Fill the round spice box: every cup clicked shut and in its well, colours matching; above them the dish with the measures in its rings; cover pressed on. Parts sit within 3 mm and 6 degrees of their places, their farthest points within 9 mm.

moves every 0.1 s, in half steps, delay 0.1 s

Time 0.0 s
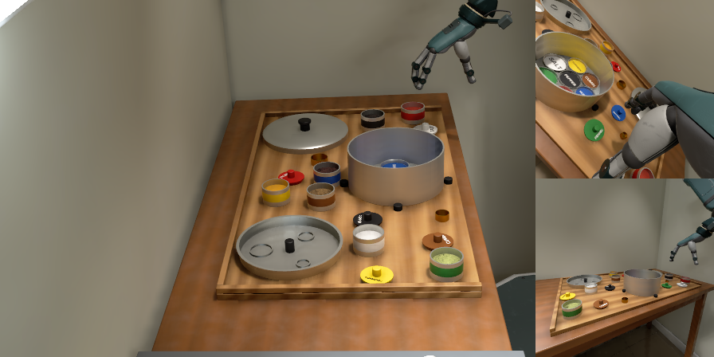C527 R585671689500600500400500493096t515488623i521606624m504606625e569542692

hold
Rm500498500
Ri498500500m500481499
Ri496500500m500456485
Ri495500500m501446462
Rm502461457
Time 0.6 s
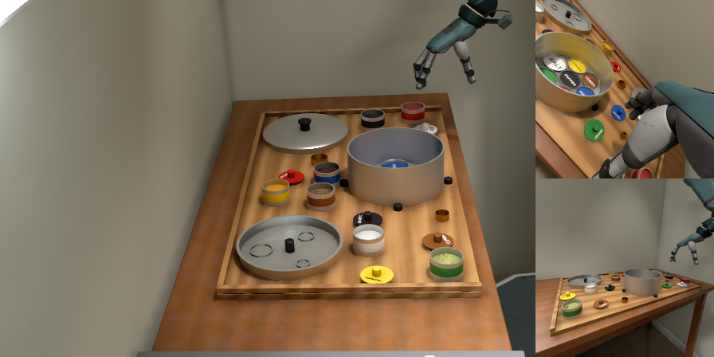C527 R585671690500600500400500493085t515488623i518605624m504571616e569542692

Ri498500500m502484470
Rm501496488
Rm500499493
hold
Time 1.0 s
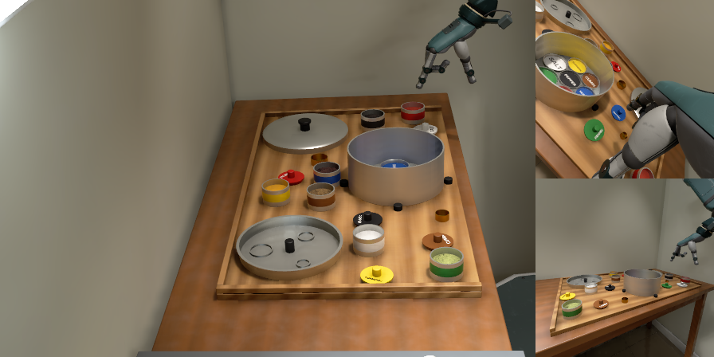C527 R585671690500600500400500493072t515488623i516605624m506544578e569542692

Rm500500497 B500500504
B501500515
B501500531
B501500546
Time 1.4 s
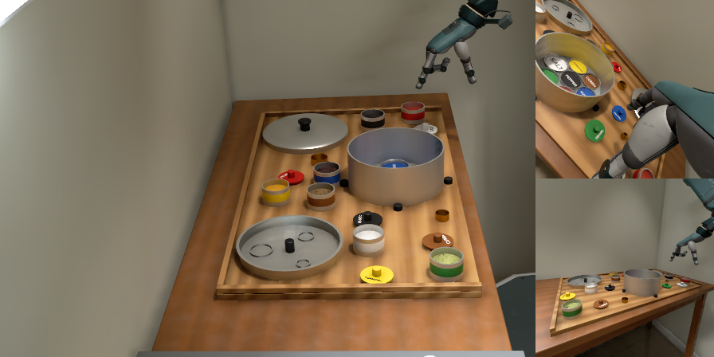C527 R585671688500600499400500490072t515488623i515606624m506544574e569542688

R501500497 B502500559
B503500568
B503500574
B502500576
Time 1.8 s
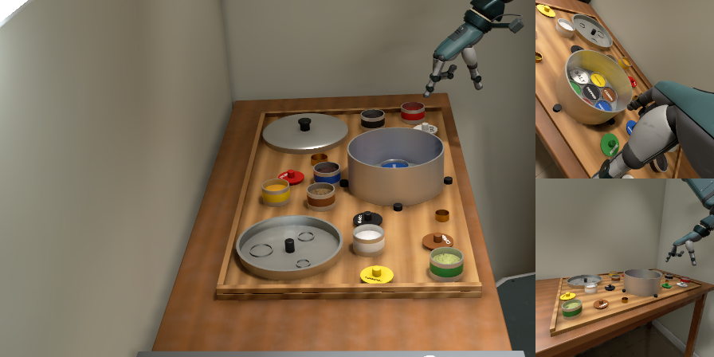C527 R588671673500600499404500474072t515488623i515606624m506544574e572542670

B502500576
B502500572
B502500564
B502500552
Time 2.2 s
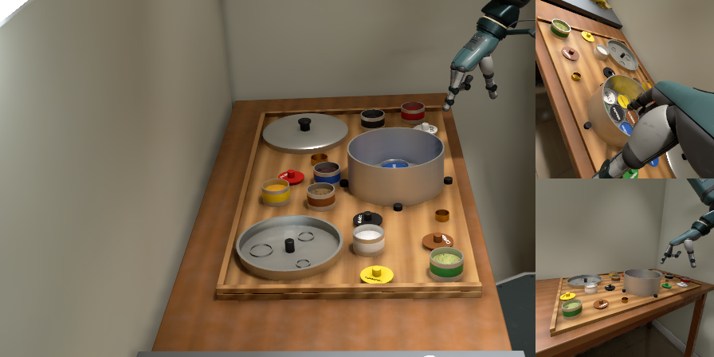C527 R594671657500600500411500454072t515488623i515606624m506544574e580542651

B502500539
B501500524
hold
R498500501
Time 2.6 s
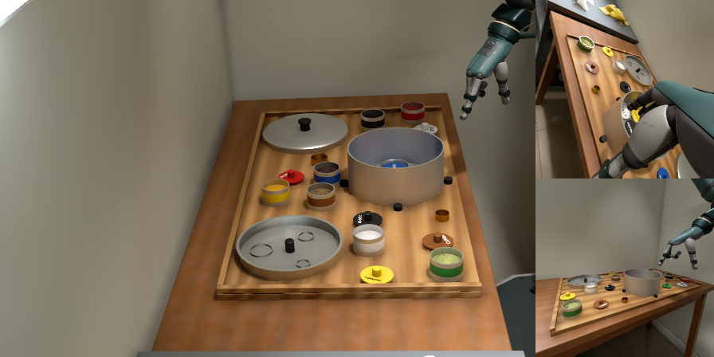C527 R599671649500600500416500445072t515488623i515606624m506544574e583542644

hold
hold
hold
R490508490t500502501i500498501
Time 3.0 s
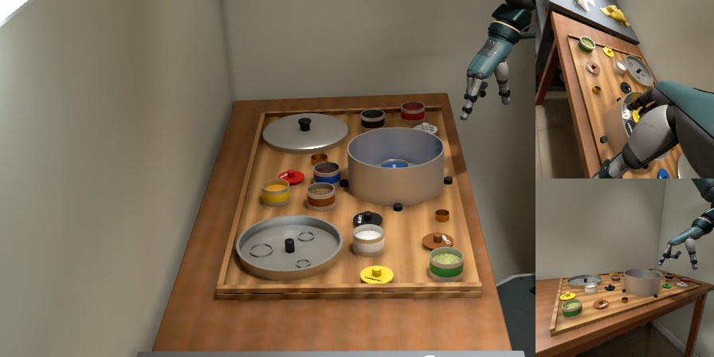C527 R598671650500600500416500445072t515488623i515606624m506544574e583542644

R475518477500498500500t500512501i500489501
R457530462500496500500t500512501i500488501
R445536449500496500500t500512501i500487500
R434538437500494500500t500507499i500488500
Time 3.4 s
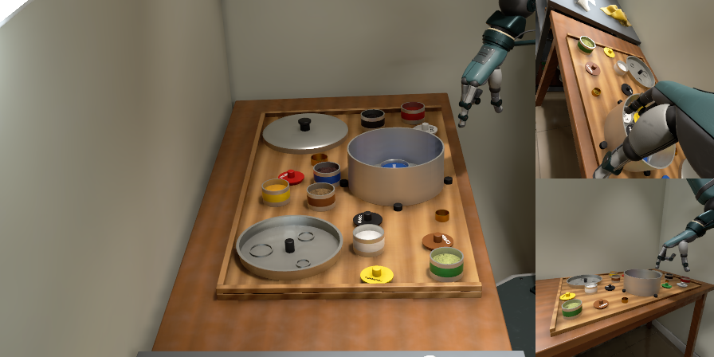C527 R592676644500600500417500444055t515499626i516593625m506544574e584543643

R427534429500494500500t500506499i500487500
R425528426500494500500t500509499i500487500
R426524423500494500500t500510500i500488500
R428516419500494500500t500511500i500488500
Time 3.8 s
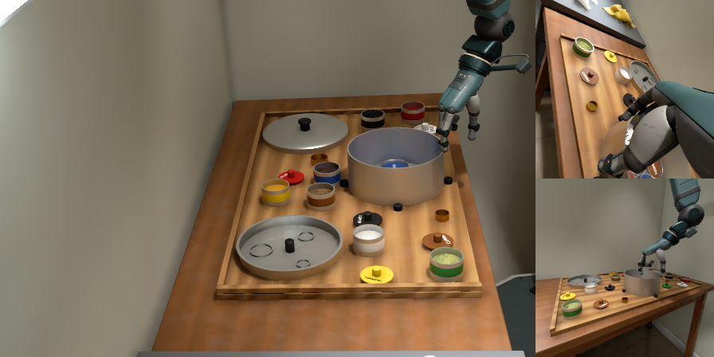C527 R577683630501600500419501441037t515509624i516577625m506544574e586543640

R427510417498494501500t500511500i500495500
R428502415498494501500t500509500i500495500
R430498415500494500500t500510500
R432490414500494500500t500504499i500493499
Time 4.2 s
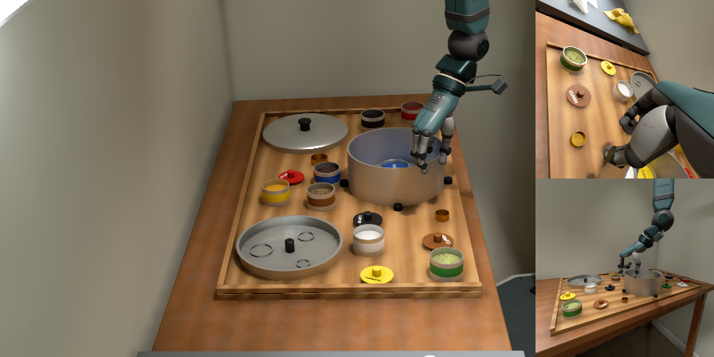C527 R563685613500600500422500437020t515521625i516568625m506544574e588544637

R434484413498494501500t502520495i503477493m500500497
R437476411498494501500t500506499i500495499m500500499
R442470411498494501500t501518495i502487495m500500498
R445464412500494500500t499493502i498513503m500500502
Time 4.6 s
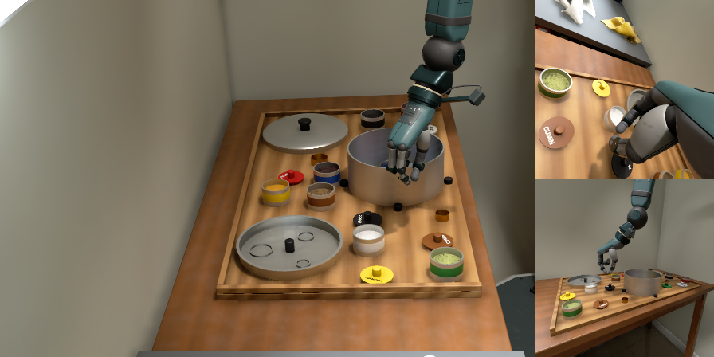C527 R549681595500600500425501434000t516534622i517555623m506544573e590545635

R447458413500494500500i498512503
R450452413498494501500t499489503
R455446418498494501500
R463446424
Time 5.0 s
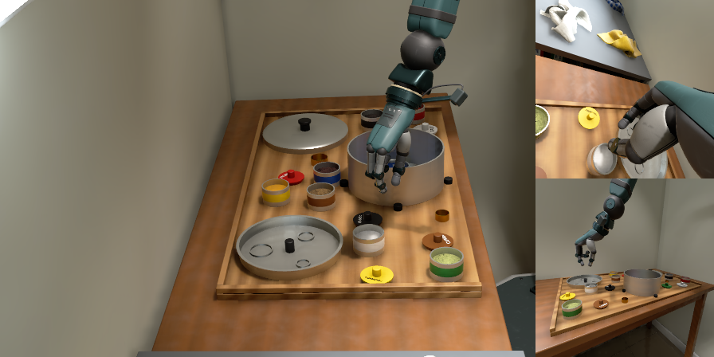C527 R539672577500600500427500431011t515528624i515565625m506544575e592546632

R470448432498496501500
R478460450498496501500
R486472469
R494486485
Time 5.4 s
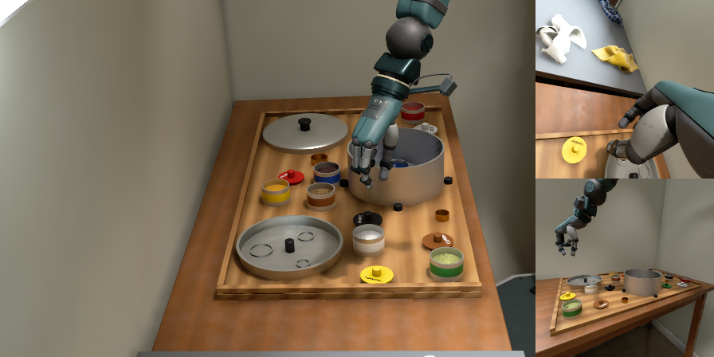C527 R533663565500600500429500429013t515527624i515566625m506544575e594546631

hold
hold
hold
R500504500
R500512500e500512500
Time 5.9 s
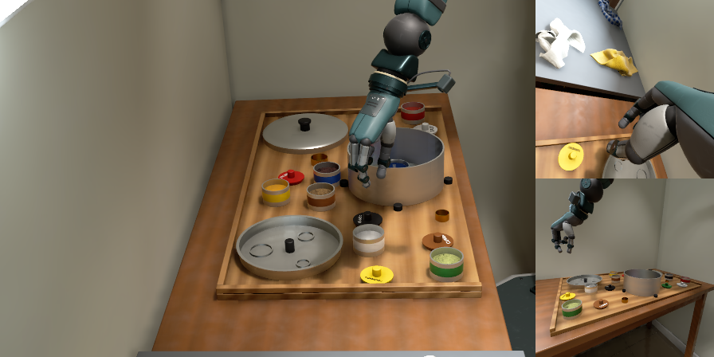C527 R532662563500600500429500429013t515527624i515566625m506544575e594547631

R500524500e500524500
R501538502e500538500
R500548500e500548500
R500558500e500558500
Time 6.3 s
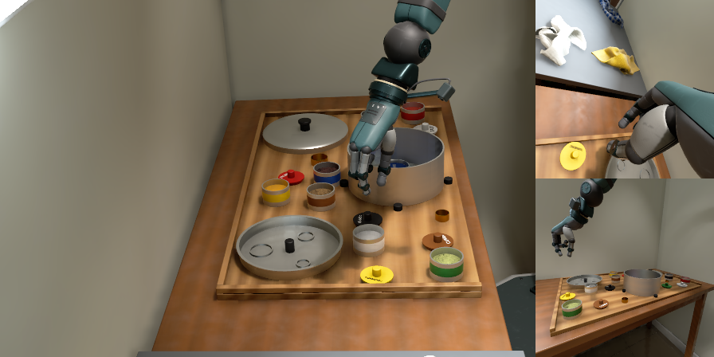C527 R533668563500600500429500429013t515527624i515566625m506544575e594554631

R500556500e500556500
R500548500e500548500
R500542500e500542500
R500540500e500540500
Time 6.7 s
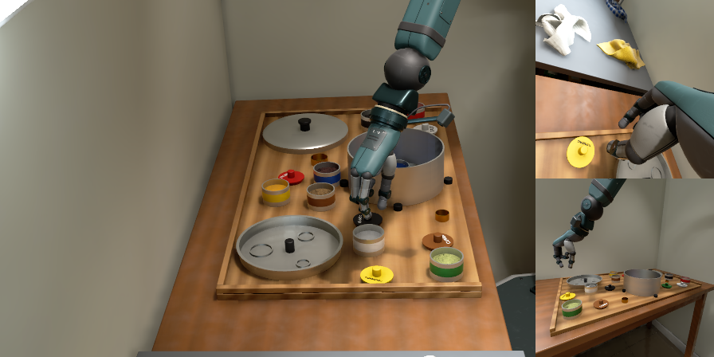C527 R532679563500600500429500429013t515527624i515566625m506544575e594564630

R500536500e500536500
R500532500e500534500
R500538500e500540500
R500546500e500546500
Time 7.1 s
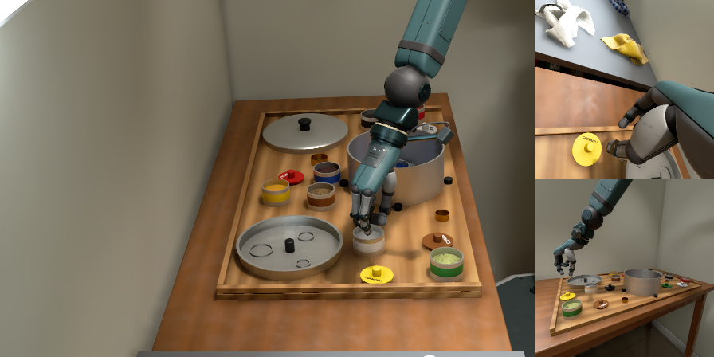C527 R533686563500600500429500429013t515527624i515566625m506544575e594572630

R500542500e500542500
R500538500e500538500
R500536500e500538500
R501542502e500542500
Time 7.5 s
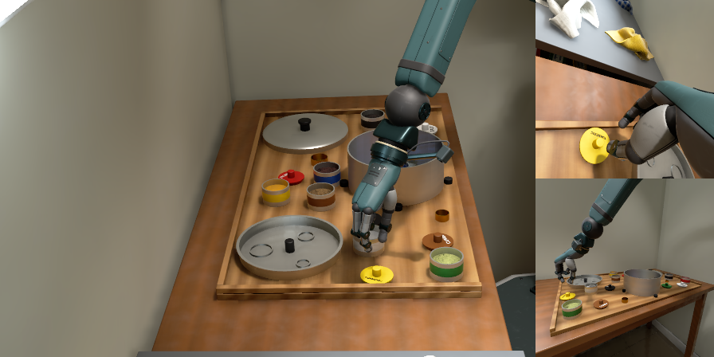C527 R533695563500600500429500429013t515527624i515566625m506544575e594581630

R500538500e498540501
R500528500e501530502
R500512500
hold
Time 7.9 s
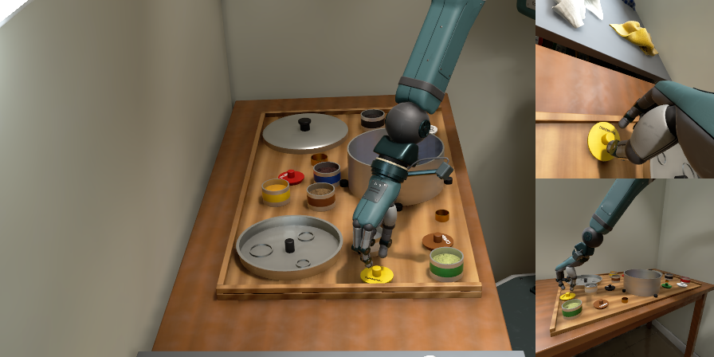C527 R533702563500600500429500429013t515527624i515566625m506544575e594587631

hold
hold
hold
R500510500
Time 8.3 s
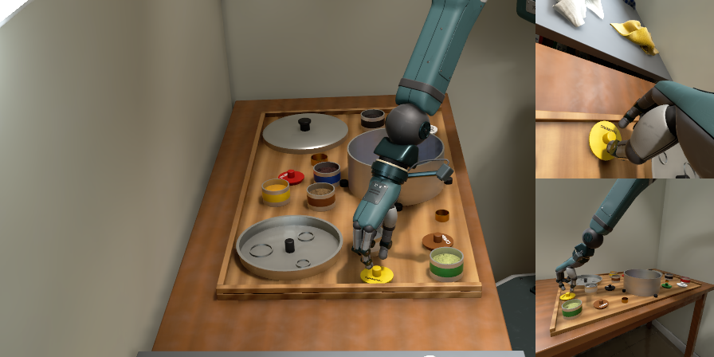C527 R533702563500600500429500429013t515527624i515566625m506544575e594586631

R502520499t500502500
R502524499t500506499i500496499m500500499
R503522501t500505500i500496500
R500514500t500504500
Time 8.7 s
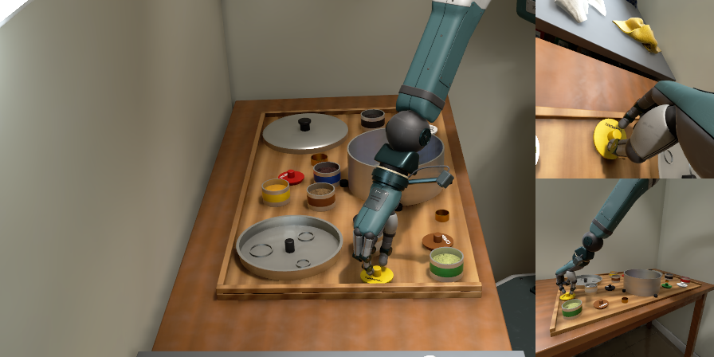C527 R533706563500600500429500429007t515531624i515563625m506544574e594590630

R500510500t500503501i500498501
Rt500504500i500496500m500500501
Rt500499500i500495500
Rt500504499i500497499
R498498501t501510497i501492497m500500498
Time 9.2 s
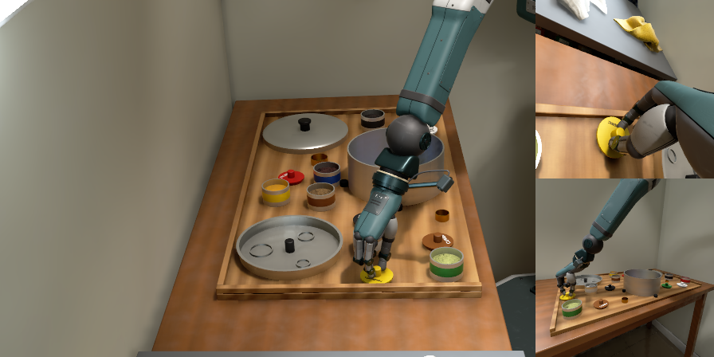C527 R533707563500600500429500429005t515532625i515560626m506544574e594591630

R499484503t501516495i502487495m500500497
R496464509t502517494i503485494m500500497
R485446530500504500500m500500497
R470440552500510500500i502486495m500500497
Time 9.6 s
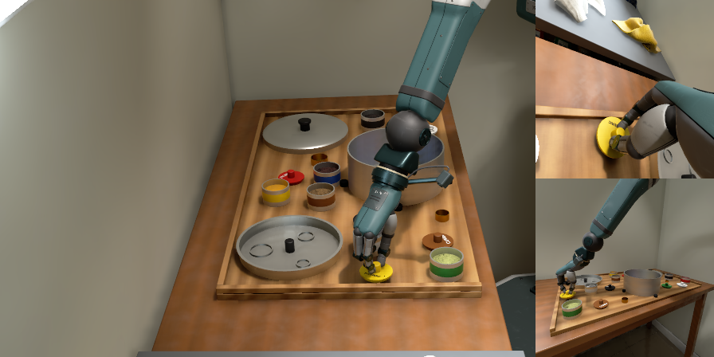C527 R532702564500600500429500429002t515535624i516560625m506544572e593585631

R456448576502514499500m500500497
R448464590502516499500m500500497
R444480599502518499500
R443490602500520500500m500500497
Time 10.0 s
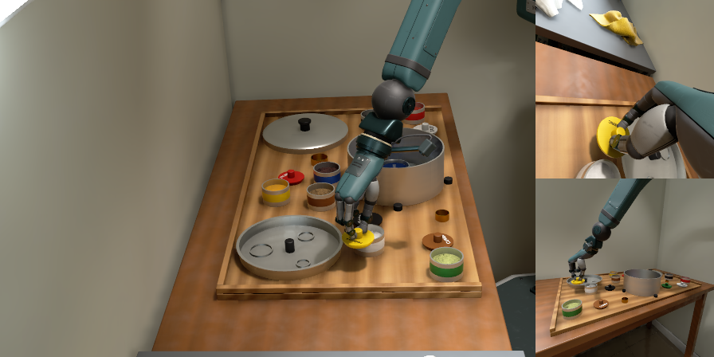C527 R523693580500600500422500437002t515535624i516560625m506544568e589574640

R443494602500520500500
R443496602500518500500m500500497
R442496603500518500500
R442498603500520500500t501515495m500501498
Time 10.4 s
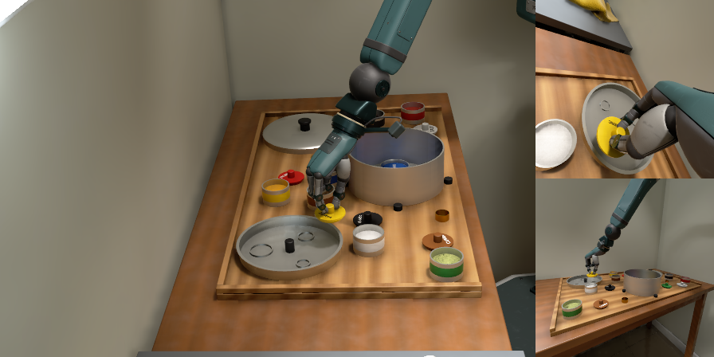C527 R512692600500600500415500448002t515535624i516560625m507544565e583572649

R442496603500520500500
R442498603502518499500
R442498603502518499500
R443502602500520500500
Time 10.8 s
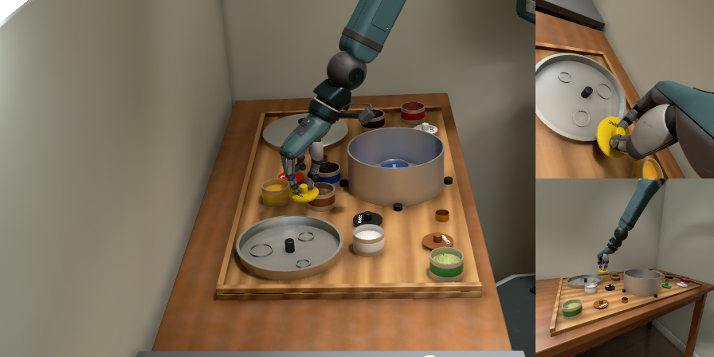C527 R500691620500600500408500460003t515535624i516560625m507545563e578572660

R449506599500518500500
R451512588501516502500
R465520564501510502500
R482526536500506500500
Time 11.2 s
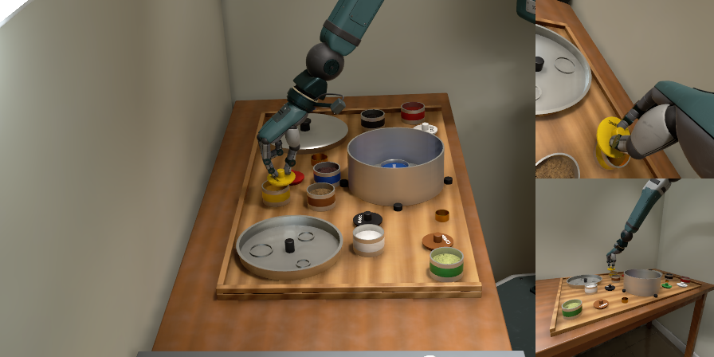C527 R490693639500600500404500472003t515535624i516560625m507545563e574576668

R492518514
hold
hold
R501498502
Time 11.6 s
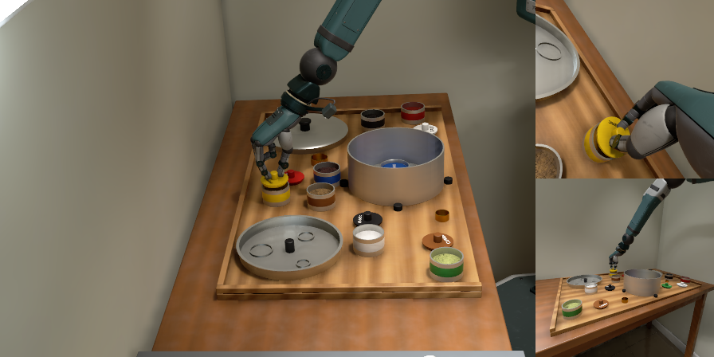C527 R489696642500600500404500473003t515535624i516560625m507545563e573578669

hold
R500500500
R500506500
R502512499
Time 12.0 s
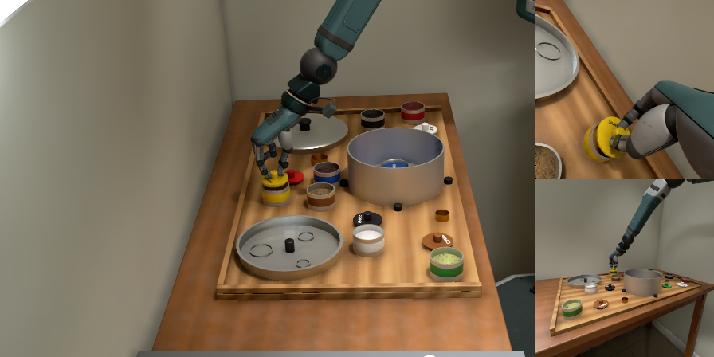C527 R489696642500600500404500473003t515535624i516560625m507545563e573579669

R502514499
R502514499
R500518500
R500522500
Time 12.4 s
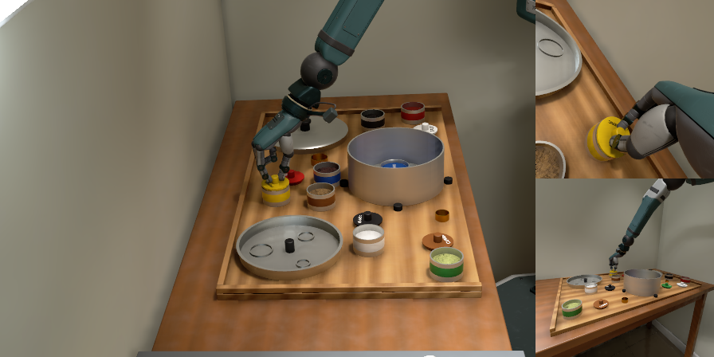C527 R489699642500600500404500473003t515535624i516560625m507545563e572581669

R503526501500500500500
R501532502
R501532502
R501530502
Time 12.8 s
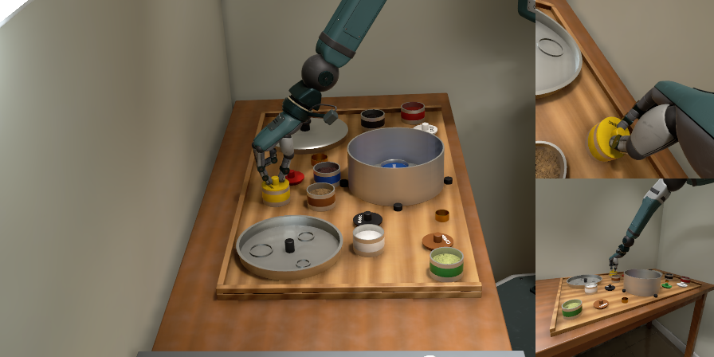C527 R489699641499600500404499474003t515534624i516559625m507545563e572582668

R501516502
R501502502
R501488502
R501478502
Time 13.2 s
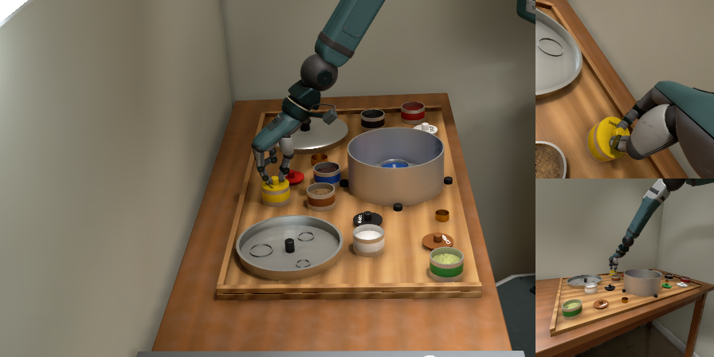C527 R489699642500600500404500473003t515535624i516559625m507545563e573580669

R501478502
hold
hold
hold
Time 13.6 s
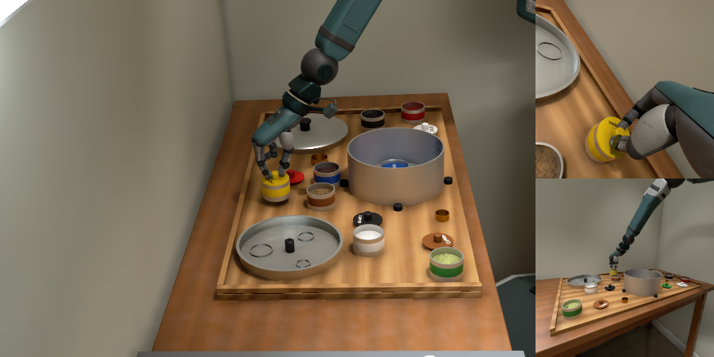C527 R489696642500600500404500473003t515535624i516560625m507545563e573578669

R500498500
R504490500
R513472499
R533454502499498503500
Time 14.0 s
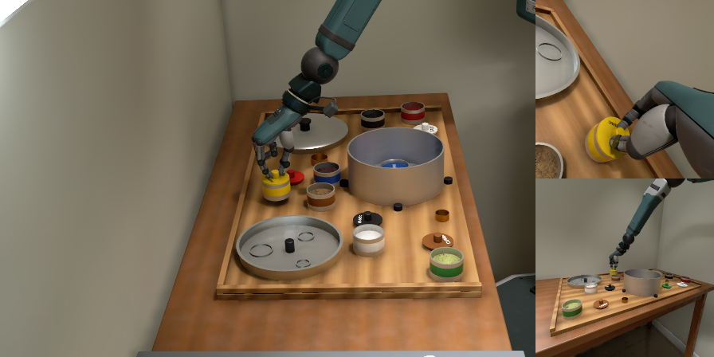C527 R490694642500600500404500473003t515535624i516560625m507545563e574575669

R560442504
R582438506499498503500
R594436506498496504500
R597438504499496505500
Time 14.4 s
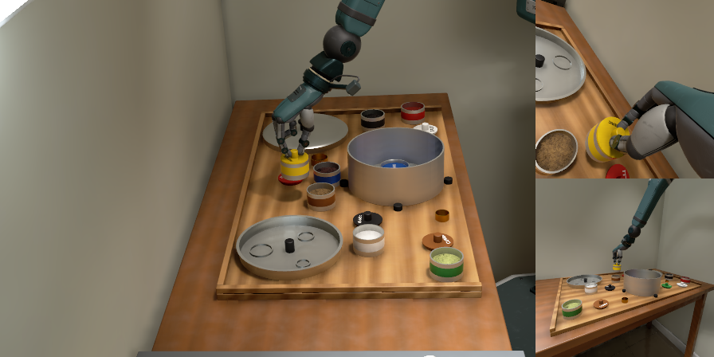C527 R505682643497600499404497472003t515535624i516560625m507545563e581557669

R597438504499496503500
R595438505499496503500
R595438505499494503500
R593442504499494503500
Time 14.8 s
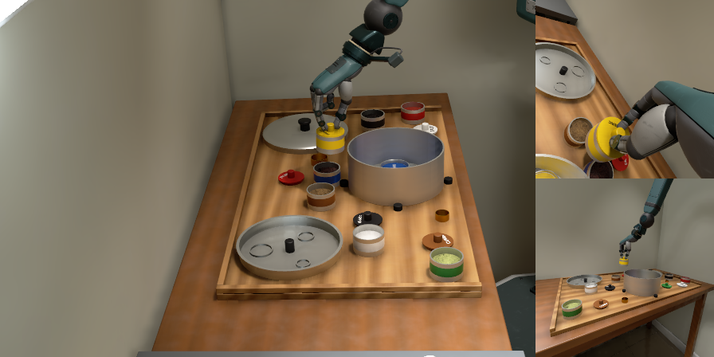C527 R524669644493600498405493469003t515535624i516560625m507545563e592540671

R581452504499496503500
R564476503499496503500
R545510502
R528548500500498500500
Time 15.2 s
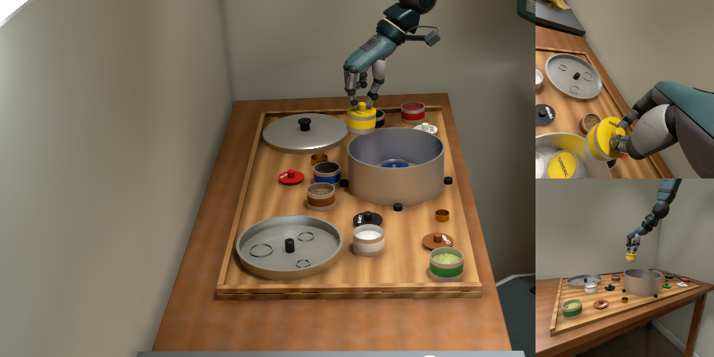C527 R538664645491600497406490466003t515535624i516560625m507545563e599533671

R513582499
R504602500
R502608499
R502596499
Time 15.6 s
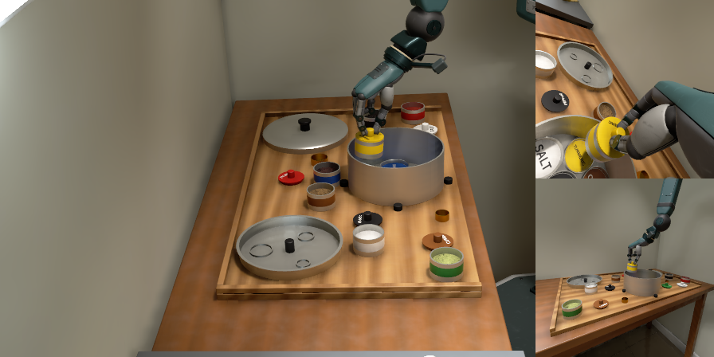C527 R539683645491600497407491466003t515535624i516560625m507545563e588547667

R502574499
R500546500
R500520500
hold
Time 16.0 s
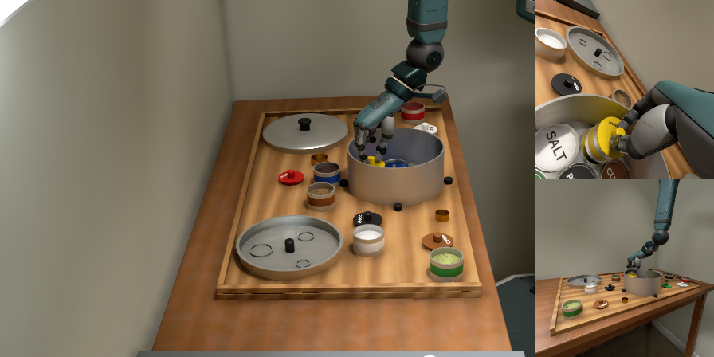C527 R539694645491600497407491466003t515535624i516560625m507545563e582557665

hold
R500508500
R498518501
R498522501
R500518500t501512496i502489496
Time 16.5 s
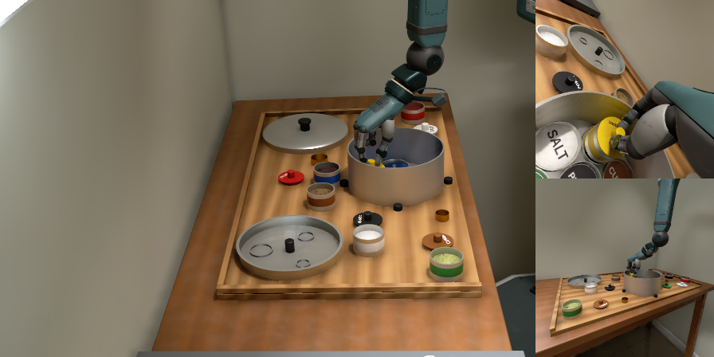C527 R539696645491600497407491466003t515535624i516560625m507545563e581559664

Rt500504499i500496499
Rt500499500i500501500
Rt500496500i500503500
Rt500496500
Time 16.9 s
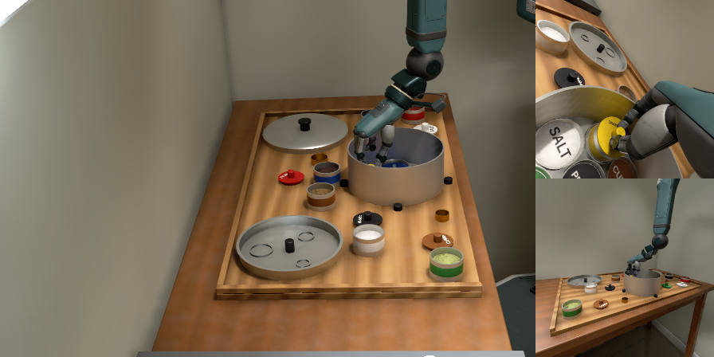C527 R539698645491600497407491466005t515534624i515562625m507545563e580561664

Ri500502500
hold
Rt500498501
hold
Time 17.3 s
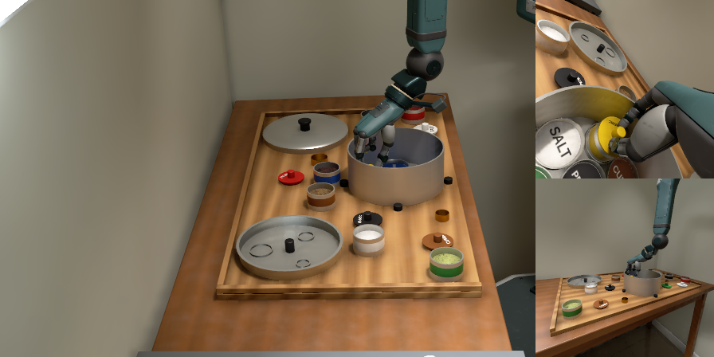C527 R539698645491600497407491466009t515531624i515564625m507545563e580561664

Rt501498500
Rt501497500
hold
Rt500498500
R500498500
R500478500
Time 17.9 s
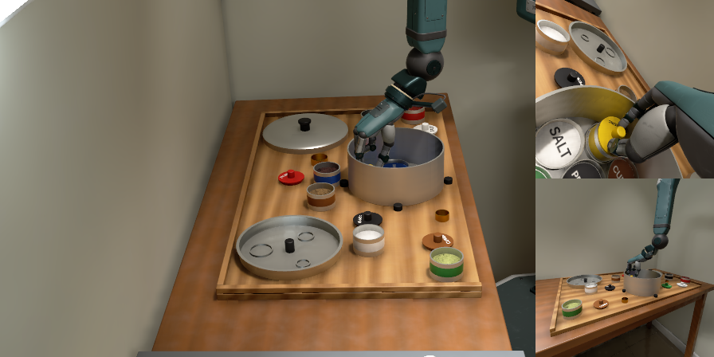C527 R539698645491600497407491466011t515529624i515565625m507545563e581560664

R501454497t500498500i500501500m500500502
R508440482500496500500i500502500m500498504
R516440460501490497500i500501500m500499507
R528456433502482496500m500500505
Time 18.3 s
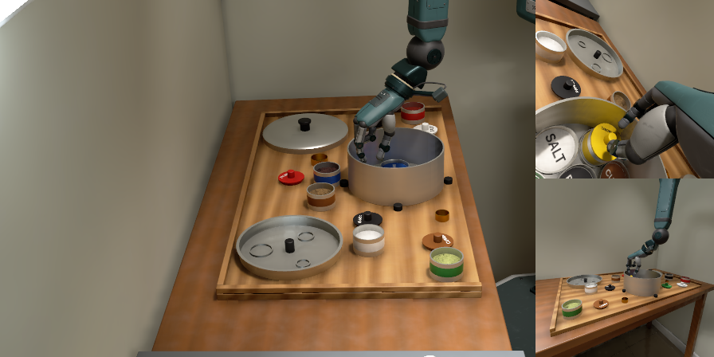C527 R540689643491600497407491464013t515527624i515566626m507544566e586551664

R539476408502476496500m500501504
R543496394501474495500m500500502
R546506391501474495500m500500502
R547514390501474495500m500500502
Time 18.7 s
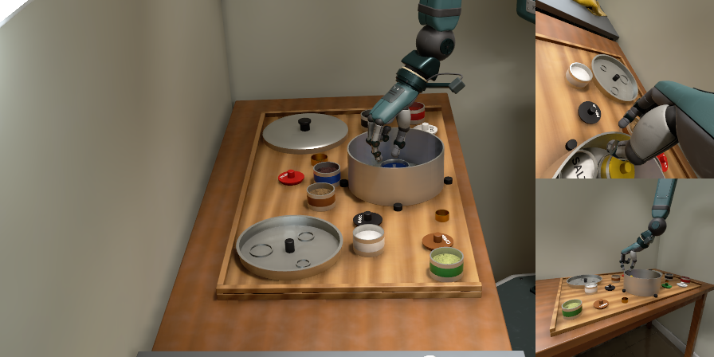C527 R548684625495600497414494449013t515527624i515566626m507544571e593548654

R547518390502474496500
R547524390502476496500m499500502
R548532394502476496500
R544544403502480496500m500499501
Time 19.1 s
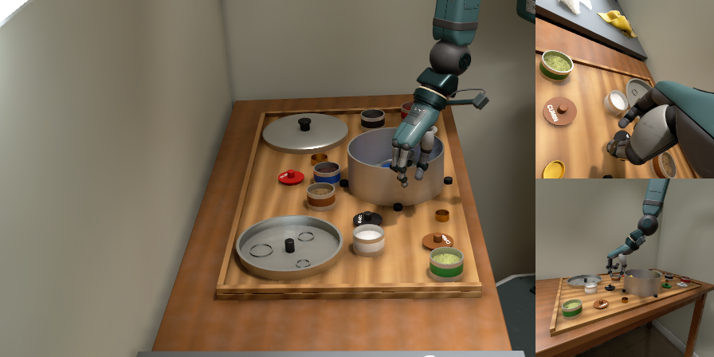C527 R557689603498600499424498435013t515527624i515566626m506544573e598554641

R539556415501482497500
R527558443501488497500
R514550471
R506530490
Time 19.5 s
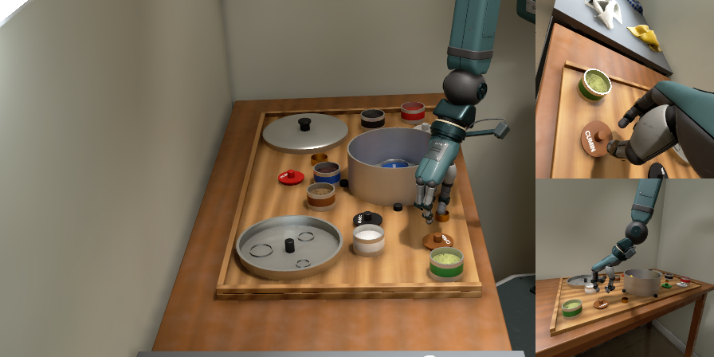C527 R564700589500600501432501427012t515527624i516566625m506543574e599564633

hold
hold
hold
R499508503
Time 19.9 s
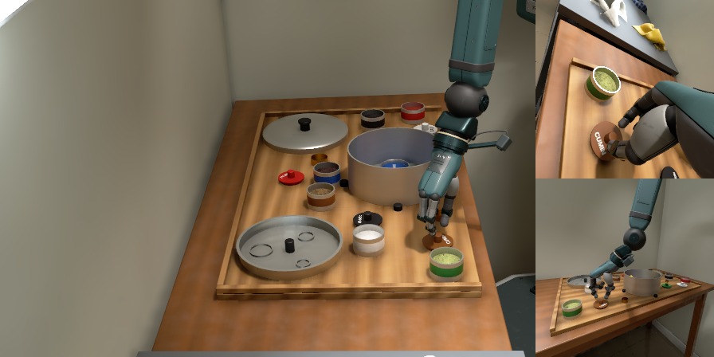C527 R564702588500600500432500427012t515527624i516566625m506543574e599566632

R499516503t500499500
R498522501t500504500i500495499
R500520500i500495500
R500514500i500496500
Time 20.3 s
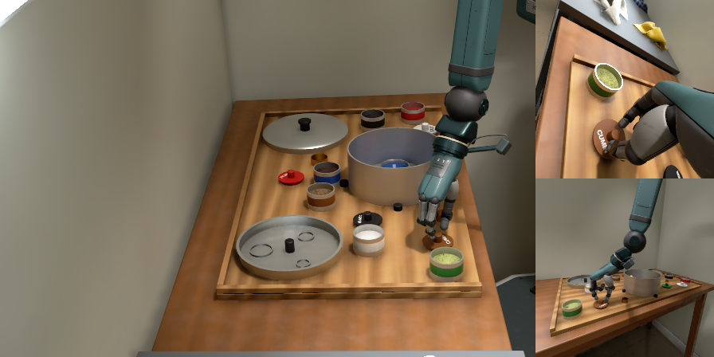C527 R564705588500600500432500427009t515529624i516563625m506543574e599569631

R501508502t500503500i500496500
R500504500t500503500i501495500
Rt500503500i500499500
Rt500502500i500497499
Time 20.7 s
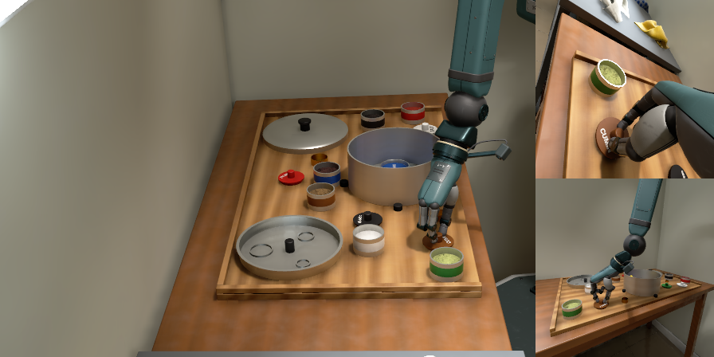C527 R564707588500600500432500427005t515532624i516560626m506543574e598570631

R499498503t500508498i501492497m500500498
R496486505t501513496i502486495m500500497
R488470511500504500500t501514495i502486495m500500497
R467462531500510500500t502515495i503485495m500500497
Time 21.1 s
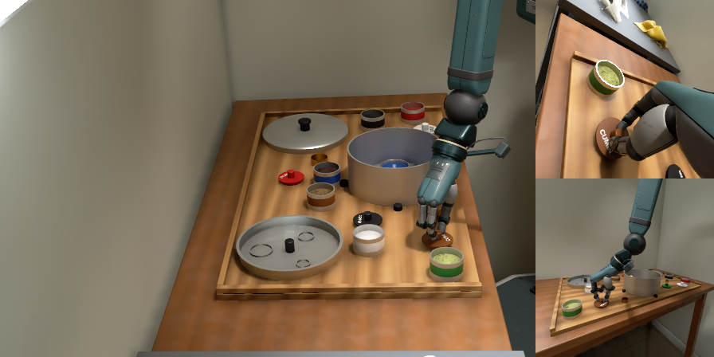C527 R563704589500600500431500427003t515533624i516558625m507543571e598567632

R441460550500516500500m500500497
R425470566500520500500m500500497
R417478573500522500500m500500497
R414484575500522500500
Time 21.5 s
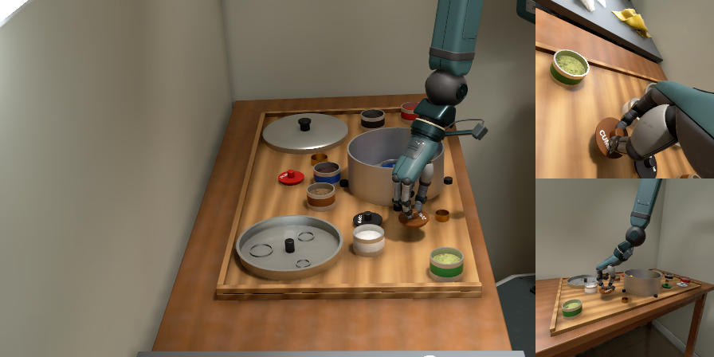C527 R550698601500600500422500437003t515533624i517558625m507544568e593562641

R412486576500522500500m500500497
R413490578500522500500
R414490579500522500500m500500497
R414492579500522500500
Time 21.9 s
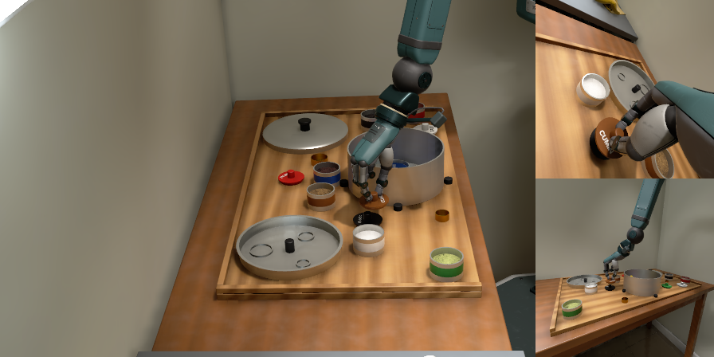C527 R532695616501600500413500450003t515533624i517558625m507544565e586562651

R415492577501520502500
R420494574501518502500t503515495m500501499
R428496567501516502500
R447504549500512500500
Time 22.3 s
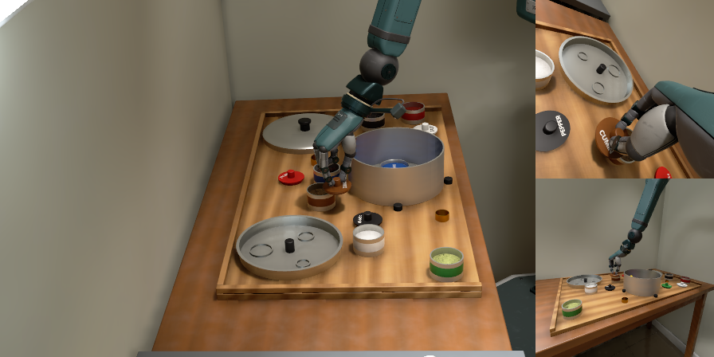C527 R516694630500600500408500462003t515534624i517558625m507544563e580564661

R469510530500508500500
R486508515
hold
R499500503
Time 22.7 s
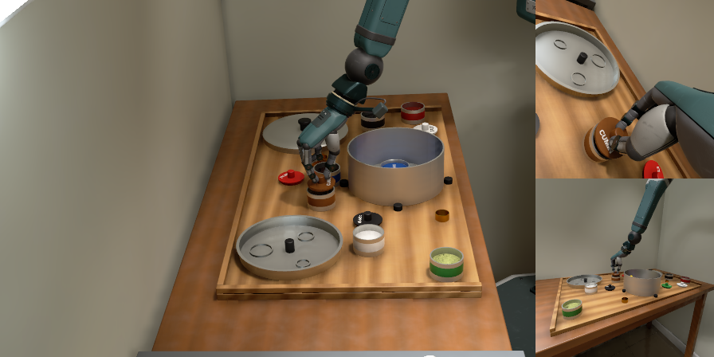C527 R512696634500600500406500465003t516534624i517558625m507545563e578566663

hold
R500502500
R499506498
R497512499
R497514499
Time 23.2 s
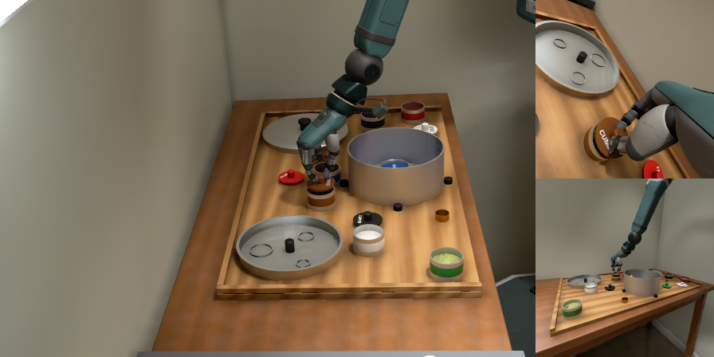C527 R512696634500600500406500465003t516534624i517558625m507545563e578568663

R500516500
R500518500
R500524500t504515495
R500528500
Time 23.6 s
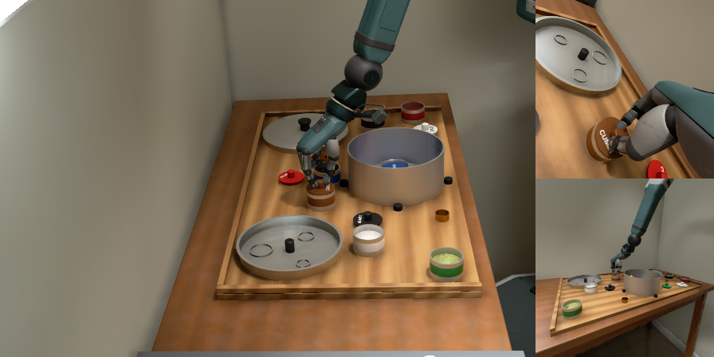C527 R511699634500600500406500465003t516533624i517558625m507545563e577570662

R503534501t501515495
hold
R503530501
R501518502
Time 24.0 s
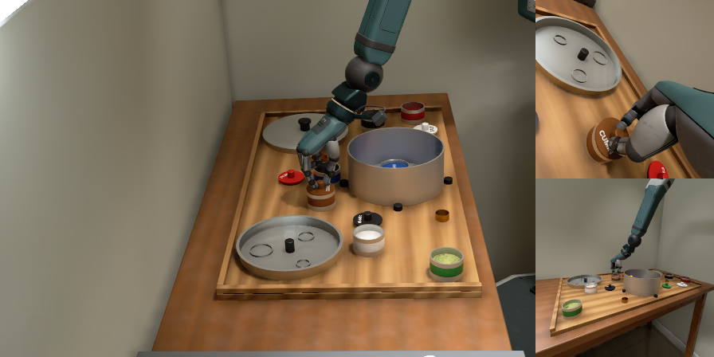C527 R511699634499600499406499465004t515532624i517557625m507545563e577570662

R501502502
R501490502
R501480502
R501480502
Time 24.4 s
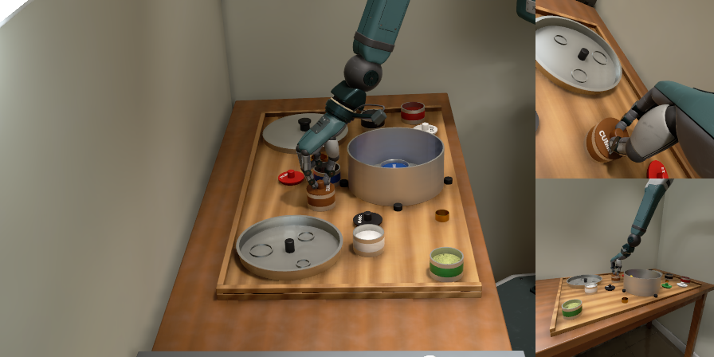C527 R511698634500600500406500465003t515533624i517557625m507545563e578568663

hold
hold
hold
hold
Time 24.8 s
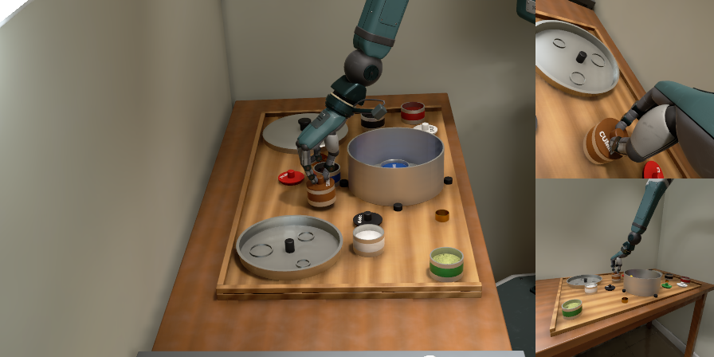C527 R511696634500600500406500465003t515533624i517557625m507545563e578567663

R502474499
R503448501
R509420508
R522406522501500502500
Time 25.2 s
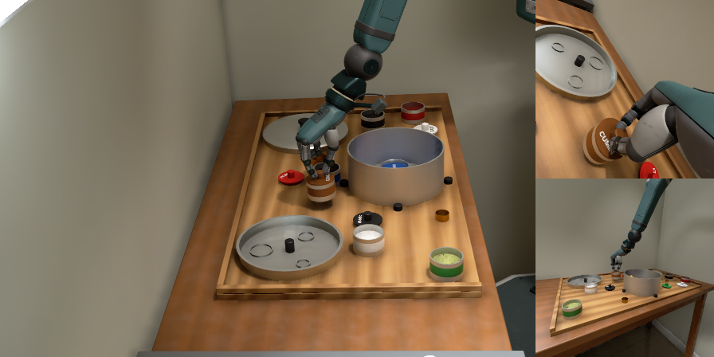C527 R512690634500600500406500465003t514533624i517557625m507545563e581559664

R540404537501502502500
R555414551501504502500
R565426562502504503500
R571438567502504503500
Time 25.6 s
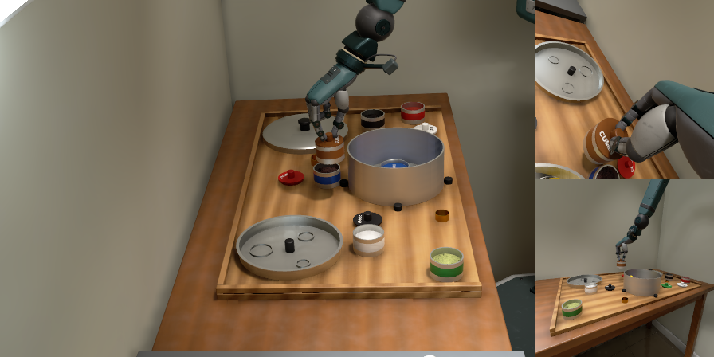C527 R521671642498600500406498467003t514533624i517557625m507545563e591541670

R575450570502504503500t503514496i501485494
R575466570502506503500
R562496559502506503500
R544528544
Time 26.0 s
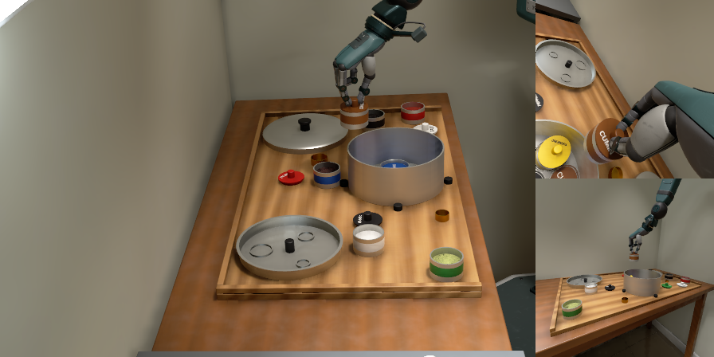C527 R536662656494600502405495470004t515532624i516557625m507545563e600531677

R520566523
R508594509502500499500
R502610503
R501608502
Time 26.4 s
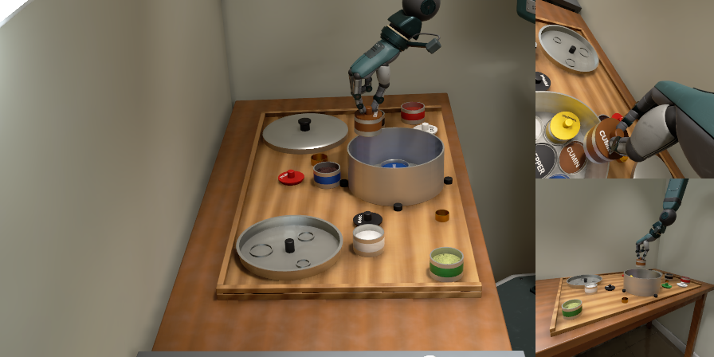C527 R540676660494600503404495471004t515532624i516557625m507545563e589542675

R500588500
R500562500
R500532500
hold
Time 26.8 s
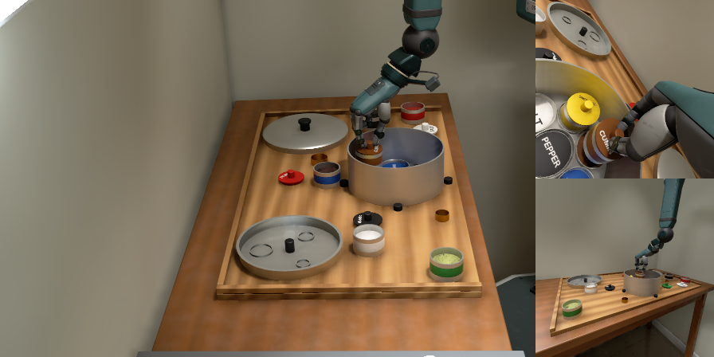C527 R540693660494600503404495471004t515532624i516557625m507545563e581555673

hold
hold
R501508502
R501518502
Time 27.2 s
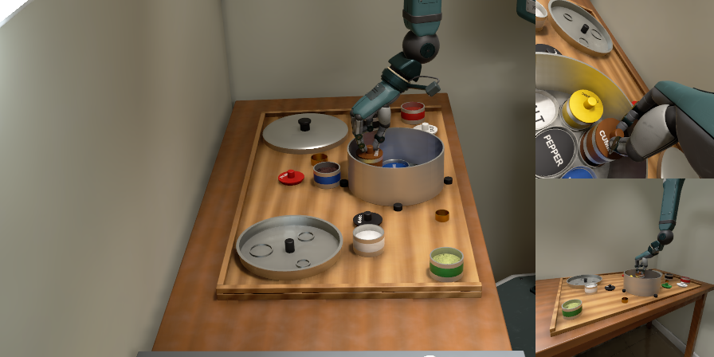C527 R540694660494600503404495471004t515532624i516557625m507545563e580555673

R500522500
R500516500t501511497i502489496
R500508500t500504499i500496499
R501502502t500499500i500501500
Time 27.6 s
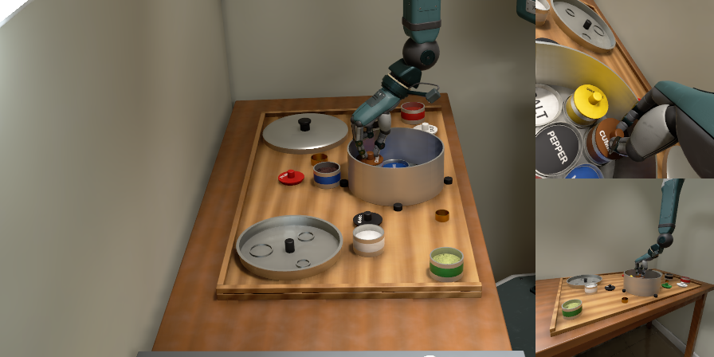C527 R540697660494600503404495471004t515532624i516558625m507545563e579559673

Rt501497500i500503500
Rt501496500i500503500
hold
Rt499500500
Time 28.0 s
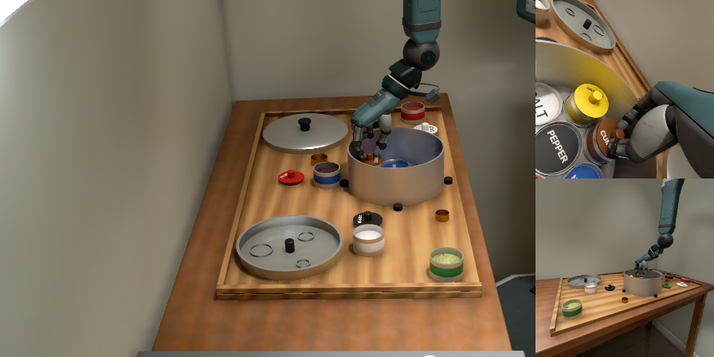C527 R540698660494600503404495471010t515528624i516562626m507545563e579559673

Rt500501500
hold
Rt500501500
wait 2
R500480500
R503458501t500498500i500503500m500500502
R509442511500504500500i499504500m500497504
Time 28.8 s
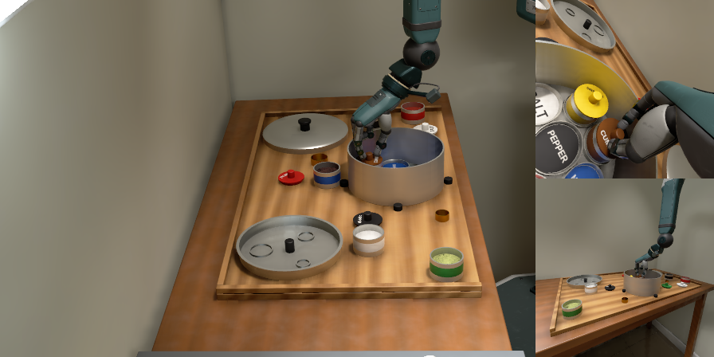C527 R540695660494600503404495471009t515530624i516562626m507545563e581555673

R519442526499506498500m500499507
R535456549499512498500m500500504
R549474569499518498500i500501500m500500503
R557494583498522497500m500500502
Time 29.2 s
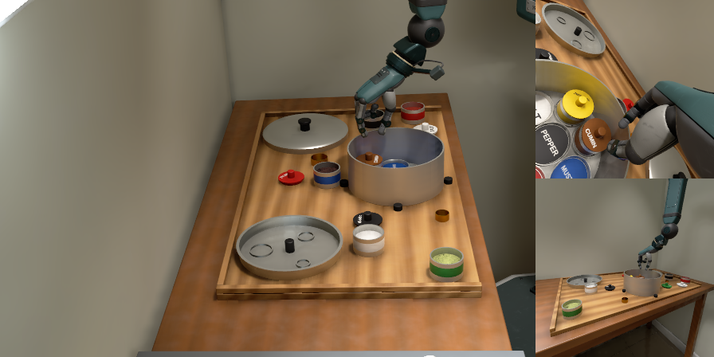C527 R545685667495600503403495477012t515528624i515566626m507543569e586545679

R560506588498524497500
R561514590498526497500m500500502
R561518590499526498500m499500502
R561520590499528498500m499500502
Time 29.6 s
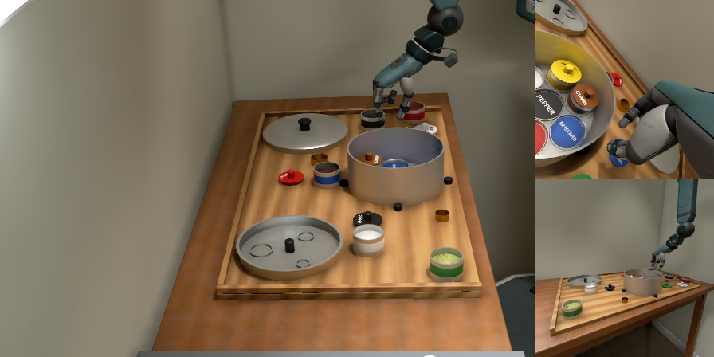C527 R557686684497600502400497495012t515528624i515566626m507543571e584547690

R561522590498530497500m500500502
R561526590498532497500m500501502
R558530589499534498500
R555538584499532498500m500501501
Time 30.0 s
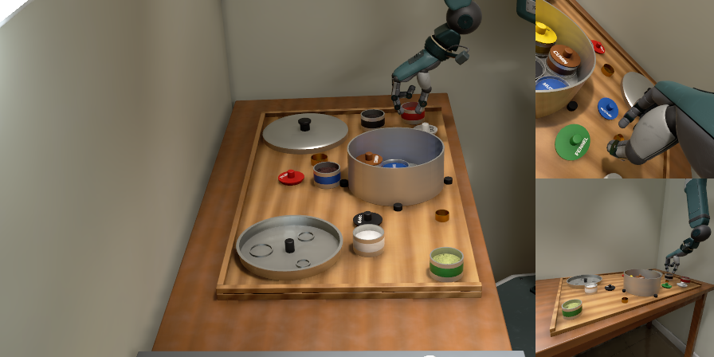C527 R570691701499600501401499516012t515528624i515567626m506543573e581553706

R549546573499530498500
R533548550499520498500
R518542527499510498500
R509524511502504499500
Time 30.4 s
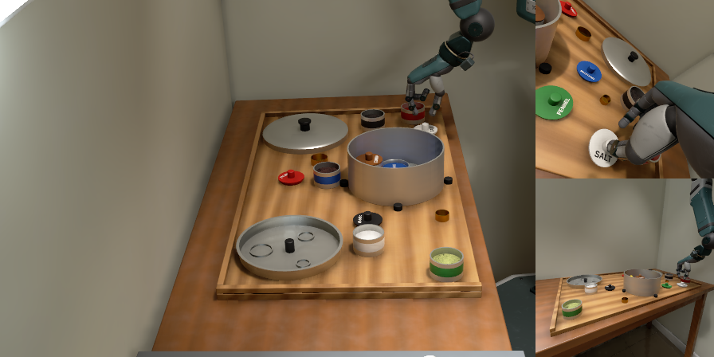C527 R578700714500600500406500534012t515528624i515567626m506543574e579565718

hold
R501500502
hold
R500502500
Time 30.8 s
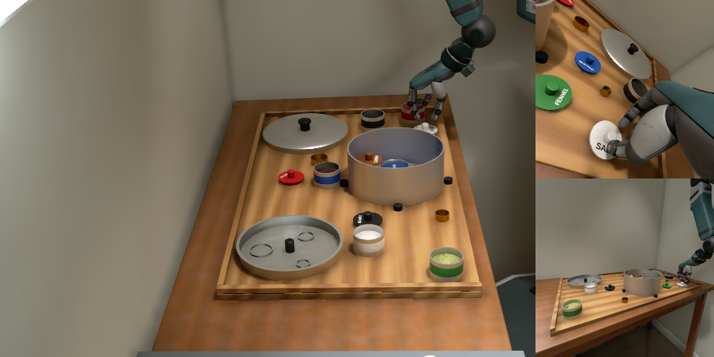C527 R579702714500600500406500535012t515528624i515567626m506543574e578566719

R500510500500500500500
R498518501i500498499
R497522499t501504499i501494498m500500499
R497520499t500504500i500495500m500500501
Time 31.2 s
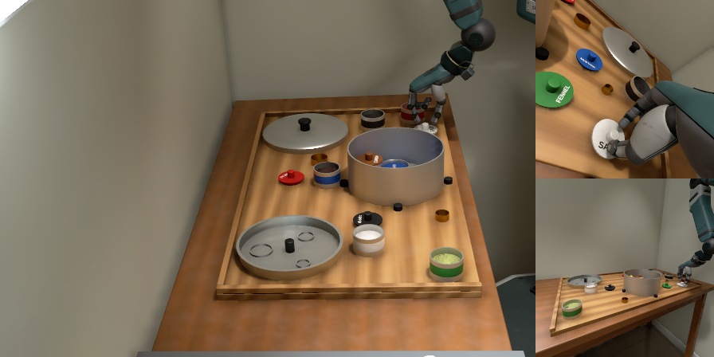C527 R578705715500600500406500535010t515528624i516564625m506544574e577570719

R502514499i500498501m500500501
R500508500t500502501i500498501
Rt500503500i500495500
Rt500504500
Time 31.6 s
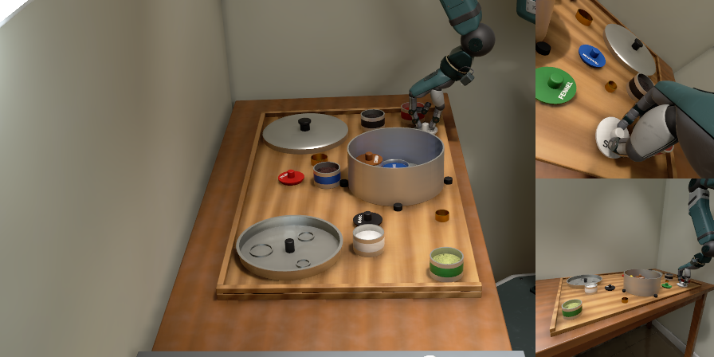C527 R578707714500600500406500535005t515532624i516561626m506543575e577572719

Rt500501500i500497500
R500498500t500506498i501494498m500500499
R496484500t501512496i502488495m500500497
R487466501500498500500t502516495i503484494
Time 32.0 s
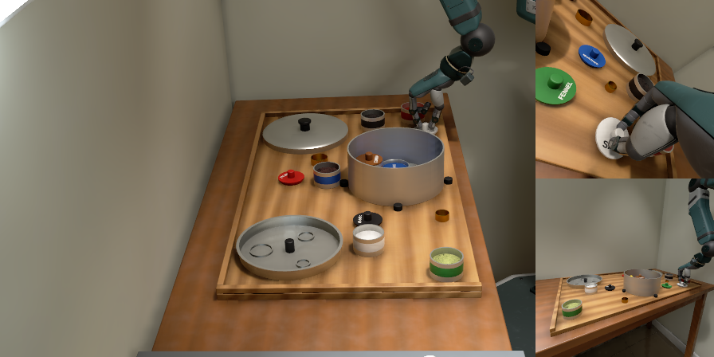C527 R578706714500600500406500535003t515533624i516559625m506544573e577571719

R458454499500494500500i503485494m500500497
R428454495500490500500m500500497
R402464490500488500500m500500497
R392476481500486500500m500500497
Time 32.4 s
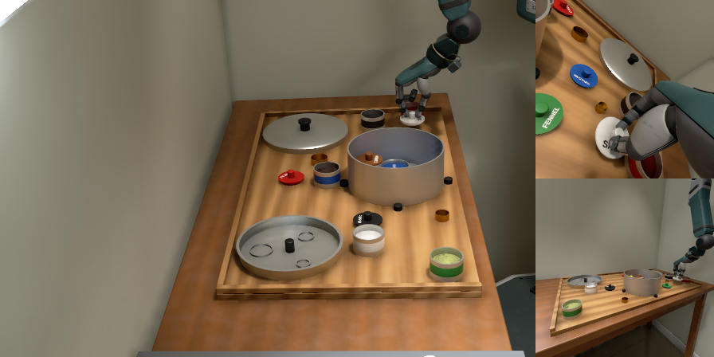C527 R565697714500600500404500529003t515533624i517558625m507544570e580558713

R389486467500482500500
R392492453500480500500m500500497
R397494442500480500500
R405496432498480501500m500500497
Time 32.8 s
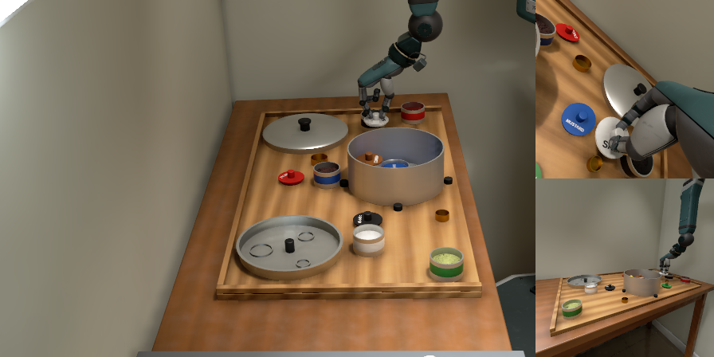C527 R543695705500600500401500516003t515533624i517558625m507544566e580555703

R414498423498480501500
R422498413500478500500t502516495m500501498
R432496405500478500500
R439496399498478501500
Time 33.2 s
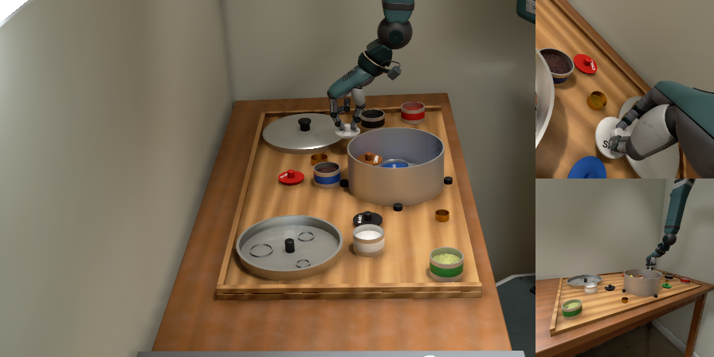C527 R527695689501600500400501501003t516533624i517558625m507545564e578557692

R450498393498478501500
R457498389499478503500
R466498386499478503500
R476498382500478500500
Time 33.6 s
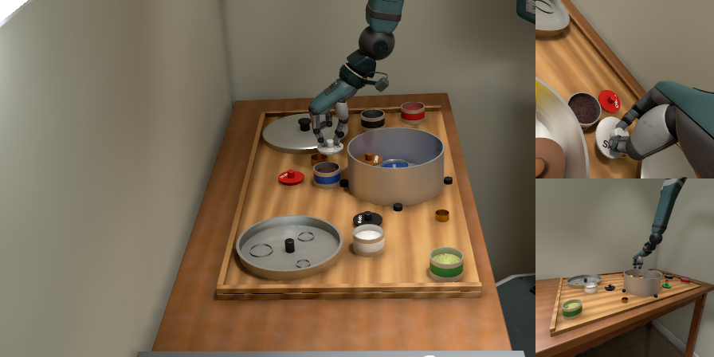C527 R518694667500600500401500485003t516533624i517558625m507545564e577560680

R487498381500478500500
R494496381500478500500
R501498382498478501500
R507498380498478501500
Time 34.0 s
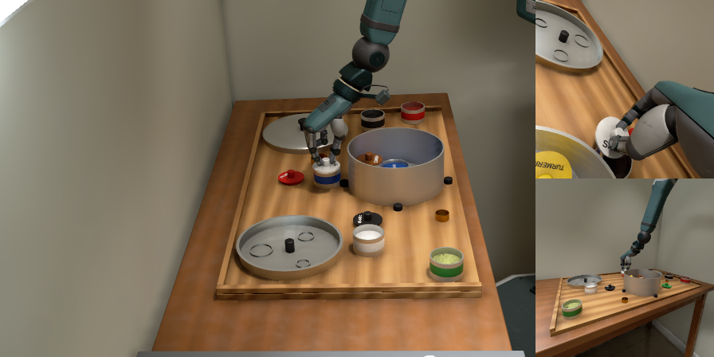C527 R516694644500600500405500470003t516533624i517558625m507545564e579562667

R514498381500478500500
R520498382500478500500
R527498383498478501500
R533498384498478501500
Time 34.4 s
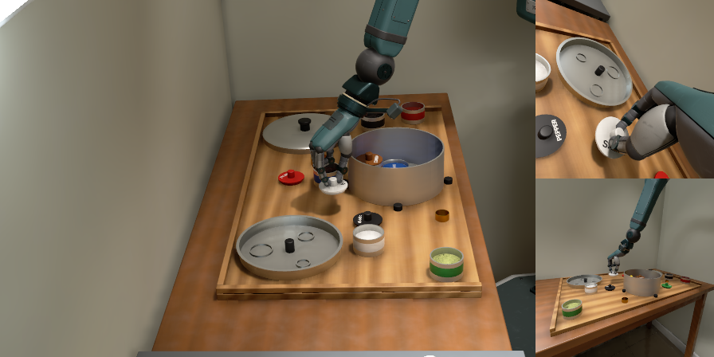C527 R519694620500600500411500455003t516533624i517558625m507545564e582565656

R536500387500478500500
R540500389500480500500
R543502394498482501500
R543504406498482501500
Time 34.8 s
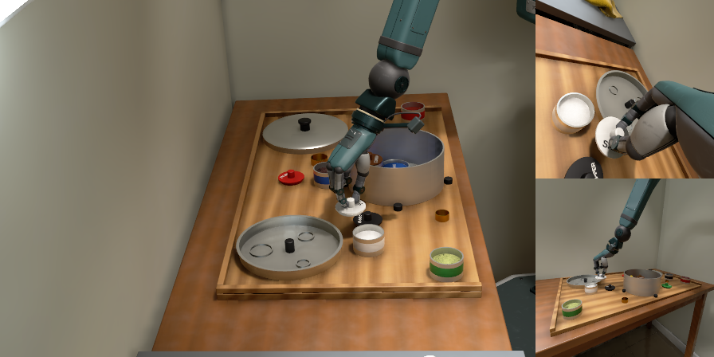C527 R527694598500600500418500443003t516533624i517558625m507545564e588567645

R533508433500488500500
R522510458500492500500
R511508480
hold
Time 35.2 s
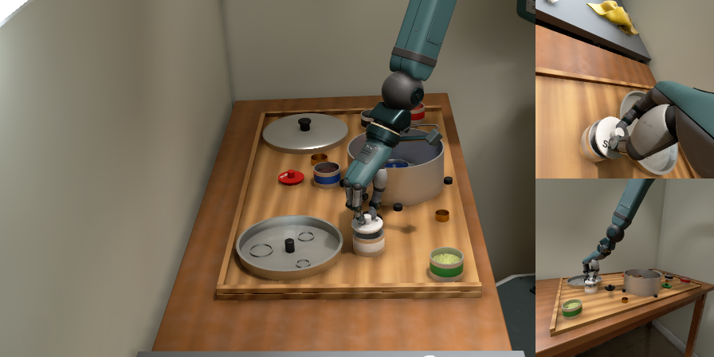C527 R532696588500600500422500437003t516533624i517558625m507545564e590570640

hold
Rt503516495i501486495m500500499
hold
R498506501
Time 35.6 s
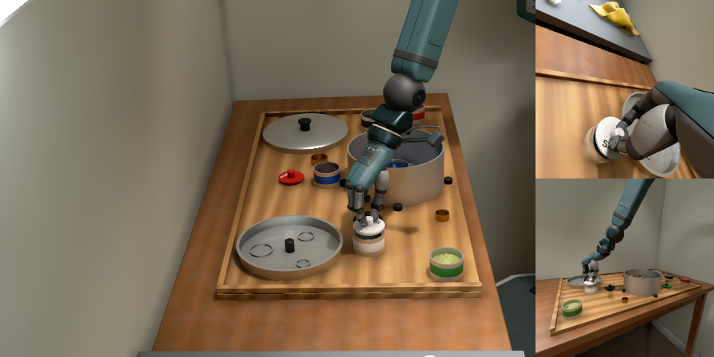C527 R532696588500600500422500437003t517534624i516559625m507545563e590570640

R498512504
R498516504
R498516501
R500518500
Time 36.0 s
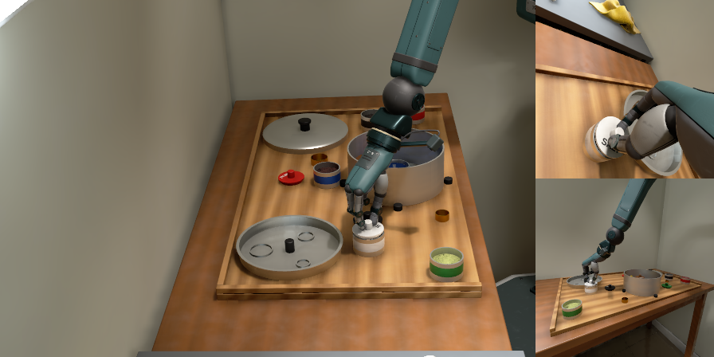C527 R531699588500600500422500437003t517534624i516559625m507545563e589572640

R500522500
R500528500
R500534500t500515495i503485495
hold
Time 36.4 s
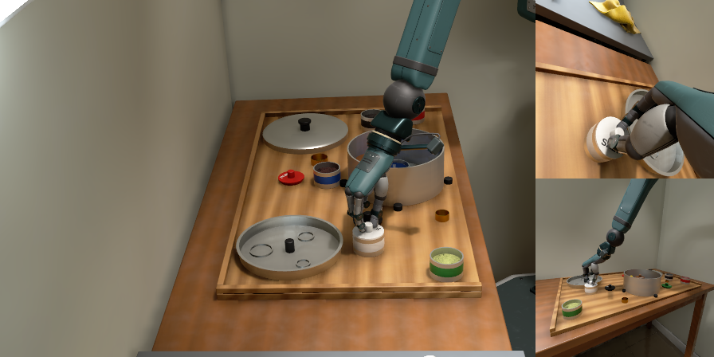C527 R531699588499600499422499437003t517533624i516558625m507545563e589574639

R501530502
R501518502
R503502501
R503490501
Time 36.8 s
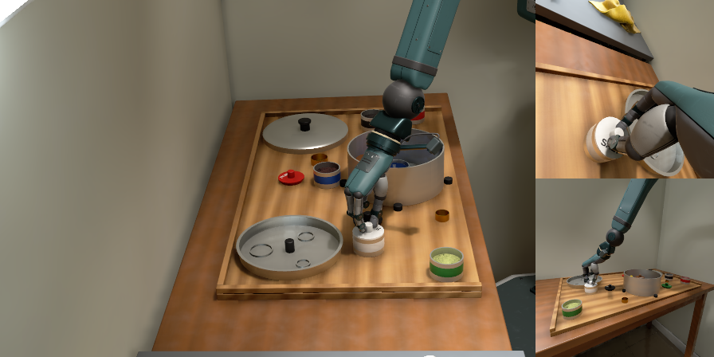C527 R531699588500600500422500437003t517533624i517558625m507545563e589573639

R501478502
R501478502500500500500
hold
hold
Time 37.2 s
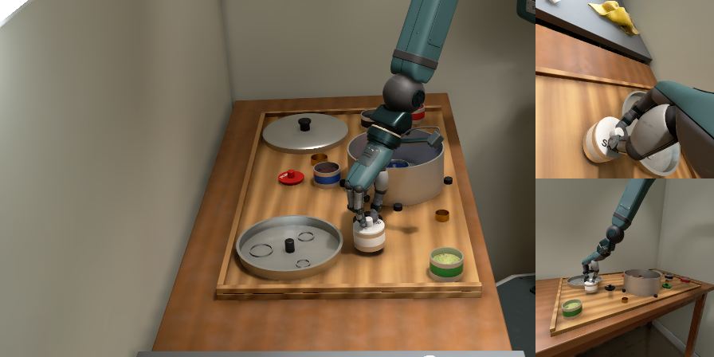C527 R532696588500600500422500437003t517533624i517558626m507545563e590570640

hold
hold
R503478510
R509458523500502500500
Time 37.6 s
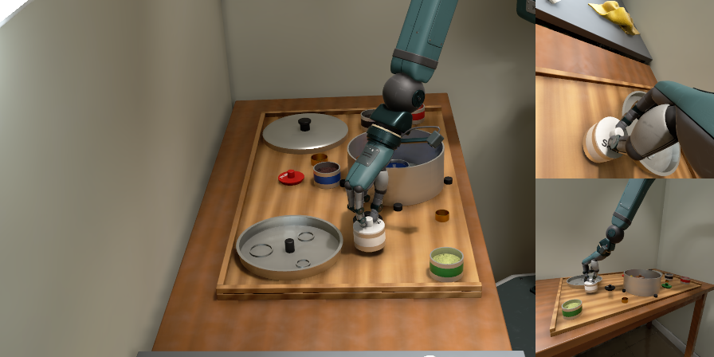C527 R532695589500600500422500437003t517533624i517558626m507545563e590569640

R519440549500506500500
R529434574500508500500
R534432587500510500500
R537432592500510500500
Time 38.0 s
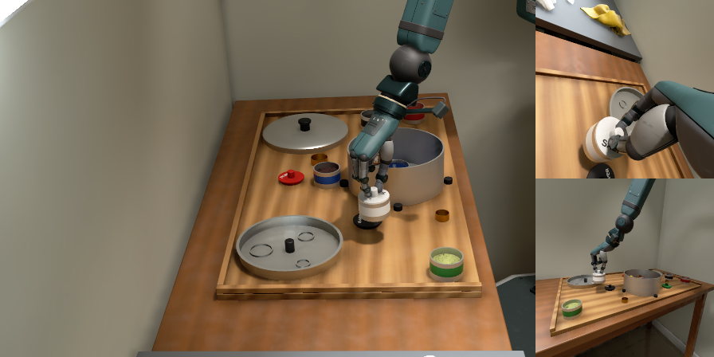C527 R537682602499600500419499441003t517534624i517558626m507545563e594553647

R537432592500510500500
R535432593500512500500
R535432593500512500500
R534434591500512500500
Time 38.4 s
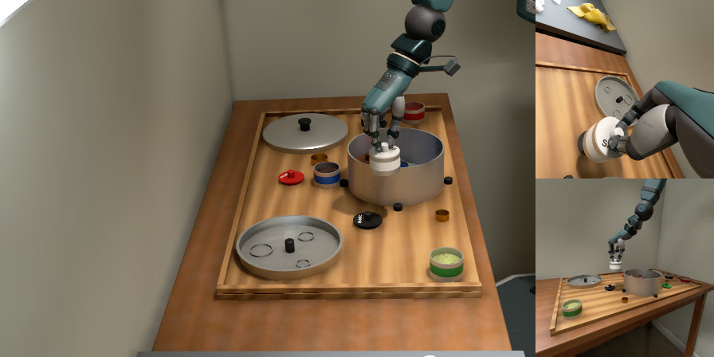C527 R544668620498600499414498448003t517534624i517558626m507545563e601537659

R531444582502512499500
R526462568502510499500
R516500548502508499500t502514495i502484493
R509540532500506500500
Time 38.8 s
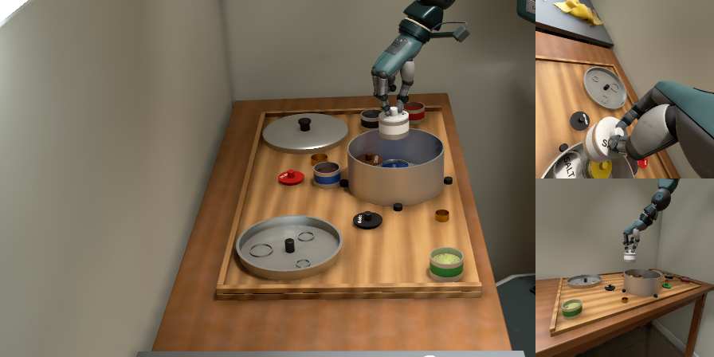C527 R550661634498600499411498454003t517533624i517558626m507545563e607528667

R505580516
R500604507t501515495i501486494
R499614503
R499610503
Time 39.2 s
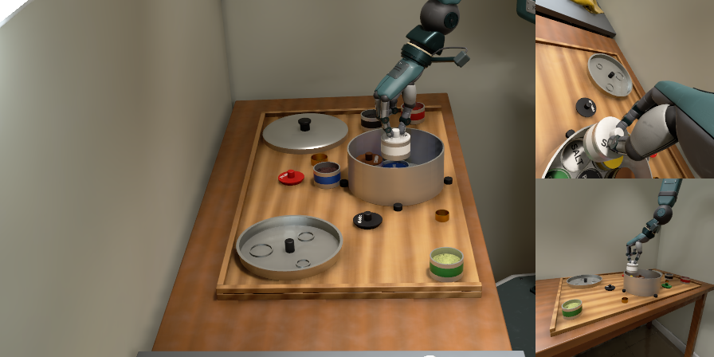C527 R550680636499600499410498456003t517533624i516558625m507545563e594542661

R501588502500500500500
R501562502
R501532502
hold
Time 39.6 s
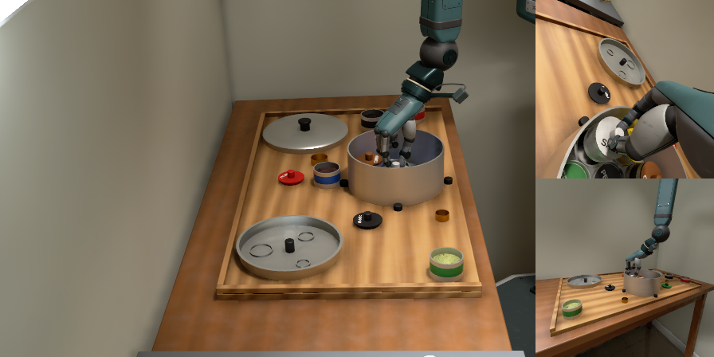C527 R550694636499600499410499456003t517533624i516558625m507545563e586554658

R500500500
hold
R502500499
R503508501
R504518500
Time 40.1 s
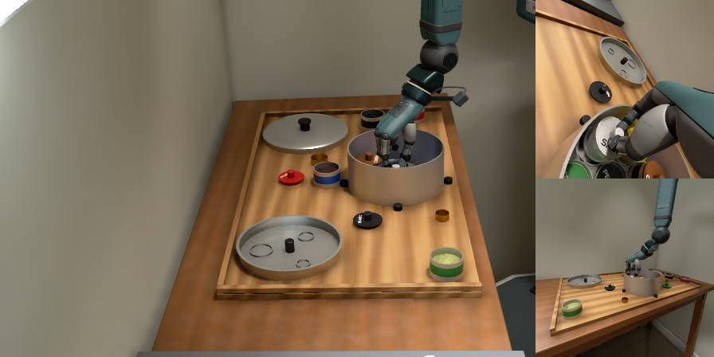C527 R551695636498600499410498456003t517533624i516558625m507545563e586555658

R503520501
R500516500t501512497i502489497
R500508500t500504499i500496499
Rt500499500i500501500
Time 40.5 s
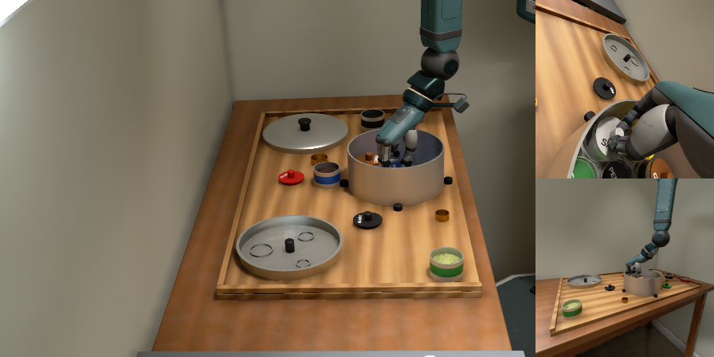C527 R551698636499600499410498456004t517533624i516559625m507545563e585558657

Rt500496500i500502499
Rt500496500i500502499
hold
R500500500t500499500
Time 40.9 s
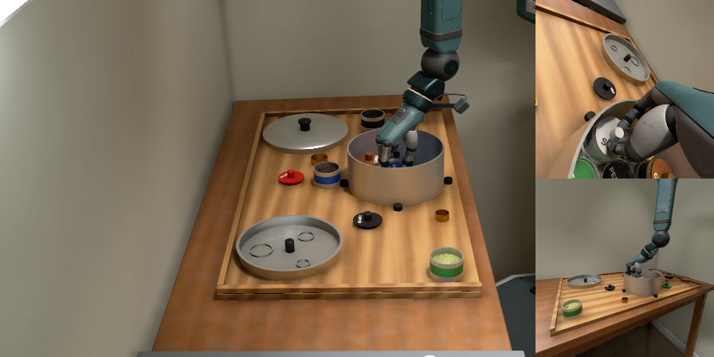C527 R551698636499600499410498456009t517529624i516561625m507545563e585558657

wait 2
R500482500
R499466503t500499500i500502500
R498462513500502500500t499498500i499503501m500499504
R497470527500506500500i500504501
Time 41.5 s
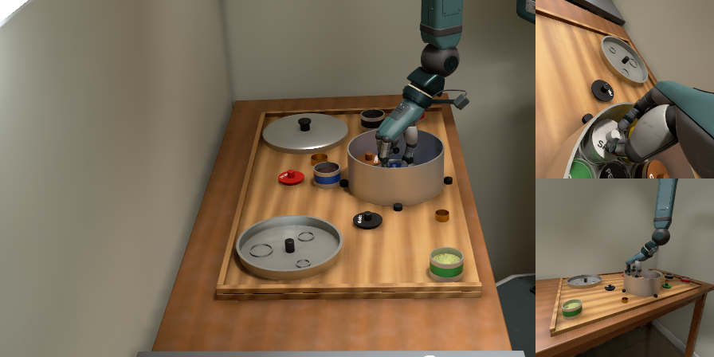C527 R551694636498600499410498456010t517529624i516562625m507545563e587553658

R492474553500514500500t499499500m500499508
R490478579499520498500t499500500i500501500
R488478599502524499500t499500500
R486482607502526499500m500500502
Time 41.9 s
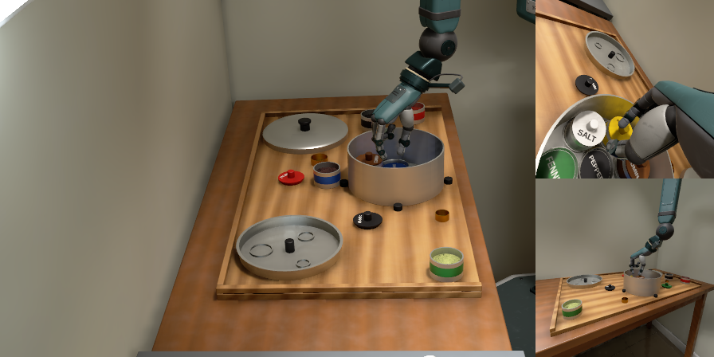C527 R550689648499600499406499466012t516527624i515566625m507543571e586548668

R485482610502528499500m500500502
R483484611502528499500m499500502
R484488613502528499500m499500502
R484498613502528499500
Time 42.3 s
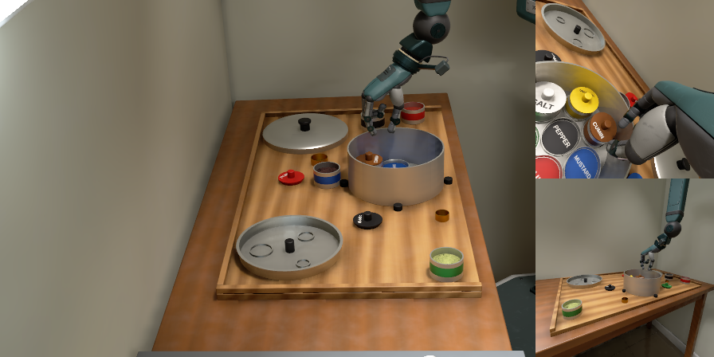C527 R546685670499600500401499484012t516527624i515566625m506543573e586545682

R485514610500528500500
R485532603500526500500
R490556582502520499500
R495572559502514499500
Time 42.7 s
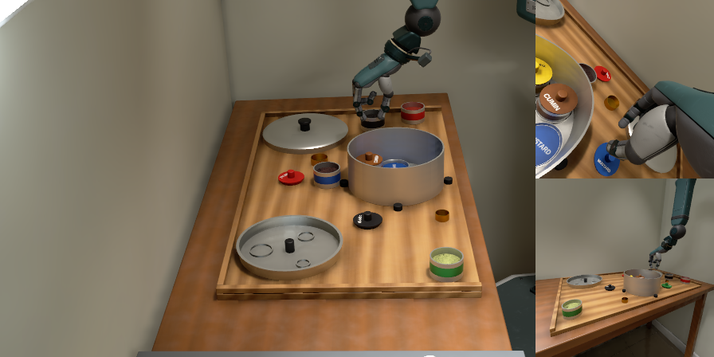C527 R543689690500600500400500504012t516527624i515566625m506543574e581551694

R497568534500508500500
R500552516
R501528506
R501512502
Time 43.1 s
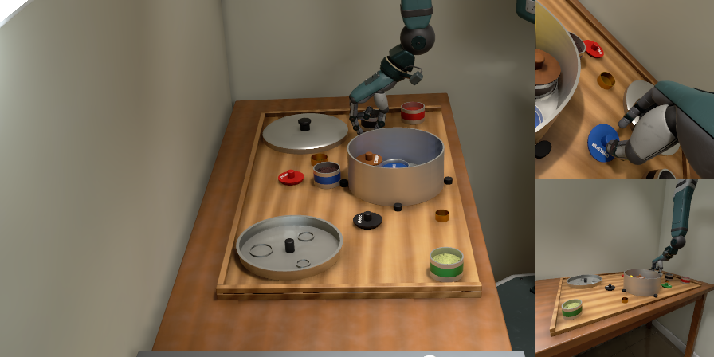C527 R543702696500600500400500509012t516527624i515566625m506543574e576561697

hold
hold
R500508500500500500500
R500516500i500499500
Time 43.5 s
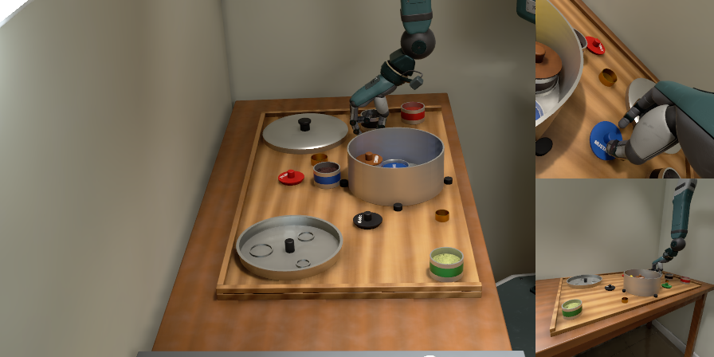C527 R543702696500600500400500508012t516527624i515566625m506543574e575562697

R500522500t500505499i501495499m500501499
R500520500t500504500i500495500m500501500
R500514500t500504500i500496500
R500508500i500497500
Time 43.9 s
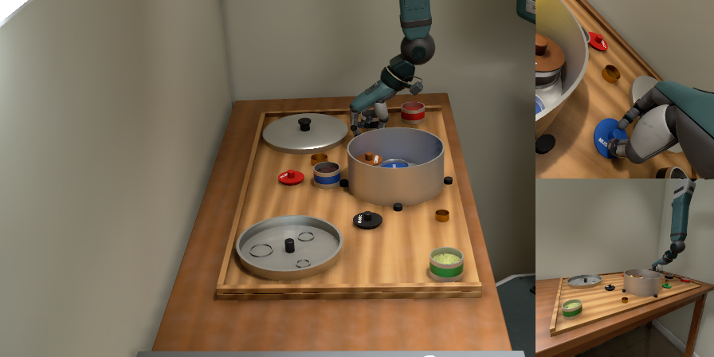C527 R543706696500600500400500508007t516531624i516562625m506544574e574566698

Rt499503500i500495500
Rt499501500i500497500
Rt500504499i500496498
R500498500t501510497i502490496m500500497
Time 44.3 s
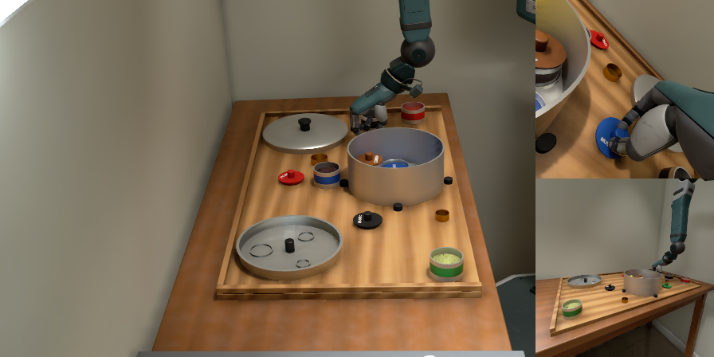C527 R543707696500600500400500508005t515532624i516560626m506544574e574566698

R496484498t502515495i503486495
R489468488500496500500i502487495m500500497
R469458467500490500500i502486495m500500497
R449458444500486500500m500500497
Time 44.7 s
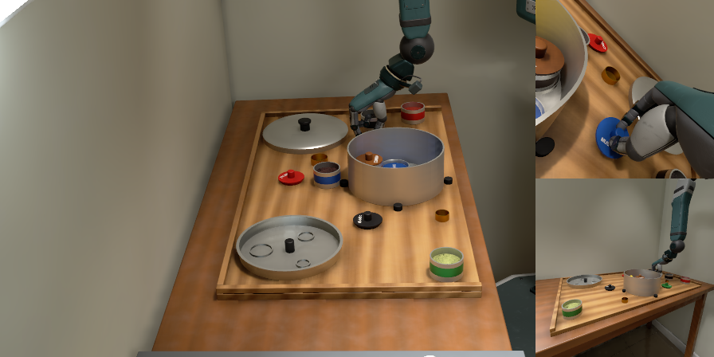C527 R541703695500600500400500507003t516533624i516558625m506544571e576561695

R434464425500482500500m500500497
R431474413500480500500
R433480404500480500500m500500497
R439484401500480500500
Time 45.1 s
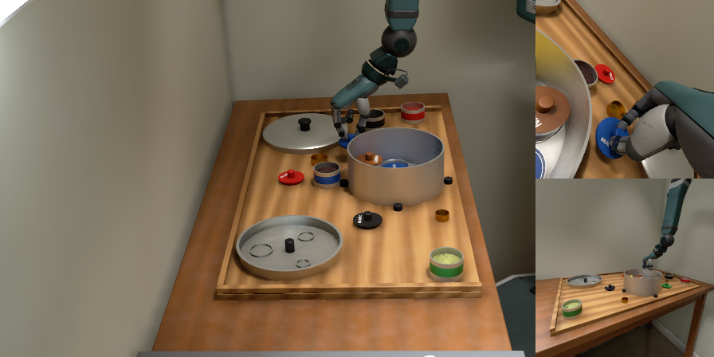C527 R528696680500600500400500494003t516533624i516558625m506544567e577558685

R447488404500482500500m500500497
R456494412498484501500
R469502435498488501500m500501498
R483510459500492500500
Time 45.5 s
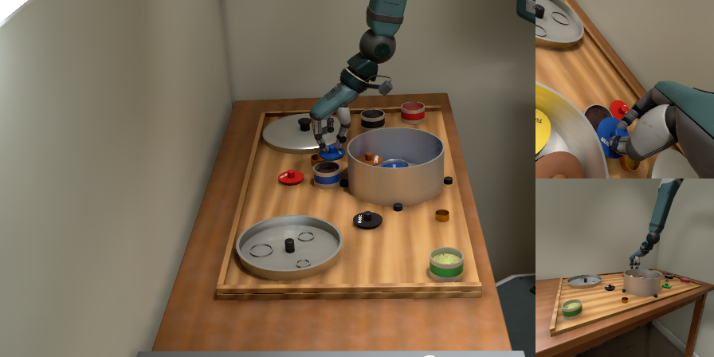C527 R518694661500600500402500482003t516533624i517558625m506545564e577560676

R493508481
hold
R502500499
hold
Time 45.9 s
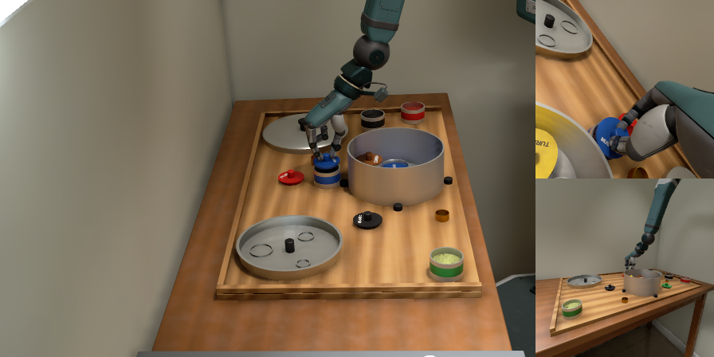C527 R516696658501600500402501479004t516533624i517558625m506545563e577562675

hold
R500506500
R500512500
R500516500
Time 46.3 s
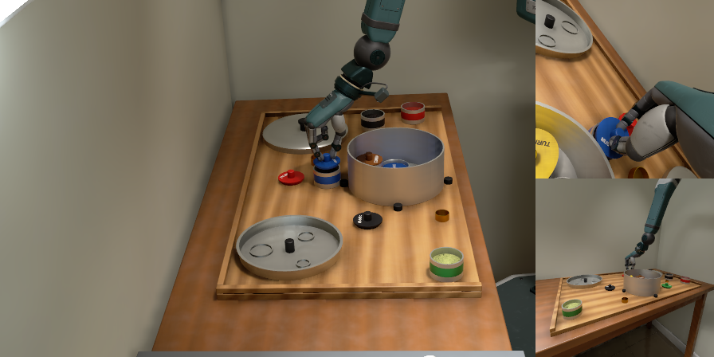C527 R517696658500600500402501479004t516533624i517558625m506545563e577563675

R500516500
R500518500
R500522500
R500528500500500500500t502513496i501489496m500500499
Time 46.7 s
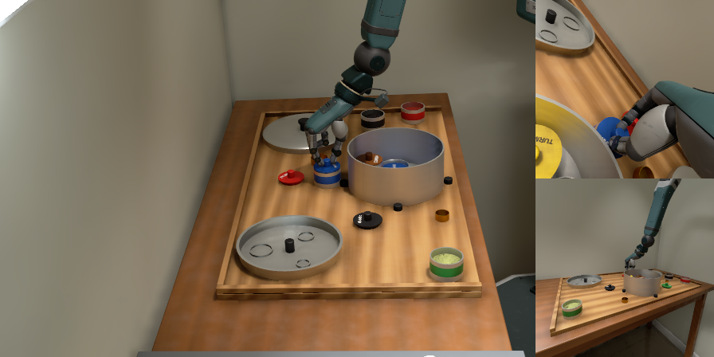C527 R516699658500600500402500479004t516533624i517558625m506545563e576565674

R500532500t501514495i502487495
R503532501t501515496
R503530501
R503516501
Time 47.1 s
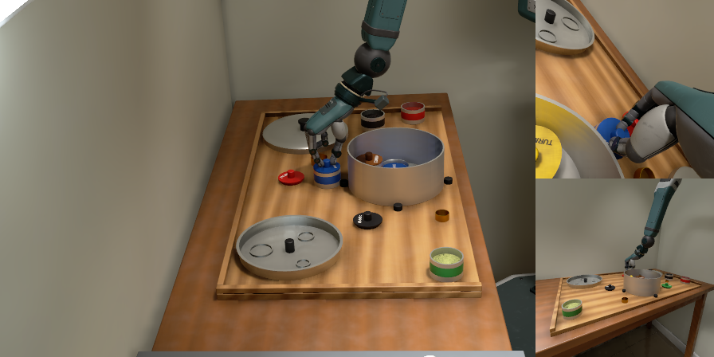C527 R516699658500600500402499479004t515532623i517557624m506545562e575566674

R503502501
R501488502
R501478502
R500480500
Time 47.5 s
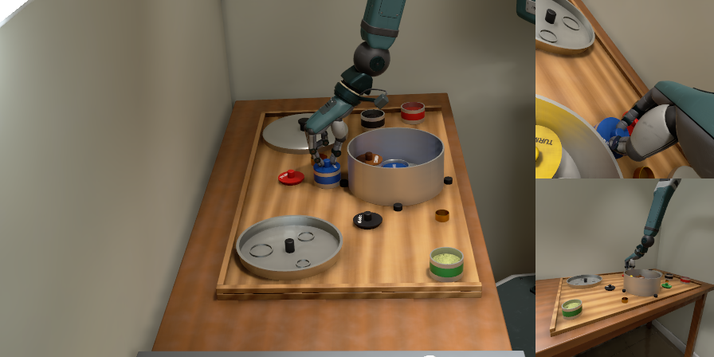C527 R516698658501600500402501479004t515533624i517558625m506545562e576563674

R500490500t501509497i500491497
Rt501505498i500495498
Rm500500501
hold
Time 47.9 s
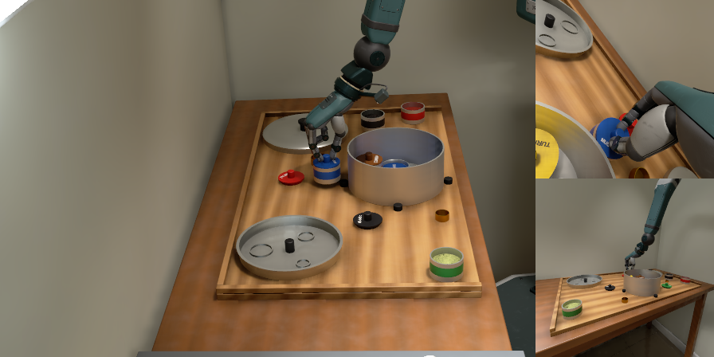C527 R516696658500600500402500479005t515532624i516559625m506545562e577562675

hold
R500478500
R500452500
R500422500t500507498i501493498
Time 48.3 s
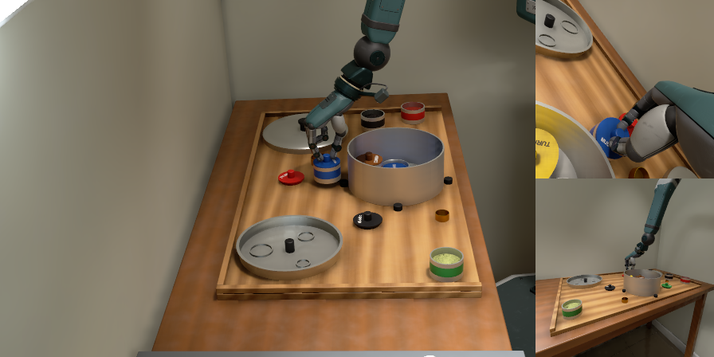C527 R516693658500600500402500479005t515532624i516559625m506545563e578558675

R503406501t500508498i501492498
R516404504t500510497i501490497
R535416508t501511497i502489496
R562436515t501513496i502487495
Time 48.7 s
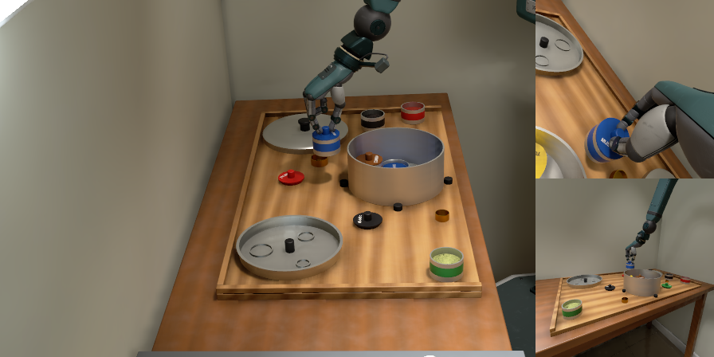C527 R519675658500600500402500479004t515533624i516558625m506545563e588543677

R585454523t502514496i503486495m500500499
R601474527500502500500i502486495
R606490527
R603510526
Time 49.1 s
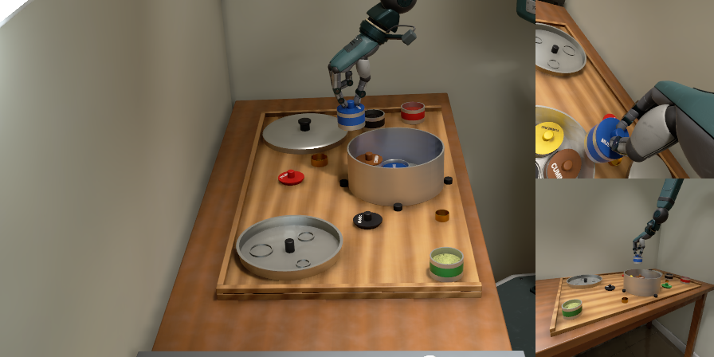C527 R536667663499600500402499480004t515533624i516558625m506545562e598532679

R595528524
R568552518501502497500
R540572509
R516590504
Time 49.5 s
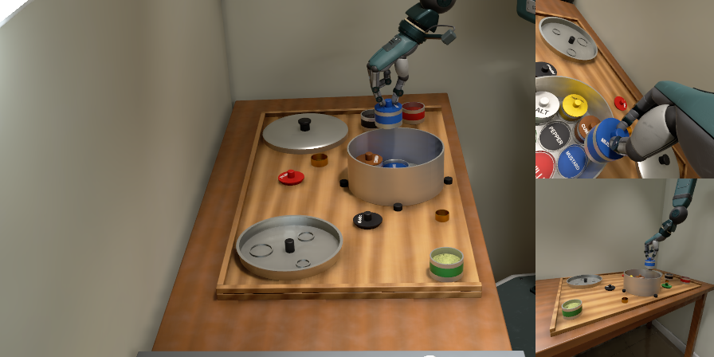C527 R553674667500600500402500481004t515533624i516558625m506545562e593536679

R504596500
R502582499
R500558500
R500528500
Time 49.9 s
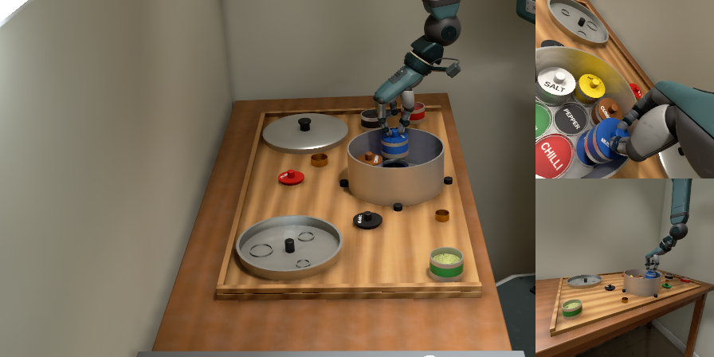C527 R554692667501600500402501481004t515533624i516558625m506545562e582552677

hold
hold
hold
hold
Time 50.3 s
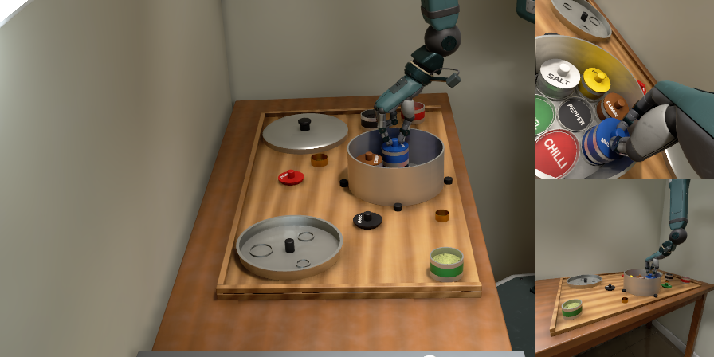C527 R554694667500600500402500481004t515533624i516558625m506545562e581553677

R498508501
R496518500
R497520499
R500518500t501511497i502489496
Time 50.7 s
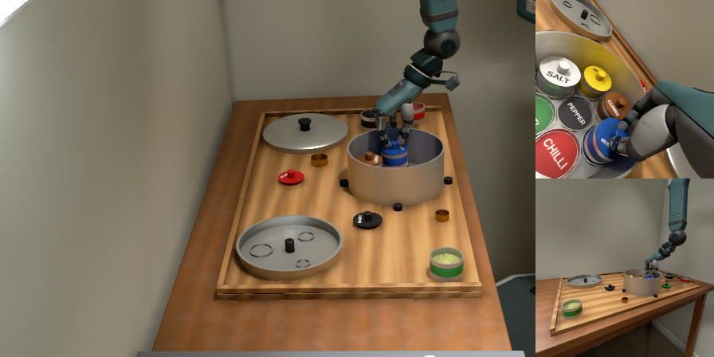C527 R554697667501600500402501481004t515533624i516558625m506545562e579556676

Rt500504499i500496499
Rt500499500i500501500
Rt500497500i500503500
Rt500496500i500504500
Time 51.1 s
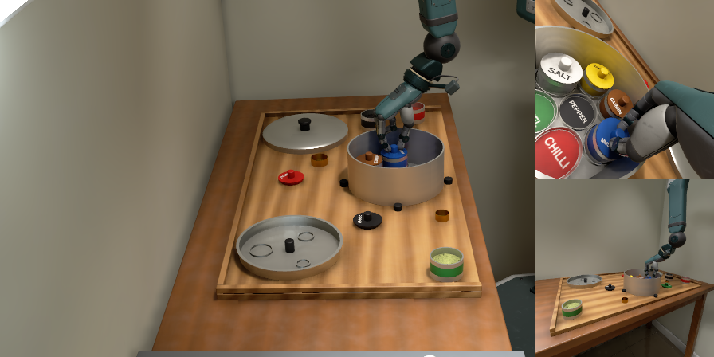C527 R554698668500600500402500481007t515531624i516560625m506545562e579557676

hold
Ri499504500m500500502
Rm500497504
Ri500503500m500499505
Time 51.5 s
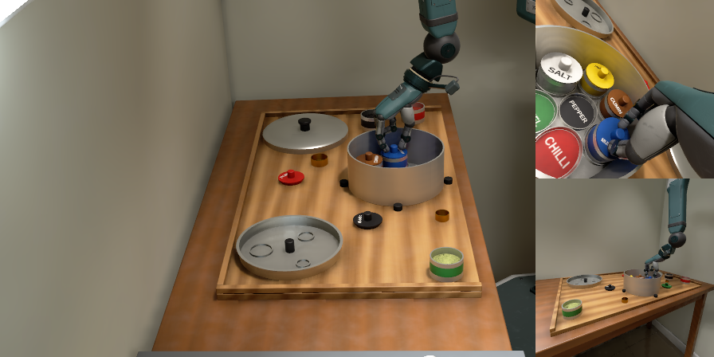C527 R554698668500600500402500481011t515528624i515564625m506544564e579557676

Rm500499507
Rm500500506
Rm500501504
Rm500500502
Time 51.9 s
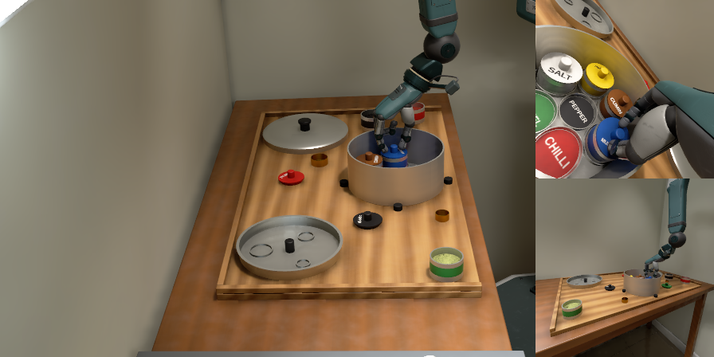C527 R554698668500600500402500481012t515528624i516566625m506543571e579557676

R500496500t500498500i499501500m500500502
R500478500m500500502
R500454500
R503432505t501500500m500500501
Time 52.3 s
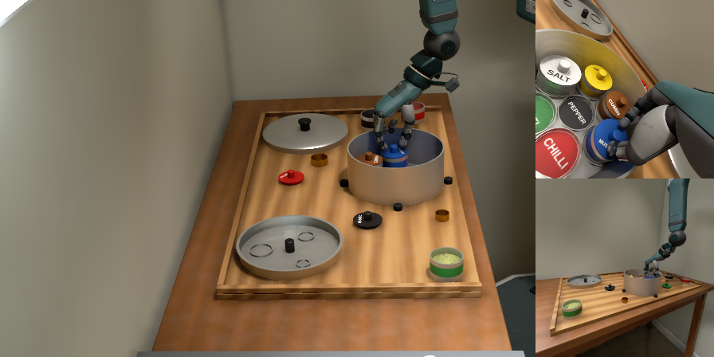C527 R554694668500600500402500481014t514526624i515568625m506543573e581553677

R510426513500504500500
R522446531500508500500t501505499i501496499
R536476551500514500500t500499500i501500500
R548514567500518500500t500504499i501495499m500500499
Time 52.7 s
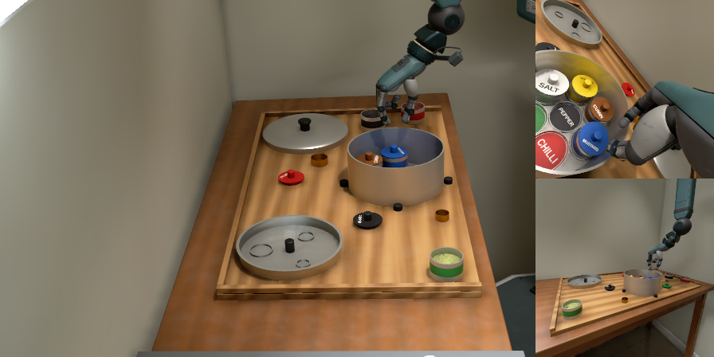C527 R558683673500600500401500486011t515528624i516566625m506543574e588542681

R551542577500522500500t501509498i501490498m500500497
R548566572500520500500t501514496i501487496
R537578557502516499500t500496501i499505501m500500502
R523572533502510499500m500500502
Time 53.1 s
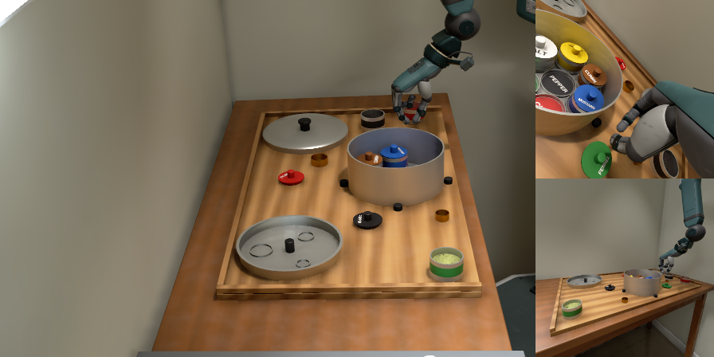C527 R567694687500600500400500500000t516537622i516557623m507543572e578555690

R510556517m500500502
R504530507
R499512503
hold
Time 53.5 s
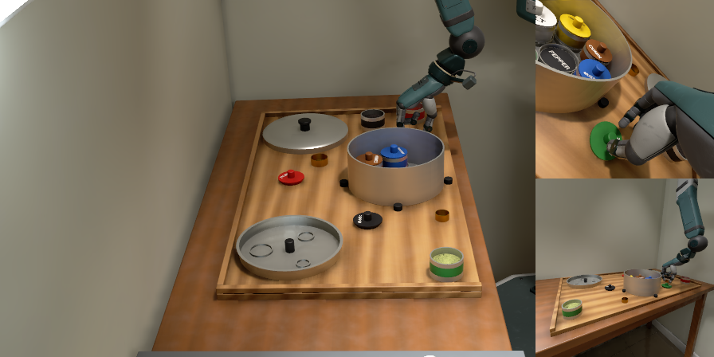C527 R569702689500600500400500502012t516528624i515566625m507543574e574564692

R500500500
hold
R501508502
R501518502t500499500
R500522500t500504500i500497500
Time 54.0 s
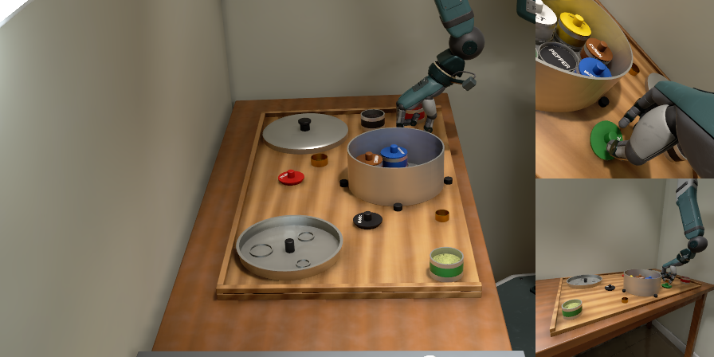C527 R569704689500600500400500502013t516527624i515566625m507543574e574566693

R500520500
R500514500i500497500
R500508500t499503500i500497500
R500504500t499503500i500497500
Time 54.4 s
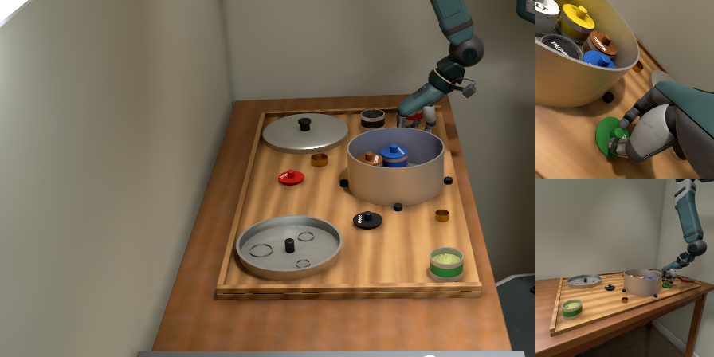C527 R569707689500600500400500502007t515531624i515563625m507543574e572569693

Ri500496500
Rt500503500i500496500
R500498500t500502499i500498499
R500482500t501507498i501493498m500500498
R500460500t501513496i502488496m500500497
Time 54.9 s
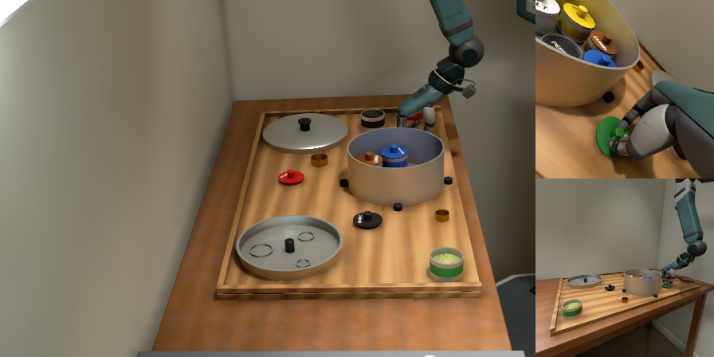C527 R569707689500600500400500502004t515533624i516561625m507543574e573568692

R500428500t501514495i502487495m500500497
R499408498t501515495i502486495m500500497
R492404491500498500500m500500497
R483416478500494500500t502514496m500500497
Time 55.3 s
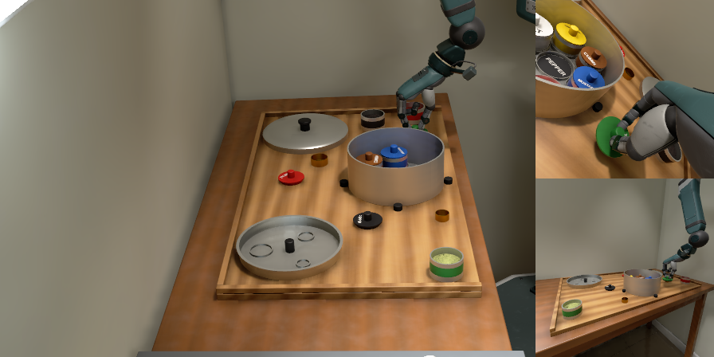C527 R568692689500600500400500501002t515535624i516559625m507543570e582550692

R465438451500486500500m500500497
R450458425500478500500t501509497i501491497m500500497
R443478406500472500500t501505499i501495499m500500497
R445492396500472500500t501506498i501494498m500500497
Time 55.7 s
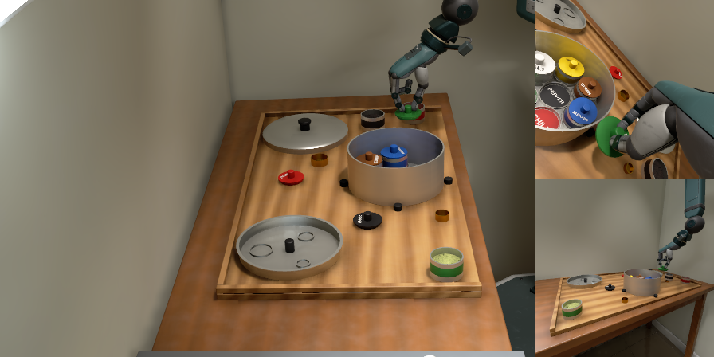C527 R561680678500600500401500490002t515534624i516560625m507544566e590539683

R452502389500472500500t501508498i501492498m500501498
R460504387500474500500t501510497i502490497m500501498
R468506385498474501500t501511496i502489496
R473506382498476501500t501512496i502487495
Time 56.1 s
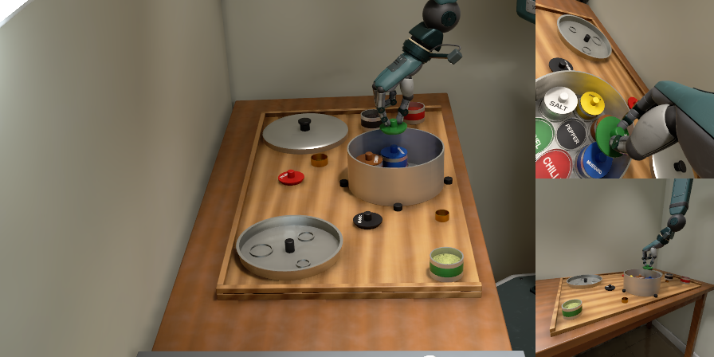C527 R551680656500600501404500471003t515534624i516560625m507545563e591541671

R479506380498476501500t501514496i502486495
R488506380500476500500
R496504380500476500500
R500504380500476500500
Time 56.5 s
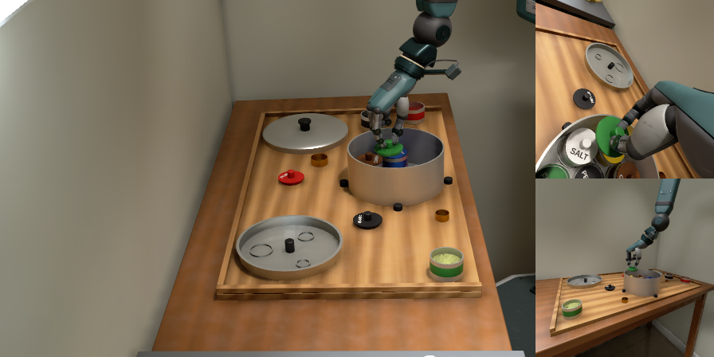C527 R547681632500600500411500454002t515535624i516560625m507545563e593544659

R506504379498478501500
R512506380498478501500
R519504381498478501500
R524504382500478500500
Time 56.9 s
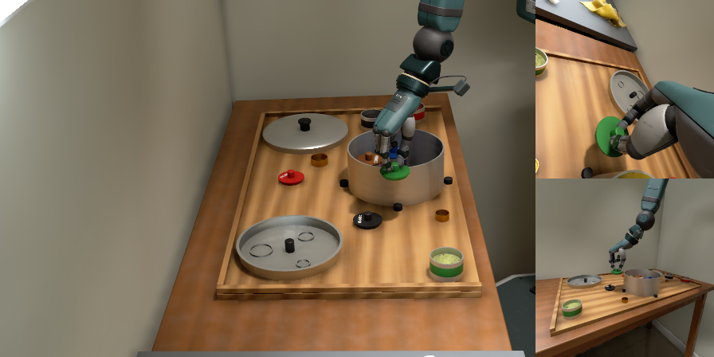C527 R548682608500600500420500440002t515535624i516560625m507545563e597549647

R530504384500478500500
R534508386500480500500
R539512387498480501500
R544520392498480501500
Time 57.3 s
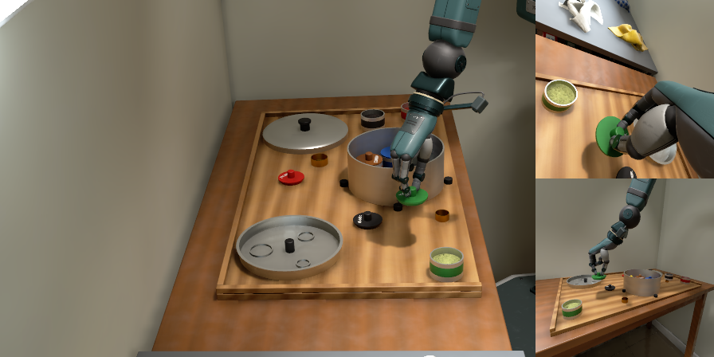C527 R554684585500600501430501429002t515535624i516560625m507545563e602555637

R546530400498482501500
R544542412500484500500
R531548441500490500500
R517544469
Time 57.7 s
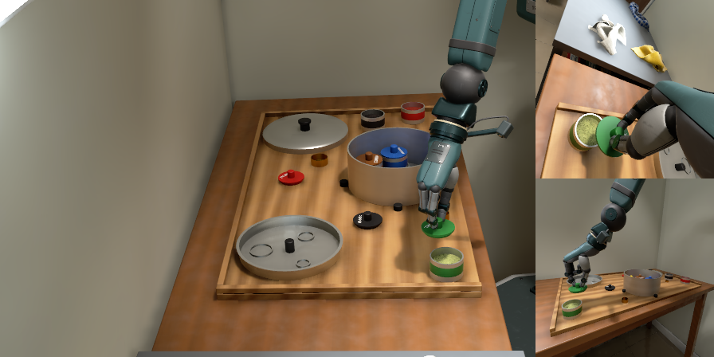C527 R562691566500600501439501421002t515535624i516560625m507545563e605565628

R507528489498498501500
Rt501509497i501491497
Rt501505498i500495498
hold
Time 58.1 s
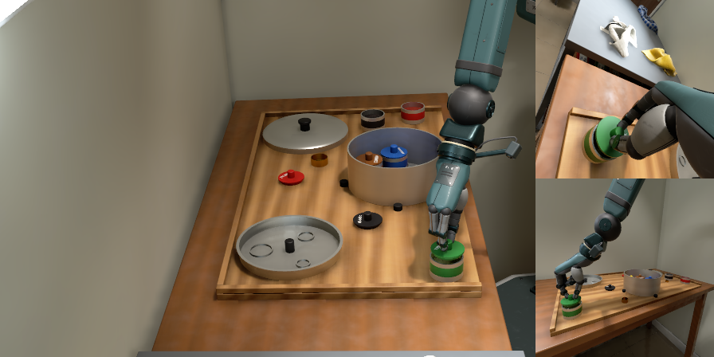C527 R564696564500600500441500420003t515534624i516560625m507545563e605568626

hold
R499506503
R498512504
R498516504
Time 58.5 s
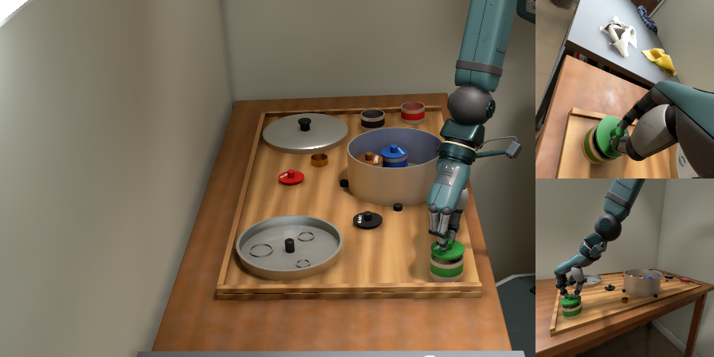C527 R564696564500600500440500420003t515534624i516560625m507545563e605569626

R498516501
R500518500
R500522500
R501526502t501507499i501494499
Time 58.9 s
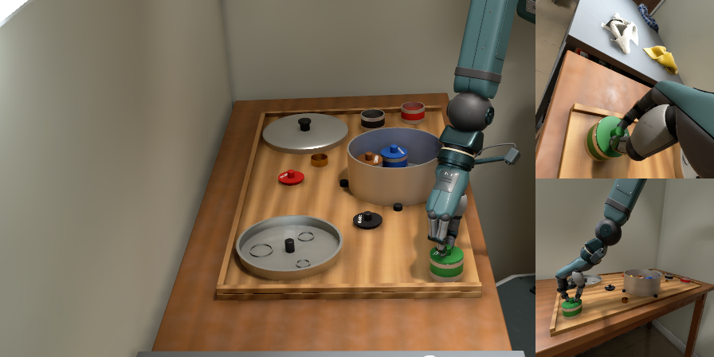C527 R563699564500600500440500420004t515534624i516560625m507545563e604571625

R501532502t501509498i501493498
Rt501510497i501491497
R501528502t501512497i502490497
R501516502t501513496i502488496
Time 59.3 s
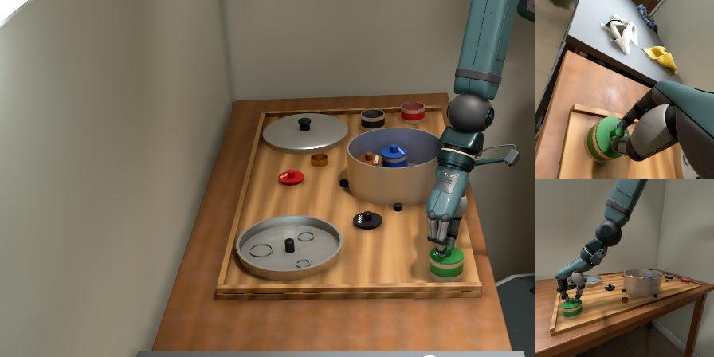C527 R563699564500600500440499420004t515533624i516559624m507545563e604572625

R501500502t501515496i502487496
R501488502
R501478502
R501478502t502511497i502488496
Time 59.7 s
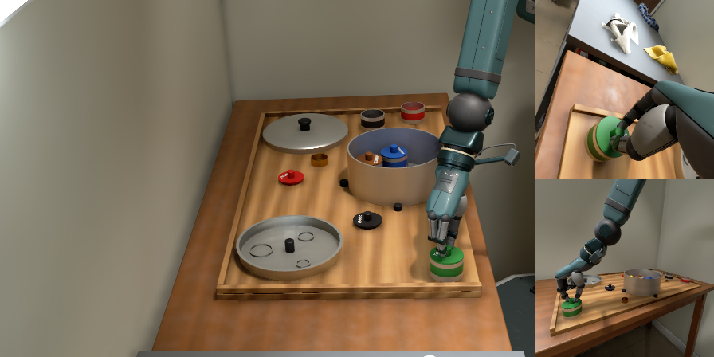C527 R563698564500600500440500420002t515535624i516560625m507545563e605569626

Rt501506498i501492497
Rt501505498i501494498
hold
hold
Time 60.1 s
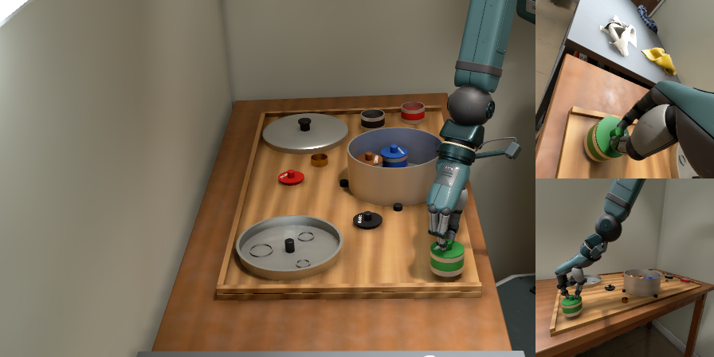C527 R564696564500600500440500420004t515534624i516560625m507545563e605568626

Rm500500501
hold
R500490507500502500500
R501476518
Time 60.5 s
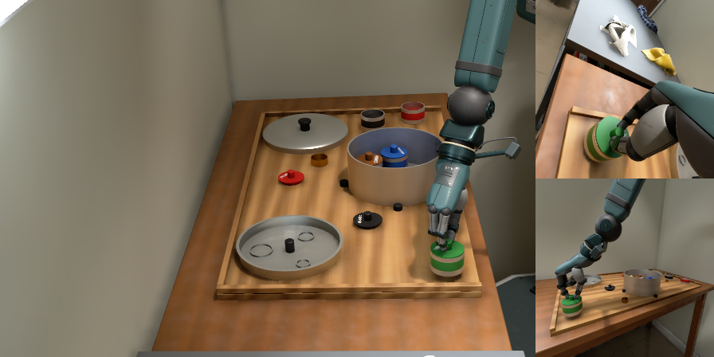C527 R564696564500600500440500420004t515534624i516560625m507545564e605567626

R501460541500506500500
R502454568500508500500t501507498i501493498
R503450589500510500500t501509498i501492498
R501450598500512500500t501510497i501490497m500500499
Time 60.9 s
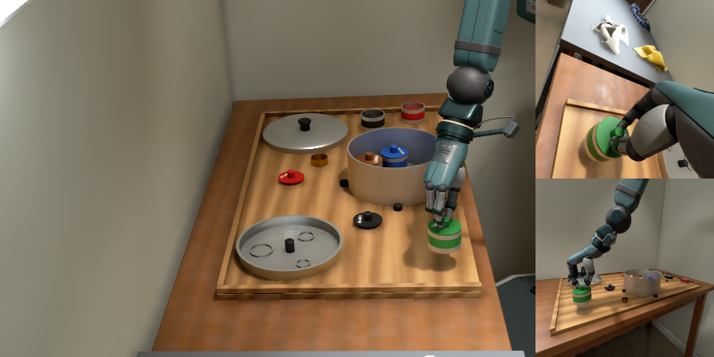C527 R564687577500600500436499423003t515534624i516560625m507545564e605556633

R501452601502514499500t501512497i502488496
R502454603502514499500t501513496i502486495
R502454603502514499500t501514496
R501454606502516499500
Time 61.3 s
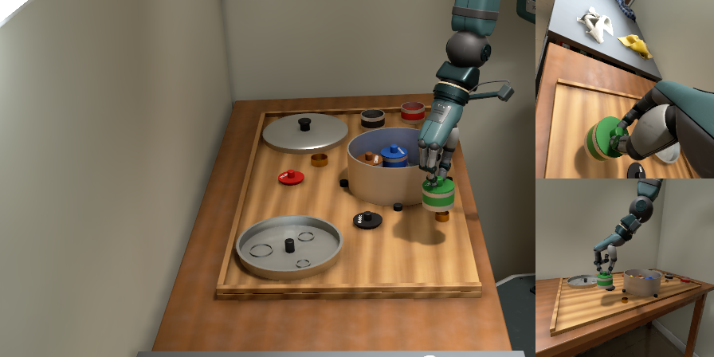C527 R565677597500600500429500430003t515534624i516559625m507545563e606543644

R501454606502518499500
R501454606502518499500
R500454604500518500500
R499458607502520499500
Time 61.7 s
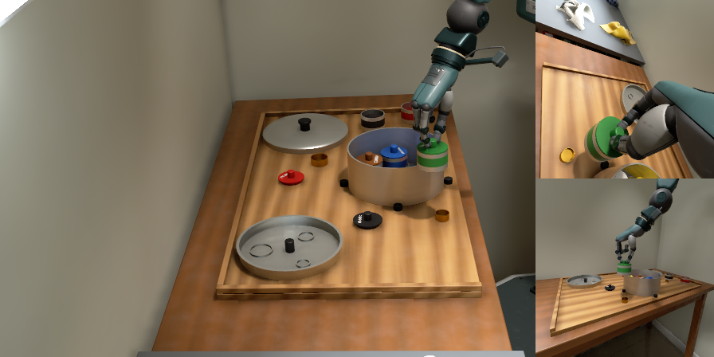C527 R565668618500600499421500439002t515535624i516559625m507545563e609532656

R499466607502522499500
R499478607502522499500
R500504588500520500500
R499530563502514499500
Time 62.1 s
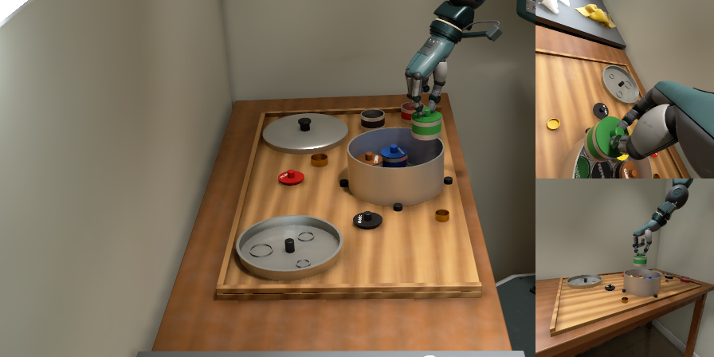C527 R566663638500600499412500452002t515535624i516559625m507545563e610526667

R498562536502508499500
R496588516
R497602506
R499606503
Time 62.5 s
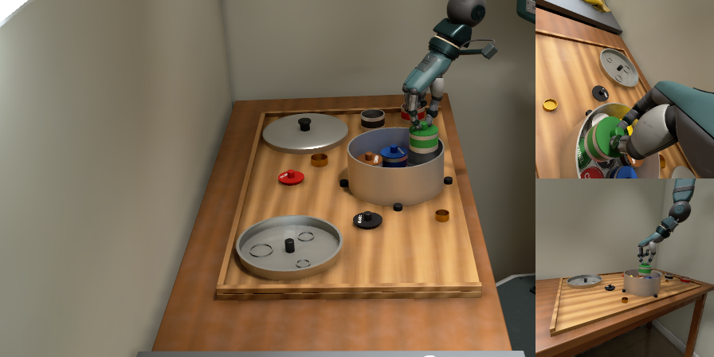C527 R565679642501600500411501455002t515535624i516559625m507545563e597539662

R501590502
R500566500
R500536500
R500514500
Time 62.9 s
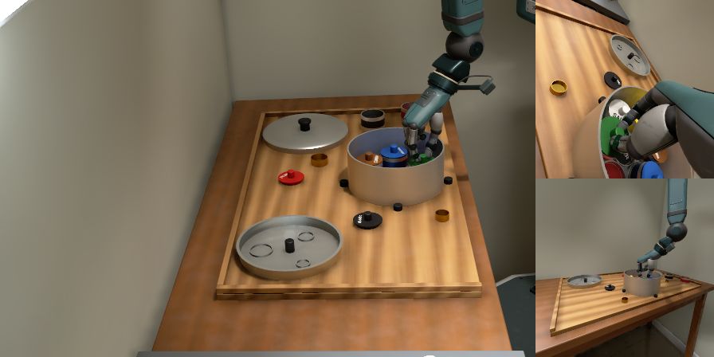C527 R565694642500600500411501455002t515535624i516559625m507545563e588553658

hold
hold
R500508500
R500516500
R500518500
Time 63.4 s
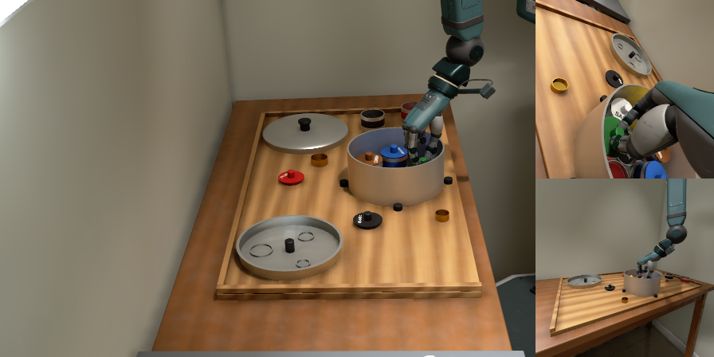C527 R566695642500600500411501455002t515535624i516559625m507545563e586555657

R500514500t502510497i502489496
R500508500t501503499i501496499
Rt500499500i500501500
Rt500497500i500503500
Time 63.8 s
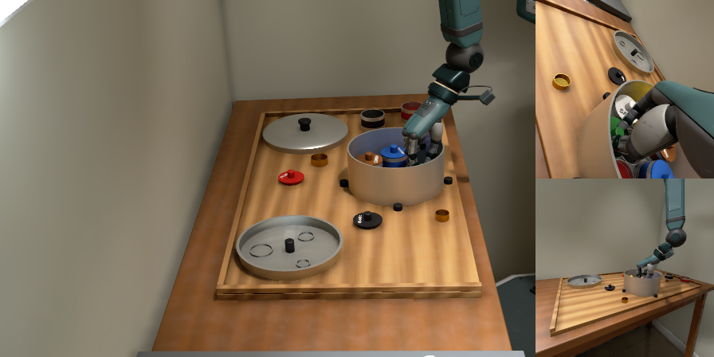C527 R565698642500600500411500455004t515533624i516560625m507545563e586557657

Rt500497500i500504500
hold
Rt500498500m500500502
Ri499501500m500499506
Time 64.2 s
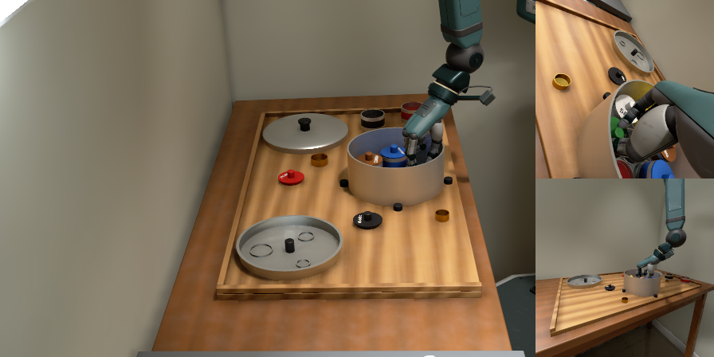C527 R565698642500600500411500455009t515530624i516564625m507545563e586557657

hold
hold
R500478500m499500502
R497456502t500498500i500502500m499500502
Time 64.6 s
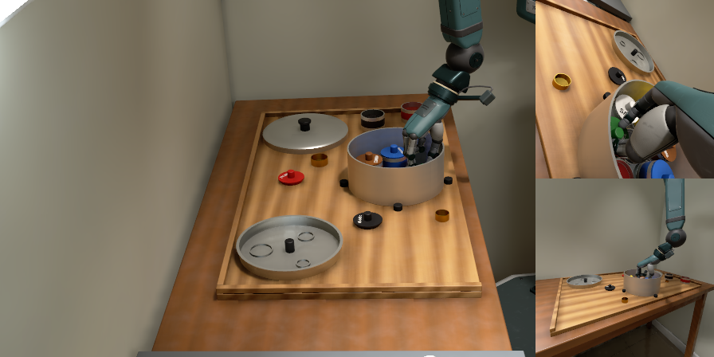C527 R566698642500600500411501455010t515529624i515565625m507543568e586556657

R479442508500504500500m500500502
R457446513500508500500i500501500m500500502
R425458522500514500500m500500502
R402472531500518500500m500500502
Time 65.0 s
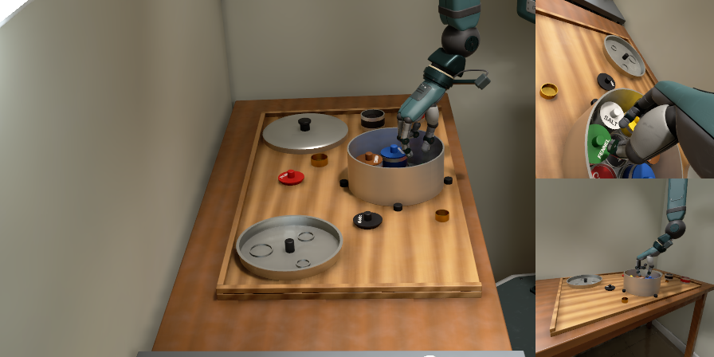C527 R560687644500600500409500458012t515528624i515566625m506543571e590546663

R389484536500518500500m500500502
R388492537500518500500m500500502
R389498539501516502500
R387500540501514502500m500501501
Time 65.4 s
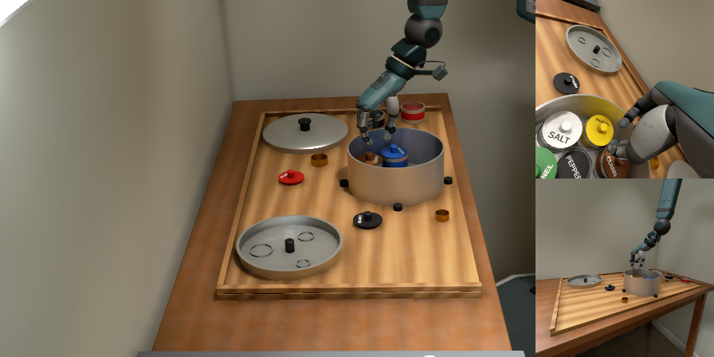C527 R538684651501600500404501471012t515528624i515566625m506543573e586547671

R387502540501514502500
R389506539500514500500
R392516537500512500500
R395530535501510502500
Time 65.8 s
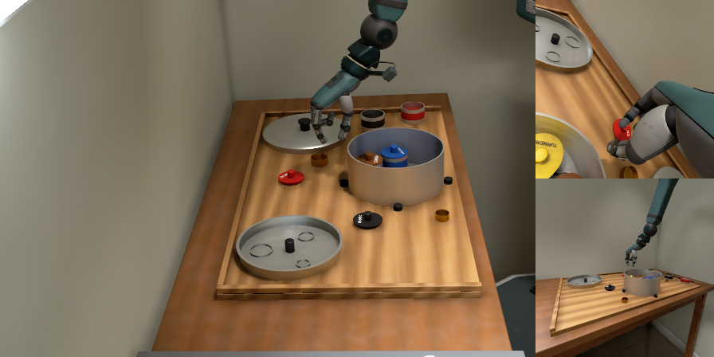C527 R515685658501600500402501480012t515528624i515566625m507544574e580555676

R412552532499508503500
R432570526499506503500
R461572516
R483558507
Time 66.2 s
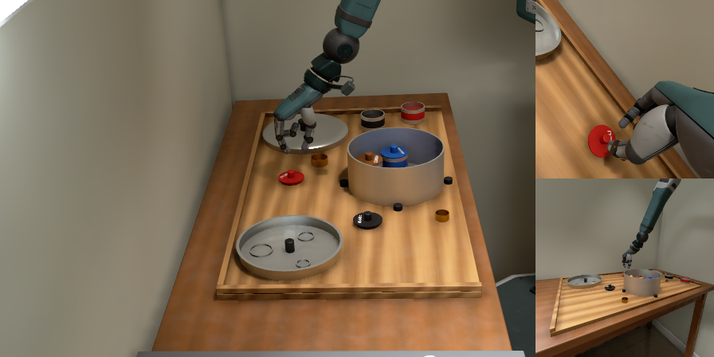C527 R498696664501600500401501485012t515528624i515566625m507544574e573571679

R497534502
hold
hold
R500500500500500500500
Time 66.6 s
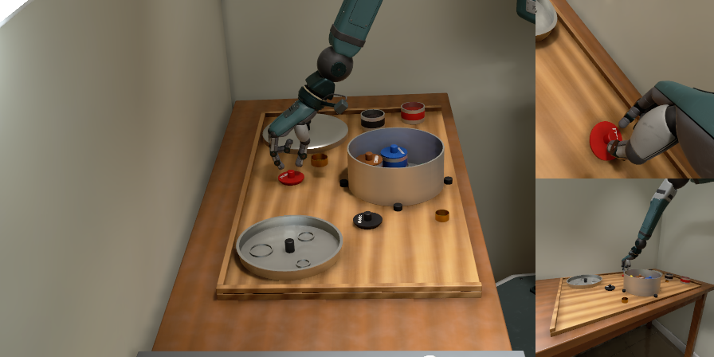C527 R497702664500600500401500485013t515528624i515566625m507544574e572575679

hold
hold
R503508501
R503516501t501500500
R500522500t501505499i501495499
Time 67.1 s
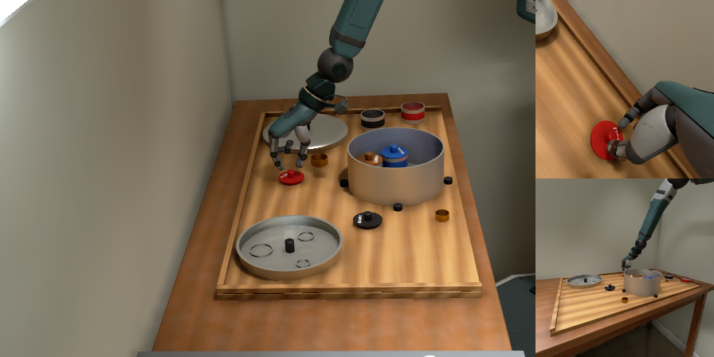C527 R497704664500600500401500485013t515528624i515566625m507544574e571576679

R500520500t500504500i500496500
R500516500t500504500i500496500
R500508500i500497501
Rt500503500i500496500
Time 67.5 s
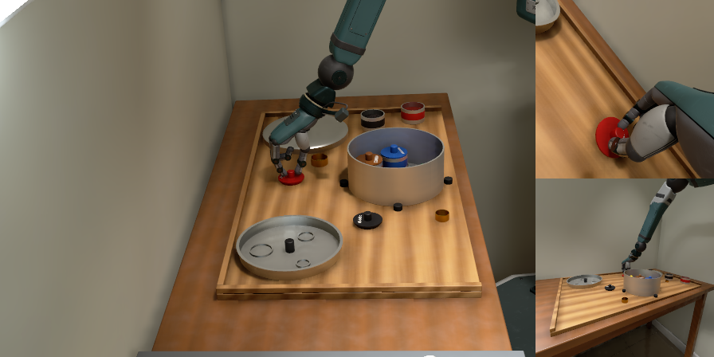C527 R497707664500600500401500485006t515532624i515562625m507544574e571579679

Rt500503500i501495500
Rt500499500i500498499
R501498502t500505499i501493498m500500499
R505486504t501511497i502488496m500500497
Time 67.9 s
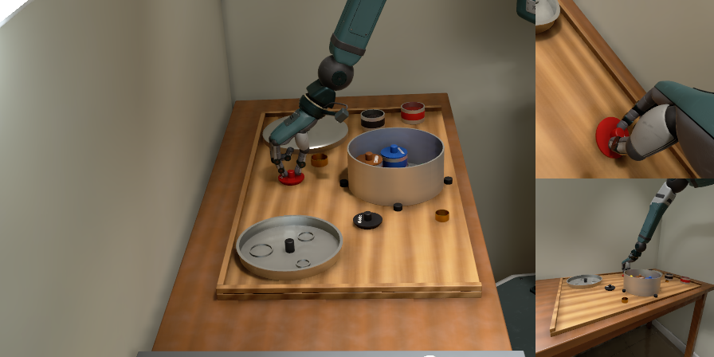C527 R497707664500600500401500485005t515532624i516560625m507544574e571579679

R513470511500502500500t502516495i503485495
R534462531500506500500i502486495m500500497
R555464551500508500500t502516495i502485495m500500497
R573472566500512500500m500500497
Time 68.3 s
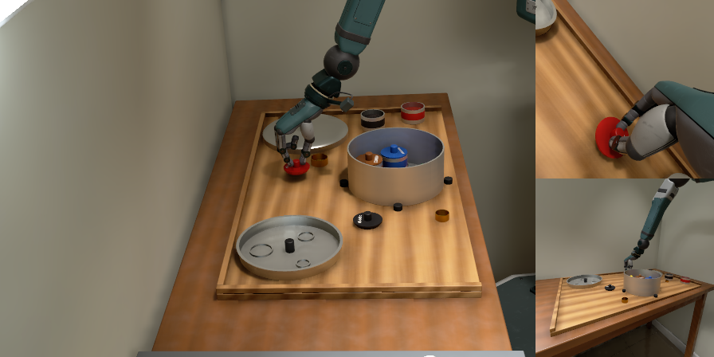C527 R504700670500600500401500489003t515534624i516558625m507544570e573570682

R580480574500514500500m500500497
R583488577500514500500
R583492577502514499500m500500497
R584494578501516497500
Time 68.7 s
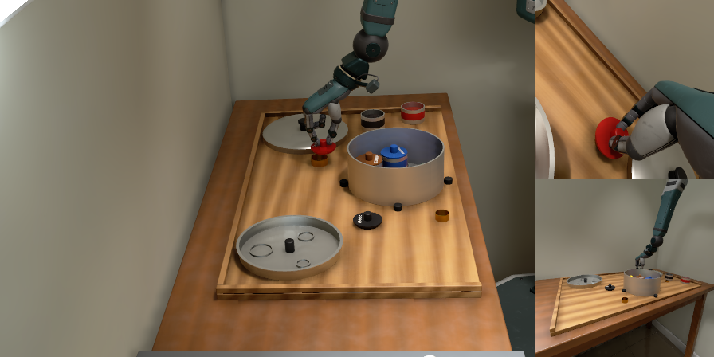C527 R520697685499600500400499498003t515534624i516558626m507544566e576561690

R584494578499518498500m500500497
R583494579500520500500
R583494579500520500500
R584494581501520497500
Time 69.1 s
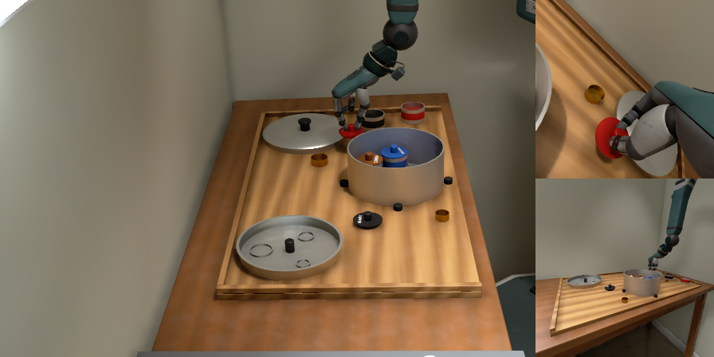C527 R537696700499600500401499512003t515534624i516558626m507544564e578556699

R584494581501522497500
R584492581500524500500
R584494578500526500500
R584494578500528500500
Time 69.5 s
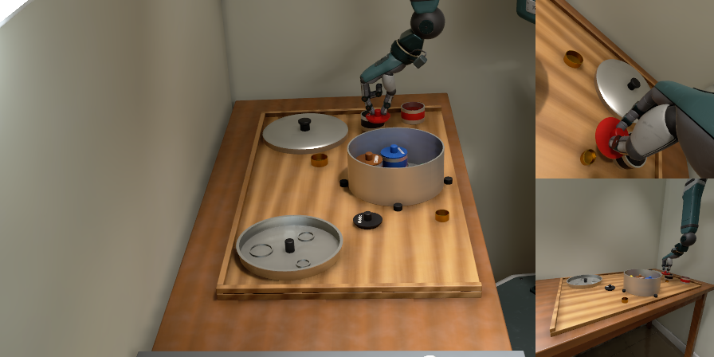C527 R554694716500600500404500529003t515534624i516558626m507544564e582554712

R583496579502528499500
R579498577502528499500
R572500569502526499500
R554506550502520499500
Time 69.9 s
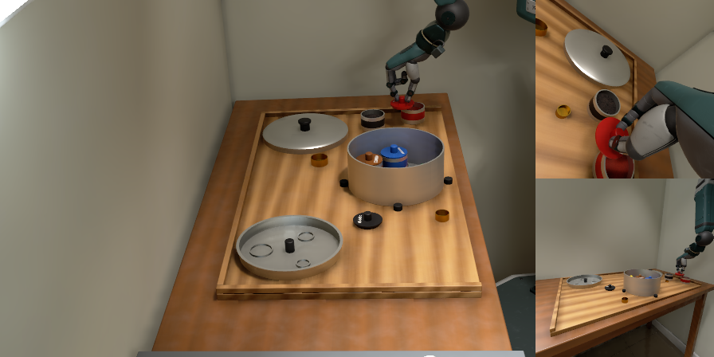C527 R570694730500600500412500547003t515534624i516558626m507544564e588554725

R531512530502512499500
R515510514
hold
hold
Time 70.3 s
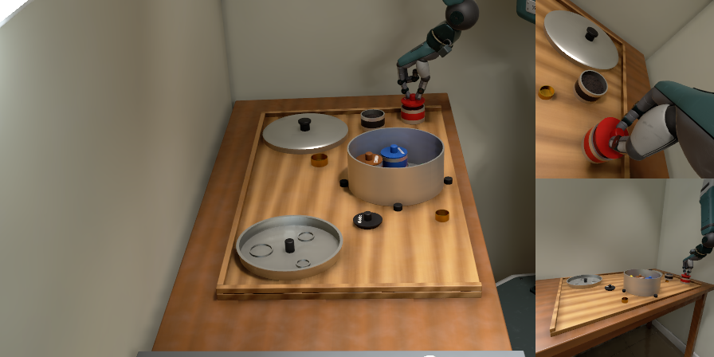C527 R574695734500600500414500551003t515534624i516558626m507544564e589556730

hold
R498506501
R497514502
R498516501
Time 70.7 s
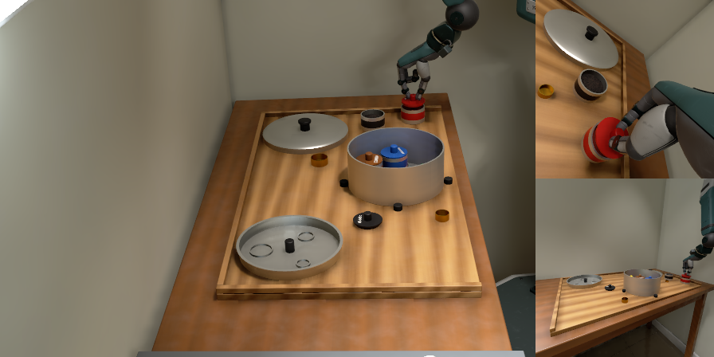C527 R574697734500600501414500551003t515534624i516558626m507544564e588557730

R500516500
R500518500
R500524500
R500526500
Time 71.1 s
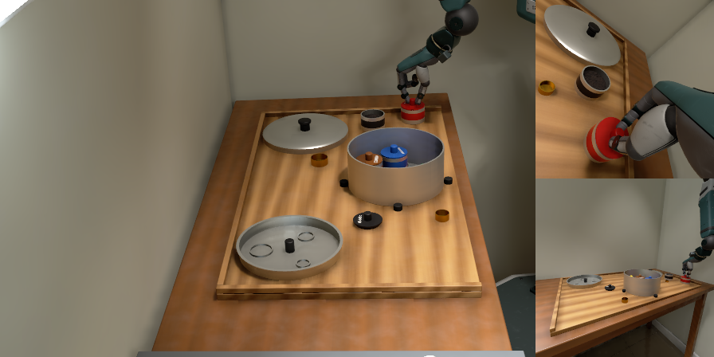C527 R574699734500600501414499551003t515533624i516558625m507544564e587560731

R500532500
hold
R500530500
R500516500
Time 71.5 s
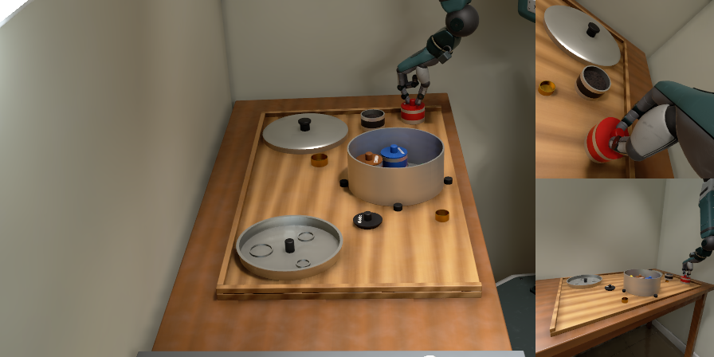C527 R574699734499600501414499551003t515533624i516558625m507544564e587560731

R501502502499500498500
R501488502
R502478499
R502480499
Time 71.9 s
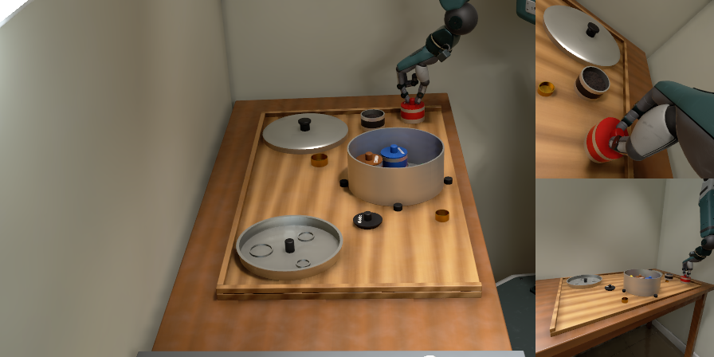C527 R574697734500600500414500551003t515533624i516558626m507544564e588557730

hold
hold
hold
hold
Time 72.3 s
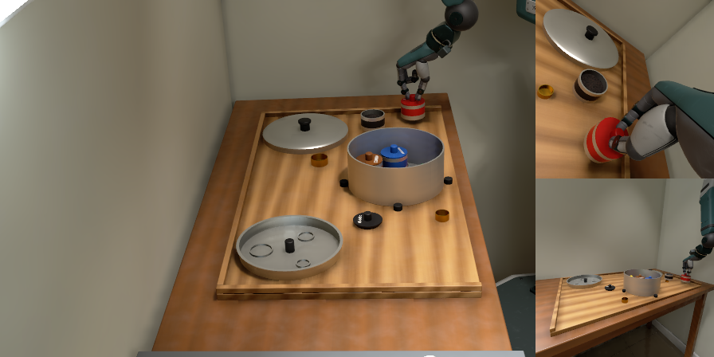C527 R574696734500600500414500551003t515533624i516558626m507544564e589556730

R494488494500498500500t501515495i502484494m500501499
R484476484499494498500
R465464463499484498500
R451460443499478498500
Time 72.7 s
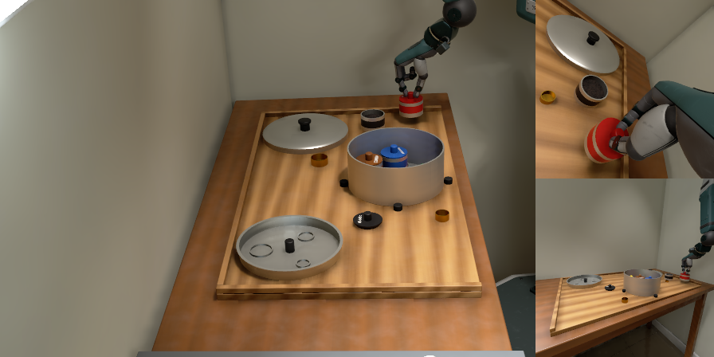C527 R571692731501600500412501547003t515533624i516558626m507545563e589551725

R443458425499472498500
R444458415499470498500
R449460407499470498500
R457460402499470498500
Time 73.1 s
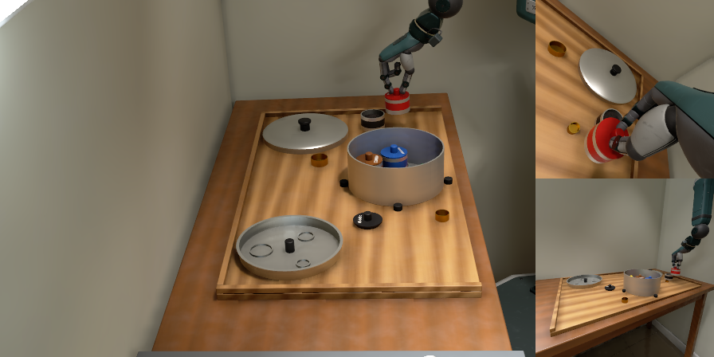C527 R560683715502600500404502528003t515533624i516558626m507545563e590542710

R468462396499470498500
R478462393498470497500
R488462391498470497500
R497462391499470498500
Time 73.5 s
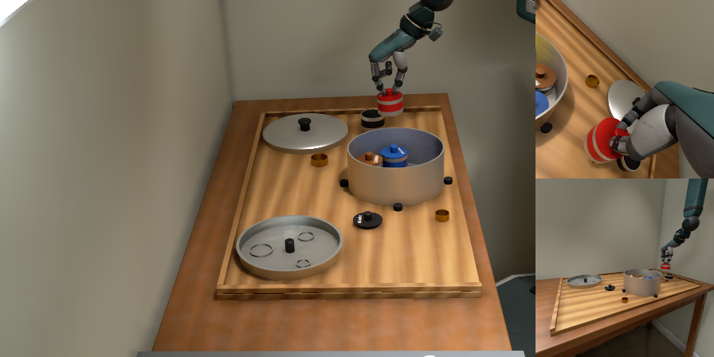C527 R555676695504600500400504507003t515533624i516558626m507545563e594535696

R509464391499470498500
R519466392499470498500
R530472392498470497500
R538480393498470497500
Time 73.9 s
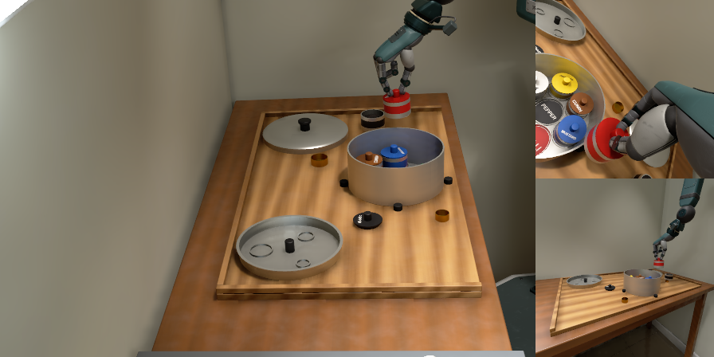C527 R558669674505600501401506486003t515533624i516558626m507545563e602528684

R540498405499472498500
R538520422499476498500
R527548450499484498500
R515570473
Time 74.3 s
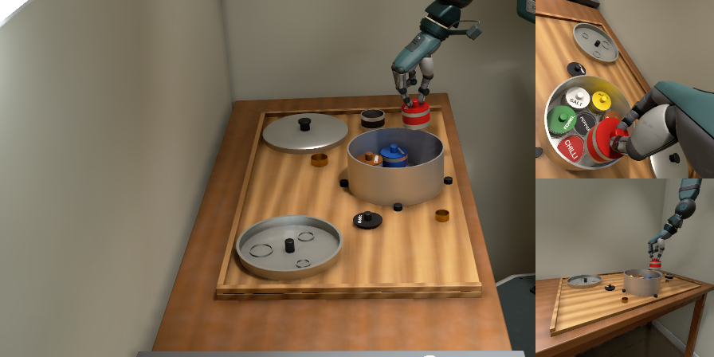C527 R565672659506600503405507470003t515533624i516558626m507545563e601531674

R506588490
R502594496
R502580499
R502556499
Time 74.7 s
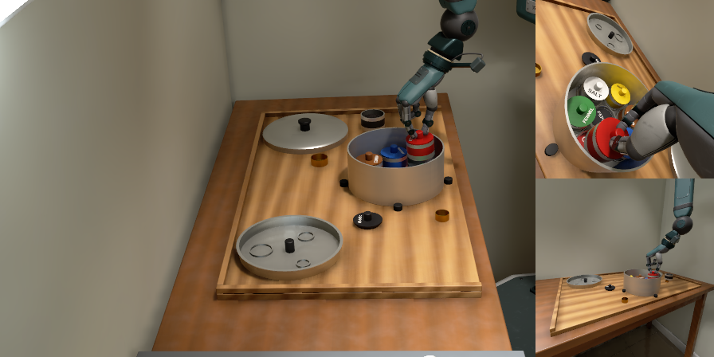C527 R566690658507600502405507469003t515533624i516558626m507545563e587547669

R502528499
hold
hold
hold
hold
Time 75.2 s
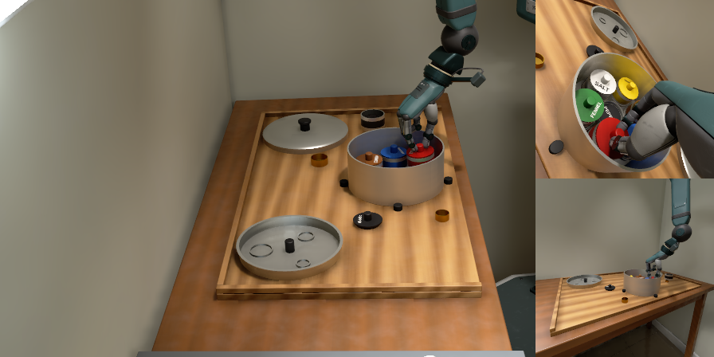C527 R566694658506600502405507469003t515533624i516558626m507545563e584551668

R498508501
R498518501
R497520499
R500516500t502511497i502488496
R500508500t501504499i501496499
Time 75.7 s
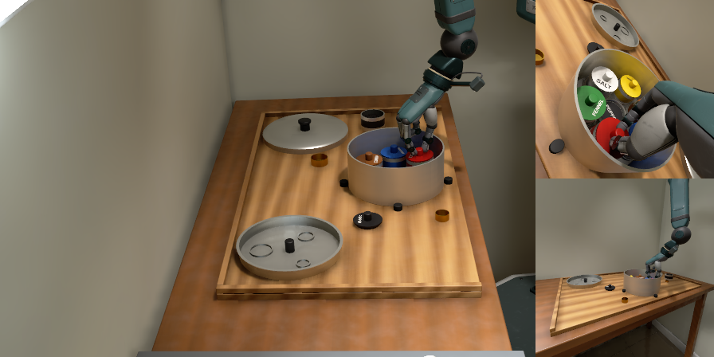C527 R566697658507600502405507469003t515533624i516558626m507545563e583555667

R500504500t500499500i500501500
Rt500497500i500503500
Rt500496500i499505500
hold
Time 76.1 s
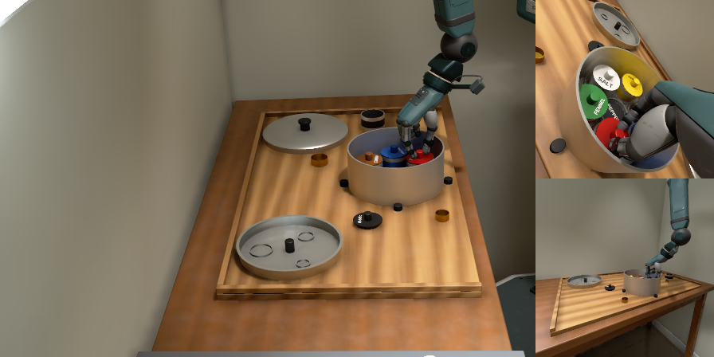C527 R566698658506600502405507469008t515530625i516560626m507545563e582555667

hold
hold
hold
hold
R500482500
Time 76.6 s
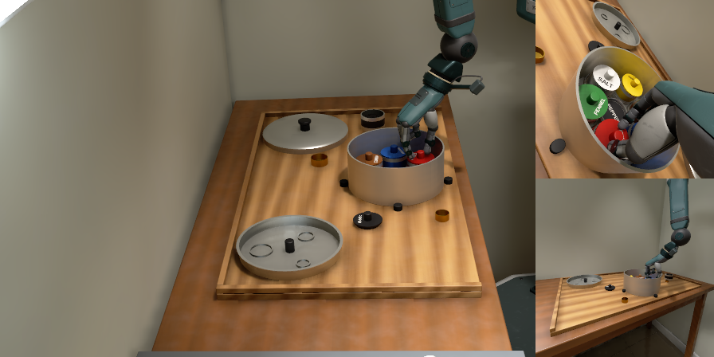C527 R566698658506600502405507469012t515528625i515563626m507545563e582555667

R499464498t500499500i500503500m500500502
R494460490500498500500m500499505
R485468478500494500500m500497506
R467476454501490502500t501500500m499500505
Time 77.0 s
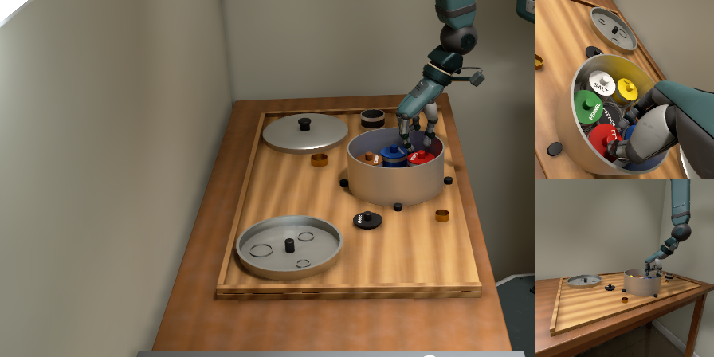C527 R565691656506600502406507468013t515527624i515566626m507544566e587548667

R452476433499486503500m499501504
R445478416499486503500m500501504
R440480412498486504500m500500502
R439482410498486504500m500500502
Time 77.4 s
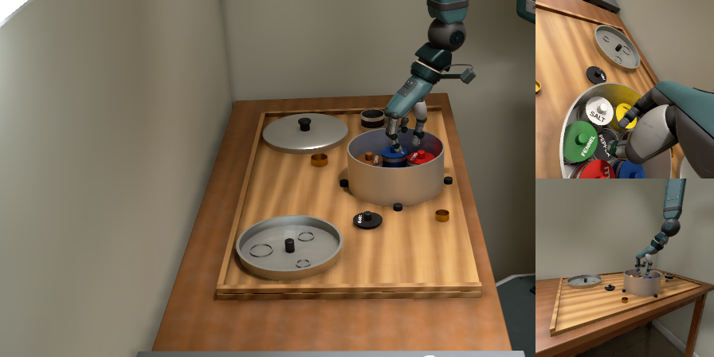C527 R555687643505600502409505459013t515527624i515567626m506544572e591546662

R438484409498488504500m500500502
R440490408498488504500
R441500409498490504500
R446516418498490504500m500500501
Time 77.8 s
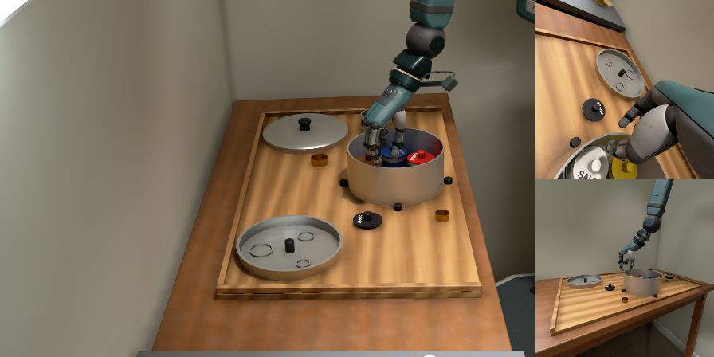C527 R542684624502600501413502451013t515527624i515567626m506544573e591549655

R454534432498492504500
R472556459
R486570480
R497568495
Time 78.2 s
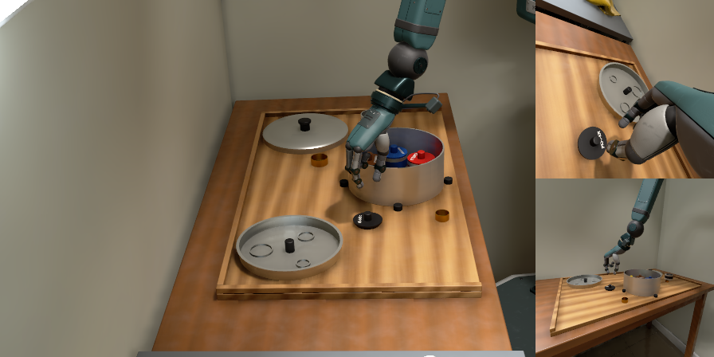C527 R534693613501600501415501447013t515527624i515567626m506544574e587561650

R500554500
R501530502
hold
R500500500
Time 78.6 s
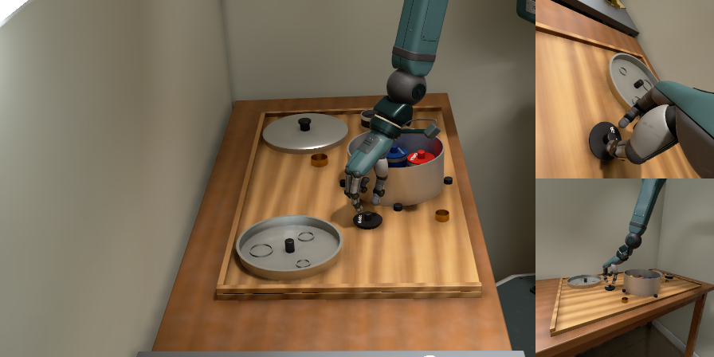C527 R534702612500600500415501447013t515527624i515567626m506544574e585568648

hold
R500500500
R500508500
R500516500t500501500i500498500
R500522500t500506499i501494499m500500499
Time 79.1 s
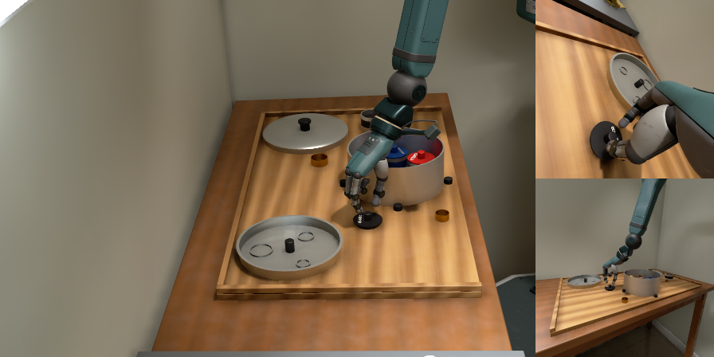C527 R534703612500600500415500447013t515527624i515567626m506544574e585569648

R500522500t500505500i500494500m499500500
R500516500t500504500i500495500
R500508500t500503500i500495500m500500501
Rt500504500i501494500
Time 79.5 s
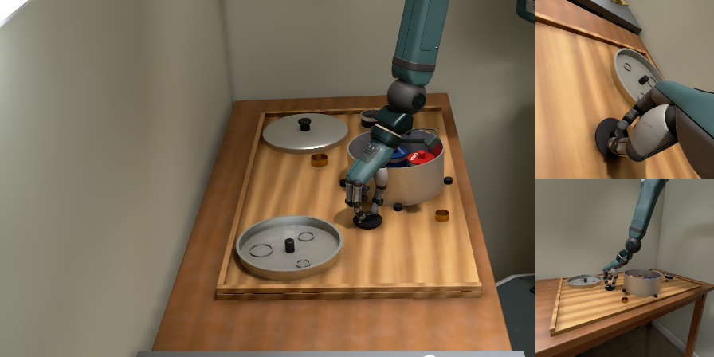C527 R534707612500600500415500447005t515532624i516561626m506544574e584572648

Rt500503499i501496499
Rt501509497i502490496m500500497
R500500500t501514495i502485494
R500484500t501515495m500500497
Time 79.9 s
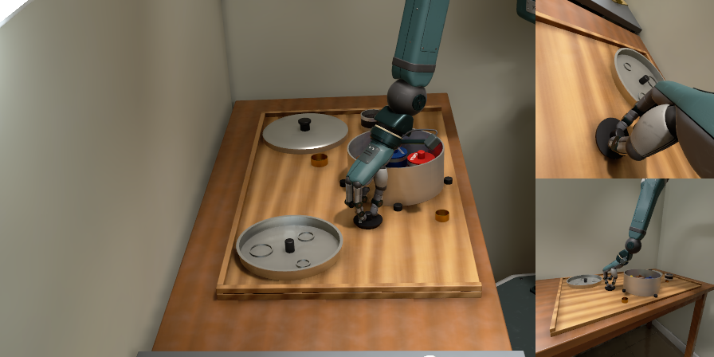C527 R534707612500600500415500447003t516533624i516558625m506544573e584572648

R500462500t501515495i502485494m500500497
R500432500m500500497
R499410503m500500497
R502406511500502500500m500500497
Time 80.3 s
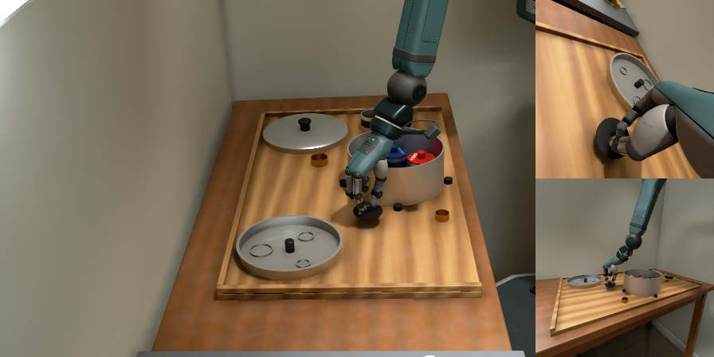C527 R534697612500600500415500447003t515533624i516558625m506544569e587562650

R504418523500504500500
R508438553500508500500m500500497
R510454582500514500500
R513474603500518500500m500500497
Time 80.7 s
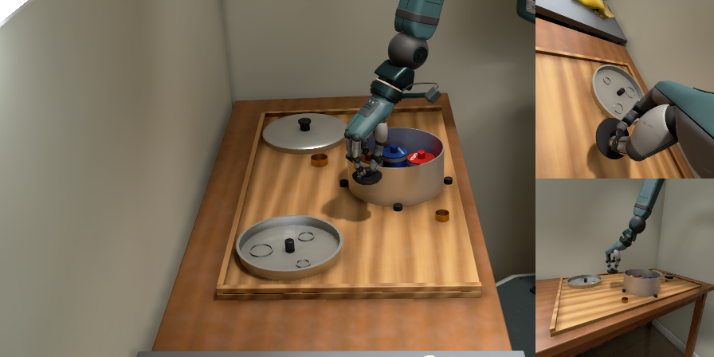C527 R535682620500600500413499451003t515533624i516558625m506544566e591548657

R513488610502520499500
R513500615502522499500
R513504615502522499500m500501499
R513506615500524500500
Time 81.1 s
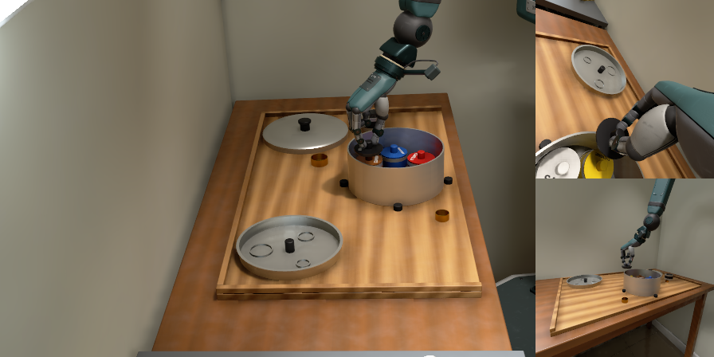C527 R538680642500600500407500464003t515533624i516558625m506544564e590543668

R511506616500524500500
R512508618502526499500
R513506619502526499500
R515506618502526499500
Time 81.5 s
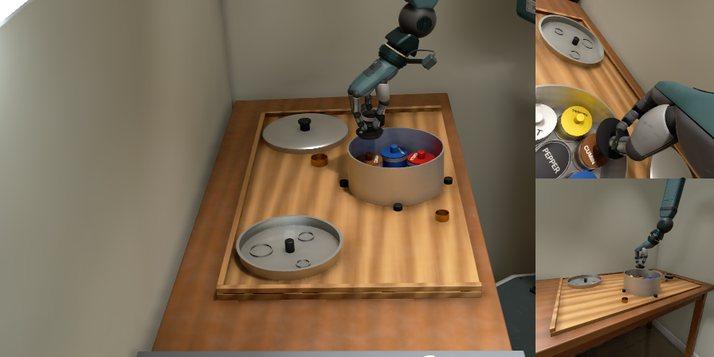C527 R541681664500600500402500481003t515533624i516558625m506545563e588542679

R514506617500528500500
R512506618500528500500
R513506619500530500500
R515506618502530499500
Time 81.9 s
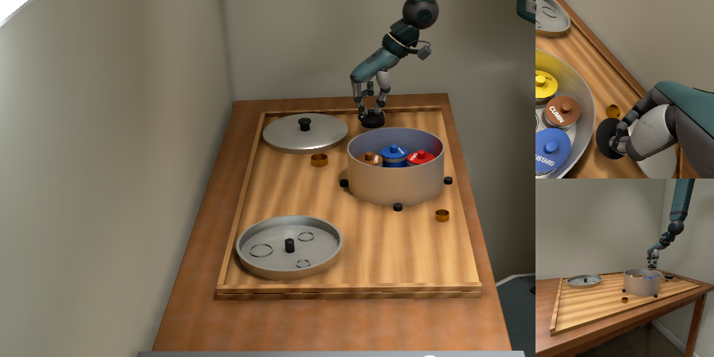C527 R544682687500600500400500501003t515533624i516558625m506545563e587543693

R515508618502530499500
R515512618502528499500
R516520616503528501500
R515534607501526502500
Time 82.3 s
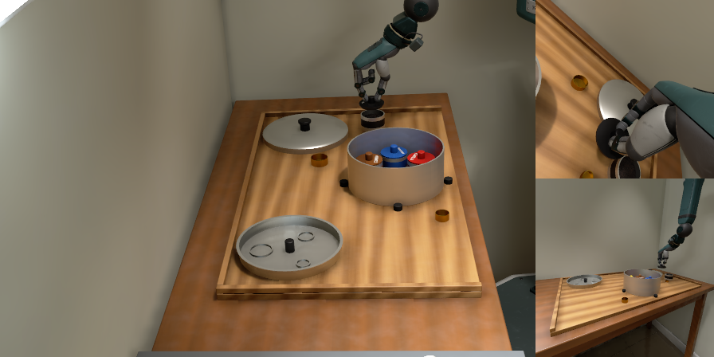C527 R546684710500600500402500522003t515533624i516558625m506545563e587545707

R512546592500524500500
R508550562500516500500
R506546534
R503528512
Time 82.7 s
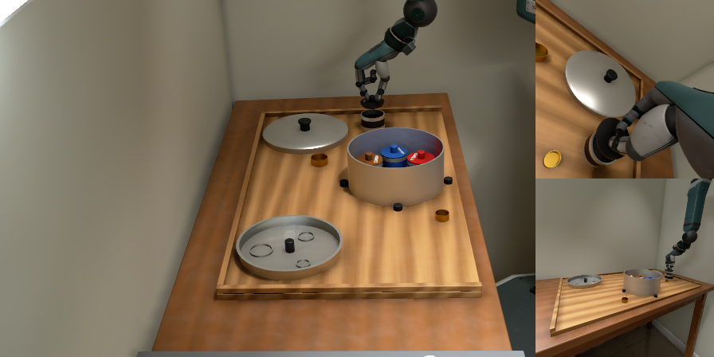C527 R548693726500600499406500535003t515533624i516558625m506545563e584554717

hold
R501500502500500500500
R503500501
hold
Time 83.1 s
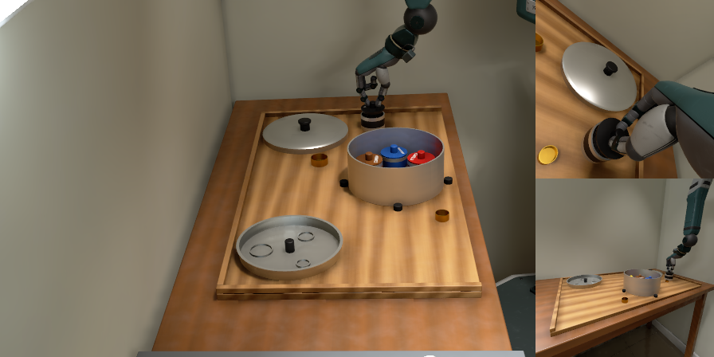C527 R549696727500600500407500536003t515533624i516558625m506545563e583555718

hold
R499506498
R497512499
R497514499t502515495i502486495
R497514499
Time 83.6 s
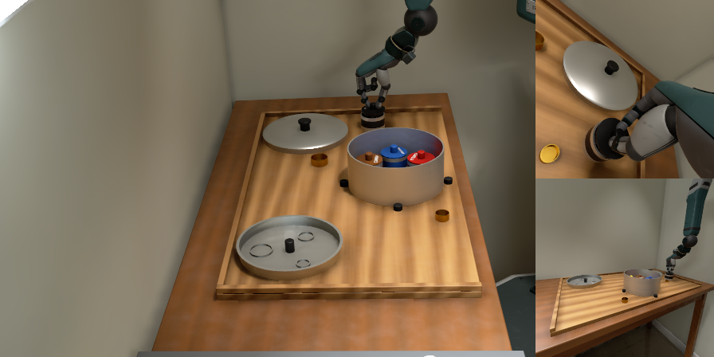C527 R548697727500600500407500536003t515533624i516558625m506545563e583557718

R500520500
R502524499
R502526499
R502532499t501515495i503485494
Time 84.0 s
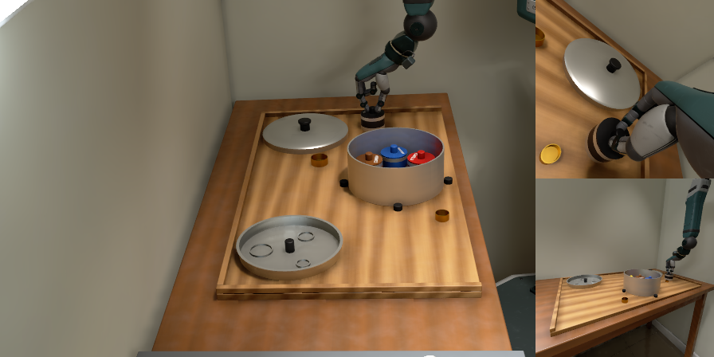C527 R548699727499600500407499536003t516533624i516558625m506545563e581559718

hold
R502530499
R502516499
R502502499
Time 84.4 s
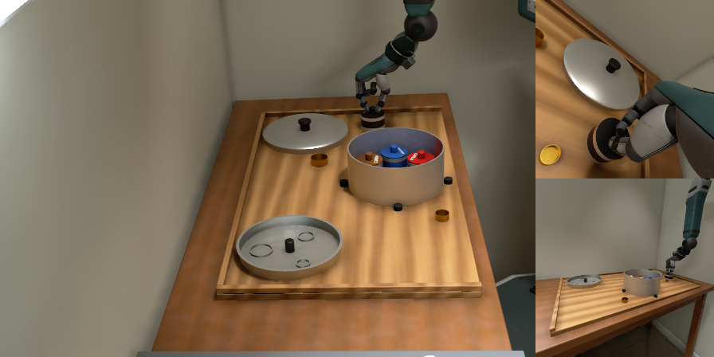C527 R548699727499600500407499536004t516533624i516557625m506545563e582559718

R502488499
R502478499
R502480499
hold
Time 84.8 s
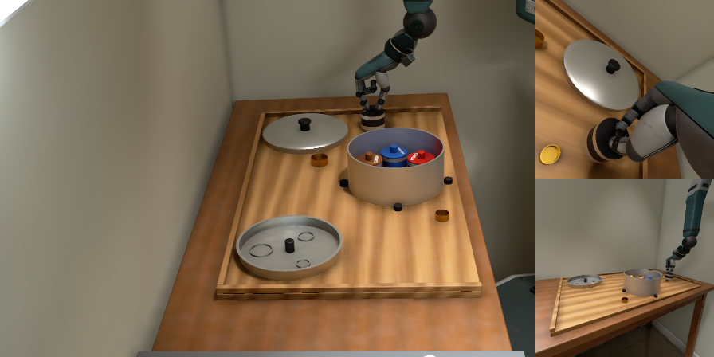C527 R548697726500600500407500536004t515533624i517558625m506545563e583556717

hold
hold
hold
R501478497500498500500
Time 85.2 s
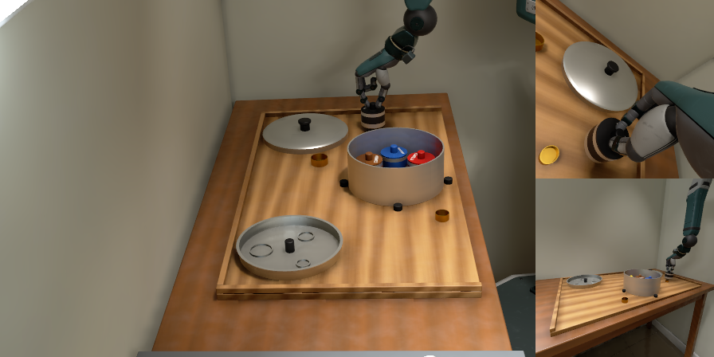C527 R548696726500600500407500536004t515533624i517558625m506545563e583556717

R500456488500496500500
R501438465500492500500
R504434438500486500500
R504440415500478500500
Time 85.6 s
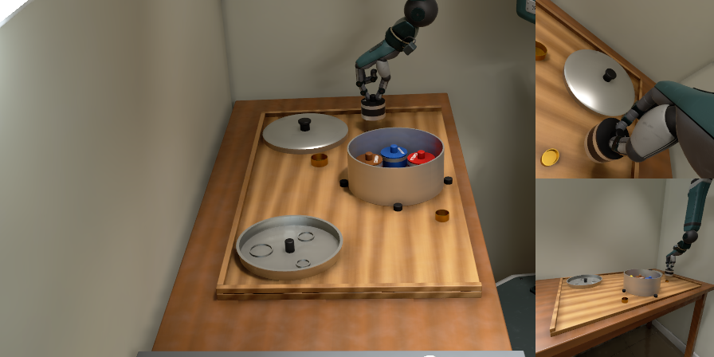C527 R549687722500600500405500532004t515533624i517558625m506545563e588545712

R503452401500474500500
R504464394500472500500t503515496
R504470391499472498500
R505472389499472498500
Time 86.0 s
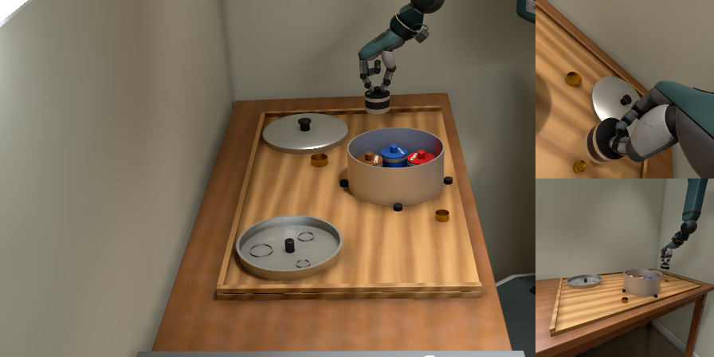C527 R550678703500600501401500514004t515533624i517557625m506545563e592537699

R504474387498472501500
R506474386498470501500
R506476386500470500500
R506480386499470498500
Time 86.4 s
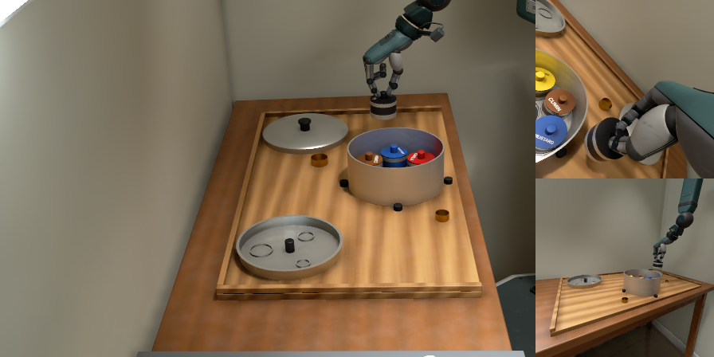C527 R551672681500600501400500493004t515533624i517558625m506545563e596533686

R505486384497470499500
R505498389498472501500
R505514400498474501500
R504540426499482498500
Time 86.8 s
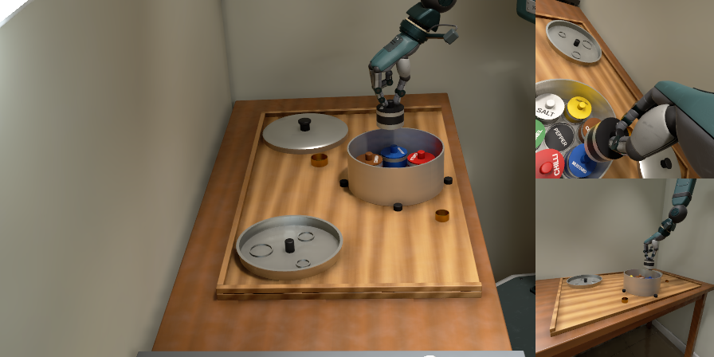C527 R552670660500600501404500473004t515533624i517558625m506545563e598533675

R502560455499490498500
R501582478
R502590492
R501580497
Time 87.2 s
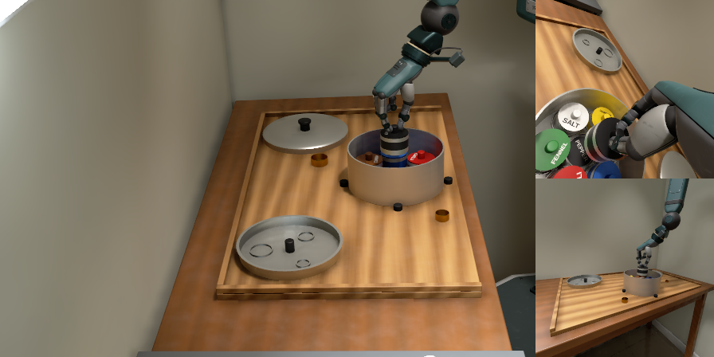C527 R552684652501600500406501467004t515533624i517558625m506545563e588546668

R502556499
R502528499
R500510500
hold
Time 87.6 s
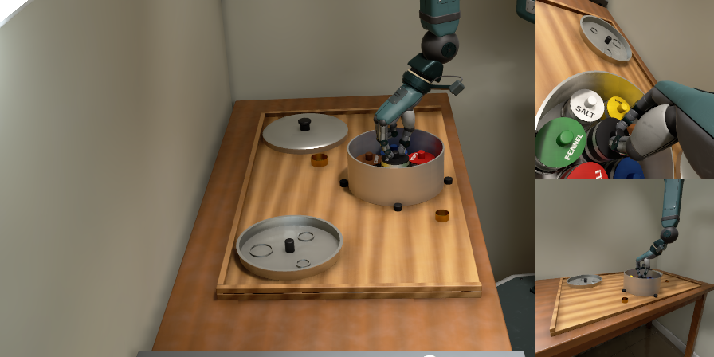C527 R552694651501600500406501467004t515533624i517558625m506545563e584553666

hold
hold
R501506502t503516495i501486495
R504514502
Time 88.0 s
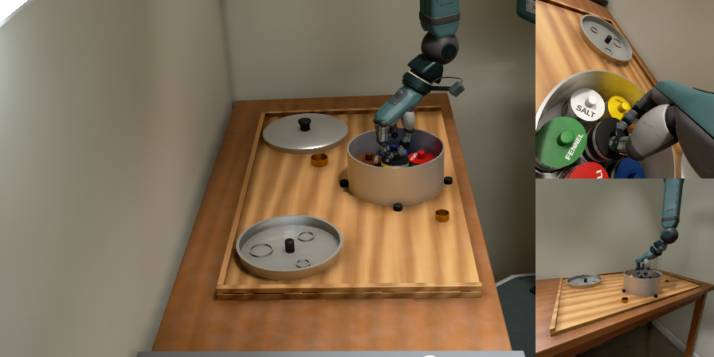C527 R552695651500600500406500467004t516533624i516558625m506545563e583554666

R503518501
R501516502t502511496i502489496
Rt500504499i501496499
R501502502t499499500i500501500
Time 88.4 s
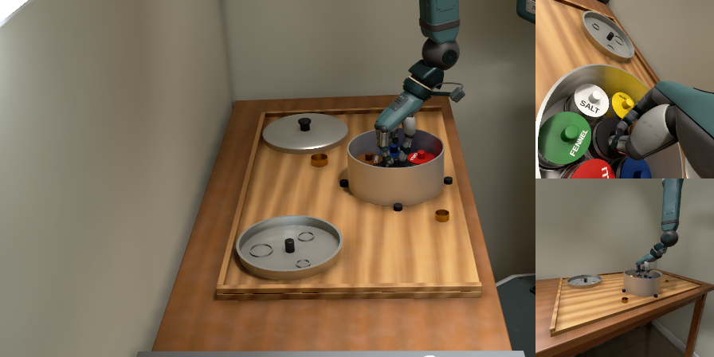C527 R553698652500600500406501467004t517533624i516559625m506545563e582557666

Rt499497500i499503500
Rt499496500i499503500
Rt500497500
Rt500499500i500502500m500500501
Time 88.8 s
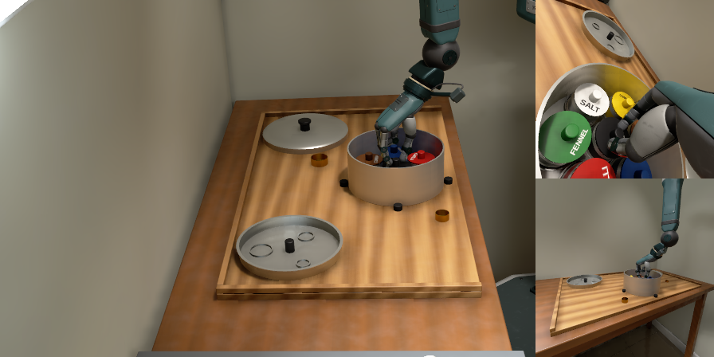C527 R553698652500600500406500467010t516529624i515562626m506545563e582557666

Ri500502500m500498504
Rt500498500i500503500m500497505
Ri500503500m500500505
Rm500500504
hold
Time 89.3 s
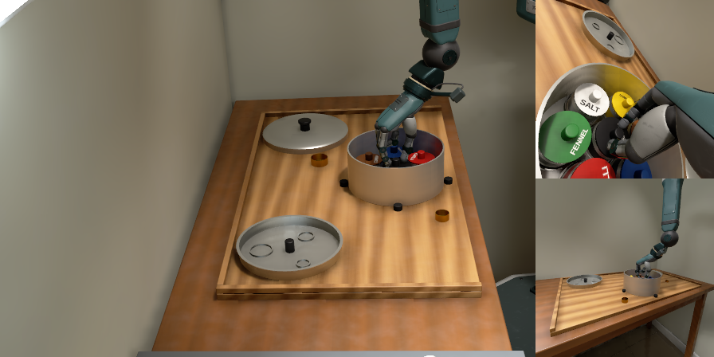C527 R553698652500600500406500467012t516528624i515566626m506543569e582557666

Rm500500502
Rm500500502
Rm500500502
Rm500500502
Rm500500502
R500496500
R500478500
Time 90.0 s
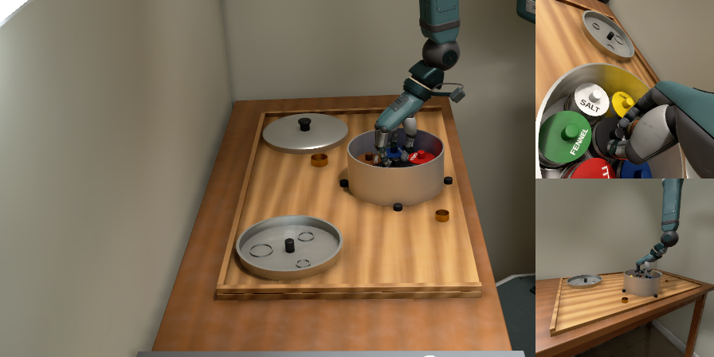C527 R553698652500600500406500467013t516527624i515566626m507543573e582557666

R499456498t500499500i500501500
R488442486500498500500
R474440471500496500500
R452454449500492500500
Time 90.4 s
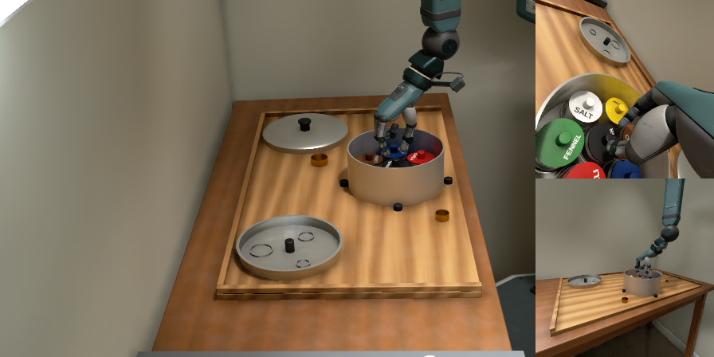C527 R551689650500600500406500466014t516527624i515567626m507543574e588547667

R435474431500490500500
R424492419500490500500
R423504415500490500500
R424510417500490500500
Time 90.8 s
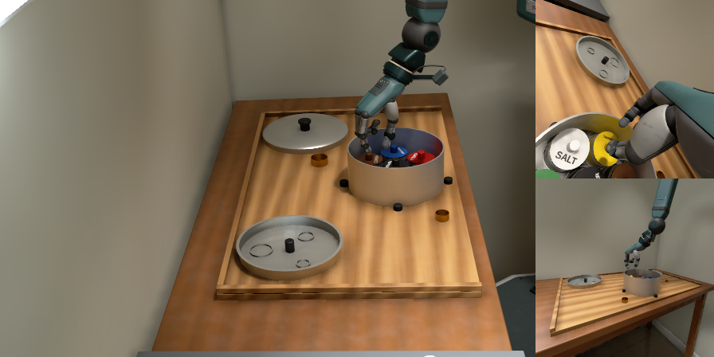C527 R538684636501600500408501460014t515526624i515567626m507543574e588549662

R424514417500490500500
R424516417500492500500
R424516417500492500500
R423516418500494500500
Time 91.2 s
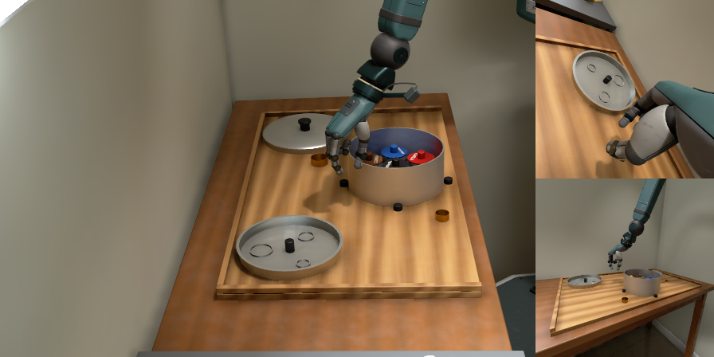C527 R522687619502600501411502454014t515526624i515567626m507543574e585560655

R423516418500494500500
R424520419500494500500
R425524418
R428534424498496501500
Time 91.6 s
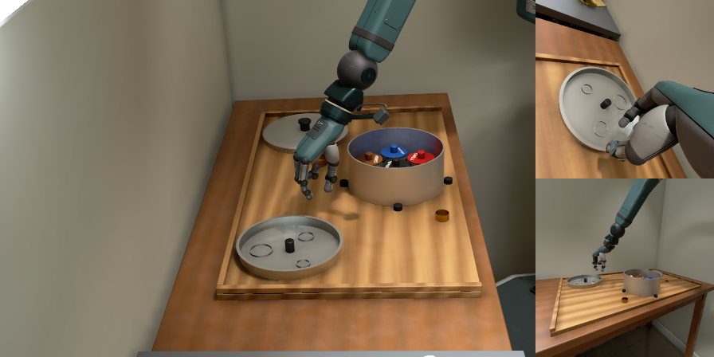C527 R507691603503600502413503450014t515526624i515567626m507543574e581577649

R435544431498496501500
R458548455
R480544477
R493528492
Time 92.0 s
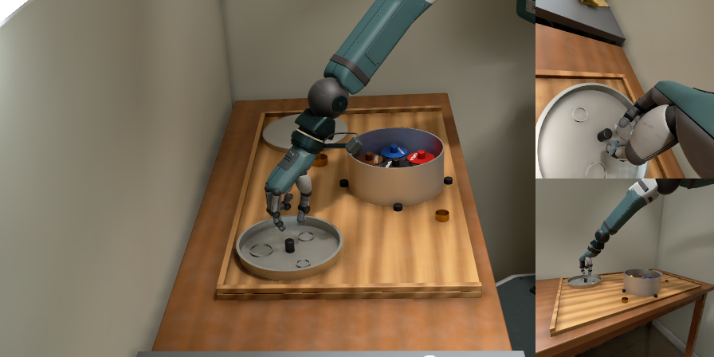C527 R496699591503600502414504448014t515526624i515567626m507543574e581600647

hold
hold
hold
R497500502494512497500
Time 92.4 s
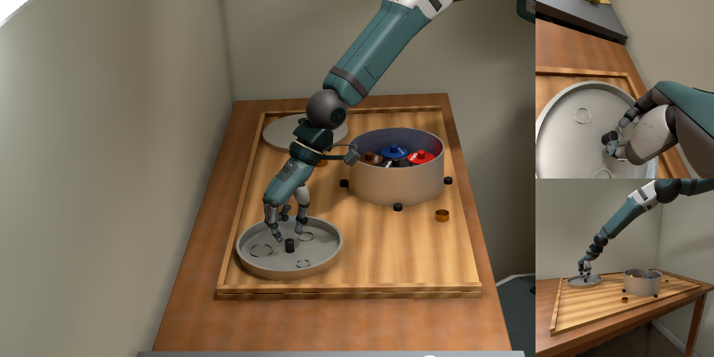C527 R495702590502600501414503448014t515526624i515567626m507543574e581602647

R495500503487522494500
R498500504488518495500
R499498503495508499500
R500498500
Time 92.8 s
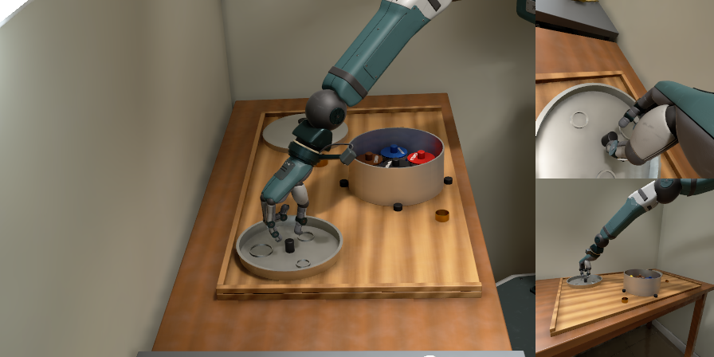C527 R495701590505600494409502458014t515526624i515567626m507543574e580601647

hold
hold
hold
R500512500
R503524501i500499500
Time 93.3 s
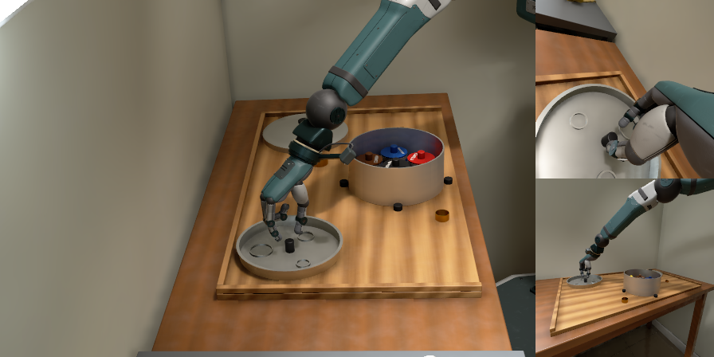C527 R495701590505600494409502458014t515526624i515567626m507543574e580602647

R503532501t500505499i500494499
R500528500t500504500i500495500
R500520500i500495500
R500512500t499503500i500496500
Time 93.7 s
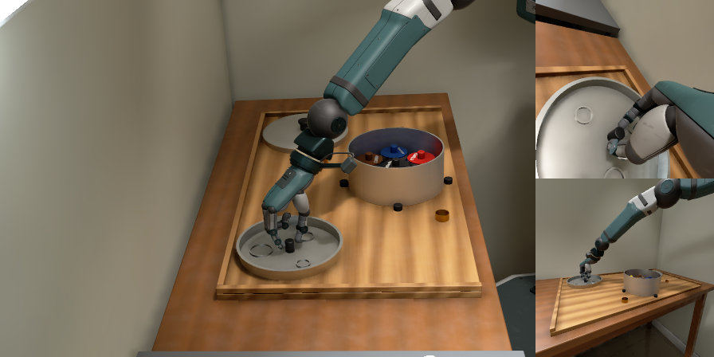C527 R495707590505600494409502458008t516530624i516563625m507543574e581608647

Rt499503500i500495500
Rt500499500i500499500
Rt501505499i501494498m500500499
Rt501511497i502488496m500500497
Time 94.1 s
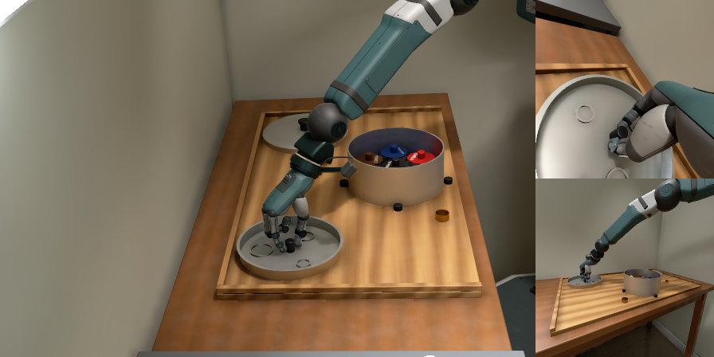C527 R495708590505600494409502458006t515531624i516560625m507543573e581609648

Rt502515495i503485494
Ri502486495m500500497
Rt501515495i502486495m500500497
R500496500m500500497
R500480500m500500497
R501458502
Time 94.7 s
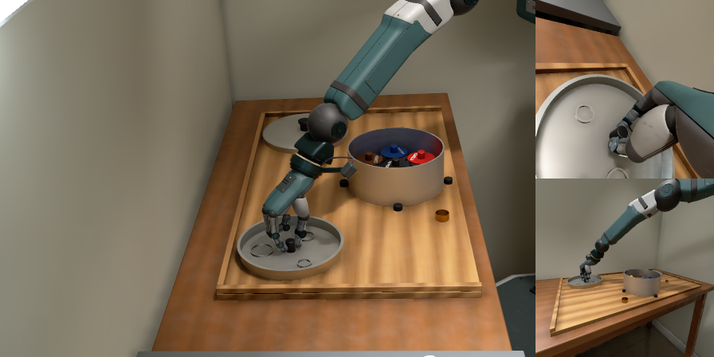C527 R495708590505600494409502458005t515532624i516559625m507543568e581607647

R509428511m500500497
R520406523
R539404540503498501500t502515496m500500497
R555416556
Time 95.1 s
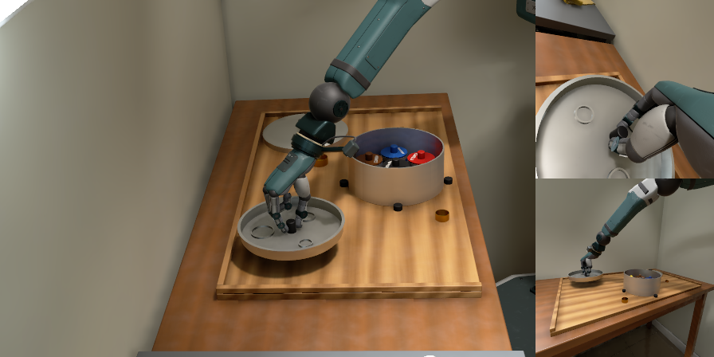C527 R497693593504600494409501458005t515532624i516559625m507544565e581583648

R568438569505498501500
R574456577505498501500m500501499
R580472583505498501500
R581482585505498501500
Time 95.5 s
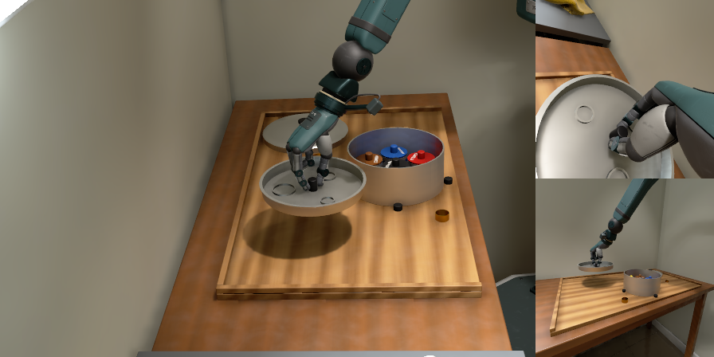C527 R511682607503600497410501456005t515532624i516559625m507544563e585560654

R581486585506498503500
R581488585
R581488585505500501500
R582488587505500501500
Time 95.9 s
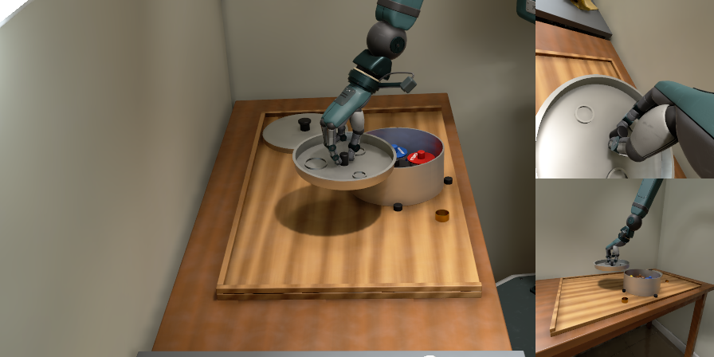C527 R528679624500600500410500456005t515532624i516559625m507545563e590547660

R580490588505500501500
R579492586505502501500
R574496580505502501500
R567502572505502501500
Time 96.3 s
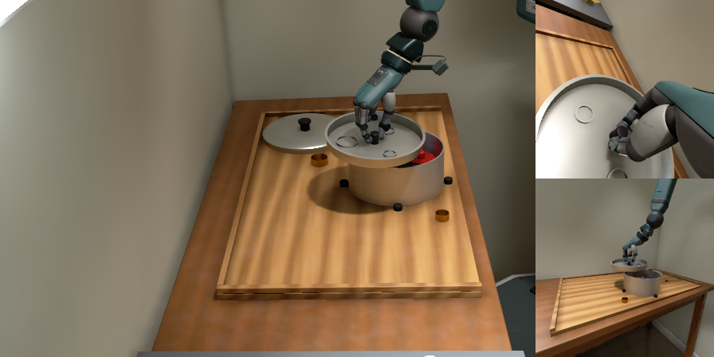C527 R544677642498600504410499457005t515532624i516559625m507545563e594540667

R546512552
R526518529502502499500
R509514511
R503506505502500499500
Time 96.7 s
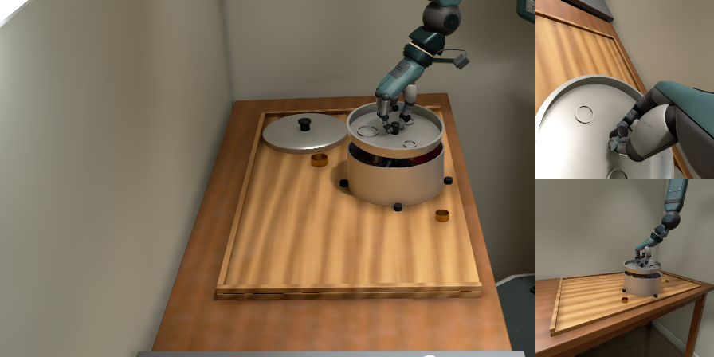C527 R553680651497600506409500458005t515532624i516559625m507545563e593540669

hold
hold
R497512502499504498500
R495524503496506498500
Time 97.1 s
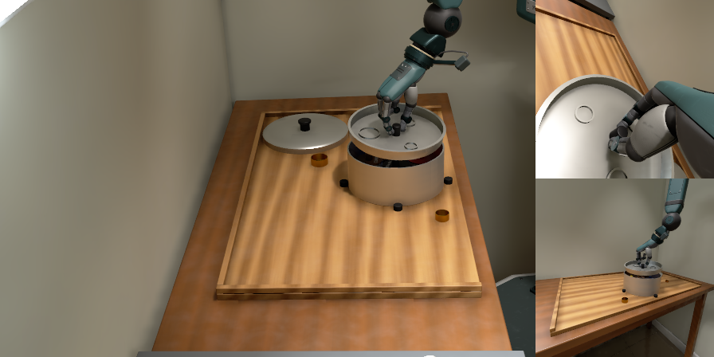C527 R553680651497600506409500458005t515532624i516559625m507545563e592541669

R497530502
R499528498
R502528499
R501526497
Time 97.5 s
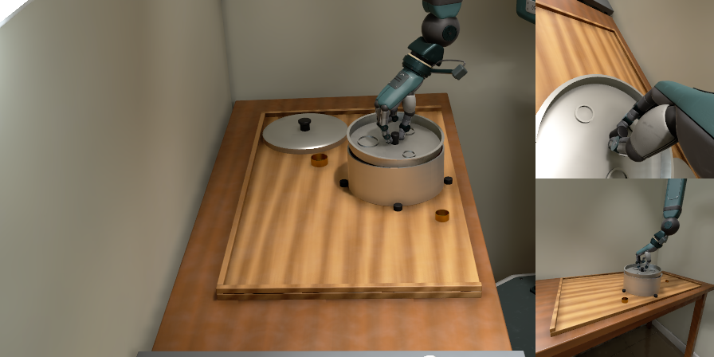C527 R552686651499600505408501460005t515532624i516559625m507545563e588547667

R500522500
R500516500
R501512502
R501510502
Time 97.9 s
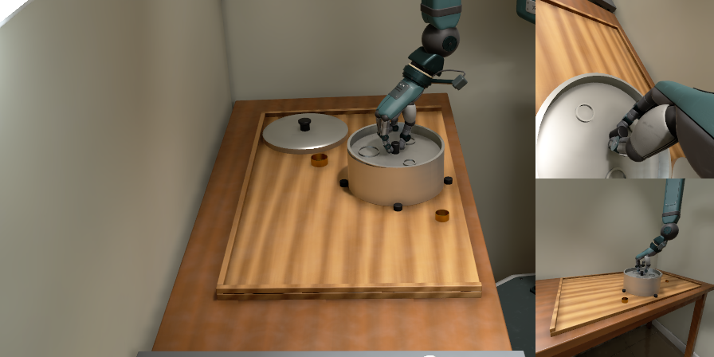C527 R552691651499600505408501460005t515532624i516559625m507545563e586550666

hold
R498500501
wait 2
Rt501508498i501493498
R501500502t500499500i500499500
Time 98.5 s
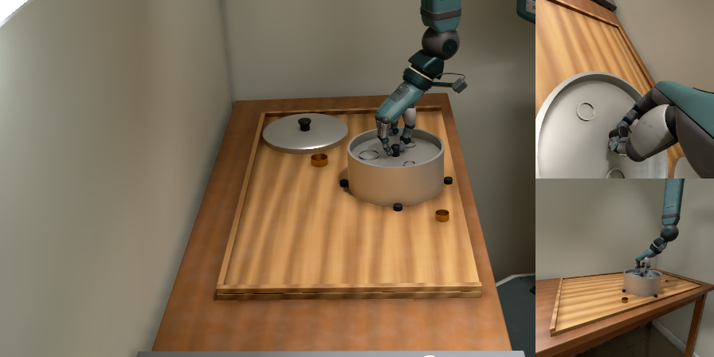C527 R552692651498600505408501460006t515531624i516560626m507545563e585551666

Rt500498500i500502500
Rt500496500i500504500
Rt500496500i500504500
Rt500498500
Ri500503500m500501503
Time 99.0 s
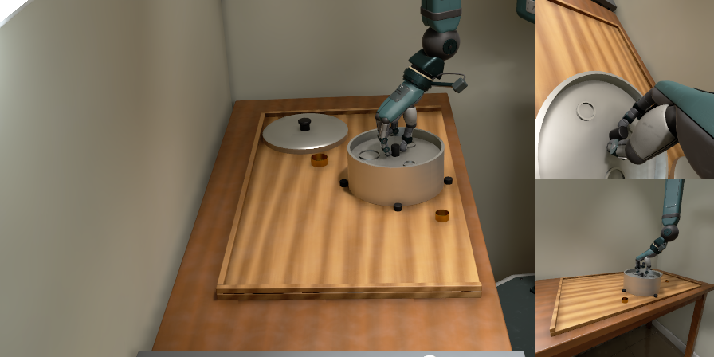C527 R553692651499600505408501460012t515527624i516564626m507545563e585551666

Rm500499504
Rt500498500i500503500m500499505
hold
Rm499498504
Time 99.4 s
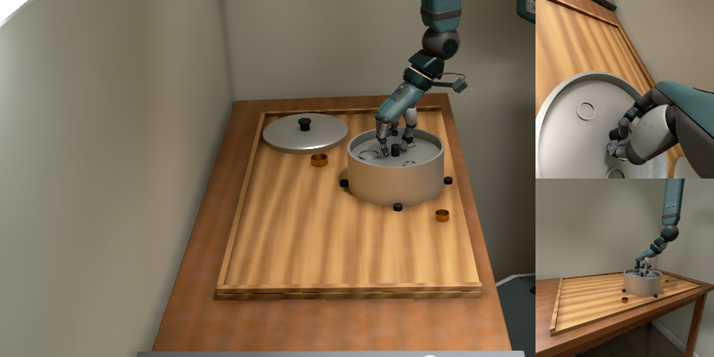C527 R553692651499600505408501460015t515526624i516568626m507544568e585551666

Rm499498504
R500490500m500499503
R500470500m500500502
R504458491500498500500t500496500i499504500m500501501
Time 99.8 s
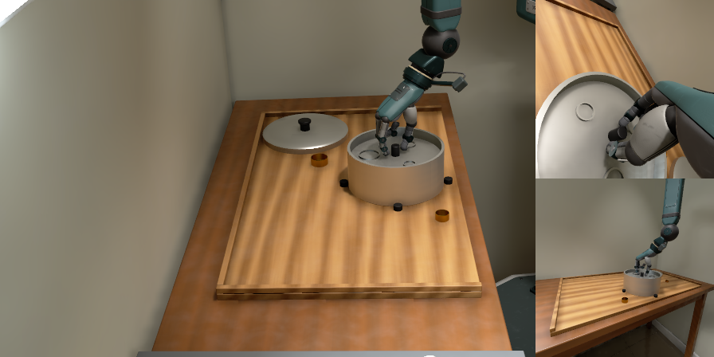C527 R552689651498600505408501460015t515526624i516568626m506542572e587549667

R513458474500494500500m500501501
R523470448497488499500m500501501
R535484420497482499500m500501501
R544498403496478498500m500501501
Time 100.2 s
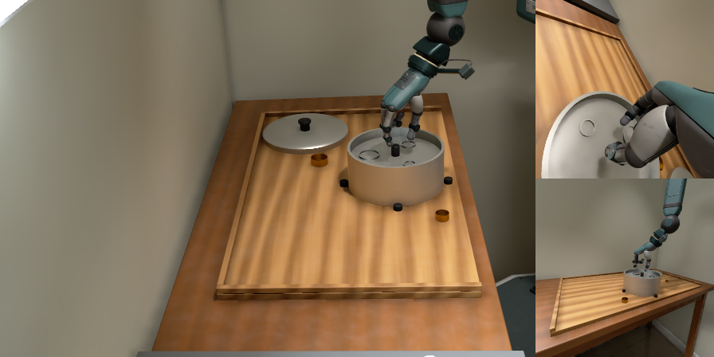C527 R557683642498600503412500453021t515522624i515572626m506543573e593543662

R547508397496476498500
R547520397496476498500
R544534401496478498500
R540554413496482498500
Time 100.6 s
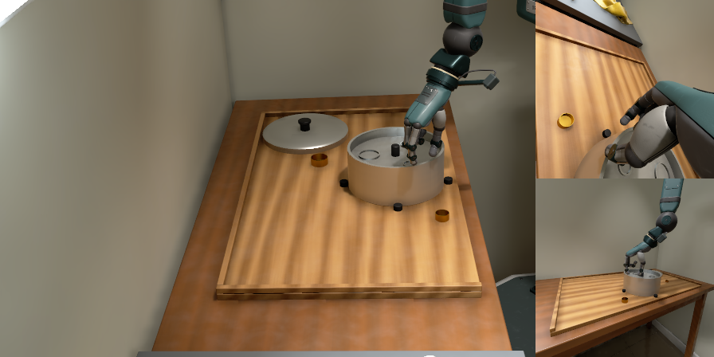C527 R566687622499600502421500439021t515522624i515572626m506543574e597547650

R532574431497486499500
R521578453497490499500
R511566475
R505544493
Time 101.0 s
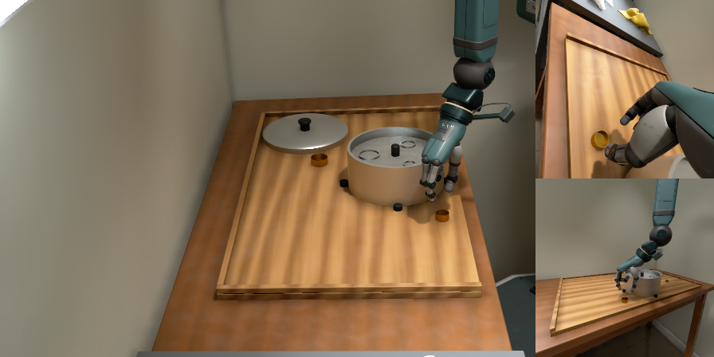C527 R570701612500600500425500433021t515522624i515572626m506543574e595561639

hold
hold
hold
R500500500
R500502500
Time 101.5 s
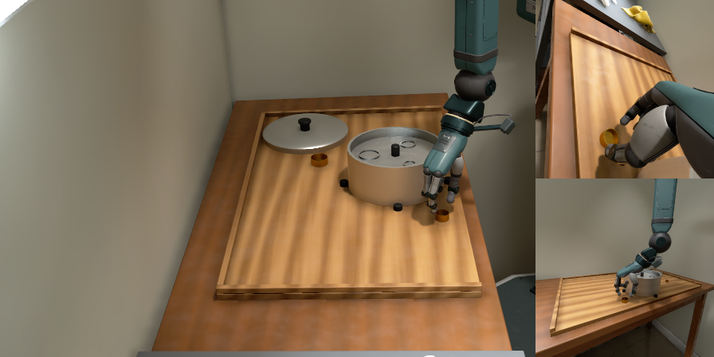C527 R570703611500600500425500433021t515522624i515572626m506543574e595563638

R500508500
R500514500
R500518500
R501518502i500498499
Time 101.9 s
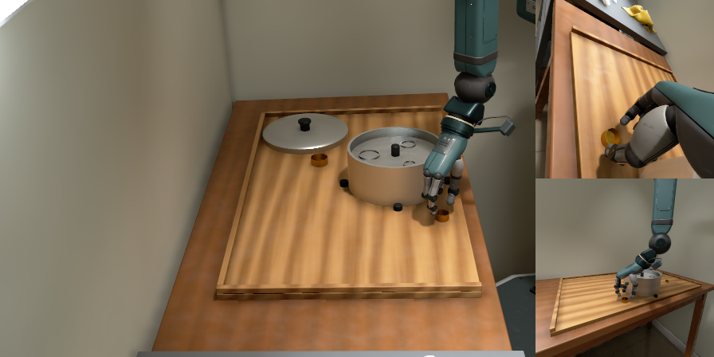C527 R570705611500600500425500433021t515522624i515572626m506543574e594565638

R500516500t501504500i501494499m500500499
R500512500t501500500i500499500m500500501
R500508500t500504499i500496499m499500500
Rt499500500i500501500m500500501
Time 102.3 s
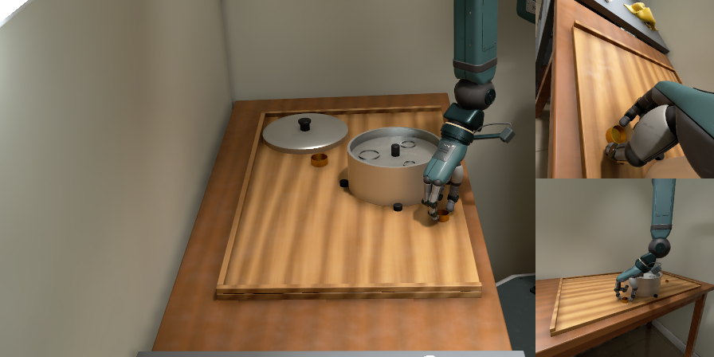C527 R570709611500600500425500433018t516523624i515569625m506543574e593568637

hold
Rt500503501i500498501
hold
Rt500505500i500496500
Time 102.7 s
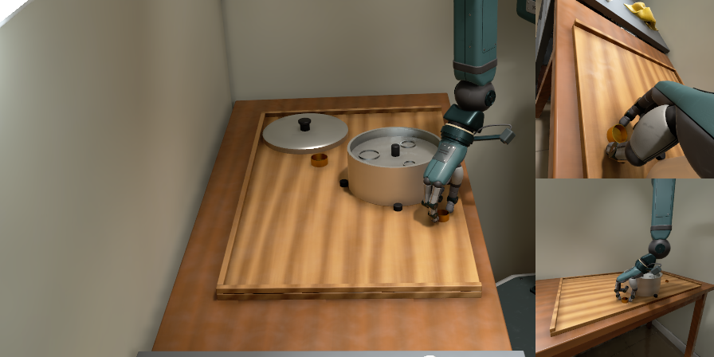C527 R570709611500600500425500433014t515526625i515568626m506543574e593568637

Rt500505500i500494500
Rt500501500i500498500
Rt501505498i501494498m500500499
R500502500t501510497i501490497m500500497
Rt501514496i502487496
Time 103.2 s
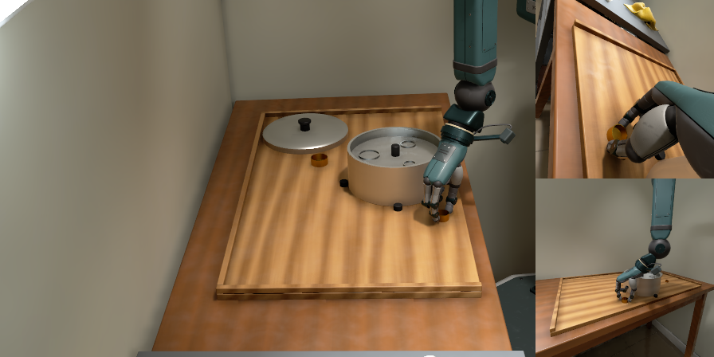C527 R570709611500600500425500433011t515528624i516565625m507543574e593568637

Rm500500497
Rm500500497
Rm500500497
Rm500500497
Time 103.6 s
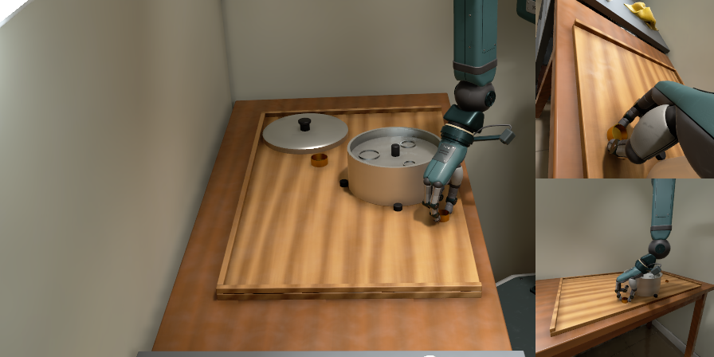C527 R570709611500600500425500433011t515529624i516565625m507544570e593568637

hold
Rm500500497
R500498500
R500484500m500500497
R500464500
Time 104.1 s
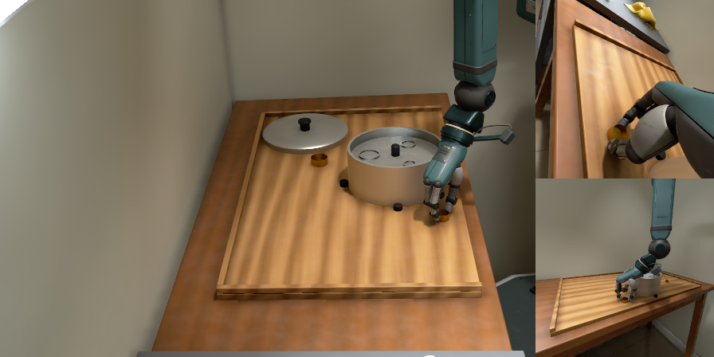C527 R570709611500600500425500433011t515529624i516565625m507544566e593567637

R500436500
R499416503m500501498
R497414511500502500500
R495422524500506500500
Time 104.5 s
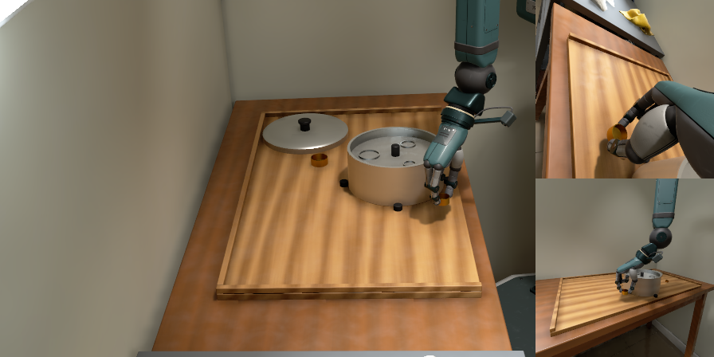C527 R570695612500600500425500434011t515529624i516565625m507544563e598553642

R491440552500512500500
R485456578502518499500
R481476599502522499500
R480490606500526500500
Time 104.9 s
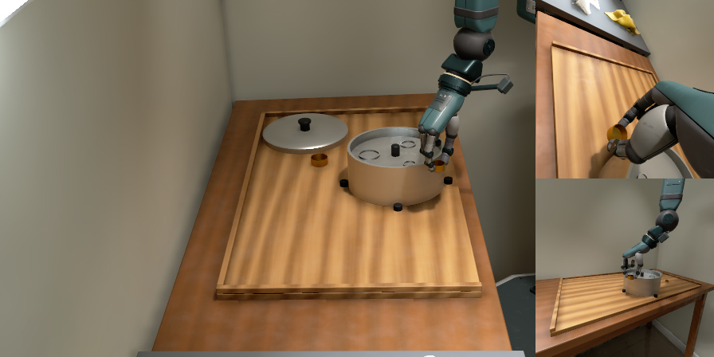C527 R568683623500600500419500441011t515529624i516565625m507545562e598543652

R480500609500528500500
R478504610500530500500
R478506610502530499500
R479510607502528499500
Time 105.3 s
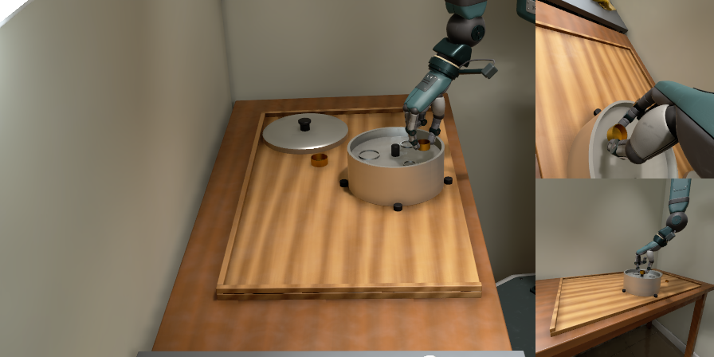C527 R564683645500600499409500458011t515529624i516565625m507545562e592543664

R481512592503524501500
R485516573501520502500
R491522544500512500500
R496526521500506500500
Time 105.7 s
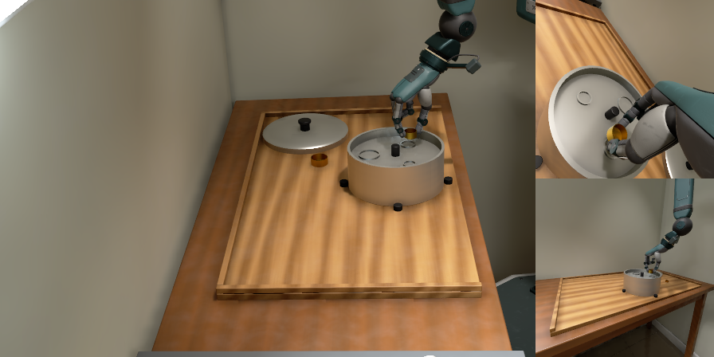C527 R561686661500600500404500474011t515529624i516565625m507545562e587546673

R500518507
hold
hold
hold
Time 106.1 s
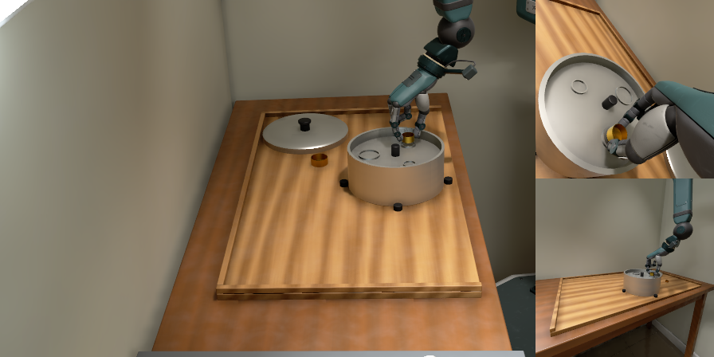C527 R561689663500600500403500475011t515529624i516565625m507545562e585548673

hold
R500504500
R500508500
R498510501
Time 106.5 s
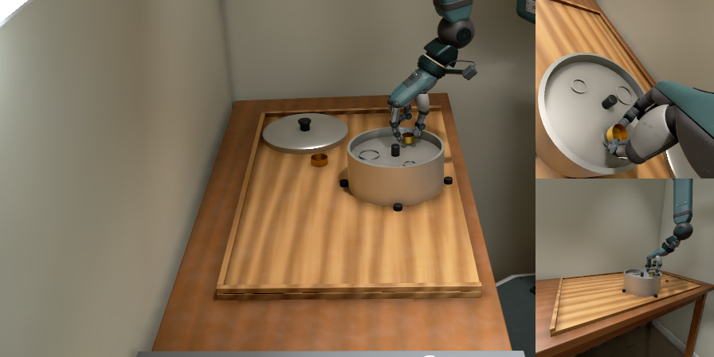C527 R561690663500600500403500475011t515529624i516565625m507545562e584549673

R498508501
R500508500
R502508499
hold
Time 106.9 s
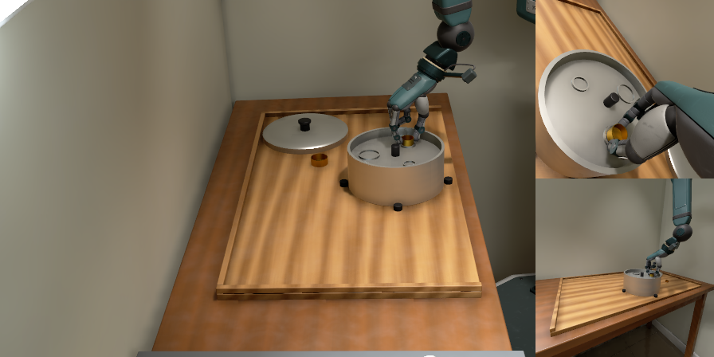C527 R561691663500600500403500475011t515529624i516565625m507545562e583551672

hold
hold
Rt502510498i501491498
Rt500503499i500497499
Rt500499500i500501500
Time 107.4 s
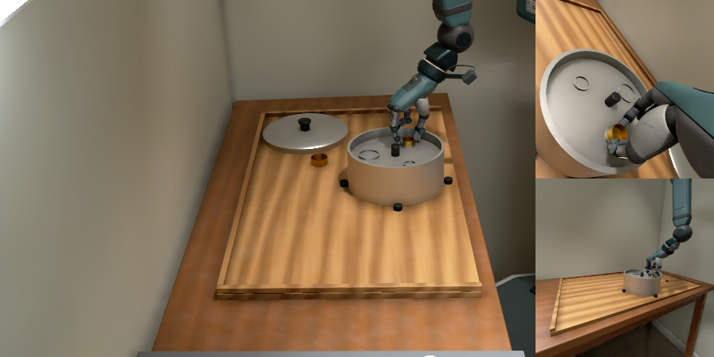C527 R561692663500600500403500475011t516529624i516565625m507545562e583551672

Rt499497500i500503500
Rt500496500i501504500
Ri500503500
Rm500499503
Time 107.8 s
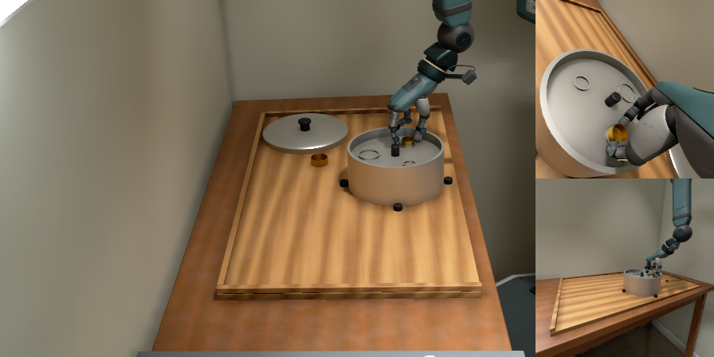C527 R561692663500600500403500475018t515524624i516569625m507545562e583551672

Rm500499506
R500496500t500499500m500500507
R500480500m500500506
R500462504i500501500m500500506
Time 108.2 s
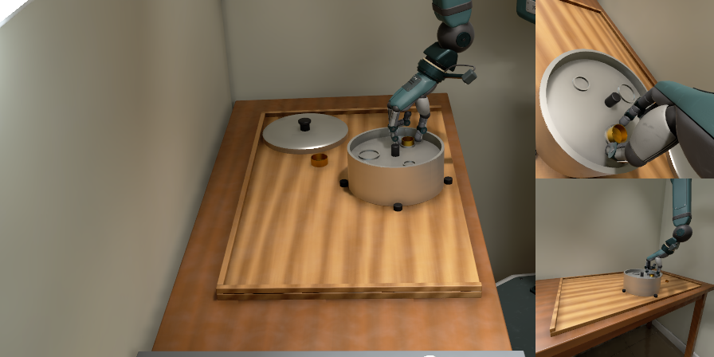C527 R561690663500600500403500475018t515523624i516570625m507544570e584549673

R499458522500506500500
R495466544500512500500t500501500i499500500
R493484576500522500500t500505499i500495499m499500500
R489498601500530500500t500500501i499500500m499500501
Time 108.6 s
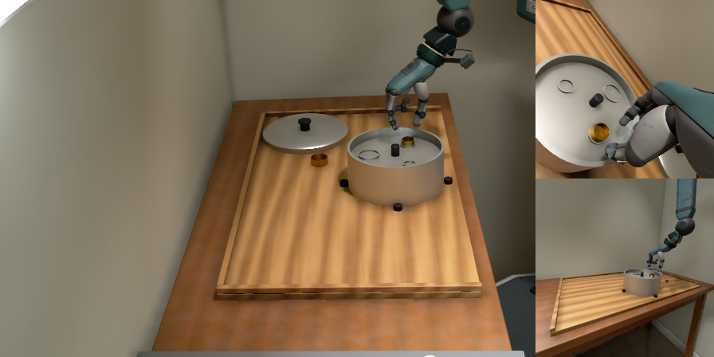C527 R560683671500600500401500483017t515525624i515569625m506543574e588543679

R488510615500534500500t500504499i500496499m499500500
R489520617500534500500t500499500i500501500m500500501
R488530615502534499500
R489540613502532499500i500501501
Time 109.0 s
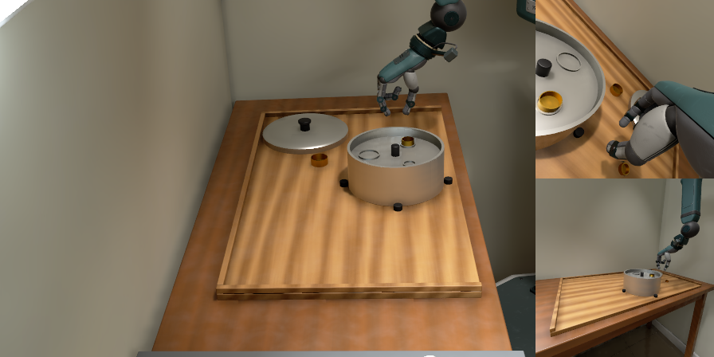C527 R557687693500600499400500507015t515526624i515569625m506543574e584546695

R492558599502526499500
R495572579501520502500
R496570549501512502500
R498558524500506500500
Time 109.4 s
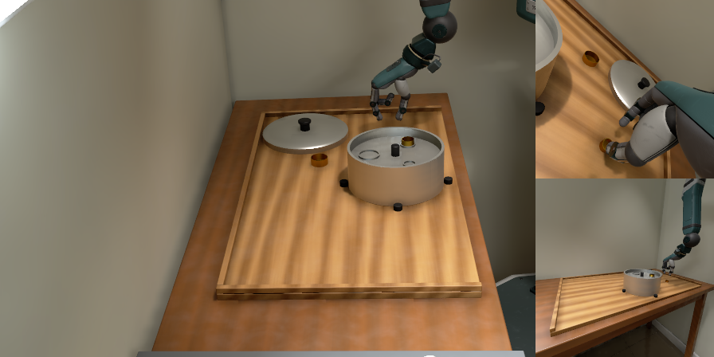C527 R556700708500600500402500522016t515525624i515569626m506543574e578559707

R501532509
hold
R501500502501500502500
R501500502
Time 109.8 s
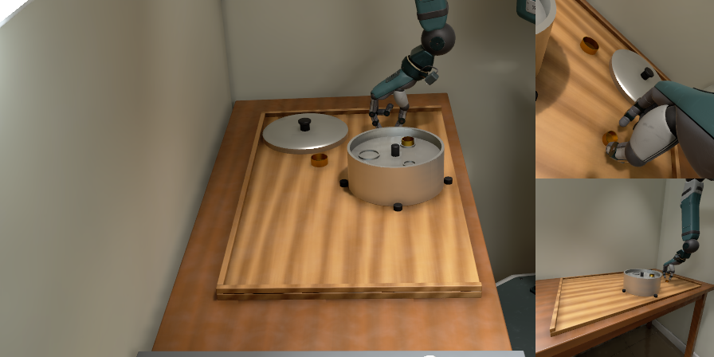C527 R556704709500600500403500523016t515525624i515569626m506543574e577564709

hold
hold
R500506500
R500514500
R500518500
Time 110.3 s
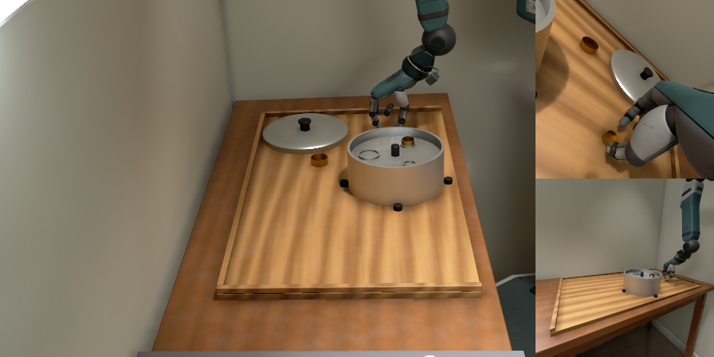C527 R556705710500600500403500523016t515525624i515569626m506543574e576565709

R500518500i500498499
R500514500t500504500i500494499m500500499
R502512499t500502500i500499500m500501500
R500506500t500504499i500497499m500500499
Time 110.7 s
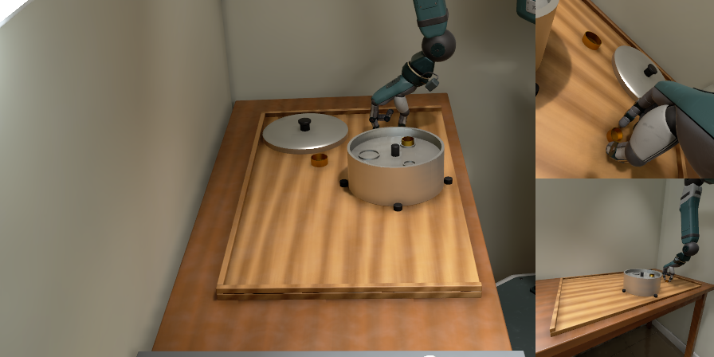C527 R556708710500600500403500523013t515527624i516566625m506543574e575568709

Rt500499500i500501500m500500501
hold
R500500500t500502501i500498501
R500502500
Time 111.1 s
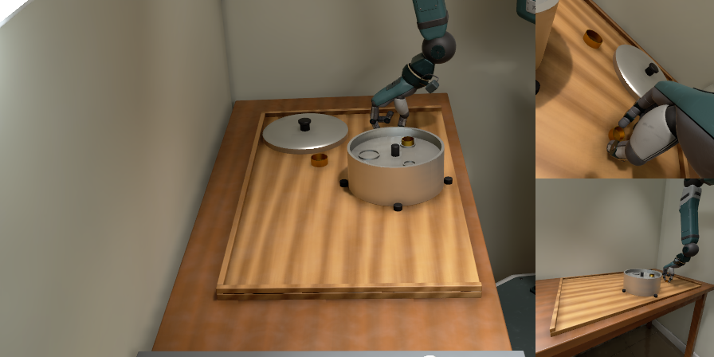C527 R556709710500600500403500523012t515527624i516566625m506543575e575569709

Rt500504500i500496500
Rt500505500i500494500
Rt500502499i500497499
Rt501507498i501493498m500500498
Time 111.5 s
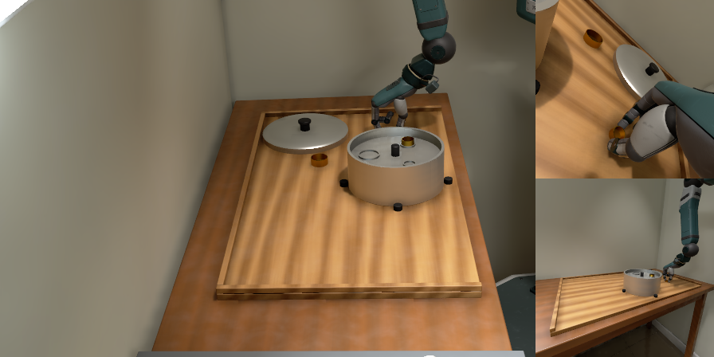C527 R556709710500600500403500523008t515530625i515563626m506543575e575569709

Rt501512496i502489496m500500497
Rt501513496i502488496m500500497
Rt501513496m500500497
Ri501488496m500500497
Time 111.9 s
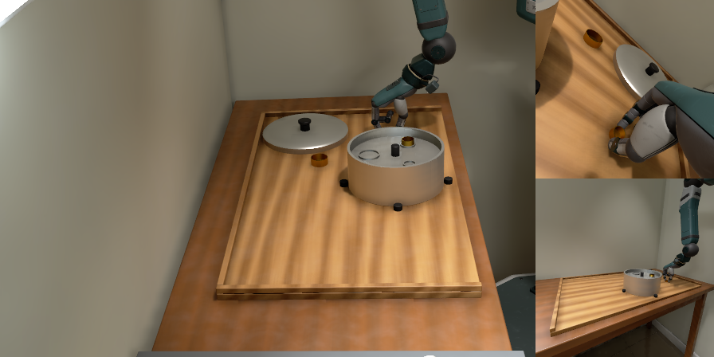C527 R556709710500600500403500523006t515531624i516562625m506544571e575569709

Rt501512497m500500497
Rm500500497
hold
Rm500500497
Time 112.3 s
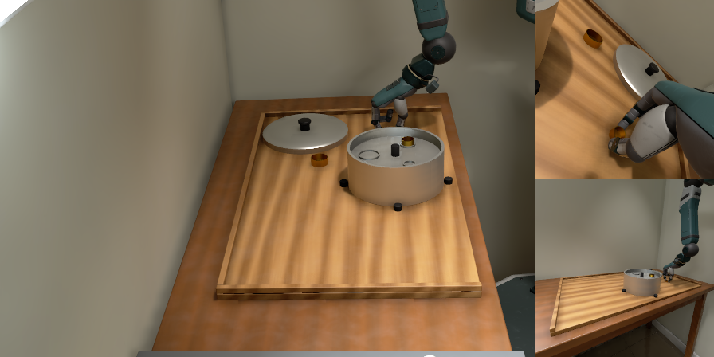C527 R556709710500600500403500523007t515531624i515561625m506544568e575569709

R500490500
R500472500m500500497
R501446490500498500500
R502420476500494500500m500501498
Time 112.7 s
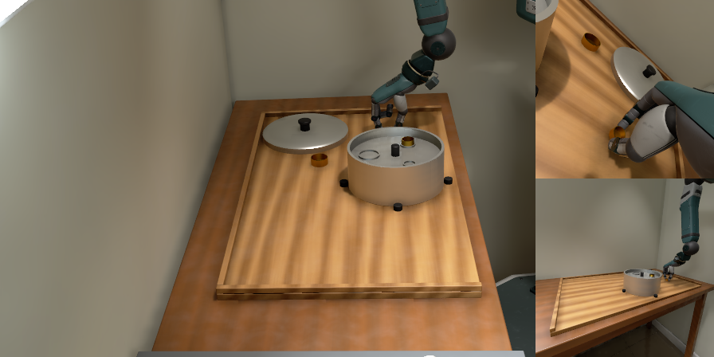C527 R556704709500600500403500522007t515531624i515561625m506544565e577563708

R502408455500486500500
R501414430500480500500
R502436407499474498500
R503458392499468498500
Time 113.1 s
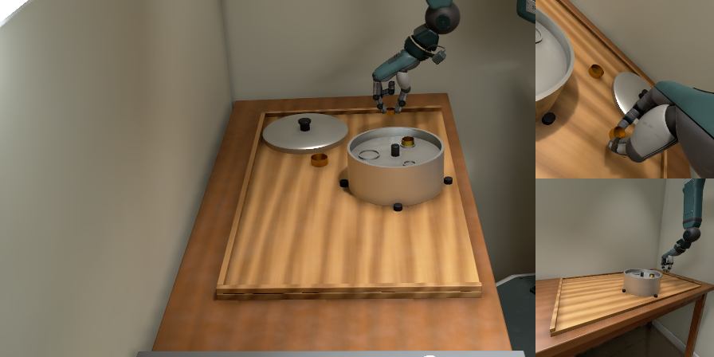C527 R557687696500600500400500510007t515531624i515561625m506545563e584546698

R502474383500466500500
R502484379500466500500
R503492376499466498500
R504496375499466498500
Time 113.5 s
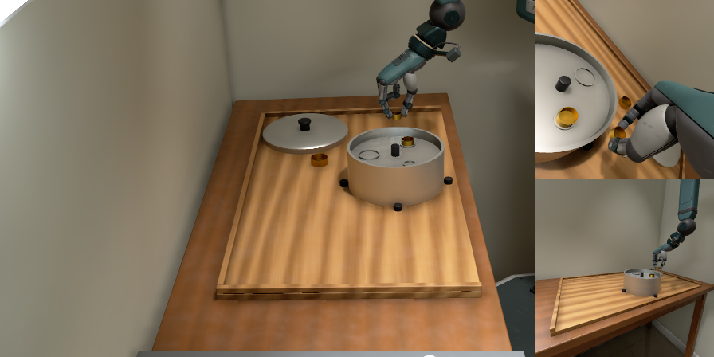C527 R557683674500600501401500485007t515531624i515561625m506545563e588542682

R504498375498466501500
R503500373498468501500
R503506381498470501500
R504516394500474500500
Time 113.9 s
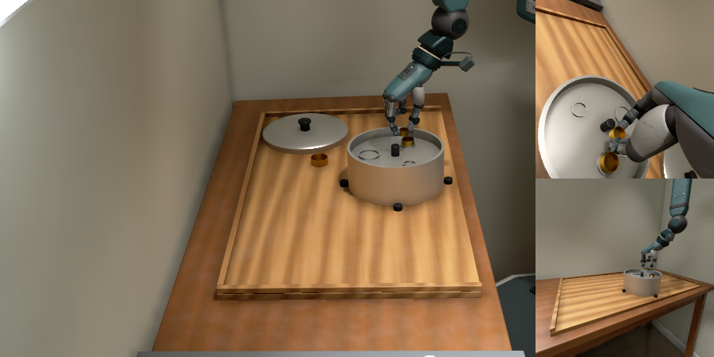C527 R558683650500600501407500463007t515531624i515561625m506545563e591543667

R503526422500482500500
R505534456
R503530482498498501500
R501516495
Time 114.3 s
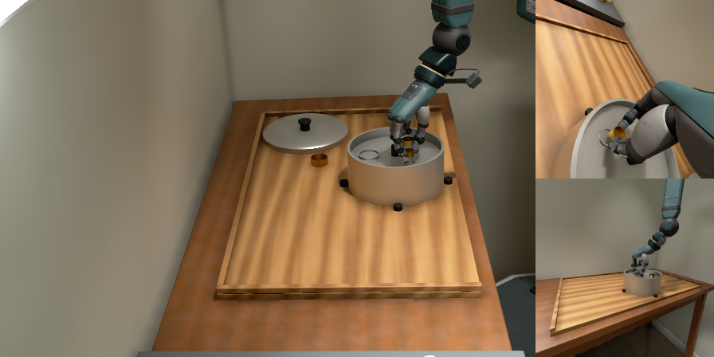C527 R558689639500600500410500455007t515531624i515561625m506545563e590548659

R501504497
R499500498500500500500
R500500500
R500500500
R500502500
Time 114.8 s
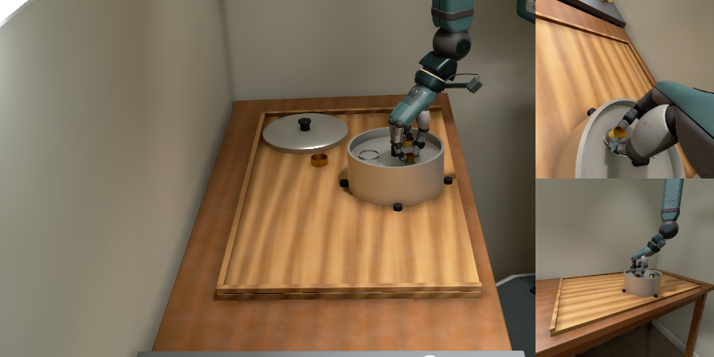C527 R558689639500600500411500455007t515531624i515561625m506545563e590549659

R500506500
R500508500
R500510500
R500510500
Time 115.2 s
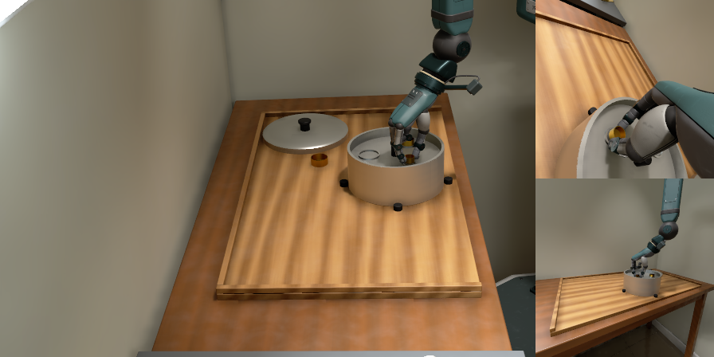C527 R558691639500600500411500455007t515531624i515561625m506545563e589550659

R500508500
R500506500
hold
hold
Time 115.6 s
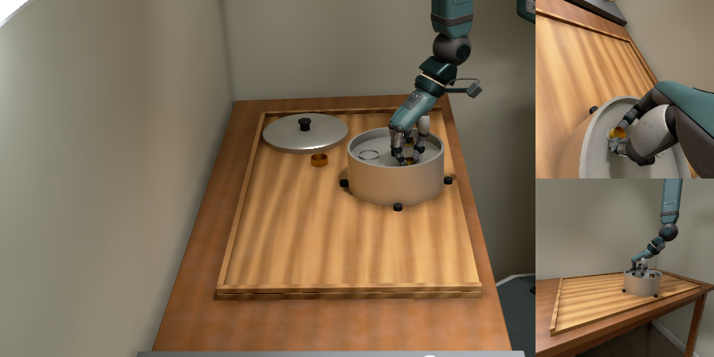C527 R558692639500600500411500455007t515531624i515561625m506545563e588551658

Rt502510497i502491497m500500499
Rt500503499i500497499m500500499
Rt500499500i500501500m500500501
Rt500497500i500503500m500500501
Rt500496500i500504500
hold
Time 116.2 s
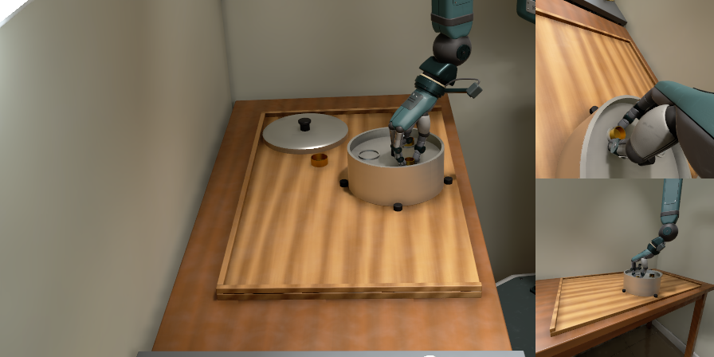C527 R558692639500600500411500455011t515529624i516564625m506545564e588552658

hold
hold
R500496500
R500482500
R498464501t501494500i500507500m500499502
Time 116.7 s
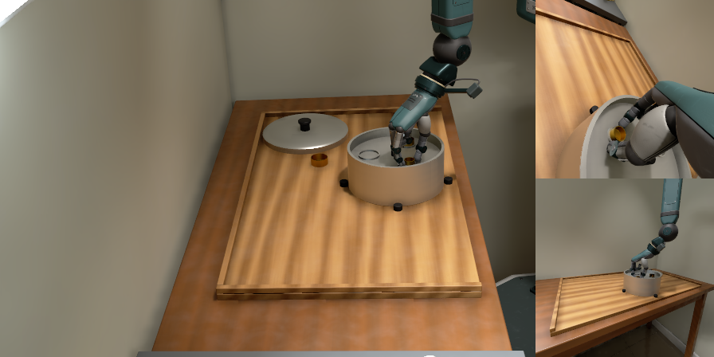C527 R558692639500600500411500455014t515526624i515566625m506545564e589550659

R488458511500504500500t501489500i500511500m500499505
R476462526500508500500t500491500m500499507
R454474545500516500500m500500506
R436484562500520500500i500502500m500500505
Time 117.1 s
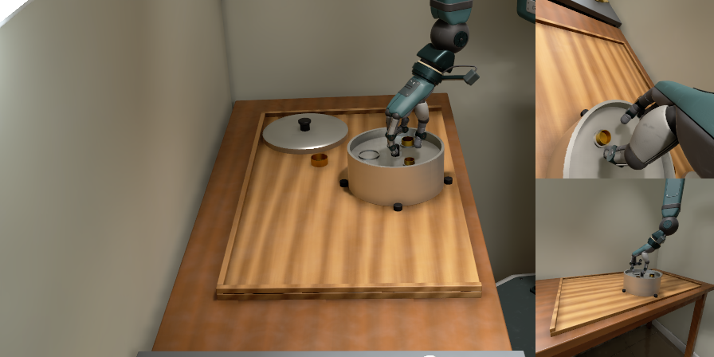C527 R555684642500600500409500459028t515517624i515577625m506544570e591544664

R426494572500524500500
R424500576500524500500m500500502
R423504579500522500500
R423506579500520500500
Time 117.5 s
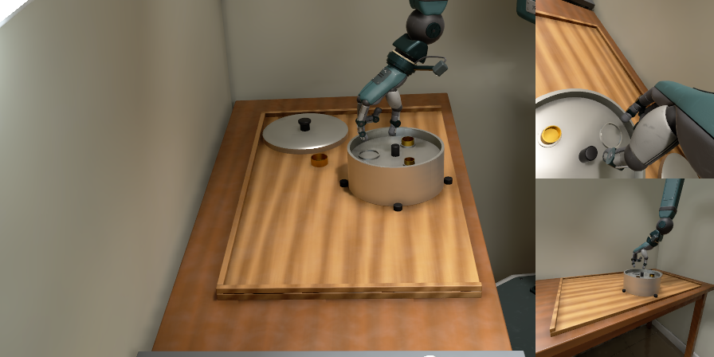C527 R540683656500600500403500474030t515516624i515578625m506544574e587545674

R423512579500520500500
R423518579500520500500
R426528575501518502500
R433542571501514502500
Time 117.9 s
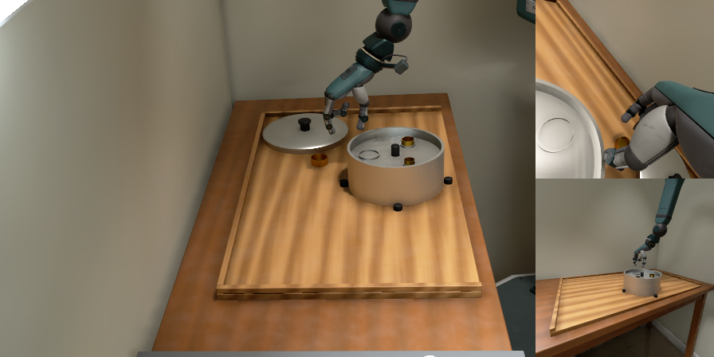C527 R524686671501600500401501489030t515516624i515578625m506544574e581551683

R446560559501512502500
R459572545500508500500
R477566525500504500500
R491550512501502502500
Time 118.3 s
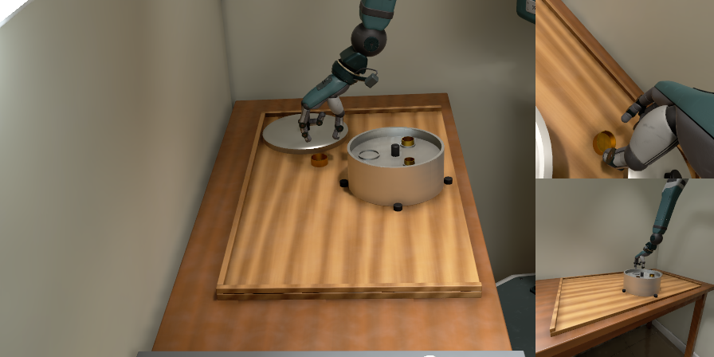C527 R514698682501600500400501496030t515516624i515578625m506544574e574565688

R499528503
R501510502
hold
hold
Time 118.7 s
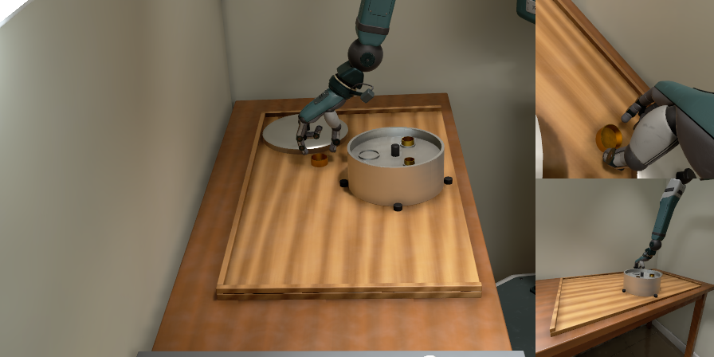C527 R513703682500600500400500497030t515516624i515578625m506544574e573568688

R500506500
R500514500
R500518500
R500518500t500501500
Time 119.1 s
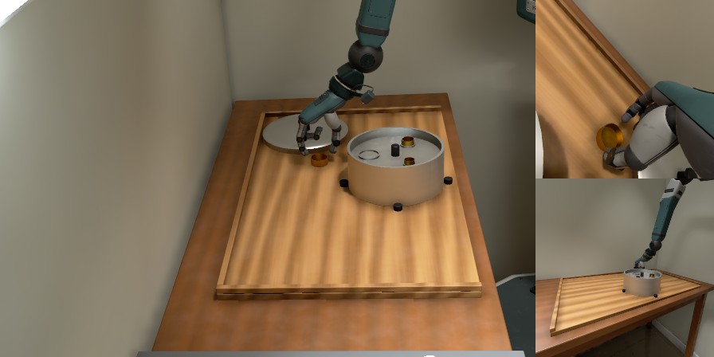C527 R513705683500600500400500497030t515516624i515578625m506544574e572570688

R500516500t500505500i500496500m500500499
R500514500t501500500i500500501m500500501
Rt500505500i500495500m500500499
Rt500499500i499500500m500500501
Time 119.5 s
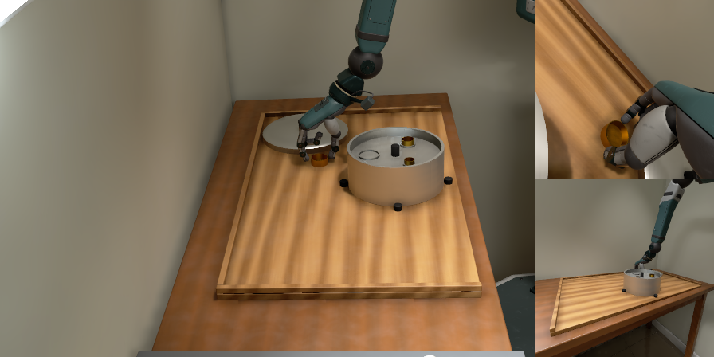C527 R513708683500600500400500497027t515518624i515576626m506544574e571573688

Ri500500499
R502500499t500504500i500495500
R500502500t500504500i500495500
Rt500504500
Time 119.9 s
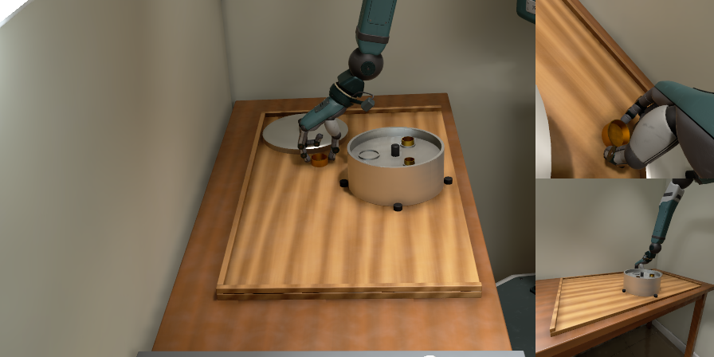C527 R514708683500600500400500497022t515521624i515572625m506544574e571573688

Rt500501500
Rt500506499i501494499m500500498
Rt501511498i502489498m500500497
Rt501513497i502487497m500500497
Rt501513497i501487497m500500497
Rm500500497
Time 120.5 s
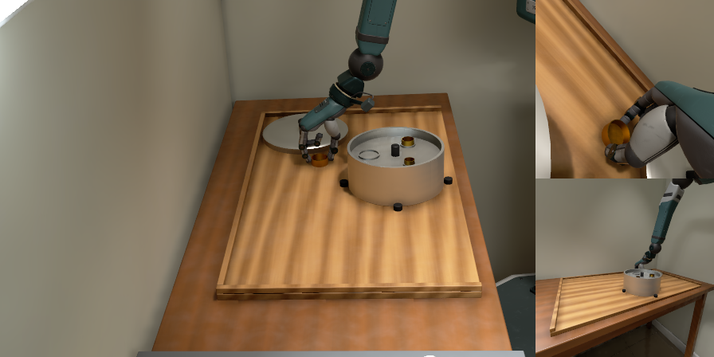C527 R513708683500600500400500497020t515522624i516570625m507544571e571573688

Rm500500497
Rm500500497
hold
R501492497m500500497
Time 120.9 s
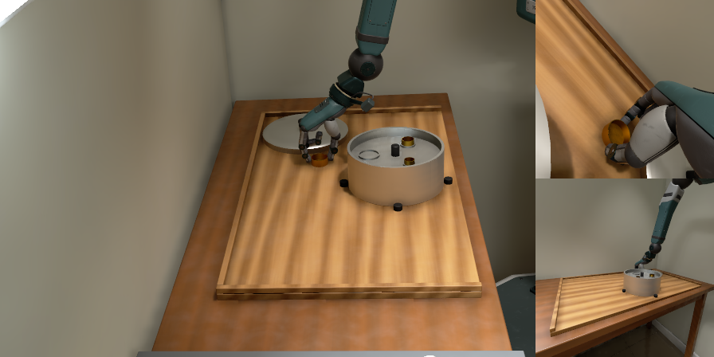C527 R513708683500600500400500497020t515523624i515570625m507544567e571573688

R501476497
R504450495m500500497
R508424491500498500500
R519410477500496500500
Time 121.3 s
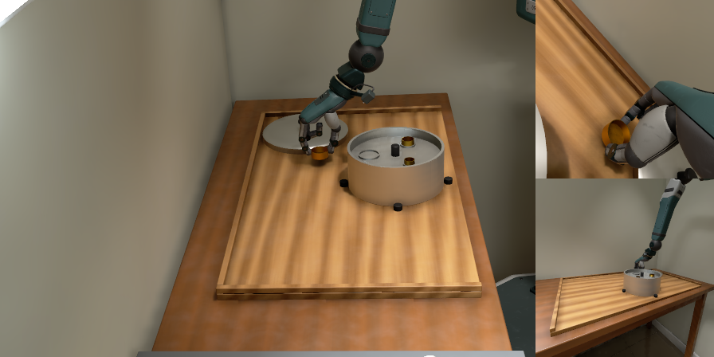C527 R514699682500600500400500496020t515523624i515570625m507544564e574564688

R532410463500492500500m500501499
R547426445500488500500
R560446431501484497500
R568468422501482497500
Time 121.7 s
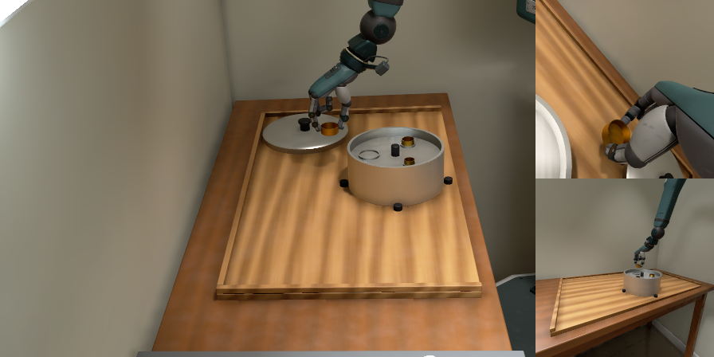C527 R523684672500600500401500488020t515523624i515570625m507545563e583549682

R569486416499480498500
R564502419500480500500
R557514430500482500500
R543526450500486500500
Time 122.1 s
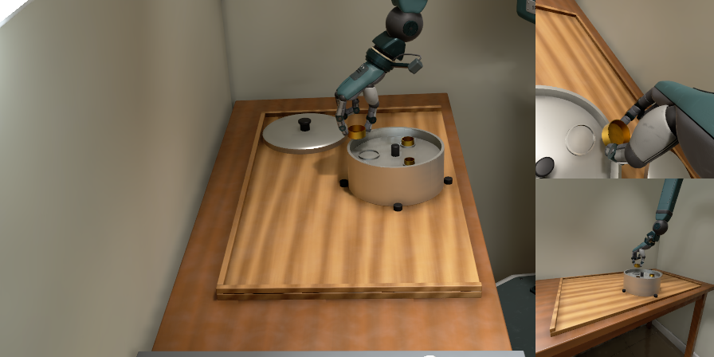C527 R536683657500600500403500475020t515523624i515570625m507545563e586546674

R521534472
R507530489
R502516496499500498500
hold
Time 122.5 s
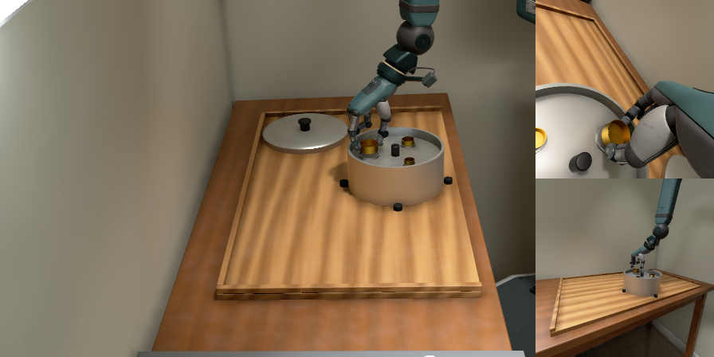C527 R539689653500600500404500472020t515523624i515570625m507545563e584550670

hold
hold
R497504499
R497508499
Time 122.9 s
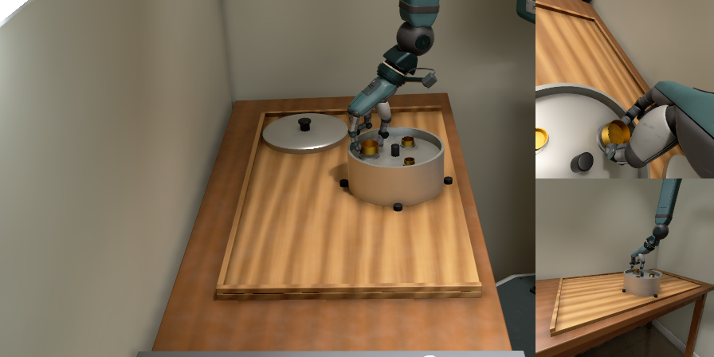C527 R539689653500600500404500472020t515523624i515570625m507545563e584550670

R500510500
R500508500
R500508500
R500506500
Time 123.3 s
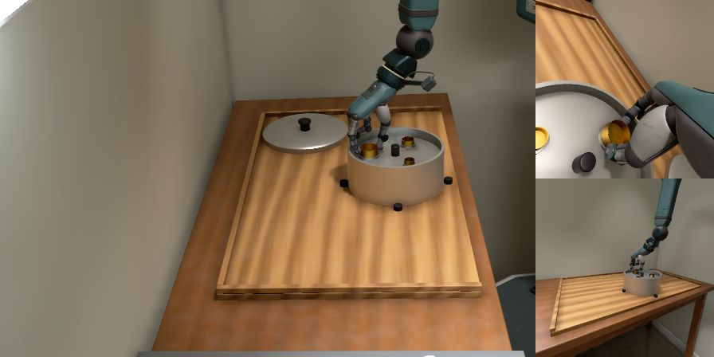C527 R539691653500600500404500472020t515522624i515570625m507545563e583552670

R501504502
hold
hold
R500500500
Rt500510498i502490498
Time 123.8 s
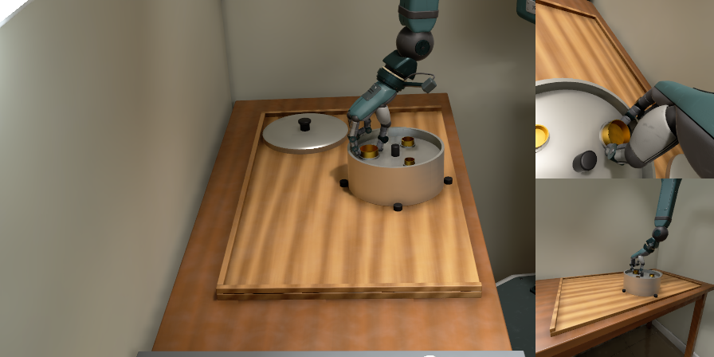C527 R539691653500600500404500472020t515522624i515570625m507545563e583552670

Rt500503500i501497500
Rt500499500i500501500
Rt500497500i499503500
Rt500496500i499504500
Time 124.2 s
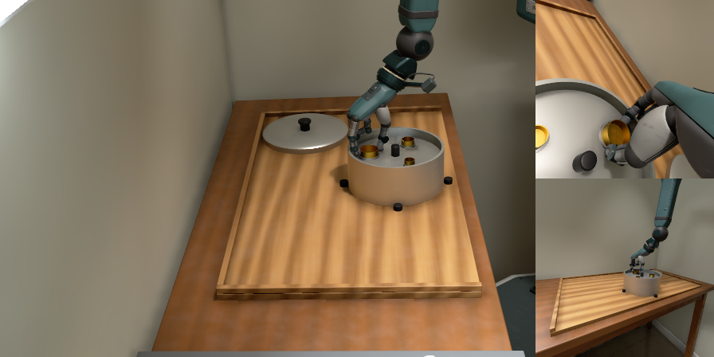C527 R539691653500600500404500472023t515520624i515572625m507545563e583552670

Ri500503500
Rt500499500i500503500m500499503
hold
Ri500502500
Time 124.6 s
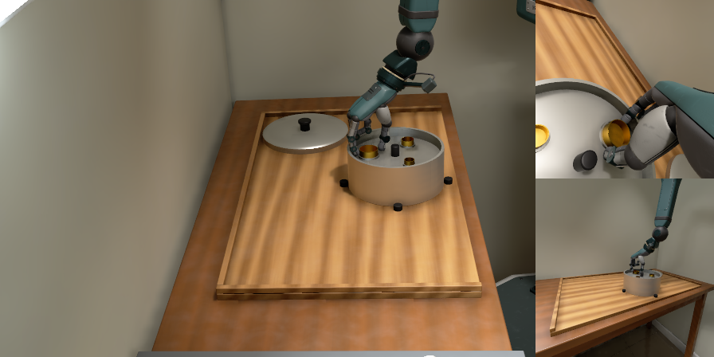C527 R539691653500600500404500472026t515518624i515575625m507544565e583552670

Ri500502500
R500498500
R500480500
R498462504
R490458519500506500500t500499500m500500503
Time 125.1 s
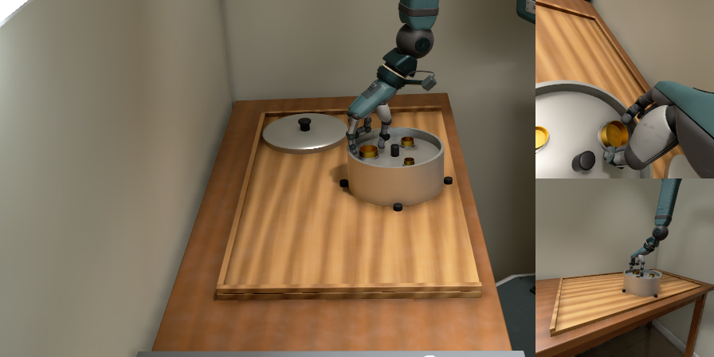C527 R539687653500600500404500472027t515518624i515577625m507544566e585549671

R482468541500510500500t500500501i500499500m500500508
R468486569500518500500t500504500i501495500
R458498591500522500500t500502500i500497500
R453510603500526500500t500505499i500495499
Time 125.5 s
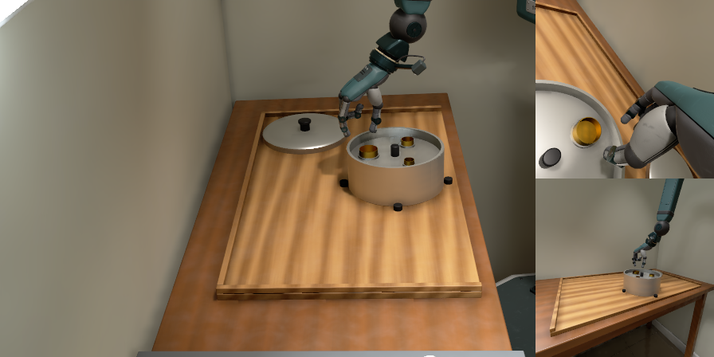C527 R533684665500600500402500483023t515520624i515573625m507544573e585546679

R451516607500524500500t500499500i500501500
R452520609500524500500t500499500i500501500
R452522609500524500500
R453520610501522502500
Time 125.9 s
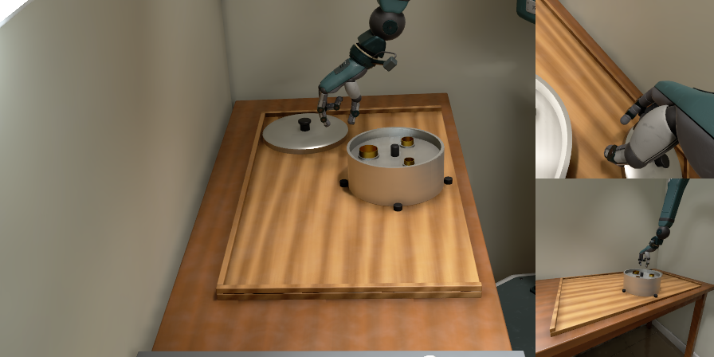C527 R523687686501600499400501500024t515520624i515574625m507544574e581551690

R453520610501522502500
R453522608501520502500
R453524608500520500500
R457524601500518500500
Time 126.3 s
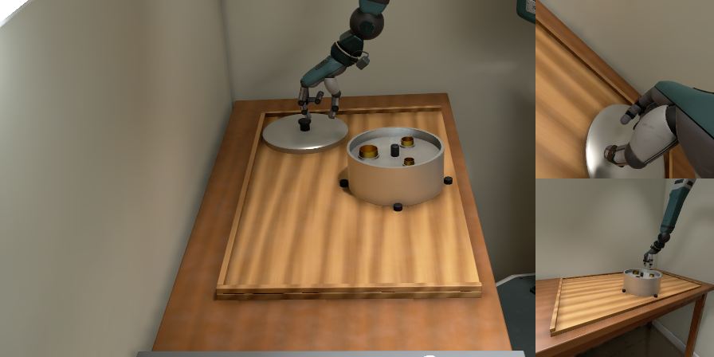C527 R513692708500600500401500515024t515520624i515574625m507544574e577559702

R462522591500516500500
R473524566501510502500
R485522539501506502500
R494514517
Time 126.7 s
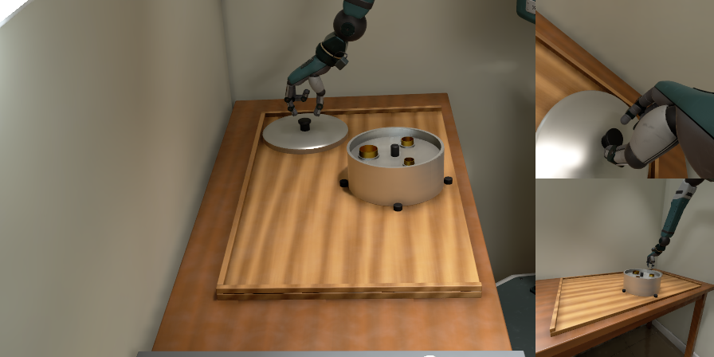C527 R507697721500600500403500523024t515520624i515574625m507544574e576566709

hold
hold
hold
R500510500
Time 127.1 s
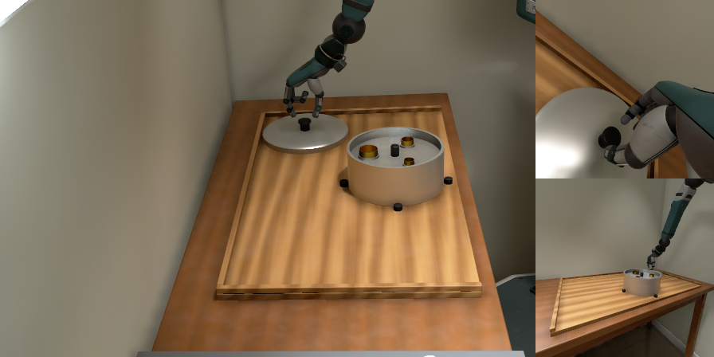C527 R507697722500600500403500524024t515520624i515574625m507544574e575567710

R500520500
R500528500
R500528500
R502526499t500505499i500495499
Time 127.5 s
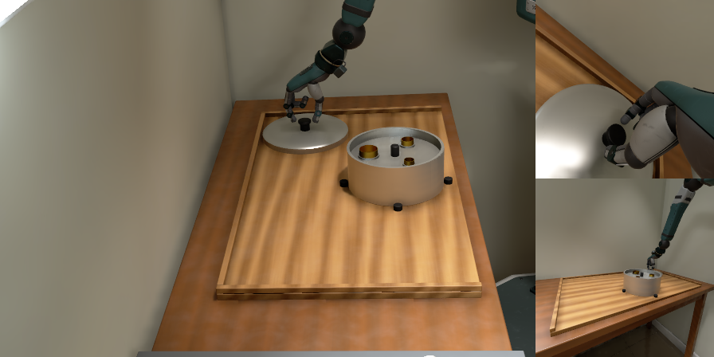C527 R507702722500600500403500524024t515520624i515574625m507544574e574571710

R500518500t500504500i500496500
R500512500t500504500i500497500
R500506500t500503501i500497501
Rt500503500i500496500
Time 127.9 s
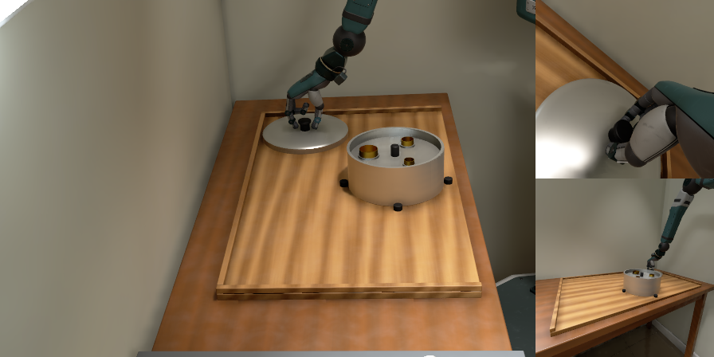C527 R507705722500600500403500524017t515524624i515570625m507544574e573573710

Rt500504500i500496500
Rt500505500i500494500
hold
Rt500499500i501494500
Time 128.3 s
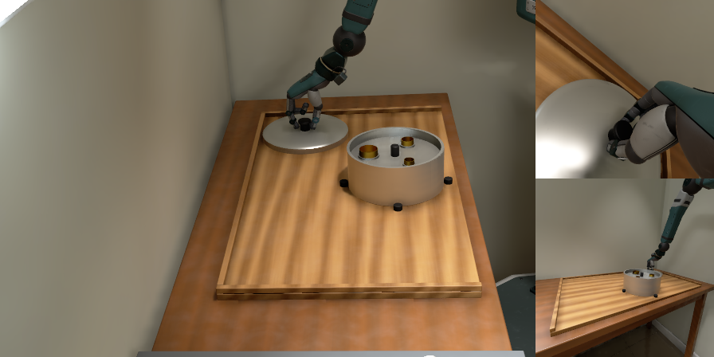C527 R507705722500600500403500524012t515528625i515566626m507544574e573573710

Ri501492500
hold
Rt500502500i500495499
Rt500510498i501490497m500500499
R504502500t501517496i503483494m500500497
R504486500t502520494i504480492
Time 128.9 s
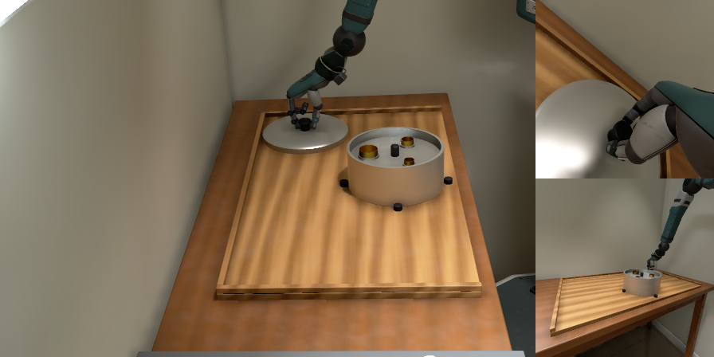C527 R507705722499600500403499524011t515528624i515563626m507544573e573573710

R504464495m500500497
R508432486500498500500t502520494i503480493m500500497
R518412471500494500500t502519494m500500497
R533412449500490500500m500500497
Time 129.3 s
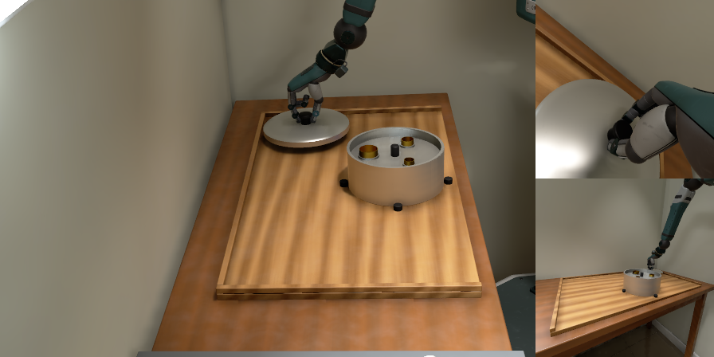C527 R508696720499600500403499523009t515529624i516562626m507544569e577562708

R544426428500488500500
R552444414500486500500m500500497
R557460407500484500500
R561474402500480500500i503479492m500500497
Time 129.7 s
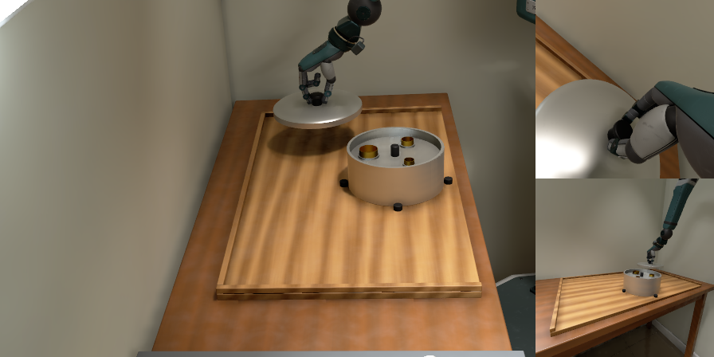C527 R518682706499600500401499514009t515529624i516562626m507544566e583548700

R561480402500480500500
R560484401499480498500
R562484400499478498500m500501499
R564484399500476500500
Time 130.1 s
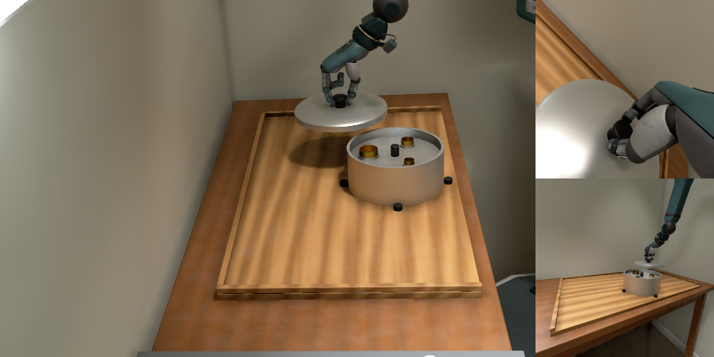C527 R530678687499600500400499500009t515529624i517562626m507544563e588542689

R561484398500476500500
R561488398498474501500
R561492398498474501500
R560498403500474500500
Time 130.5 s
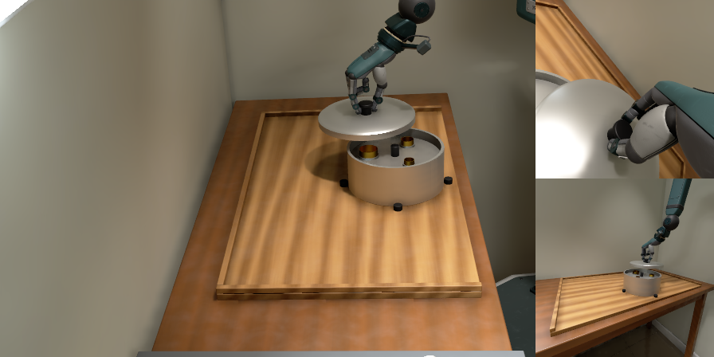C527 R543676667498600500402498482009t515529624i517562626m507545563e592538678

R554508413499476498500
R537522437499484498500t503519494
R522530462498490501500
R509520483498496501500
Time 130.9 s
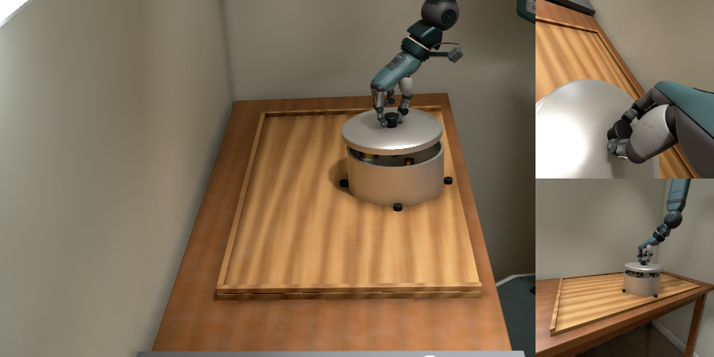C527 R552678653498600500405498468009t516529624i517562626m507545563e592540670

R503508494
hold
hold
R498502501
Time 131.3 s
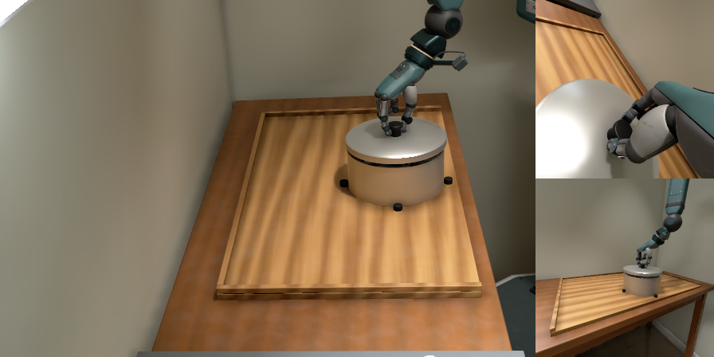C527 R553680651498600499406498467009t516529624i517562626m507545563e592541669

R499506503
R499510503
R501510502
R500510500t504519494
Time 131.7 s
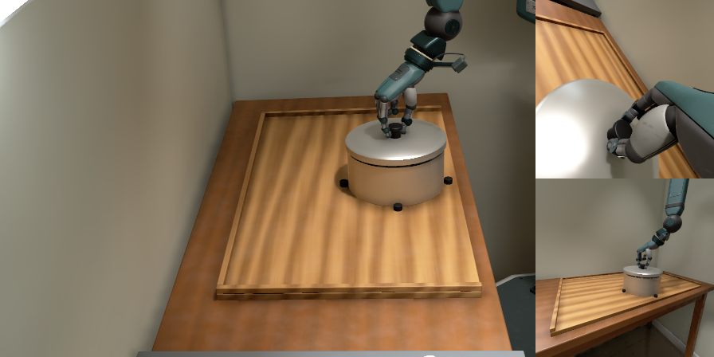C527 R552682652498600499406498467009t516529624i517562626m507545563e590543669

R500508500
R500508500
R501506502
hold
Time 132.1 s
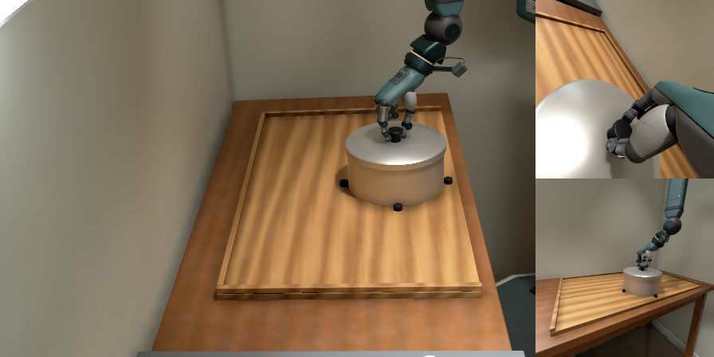C527 R552684652498600499406498467009t517529624i517562626m507545563e589545668

R500500500
hold
hold
R500508500
R500518500
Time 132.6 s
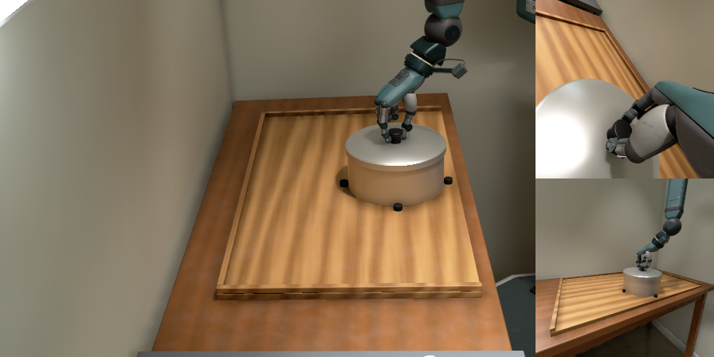C527 R552684652498600499406498467009t517529624i517562626m507545563e589545668

R502524499500500500500
R502530499t500519494
R500530500
R501532502
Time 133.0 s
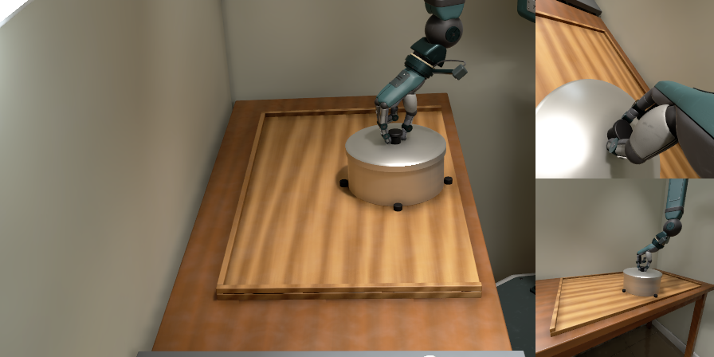C527 R552685652497600499406497467010t517529624i517562626m507545563e588546668

hold
R501530502
R503518501
R503506501
R503498501
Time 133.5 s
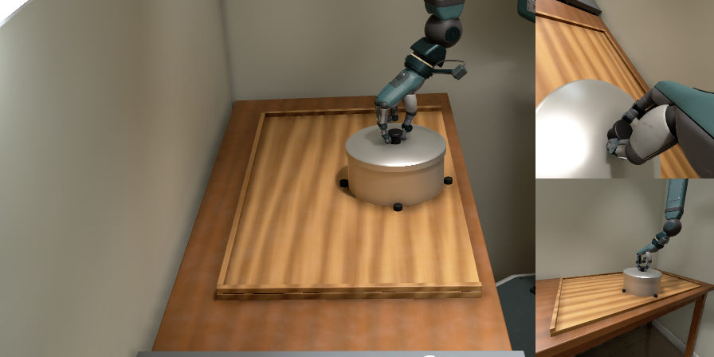C527 R552685652497600499405497468010t516529624i517562626m507545563e589545668

R503494501
R501492502
hold
hold
R502498499t500514497i501484495
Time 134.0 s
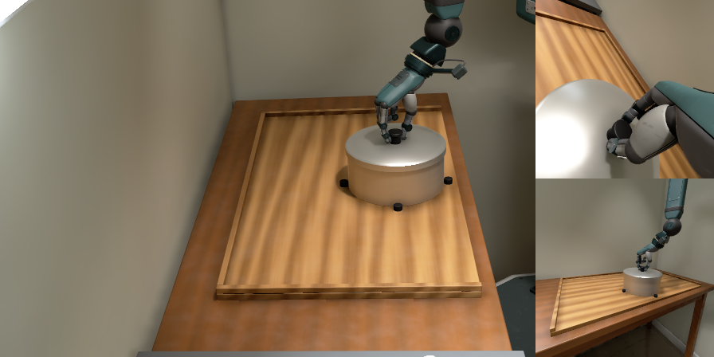C527 R552685652497600499406497467010t517529624i517562626m507545563e589545668

Rt500505499i500495499
R503498501t500499500i500501500
Rt500497500i500503500
Rt500495500i500504500
Rt500499500i500502499m500499503
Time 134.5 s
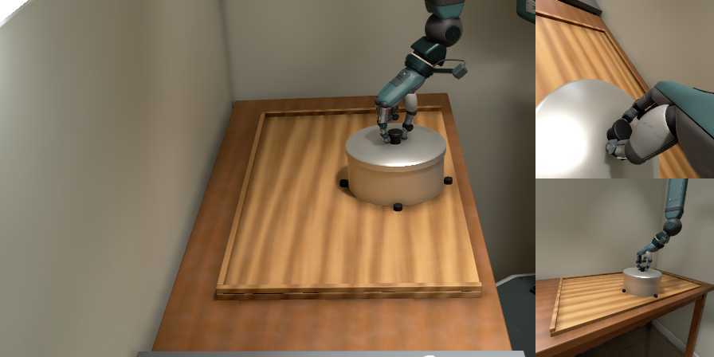C527 R553684652497600499406497467015t516526624i517566626m507545563e589545668

Rt500493500i500507499m500499505
R500498500t499495500i499505499m500500506
R500490500t499490500i499511500m500500506
R500480500t499496500i499506500m499500505
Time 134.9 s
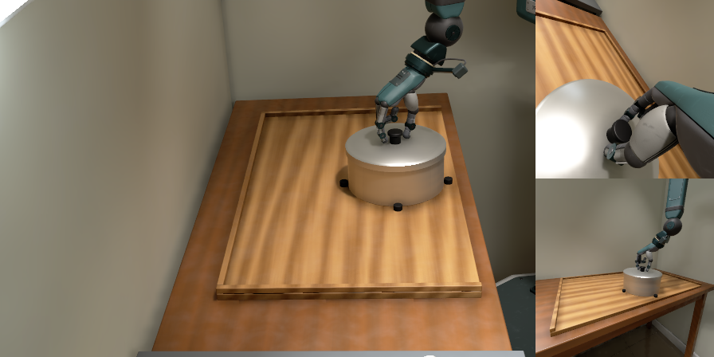C527 R553683652497600499406497467025t516519624i516573625m507544570e589544669

R500464500t499492500i499509500m499499504
R503448501501500497500t500496500i500504500
R514436504t500493500i500507500m500500502
R526430508501500497500
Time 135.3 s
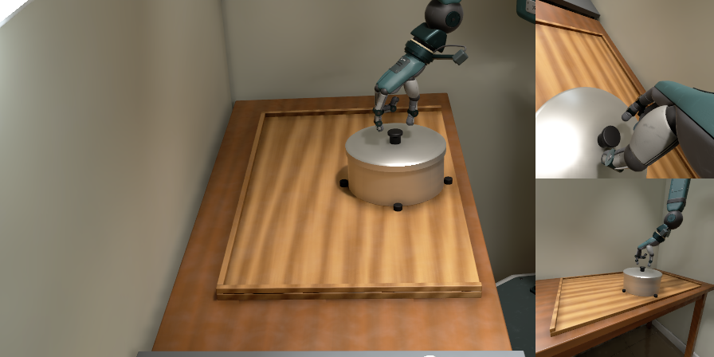C527 R554674652498600499406498467036t515512624i516582626m506543574e597535671

R539432515501500497500
R544438516
R540454514
R531470510501500497500
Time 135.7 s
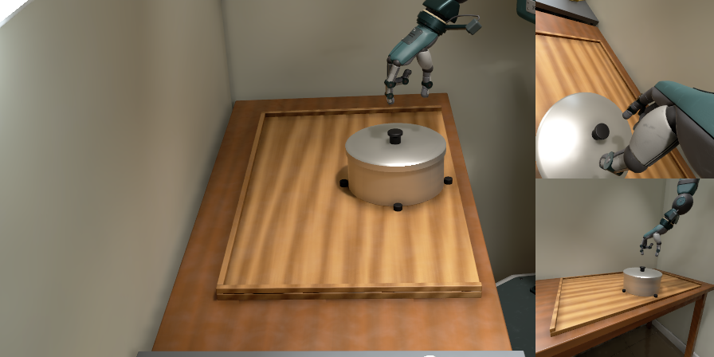C527 R562661655499600500406499467041t515509624i515585626m506544574e610524676

R516486504
hold
hold
R500500500
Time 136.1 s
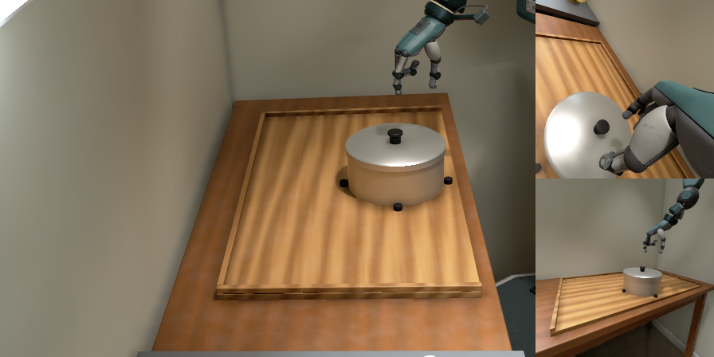C527 R564659656500600500405500467041t515509624i515585626m506544574e613522677

hold
hold
hold
hold
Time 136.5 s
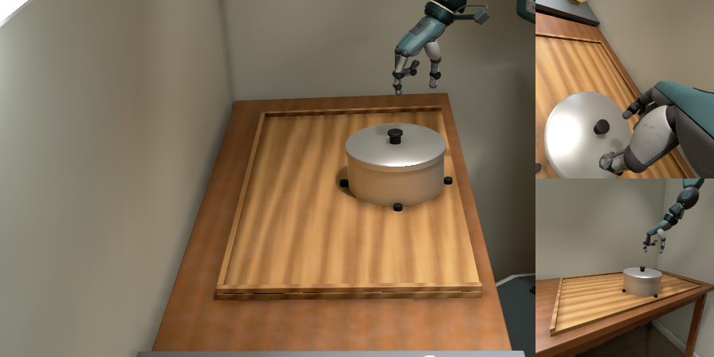C527 R564659656500600500406500467041t515509624i515585626m506544574e613522677

hold
hold
hold
hold
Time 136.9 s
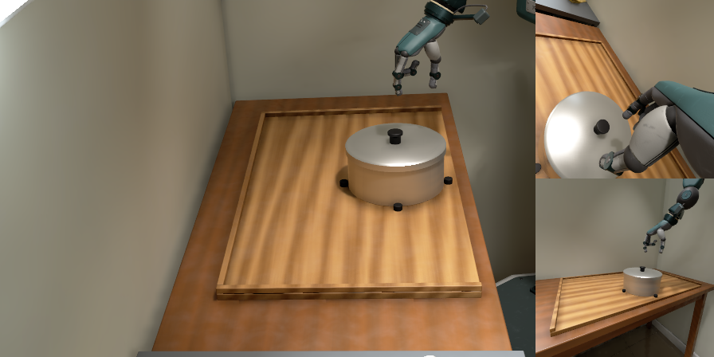C527 R564659656500600500406500467041t515509624i515585626m506544574e613522677

done
